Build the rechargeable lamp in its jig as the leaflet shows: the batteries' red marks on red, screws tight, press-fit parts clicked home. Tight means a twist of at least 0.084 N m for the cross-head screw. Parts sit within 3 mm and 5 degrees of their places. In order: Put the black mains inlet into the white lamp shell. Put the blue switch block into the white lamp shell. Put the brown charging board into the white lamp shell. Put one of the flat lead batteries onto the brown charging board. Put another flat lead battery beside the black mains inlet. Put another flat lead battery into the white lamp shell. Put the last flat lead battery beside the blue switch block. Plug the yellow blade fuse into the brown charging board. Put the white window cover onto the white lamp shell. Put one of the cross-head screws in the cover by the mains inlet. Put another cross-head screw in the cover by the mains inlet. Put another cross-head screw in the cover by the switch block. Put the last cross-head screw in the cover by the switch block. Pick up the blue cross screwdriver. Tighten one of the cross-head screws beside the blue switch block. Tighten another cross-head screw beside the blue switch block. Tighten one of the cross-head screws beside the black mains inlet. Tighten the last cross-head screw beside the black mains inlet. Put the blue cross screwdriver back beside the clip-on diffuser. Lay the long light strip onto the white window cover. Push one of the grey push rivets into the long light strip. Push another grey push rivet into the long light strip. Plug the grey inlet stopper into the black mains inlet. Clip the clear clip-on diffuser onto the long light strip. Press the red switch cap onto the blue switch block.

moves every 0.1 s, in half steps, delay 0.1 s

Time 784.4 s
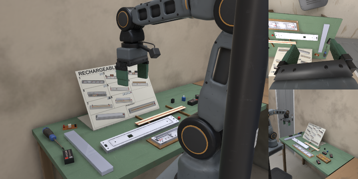C518 R495556438500600500439500421094e554501378

hold
R500494500
R500482500e500482500
R500466500e500464500
R500454500e500456500
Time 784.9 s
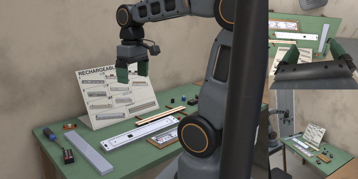C518 R495553438500600500439500421094e554500378

R500448500e500458500
R500454500e500458500
R500458500e500458500
R500460500e500458500
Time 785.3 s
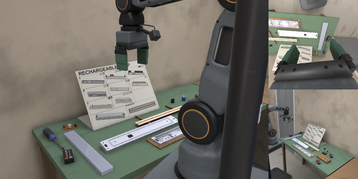C518 R495542438500600500439500421094e554491378

R500460500e500458500
R500466500e500458500
R500478500e500466500
hold
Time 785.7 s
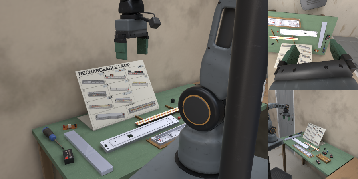C518 R495534438500600500439500421094e554481378

hold
hold
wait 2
B500500501
B500500506
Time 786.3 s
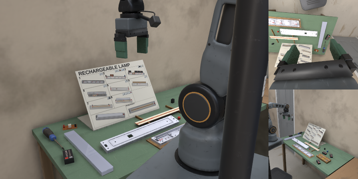C518 R495534438500600500439500421094e554479378

B499500513
B498500520
B498500527
B498500534
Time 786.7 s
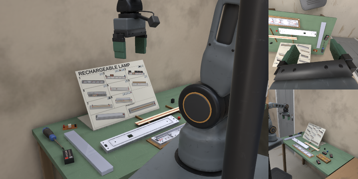C518 R493534436500600500441500419094e554479378

R498500500 B497500540
B497500546
B496500551
B496500557
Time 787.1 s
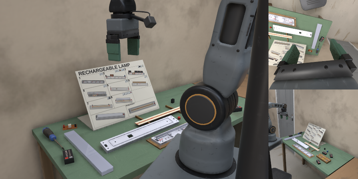C518 R488534428500600500451500413094e556479377

B496500561
B495500566
B495500570
B495500574
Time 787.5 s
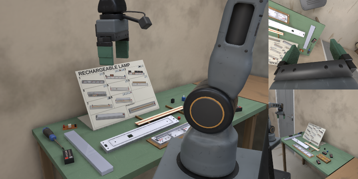C518 R482534414500600500468500405094e558479376

B494500578
B494500580
B494499583
R498500499 B494499583
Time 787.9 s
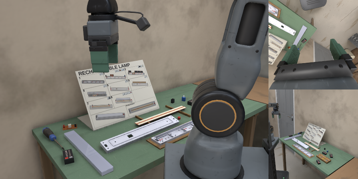C518 R478534395500600500491500400094e561479376

B494499585
B494499585
B494499584
B494499583
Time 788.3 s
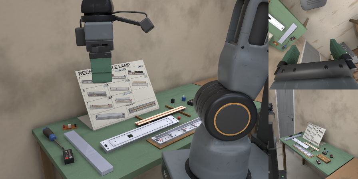C518 R479534373500600500517500401094e564479376

B494499582
B494499580
B495499577
B495499574
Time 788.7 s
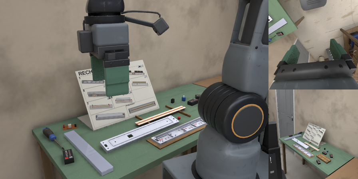C518 R485534354500600500540500408094e567479378

B495499570
B495499566
B496499561
B496499556
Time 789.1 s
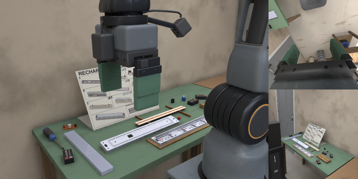C518 R495534338500600500559500419094e569479379

R498500502 B497499551
B497499545
B497499538
B498500532
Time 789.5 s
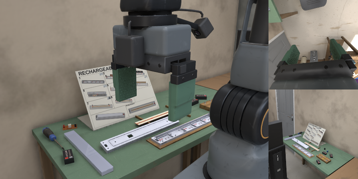C518 R503534329500600500571500430094e570479380

B499500526
B499500520
B499500513
B499500506
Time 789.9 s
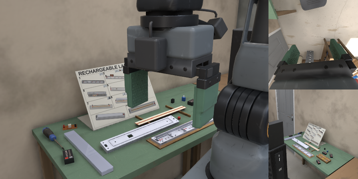C518 R508534324500600500577500436094e571479381

B496500501
B488500500
B478500499
B468500497
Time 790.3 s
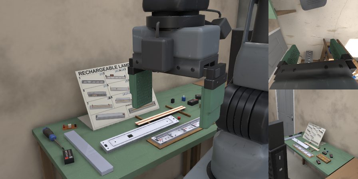C518 R510534325500600500578500437094e573479383

B459500496
B451500496
B445500497
B439500498
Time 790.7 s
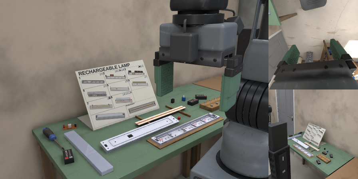C518 R522534338500600500578500437094e583479396

B435500498
B433500498
B433500498
R498500500 B433500499
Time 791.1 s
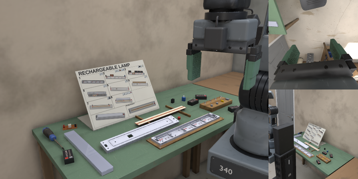C518 R539534360500600500577500437094e601479418

B436500499
B440500499
B445500499
B452500499
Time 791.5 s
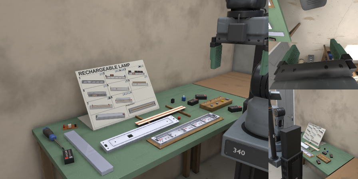C518 R557534382500600500577500437094e619479439

B461501499
B470501499
B479500501
B489500502
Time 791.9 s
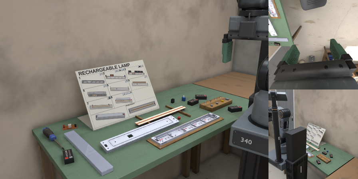C518 R568534396500600500577500436094e631479453

B497500498
B501500488
B501500474
B500500460
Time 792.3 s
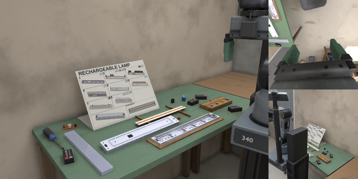C518 R569534398500600500576500435094e632479455

B500500449
B500500440
R498500500 B500500433
B500500428
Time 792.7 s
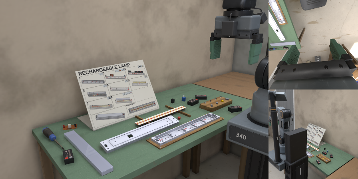C518 R561534408500600500566500425094e632479455

R500500502 B500500425
B500500425
B500500427
B500500432
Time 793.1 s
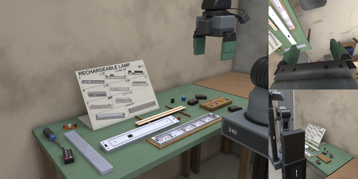C518 R553534425500600500548500412094e632479454

B500500440
B500500450
B500500461
B500500473
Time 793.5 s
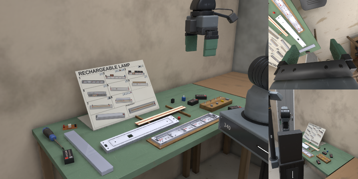C518 R548534440500600500530500405094e632479454

R499500498 B500500486
hold
hold
R499502503500500500460 B500500500
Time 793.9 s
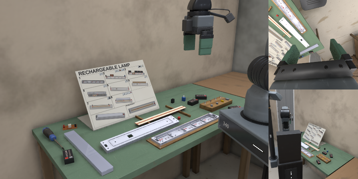C518 R547534444500600500525500403094e632479454

R500508516500498500460
R501518532500496500460
R503534559500494500500
R505548586500490500500
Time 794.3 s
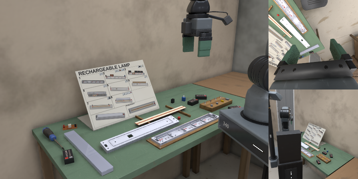C518 R548537449500600500527500404090e632479453

R504558603500488500460
R505562607503488501460
R506562609503488501460
R505560612503488501468
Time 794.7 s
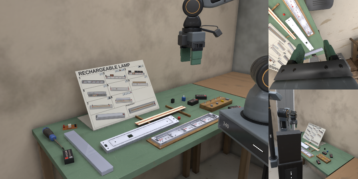C518 R548550471500600499535499407054e628479448

R504560610502488499500
R504562610502488499500
R504562610503488501500
R506562609503488501500
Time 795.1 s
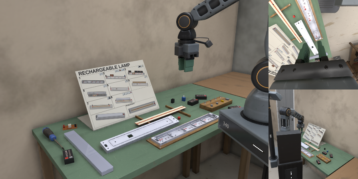C518 R549563495500600499544499410027e615478452

R506562609503486501500
R504562610503486501500
R505562612503488501500
R504562610502488499500
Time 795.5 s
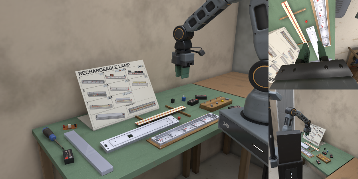C518 R550577519500600499552499415027e602480465

R502562611502488499500
R502562611503488501500
R505562612501488502500
R505562612501488502500
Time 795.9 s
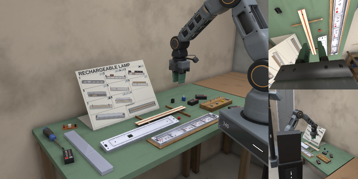C518 R551590543500600499560499420027e592489484

R504562610503488501500
R503564608502488499500
R502568607502488499500
R503572604503488501500
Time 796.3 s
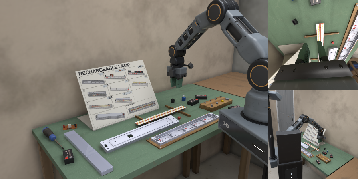C518 R552604566500600499567499426027e587504503

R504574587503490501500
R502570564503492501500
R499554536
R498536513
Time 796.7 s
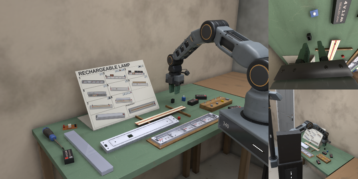C518 R553619583500600499572500430027e585524517

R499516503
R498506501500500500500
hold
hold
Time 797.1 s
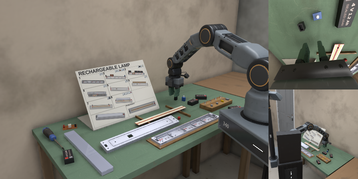C518 R553623584500600500572500430027e584529518

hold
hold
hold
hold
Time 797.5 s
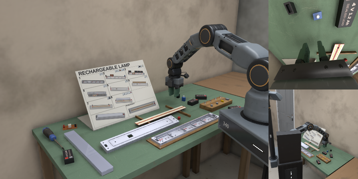C518 R553623584500600500572500430027e584529518

R500488500
R500478500
R500474500
R501478497
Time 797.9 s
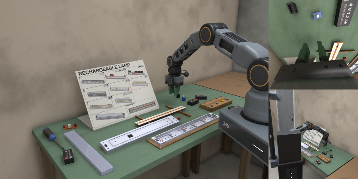C518 R553619584500600500572500430027e584527518

R500486500
R500494500
hold
hold
B504500496
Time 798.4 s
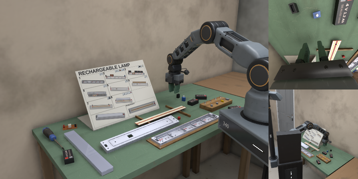C518 R553617584500600500572500430027e585525517

B516500484
B531499469
R497502499 B544498457
B550498452
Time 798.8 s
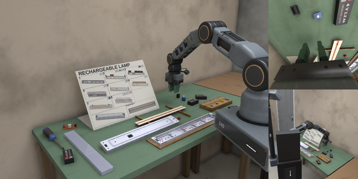C518 R553617586500600500568500427027e581525518

B548498454
B540498461
B527499474
hold
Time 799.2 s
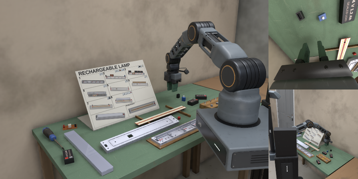C518 R551617592500600500558500418027e570525520

R500498500
hold
hold
hold
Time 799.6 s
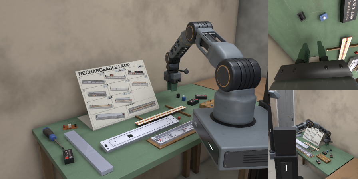C518 R551617592500600500557500418027e568525521

R501500499
hold
hold
R501500501500498500500
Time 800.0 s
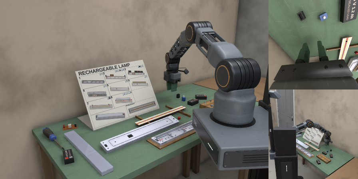C518 R551617592500600500557500418027e569525521

R511504512500492500500
R525510526500484500500
R541520544500472500500
R549530550500466500500
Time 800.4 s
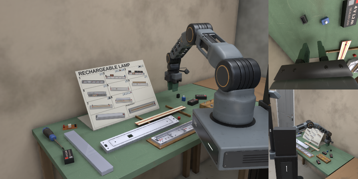C518 R553618595500600500562500421027e570528522

R536532535500476500500
R515526516500490500500
R503514503
R499506499
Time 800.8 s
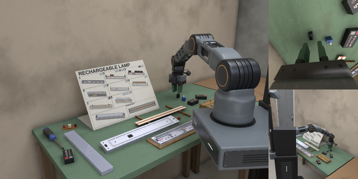C518 R561624603500600499574500433027e573540526

R499500501503498500500
hold
R500498500500500500500
hold
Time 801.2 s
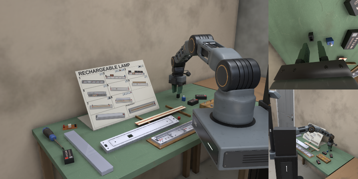C518 R561625603500600500575500434027e573540526

R501500499
hold
hold
hold
R501492504
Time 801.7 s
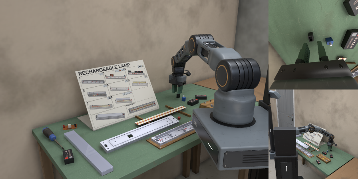C518 R561625603500600500575500434027e574540526

R507484510500502500500
R512488519
R515500522500504500500
R511510515
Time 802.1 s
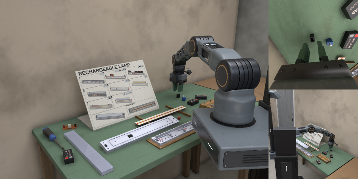C518 R563623606500600500574500433027e574542527

R503514506
R499510501
hold
hold
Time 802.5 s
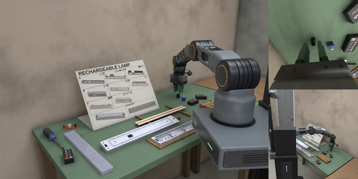C518 R564625607500600500573500432027e575547528

hold
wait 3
R500512500
R499522499
R499528499500498500500
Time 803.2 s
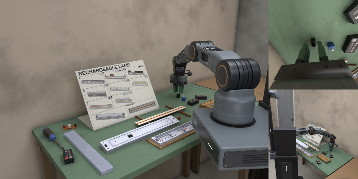C518 R564627607500600500573500432027e575548528

R500524500
R501514499
hold
hold
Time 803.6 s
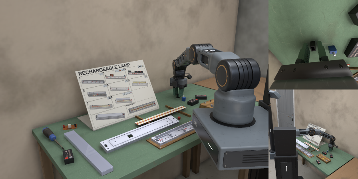C518 R564631607500600500574500433027e575551528

R500500500500500500473
hold
hold
hold
hold
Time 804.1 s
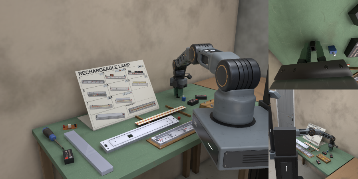C518 R564631607500600500574500433015e575551528

hold
hold
hold
R499484499
R496470493500498500500
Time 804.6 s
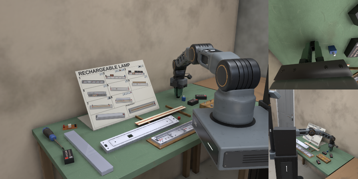C518 R564630607500600500574500433013e575551528

R488464467500490500500
R479466440497482500500
R470470415499476499500
R463480395500470500500
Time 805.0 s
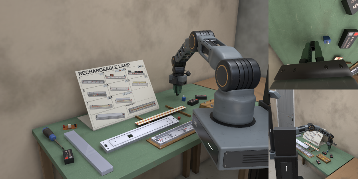C518 R560623598500600500580500440013e574536525

R459486383499468501500
R458490378497466500500
R459494380497466500500
R457494381499466501500
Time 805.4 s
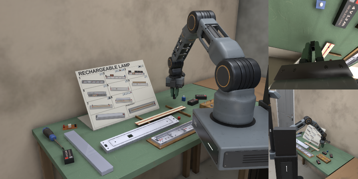C518 R551620573500600500592500461013e569514515

R457494381500464500500
R457494381499464499500
R457494381497466500500
R459494383499466501500
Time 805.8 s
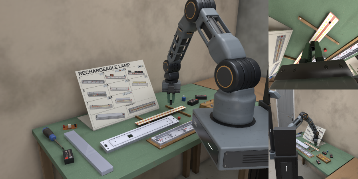C518 R542619547500600500599500487013e564502502

R459494383499466501500
R457496381497466500500
R457496381499466499500
R456494382500464500500
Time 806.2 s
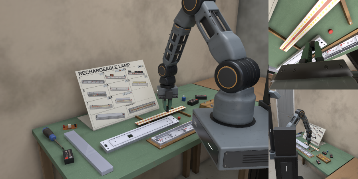C518 R533618521500600500599500513013e558494490

R457494384499464501500
R457496384499466501500
R456498382497466500500
R457502384497466500500
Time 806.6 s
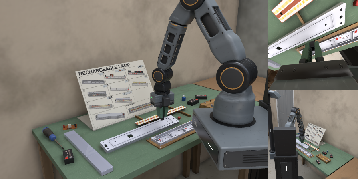C518 R524616495500600501592500538013e553489476

R461514394499468501500
R466528408499472501500
R477534437497482500500
R487532471
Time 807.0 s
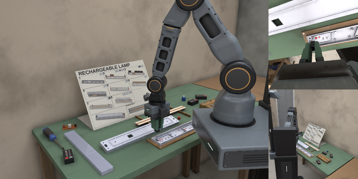C518 R517620473500600500582500558013e546490465

R493522493
hold
hold
hold
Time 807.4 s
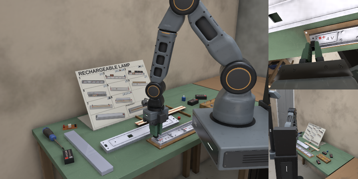C518 R516624471500600499581500559013e541493464

hold
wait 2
R506504497503496500500
R512508495503494500500
R509510495
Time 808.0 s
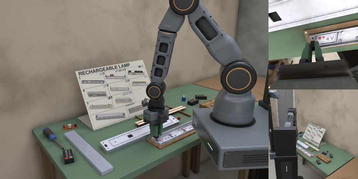C518 R517625471500600500580500560013e540493464

R504510499
R500512500
R500512500
R500508500
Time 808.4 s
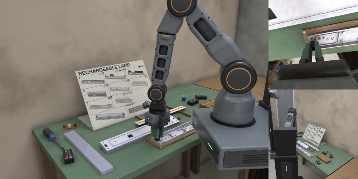C518 R518627470500600500579500561013e539495464

hold
hold
R500506500
R500510500
R500512500
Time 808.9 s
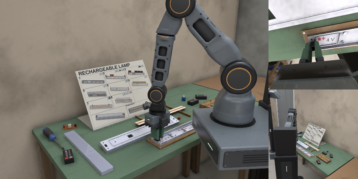C518 R518628471500600500579500561013e537496465

R500512500
hold
hold
R500504500500500500510
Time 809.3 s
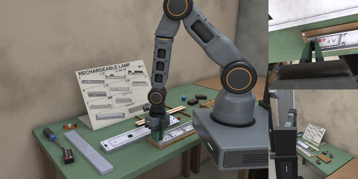C518 R518630471500600500579500561013e536497465

R500504500500500500508
hold
hold
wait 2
R500496500
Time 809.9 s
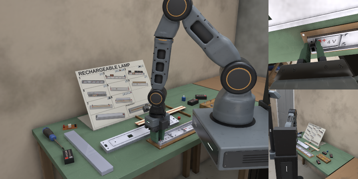C518 R518631471500600500579500561021e535498465

R500484500
R501470504500502500500
R512462524500518500500
R522460550500536500506
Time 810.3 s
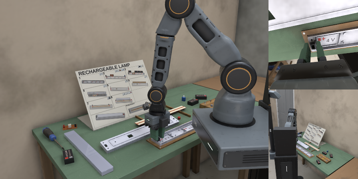C518 R518627471500600500580500560021e538495465

R533468579500554500500
R542476598500568500500
R546484608500576500500
R547490609500578500500
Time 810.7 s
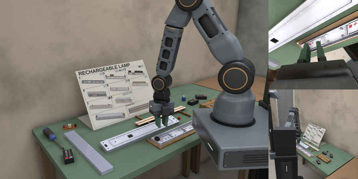C518 R524620487500600500597500526025e549490472

R547494609501578499500
R547494609501578499500
R546494611501578499500
R546494611501578499500
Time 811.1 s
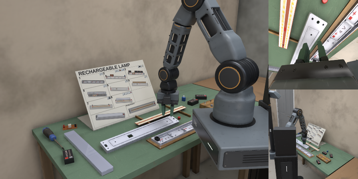C518 R534618510499600500595500468027e557491484

R547494612501578499500
R548494611501578499500
R548494611500578500500
R547494612500578500500
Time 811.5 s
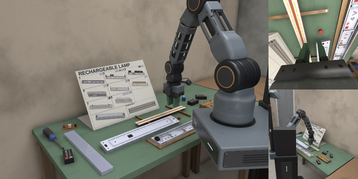C518 R545616534500600500561500421027e564494494

R547494612501578499500
R546494611501578499500
R546494611501578499500
R546496611500578500500
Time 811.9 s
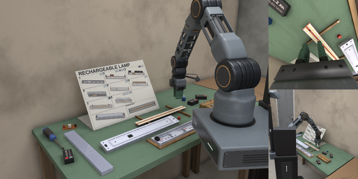C518 R555615558500600500506500400027e570501504

R546500611500578500500
R544506606501574499500
R539520592501564499500
R530532570503550500500
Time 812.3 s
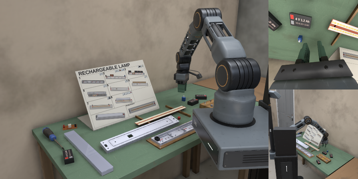C518 R565615582500600500450500413027e576514516

R516534540501528501500
R505528514500510500500
R500516503
hold
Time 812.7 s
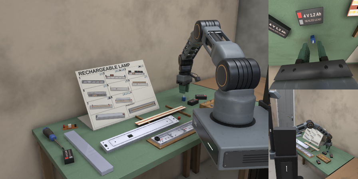C518 R570621592500600499430499428027e578525522

hold
R499500499
hold
hold
hold
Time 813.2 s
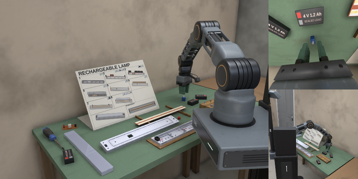C518 R569622592500600500431500428027e578525522

R500510500500498500500
R501522501500496500500
R501530501
R500530500
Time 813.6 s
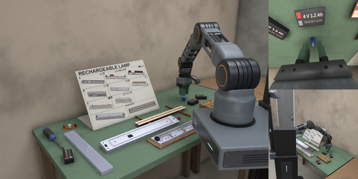C518 R569625592500600500432500427027e578527523

R500528500
R500522500
hold
R500502500
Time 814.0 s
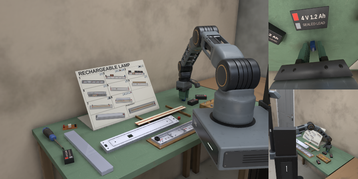C518 R570631592500600500432500427027e577531524

R500500500500500500473
hold
hold
hold
hold
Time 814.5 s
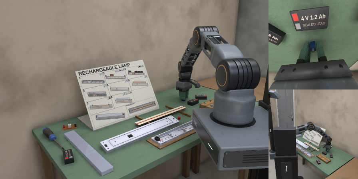C518 R570631592500600500432500427018e577531524

hold
hold
hold
R499486499
R502470493
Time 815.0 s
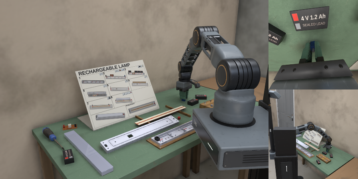C518 R570631592500600500432500427013e577531524

R512462466500502500500
R526462437500504500500
R536468415500506500500
R540476400500508500500
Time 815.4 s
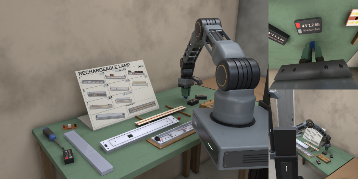C518 R572623585500600500431500428013e579520520

R542482393500510500500
R544486388497508500500
R545490390497508500500
R543492391500508500500
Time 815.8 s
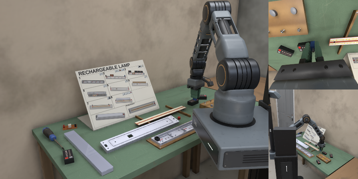C518 R581619563500600501427500432013e584503509

R543496391500508500500
R542504395499508499500
R537518411497508500500
R528530430497506500500
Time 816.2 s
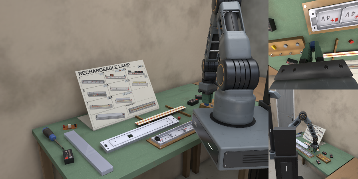C518 R591618539500600501422500437013e589494498

R516530461
R505524487
R500514497500500500500
hold
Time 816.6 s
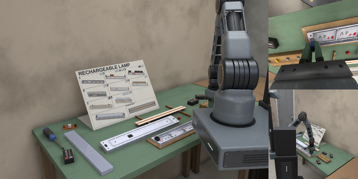C518 R595624530500600500421500439013e592495500

hold
R500500500
hold
hold
hold
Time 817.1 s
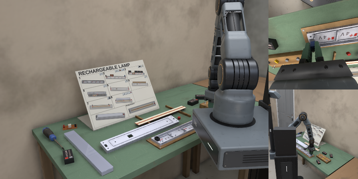C518 R595625530500600500421500439013e592496500

R504502499
R509504497499500499500
R507506499
R503506500
R500510500
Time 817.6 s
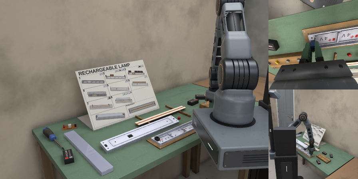C518 R596626529500600500421500439013e592496501

R500512500
hold
R500502500
hold
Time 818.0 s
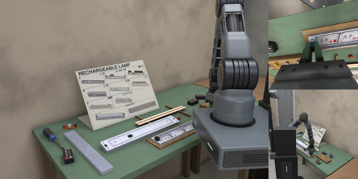C518 R596628529500600499421500439013e593498502

hold
R500506500
R500510500
R500512500
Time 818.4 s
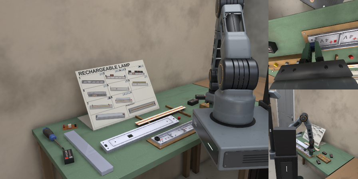C518 R596629529500600499421500439013e593498503

R500510500
R500506500
R500504500
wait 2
R500504500500500500510
R500504500500500500508
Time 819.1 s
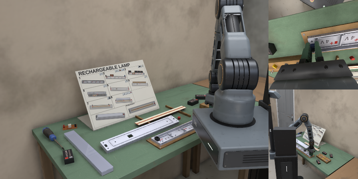C518 R596630529500600500421500439013e593499504

hold
hold
R500492500
R500478500
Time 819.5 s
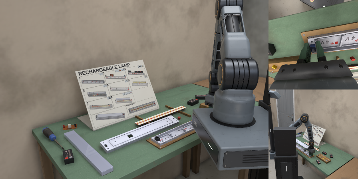C518 R596631529500600499421500439021e593500504

R497466500
R496458501500502500500
R478458509500516500500
R451464518500534500500
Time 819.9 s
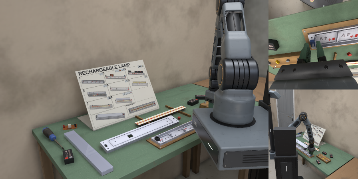C518 R596624530500600500420500440021e592495499

R424470527500550500506
R408472534500564500500
R398476537500570500500
R397482539501572501500
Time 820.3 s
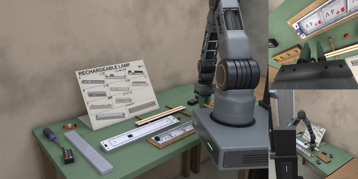C518 R581617535501600500404501472021e583492495

R398490537501570501500
R407498535500566503500
R427508527500552503500
R457518515500530500500
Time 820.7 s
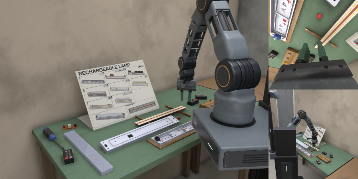C518 R559614543501600500403501523027e572494497

R481518506500512500500
R494510503
hold
hold
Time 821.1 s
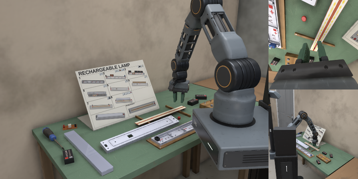C518 R553617545501600500407501537027e569497499

hold
B499500503
B497500512
R500500500 B493500524
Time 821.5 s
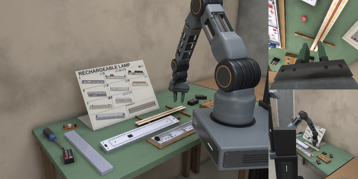C518 R553617545500600500407500536027e569497499

B489500535
R500500500 B485499544
B482499552
R499500498 B480499559
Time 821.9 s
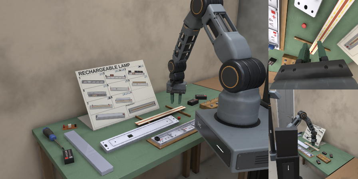C518 R548617540500600500403500526027e568497496

B478499564
B477499570
R500500500 B476499573
B476499574
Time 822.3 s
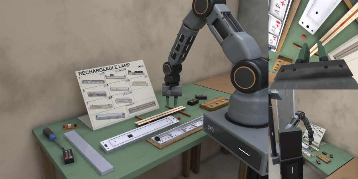C518 R540617528500600500400500506027e569497490

B477498574
B479499569
B480499563
B482499556
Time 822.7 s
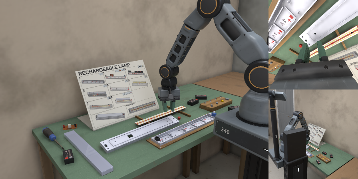C518 R535617514500600500401500484027e572497484

B485499548
B489499536
B493499525
R500500502 B497500514
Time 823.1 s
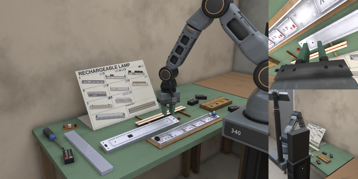C518 R533617505500600500405500470027e574497480

B502500503
B510500494
R500500500500502500500 B520499485
B530499477
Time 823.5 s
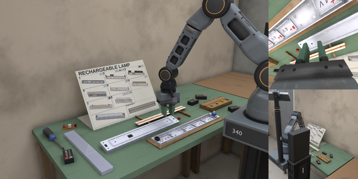C518 R533617505500600500405500469027e573497479

B539499472
B547499465
B554498455
R498500500 B560497447
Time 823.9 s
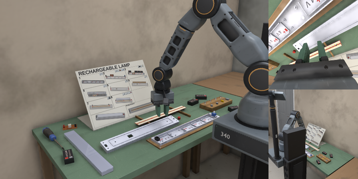C518 R525617504500600500402500479027e563497474

B564497443
B566497442
B567497440
B567496439
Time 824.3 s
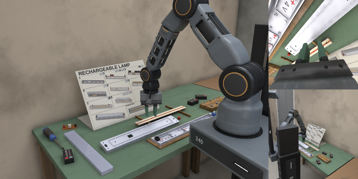C518 R511617504500600500400500497027e544497469

R503500501 B565496440
B561497445
R501500502 B556498452
B550498456
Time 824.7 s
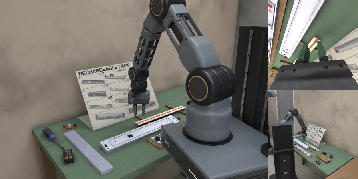C518 R498617508500600500401500515027e524497467

B543498461
B535499468
B525499479
R502500499 B515500488
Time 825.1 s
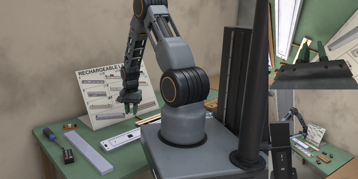C518 R489617511500600500404500527027e510497468

R500500497
hold
hold
hold
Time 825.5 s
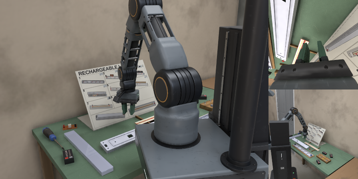C518 R487617511500600500404500528027e507497468

R498500501
hold
hold
hold
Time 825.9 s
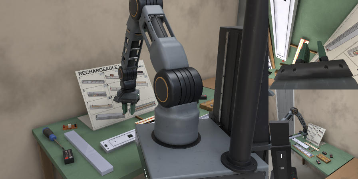C518 R487617512500600500404500529027e507497468

R499500498
R487500490
R470500475500502500500
R446500453500504500500
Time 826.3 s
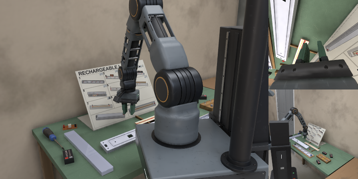C518 R486617511500600500404500529027e507497467

R424498438500506500500
R410498426500506500500
R404500422500508500500
R396502429500512500500
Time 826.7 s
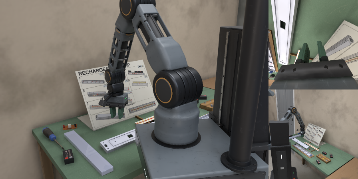C518 R471617498501600500405501533027e499496461

R391502441498520501500
R384502468498534501500
R380500499498546501500
R386502536500558503500
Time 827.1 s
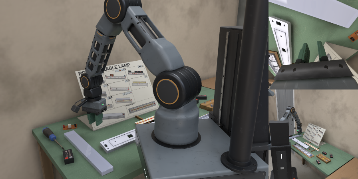C518 R448617486501600500412501548027e486499454

R398504567501564502500
R410506590500568500500
R422512599498568501500
R437526592500560503500
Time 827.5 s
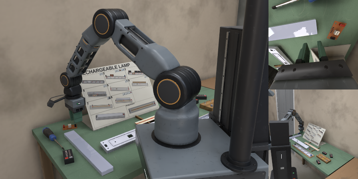C518 R425618498501600500442501582027e476513460

R451540574501548502500
R472540542501528502500
R491532517501510502500
R499516506
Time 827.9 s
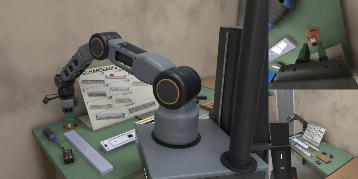C518 R414625512501600499474501597027e471531467

hold
hold
hold
hold
hold
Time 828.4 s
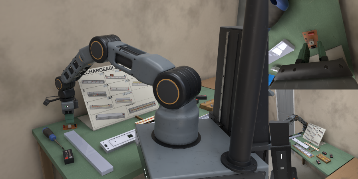C518 R414627513500600500475500597027e470533468

hold
R499510496500498500500
R497522492499494498500
R497528492499494498500
R498526497500496500500
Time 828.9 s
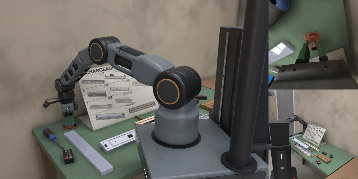C518 R414630512501600499472501596027e470534468

R500516500
hold
R500500500
R500500500500500500473
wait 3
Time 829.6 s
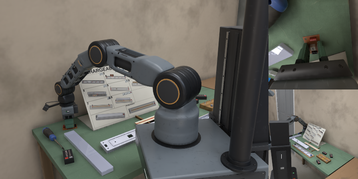C518 R413633512501600499471501596027e469537468

hold
hold
hold
hold
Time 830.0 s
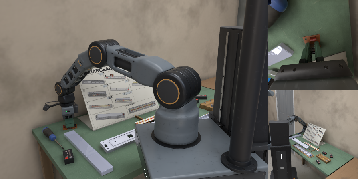C518 R413633512501600499471501596013e469537468

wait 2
R500484500
R501464494
R509442475500498500500
R519432450
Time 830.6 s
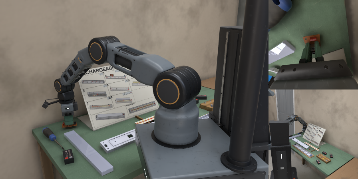C518 R414628511500600499471501596013e470534467

R530446418500496500500
R543472396499492498500
R561490399499490498500
R579496413499490498500
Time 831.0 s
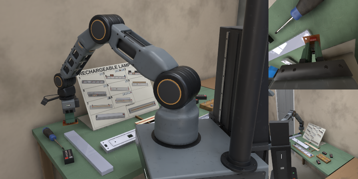C518 R421618493500600500466500594013e474515458

R602498449500490500500
R614500487500490500500
R618500522499492498500
R617500540499492498500
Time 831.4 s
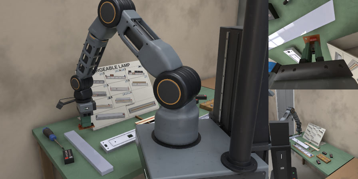C518 R444618485500600500459500591013e483501454

R617500546499492498500
R616500544500492500500
R618500538502492499500
R622500530502492499500
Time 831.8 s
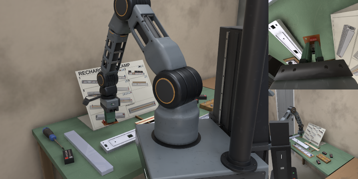C518 R469618494499600499454500589013e495496459

R623500518500492497500
R623500508500492497500
R624500500500492500500
R625500491500492500500
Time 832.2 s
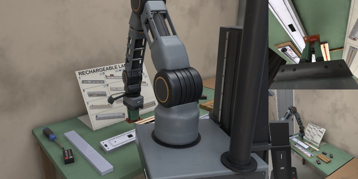C518 R496618497500600500449500586013e509493462

R626500486500492497500
R622500481500492497500
R621500477499492498500
R618506472499494498500
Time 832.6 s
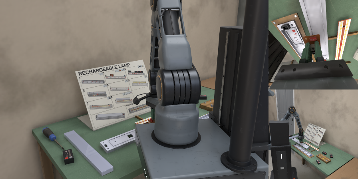C518 R523618494500600500444500583013e524490462

R596524474500494497500
R570540479
R537540489500498500500
R513530497
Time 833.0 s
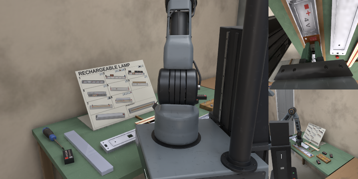C518 R541624489500600500441500581013e536492465

R503518500
hold
hold
hold
hold
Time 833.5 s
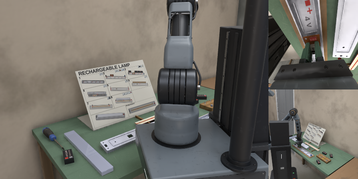C518 R542627489500600500441500581013e538495469

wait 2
R504504505499498498500
R506508508499496498500
R505512506
R501514502
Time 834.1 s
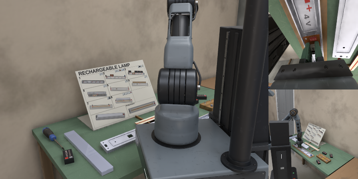C518 R543628490500600499439501580013e538496470

R500512500
R500510500
R500510500
R500508500
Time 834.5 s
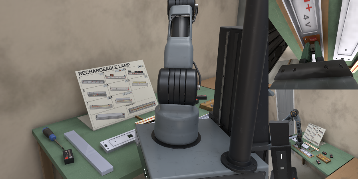C518 R543631490500600499439501580013e539498472

R500504500
hold
hold
R500504500500500500510
R500504500500500500508
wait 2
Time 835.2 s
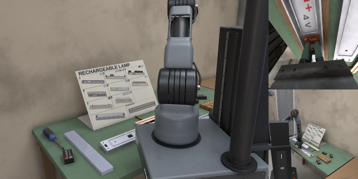C518 R543632490500600499439501580013e539499473

hold
hold
R500490500
R500474500
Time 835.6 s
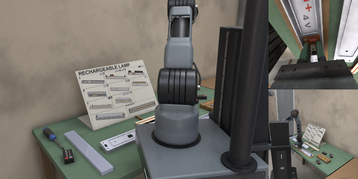C518 R543632490500600499439501580021e539499473

R484460502500498500500
R455450507500494500500
R423452512500492500527
R398466516500488500500
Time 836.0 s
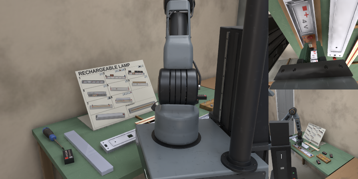C518 R536623491501600500437501578021e535493466

R383478510498484501500
R378484499498478501500
R378490483500472500500
R379492468500466500500
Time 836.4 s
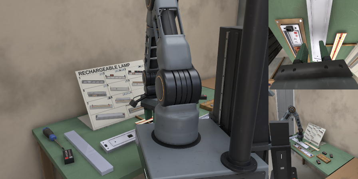C518 R511618492501600499427502568040e520489461

R383496457500462503500
R387498449500458503500
R389500442498456501500
R390500436498456501500
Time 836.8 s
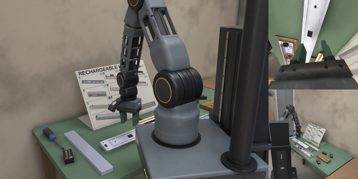C518 R486617482502600500410502544048e506489455

R391500435498456501500
R393502434498454501500
R393502434498454501500
R393502434498454501500
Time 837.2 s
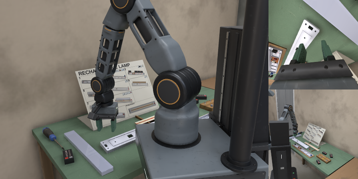C518 R462617467502600500401502512048e494491447

R393504434498454501500
R393510434497454502500
R401520438497458502500
R417532448498464501500
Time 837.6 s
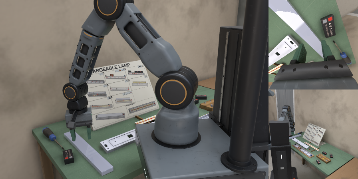C518 R439618453502600500402502478048e482495439

R442538464500476500500
R472534484500488503500
R494524495500496503500
hold
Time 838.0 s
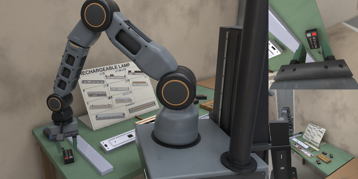C518 R429625447501600500407501464048e473503435

hold
hold
hold
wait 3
R499510498500498500500
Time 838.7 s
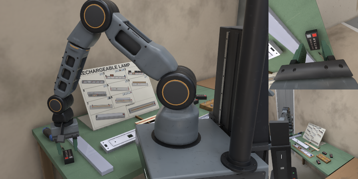C518 R429626447501600500407501464048e472504435

R499522496500496500500
R499526496
R500522497
R499512498
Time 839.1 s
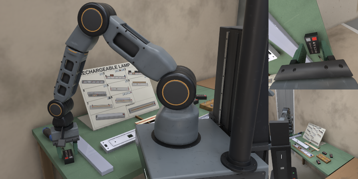C518 R429630446501600500407501462048e470506436

hold
hold
R500500500500500500460
R500500500500500500460
R500500500500500500460
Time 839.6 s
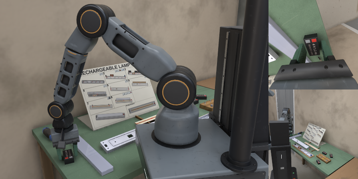C518 R429631446501600500407501462048e469507436

R502500499500500500460
R500500500500500500464
R500500500
hold
hold
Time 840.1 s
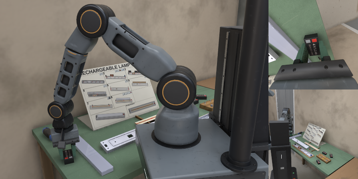C518 R429631446501600500407501462034e469507436

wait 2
R501484502
R508468507
R534460527500502500500
R562458548500504500500
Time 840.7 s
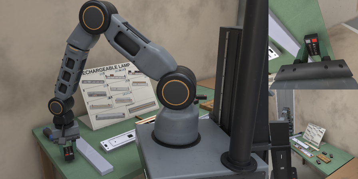C518 R431627447501600500407501462034e471505435

R583464562500506500500
R594474569500508500500
R598480574500508500500
R599484575502508499500
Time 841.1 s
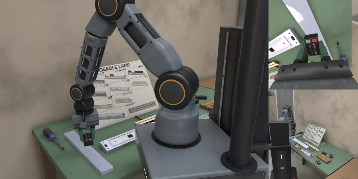C518 R449620461500600499406500467034e483496442

R604486571500512497500
R606488567500516497500
R606490562502520499500
R610492557502526499500
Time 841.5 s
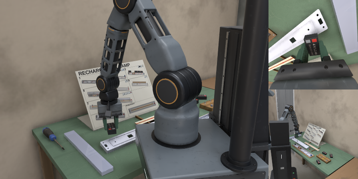C518 R472617476500600499403500476034e496491450

R613492551502532499500
R616494549500536500500
R619496542499542498500
R621496538500546497500
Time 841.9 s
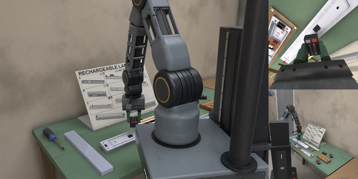C518 R496615487499600499400500501034e510488455

R621498532500550497500
R622500527500552497500
R622500527502552499500
R622502527502554499500
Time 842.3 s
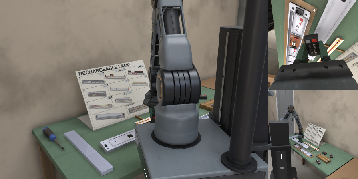C518 R523615494500600499407500538034e524488459

R623506528500554497500
R620512528499552498500
R607524523499546498500
R585534518500538497500
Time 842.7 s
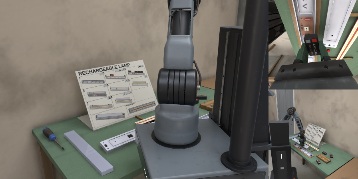C518 R549617500499600499429500570034e538491463

R549536510500522497500
R519530505
R504516502
hold
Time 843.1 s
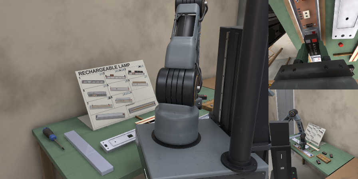C518 R558624502500600499439501579034e546497468

hold
R498500501
hold
hold
hold
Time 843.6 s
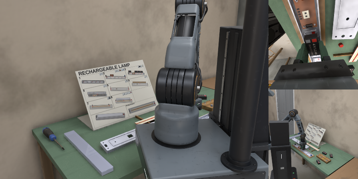C518 R558624502500600499439501579034e546497469

R502504499501502502500
R502512496
R502518496
R500520497
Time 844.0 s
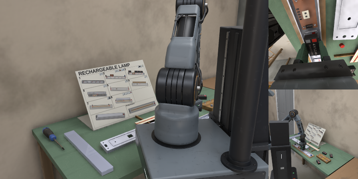C518 R558626501499600500440500580034e547498470

R500518500
R500514500
R500510500
R500514500
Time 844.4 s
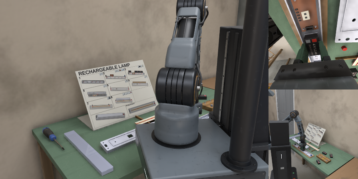C518 R558629501499600499440500580034e548500472

R500516500
hold
hold
hold
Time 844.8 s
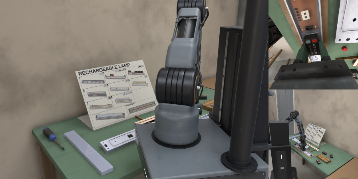C518 R558629501498600499440500580034e548501472

R500504500
R500496500
R501492502
R501490502
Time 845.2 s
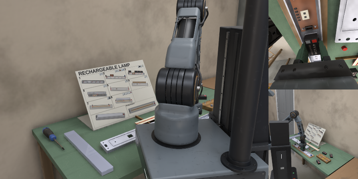C518 R559629502500600500440500580034e548501472

hold
hold
hold
R500502500
R500506500
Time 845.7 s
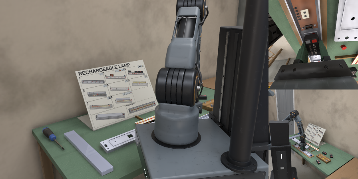C518 R559628502500600500440500580034e548500472

R500508500
R500510500
R500512500
hold
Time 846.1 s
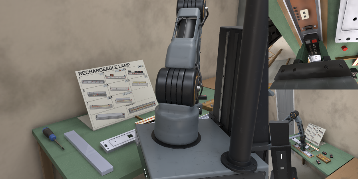C518 R559630502500600500440500580034e548501473

hold
R500504500498500501510
R500504500498500501508
hold
hold
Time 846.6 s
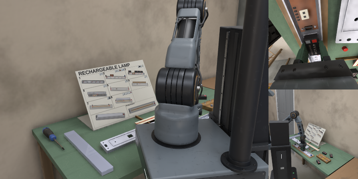C518 R559630502500600500440500580034e548501473

hold
R500502500500500500500
R500498500
R500486500
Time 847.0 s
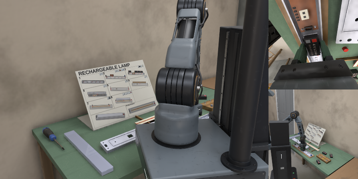C518 R559631502500600500440500580042e548502473

R497472502
R479460519500494500500
R461454541500486500506
R439456562500478500500
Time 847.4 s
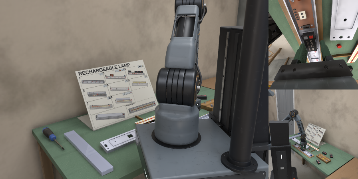C518 R556624505500600500437500578042e546498470

R425462576500476500500
R417468582500474500500
R418474584500472500500
R421482581500474500500
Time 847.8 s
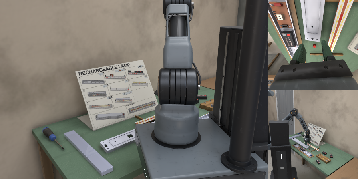C518 R539616521501600500424501564048e535497471

R428494574500476503500
R448510550500482503500
R472520526501490502500
R490514510
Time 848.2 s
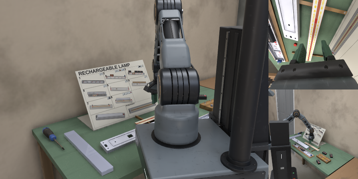C518 R526616534500600499414501552048e528502477

hold
hold
hold
B496500504
B485500516
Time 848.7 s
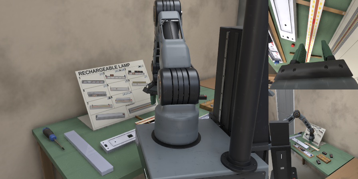C518 R525617535500600500414500551048e527504479

B470499532
B456498548
R500500500 B448497556
B446497557
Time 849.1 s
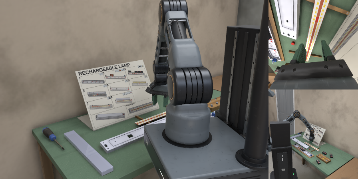C518 R528617535500600500410500544048e534504479

B448497553
B456498544
R500500500 B469498531
B485499514
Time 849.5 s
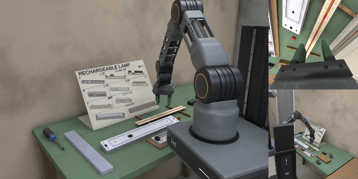C518 R532617536500600500404500530048e547504481

R497500499 B491499499
R500500500 B483499488
B469500481
B456500474
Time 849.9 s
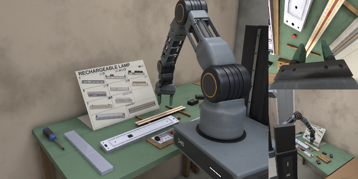C518 R536617537500600500404500528048e552504484

R503500501 B448501471
B442501468
B441501468
B444501470
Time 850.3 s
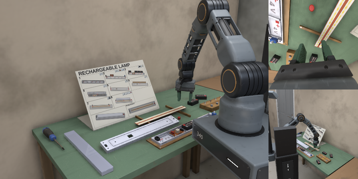C518 R566617549500600500407500536048e577504493

B450501473
B460501478
B472500486
B487500494
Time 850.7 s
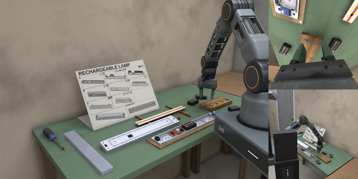C518 R596617557499600500410500543048e603504501

hold
hold
hold
hold
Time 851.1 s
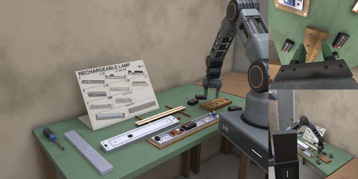C518 R600617558500600500410500544048e607504502

R489502512500506500500 B500500500
R473504528500516500500
R450510552500528500500
R432516571499538498500
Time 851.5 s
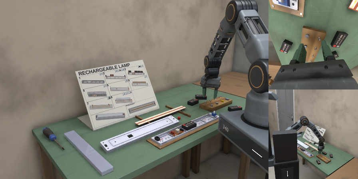C518 R598617561500600500413500549048e605505503

R429522573499540498500
R437528565500536500500
R461528542503524501500
R483526518503510501500
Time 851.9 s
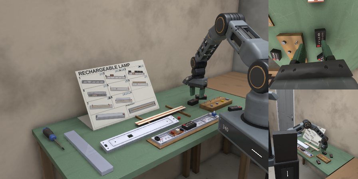C518 R583622576500600499430501572048e598519512

R498516504
R500504500
R500500500500500500500
hold
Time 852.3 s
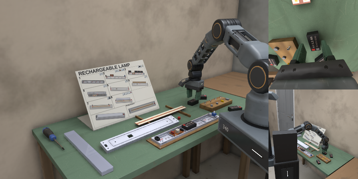C518 R581625578500600500433501575048e596523513

hold
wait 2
R499510503
R498522504
R498528504
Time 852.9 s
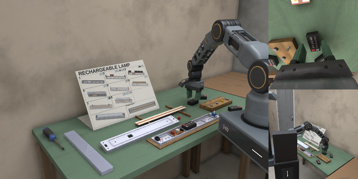C518 R581627578500600499433501575048e596524514

R499524503
R500514500
hold
hold
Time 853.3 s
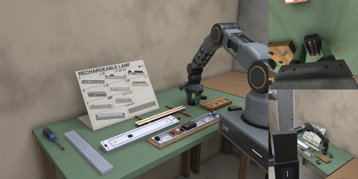C518 R581631579500600499433501575048e596527515

R500500500500500500460
R500500500500500500460
R500500500500500500460
hold
R500500500500500500460
R500500500500500500465
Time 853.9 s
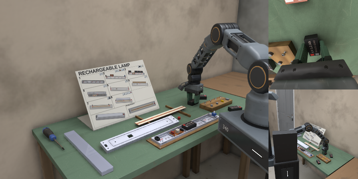C518 R581631579500600500433501575035e596527515

hold
hold
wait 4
R499486498500498500500
R497470492500494500500
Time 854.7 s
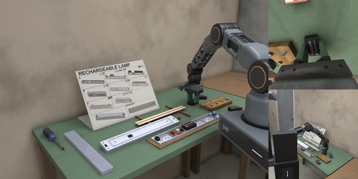C518 R581631579500600499433501575034e596528515

R484460468500472500500
R468460440500448500500
R454468420500428500500
R451480408498418501500
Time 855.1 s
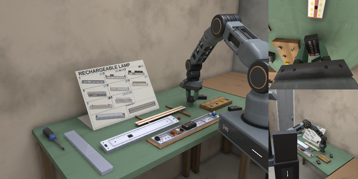C518 R576623570500600500415500553034e594518510

R451486403498416501500
R449490404500416500500
R449492404500416500500
R448492403497414499500
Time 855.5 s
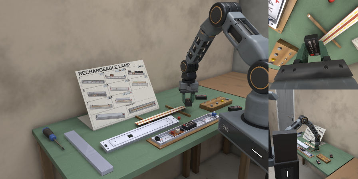C518 R565620549500600501400500492034e589507500

R448490403497414499500
R449492404500416500500
R449492404500416500500
R449492404498416501500
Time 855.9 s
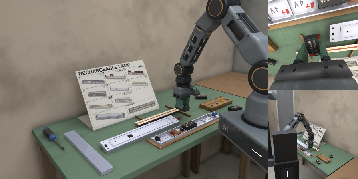C518 R554619528501600500426501433034e582500489

R449492404498416501500
R448492407498414501500
R447492405498414501500
R447494405500416500500
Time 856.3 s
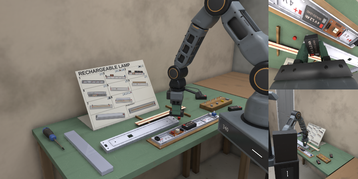C518 R543617507500600500481500402034e577495478

R448498403500416500500
R450504406498416501500
R456518419497428499500
R463530436500444500500
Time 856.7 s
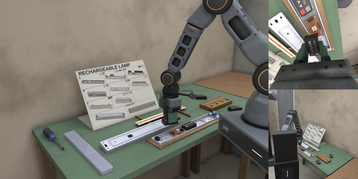C518 R532617486500600500543500410034e571494467

R478532462500466500500
R492526488498488501500
R498514501
hold
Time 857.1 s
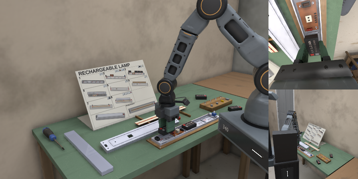C518 R528623479500600500561500421034e564498464

hold
R500500500
hold
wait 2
R498502497
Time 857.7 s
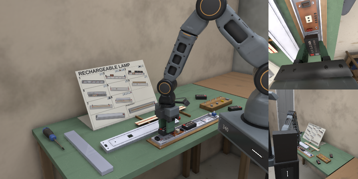C518 R528624479500600500561500420034e564498465

R496506493
R493506493502500499500
R493508493
R497516495
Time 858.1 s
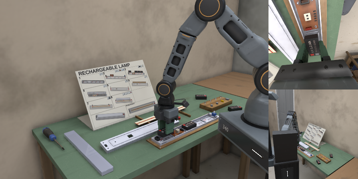C518 R527625478501600500560500420034e563499464

R501522497
R502520499
R500514500
R498510501
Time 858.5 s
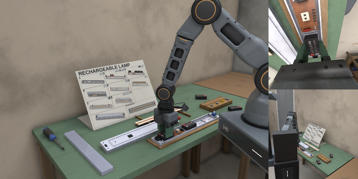C518 R527629477501600500561500420034e560502465

R500510500
hold
hold
hold
R500504500499500498510
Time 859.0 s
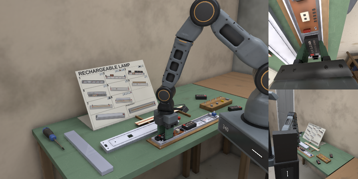C518 R527630478500600500560500420034e559503465

R500504500499500498508
hold
hold
R501492502
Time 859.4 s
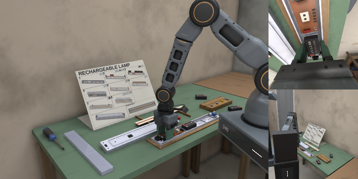C518 R527631477501600500560500420042e558503465

R501478502
R510464515500502500500
R524458540500506500500
R541464569500512500506
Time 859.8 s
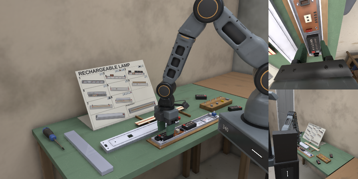C518 R528625480501600500560500420042e562500465

R552476590500516500500
R561486601502518499500
R563492607502518499500
R563494607500518500500
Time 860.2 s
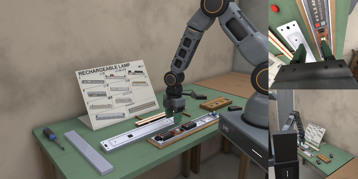C518 R540620500500600500549500413048e571496474

R563496607500518500500
R564496609502520499500
R563496607502520499500
R563496607502518499500
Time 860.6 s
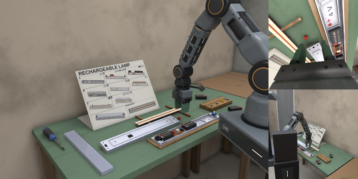C518 R554619524500600500536500407048e580498485

R563496610502518499500
R562498610502518499500
R562498610502518499500
R563496607500518500500
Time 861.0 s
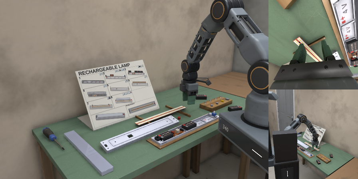C518 R568618547500600500523500403048e589502496

R563496607500520500500
R562496610502520499500
R562496610502518499500
R562500610502518499500
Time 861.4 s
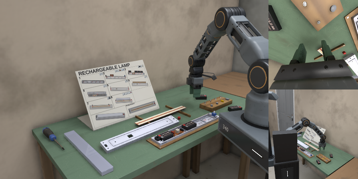C518 R582617571500600500509500400048e596511506

R562504610500518500500
R559514600500518500500
R549530585502516499500
R534536559502510499500
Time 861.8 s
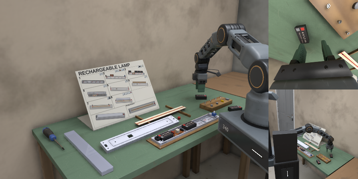C518 R595619593500600499496499400048e603529517

R514534529
R503524508
hold
hold
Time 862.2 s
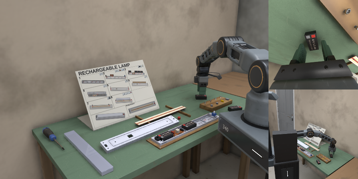C518 R598625599500600499493499400048e605543521

hold
hold
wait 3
R499512503
R501524504
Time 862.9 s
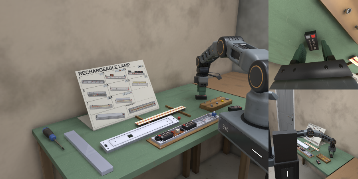C518 R598625599500600500493500400048e605542521

R499530503
R499526503
R498516501
hold
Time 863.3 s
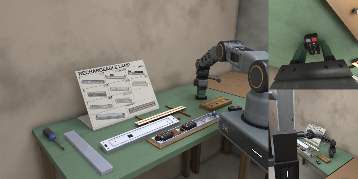C518 R598630600500600500493500400048e605548522

hold
R500498500500498500460
R500500500500498500460
R500500500500500500460
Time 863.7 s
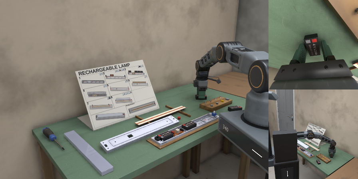C518 R598631600500600500493500400048e605549522

hold
R500500500500500500460
R500500500500500500465
hold
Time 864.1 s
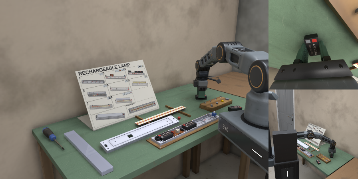C518 R598631600500600500494500400034e605549522

hold
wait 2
R501484497500502500500
R497468492500506500500
R490456466500526500500
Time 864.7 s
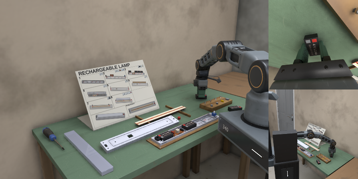C518 R598629599500600500492500400034e605547522

R482454436500550500500
R475458411500570500500
R470468396500580500500
R466478390498584501500
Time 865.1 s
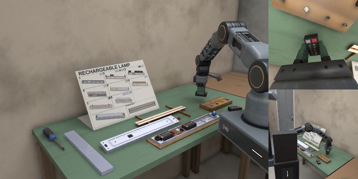C518 R593620584500600500453501412034e603526516

R466482390498586501500
R468484389498588501500
R469486391498586501500
R468490389497586499500
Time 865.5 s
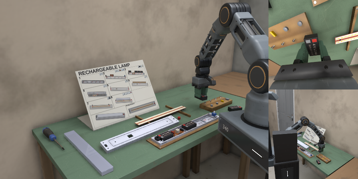C518 R587616561500600501409500458034e600507504

R466494390499586498500
R467496392500586500500
R467496392498588501500
R467502392498588501500
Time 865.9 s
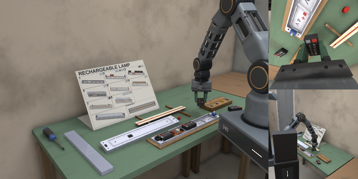C518 R580615537500600501402500522034e596497492

R467510392500586500500
R472522406500574500500
R479536425498558501500
R489538457498534501500
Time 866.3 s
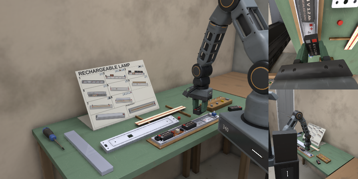C518 R573619515501600500432500573034e591492484

R495528484498512501500
R498516497
R498506501500500500500
hold
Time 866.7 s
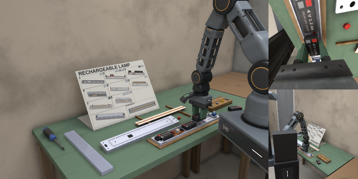C518 R572624511500600499440501580034e588495486

R500498500
hold
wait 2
R504506502
R505512504
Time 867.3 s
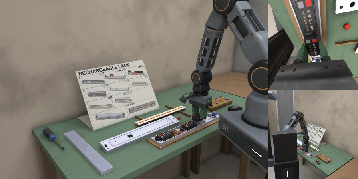C518 R572624512500600499439501579034e587495486

R502518503
R500522500
R499518498
R500512500
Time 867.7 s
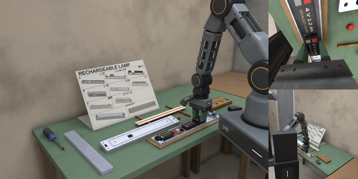C518 R573629512500600499439501580034e586498489

R500510500
R500510500
R500506500
hold
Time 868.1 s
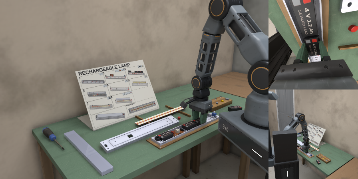C518 R573631512500600499439500579034e585499491

hold
R500504500500502500510
R500504500500502500508
R500504500499500498500
hold
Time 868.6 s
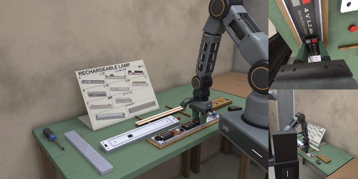C518 R573631512500600500440500580035e585499491

R500502500
hold
R502494499
R502480499
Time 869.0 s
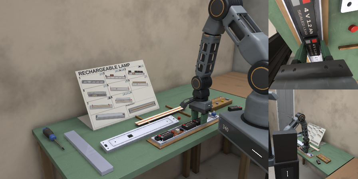C518 R573631512500600500440500580042e585500491

R513466508500502500500
R536458522500508500500
R564462539500514500506
R586470554500518500500
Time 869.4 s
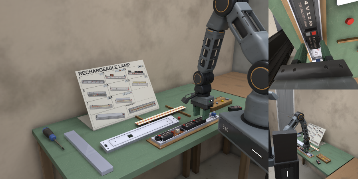C518 R576624514500600500442501581042e590495488

R596480562500518500500
R601488566499520498500
R602492564499520498500
R603492566502520499500
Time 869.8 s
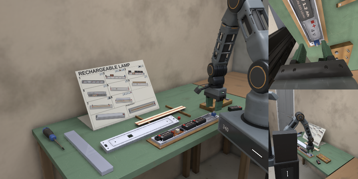C518 R596619527500600499454501589048e604493490

R602494564502522499500
R602500564501522497500
R594512560501518497500
R579526551500516500500
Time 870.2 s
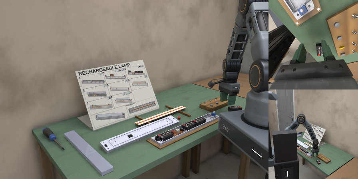C518 R619618541500600499469500595048e616497495

R555534536500512500500
R525532517
R506522506
hold
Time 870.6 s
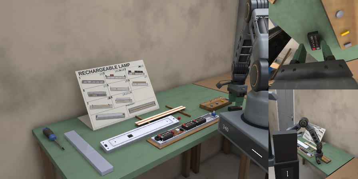C518 R631624549499600499477501597048e623504502

hold
hold
hold
hold
hold
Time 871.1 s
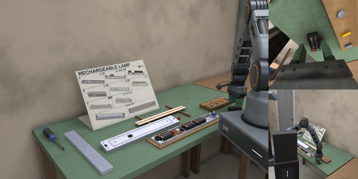C518 R631625549500600499477501597048e623505503

hold
R502512503500498500500
R504522507
R504526507502498499500
R504526502
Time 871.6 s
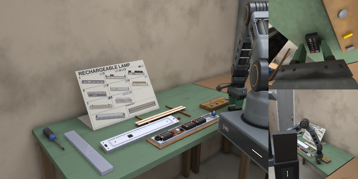C518 R632628550500600499476501597048e623507504

R502516499
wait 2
R500498500500500500460
R500500500500500500460
R500500500500500500460
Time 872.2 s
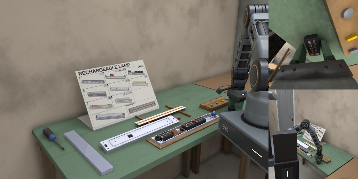C518 R632631550500600500475500597048e624509506

hold
hold
R500500500500500500462
hold
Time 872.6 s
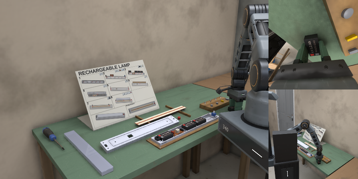C518 R632631550500600500475500597034e624509506

hold
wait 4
R498484501500498500500
R496468498500490500500
R487464492500470500500
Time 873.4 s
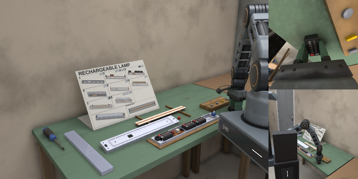C518 R632630550500600500475500597034e624508505

R476468485500450500500
R466476481500430500500
R463482476500416500500
R462488475498410501500
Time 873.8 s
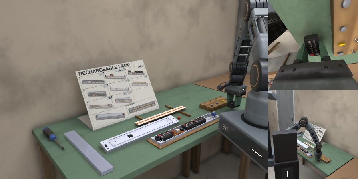C518 R627623547500600500442500582034e621503501

R460492476498410501500
R459494477500410500500
R461492478500412500500
R462492475500412500500
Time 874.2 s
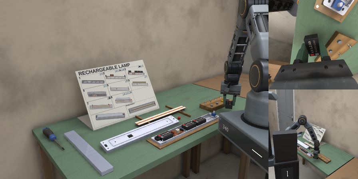C518 R618621542500600500404500527034e616499498

R460492476500410500500
R460492476500410500500
R460492476500410500500
R460494476498412501500
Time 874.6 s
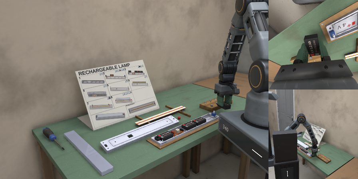C518 R610620537500600500408500460034e611496494

R461494478498412501500
R461492478500410500500
R462492475500410500500
R460492476500410500500
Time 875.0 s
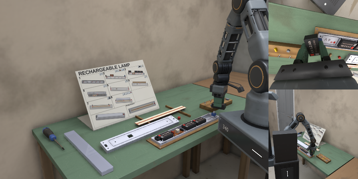C518 R601618532500600500454500411034e606494491

R460494476500412500500
R460498476500412500500
R463504476498414501500
R468516480498424501500
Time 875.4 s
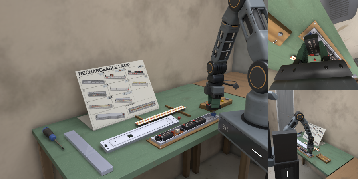C518 R592617526500600500520500402034e602492488

R476526485500442500500
R485528491500468500500
R495524496501488502500
R500514500
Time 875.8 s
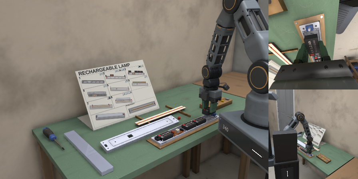C518 R587622523500600499559499420034e597494490

R500504500500500500500
hold
R500500500
hold
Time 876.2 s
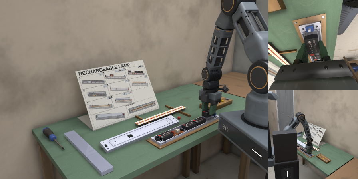C518 R587624523500600500561500420034e597496492

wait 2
R500504500
R499512498
R499520498
R500522500
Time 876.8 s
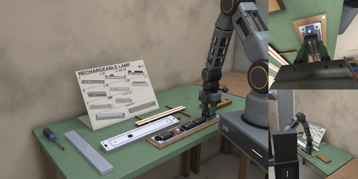C518 R587625523500600500560500420034e597497493

R500518500
R500514500
R500512500
R500510500
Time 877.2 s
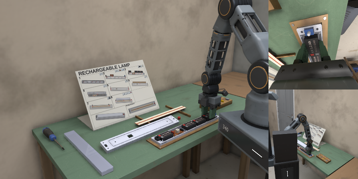C518 R587630523500600500560500420034e596500496

R500506500
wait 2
R500504500500500500510
R500504500500500500508
hold
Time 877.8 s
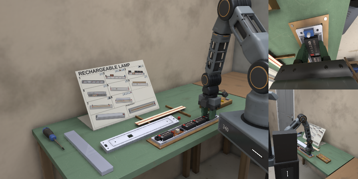C518 R587631523500600500560500420034e595500497

hold
hold
hold
R500494500
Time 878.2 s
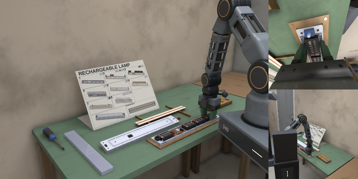C518 R587631523500600500560500420042e595501497

R500480500
R509466511
R525458534
R541458559500500500489
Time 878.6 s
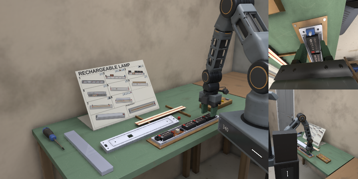C518 R588626524500600500561500420042e597498494

R557466580
R567474590
R570480595500502500500
R571484597
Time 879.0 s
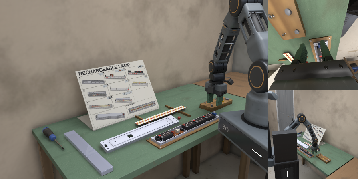C518 R601618542499600500560500420039e606497495

R571490597
R565502589
R554518575
R537526552
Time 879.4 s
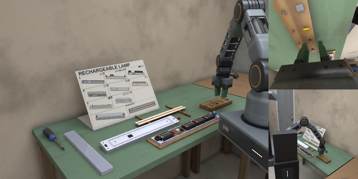C518 R616617562499600499560500420031e614504503

R516528525
R503520505502502499500
R499510498
hold
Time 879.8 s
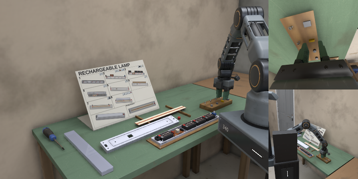C518 R619622567500600500559500419031e616511508

hold
hold
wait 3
R499510503500498500500
R499520506499496498500
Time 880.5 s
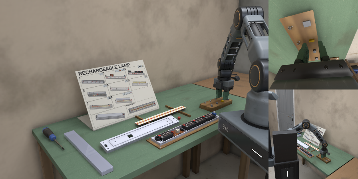C518 R619622567500600500559500419031e616511508

R501526504
R499524503
R501514502
hold
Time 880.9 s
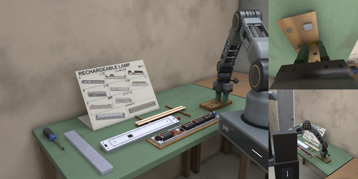C518 R619627568500600499560499420031e616515511

hold
R500498500500500500469
hold
hold
hold
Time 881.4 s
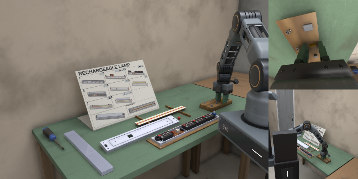C518 R619628568500600499560499420031e616515511

hold
hold
hold
hold
R500486500
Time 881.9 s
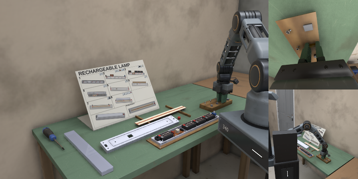C518 R619628568500600499560499420017e616515511

R495472496
R481464479
R462464460
R440470439
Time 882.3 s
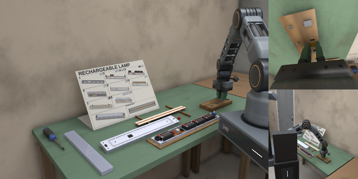C518 R617623566500600500560500420017e615511508

R425480422
R421490416
R420496414
R418498415
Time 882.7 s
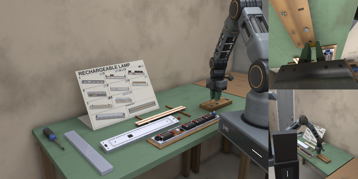C518 R602618551501600500560499420017e607501499

R418498415
R418498415
R418500415
R418500415499500503500
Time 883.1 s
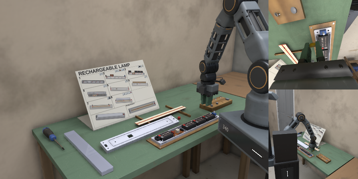C518 R585618532501600500560499420017e598495491

R418500415
R418498415
R418500415
R418506415
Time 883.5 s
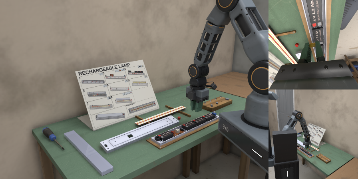C518 R567617513500600500560500420017e588492481

R422512417
R432524430
R448536446
R469536470
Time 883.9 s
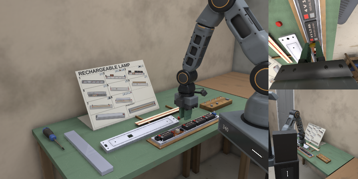C518 R550620496500600500560500420017e577493474

R487526492
R497514499
hold
hold
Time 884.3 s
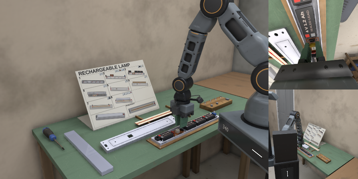C518 R546626492500600500560500420017e571497474

R500500500
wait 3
R498504501502500499500
R497506499
R497508499
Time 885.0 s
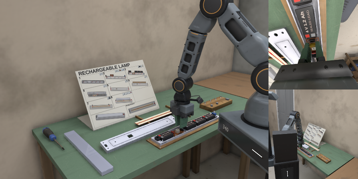C518 R546626492500600500561500420017e571497474

R498508501
R501510502
R500510500
R500510500
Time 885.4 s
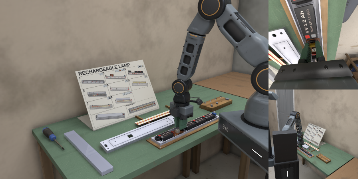C518 R546628492500600500560500420017e569498475

R500510500
R500512500
R500516500
R500518500
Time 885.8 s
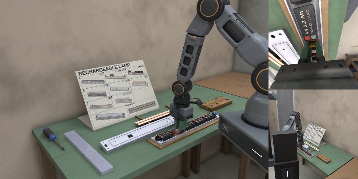C518 R546629492500600501561500420017e568499476

R500516500
hold
hold
R500508500
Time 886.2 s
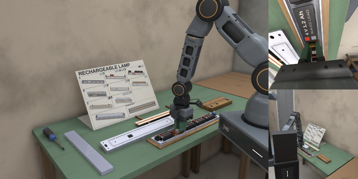C518 R546630492500600501560501420017e568500476

R500502500
R500498500
R500496500
R502494499
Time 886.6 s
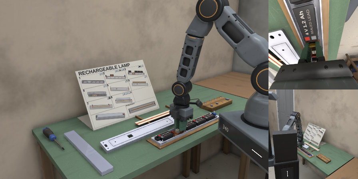C518 R546630492500600501560500420017e568500476

hold
R500500500
hold
hold
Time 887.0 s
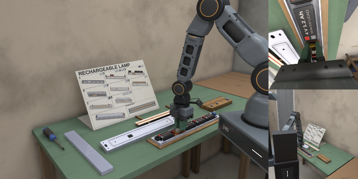C518 R546629492500600500560500420017e569499476

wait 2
R500504500
R500508500500500500510
R500506500500500500508
hold
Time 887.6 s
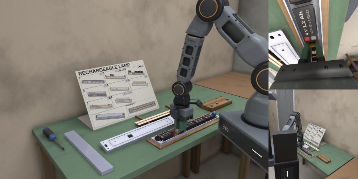C518 R546630492500600500560500420017e568500476

hold
hold
hold
R500496500
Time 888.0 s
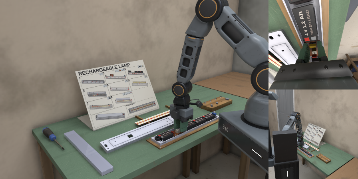C518 R546631492500600500560500420025e568500476

R498486501
R494474502
R471466507504500502500
R443466516509500506540
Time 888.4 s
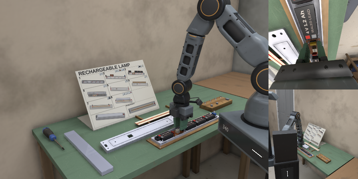C518 R546628492500600500560500420025e570498475

R413472524514502510540
R394480531518502512540
R396494530515502512540
R413508524512502511540
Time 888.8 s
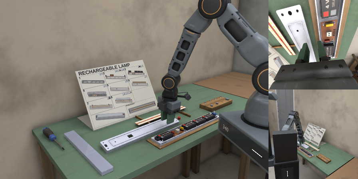C518 R528621497494599510559512420032e567498471

R451518513509500506532
R482522505
R497514502
hold
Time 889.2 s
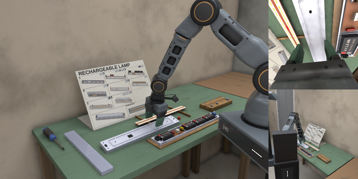C518 R516624501489598517558520421068e561503471

hold
hold
R500502500
hold
hold
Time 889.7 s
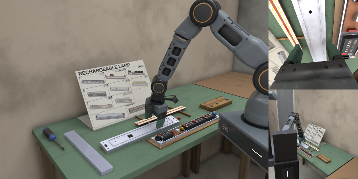C518 R516625501489598517558520421073e561504472

hold
R501514494499498503500
R502526489
R502532492501498502500
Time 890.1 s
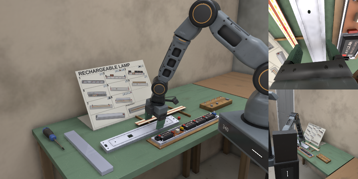C518 R516627500488598516558520421073e560504472

R501528497
R500516500
R500504500
hold
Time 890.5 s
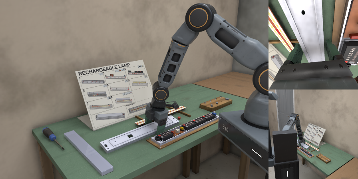C518 R516632499487598517559521422073e558508473

R500500500500500500460
R500500500500500500460
R500500500500500500460
R500500500500500500460
R500500500500500500460
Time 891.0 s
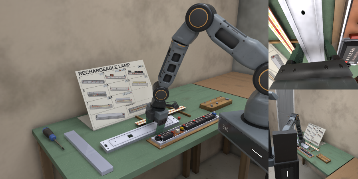C518 R516632499487598517559521422060e558508473

R500500500500500500490
R500500500500500500490
R500500500500500500490
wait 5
R501484502
R509468503
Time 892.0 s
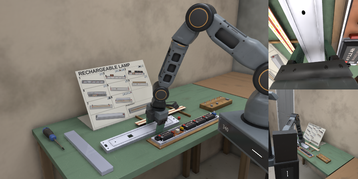C518 R516632499487598517559521422059e558508473

R539458515496500498500
R569454529494500494500
R594458541491500494500
R606468545490500492500
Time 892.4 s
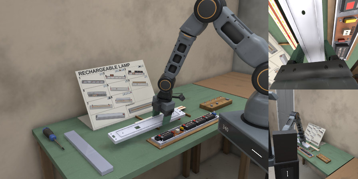C518 R527622504490598514560517422059e565500473

R612476546490500492500
R613478548490500492500
R615484547489500490500
R612492546491502489500
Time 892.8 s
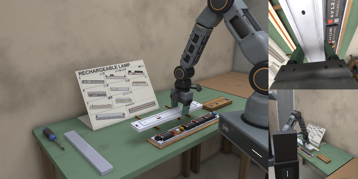C518 R551617514495600506561508421059e580494479

R600506542492502491500
R580520534494500494500
R546528520497500495500
R517526508
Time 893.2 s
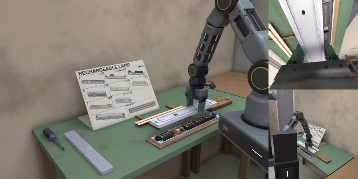C518 R571619522499600500560500420059e590494486

R503516501
hold
hold
hold
hold
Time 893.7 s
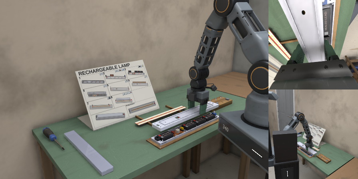C518 R572622523501600500560500420059e589496489

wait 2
R498502489
R496502476498500501500
R494504458
R494506447
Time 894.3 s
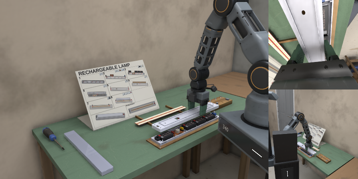C518 R571622520501600500560499420059e589496488

R495506453499500503500
R496504469
R497514485
R498522494
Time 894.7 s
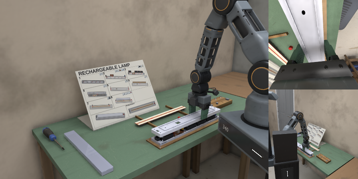C518 R570624511499600500560500420059e587494485

R500520500
R500514500
R499510498
R500508500
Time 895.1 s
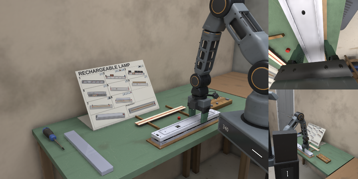C518 R570628510500600499560500420059e585497488

R500510500
R500510500
hold
hold
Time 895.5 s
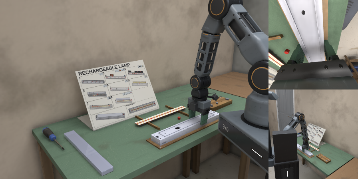C518 R570630510499600500560500420059e584498489

R500506500500500500510
R500506500500500500508
hold
hold
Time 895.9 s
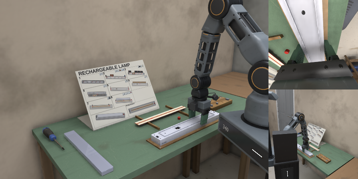C518 R570630510499600499560500420059e584499489

hold
hold
R500490500
R500474500
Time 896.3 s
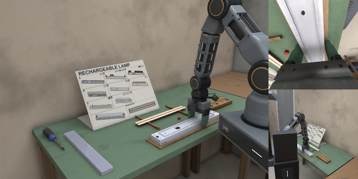C518 R570630510499600499560500420067e584499490

R505462511
R514456529
R525458560500500500460
R537466588500500500460
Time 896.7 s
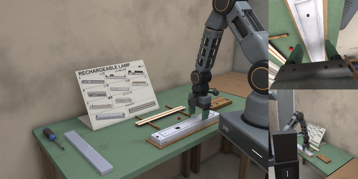C518 R572623513499600500560500420067e588494486

R546474606499500498460
R549482611
R549490614502500499460
R550494616502500499467
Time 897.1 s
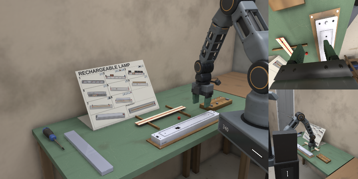C518 R581617535499600499560499420055e596496491

R547504608
R539520592
R527530563
R513530530
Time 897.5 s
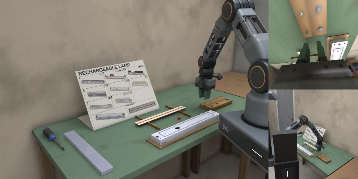C518 R591618558500600499560499420022e602505502

R503522508
hold
hold
hold
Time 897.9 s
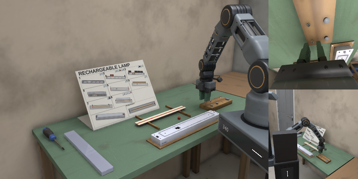C518 R593622562500600499560499420022e602509506

hold
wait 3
R498510501
R498520501
R498524501
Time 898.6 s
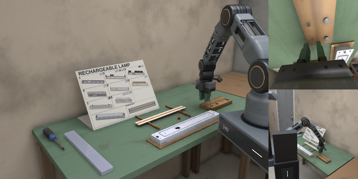C518 R592623562500600499560500420022e602510506

R500520500
R500512500
hold
hold
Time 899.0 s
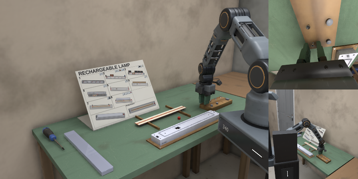C518 R592627562500600499560500420022e602512508

R500500500502500499478
hold
hold
hold
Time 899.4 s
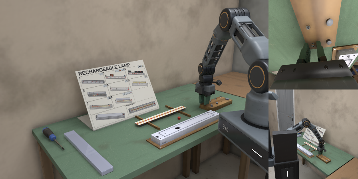C518 R592627562500600500560500420022e602512508

hold
hold
hold
hold
R500484500
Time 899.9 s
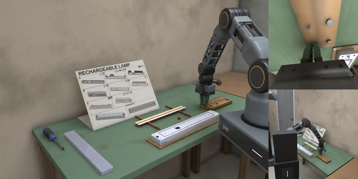C518 R592627562500600500560500420008e602512508

R499468498500498500500
R496458493500496500500
R489458483500492500500
R470466458498480501500
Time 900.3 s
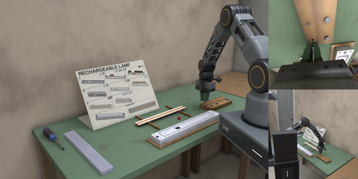C518 R592621561500600500562500421008e602508505

R448476429498468501500
R433484410500460500500
R428490401500454500500
R426494398500452500500
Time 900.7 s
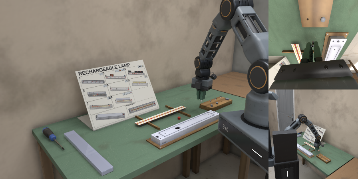C518 R582616547500600500577500436008e597500496

R426494398498452501500
R426494398498452501500
R426494398498452501500
R426496398498452501500
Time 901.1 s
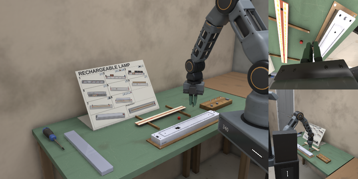C518 R566614525500600500595500468008e589493485

R426496398498452501500
R426496398498452501500
R426494398498452501500
R424494399498452501500
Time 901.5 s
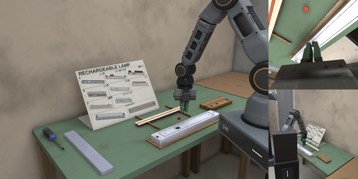C518 R550613503500600500600500504008e581490473

R424496399498454501500
R424500399498454501500
R427506400498454501500
R435520411498458501500
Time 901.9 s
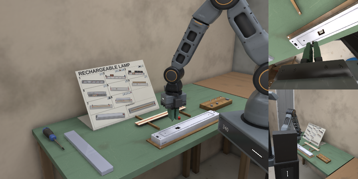C518 R534612481500600500592500539008e574490462

R446534428498466501500
R467536457498480501500
R487528484
R497516499
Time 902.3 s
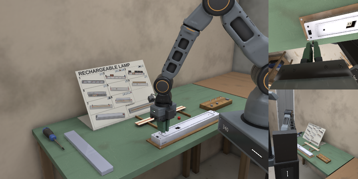C518 R523618465500600500580500560008e565495455

R498506501
hold
hold
hold
hold
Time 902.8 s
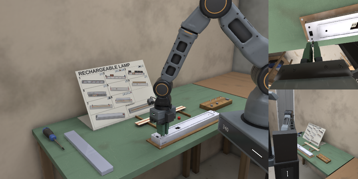C518 R522620465500600499580501560008e563496456

hold
R496502501502500499500
R494506502
R496508501
R500508500
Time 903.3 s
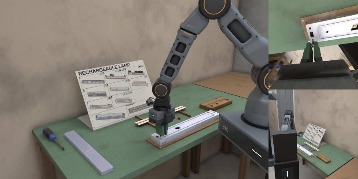C518 R521621465500600500580500560008e562497456

R502508499
R500508500
R500506500
R500506500
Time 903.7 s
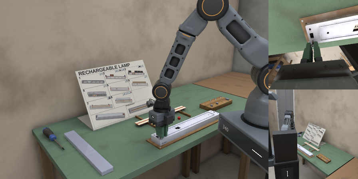C518 R521623465500600500580500560008e561498456

R500504500
hold
hold
R500504500
R500508500
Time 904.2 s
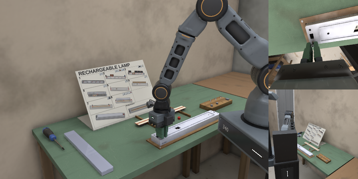C518 R521623465500600500580500560008e560499456

R500510500
R500510500
R500510500
R500510500
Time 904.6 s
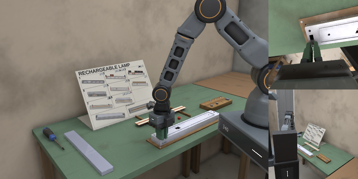C518 R522625465500600500580500560008e559500456

hold
hold
R500504500500500500510
R500504500500500500508
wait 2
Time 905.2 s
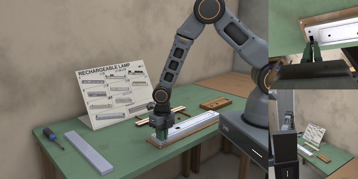C518 R522626465500600500580500560008e558500457

hold
hold
R501490502
R501476502
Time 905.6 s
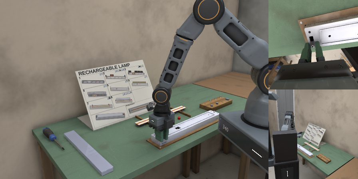C518 R522627465500600500580500560016e558501457

R514464517500506500500
R536462544500516500500
R556466571500526500506
R569476591500532500500
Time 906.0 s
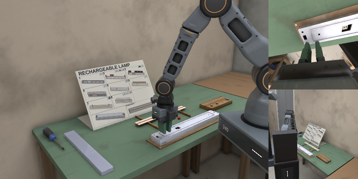C518 R527619472500600500584500554016e564496458

R576486598502534499500
R578492600502536499500
R578494600502536499500
R580496600500536500500
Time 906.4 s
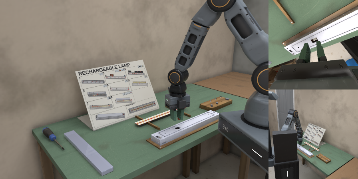C518 R543616493500600500595500530022e575492468

R580496600500538500500
R579496601501538497500
R579496601501536497500
R579496601502536499500
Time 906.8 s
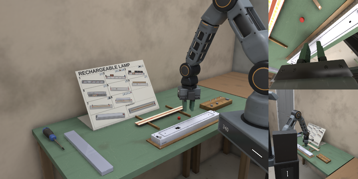C518 R560615515500600499600500502022e585492479

R579496601502536499500
R579496601502536499500
R579494601502536499500
R580494603502536499500
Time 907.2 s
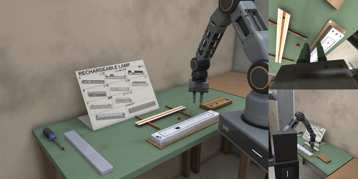C518 R577614537500600500597500475022e594495489

R577498603502536499500
R577504603501536497500
R574514595499534498500
R565528584500530500500
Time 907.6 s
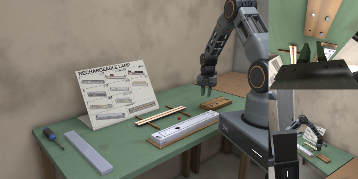C518 R594614559500600500587500450022e603501499

R544534560502520499500
R520534527502510499500
R505524508
hold
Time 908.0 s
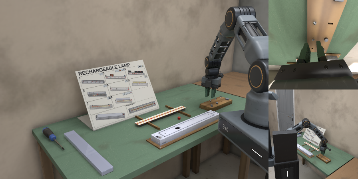C518 R602621569500600499580500439022e607511508

R498502501
hold
hold
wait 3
R502510499
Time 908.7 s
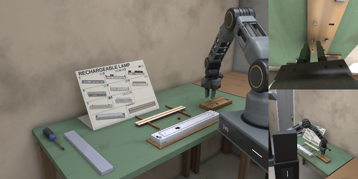C518 R602621569500600500580500439022e607512509

R503522498
R503526498
R502524499
R500514500
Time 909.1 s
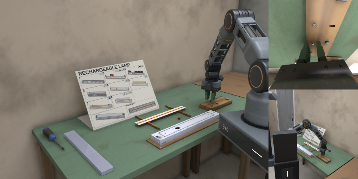C518 R603625569500600500580500439022e607514510

hold
hold
R500500500500500500478
hold
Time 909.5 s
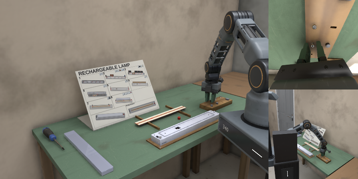C518 R603627569500600500580500439022e607515511

hold
hold
hold
hold
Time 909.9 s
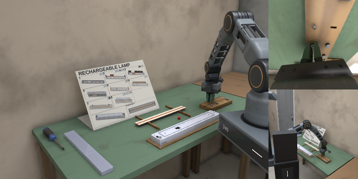C518 R603627569500600500580500439008e607515511

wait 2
R500484500
R500468500
R497458495
R488460486500496500500
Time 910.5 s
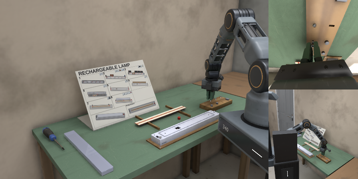C518 R603622569500600500580500439008e608513509

R466468463500486500500
R442476437500474500500
R427484419500468500500
R420490411498466501500
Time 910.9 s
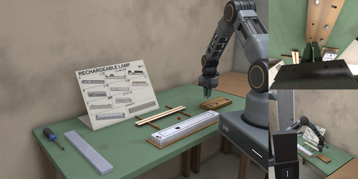C518 R594616559500600501587500451008e604505503

R419494410498466501500
R418496408498464501500
R418496408500464500500
R418496408500464500500
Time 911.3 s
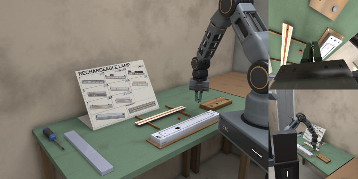C518 R576615539500600500597500475008e595497493

R416496409498464501500
R416496409498464501500
R416496409498464501500
R418496408498464501500
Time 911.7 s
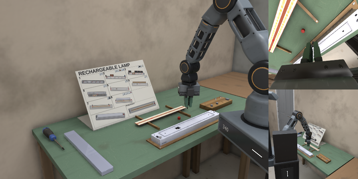C518 R558614519500600501600500502008e586493482

R416496409498464501500
R416496409500464500500
R416496409500464500500
R415498410498464501500
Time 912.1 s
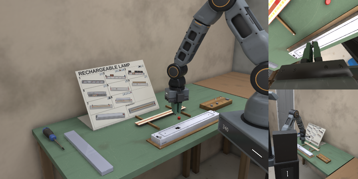C518 R540613499501600501596499529008e578491472

R414502408498464501500
R417508411498466501500
R428522423498470501500
R442534437498476501500
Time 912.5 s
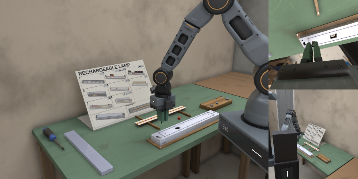C518 R522614479500600501585499553008e569493462

R464534464498486501500
R487528487
R497516499
R498506501500500500500
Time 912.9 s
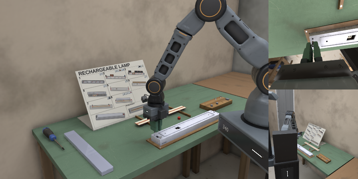C518 R516620472500600500580500561008e561499459

hold
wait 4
R500502500
R499504503
R499504503
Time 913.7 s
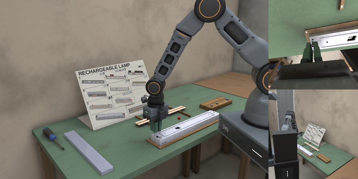C518 R516621472500600500580500561008e560500459

R500506500
R499506498
R500506500
R500508500
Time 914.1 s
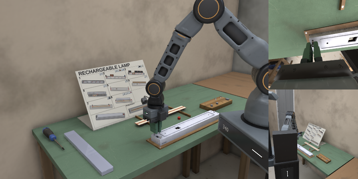C518 R516622473500600500580500561008e559500460

R500508500
hold
hold
hold
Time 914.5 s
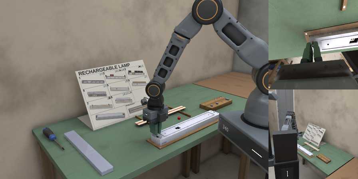C518 R516623473500600500580500561008e559501460

R500504500
R500508500
R500510500
R500510500
R500510500
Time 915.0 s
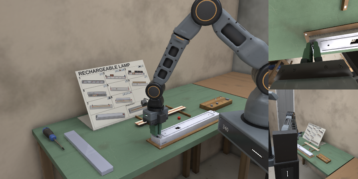C518 R516625473500600500580500561008e558502460

R500510500
hold
R500504500
hold
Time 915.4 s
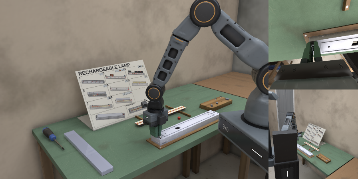C518 R516626473500600500580500561008e557503460

hold
R500504500499500498510
R500504500499500498508
R500504500500500500500
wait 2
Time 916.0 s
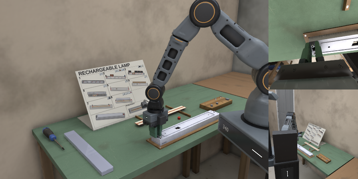C518 R516627473501600500580500561018e557503461

hold
R500490500
R501476502
R513466513500516500500
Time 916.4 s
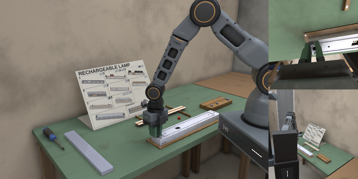C518 R516625473500600500580500561016e557503460

R532462534500540500500
R548468552500562500506
R562478565500578500500
R566488571500586500500
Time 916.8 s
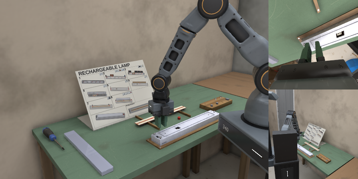C518 R524618481500600500596500529016e564497463

R566494571500586500500
R568496570500586500500
R569498572502588499500
R567498573501586497500
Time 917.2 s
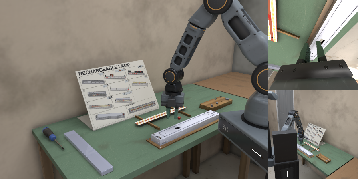C518 R539617497499600500593500464022e573494471

R566496574501586497500
R567496573502586499500
R566498571502586499500
R567498573500588500500
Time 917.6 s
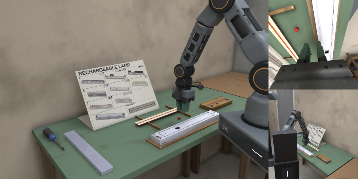C518 R553616513500600500552500415022e581493479

R567498573500588500500
R567496573502586499500
R567496573502586499500
R567498573501588497500
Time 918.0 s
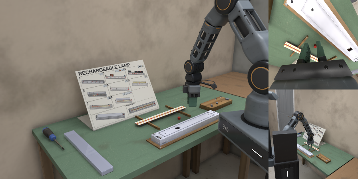C518 R568615529500600500488500401022e589494486

R567498573501586497500
R567496573502586499500
R567496573500586500500
R566498574500586500500
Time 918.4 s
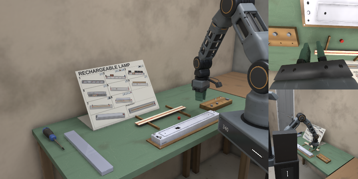C518 R583614545500600500430500429022e597497493

R566498574502586499500
R567498573502586499500
R569496572500588500500
R566500571500586500500
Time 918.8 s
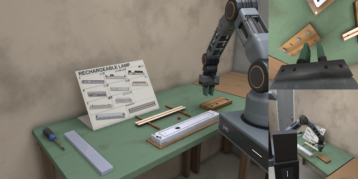C518 R598614561500600500401500487022e604503501

R566504571499586498500
R561516568499580498500
R553530559502570499500
R535536539502548499500
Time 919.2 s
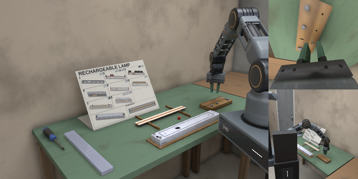C518 R612616576500600498412501548022e611512509

R517532518502522499500
R503522505
hold
hold
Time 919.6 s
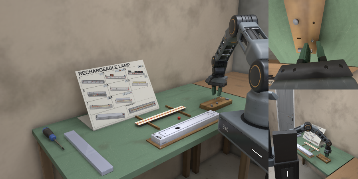C518 R615622580500600499421501561022e614520513

hold
R499500498500500500500
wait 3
R500508500
R500518500
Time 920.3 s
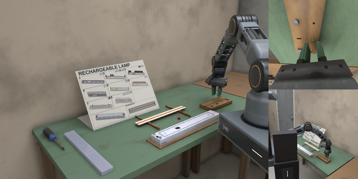C518 R615622580500600499421501561022e614519513

R499524498
R499522498501500502500
R501514497
hold
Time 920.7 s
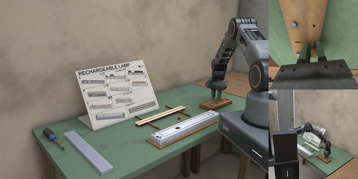C518 R615627579500600499421500561022e614522515

hold
R500498500500500500478
hold
hold
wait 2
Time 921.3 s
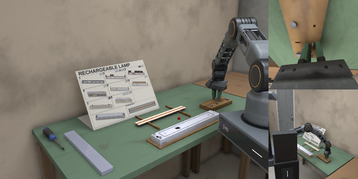C518 R615627579500600499421500561013e614522515

hold
hold
hold
R500486500
R500470500500502500500
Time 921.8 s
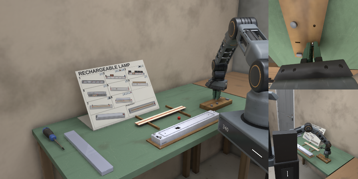C518 R615627579500600500421500561008e614522515

R498454494500506500500
R493446483500516500500
R487450458500540500500
R480462434499564498500
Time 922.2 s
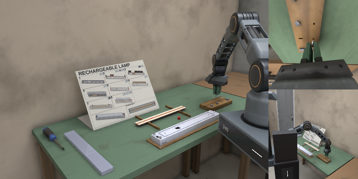C518 R615618578500600500425500566008e614515511

R475476418499576498500
R474488414498582501500
R476496413498584501500
R475498411500584500500
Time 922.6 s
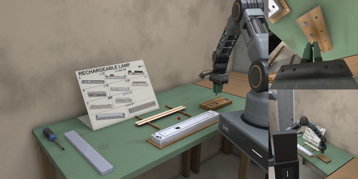C518 R610612561500600500470500595008e611502501

R473500412500584500500
R474502414500584500500
R475506414498584501500
R476510416498582501500
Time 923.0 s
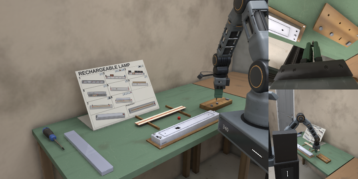C518 R604612542500600500533499595008e609494492

R479524425500572500500
R483534442500556500500
R491534468498532501500
R497526488498512501500
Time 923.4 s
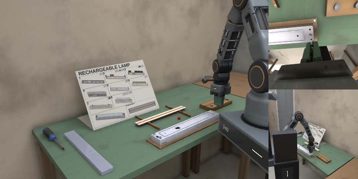C518 R600617526500600500576500565008e606491488

R499514498
hold
hold
hold
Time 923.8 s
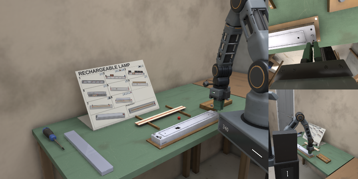C518 R599620525500600500579500561008e605493490

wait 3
R504502499
R508504497
R507506496
R502506499
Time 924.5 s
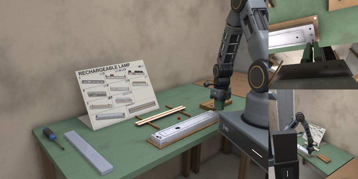C518 R600621524500600500579501561008e606493490

R500506500501500497500
R500508500
R500508500500500500500
R500508500
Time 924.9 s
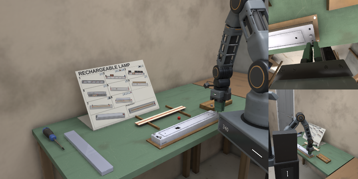C518 R600622524501600500579499561008e605494491

hold
hold
hold
R500498500
R500490500
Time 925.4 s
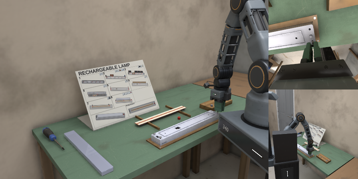C518 R600622524500600500579500561008e605494492

R500490500
hold
hold
hold
hold
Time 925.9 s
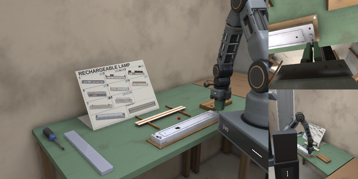C518 R600621524500600500579500561008e606493490

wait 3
R500502500
R500504500
R500504500
R500506500
R500506500
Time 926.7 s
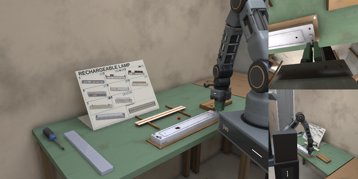C518 R601621524500600500579500561008e605494491

R500506500
R500508500
hold
R499508498500500500500
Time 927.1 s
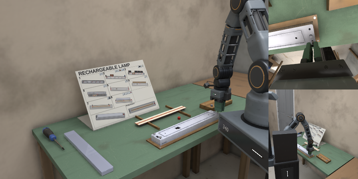C518 R600622524500600500579500561008e605494492

hold
hold
R502498499
R501490502500500500500
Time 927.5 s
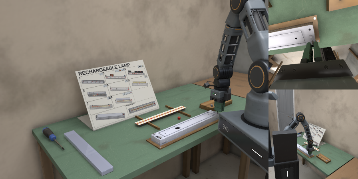C518 R600622524500600501579499561008e605494492

R501490502
hold
hold
hold
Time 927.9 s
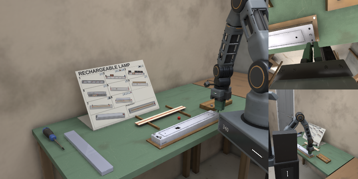C518 R601621525500600501579499561008e606493490

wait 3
R499500498
R496502498498500501500
R496504498
hold
R500504500
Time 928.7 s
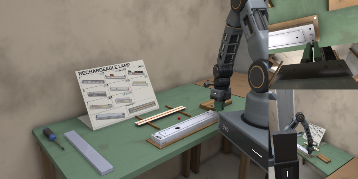C518 R600621524500600500579500561008e605494491

R500506500
R500508500
R500508500
hold
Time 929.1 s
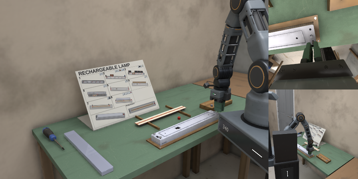C518 R600622524500600500579500561008e605494492

R502506499499500498500
R502506499
hold
hold
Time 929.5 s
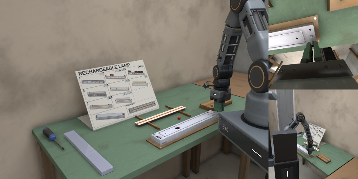C518 R600622524500600500579500561008e605494492

R500498500
R500490500500500500500
R500488500
R500494500
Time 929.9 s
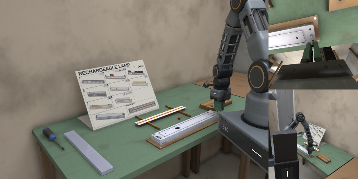C518 R600621524500600500579500561008e605494491

hold
hold
hold
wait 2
R501502497
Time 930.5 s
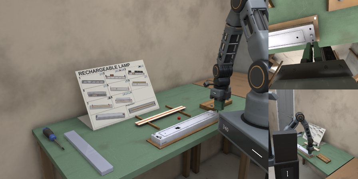C518 R600621524500600500579500561008e605493490

R501504497
R502504499
R500504500
R500504500
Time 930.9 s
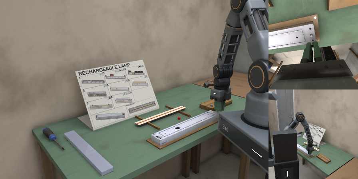C518 R600621524500600500579500561008e605493491

R500506500
R500508500
R500508500
hold
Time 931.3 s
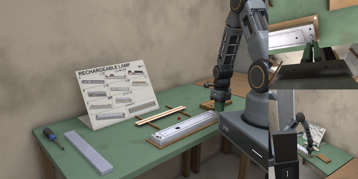C518 R600622524500600500579500561008e605494492

hold
hold
R499498498
R499490498
R500490500
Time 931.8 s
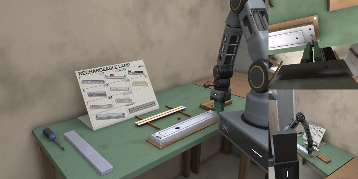C518 R600622524500600500579500561008e605494491

hold
hold
hold
hold
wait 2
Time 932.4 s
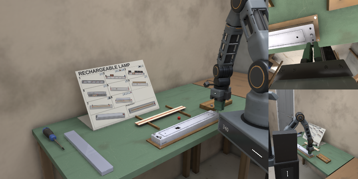C518 R600621524500600500579500561008e605493490

hold
R500502500
R500504500
R500504500
R500504500
R500506500
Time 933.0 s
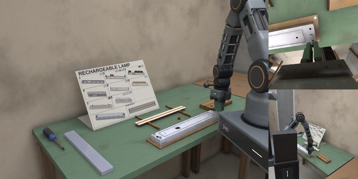C518 R600622524500600500579500561008e605494491

R500508500
R500506500
R500506500
hold
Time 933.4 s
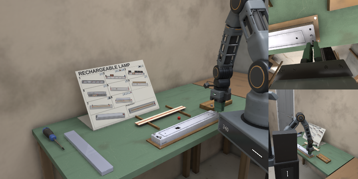C518 R600622524500600500579500561008e605494492

hold
R500498500
R500490500500500500500
R500490500
hold
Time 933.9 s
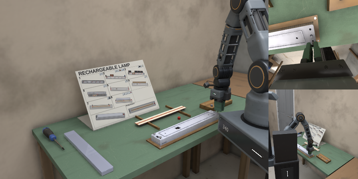C518 R600621524500600500579500561008e605494491

hold
hold
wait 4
R501502497
R501504497
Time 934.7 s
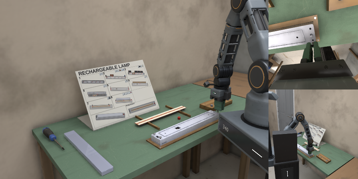C518 R600621524500600500579500561008e606493490

R500504500
R500504500
R500506500
R500508500
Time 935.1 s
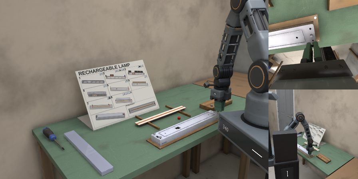C518 R600622524500600500579500561008e605494491

R500506500
R500506500
hold
hold
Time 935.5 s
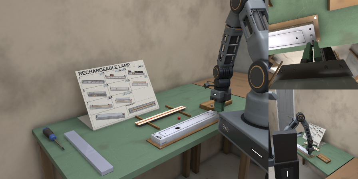C518 R600622524500600501579500561008e605494492

R500498500
R500490500500500500500
R499490498
R499494498
hold
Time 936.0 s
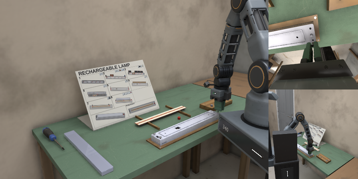C518 R600621524500600501579500561008e606493490

hold
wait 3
R500500500504500502500
R500500500509500506500
R500500500511500510500
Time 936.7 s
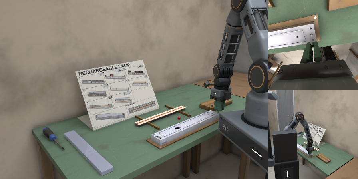C518 R600621524499600502579500561008e606493490

R501500502511500510500
R501502502511500510500
R501502502513500508500
R502500499512500507500
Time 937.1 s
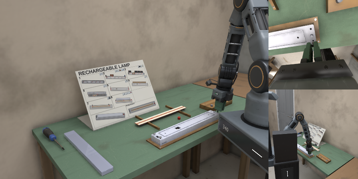C518 R600621524492599510579501561008e608492489

R503500501509500506500
R501500502505500504500
R500500500
hold
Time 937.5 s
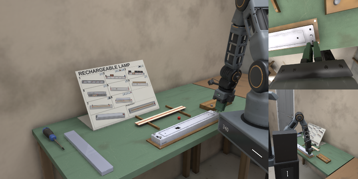C518 R600621525487598517580500561008e609492489

hold
hold
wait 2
R498502501
R497504502501500502500
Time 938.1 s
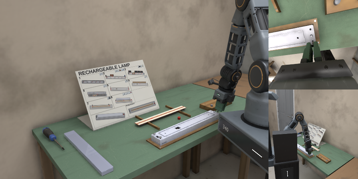C518 R600621524487598517579500561008e609492489

R498504501
R500504500
R500504500
R500506500
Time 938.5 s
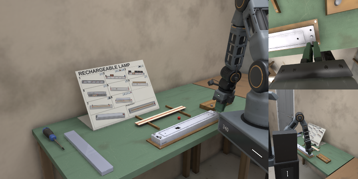C518 R600622525486598517579500561008e609493490

R500508500
R500508500
hold
hold
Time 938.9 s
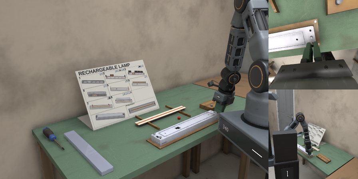C518 R600624525486598517579500561008e609494491

hold
R499504498
R499508498
R500510500
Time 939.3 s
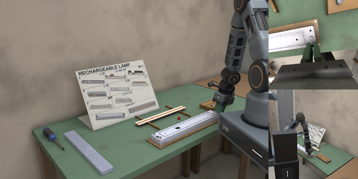C518 R600624525486597518579500561008e609494492

R500510500
R500510500
R500510500
hold
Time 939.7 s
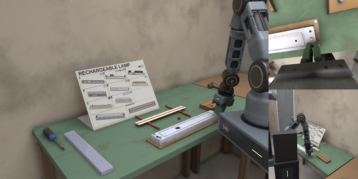C518 R600626525486597518579500561008e609496494

hold
hold
R500504500497500499510
R500504500497500499508
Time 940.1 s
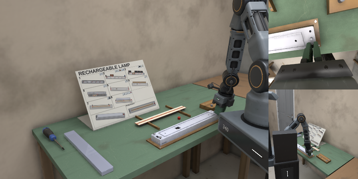C518 R600626525486597518579500561008e609496494

hold
hold
R500494500
R500480500502500499500
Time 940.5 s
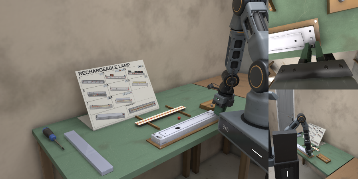C518 R600627525486598517579501561016e609496494

R507466500502498499500
R522460497500496500500
R534460497498494501506
R556466494498488501500
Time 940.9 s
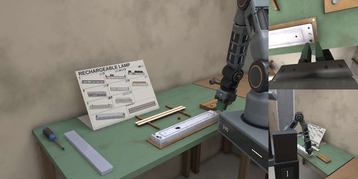C518 R603619524486598517578500562016e610491488

R584474493499480498500
R593482513498464497500
R577488545497446495500
R556494574495430492500
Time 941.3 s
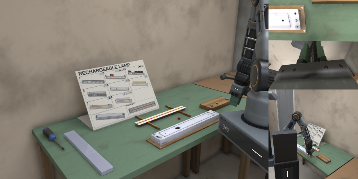C518 R620614526484598513563500578022e620488483

R534496592495422489500
R518498603498418489500
R505500609499418491500
R500500613501418490500
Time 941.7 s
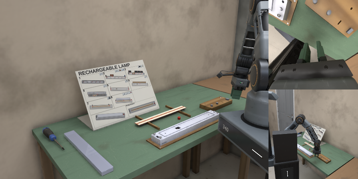C518 R627613547487599501509500600022e623495493

R496500615502418489500
R493504617503418491500
R493510617506420491500
R494522604507428493500
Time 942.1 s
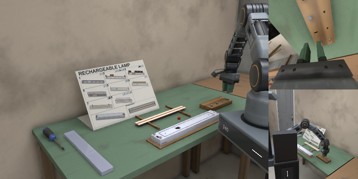C518 R626613572496600497449501586022e621509506

R496534582507442496500
R496536553505464497500
R497530524504484499500
R499518506
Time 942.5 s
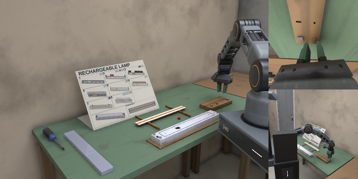C518 R625620587500600499421501561022e619524515

hold
R500502500500502500500
hold
hold
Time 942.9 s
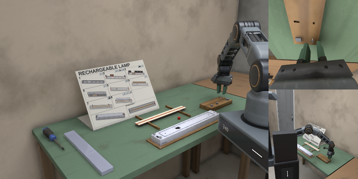C518 R625622587500600499421500561022e619526516

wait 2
R500510500
R502518499
R502522499
R500520500
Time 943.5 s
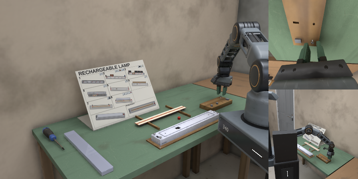C518 R625624587500600499421500561022e619527517

R500514500
hold
hold
R500500500500500500478
hold
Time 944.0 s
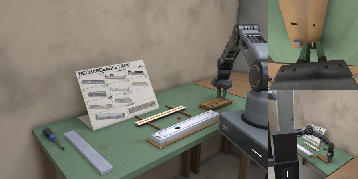C518 R625627587500600500421500561022e619529517

hold
hold
hold
hold
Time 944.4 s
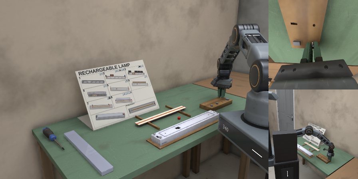C518 R625627587500600500421500561008e619529517

hold
hold
R500484500
R499466498
R498456497500498500500
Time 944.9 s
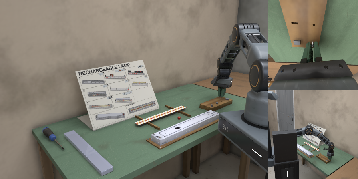C518 R625624587500600500421500561008e619528517

R493454490500492500500
R478460467500474500500
R458472436499454498500
R442480411497438499500
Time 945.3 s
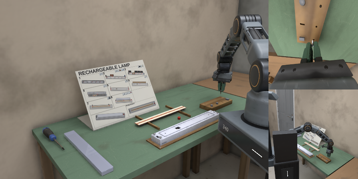C518 R622616582500600500413500550008e618519513

R434486400498428501500
R432490396498424501500
R430494393498424501500
R431498395498424501500
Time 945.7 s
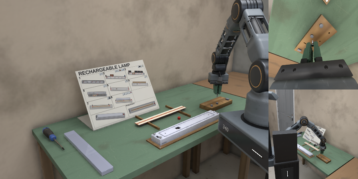C518 R608613560500600500400500498008e611504502

R434504395498424501500
R441518407500432500500
R452532426500446500500
R471534457498468501500
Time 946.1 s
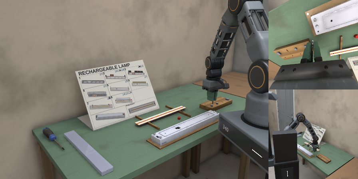C518 R594615539501600500415501447008e604495493

R489528483498488501500
R499516498
hold
hold
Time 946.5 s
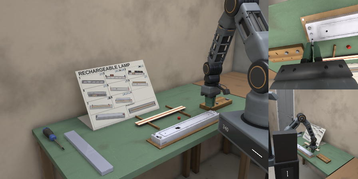C518 R592620535500600499421500439008e601497494

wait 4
R500502500
R502504499
R502506499501500497500
R502508499
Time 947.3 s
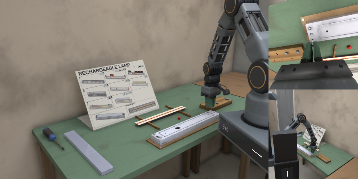C518 R592621535500600499420500439008e601497494

R500508500
R500508500
R500506500
R500506500
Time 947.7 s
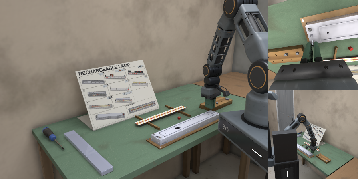C518 R592623535501600500420501439008e601498496

hold
hold
hold
R500504500
R500510500
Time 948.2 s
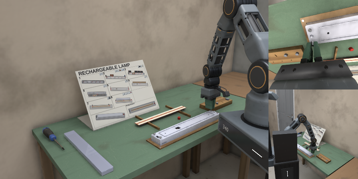C518 R592623535501600500420501439008e601499496

R500512500
R500510500
R500508500
R500508500
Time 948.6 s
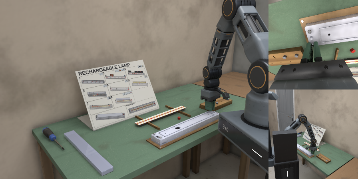C518 R592626535501600500420501439008e600500498

R500506500
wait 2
R500504500500500500510
R500504500500500500508
hold
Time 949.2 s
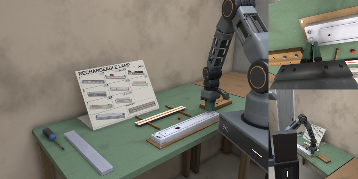C518 R592626535501600499420501439008e600501498

hold
R500490500
R500472500
R499460498
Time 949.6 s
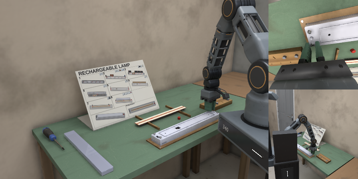C518 R592625535501600500420501439016e600500498

R499456498
R500466500
R500484500
R500496500
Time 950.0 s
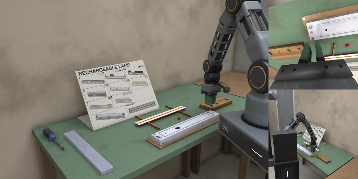C518 R592617535501600500420501439016e601495492

hold
hold
B503500498
B511500491
B522500481
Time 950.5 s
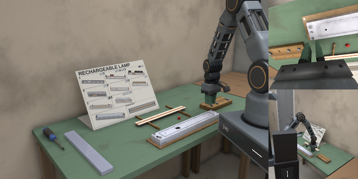C518 R592617535501600499420501440016e601495492

B533499472
B543499464
R500500500 B552498458
B559498453
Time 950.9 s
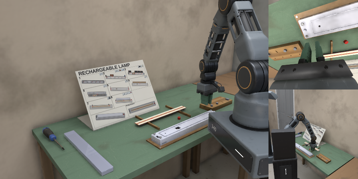C518 R586617535501600499416501446016e591495491

B563497449
B565497448
R501500501 B565497448
B562497451
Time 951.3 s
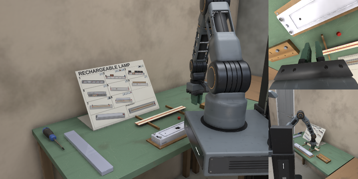C518 R573617537501600499409501459016e572495492

B557497454
B551498460
B542498468
R500500500 B532499476
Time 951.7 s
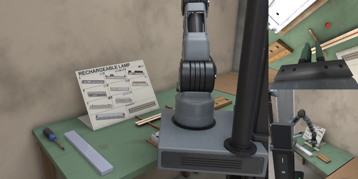C518 R561617540501600499404501473016e554495496

B521499485
B509500494
R501500498
hold
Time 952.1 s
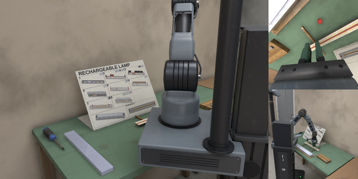C518 R556617542501600499402501478016e547495499

hold
hold
hold
R487492494500500500531 B500500500
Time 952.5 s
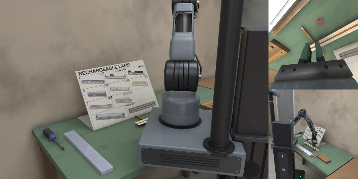C518 R556617542501600499403501478016e547495499

R470486488
R441486474
R415488463500498500500
R396494455
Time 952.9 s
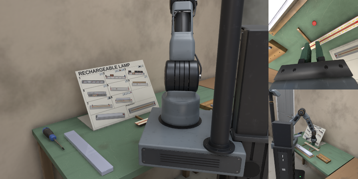C518 R549615539501600499402501478021e543492496

R388498453
R386498452
R387498450499498502500
R387500450
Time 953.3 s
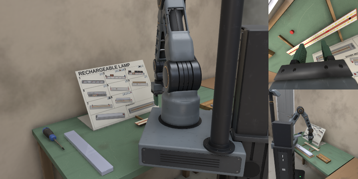C518 R526614529502600499403502477047e531489490

R386502452
R385500454
R386500452499498502500
R386500452
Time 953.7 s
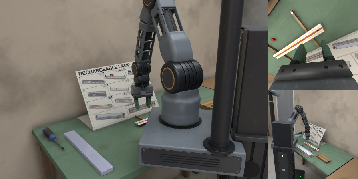C518 R501614518502600499403502476047e518488485

R386500452
R386500452499498502500
R386500452
R383500452
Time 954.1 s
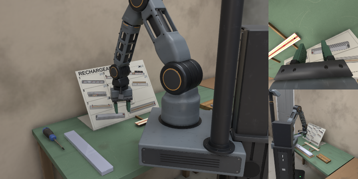C518 R476614507502600499403502475047e506490479

R382500454499498502500
R384502455499496502500
R382502459499494502500
R380500465499490502500
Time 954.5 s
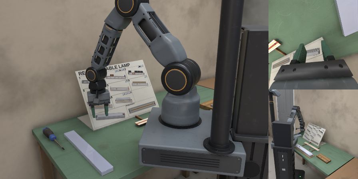C518 R451614497502600499404501473047e494495474

R378500473499486502500
R377500481499480502500
R375502492502474501500
R374504505502466501500
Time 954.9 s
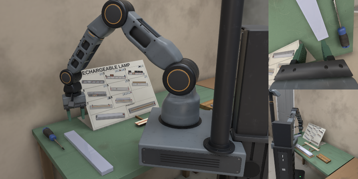C518 R425614491501600499407501463047e482504471

R377508515499462502500
R397524518499464502500
R424540516501472503500
R458540511501484503500
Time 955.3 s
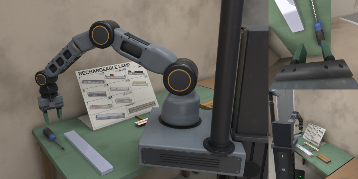C518 R400616492502600500420501441047e469523471

R484532507
R496518502
hold
hold
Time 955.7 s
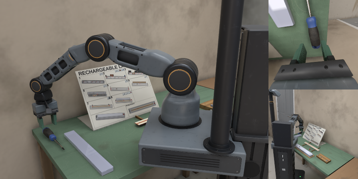C518 R394623494501600500424500435047e465532472

R502500501
hold
hold
hold
R497514493500498500500
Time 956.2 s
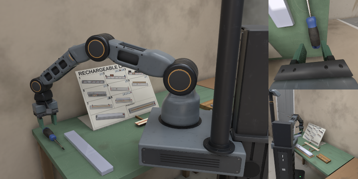C518 R395623494500600500424500435047e466532472

R495528490
R495540492
R498540496500498500500
R501536498
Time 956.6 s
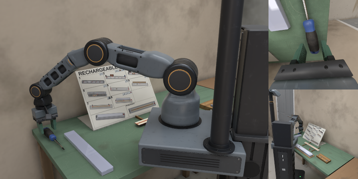C518 R394629492501600500425500434047e464536472

R500528500
R500516500
hold
R500500500
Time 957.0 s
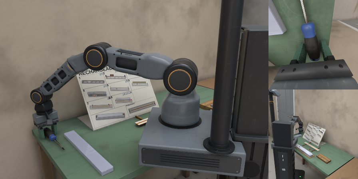C518 R394634492501600500425501434047e463540472

R500500500500500500460
R500500500500500500460
R500500500500500500460
R500498500500500500460
R500500500500500500465
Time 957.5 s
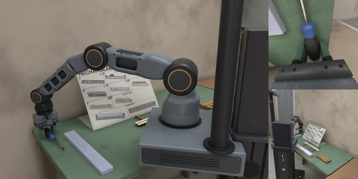C518 R394634492501600500425501434035e463540472

hold
hold
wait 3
R500484500500500500507
R502466501500502500500
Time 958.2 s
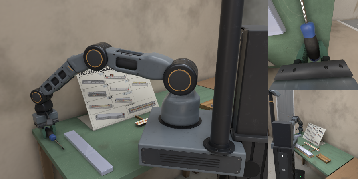C518 R394634492501600500425501434033e463540472

R507436500503508502500
R515414498508518505500
R534402495519536512500
R554404494533556516500
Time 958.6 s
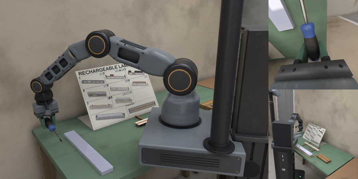C518 R396619492497600505418501442033e466528471

R566414492541560517500
R569426492548558514500
R574436495556556509500
R580440496565554506500
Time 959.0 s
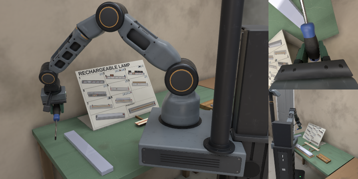C518 R411601490495592539401501483033e478505461

R583448496574546499500
R583456496580540494500
R582464493586534488500
R584470491590528481500
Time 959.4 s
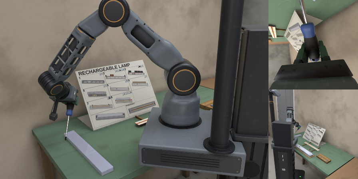C518 R429590489515557581401501517033e482500451

R578480488588520477500
R570488487579516476500
R552504488562512480500
R534524491539506487500
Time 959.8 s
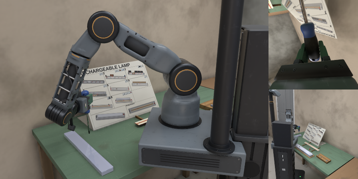C518 R445587487532499595405501532033e472512444

R517532496519504493500
R506526499507502497500
R502516501
R500506500
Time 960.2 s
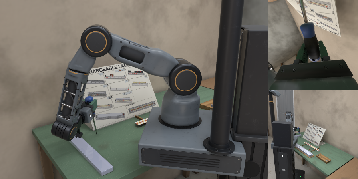C518 R448592486533485593406501534033e466522443

hold
hold
R500504500492500502500
R500506500482500505500
R499508497470500510507
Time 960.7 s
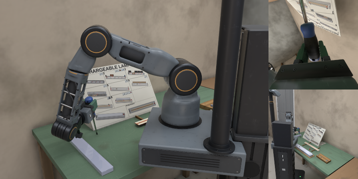C518 R448592486533486593406500534033e467522443

R499510494458502514500
R499510494450502516500
R499512494445500520500
R498512492441500522500
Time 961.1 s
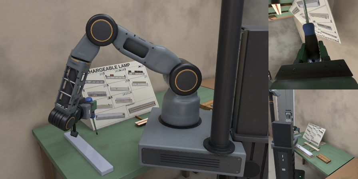C518 R448594485534515593406501534033e472512443

R496510491439502521500
R495510490439502521500
R496510488439502521507
R496508488441500522500
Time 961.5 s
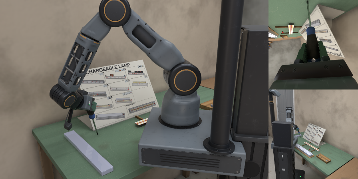C518 R447596483528559576406501534032e484499448

R496506488444500521500
R495506490451500518500
R495506490457500516500
R497504493466500512500
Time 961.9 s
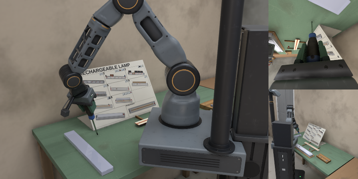C518 R446598480517588545406501534031e494491454

R498502496477500509500
R499502497488500504500
hold
R500502500
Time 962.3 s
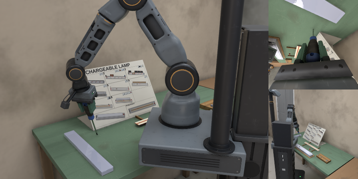C518 R446598479511595529406501534032e497489456

hold
R500500500499502502490
R500486500
R503470502498498499500
R516456515498488499500
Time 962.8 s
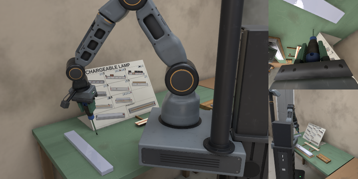C518 R446597479511595528406500534032e498488456

R535450531497474501500
R558454551494458501500
R576462567494446501500
R583470574493440500500
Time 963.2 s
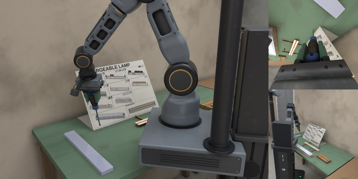C518 R453588486505596527401501516031e511482457

R586474573494438498500
R584478569495440497500
R584480565495442497500
R586482562495444497500
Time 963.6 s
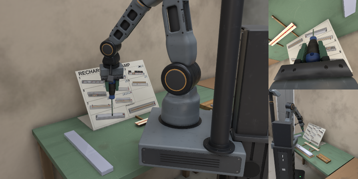C518 R472582502494598521404500470031e529478456

R593482559494444494500
R601484554494442494500
R605486547494444494500
R610490539497446493500
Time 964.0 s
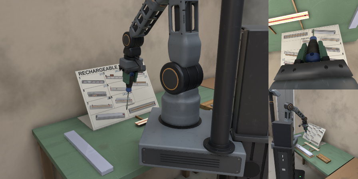C518 R492578514488599512426500433031e536478452

R613492534497446493500
R616494526497448493500
R619496518498452492500
R620498512498454492500
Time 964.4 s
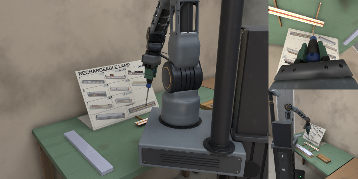C518 R517576522488599505458500409031e537478451

R621500507498456492500
R621500508498458492500
R621500508498458492500
R621500507500456493500
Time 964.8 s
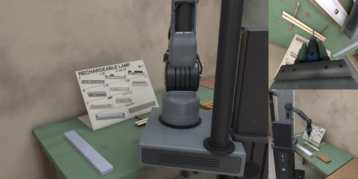C518 R543576524492600501491500400031e538478454

R621500508500456493500
R622502509500456493500
R622506509500456493500
R616514507502458494500
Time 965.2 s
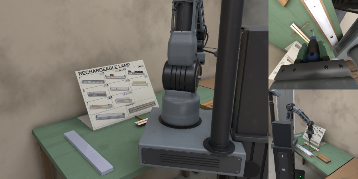C518 R569576525496600499524500403031e542479462

R606524508502462494500
R577530506502474494500
R540532504499486497500
R515522502
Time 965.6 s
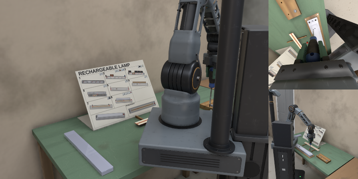C518 R591580527499600500549500413031e551481470

R505508503501498498500
hold
hold
hold
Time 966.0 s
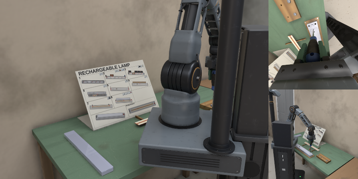C518 R593583527500600500551500414031e553482472

hold
hold
R501504513502500497500
R502506527507500493500
R501508532509500489500
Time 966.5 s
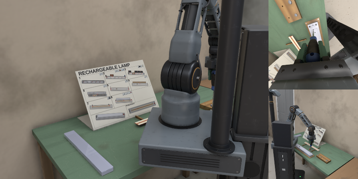C518 R594584529502600501551500414031e553483473

R501508529507500488500
R501506517
R501504506
R500504500
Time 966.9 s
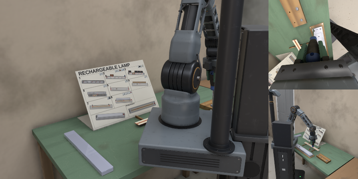C518 R594585534508600505551500414031e553483475

R500506500
R500508500
R500508500
R500508500
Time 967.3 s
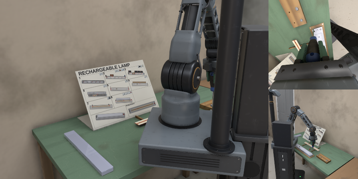C518 R594587534508600505551501414031e554484476

R500508500500508500500
R501506498500550500500
R499502497500594500500
R498500499500610500500
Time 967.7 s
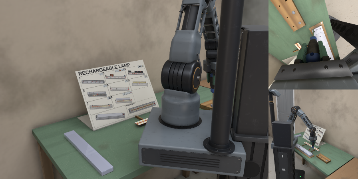C518 R594588534509600503527501404031e554484477

R500500500500614500500
R501498498498616499500
R499498497498616499500
R498500499499616497500
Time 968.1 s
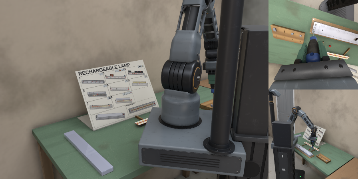C518 R594588533509599494444500417031e555485479

R498500499501616498500
R500500500500616500500
R498500499500614500500
R497500501500614500500
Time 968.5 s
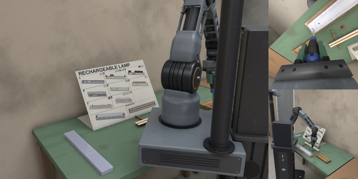C518 R594589533502599489400501490031e557487482

R497500501500616500500
R500500500500616500500
R500500500498616499500
R497500501498616499500
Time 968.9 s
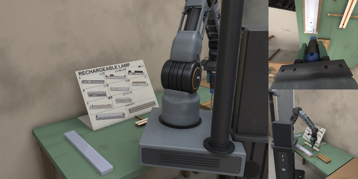C518 R593589533493599491429501570031e559487482

R499500502500616500500
R499500502500614500500
R499500502500614500500
R501500503501616498500
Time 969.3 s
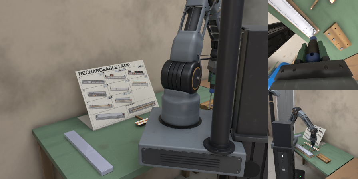C518 R593589534489599499509502600031e559487481

R502500501501616498500
R500500500500614500500
R500498500500614500500
R502498501498616499500
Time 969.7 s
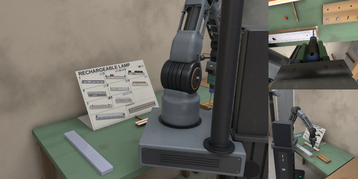C518 R593589534492599508582502557031e558486478

R502500501498616499500
R502500501500616500500
R500498500500608500500
R500500500500566500500
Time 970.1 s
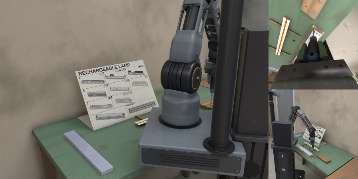C518 R594589534501599510596502474031e556484476

R500500500498522499500
hold
hold
R500496500
R500492500500492500500
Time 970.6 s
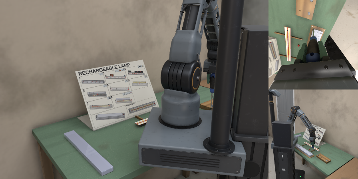C518 R594589534503600509590501456031e555484476

R500492500500452500500
R500496500500408500500
R498498499502388501500
R498500499502386501500
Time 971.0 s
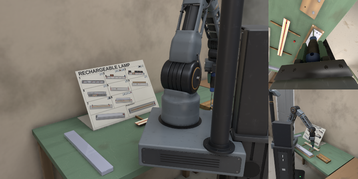C518 R594587534500600509599501490031e555484476

R498500499500384500500
R500500500500384500500
R500500500501384503500
R498500499501384503500
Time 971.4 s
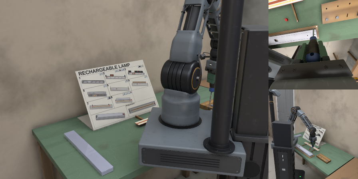C518 R593587534492599506572502570031e557485477

R499500497500384500500
R499498497500384500500
R501498498500384500500
R500500500502382501500
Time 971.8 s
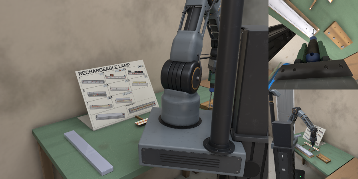C518 R593587533489599497492502600031e559487480

R500500500502382501500
R501500498500384500500
R501500498500384500500
R500500500500384500500
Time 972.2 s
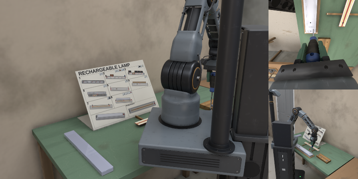C518 R593587533495599490418501557031e558487482

R502498501500384500500
R503498499500384500500
R502498501502384501500
R502500501502384501500
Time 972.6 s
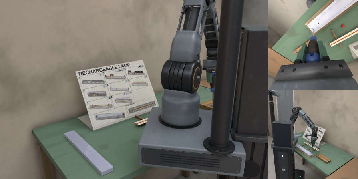C518 R594587533504599490404501473031e556486481

R500500500500384500500
R499500502500392500500
R500508500500432500500
R500514500500484500500
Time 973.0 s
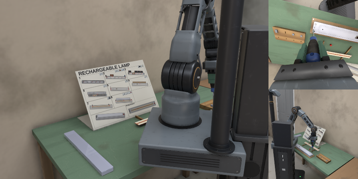C518 R594588534510599496458501409031e554485479

R500512500500546500500
R498508499500594500500
R499508497499614502500
R498508496497618501500
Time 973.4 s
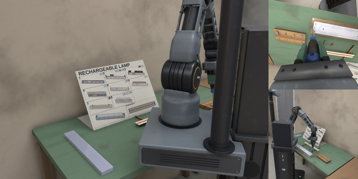C518 R594589534509599495437502422031e555486480

R498508496496620502500
R498508496498620503500
R498508496499618502500
R495508497499620502500
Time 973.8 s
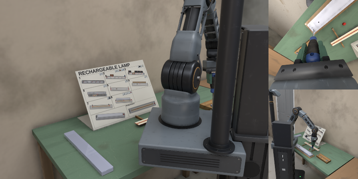C518 R594589534502599490400502499031e557487482

R495508497498620503500
R496508500498618503500
R496508500498618503500
R496510500501620503500
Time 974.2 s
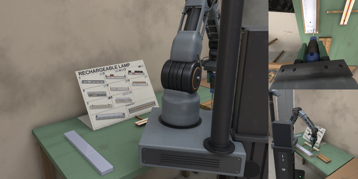C518 R594589533494599492435502576031e559488482

R496510500502620501500
R496510502502620501500
R496510502501618503500
R498510503502618501500
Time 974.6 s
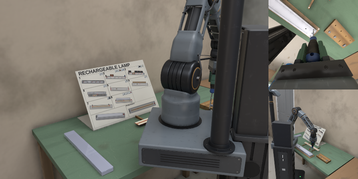C518 R594589533490600500519502598031e559487480

R498510503502618501500
R500510504503618499500
R501510503501620498500
R500500500500618500500
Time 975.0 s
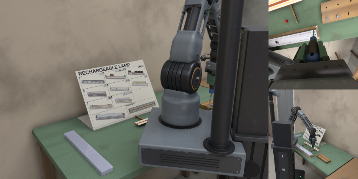C518 R593590534493599508588502548031e558486478

R501498498500616500500
R503498499498608499500
R502498501499568497500
hold
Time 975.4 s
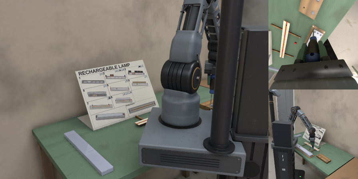C518 R593590534501599510594503465031e556485477

hold
R504500498497500498500
hold
R502500497
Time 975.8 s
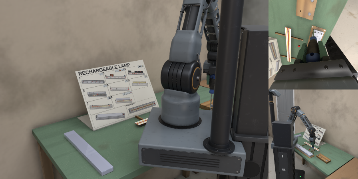C518 R593590534502599510589503455031e556484477

R502496497
R502492497497492498500
R501492498497450498500
R501496498497406498500
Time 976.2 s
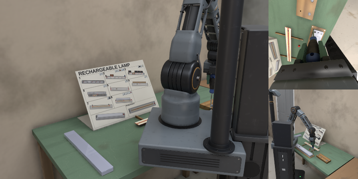C518 R593589534502599510590503457031e555484476

R500500500498386499500
R498500499502384501500
R498498499502386501500
R498498499501384503500
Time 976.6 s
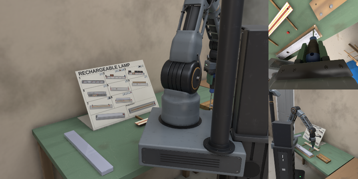C518 R593589534495600509594502533031e557485477

R498500499499384502500
R499500497500384500500
R499500497502384501500
R499500497500384500500
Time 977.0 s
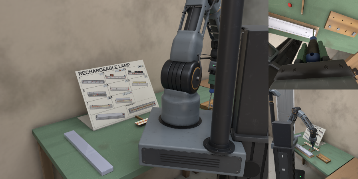C518 R593589534489599502535502594031e559486479

R500500500500382500500
R500500500500382500500
R501500498500384500500
R501500498500386500500
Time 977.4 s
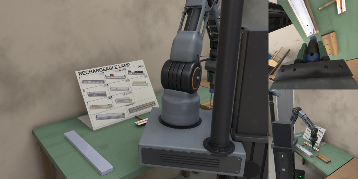C518 R593589533491599493449502586031e559487482

R503500499499384502500
R503500499499382502500
R502500501502384501500
R500500500502386501500
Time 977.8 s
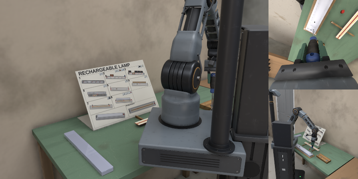C518 R594589533499599488401501515031e558487482

R500500500500384500500
R502500501500384500500
R502500501502384501500
R502502501502392501500
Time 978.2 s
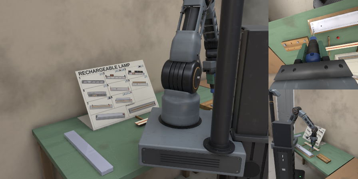C518 R594589533507599492425500434031e556486481

R500510500501434498500
R500516500501484498500
R502518501500544500500
R502518501500594500500
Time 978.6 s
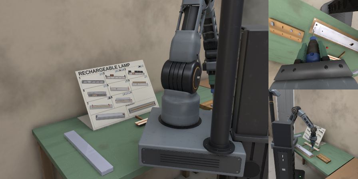C518 R594589533510599497466500406031e555485479

R499518497500614500500
R499518494500618500500
R497518493497622501500
R496520495495622504500
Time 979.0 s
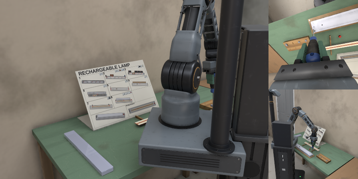C518 R594589534507599493411503455031e556486481

R494520494497620505500
R494520494497618505500
R493520493497620505500
R493520496497622505500
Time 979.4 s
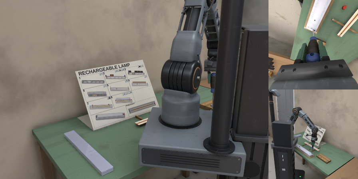C518 R594589534499600491409503541031e558487482

R492520497498620506500
R492520497500618507500
R491520499501620506500
R493520500501622506500
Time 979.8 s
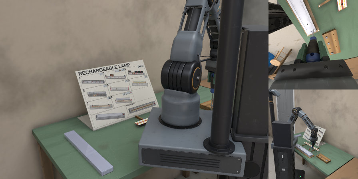C518 R594589534492600495474502596031e559487481

R493520503502620504500
R495520504502620504500
R495520504503620502500
R496520502503620502500
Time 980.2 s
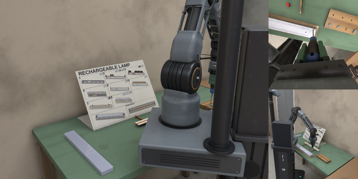C518 R594589534492600503558502581031e558486479

R498520503503620499500
R500520504503620499500
R500520504503620499500
R501520503503612499500
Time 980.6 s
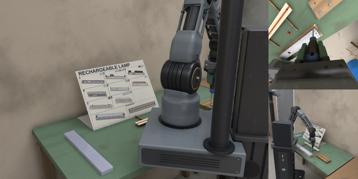C518 R593589534497600509600502507031e556485477

R502520504501570498500
R501520503501528498500
hold
hold
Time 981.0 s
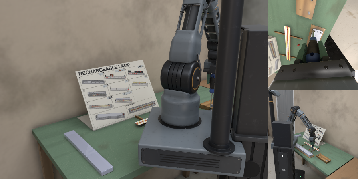C518 R594589534502600509590502456031e555484476

R501512503502502497500
R501504503502494497500
R502502504501452498500
R501504503501408498500
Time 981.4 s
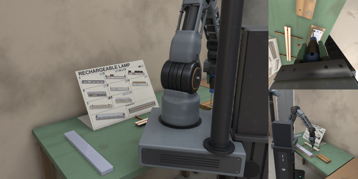C518 R593589534503600509590501457031e555484476

R500504500502390501500
R498502499501384503500
R497502498499382502500
R498502499500384500500
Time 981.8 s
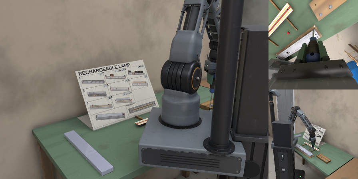C518 R594589534495599510594501533031e557485477

R498502499500384500500
R499502497499384502500
R499502497497384501500
R500502496498384499500
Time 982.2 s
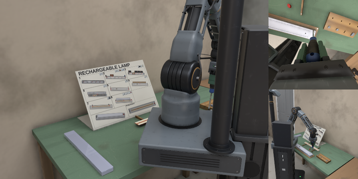C518 R593589534488599504535501594031e559486479

R502502494497382498500
R502502494495384497500
R503502492495382497500
R501502498498382499500
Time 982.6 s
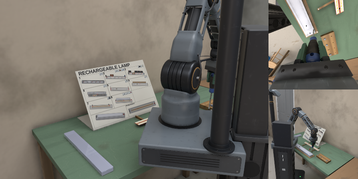C518 R593589534490599494450500587031e559487481

R501502498498384499500
R501502498498384499500
R502502501500384500500
R502502501500382500500
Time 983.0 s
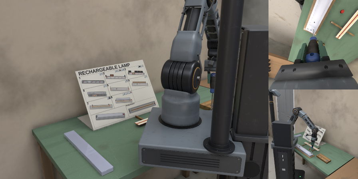C518 R593589533499599488401501517031e558487482

R502502501501384498500
R502502501501384498500
R502502501502384501500
R502504501502392501500
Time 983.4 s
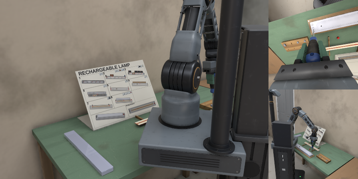C518 R594589533508599491425500434031e556486481

R502512501501434498500
R502518501501484498500
R502520501500544500500
R500520500501594498500
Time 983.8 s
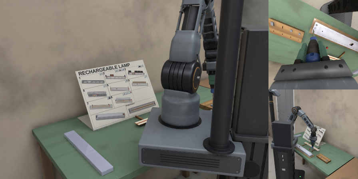C518 R594589533510599496466500406031e555485480

R499520497500614500500
R499520494499618502500
R497520493498620503500
R494520494496620502500
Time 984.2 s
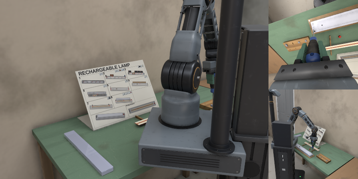C518 R594589534507599492410502456031e556487481

R494522494495620504500
R494522494497620505500
R494522494497620505500
R493522496498620506500
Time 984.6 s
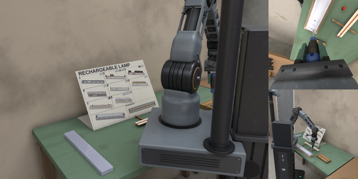C518 R594589534498600490409503541031e558488482

R492522497498620506500
R491522499500620507500
R490522501501620506500
R492522502502620504500
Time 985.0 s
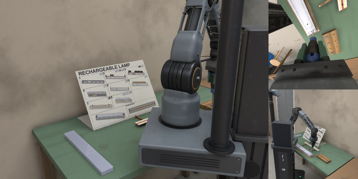C518 R594589533492600495473503596031e559487481

R493522503504620505500
R495522504505620503500
R497522505504620500500
R497522505504620500500
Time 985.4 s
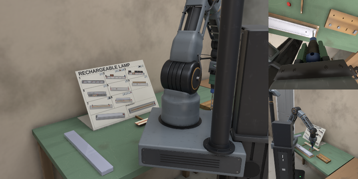C518 R594589533491600503557503582031e559486479

R498522506506620499500
R500522504506612499500
R500522504504570498500
R501522503503528499500
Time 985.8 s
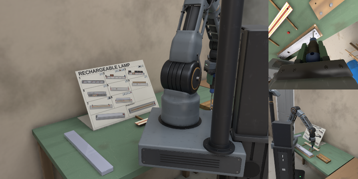C518 R593589534497600509599502511031e557485477

hold
hold
R501512503502502497500
R501504503
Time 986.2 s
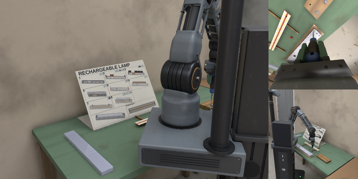C518 R594589534498599510600502500031e556485477

R501504503
R501504503504494498500
R501504503503454499500
R501504503503412499500
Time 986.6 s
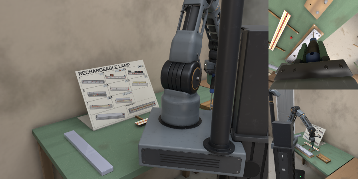C518 R593589534498599510600502502031e556485476

R501504503503392499500
R500504500503388499500
R500504500503388499500
R500504500503388499500
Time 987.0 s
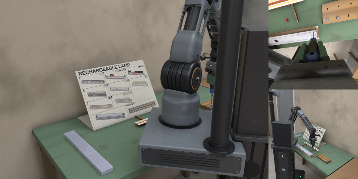C518 R593589534490599507572502569031e558486478

R502504501501386498500
R502506501501396498500
R503512499501434498500
R502520501
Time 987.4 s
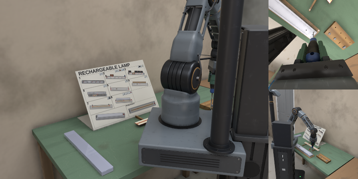C518 R593589533487599497498502600031e560487481

R502520501502496497500
R502520501502504497500
R499520502501528498500
R499520502501554498500
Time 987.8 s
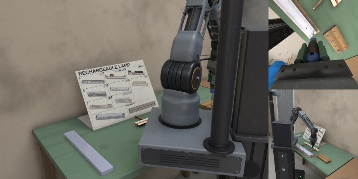C518 R593589533488599496488502599031e560488481

R499520502503564499500
R499520502503562499500
R498520503503540499500
R498520503503518499500
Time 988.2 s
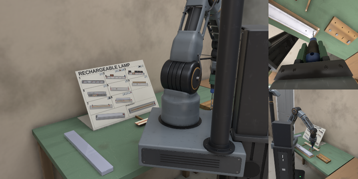C518 R593589533488599501528502596031e559487480

R498520503503506499500
hold
hold
R499512502
R499504502
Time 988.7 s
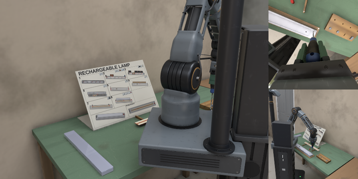C518 R593589533489599501535503594031e559487480

hold
R499504502504494500500
R499504502504454500500
R501504503502412501500
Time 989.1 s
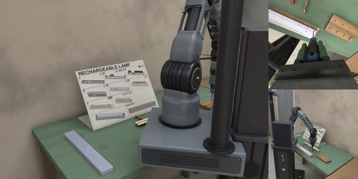C518 R593589533488599502528502596031e559487479

R501504503502392501500
R500504500502388501500
R501504498503388499500
R503504499503386499500
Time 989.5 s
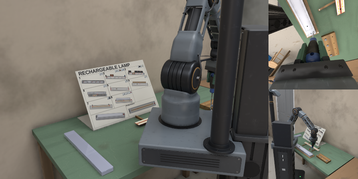C518 R593589533489599493451500587031e560488482

R503504499501386498500
R502504501501394498500
R502512501501434498500
R503520502
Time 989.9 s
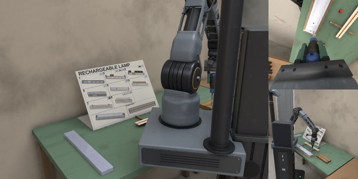C518 R593589533496599487403499526031e558488483

hold
R500520500501504498500
R500520500501528498500
R498520499501552498500
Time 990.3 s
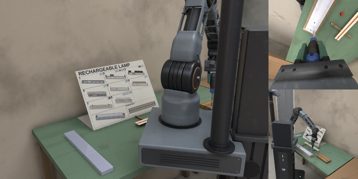C518 R593589533496599488403500525031e559488483

R498520499501564498500
R498520499501564498500
R498520499500540500500
R498520499500516500500
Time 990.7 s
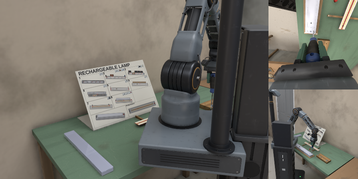C518 R593589533493599490422500563031e559488483

hold
hold
R498512499
R498504499502502501500
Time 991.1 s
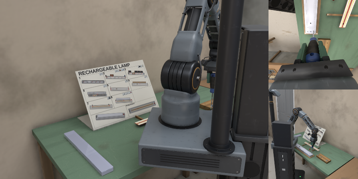C518 R593589533492599490424501565031e559488483

hold
R499502502502494501500
R499502502502454501500
R500504500502412501500
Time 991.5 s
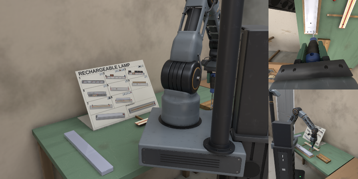C518 R593589533493599490420500560031e559488482

R500504500502392501500
R502504501500388500500
R503504502500388500500
R503504502501388498500
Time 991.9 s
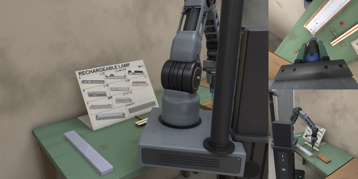C518 R593589533501599487401498483031e558488483

R502504501503386499500
R503504502503394499500
R502512504503434499500
R501520503
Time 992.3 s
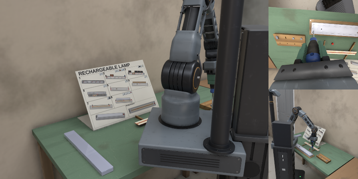C518 R594589533508599491443498418031e556486481

hold
R501520503503504499500
R502520501503528499500
R500520500503554499500
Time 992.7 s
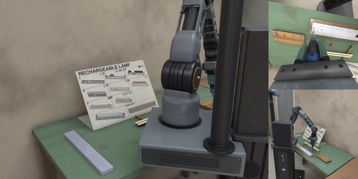C518 R594589533509599491443498418031e556486481

R500520500503564499500
R498520499503562499500
R498520499502540501500
R500520500502516501500
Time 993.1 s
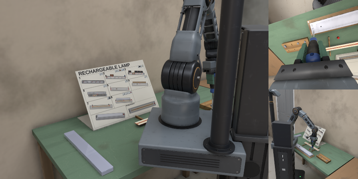C518 R594589533506599489415499448031e556487482

hold
hold
R498512499
R498504499503502502500
hold
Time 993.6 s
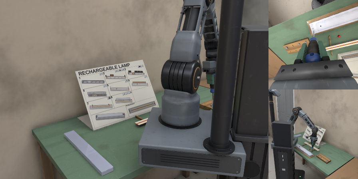C518 R594589533506599489413499450031e556487482

R499504502502494504500
R499504502501454503500
R499504502501412503500
R499504502503392502500
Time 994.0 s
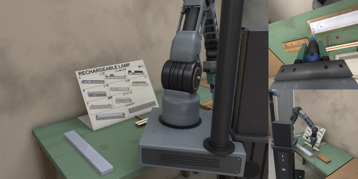C518 R594589533506599490422499438031e556487482

R501504503503388502500
R501504506503388502500
R501504506504388500500
R501504506504388500500
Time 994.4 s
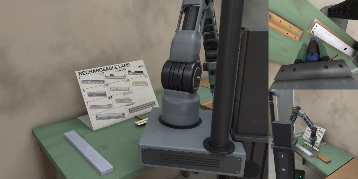C518 R594589533510599496493497400031e555485479

R501504506504396500500
R500512507507434500500
R498520506507476500500
hold
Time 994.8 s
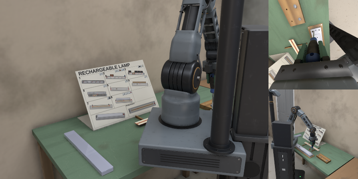C518 R594589533509600503559497420031e555484477

R500520504504504500500
R500520504504528500500
R501520503504554500500
R499520502504564500500
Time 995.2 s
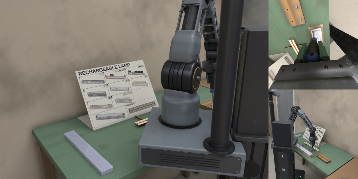C518 R594589533510599503554497416031e554485478

R499520502504562500500
R499520502503540502500
R499520502503516502500
hold
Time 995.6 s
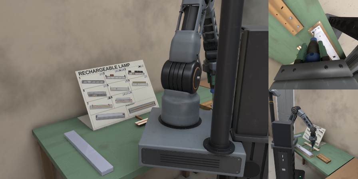C518 R594589533512599499518497402031e554485479

hold
R499520502503542502500
R499522502505574503500
R499522502503554502500
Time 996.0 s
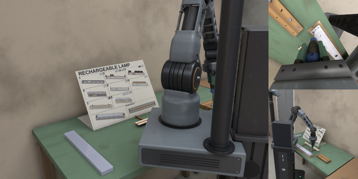C518 R594589533512599498506498400031e554485479

R497522501503520502500
hold
hold
R499522502505542503500
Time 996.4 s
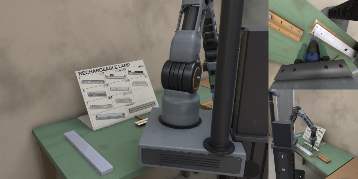C518 R594589533512599496483498402031e555485480

R499522502505574503500
R499522502503556502500
R497522501503522502500
hold
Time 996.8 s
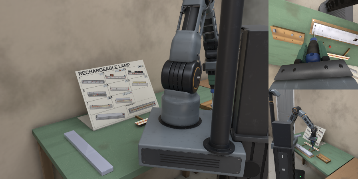C518 R594589533510599493451499413031e555486481

hold
R499522502503542502500
R499522502503574502500
R500522500503554502500
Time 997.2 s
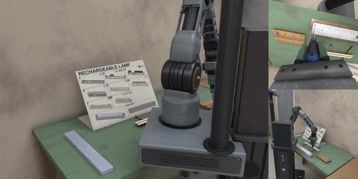C518 R594589533509599493440500420031e555486481

R498522499503522502500
hold
hold
R498522499502540501500
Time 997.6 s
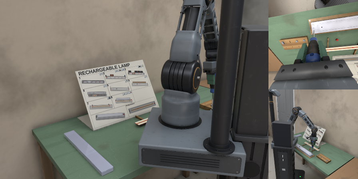C518 R594589533507599492423500436031e556486481

R498522499502572501500
R498522499502556501500
hold
hold
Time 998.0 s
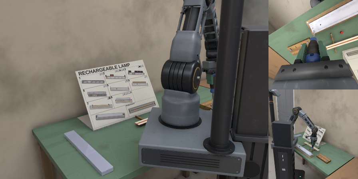C518 R594589533505599490407501464031e557487482

hold
R498512499
R498506499502502504500
R498504499
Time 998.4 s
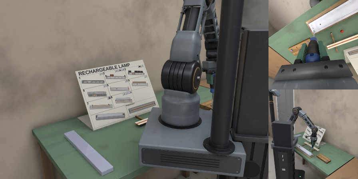C518 R594589533505599490406501466031e556487482

R497504501502494501500
R497504501501454503500
R499504502501412503500
R499504502502392504500
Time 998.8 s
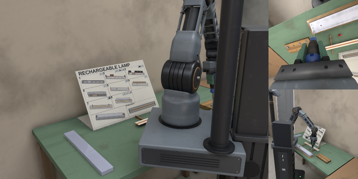C518 R594589533506599492417500444031e556486481

R499504502503388502500
R500504504503388502500
R500504504503388502500
R500504504503388502500
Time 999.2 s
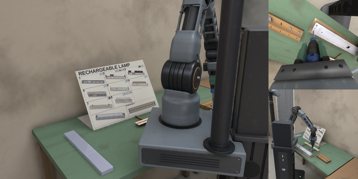C518 R594589533509600498486499401031e555485479

R497506505503396502500
R497512505503434502500
R498520503
R498522503
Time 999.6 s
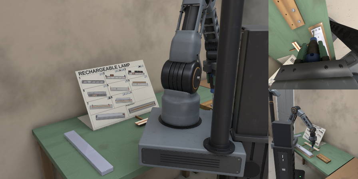C518 R594589533509600503546498411031e555485478

R498522503503504502500
R498522503503528502500
R498522503503552502500
R499522502503564502500
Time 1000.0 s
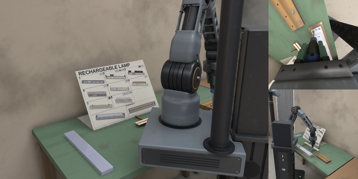C518 R594589533509600502534499406031e555485478

R499522502503562502500
R497522501503540502500
hold
R497522501502506504500
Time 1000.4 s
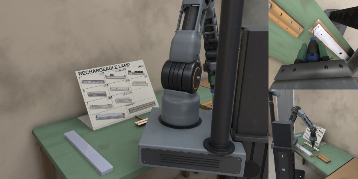C518 R594589534510599500500500400031e555485479

hold
hold
R497522501502540504500
R497522501503572502500
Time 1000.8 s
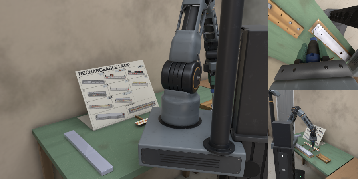C518 R594589533510600499496500400031e555485479

R497522501502556504500
R497522501502522504500
hold
hold
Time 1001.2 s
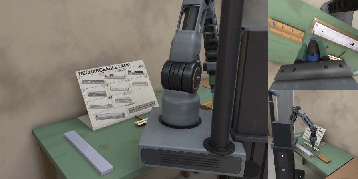C518 R594589534509600497466501406031e555485480

R498522499502540504500
R498522499502574504500
R498522499501556503500
R497522501501522503500
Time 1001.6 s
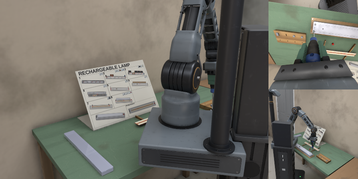C518 R594589534508600496438502421031e555486480

hold
hold
R497522498501540503500
R497522498502574504500
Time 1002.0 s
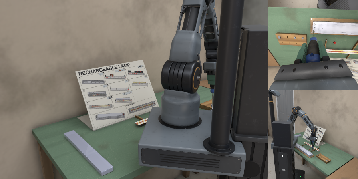C518 R594589534508600495433502426031e556486480

R497522498502556504500
hold
hold
hold
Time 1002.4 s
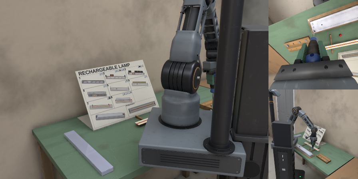C518 R594589534506600494413503450031e556486481

R498514499500504504500
R497506498
hold
R497506498498494503500
R497506501498454503500
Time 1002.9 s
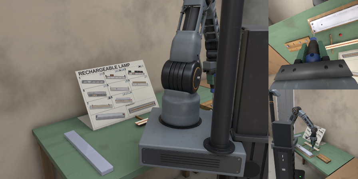C518 R594589533506600494413502451031e556486480

R497506501498412503500
R497506501500392504500
R497506501500386504500
R497506501501388503500
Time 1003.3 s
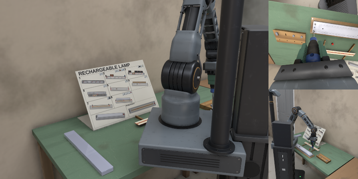C518 R594589534508600497452501412031e555486480

R497504501501388503500
R497504501500386504500
R496506502500394504500
R497514501501434503500
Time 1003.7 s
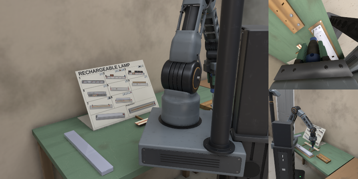C518 R594589534507600502535500406031e555485478

R496520500
R497522501
R497522501500504504500
R497522501500528504500
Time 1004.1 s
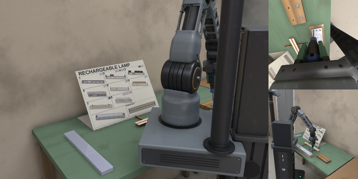C518 R594589534507600504561499420031e555485478

R496522500502554504500
R497522498501564503500
R498522499501562503500
R498522499500540504500
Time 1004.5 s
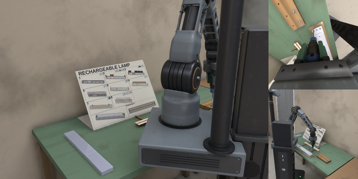C518 R594589534508600503534500406031e555485478

hold
hold
R497522498498542503500
R497522498498574503500
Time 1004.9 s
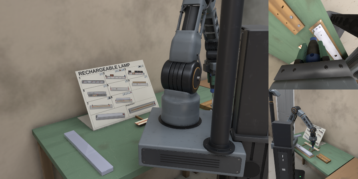C518 R594589534508600502518501402031e555485478

R498522496498556503500
R498522496
R498522496498506503500
hold
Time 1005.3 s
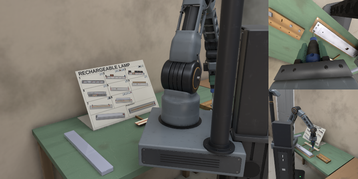C518 R594589534508600500483501402031e555485479

R498522496498508503500
R498522496498540503500
R498524496497570505500
R497524498497554505500
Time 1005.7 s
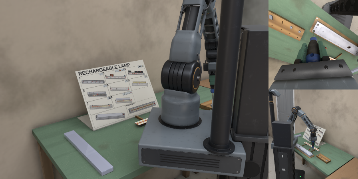C518 R594589534508600500471502404031e555485479

hold
hold
R496522495498504503500
hold
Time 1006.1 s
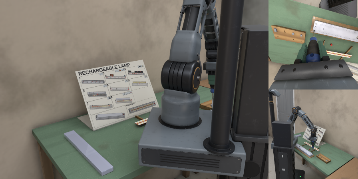C518 R594589534507600498450502413031e556486480

hold
R496524495497540505500
R496524495497572505500
R495524497495556504500
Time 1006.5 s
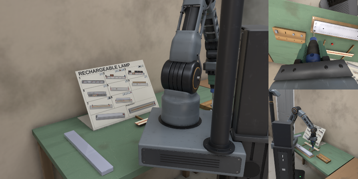C518 R594589534507600498441502420031e556486480

hold
R496524495497506505500
hold
hold
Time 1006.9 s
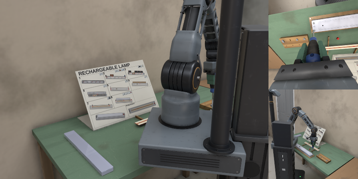C518 R594589534506600496423502436031e556486480

R496524495497542505500
R494524494496574507500
R494524494496556507500
hold
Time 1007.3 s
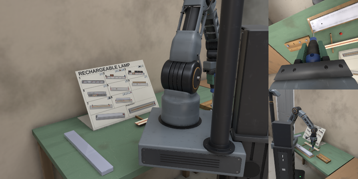C518 R594589534504600495409502458031e557486481

hold
hold
R493514496
R493508496
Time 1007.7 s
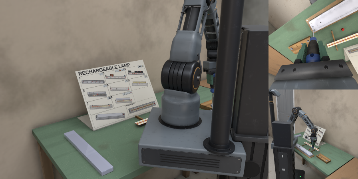C518 R594589534504600495406502466031e557486481

R494506494
R494506494496494507500
R498506496496456507500
R497506498495412504500
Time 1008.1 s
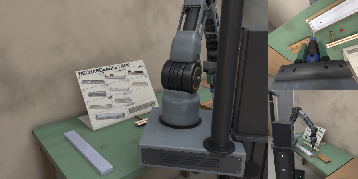C518 R594589534503600495408501460031e557486480

R495506497495392504500
R497506498495388504500
R498506496496388502500
R497506498498388503500
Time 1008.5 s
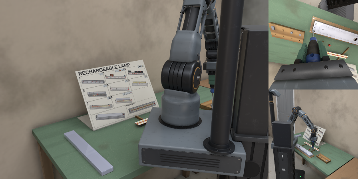C518 R594589534506600497465499406031e556486480

R497506498498388503500
R498508499498394503500
R498514499499434502500
R497522498499478502500
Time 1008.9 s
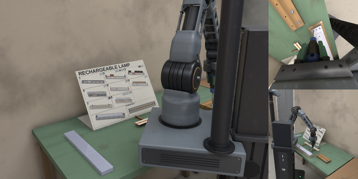C518 R594589534507600501542498409031e555485479

hold
R498522499498504503500
R498522499498528503500
R499524497499554502500
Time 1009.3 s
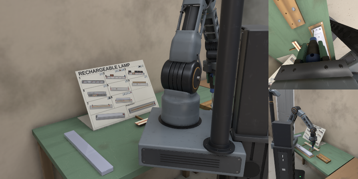C518 R594589534507600501543498410031e555485479

R498524496499564502500
R498524496499562502500
R498524496499540502500
R498524496496516502500
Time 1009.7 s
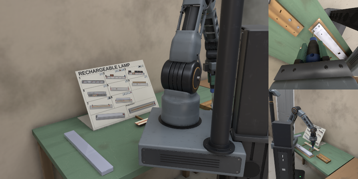C518 R594589534507600500502499400031e555485479

hold
hold
R498524496496542502500
R498524496496574502500
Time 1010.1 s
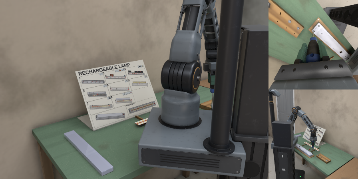C518 R594589534507600499496499400031e555485479

R498524496496554502500
hold
R496524495498506503500
hold
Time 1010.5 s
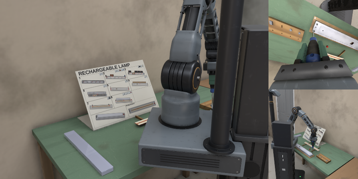C518 R594589534506600497466499406031e556486480

hold
R498524496495542504500
R496524495495574504500
R496524495497556505500
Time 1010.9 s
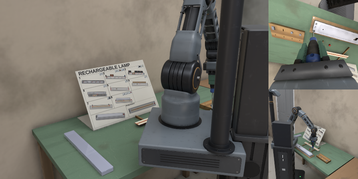C518 R594589534505600496448499414031e556486480

hold
hold
hold
R494524494496542507500
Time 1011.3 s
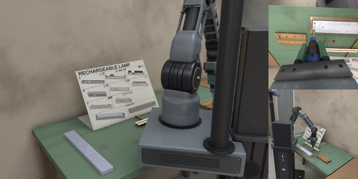C518 R594589534505600496436500424031e556486481

R494524494496574507500
R494524494496556507500
hold
hold
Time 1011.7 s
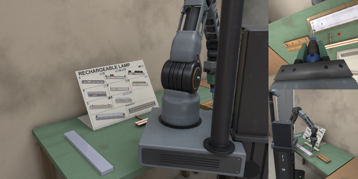C518 R594589534503600495414500450031e557487481

hold
R493516496
R493508496
R493506493
R493506493496496507500
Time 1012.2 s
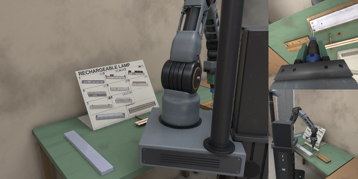C518 R594589534503600495413500450031e557487481

R494506494493456507500
R495506497493412507500
R496506495494390506500
R494506494495388504500
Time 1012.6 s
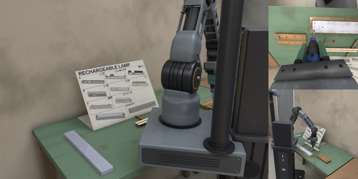C518 R594589534505600495443498418031e556486481

R495506497495388504500
R497506498495388504500
R498506499498388503500
R498508499498396503500
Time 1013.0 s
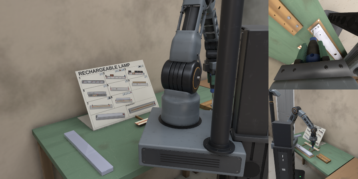C518 R594589534507600498525496403031e555486480

R498514499499434502500
R498522499
R498524499
R498524499499504502500
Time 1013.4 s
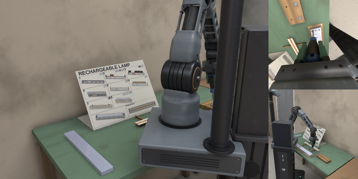C518 R594589534507600500561496421031e555485479

R498524499499528502500
R498524499499554502500
R499524497499566502500
R499524497499562502500
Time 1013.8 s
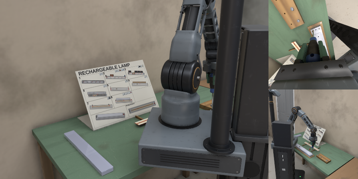C518 R594589534507600499539496408031e555485479

R498524496499540502500
hold
hold
hold
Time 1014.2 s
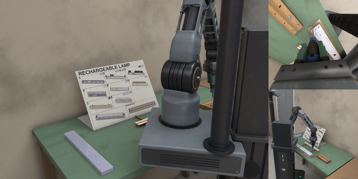C518 R594589534507600498517496402031e556486480

R498524496498542503500
R498524496498574503500
R498524496498556503500
hold
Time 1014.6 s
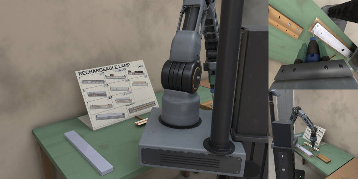C518 R594589534506600496486497401031e556486480

hold
hold
R496524495497542505500
R496524495497574505500
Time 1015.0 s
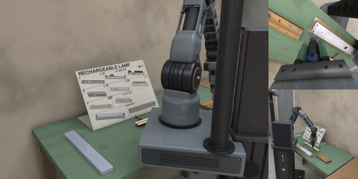C518 R594589534506600496479497402031e556486480

R496524495497554505500
R496524495497522505500
R493524496
hold
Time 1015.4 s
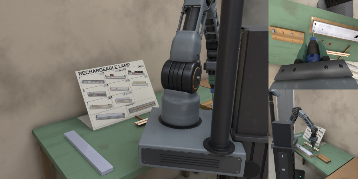C518 R594589534504600495450497414031e557487481

R494524494497508505500
R494524494496540507500
R494524494496570507500
R494524494496554507500
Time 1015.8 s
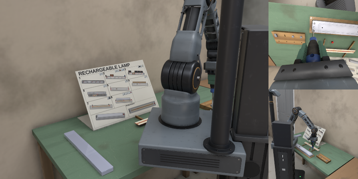C518 R594589534503600494434497425031e557487481

hold
hold
hold
R492524495496542507500
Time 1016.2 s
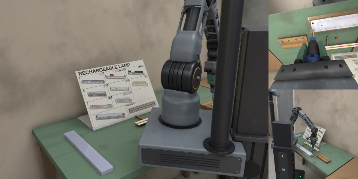C518 R594589534502600494423497436031e557487481

R492524495497574508500
R493524496497556508500
hold
R492524495
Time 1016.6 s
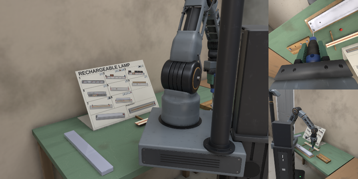C518 R594589534500600494406498466031e558487481

R492524495497504508500
hold
R493522496
R495512497498502503500
R498498499499500502500
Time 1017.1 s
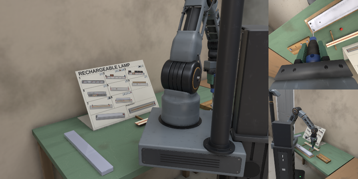C518 R594589534499600494406498466031e558487481

R498482499500500500500
R500470500500498500500
R500470500500486500500
R501478498500472500500
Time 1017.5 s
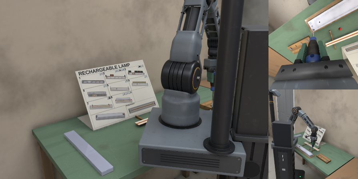C518 R594586534500600494406498465031e556486480

R500488493502450501500
R500498488502430501500
R499502490502424501500
R499502490502422501500
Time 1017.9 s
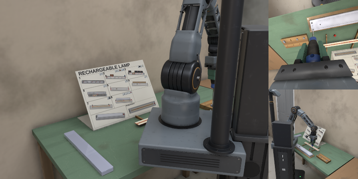C518 R594583532501600495425497434031e555484477

R499502490502422501500
R500502488502422501500
R498502489501422503500
R498502489501420503500
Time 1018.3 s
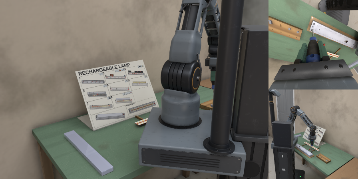C518 R594583530502600497474498403031e554484475

R500502488501420503500
R499502490501424503500
R498502492500442500500
R499500494500460500500
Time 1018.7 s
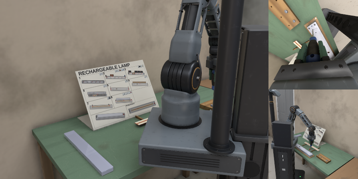C518 R594584528501600499533499406031e554483473

R499500497500478500500
hold
hold
hold
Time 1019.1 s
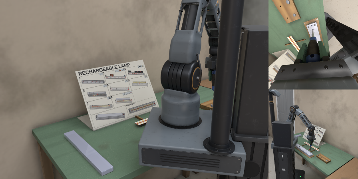C518 R594584527502600499551498414031e553483473

hold
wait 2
R500502512
R498506525
R497508531
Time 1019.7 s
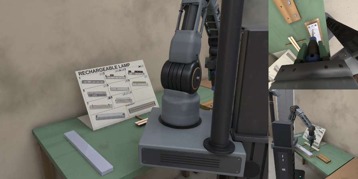C518 R594584529502600499550498414031e554483473

R497506527
R499504516
R500506504
R500506500
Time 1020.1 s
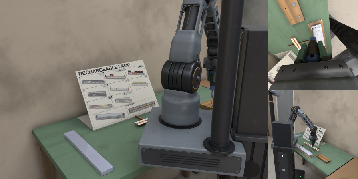C518 R593586534502600499550498414031e555485477

R500506500
R500506500
R500508500
R500508500
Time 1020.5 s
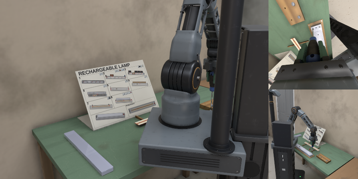C518 R593587533502600499550498414031e556485478

R500510500500506500500
R500510500500536500500
R500510500500570500500
R500510500500586500500
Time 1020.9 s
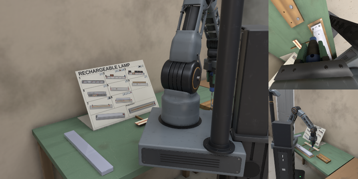C518 R593588533501600499533498406031e556485479

R500510500500582500500
R498508499500550500500
R498508499500518500500
hold
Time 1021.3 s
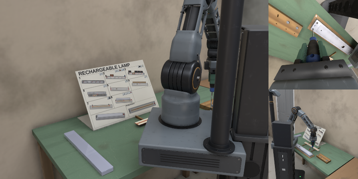C518 R593588533501600498487498401031e556485479

R500508500
R500508500500508500500
R500508500500546500500
R498508499500588500500
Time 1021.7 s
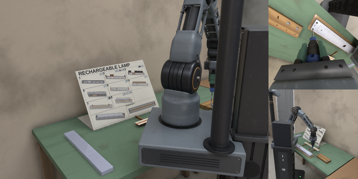C518 R593588533500600498480498402031e556486479

R498508499498606499500
R500508500498608499500
R500508500500610500500
R501508498500612500500
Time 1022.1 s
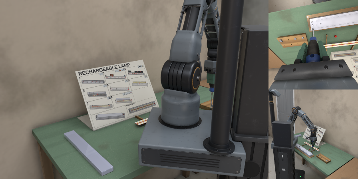C518 R593588534499600498417498445031e556486479

R500508500500612500500
R500508500498610499500
R498508499498610499500
R498508499500612500500
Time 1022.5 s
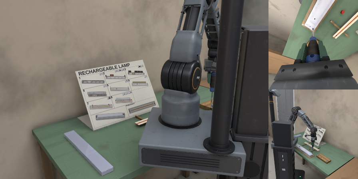C518 R593588534498600499403498524031e557486479

R500508500500612500500
R500508500500610500500
R500508500500610500500
R500508500500610500500
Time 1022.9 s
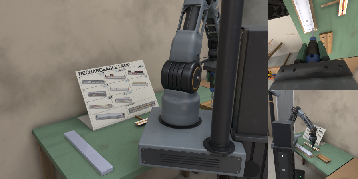C518 R593588534498600500453499588031e557486479

R500508500500610500500
R500508500500612500500
R500508500500610500500
R500508500500610500500
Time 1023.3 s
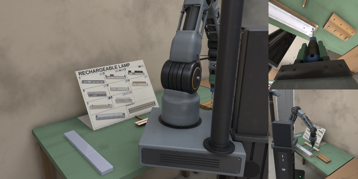C518 R593588534499600501534499594031e556485478

R498508499500610500500
R498508499500610500500
R500508500500610500500
R500508500498612499500
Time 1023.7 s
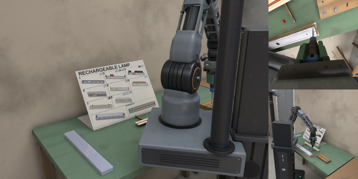C518 R593588533500600501592499539031e556485478

R500508500498612499500
R500508500500602500500
R500508500500564500500
R498508499500524500500
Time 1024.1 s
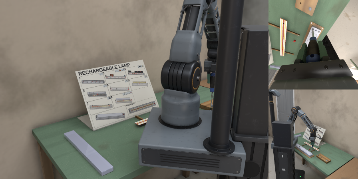C518 R593588534501600500594499465031e556485478

hold
hold
R500500500
R500492500500492500500
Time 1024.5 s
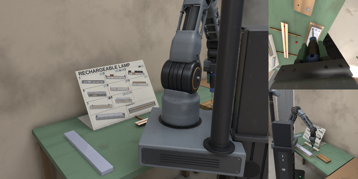C518 R593588533501600501592499460031e556485478

R500490500500450500500
R500494500500406500500
R500498500500388500500
R500500500500386500500
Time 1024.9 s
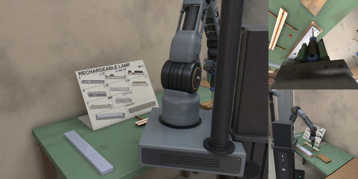C518 R593587533501600501600499507031e555485478

R500500500500386500500
R500500500500384500500
R500500500501382503500
R498500499501384503500
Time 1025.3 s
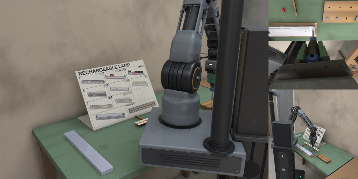C518 R593587533500600501558499581031e556485478

R500500500500384500500
R500500500500384500500
R500498500500384500500
R500500500500384500500
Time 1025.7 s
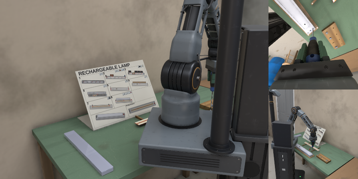C518 R593587534498600500475499597031e556485478

R498500499500384500500
R498500499500384500500
R500500500502384501500
R500500500501384503500
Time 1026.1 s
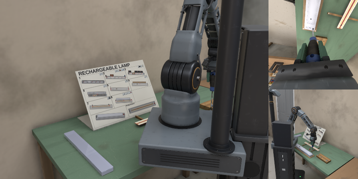C518 R593587533498600499409499542031e556485478

R500500500500384500500
R500498500500384500500
R500498500500384500500
R502500501500384500500
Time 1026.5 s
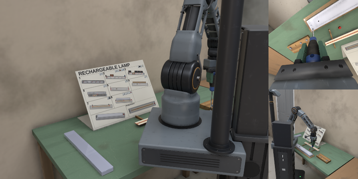C518 R593587533499600497410498457031e556485479

R500500500502384501500
R500500500502392501500
R500508500500432500500
R500516500500484500500
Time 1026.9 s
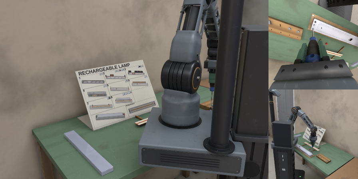C518 R593587533500600498469498405031e556485479

R500512500500546500500
R499510497500594500500
R498508499498612499500
R498508499498618499500
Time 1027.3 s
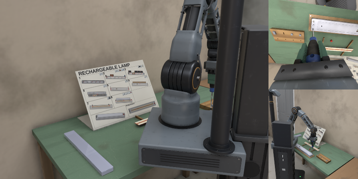C518 R593588533500600498433498426031e556486479

R500508500500618500500
R500508500500618500500
R500508500500618500500
R500508500500620500500
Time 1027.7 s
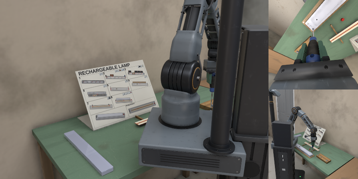C518 R593588534498600498400499504031e557486479

R500508500500618500500
R500508500500618500500
R500508500500618500500
R500508500500618500500
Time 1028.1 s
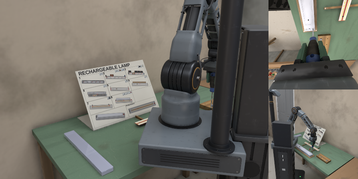C518 R593588534498600500439499580031e557486479

R500508500500620500500
R500508500500620500500
R500508500500618500500
R498508499500620500500
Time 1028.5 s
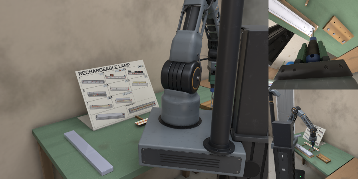C518 R593588534498600501523499597031e557486479

R498508499500618500500
R500508500500618500500
R500508500500618500500
R500508500498618499500
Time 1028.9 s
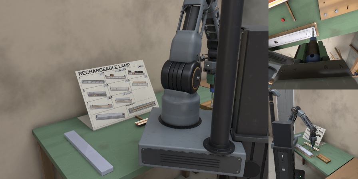C518 R593588534500600501590499544031e556485478

R500508500498618499500
R500508500500612500500
R500508500500570500500
R500508500500526500500
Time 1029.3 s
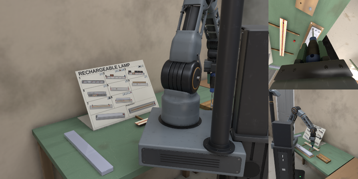C518 R593588534501600500594499465031e556485479

hold
hold
R500500500
R500492500500494500500
R500490500500452500500
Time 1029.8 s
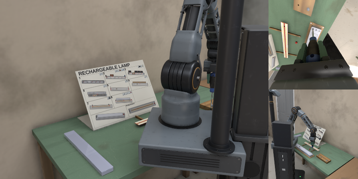C518 R593588534501600500592499461031e556485478

R500494500500408500500
R500498500500388500500
R500500500502384501500
R498500499502384501500
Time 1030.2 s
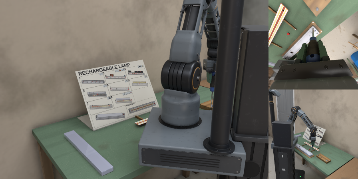C518 R593587534501600501598499517031e556485478

R498500499500384500500
R500498500500384500500
R500498500500384500500
R500500500500384500500
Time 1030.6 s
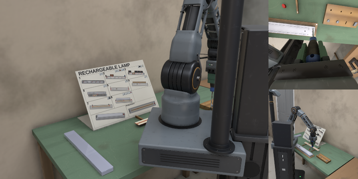C518 R593587533499600501549499587031e556485478

R500500500500384500500
R500500500499384502500
R500500500499384502500
R500500500500384500500
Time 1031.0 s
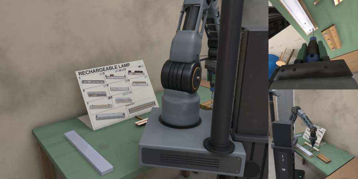C518 R593587533498600500464499593031e556485478

R500500500502384501500
R500500500502384501500
R500500500500384500500
R500500500500384500500
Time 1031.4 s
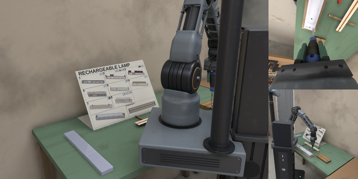C518 R593587533498600499405498532031e556485479

R500500500500382500500
R500498500500382500500
R500498500500384500500
R500500500502384501500
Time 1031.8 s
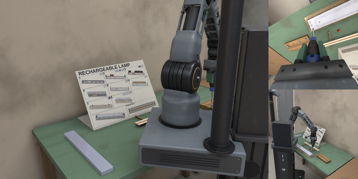C518 R593587533499600497415498447031e556486479

R500502500502392501500
R501508498500434500500
R498514499500484500500
R498512499500544500500
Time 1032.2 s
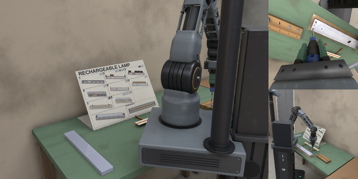C518 R593588533500600498472498404031e556486479

R498510499500592500500
R500508500500614500500
R500508500499618502500
R500508500500618500500
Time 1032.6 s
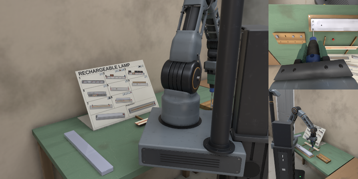C518 R593588533500600498426499433031e556486479

R498508499500620500500
R498508499500618500500
R499508502500618500500
R499508502500620500500
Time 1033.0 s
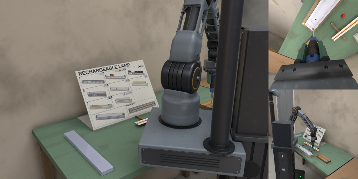C518 R593589533499600499401499515031e557486479

R500508500500620500500
R500508500500618500500
R500508500500618500500
R500508500500618500500
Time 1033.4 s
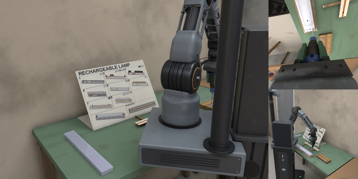C518 R593589533498600500449499586031e557486479

R500508500500620500500
R500508500500620500500
R498508499500620500500
R498508499500618500500
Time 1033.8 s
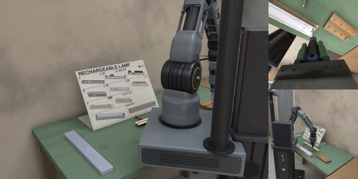C518 R593589534499600501534500594031e557486479

R500508500500616500500
R500508500500618500500
R500508500500620500500
R500508500500618500500
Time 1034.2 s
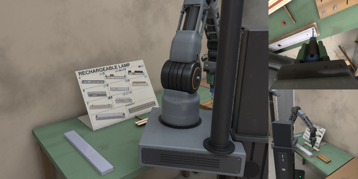C518 R593589533500600501594499534031e556485478

R500508500498610499500
R500508500498570499500
R500508500500526500500
hold
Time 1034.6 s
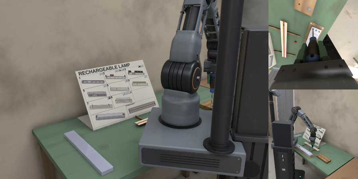C518 R593589534501600500593499463031e556485479

hold
R498500499
R500492500500494500500
R500490500500452500500
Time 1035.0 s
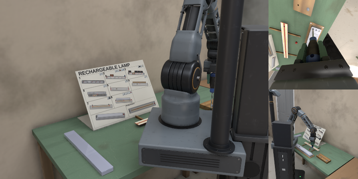C518 R593589533501600500592499461031e556485478

R500494500500408500500
R500498500500388500500
R500500500500384500500
R500500500500384500500
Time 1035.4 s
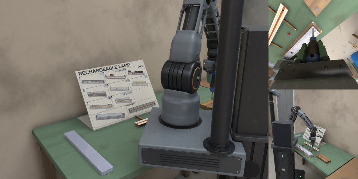C518 R593588533501600501598499517031e556485478

R500500500501384503500
R499498502501384503500
R500500500500384500500
R498500499500384500500
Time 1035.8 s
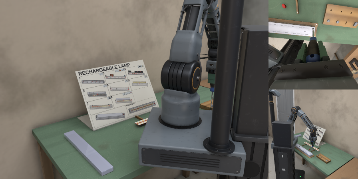C518 R593587534499600501549500587031e556485478

R498500499500382500500
R500500500500384500500
R500500500500384500500
R500500500502384501500
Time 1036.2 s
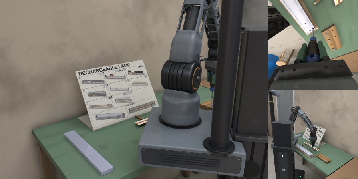C518 R593588533498600500464499593031e556485478

R500500500501382503500
R501500498500384500500
R500500500500384500500
R500498500500384500500
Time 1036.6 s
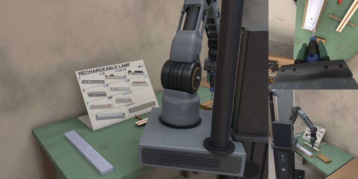C518 R593588533498600499405498532031e557486479

R500498500500382500500
R500498500502384501500
R500500500502384501500
R500500500500384500500
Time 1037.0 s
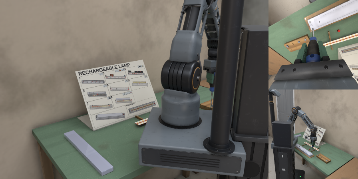C518 R593587533499600498415498447031e556486479

R500500500500392500500
R500508500500432500500
R500516500500484500500
R500512500500540500500
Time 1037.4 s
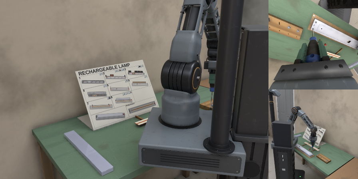C518 R593588533500600498472498404031e556486479

R498510499500586500500
R498508499500606500500
R498508499500608500500
R498508499500608500500
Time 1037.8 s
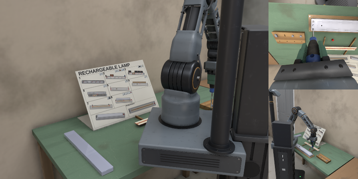C518 R593589533500600498428498430031e557486480

R500508500500610500500
R500508500499610502500
R500508500500608500500
R498508499500608500500
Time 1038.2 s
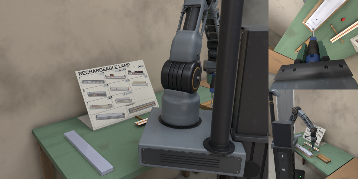C518 R593589533499600498400499504031e557486480

R498508499500610500500
R500508500500610500500
R500508500500610500500
R500508500500610500500
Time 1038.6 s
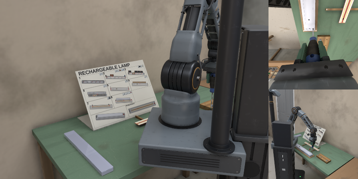C518 R593589533498600499433499575031e557486479

R500508500500608500500
R500508500500608500500
R500508500500608500500
R500508500500610500500
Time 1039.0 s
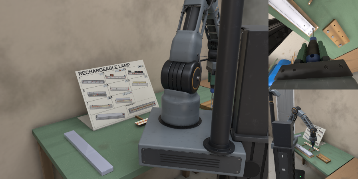C518 R593589534499600501508500600031e557486479

R498508499500610500500
R498508499500610500500
R500508500500608500500
R500508500500608500500
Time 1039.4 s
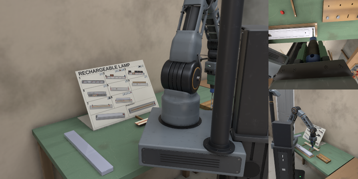C518 R593589533500600501578499562031e556485479

R500508500500602500500
R500508500500564500500
R500508500500526500500
hold
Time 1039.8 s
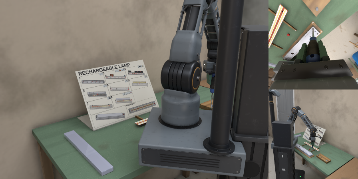C518 R593589533501600501600499502031e556485479

hold
R499506502500494500500
R499500502500488500500
R500490500500490500500
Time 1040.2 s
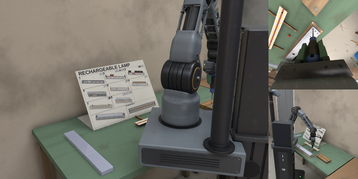C518 R593589533501600501600499502031e556485479

R500478500500494500500
R501476498500478500500
R501482498500454500500
R502490497500428500500
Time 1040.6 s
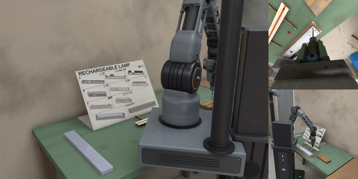C518 R593586533501600501599499513031e555484477

R502494494500408500500
R502496494500396500500
R503496495500394500500
R503498495500394500500
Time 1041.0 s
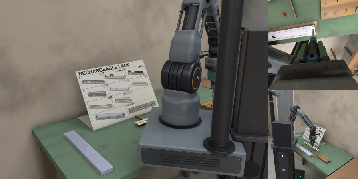C518 R594584532500600501571499571031e555484476

R503498495500392500500
R502498494500392500500
R502496494500392500500
R502498494500392500500
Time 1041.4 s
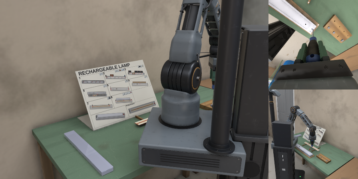C518 R594584531499600501498499600031e555484475

R503498495500392500500
R503498495500392500500
R503498495500392500500
R503498492500392500500
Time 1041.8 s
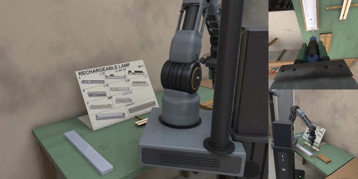C518 R595583530498600500425499566031e555484474

R503498492500392500500
R502496494500392500500
R503496495500394500500
R503498495500392500500
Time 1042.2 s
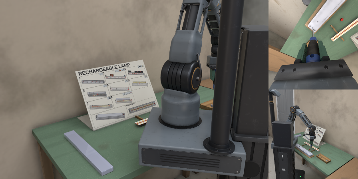C518 R595583529498600499400498491031e555483474

R503498495500392500500
R503498495500392500500
R503498495500392500500
R502498494500392500500
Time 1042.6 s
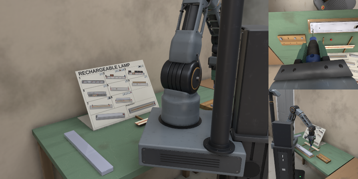C518 R596582527499600498439498421031e555483473

R502498494500394500500
R503500495500398500500
R503504495500406500500
R502508497500430500500
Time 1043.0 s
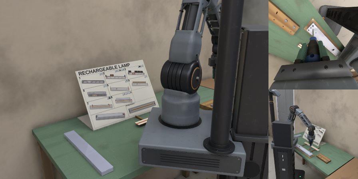C518 R597582526501600498514498401031e554483472

R501510498500456500500
R501506498500480500500
hold
hold
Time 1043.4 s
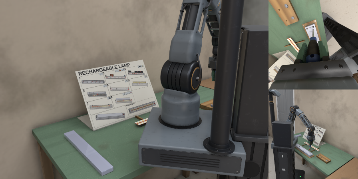C518 R597584526501600499549498413031e555483473

hold
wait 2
R500500500500498500500
hold
hold
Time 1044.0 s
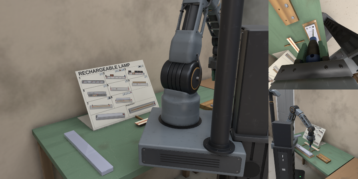C518 R597584526501600499550498414031e555483473

R506506502503500499500
R513512501503498499500
R512512500
R504508500
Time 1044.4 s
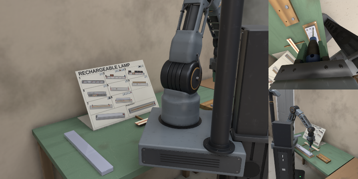C518 R599586526501600500551499414031e556483474

R500504500
R498504499
R500506500
R499508502
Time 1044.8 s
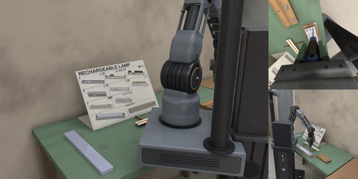C518 R599587526502600500551499414031e557484474

R500510500
R500510500502508501500
R500510500503548499500
R500508500500592500500
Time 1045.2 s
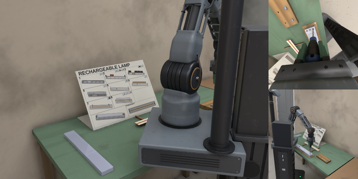C518 R599588526501600500544499410031e557484475

R499508502500614500500
R500508500500618500500
R500508500500618500500
R500508500500618500500
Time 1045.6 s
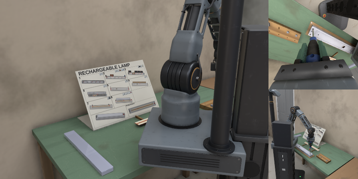C518 R599588526501600499464499407031e557484475

R500508500500618500500
R500508500500618500500
R500508500500618500500
R500508500498618499500
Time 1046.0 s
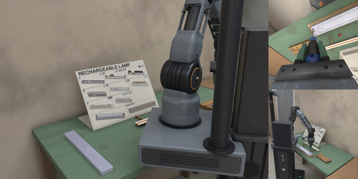C518 R599588526499600498405499469031e558485475

R500508500498618499500
R500508500500620500500
R500508500500618500500
R498508499500618500500
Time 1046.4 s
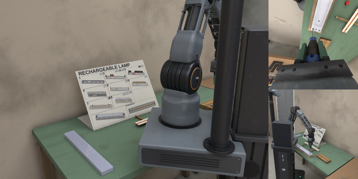C518 R599588526498600499416499554031e558485476

R498508499500618500500
R500508500500618500500
R500508500500618500500
R500508500500620500500
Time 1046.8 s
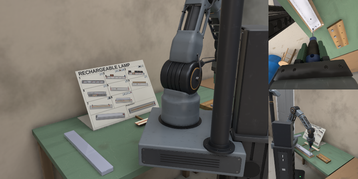C518 R599588526498600501488499599031e558485475

R500508500500620500500
R500508500500618500500
R500508500500616500500
R500508500500618500500
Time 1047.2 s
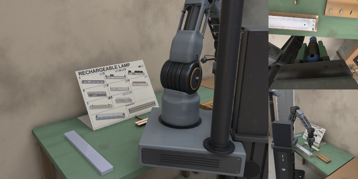C518 R599588526499600501570500571031e558484475

R500508500500618500500
R500508500500618500500
R500508500500618500500
R500508500500610500500
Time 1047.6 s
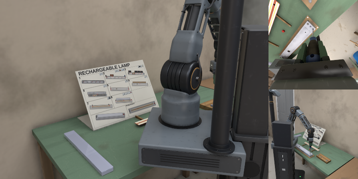C518 R599588526500600501600500491031e557484475

R499508502501570498500
hold
R500508500
hold
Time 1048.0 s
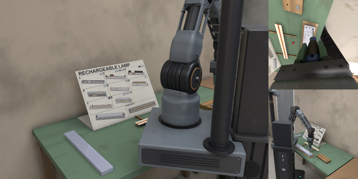C518 R599588526501600500588499452031e557484475

hold
R500500500
R500492500500492500500
R500492500500452500500
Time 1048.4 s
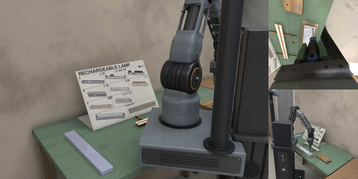C518 R599588526501600501588499452031e557484475

R499494502502408501500
R499498502502388501500
R500500500500386500500
R501500498501384498500
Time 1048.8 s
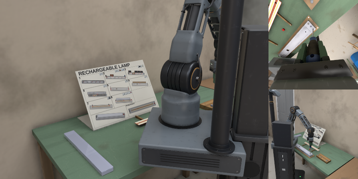C518 R599587526500600502598500518031e557484474

R500500500500384500500
R500500500500384500500
R500500500500384500500
R500498500500384500500
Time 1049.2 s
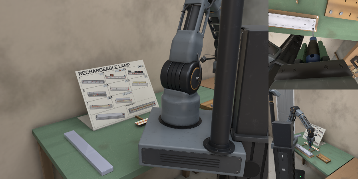C518 R599587526499600501549499587031e557484474

R500500500500384500500
R500500500500384500500
R498500499500384500500
R498500499500384500500
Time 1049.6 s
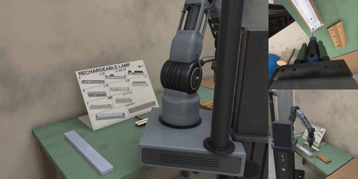C518 R599587526498600500464499593031e557484475

R500500500500384500500
R500500500500382500500
R500500500500384500500
R500498500500384500500
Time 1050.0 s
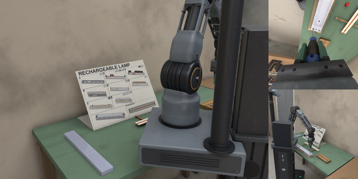C518 R599587526498600499405499531031e557484475

R500498500500384500500
R500500500500384500500
R500500500500382500500
R500500500500382500500
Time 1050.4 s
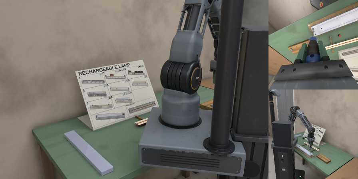C518 R599587526500600498416499447031e557484475

R500500500500392500500
R500508500502434501500
R500514500502484501500
R500512500500544500500
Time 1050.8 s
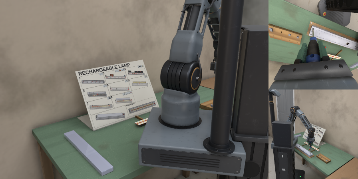C518 R599588526500600499462499407031e557484475

R500510500500594500500
R500508500500614500500
R500508500500618500500
R500508500500618500500
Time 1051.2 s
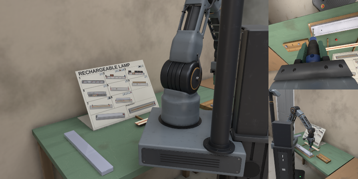C518 R599588526500600499413499451031e558485476

R500508500500618500500
R500508500500618500500
R500508500500620500500
R500508500500620500500
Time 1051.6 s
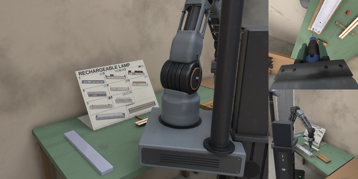C518 R599588526498600499407499536031e558485476

R500508500500618500500
R500508500500618500500
R500508500500618500500
R500508500500618500500
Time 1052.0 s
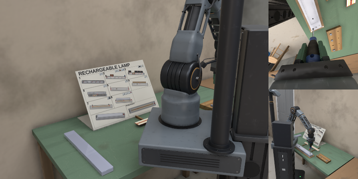C518 R599588526498600500468499595031e558485475

R500508500500618500500
R500508500500618500500
R500508500500618500500
R500508500500620500500
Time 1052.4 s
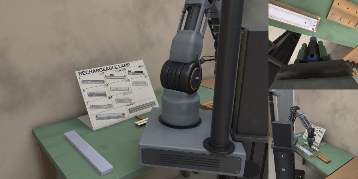C518 R599588526499600501553500585031e558485475

R500508500500620500500
R500508500500618500500
R499508502500618500500
R499508502501618498500
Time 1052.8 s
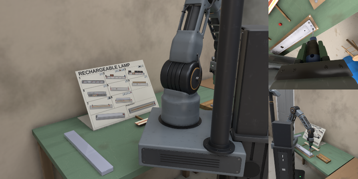C518 R599588526500600501599500513031e558484475

R500508500501612498500
R500508500503570499500
hold
R500508500500506500500
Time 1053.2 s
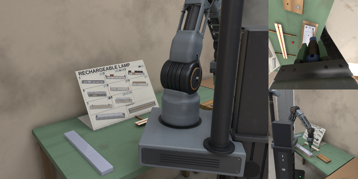C518 R599588526501600501588500452031e557484475

hold
hold
R500500500
R500492500501492498500
R500492500500452500500
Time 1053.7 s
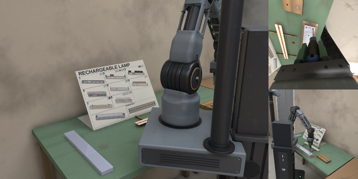C518 R599588526501600501587500451031e557484475

R499496502500408500500
R499498502502388501500
R500498500502384501500
R501500498500384500500
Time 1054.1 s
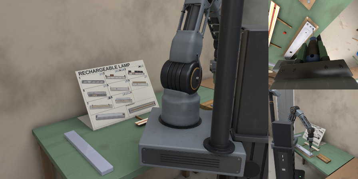C518 R599587526500600502600500507031e557484474

R500500500501384498500
R499500502500384500500
R500500500500384500500
R500500500500384500500
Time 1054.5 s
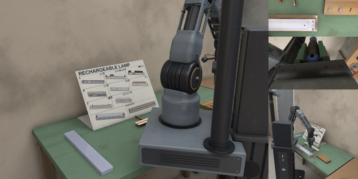C518 R599587526499600502558499581031e557484474

R500498500500384500500
R500498500500384500500
R500500500500384500500
R500500500500384500500
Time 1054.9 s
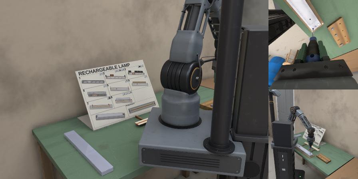C518 R599587526498600500474499597031e558484475

R500500500500384500500
R501500498500384500500
R499500497500384500500
R498500499500384500500
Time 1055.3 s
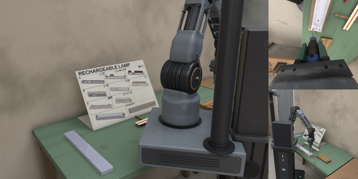C518 R599587526498600499409499542031e558485475

R499500502500382500500
R502500501500384500500
R500498500500384500500
R500498500502384501500
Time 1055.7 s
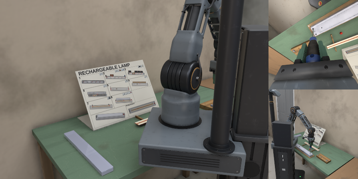C518 R599588526500600498410499456031e557485475

R500500500503392499500
R500510500501432498500
R500516500500484500500
R500512500500546500500
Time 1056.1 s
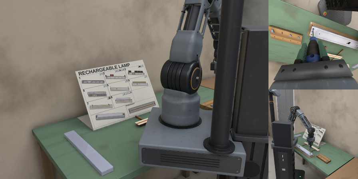C518 R599588526501600499462499407031e557484475

R500508500500592500500
R500508500500614500500
R500508500500618500500
R500508500500618500500
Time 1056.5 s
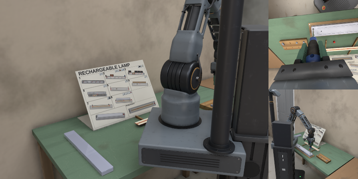C518 R599589526500600499419499441031e558485476

R500508500500618500500
R500508500500620500500
R500508500500620500500
R500508500500618500500
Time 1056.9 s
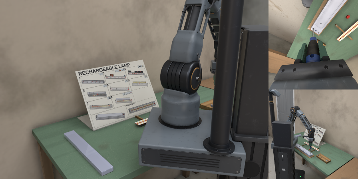C518 R599589526499600499403499525031e558485476

R500508500500618500500
R500508500500620500500
R500508500500620500500
R500508500500618500500
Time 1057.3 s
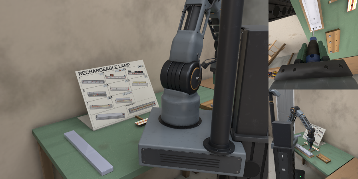C518 R599589526498600500458500591031e558485476

R500508500500618500500
R500508500500618500500
R500508500500618500500
R500508500500620500500
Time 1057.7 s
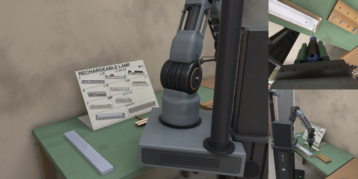C518 R599589526498600501543500590031e558485475

R500508500501620498500
R500508500501620498500
R500508500500618500500
R500508500500618500500
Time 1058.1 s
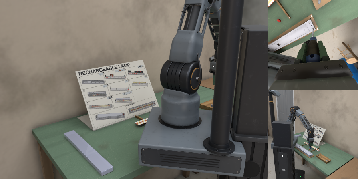C518 R599589526500600501597500523031e558484475

R500508500500610500500
R500508500501570498500
hold
hold
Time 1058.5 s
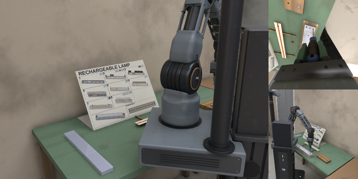C518 R599589526501600501588500453031e557484475

R500508500500502500500
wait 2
R500500500
R500492500500494500500
R500492500500452500500
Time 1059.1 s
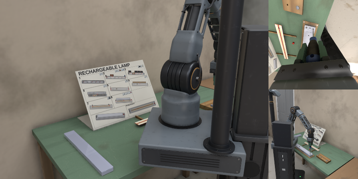C518 R599589526501600501588500452031e557484475

R500494500501408498500
R500498500501388498500
R500500500500384500500
R500500500500384500500
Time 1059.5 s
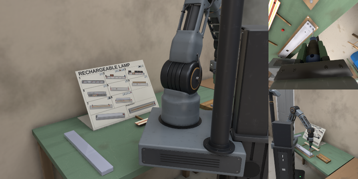C518 R599588526501600502598499518031e557484474

R500500500500384500500
R500500500500382500500
R500500500500384500500
R500500500500384500500
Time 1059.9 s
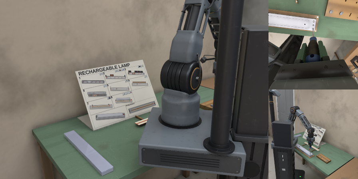C518 R599588526499600502549499587031e557484474

R498500499500384500500
R498500499500384500500
R500498500500382500500
R500498500500384500500
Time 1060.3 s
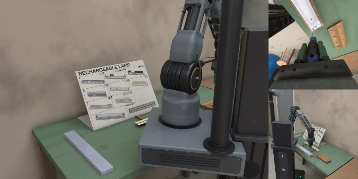C518 R599588526498600500464499593031e558484475

R500500500500384500500
R500500500500382500500
R500500500500384500500
R500500500500384500500
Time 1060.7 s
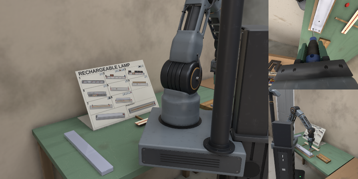C518 R599588526498600499405499531031e558485475

R500500500500384500500
R500498500501384498500
R500498500501384498500
R500500500500384500500
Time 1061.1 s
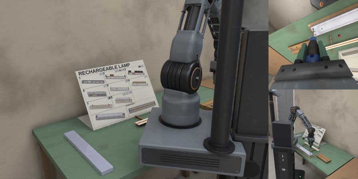C518 R599588526500600498416499446031e557485475

R500502500500392500500
R500508500500432500500
R500514500500484500500
R500512500500546500500
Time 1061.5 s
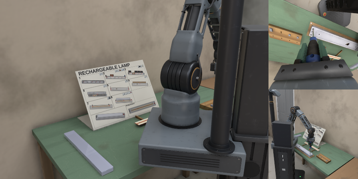C518 R599589526501600499463499407031e557485475

R500510500500592500500
R500508500500612500500
R500508500500616500500
R500508500500616500500
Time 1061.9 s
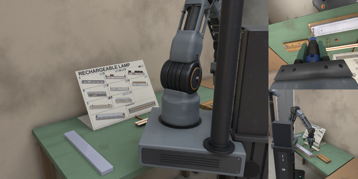C518 R599589526500600498413499450031e558485476

R500508500500618500500
R500508500500618500500
R500508500500618500500
R500508500500616500500
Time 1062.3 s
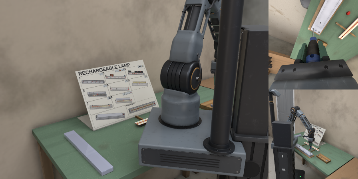C518 R599589526499600498406499534031e558485476

R500508500502616501500
R500508500502618501500
R500508500500618500500
R499508502500616500500
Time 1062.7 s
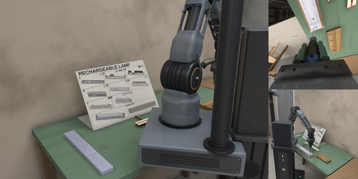C518 R599589526498600500465499594031e558485476

R500508500500616500500
R500508500500616500500
R500508500500618500500
R500508500501618498500
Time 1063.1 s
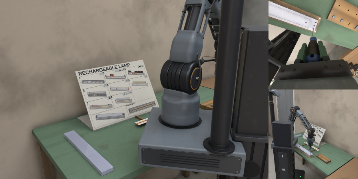C518 R599589526498600501549500587031e558485476

R500508500501616498500
R500508500500616500500
R500508500500610500500
R500508500500570500500
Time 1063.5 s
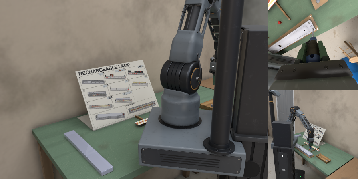C518 R599589526500600501598500520031e558485475

hold
hold
hold
R500506500501496498500
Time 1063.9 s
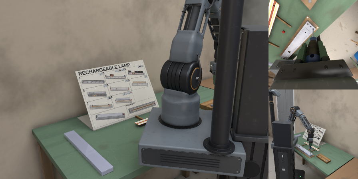C518 R599589526500600501600500501031e558485475

R500502500501488498500
R500492500
R497478501500494500500
R483464508500482500500
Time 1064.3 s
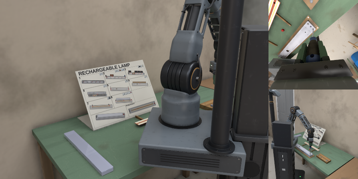C518 R599588526500600502600500507031e557484475

R465460518500466500500
R444466529500446500500
R430472536500430500500
R423476539500422500500
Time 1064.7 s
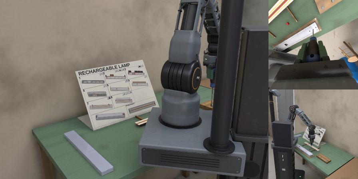C518 R590580530500600502593499538031e552482472

R421480540500420500500
R421484540502420501500
R421488540501422503500
R427496537499428502500
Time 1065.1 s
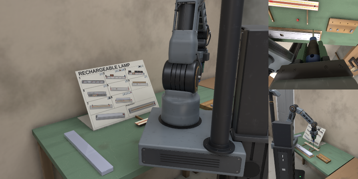C518 R573576539500600502555499584031e546481471

R435506535500436500500
R455514523500454500500
R476518511500476500500
R492512505502490501500
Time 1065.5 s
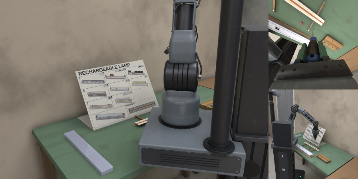C518 R560578545499600501516499599031e543482475

hold
R500500500
hold
hold
B493500500
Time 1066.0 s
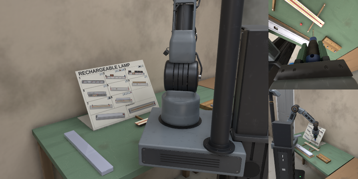C518 R560579546499600501514499599031e543482476

B480500500
B466500499
B455500499
B446500498
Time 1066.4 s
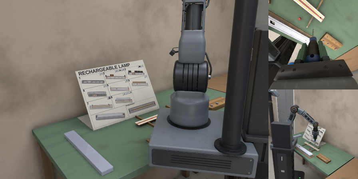C518 R570579543499600501514499599031e551482474

B441500498
B440500498
B441500499
B447500499
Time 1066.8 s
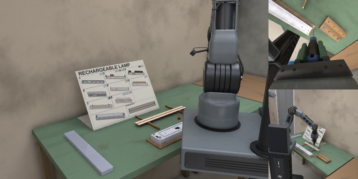C518 R596579538499600501514499599031e576482469

B456500499
B467500499
B480500500
hold
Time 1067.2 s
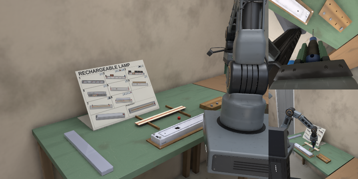C518 R613579534498600501515499599031e595482465

hold
hold
hold
R494494494500488500500
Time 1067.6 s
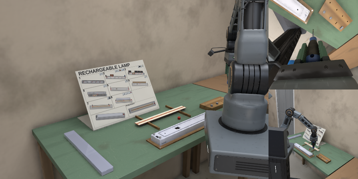C518 R614579534499600501515499599031e597482464

R481490488500470500500
R467488477500442500500
R456492468500420500500
R446494462500404500500
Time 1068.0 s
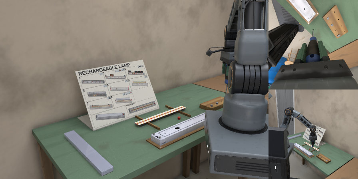C518 R608577530499600501482499598031e595481461

R443498460500398500500
R443500460500396500500
R443500460497396501500
R441498459497396501500
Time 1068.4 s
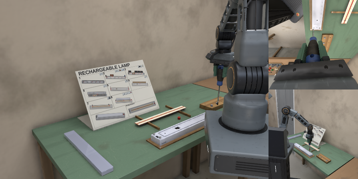C518 R596577521499600500419499558031e591479452

R441498459500394500500
R443500460500394500500
R443500460500396500500
R442500461499396502500
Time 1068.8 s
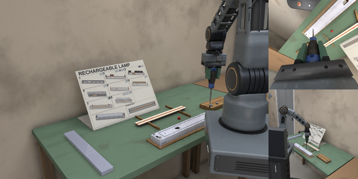C518 R583576512500600499402500482031e590478445

R441500459499394502500
R443500460500394500500
R442498461500396500500
R440498460499394502500
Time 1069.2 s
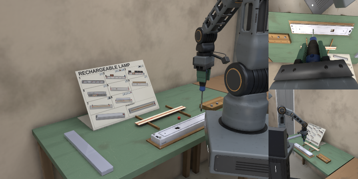C518 R571576503501600499444500417031e590478438

R442500461499394502500
R443500460500396500500
R443500460500396500500
R442500461499394502500
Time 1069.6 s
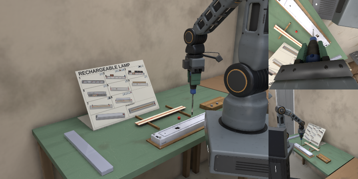C518 R558576494502600500521499402031e592478435

R441500463499394502500
R440498460500396500500
R440498460500396500500
R440500460499394502500
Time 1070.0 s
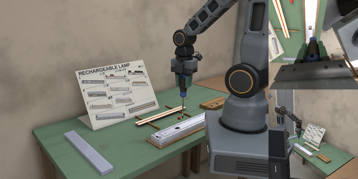C518 R545576485502600501585499447031e593478435

R440500460497396501500
R440502460499396502500
R440506460499396502500
R445514463500402500500
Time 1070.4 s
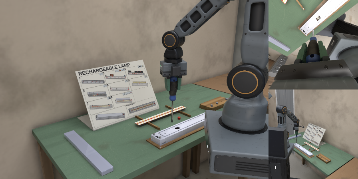C518 R532577477501600502597499524031e591478438

R451524469500414500500
R466530479499442502500
R481530488499470502500
R493518496
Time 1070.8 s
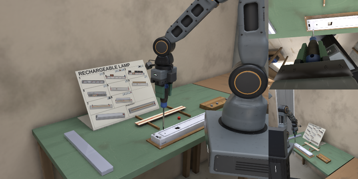C518 R523582471500600502571499571031e583478442

R498506499500498500500
hold
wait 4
R494502494
R490506486
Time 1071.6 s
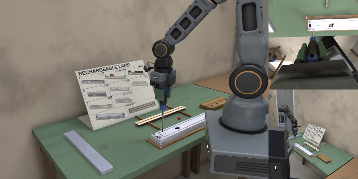C518 R523584470500600502569499572031e581478443

R487508483500502500500
R487508483
R492506490497502501500
R498504496
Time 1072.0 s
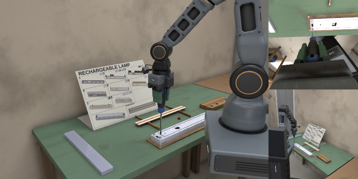C518 R520586467500600502570499572031e579479443

R500504500
R500506500
R500508500
R502508501
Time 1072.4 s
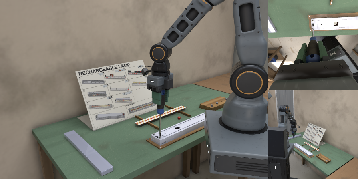C518 R520587467499600501570500571031e578479444

R502508501
R500510500500508500500
R500510500500548500500
R500510500500592500500
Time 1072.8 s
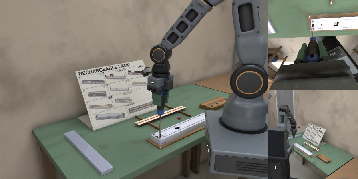C518 R520588467499600501572500570031e577479444

R500510500500612500500
R500510500501616498500
R500510500501618498500
R501510498500618500500
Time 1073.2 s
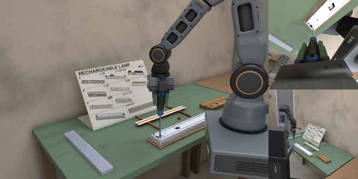C518 R520588467501600501600499501031e576479444

R503510499500618500500
R500510500500618500500
R500510500498618499500
R500510500498616499500
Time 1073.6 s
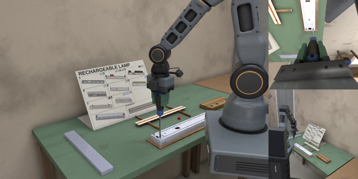C518 R520588467502600501564500423031e576479444

R501510498500618500500
R501510498500618500500
R500510500498616499500
R500510500498616499500
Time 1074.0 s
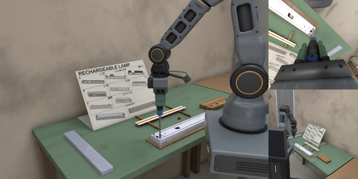C518 R520588467502600500482500402031e576479444

R501510498500618500500
R501510498500618500500
R500510500498616499500
R500510500498618499500
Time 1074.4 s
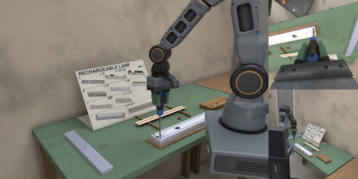C518 R520588467500600499413500451031e576479444

R501510498500618500500
R501510498500616500500
R500510500500616500500
R500510500498616499500
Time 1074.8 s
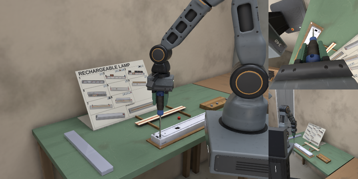C518 R520588467499600499407500536031e576479444

R500510500500618500500
R501510498500618500500
R500510500500618500500
R500508500500608500500
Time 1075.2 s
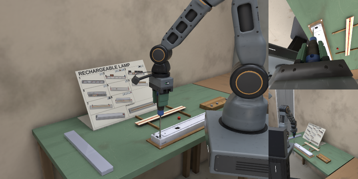C518 R520588467499600500468500595031e577479444

R500508500500568500500
hold
hold
hold
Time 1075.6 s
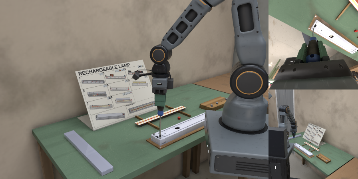C518 R520588467499600500519500598031e577479444

R500500500
R500492500500494500500
R500490500500452500500
R501494498499408502500
R500500500499388502500
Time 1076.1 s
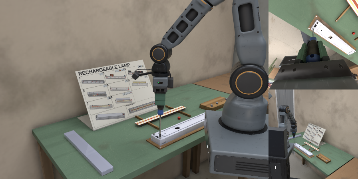C518 R520587467499600500504500600031e578479444

R500500500500384500500
R500500500500384500500
R500500500500384500500
R500500500500384500500
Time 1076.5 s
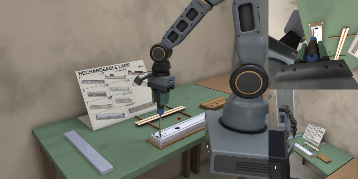C518 R520587466499600499427500568031e578479444

R500500500500384500500
R500500500500384500500
R500498500500384500500
R500498500500384500500
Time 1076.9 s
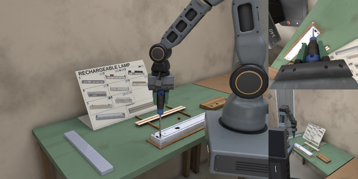C518 R520587466500600498401500487031e577479444

R500500500500384500500
R502500501498384499500
R502500501498384499500
R500500500500384500500
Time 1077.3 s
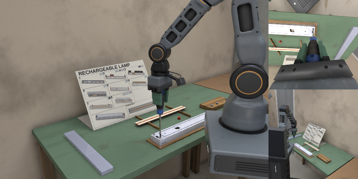C518 R520587466502600498447500415031e577479444

R500500500500384500500
R500500500499384502500
R499500502499384502500
R500500500500382500500
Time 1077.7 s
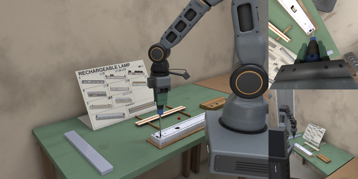C518 R520587467502600500531499405031e577479444

R500500500500384500500
R500498500500384500500
R500500500500392500500
R500508500500432500500
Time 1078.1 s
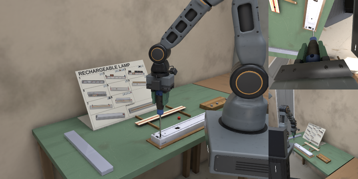C518 R520587467502600501593499464031e577479444

R500516500500484500500
R500512500500546500500
R502510501500594500500
R502508501500614500500
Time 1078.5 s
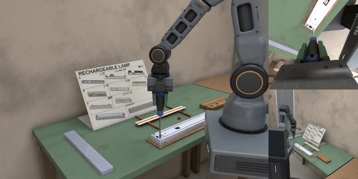C518 R520588467501600502598499479031e576479444

R500508500500616500500
R500508500500618500500
R500508500500620500500
R500508500500620500500
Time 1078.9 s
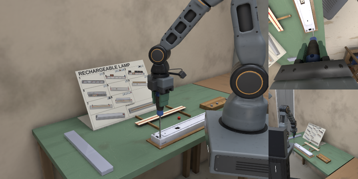C518 R520588467502600500548500412031e576479444

R500508500500618500500
R500508500500618500500
R500508500500620500500
R500508500500620500500
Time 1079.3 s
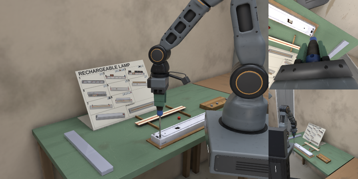C518 R520588467502600499462500407031e576479445

R500508500500618500500
R500508500500618500500
R500508500500618500500
R500508500500620500500
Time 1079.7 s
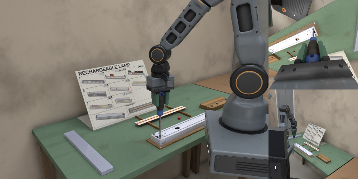C518 R520588467500600498405500470031e576479445

R500508500500620500500
R500508500500618500500
R500508500500618500500
R500508500500618500500
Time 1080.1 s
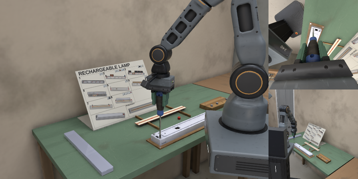C518 R520588467499600499416500555031e576479444

R500508500500618500500
R501508498500618500500
R501508498500612500500
R500508500500570500500
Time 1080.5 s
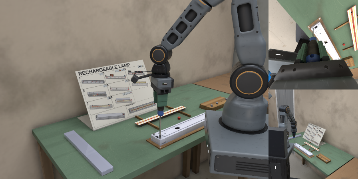C518 R520588467499600500489500599031e577479444

R500508500500526500500
hold
hold
R500500500
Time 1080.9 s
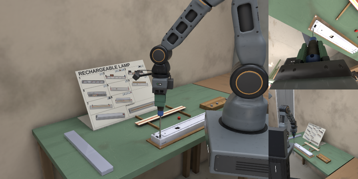C518 R520588467499600501520500598031e577479444

R500492500500492500500
R500492500500452500500
R500496500500408500500
R500500500500388500500
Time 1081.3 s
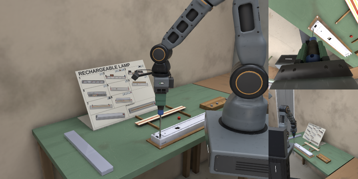C518 R520587467499600500494500600031e578479444

R500500500499384502500
R501498498497384501500
R500498500500384500500
R500500500500384500500
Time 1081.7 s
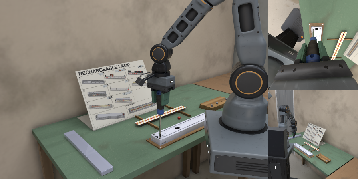C518 R520587466499600498420500560031e578479444

R500500500500384500500
R500500500500384500500
R500500500500384500500
R500500500500384500500
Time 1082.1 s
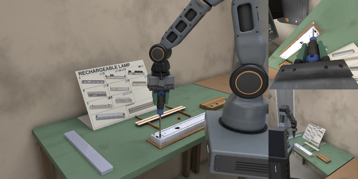C518 R520587466500600498403500476031e577479444

R502500501500384500500
R502500501500384500500
R500500500500382500500
R500500500500382500500
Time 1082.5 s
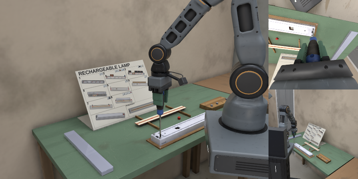C518 R520587467502600499456500410031e576479444

R500498500500384500500
R500498500500384500500
R500500500500384500500
R499500502500384500500
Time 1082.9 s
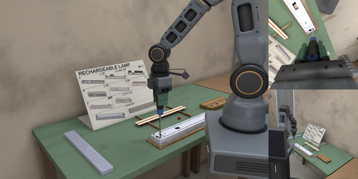C518 R520587466502600500542499409031e576479444

R499500502500384500500
R500500500500384500500
R500500500500390500500
R500508500500432500500
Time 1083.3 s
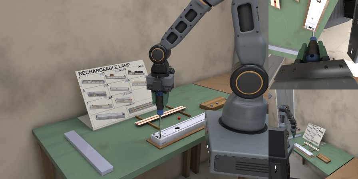C518 R520588467501600502596499474031e577479444

R500514500500484500500
R500512500500544500500
R502510501500594500500
R502510501500614500500
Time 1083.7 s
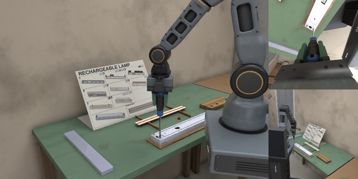C518 R520589467501600502595499470031e576479444

R501510498500618500500
R501510498500618500500
R500510500498620499500
R500510500498620499500
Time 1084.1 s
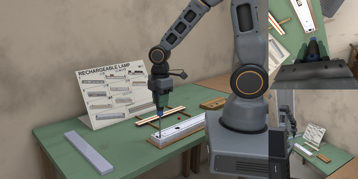C518 R520589467502600501538500407031e576479444

R501510498500618500500
R501510498500618500500
R500510500500618500500
R500510500498618499500
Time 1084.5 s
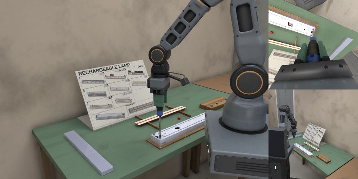C518 R520589467502600499452500412031e575479445

R500510500500618500500
R501510498500620500500
R500510500500618500500
R500510500500618500500
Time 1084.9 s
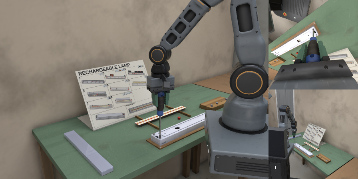C518 R520589467500600498402500481031e576479445

R500510500500618500500
R500510500500618500500
R500510500500620500500
R500510500500618500500
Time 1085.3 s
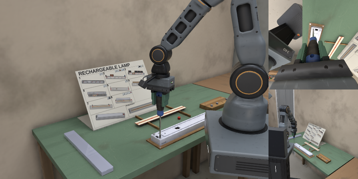C518 R520589467499600499423500564031e576479445

R501510498500618500500
R501510498500620500500
R502510501500610500500
R502508501500568500500
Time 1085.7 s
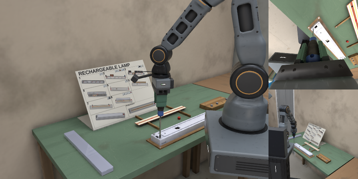C518 R520589467499600500500500600031e576479444

R500508500500526500500
hold
hold
R501500498
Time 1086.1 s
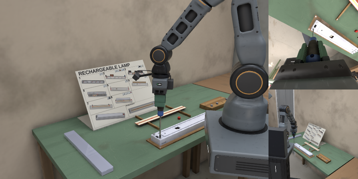C518 R520589467499600501519500598031e576479444

R501492498500494500500
R500492500500452500500
R500494500500408500500
R500498500500388500500
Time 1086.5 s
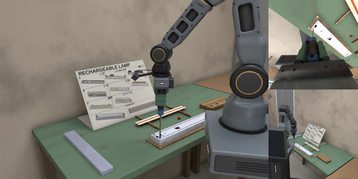C518 R520588467498600500494500600031e577479444

R500500500498384499500
R500500500498384499500
R500500500499384502500
R500500500499384502500
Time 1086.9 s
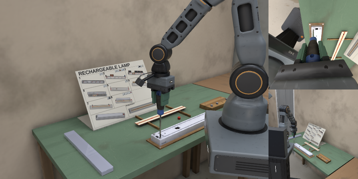C518 R520588466499600498420500560031e577479444

R502500501500384500500
R500500500500384500500
R500500500500382500500
R500500500500384500500
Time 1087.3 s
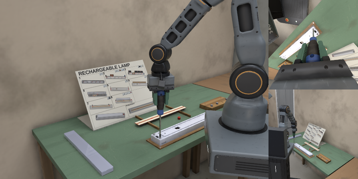C518 R520588466500600498403500476031e577479444

R500500500500384500500
R500498500500384500500
R500498500500382500500
R500500500500382500500
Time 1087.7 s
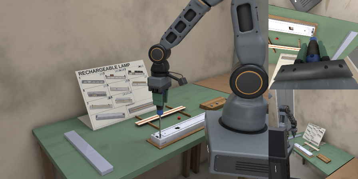C518 R520588466502600499456500410031e576479444

R500500500500384500500
R500500500500384500500
R502500501500384500500
R502500501500384500500
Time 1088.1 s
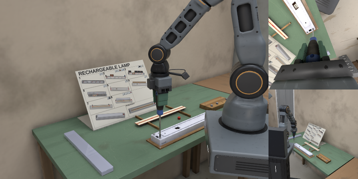C518 R520588466502600500542499409031e576479444

R499500502500384500500
R499500502500384500500
R500500500500392500500
R500508500500434500500
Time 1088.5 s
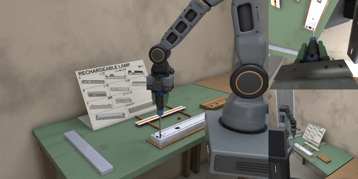C518 R520588467501600502597499474031e576479444

R500514500500484500500
R500512500500544500500
R501510498500594500500
R500508500498614499500
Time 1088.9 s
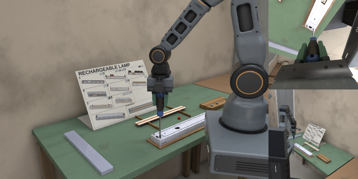C518 R520589467501600502595500470031e576479444

R500508500498618499500
R501508498500618500500
R501508498500618500500
R500508500500620500500
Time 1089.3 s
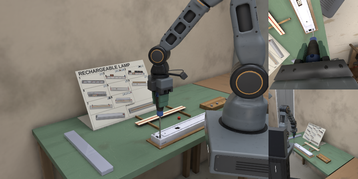C518 R520589467502600501538500408031e575479445

R500508500498618499500
R500508500500618500500
R501508498500618500500
R501508498500618500500
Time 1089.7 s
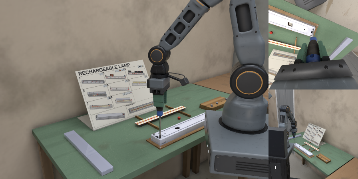C518 R520589467502600499453500412031e575479445

R500508500500618500500
R500508500500618500500
R500508500500618500500
R500508500500618500500
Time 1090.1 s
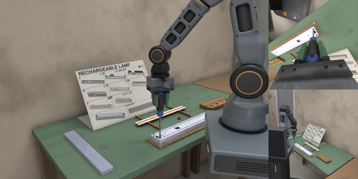C518 R520589467500600498402500480031e575479445

R500508500500618500500
R500508500500618500500
R502508501500620500500
R502508501500618500500
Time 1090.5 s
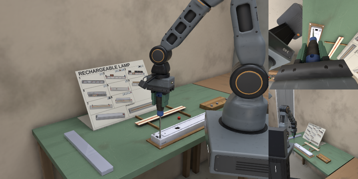C518 R520589467499600499422500563031e576479445

R501508498500610500500
R501508498500570500500
R500508500500528500500
hold
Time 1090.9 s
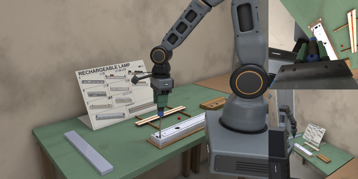C518 R520589467498600500473500596031e576479444

hold
R501506498500494500500
R501502498500486500500
R500490500500488500500
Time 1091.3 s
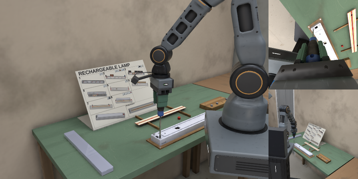C518 R520589467498600500471500596031e576479444

R500478500500492500500
R501478503500480500500
R501484503500460500500
R497490505500434500500
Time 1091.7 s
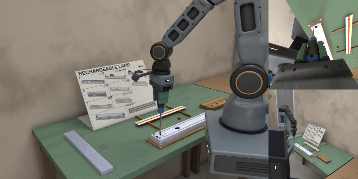C518 R520585467498600500457500590031e579479443

R499492506500412500500
R497496508500400500500
R497496508500398500500
R497498508500396500500
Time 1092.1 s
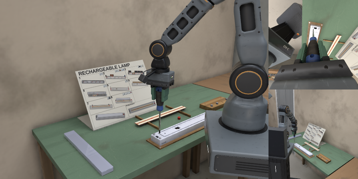C518 R520584468499600499410500544031e579479443

R500498507500396500500
R500498507500396500500
R497498508500396500500
R497498508500396500500
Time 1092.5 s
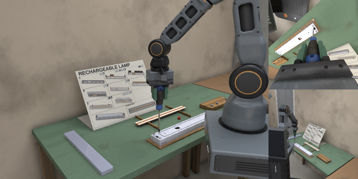C518 R519583470500600498405499468031e579479444

R497498508500394500500
R499498509500396500500
R499496509500396500500
R497496508500396500500
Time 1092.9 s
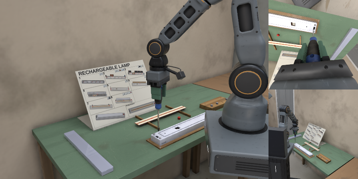C518 R519583472501600498457499410031e577479445

R497498508500396500500
R497498508500396500500
R497498508500396500500
R497498508502396501500
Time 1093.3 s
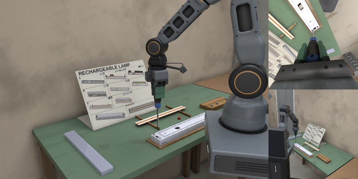C518 R518582473502600500533499406031e577479445

R497498508502396501500
R500496507500394500500
R499496509500394500500
R497498508500396500500
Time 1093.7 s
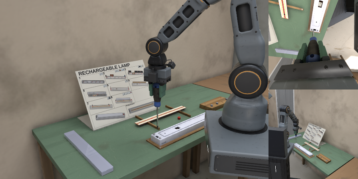C518 R518582475501600501591499458031e577479445

R497500508500398500500
R497502508500402500500
R499504506500410500500
R498508503500434500500
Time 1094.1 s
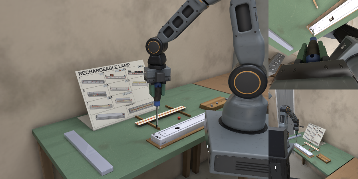C518 R518582477500600502595499531031e576479446

R499510502500460500500
R499508502500480500500
hold
hold
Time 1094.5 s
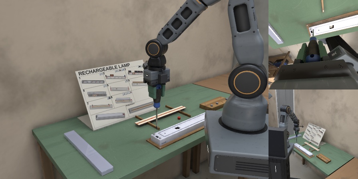C518 R517584477500600501583499556031e575479447

hold
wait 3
R494502494
R490504489
R487506487
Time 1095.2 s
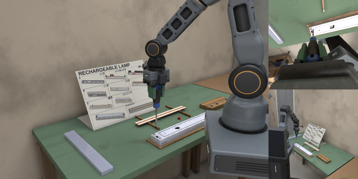C518 R516584476500600502583499556031e575480447

R489506488
R493506493
R497506498501500503500
R500506500
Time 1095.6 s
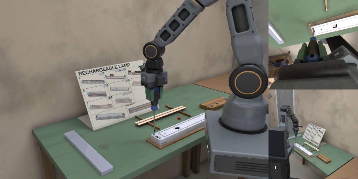C518 R514586474500600502583499556031e573480447

R500504500
R500506500
R500508500
R500508500
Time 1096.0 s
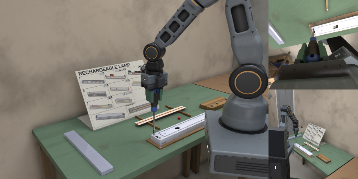C518 R514587474499600502583500556031e572480447

R500508500500508500500
R500510500500546500500
R500510500500590500500
R500508500500610500500
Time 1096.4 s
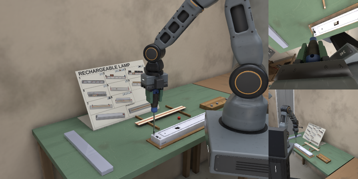C518 R514588474499600502594500534031e571480447

R500508500500614500500
R500508500500614500500
R500508500500614500500
R500508500500614500500
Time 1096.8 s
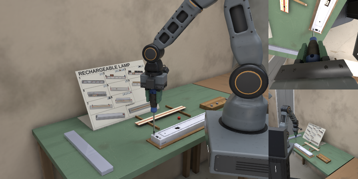C518 R514588474501600502588500452031e571481448

R502508501500614500500
R502508501500614500500
R500508500500614500500
R500508500498614499500
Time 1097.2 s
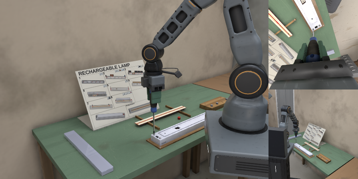C518 R514588474502600500521500402031e570481448

R500508500498614499500
R501508498500614500500
R501508498500614500500
R501508498498616499500
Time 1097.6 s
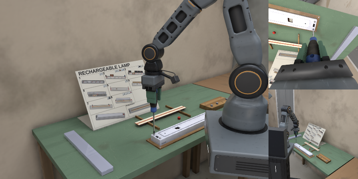C518 R514588474501600499440500420031e570481448

R500508500498616499500
R501508498498614499500
R501508498500614500500
R501508498500614500500
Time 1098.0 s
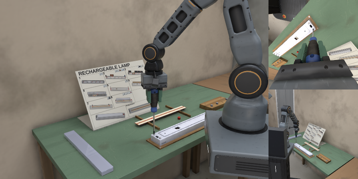C518 R514588474500600498400500493031e570481448

R500508500498614499500
R500508500498614499500
R501508498500614500500
R501508498500614500500
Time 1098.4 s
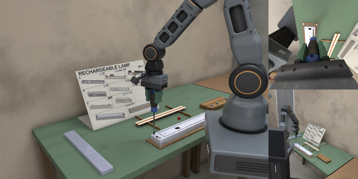C518 R514588474499600498429500571031e571481448

R500508500500614500500
R500508500500614500500
R500508500500608500500
R500508500500566500500
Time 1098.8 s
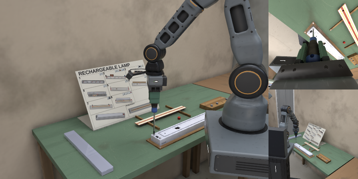C518 R514588474498600500507500600031e571480448

R500508500500524500500
hold
hold
R500498500
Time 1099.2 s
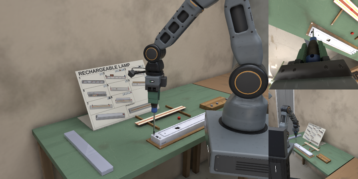C518 R514588474498600501526500597031e571480448

R500492500500492500500
R500490500500450500500
R501494498500408500500
R500500500500388500500
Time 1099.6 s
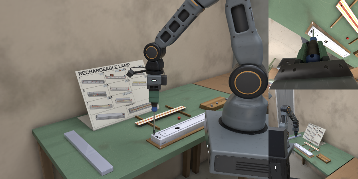C518 R514587474498600500501500600031e572480447

R500500500500384500500
R500500500500384500500
R500500500500384500500
R500500500498384499500
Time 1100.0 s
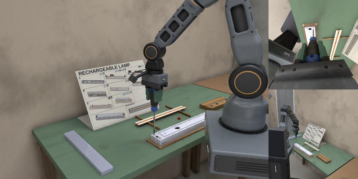C518 R514587474499600499424500565031e572480447

R500500500498384499500
R500500500500384500500
R500500500499384502500
R500498500500384500500
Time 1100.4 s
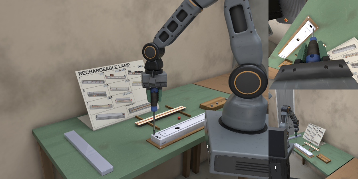C518 R514587474500600498402500482031e571480448

R502498501500384500500
R500500500500384500500
R500500500500382500500
R500500500500384500500
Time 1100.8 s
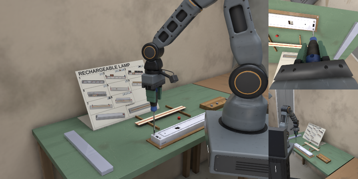C518 R514587474502600499451500413031e571481448

R500500500500384500500
R500500500500384500500
R500500500500384500500
R500498500500382500500
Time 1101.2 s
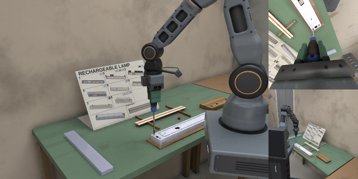C518 R514587474503600500536500407031e571481448

R500498500500384500500
R500500500500384500500
R500502500500392500500
R500508500500434500500
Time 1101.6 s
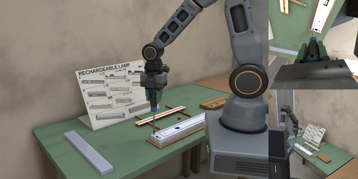C518 R514587474501600502595499468031e571480447

R502514501500484500500
R502512501500544500500
R502510501500594500500
R500508500498614499500
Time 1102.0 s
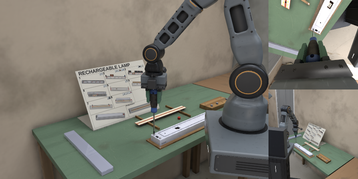C518 R515588474501600502593500464031e571480448

R500508500498618499500
R500508500500620500500
R501508498500620500500
R500508500500618500500
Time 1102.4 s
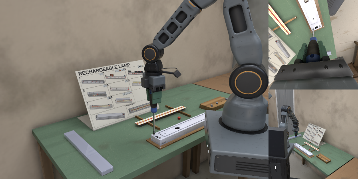C518 R514588474502600501532500405031e570481448

R500508500498618499500
R500508500498618499500
R501508498500620500500
R501508498500620500500
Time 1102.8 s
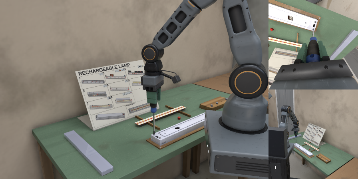C518 R514588474502600499447500415031e570481448

R500508500498618499500
R500508500498618499500
R501508498500618500500
R501508498500618500500
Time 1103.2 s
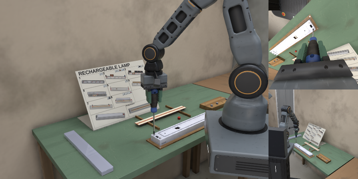C518 R514588474500600498401500487031e570481448

R500508500498620499500
R500508500498620499500
R501508498500618500500
R501508498500618500500
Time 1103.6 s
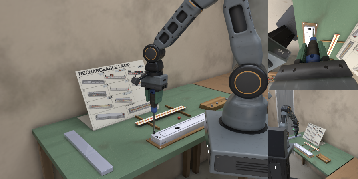C518 R514588474499600499427500568031e571481448

R500508500500618500500
R500508500498618499500
R500508500500610500500
R500508500500570500500
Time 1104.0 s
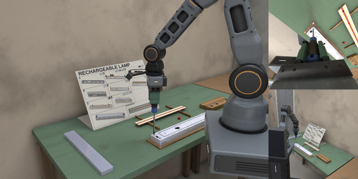C518 R514588474498600500506500600031e571480448

R500508500500526500500
hold
hold
R500498500
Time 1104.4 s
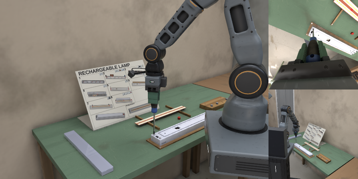C518 R514589474498600501526500597031e571480448

R500492500500492500500
R500490500500452500500
R500494500500408500500
R500498500500388500500
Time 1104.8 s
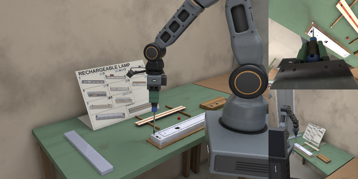C518 R514587474498600500501500600031e572480447

R500500500498384499500
R500500500498384499500
R500500500499384502500
R501500498499384502500
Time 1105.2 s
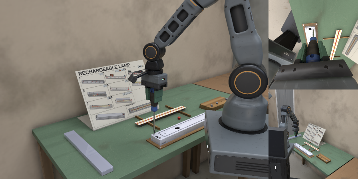C518 R514587474499600498424500565031e572480448

R501500498500384500500
R500500500500384500500
R499500502500384500500
R502500501500384500500
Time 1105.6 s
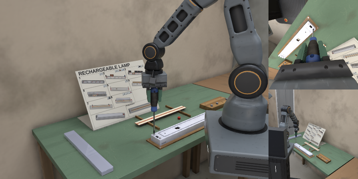C518 R514587474500600497402500483031e571480448

R500500500500384500500
R500500500500384500500
R500498500500384500500
R500498500500384500500
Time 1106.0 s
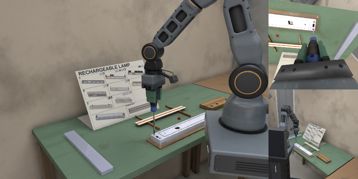C518 R515587474502600498451500413031e571481448

R500500500500382500500
R500500500500382500500
R502500501500384500500
R501500503500384500500
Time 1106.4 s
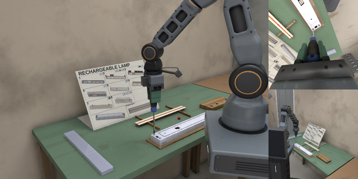C518 R514587474503600500536499407031e571481448

R499500502500384500500
R498500499500384500500
R500500500500392500500
R500508500500432500500
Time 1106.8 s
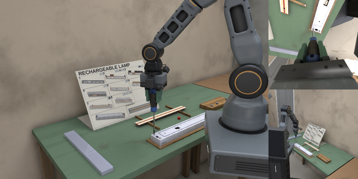C518 R514587474501600502595499468031e571480447

R500514500500484500500
R500510500500546500500
R502510501500594500500
R502508501500614500500
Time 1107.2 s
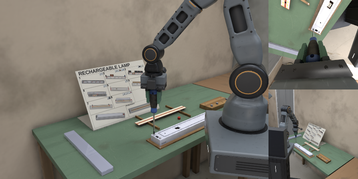C518 R514589474501600502593500463031e570481448

R501508498500618500500
R501508498500618500500
R500508500500618500500
R500508500498618499500
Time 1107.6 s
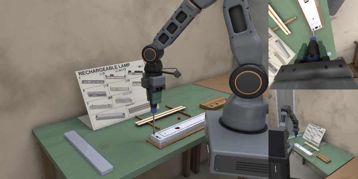C518 R514589474502600501531500405031e570481448

R500508500498618499500
R500508500500620500500
R501508498500618500500
R500508500500618500500
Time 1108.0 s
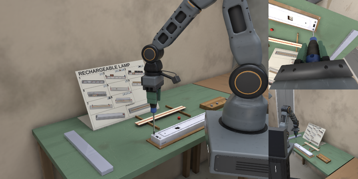C518 R514589474502600499447500415031e570481448

R500508500498618499500
R500508500498618499500
R501508498500620500500
R501508498500620500500
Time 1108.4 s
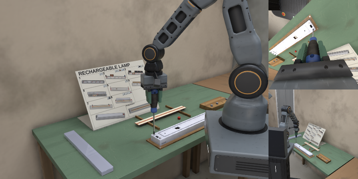C518 R514589474500600498401500487031e570481449

R500508500500618500500
R500508500498618499500
R500508500500618500500
R501508498500620500500
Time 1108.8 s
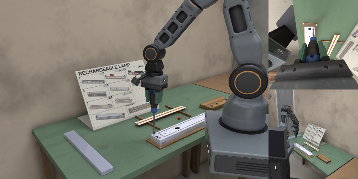C518 R514589474499600498427500568031e570481448

R500508500500618500500
R500508500500618500500
R500508500500610500500
R500508500500570500500
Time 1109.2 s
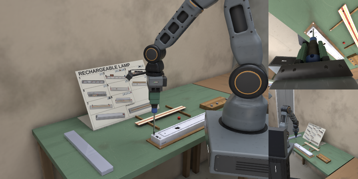C518 R514589474498600500506500600031e571481448

R500508500500526500500
hold
hold
R500498500
R500492500500494500500
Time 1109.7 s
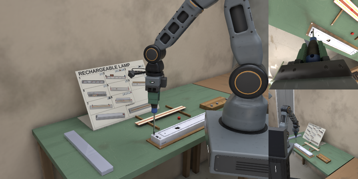C518 R514589474498600501526500597031e571481448

R500490500500452500500
R500494500500408500500
R500498500498388499500
R500500500498384499500
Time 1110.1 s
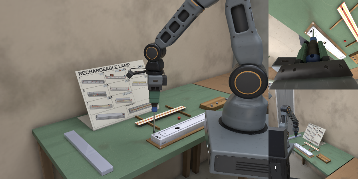C518 R514587474498600500490500600031e572480447

R500500500500384500500
R500500500499384502500
R500500500499384502500
R500500500500384500500
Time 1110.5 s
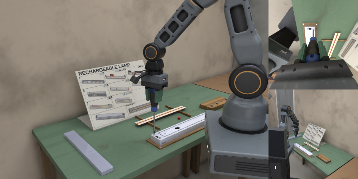C518 R514587474499600498417500556031e571480448

R501500498500384500500
R500500500500384500500
R500500500500384500500
R500500500500384500500
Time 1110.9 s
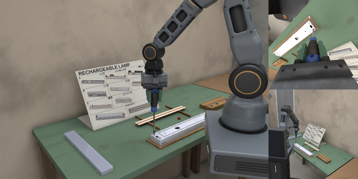C518 R514588474501600497404500472031e571481448

R500500500500382500500
R502498501500384500500
R502498501500384500500
R500500500500384500500
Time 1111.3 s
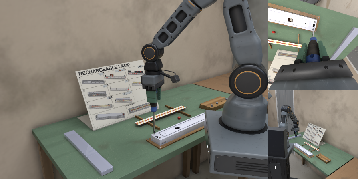C518 R515588474502600499461500408031e570481448

R500500500500384500500
R500500500500384500500
R500500500500384500500
R499500502500384500500
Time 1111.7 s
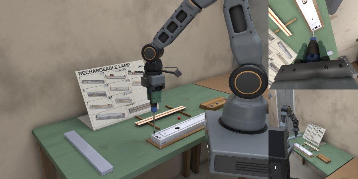C518 R515588474503600501546499411031e571481448

R499500502500384500500
R500500500499392502500
R500508500499432502500
R500514500500484500500
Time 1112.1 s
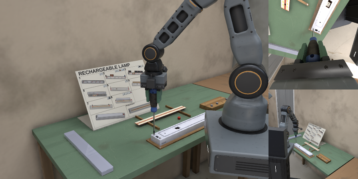C518 R514588474501600502597500477031e571480447

R500512500500542500500
R500510500500588500500
R500508500500606500500
R500508500500610500500
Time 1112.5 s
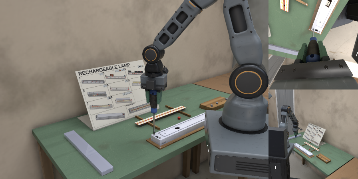C518 R514589474501600502590500456031e570481448

R500508500500610500500
R500508500500610500500
R500508500500610500500
R502508501500610500500
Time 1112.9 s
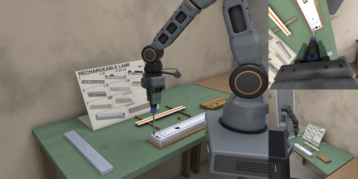C518 R514589474502600500529500404031e569481448

R500508500500612500500
R501508498500612500500
R501508498500610500500
R500508500498610499500
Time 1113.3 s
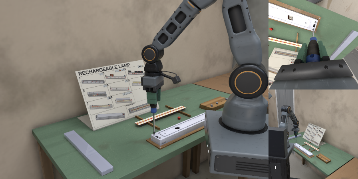C518 R514589474502600499449500414031e570481448

R500508500498612499500
R500508500500610500500
R501508498500610500500
R500508500500610500500
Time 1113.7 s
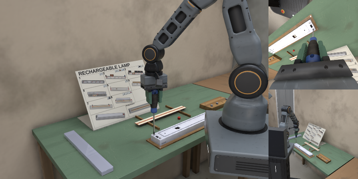C518 R514589474500600498402500479031e570481449

R500508500500612500500
R500508500500612500500
R500508500500612500500
R500508500500610500500
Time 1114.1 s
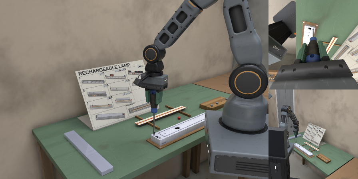C518 R514589474499600498418500557031e570481448

R500508500500610500500
R500508500500604500500
R500508500500566500500
R500508500500524500500
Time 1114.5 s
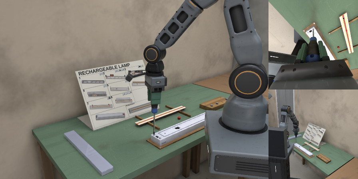C518 R514589474498600500485500599031e571481448

hold
hold
R500506500500496500500
R500500500500490500500
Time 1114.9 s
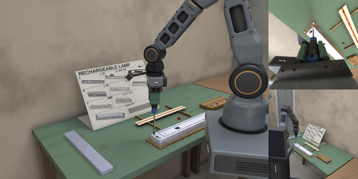C518 R514589474498600500494500600031e571481448

R500488500500490500500
R499474497500492500500
R497466493500480500500
R494466487500462500500
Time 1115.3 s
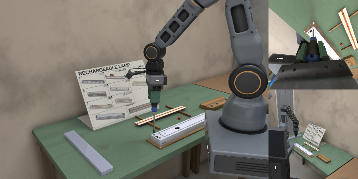C518 R514586474498600500487500599031e573480447

R492466483500444500500
R491470480500436500500
R493484484500448500500
R495496490500468500500
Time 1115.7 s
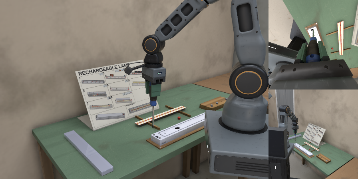C518 R513579471498600499451500587031e577479444

R498500496498486499500
hold
R500500500500500500500
hold
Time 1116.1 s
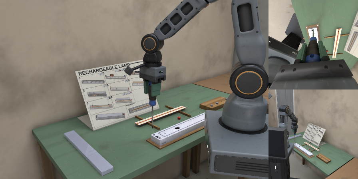C518 R512579469498600498438500579031e577479444

hold
B507500499
B520500499
B534500499
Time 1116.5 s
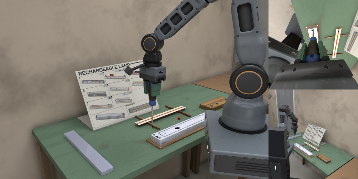C518 R512578469498600499438500579031e576479444

B544500500
B553500499
B558500499
B560500499
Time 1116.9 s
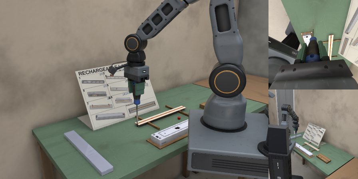C518 R494579474498600499439500579031e558479449

B558500499
B553500499
B544500499
B533500499
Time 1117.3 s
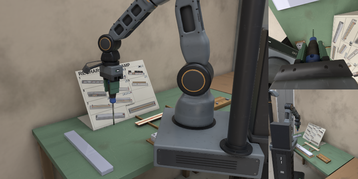C518 R469579480498600499439500579031e533479454

B519500499
hold
hold
hold
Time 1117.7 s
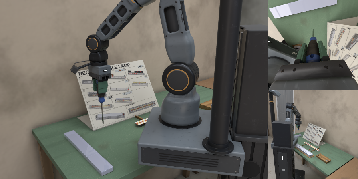C518 R460579482499600499439500579031e524479457

hold
hold
hold
R483504497498486503507
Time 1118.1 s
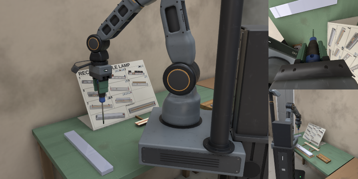C518 R460579482498600499439500579031e525479456

R461510495493468507500
R434520490483440513500
R408526486476418516500
R394530482470404515500
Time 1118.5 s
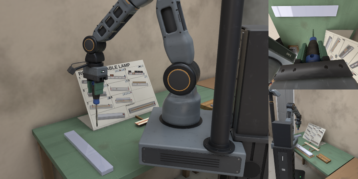C518 R452581481494599491421501561031e518481459

R389532479463398510500
R392534481463400503500
R400536484466404498500
R415540486471416494500
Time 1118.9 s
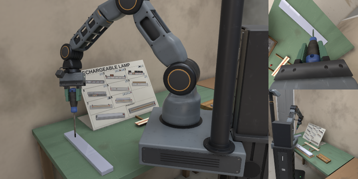C518 R429588476505593465400502492031e493494469

R427544489475428492500
R441546492480440490500
R465544495490464494500
R486538501497486498500
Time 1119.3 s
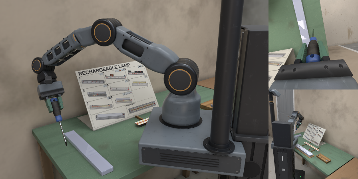C518 R413597474533584458421501439032e471522472

R489528510502496504500
R484522518509498508500
R476526528513500513507
R469536535518500516500
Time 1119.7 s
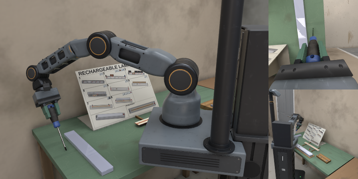C518 R409604476535585461425501434032e467530473

R464548539524500519500
R463556541526500523500
R467564539527500526500
R469568535526500523500
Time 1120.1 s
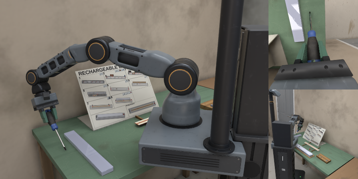C518 R402613484523594475425501434032e466535473

R473564528524500522500
R479558522522500521500
R486548515520500517500
R492540509515500514500
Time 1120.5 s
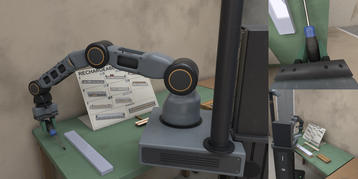C518 R396627490508599491425500434031e464539473

R494528506511500509500
R498516503506500506500
R499508502
R500502500502500501500
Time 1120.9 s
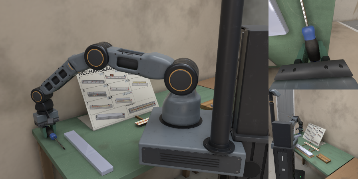C518 R395634492501600499425500434032e464540472

hold
hold
R500500500502500501515
hold
hold
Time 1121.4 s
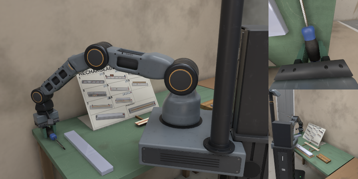C518 R395634492501600500425501434032e464540472

hold
hold
hold
R499496502
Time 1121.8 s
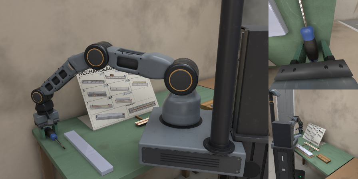C518 R395634492501600500425501434047e464540472

R499482502
R502466501
R504450500500502500500
R514440499500504500500
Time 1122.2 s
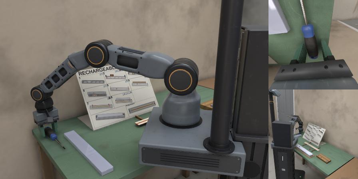C518 R395630492501600500425501434047e465537472

R542436500500512500500
R574436501498518499503
R596436500498524499500
R606442499500526500500
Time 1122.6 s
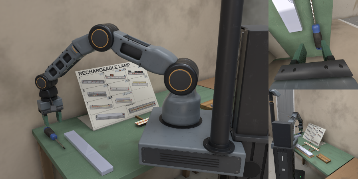C518 R404617492501600500420500440047e471520472

R606452499500526500500
R596464500499524497500
R566488500499518497500
R538506500499510497500
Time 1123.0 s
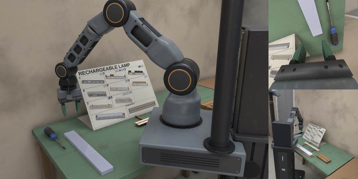C518 R426606492500600500410500456050e486500470

R514510499
hold
R500500500500500500500
R500500500
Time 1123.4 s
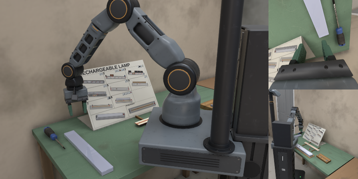C518 R431607492501600499408501460050e488499470

B499500499
B492500492
B480500479
R504498500 B466501465
R503498502 B455502453
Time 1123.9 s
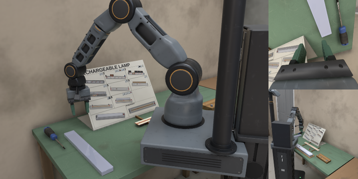C518 R435607494501600499407501463050e492499471

B446503444
R502500501 B441503440
B439503439
B440503440
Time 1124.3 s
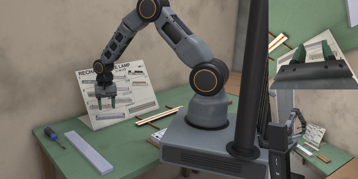C518 R466607506501600499402501478050e518499474

B444503444
B452502453
R498500500 B463502464
B476501476
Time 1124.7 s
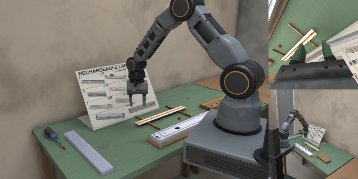C518 R501607512500600499400500495050e546499472

B489501491
R496502499
hold
hold
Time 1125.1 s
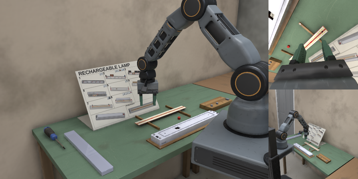C518 R510607512500600499400500499050e554499470

hold
hold
R509506509500510500500 B500500500
R519514523500526500500
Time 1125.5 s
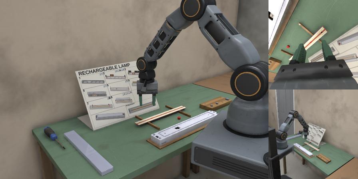C518 R509607512501600499400501499050e553499470

R534524543500546500500
R548536560500566500500
R558544571500578500500
R562548574502580500500
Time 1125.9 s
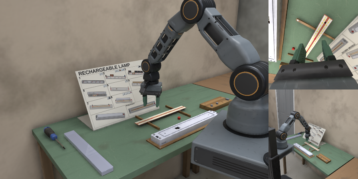C518 R516612521500600499405501532050e555502476

R555552567502572498500
R543552553500560498500
R526542530500536500500
R510528512502512500500
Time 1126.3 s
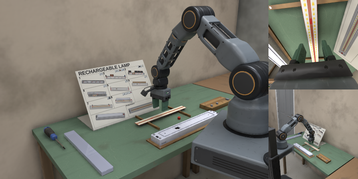C518 R528623535500600499436501577050e558511487

R502514502
hold
hold
hold
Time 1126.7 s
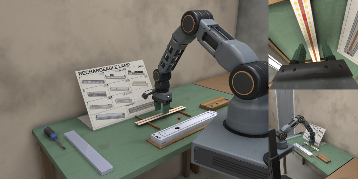C518 R529628537500600499440501580050e558514489

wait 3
R501508496
R501518494
R501522494500498500500
R503520496
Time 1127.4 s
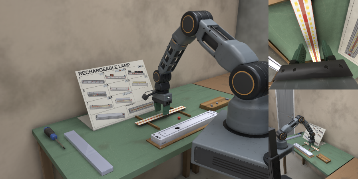C518 R529629536500600500440500580050e558514490

R502512498
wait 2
R500500500500500500460
R500500500500500500460
R500500500500500500460
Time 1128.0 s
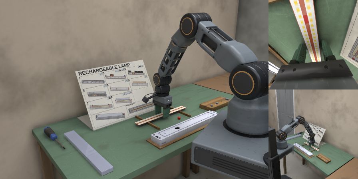C518 R530632536500600500439501579050e557516490

hold
R500500500500500500460
R500500500500500500490
R500500500500500500490
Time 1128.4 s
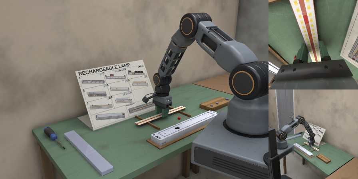C518 R530632536500600500439501579035e557516490

R500500500500500500490
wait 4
R500484498
R507468491
R527458466
R548456436
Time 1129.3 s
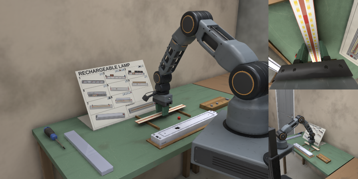C518 R530629535500600500439500579035e558513489

R563460414
R573468404498502500500
R577476400
R575484402
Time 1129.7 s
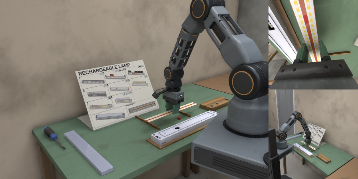C518 R543620518500600500440500580035e566498479

R568498409
R557512426
R535522457
R513524482
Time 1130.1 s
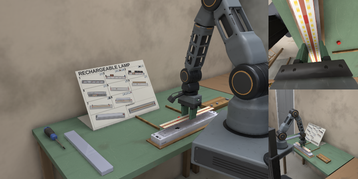C518 R558620499500600500440500580035e572491471

R503516496
R500506500
hold
hold
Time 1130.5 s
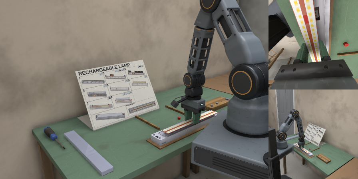C518 R560623497500600499440501580035e572492474

hold
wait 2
R493502507
R488504512
R486504514500498500500
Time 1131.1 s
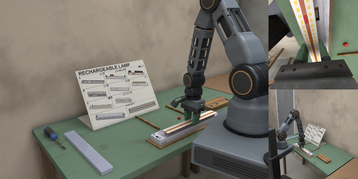C518 R559623497500600499440501580035e571493474

R486504514502498500500
R491510509
R497514504
R500512502
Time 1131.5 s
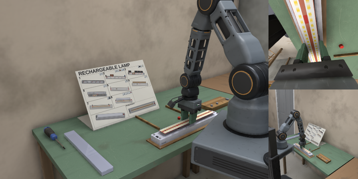C518 R556625500500600500439500579035e569494476

R500508500
R500504500
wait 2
R500500500
R500498500500500500510
R500498500500500500508
hold
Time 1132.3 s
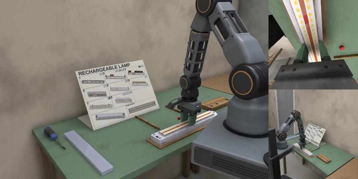C518 R556626500500600500439500579035e569496477

hold
hold
hold
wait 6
R502486500
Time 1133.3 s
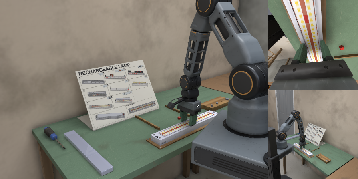C518 R556626500500600500439500579043e569495477

R505470507
R524462530
R546464557500500500483
R563472578
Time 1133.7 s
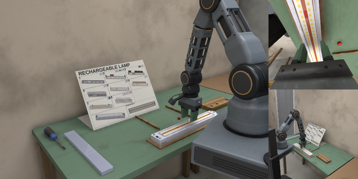C518 R559621503500600500439500579043e573492474

R572480589
R575488594
R577492596
R579496597
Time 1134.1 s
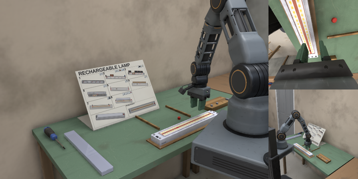C518 R574616521499600500439500579030e583493479

R579496597
R579500597
R575506596500498500500
R565522582
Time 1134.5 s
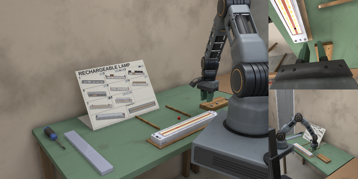C518 R591615542499600500439500579026e592500488

R553534566500500498500
R531534537
R510528514
R500516502
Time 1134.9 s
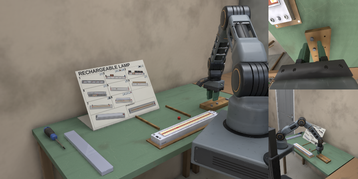C518 R602620556500600499439501579026e597511497

R498506500
hold
hold
hold
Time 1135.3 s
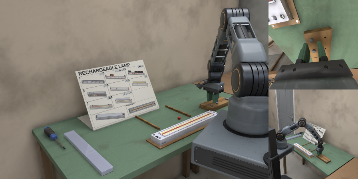C518 R602622557500600499439500579026e597512497

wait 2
R502510498
R503520494
R503524494
R502522498
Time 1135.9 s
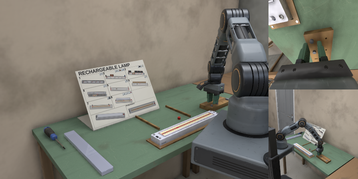C518 R602625556500600499439500579026e598513498

R500514500
hold
hold
R500500500500500500474
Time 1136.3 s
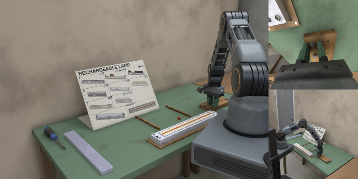C518 R603628556500600499439500579026e598515499

hold
hold
hold
hold
hold
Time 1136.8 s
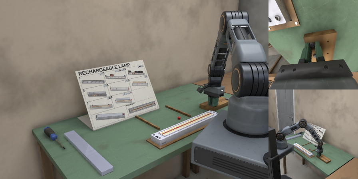C518 R603628556500600499439500579012e598515499

hold
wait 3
R500484500
R498470498
R485460482
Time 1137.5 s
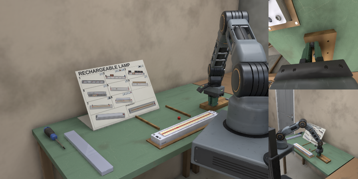C518 R603627556500600499439500579011e598514499

R465458464
R442466441
R427478422
R418486415
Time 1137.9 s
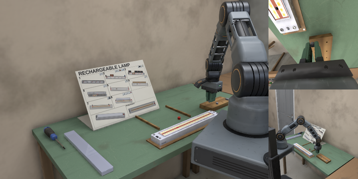C518 R595618548500600500439500579011e594505492

R416490415
R416494413
R418496413
R416496413
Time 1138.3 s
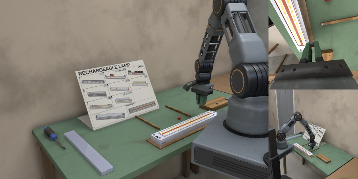C518 R577616530500600500439500579011e584496482

R416496413
R418496413
R418494413
R416494413
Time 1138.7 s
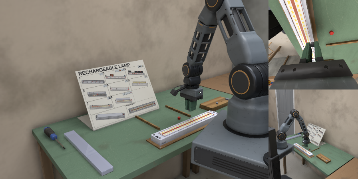C518 R559615511501600500439500579011e575491473

R416498415
R416502415
R418508415
R428522427
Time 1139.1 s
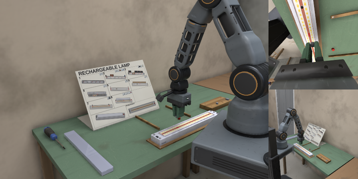C518 R541614492501600500439500579011e566489463

R444534443
R468534469
R488526488
R496514499500502502500
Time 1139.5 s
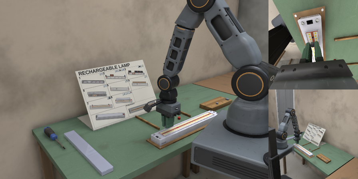C518 R529620479501600500439501579011e556492460

R500506500
R500502500500500500500
hold
hold
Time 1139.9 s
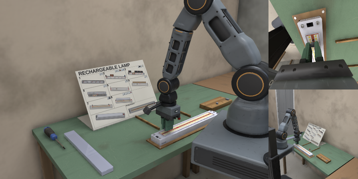C518 R529622479500600499439500580011e554493461

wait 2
R498502502
R496506501
R496508501
R498508500
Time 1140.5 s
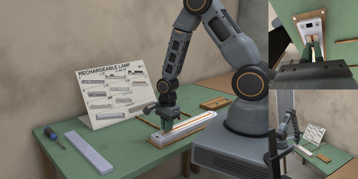C518 R529623479500600499439500580011e553494461

R500510500
R502512500
R502512500
R500512500
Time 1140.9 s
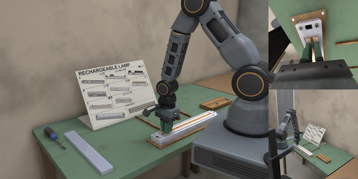C518 R528625479500600499439500579011e552495462

R500514500
R500518500500500498500
hold
hold
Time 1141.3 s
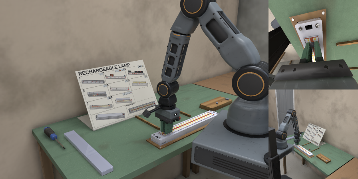C518 R528626479500600499439500579011e551496463

hold
R500508500
R500500500
R500496500
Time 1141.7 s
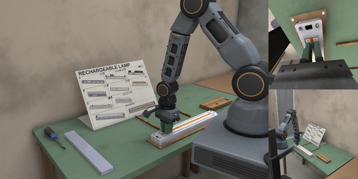C518 R528626479500600499439501579011e551496463

R500494500
hold
hold
hold
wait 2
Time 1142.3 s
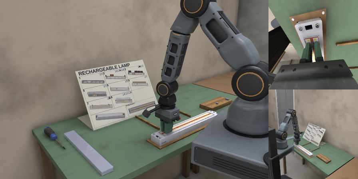C518 R528625479500600500439501579011e552496462

hold
hold
R500500500
R498504502500500500510
R500504502500500500508
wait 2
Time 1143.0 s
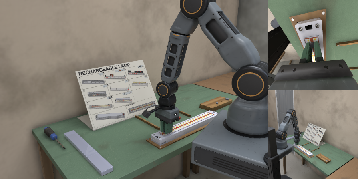C518 R528626479500600500439501579012e551496463

R500502500
hold
R500498500
R500486500
R504472503
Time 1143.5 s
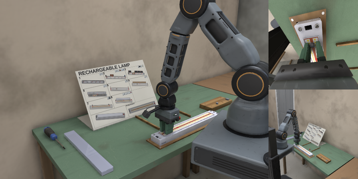C518 R528626479500600500439501579019e551496463

R521464519
R541462540500500500507
R562470562
R576480576
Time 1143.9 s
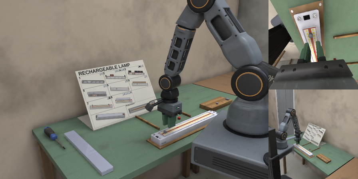C518 R533619484500600500439500579019e559491462

R583490583
R584496585
R585498583
R583496583
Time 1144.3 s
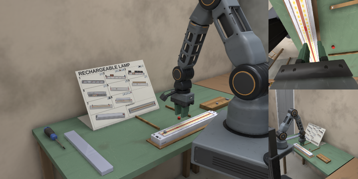C518 R550616501500600499439500579026e570490469

R583496583
R584498585
R586498586
R584498585
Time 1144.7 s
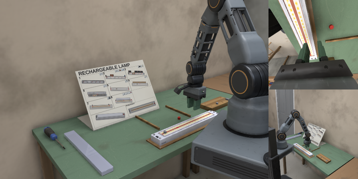C518 R568615519500600499439500579026e580492477

R582498585
R584498585
R584498585
R584500585
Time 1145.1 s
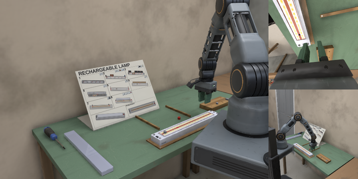C518 R587614538500600499439500579026e590498485

R584504585
R583510583
R570524571
R553536554
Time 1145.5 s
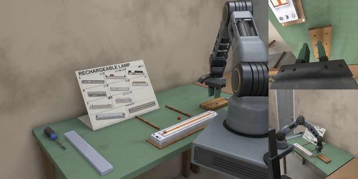C518 R605615556500600499439500579026e599508494

R528536532
R510528512
R500514502
R498506500500500500500
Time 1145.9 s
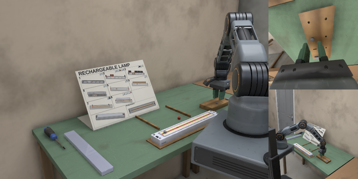C518 R613622563500600499439501579026e603517500

hold
hold
hold
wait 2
R500510500
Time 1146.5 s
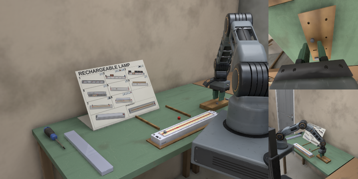C518 R613622563500600499439501579026e603517500

R502520500
R502524500
R500522500
R500514500
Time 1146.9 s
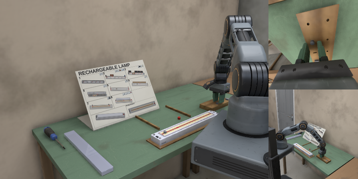C518 R613627563500600499439501579026e603519501

hold
hold
R500500500500500500474
hold
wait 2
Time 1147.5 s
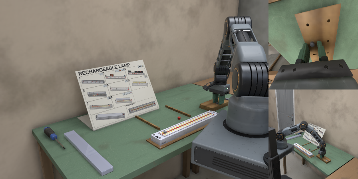C518 R613628563500600499439501579026e603521502

hold
hold
R498500500
hold
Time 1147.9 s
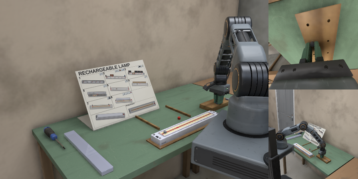C518 R613628563500600499439501579011e603521502

hold
R500500500
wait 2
R500484500
R497468495
R483460475
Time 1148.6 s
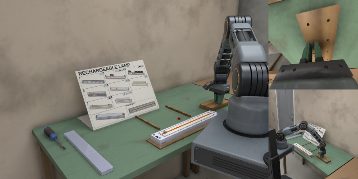C518 R613625563500600499439501579011e603520501

R467462449
R451468422
R440476402500500500500
R433484393
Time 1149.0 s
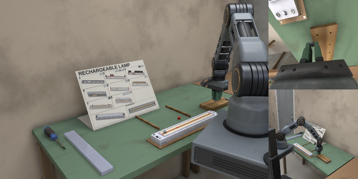C518 R604618550500600500439500579011e599508494

R433494395
R439508404
R449520420
R469528453
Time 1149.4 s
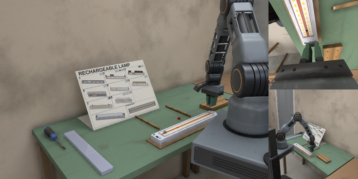C518 R591618529500600500439500579011e592497484

R488526482
R499516496
R500506500
hold
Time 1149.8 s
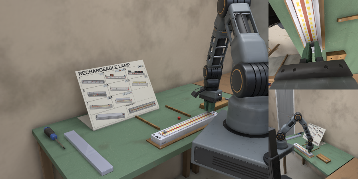C518 R588622524500600499439500579011e590497485

hold
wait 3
R504502501
R508504499
R506506499
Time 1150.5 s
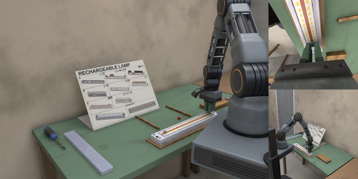C518 R588623524500600500439500579011e590498485

R502508500
R500510500
R500510500
R500512500
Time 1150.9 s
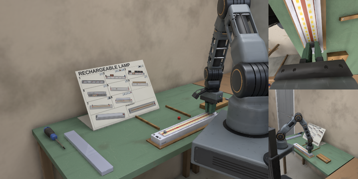C518 R589624524500600499439500579011e590499486

R500512500
R500514500
R500518500
R500518500
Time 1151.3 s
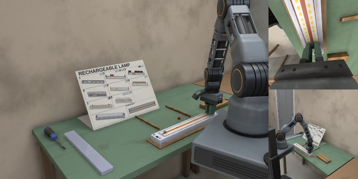C518 R589626524500600499439500580011e590500487

hold
hold
R500508500
R500502500
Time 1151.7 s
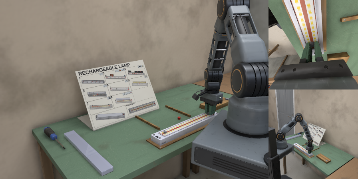C518 R589626524499600499439500579011e591500487

R500498500
R500494500
hold
hold
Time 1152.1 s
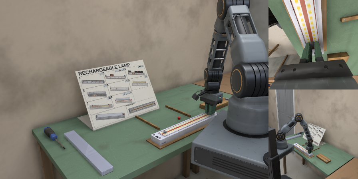C518 R589625524500600500439500579011e590500487

hold
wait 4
R500502500
R500504500500500500510
R500502500500500500508
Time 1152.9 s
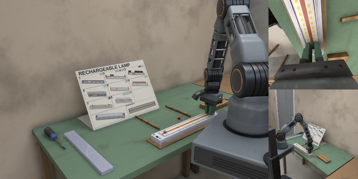C518 R589626524500600500439500579011e590500487

R500502500
hold
hold
hold
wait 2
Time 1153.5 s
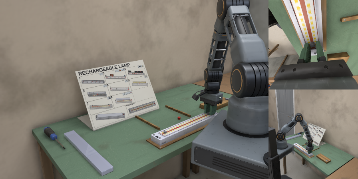C518 R589626524500600500439500579019e590500487

R500498500
R500486500
R503472505500496500500
R517464521500480500500
R536462544500462500507
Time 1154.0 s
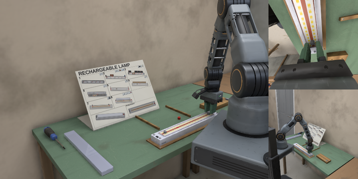C518 R589623525500600500438500579019e591498485

R555470569500444500500
R566478585500428500500
R571488591500422500500
R573492594500420500500
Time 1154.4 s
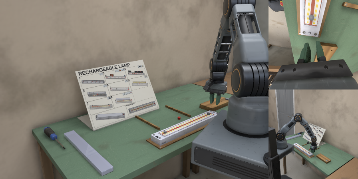C518 R600616538500600500412500548019e596499486

R573494592500420500500
R573496592500420500500
R573502592500420498500
R571510591502422498500
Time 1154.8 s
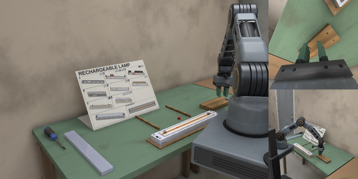C518 R616614559499600499401499490026e604510495

R561522578502434500500
R546534559500448500500
R525534534500470498500
R508528513502490498500
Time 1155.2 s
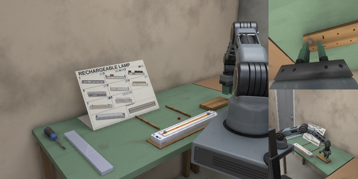C518 R630619575499600499418499443026e611528504

R500516502
hold
R498500500500500500500
hold
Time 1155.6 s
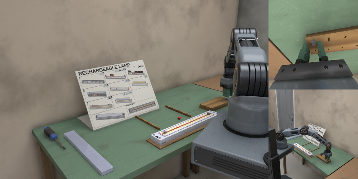C518 R631622577500600499420500439026e612532505

R500500500
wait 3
R500510498
R500520498
R500524498
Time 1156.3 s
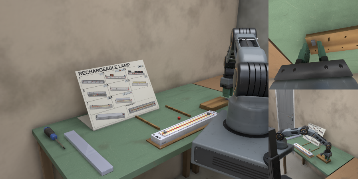C518 R631623577500600499420500439026e612533505

R500522500
R500514500
hold
hold
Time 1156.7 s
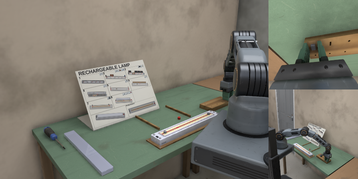C518 R631628577500600499420500439026e612536506

R500500498500500500474
hold
hold
hold
hold
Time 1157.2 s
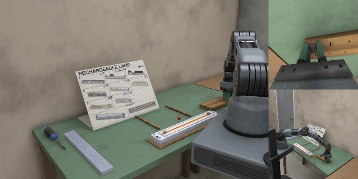C518 R631628576500600499420500439017e612535506

hold
hold
hold
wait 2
R500484500
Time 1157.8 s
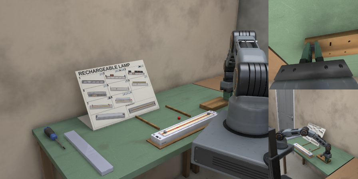C518 R631628576500600499420500439012e612535506

R498468500
R493458495
R484458485
R461464464
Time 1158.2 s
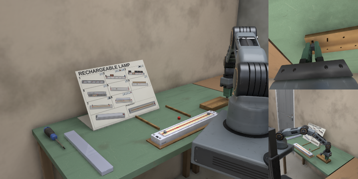C518 R630621576500600500420500439012e611531504

R436474440
R420482424
R413490418
R411494416
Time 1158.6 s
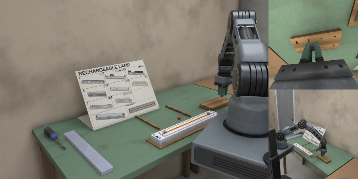C518 R616616562500600500420500439012e605515498

R411496416
R411498416
R411498418
R411498418
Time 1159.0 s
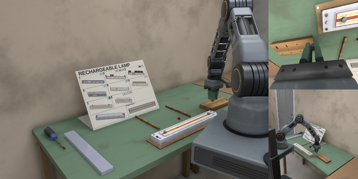C518 R596615544500600500420500439012e595502489

R411496416
R411496418
R411498418
R411498418
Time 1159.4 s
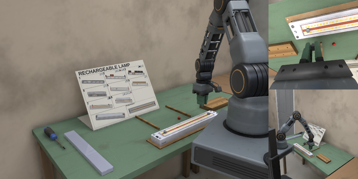C518 R577614526501600500420500440012e586494481

R411498418
R411498418
R411498418
R411498418
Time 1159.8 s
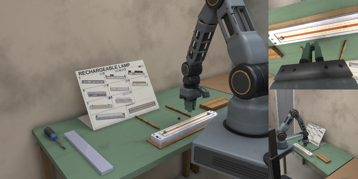C518 R558614508501600500420501440012e576490472

R409496418
R409498418
R411500418
R411504418
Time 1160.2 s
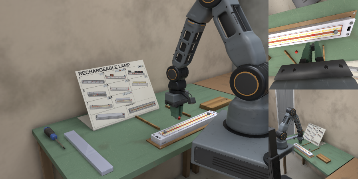C518 R538613489501600500420501440012e566488462

R410508422
R421522432500500500500
R439534447
R464536468
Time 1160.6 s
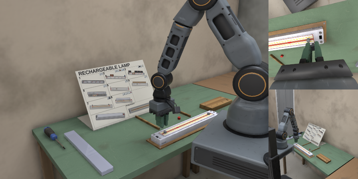C518 R521617473501600501420501439012e555490455

R485528490
R498516500
hold
hold
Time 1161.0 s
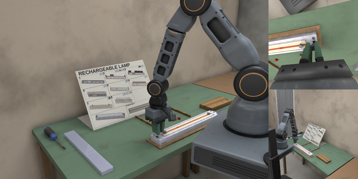C518 R518622471501600500420501440012e549494455

R498500500
hold
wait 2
R498502500
R494506499
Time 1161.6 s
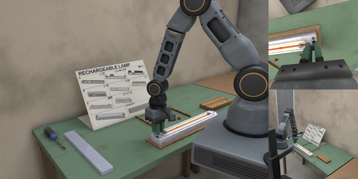C518 R518622471501600500420501440012e549494455

R496508499500500502500
R498508500
R500510500
R500512500
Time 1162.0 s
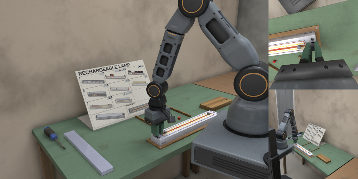C518 R517623470500600500420500439012e548495455

hold
hold
hold
R500506500
R500510500
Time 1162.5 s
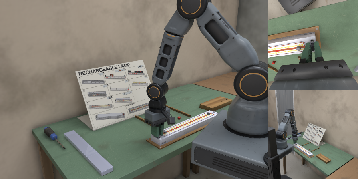C518 R517625470500600500420500439012e547496456

R500512500
R500512500
R500516500
R500520500
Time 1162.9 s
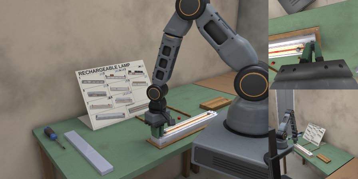C518 R517626470500600500420500439012e545497456

hold
hold
R500510500
R500502500
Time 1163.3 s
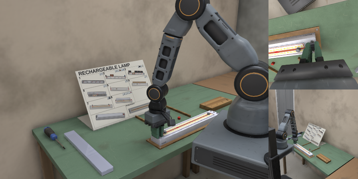C518 R517626470500600500420500440012e545498457

R500498500
R500494500
hold
hold
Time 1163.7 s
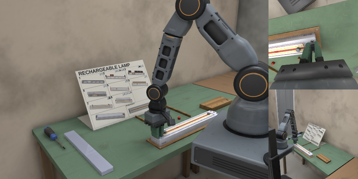C518 R517626470500600500420500440012e546497456

hold
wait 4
R500502500
R500506500500500500510
R500504500500500500508
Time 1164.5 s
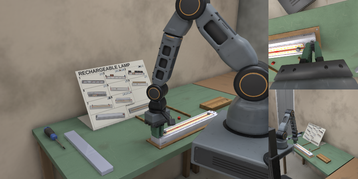C518 R517626470500600500420500440012e546497456

hold
hold
hold
hold
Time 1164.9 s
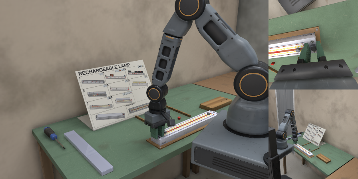C518 R517627470500600500420500440020e545498457

R500498500
R500486500
R496472497
R473466488
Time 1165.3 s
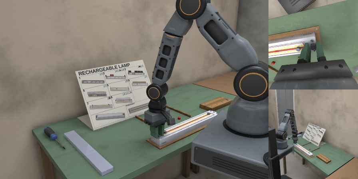C518 R517625470500600500420500440020e546497456

R447466478500500500540
R418474466500500498540
R401484457498502498540
R394494454498502500540
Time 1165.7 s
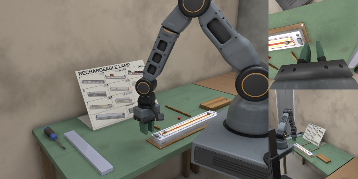C518 R504618464501600500420501440020e546495450

R391498456500500502537
R392500454
R392502454
R391508456
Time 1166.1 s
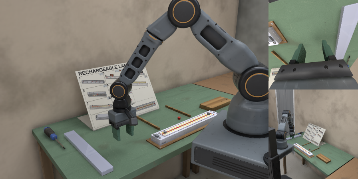C518 R480617454501600500420501440055e536502444

R395514456500502500500
R411528463
R431538472
R462536484
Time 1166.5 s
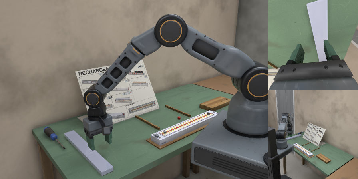C518 R459622445501600500419501441061e525516440

R486528496
R498514502
hold
hold
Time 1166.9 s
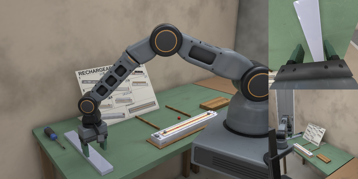C518 R456626444501600500419501441061e521523439

hold
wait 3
R488500512
R474498528
R456502552498498500500
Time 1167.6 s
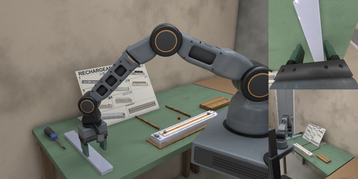C518 R455626445500600500419500441061e521523439

R444506565
R454520552500498500500
R474530528
R490532511
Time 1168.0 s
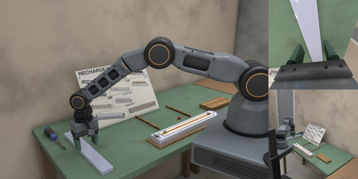C518 R445628456501600499420500440061e517535445

R497526504
R500514500
hold
R500500500
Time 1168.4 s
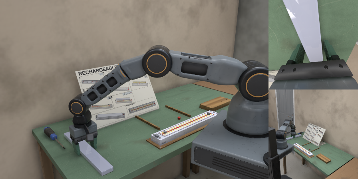C518 R444633458501600500420500440061e516541446

R500500500500500500460
R500500500500500500460
R500500500500500500460
hold
R500500500500500500460
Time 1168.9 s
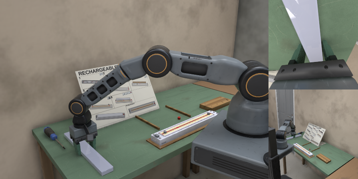C518 R444633458501600500420500440049e516541446

R500500500500500500490
R500500500500500500490
R500500500500500500490
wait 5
R502484500
R506464501
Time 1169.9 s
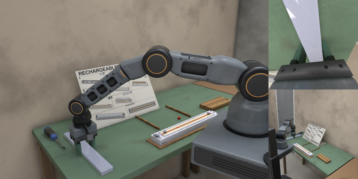C518 R444633458501600500420500440047e516541446

R530442502
R560430507
R585432515500506500500
R602446519500514500500
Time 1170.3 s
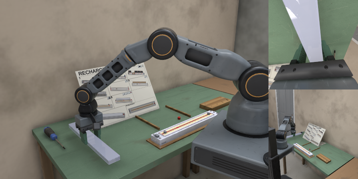C518 R452620459500600500420500440047e520526446

R614464525498526498500
R619476532498536498500
R618486536500544498500
R620492538500548498500
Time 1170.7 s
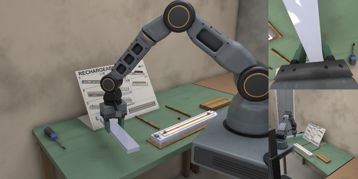C518 R477613465500600499409499459047e534506448

R617496540500552498500
R617498542500554498500
R617500542500554498500
R617500542500556500500
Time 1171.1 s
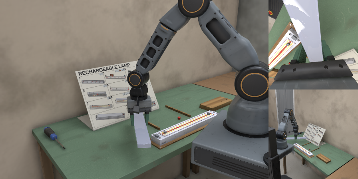C518 R502612474500600499400500496047e547495452

R615500541500556500500
R617500542500556498500
R617502542500556498500
R617502542500554498500
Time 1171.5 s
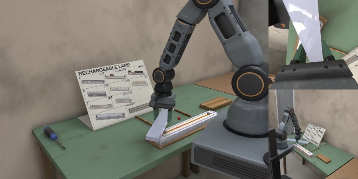C518 R528612483499600499407500537047e559489457

R615506541500554498500
R614512539500554498500
R598526535502548498500
R577536528502538498500
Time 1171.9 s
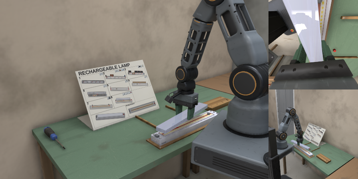C518 R552614491499600499429500571047e571487462

R544536517500522498500
R517528507
R504516503
hold
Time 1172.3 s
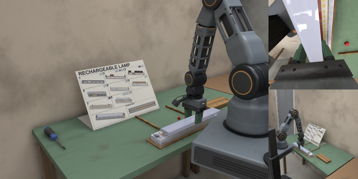C518 R560621494500600499439501579047e573490471

hold
hold
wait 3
R493500509506500503500
R487502520509500505500
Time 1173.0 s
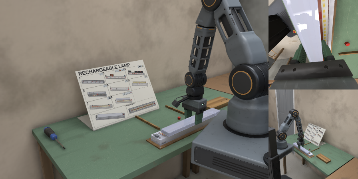C518 R560622494500600499439500580047e572491472

R485502522511500508500
R487502522511502508500
R492508513507500505500
R497514506
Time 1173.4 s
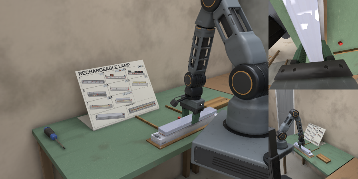C518 R557622499495600507440491580047e572491472

R500514500
R500510500
R500508500
R500506502
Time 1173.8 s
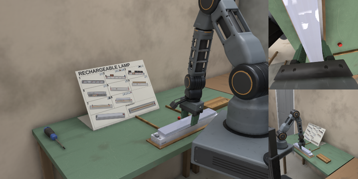C518 R557625499494599508440490579047e571493475

R497504506
R493506509
R491506509494500497500
R491506509491500495500
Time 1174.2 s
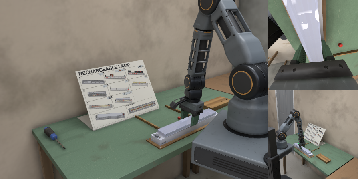C518 R557625499494600507440491579047e570494475

R493506507491500495500
R498506502495500495500
R498510500498500498500
R500514500
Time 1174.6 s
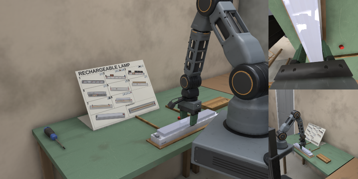C518 R557626500500600500439500580047e569495477

R500520500
R500524500
hold
hold
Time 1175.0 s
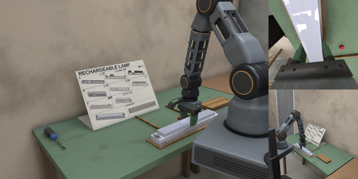C518 R557626500499600500439500580047e569495477

R498512500
R498502500
R498498500
R498494500
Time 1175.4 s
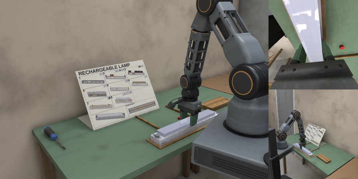C518 R557626500500600500439500580047e569495477

hold
hold
hold
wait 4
R498500500
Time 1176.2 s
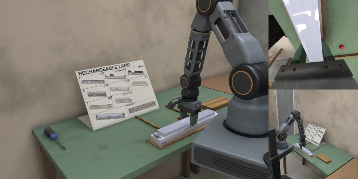C518 R557626500500600500439500580047e569495477

R498502500500500500510
R498502500500502498508
hold
hold
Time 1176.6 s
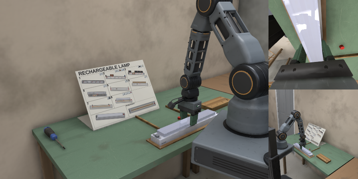C518 R557626500500600500439500580047e569495477

hold
R500500500500500500500
R502498500
R500484500
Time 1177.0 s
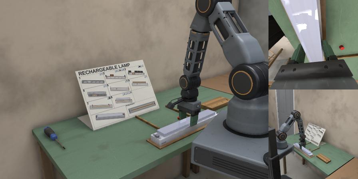C518 R556626500500600500440500580055e569496477

R500470502
R497470522
R495478550500500500473
R490492583
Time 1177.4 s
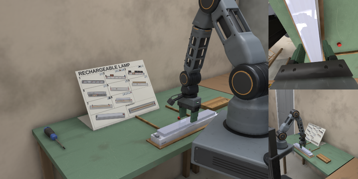C518 R556621502500600500440500580055e571493474

R486506607500502500500
R486520607
R488530593
R492532555
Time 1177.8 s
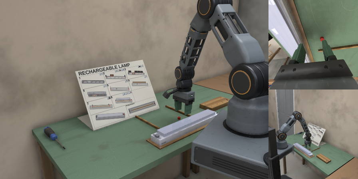C518 R553622523500600499440500580048e571499483

R497528522
R499516504
hold
R500500500500500500500
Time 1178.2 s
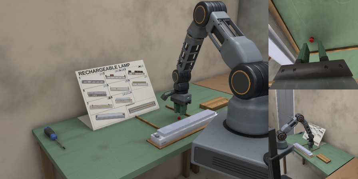C518 R553628530500600500440500580028e570506489

hold
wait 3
R500510498
R501522496
R501528496
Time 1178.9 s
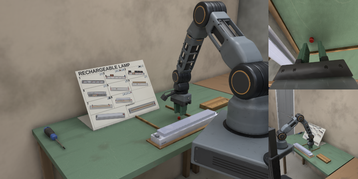C518 R553628530500600500440500580028e569506489

R501524496
R500514498
hold
hold
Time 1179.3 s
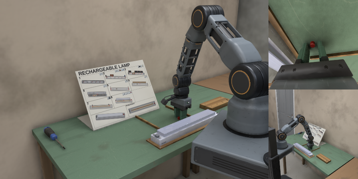C518 R553633529500600499440500580028e568509491

R500500500500500500472
hold
hold
hold
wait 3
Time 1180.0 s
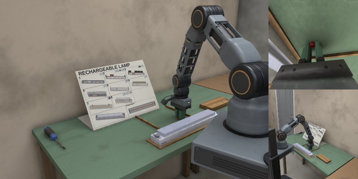C518 R553633529500600500440500580014e568509491

hold
hold
hold
R502486500
R510472501
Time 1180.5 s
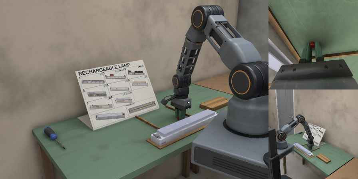C518 R553633529500600500440500580013e568509491

R538460502
R570454502
R597456502
R611464502
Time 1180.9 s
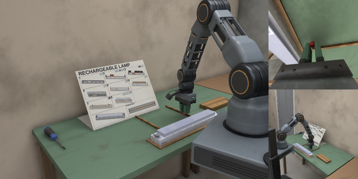C518 R561625530500600500440500580013e575503488

R617470505
R617476505
R603492503500498498500
R583508502
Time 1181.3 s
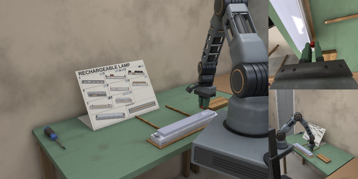C518 R586618531499600500440500580013e589497484

R548520503
R518522501
R502514500
R500506500
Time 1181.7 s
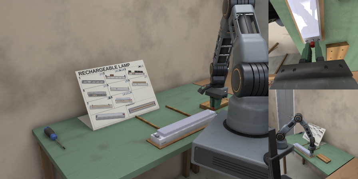C518 R597621531500600500440500580013e595499487

hold
hold
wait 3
R500502500
R500504498498500500500
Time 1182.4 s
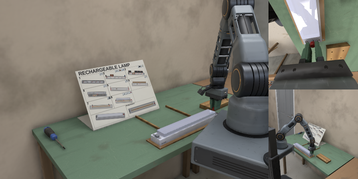C518 R597622531500600500440500580013e595500487

R500506498
R500506500
R500508500
R500510500
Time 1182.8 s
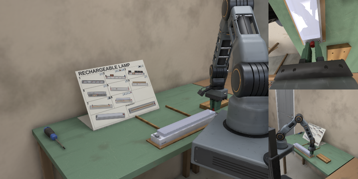C518 R597623531500600499440501580013e595500488

R500512500
R500512500
R500510500
R500512500
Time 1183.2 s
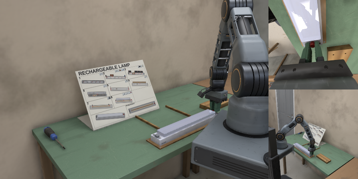C518 R597625531500600499440501580013e595502489

R500514500
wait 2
R500506500
R500500500
R500496500
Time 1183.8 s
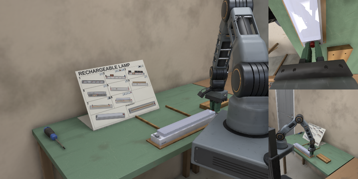C518 R597625531500600499440501580013e595502489

R500494500
hold
hold
hold
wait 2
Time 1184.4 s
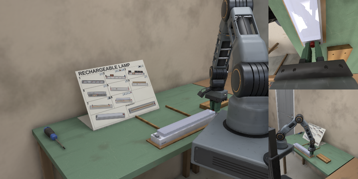C518 R597625531500600499440501580013e595501489

hold
hold
R500502500
R500504500500500500510
R500504500500500500509
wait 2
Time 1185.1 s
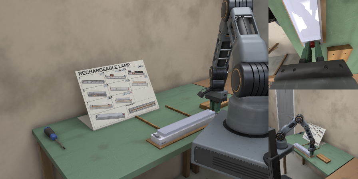C518 R597625531500600499440501580014e595502489

R500498500
R500484500
R500468500500500500538
R500442500
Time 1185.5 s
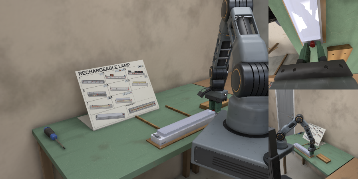C518 R597624531500600499440501580022e595501488

R500422500
R500412500
R500416500
R500434500
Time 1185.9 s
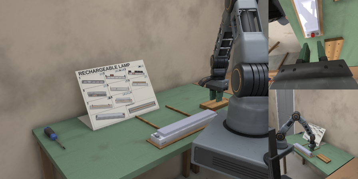C518 R598609531500600499440501580029e595492478

R500456500
R500480502
hold
hold
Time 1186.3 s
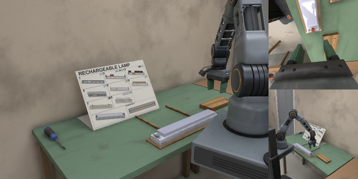C518 R598598531500600499440501580060e594488472

R500500500
hold
hold
hold
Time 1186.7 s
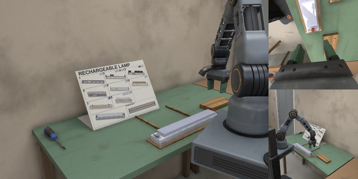C518 R597598531500600499440501580060e594488472

hold
hold
hold
hold
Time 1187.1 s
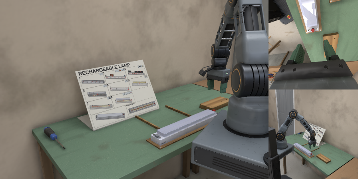C518 R597598531500600499440501580060e594488472

done
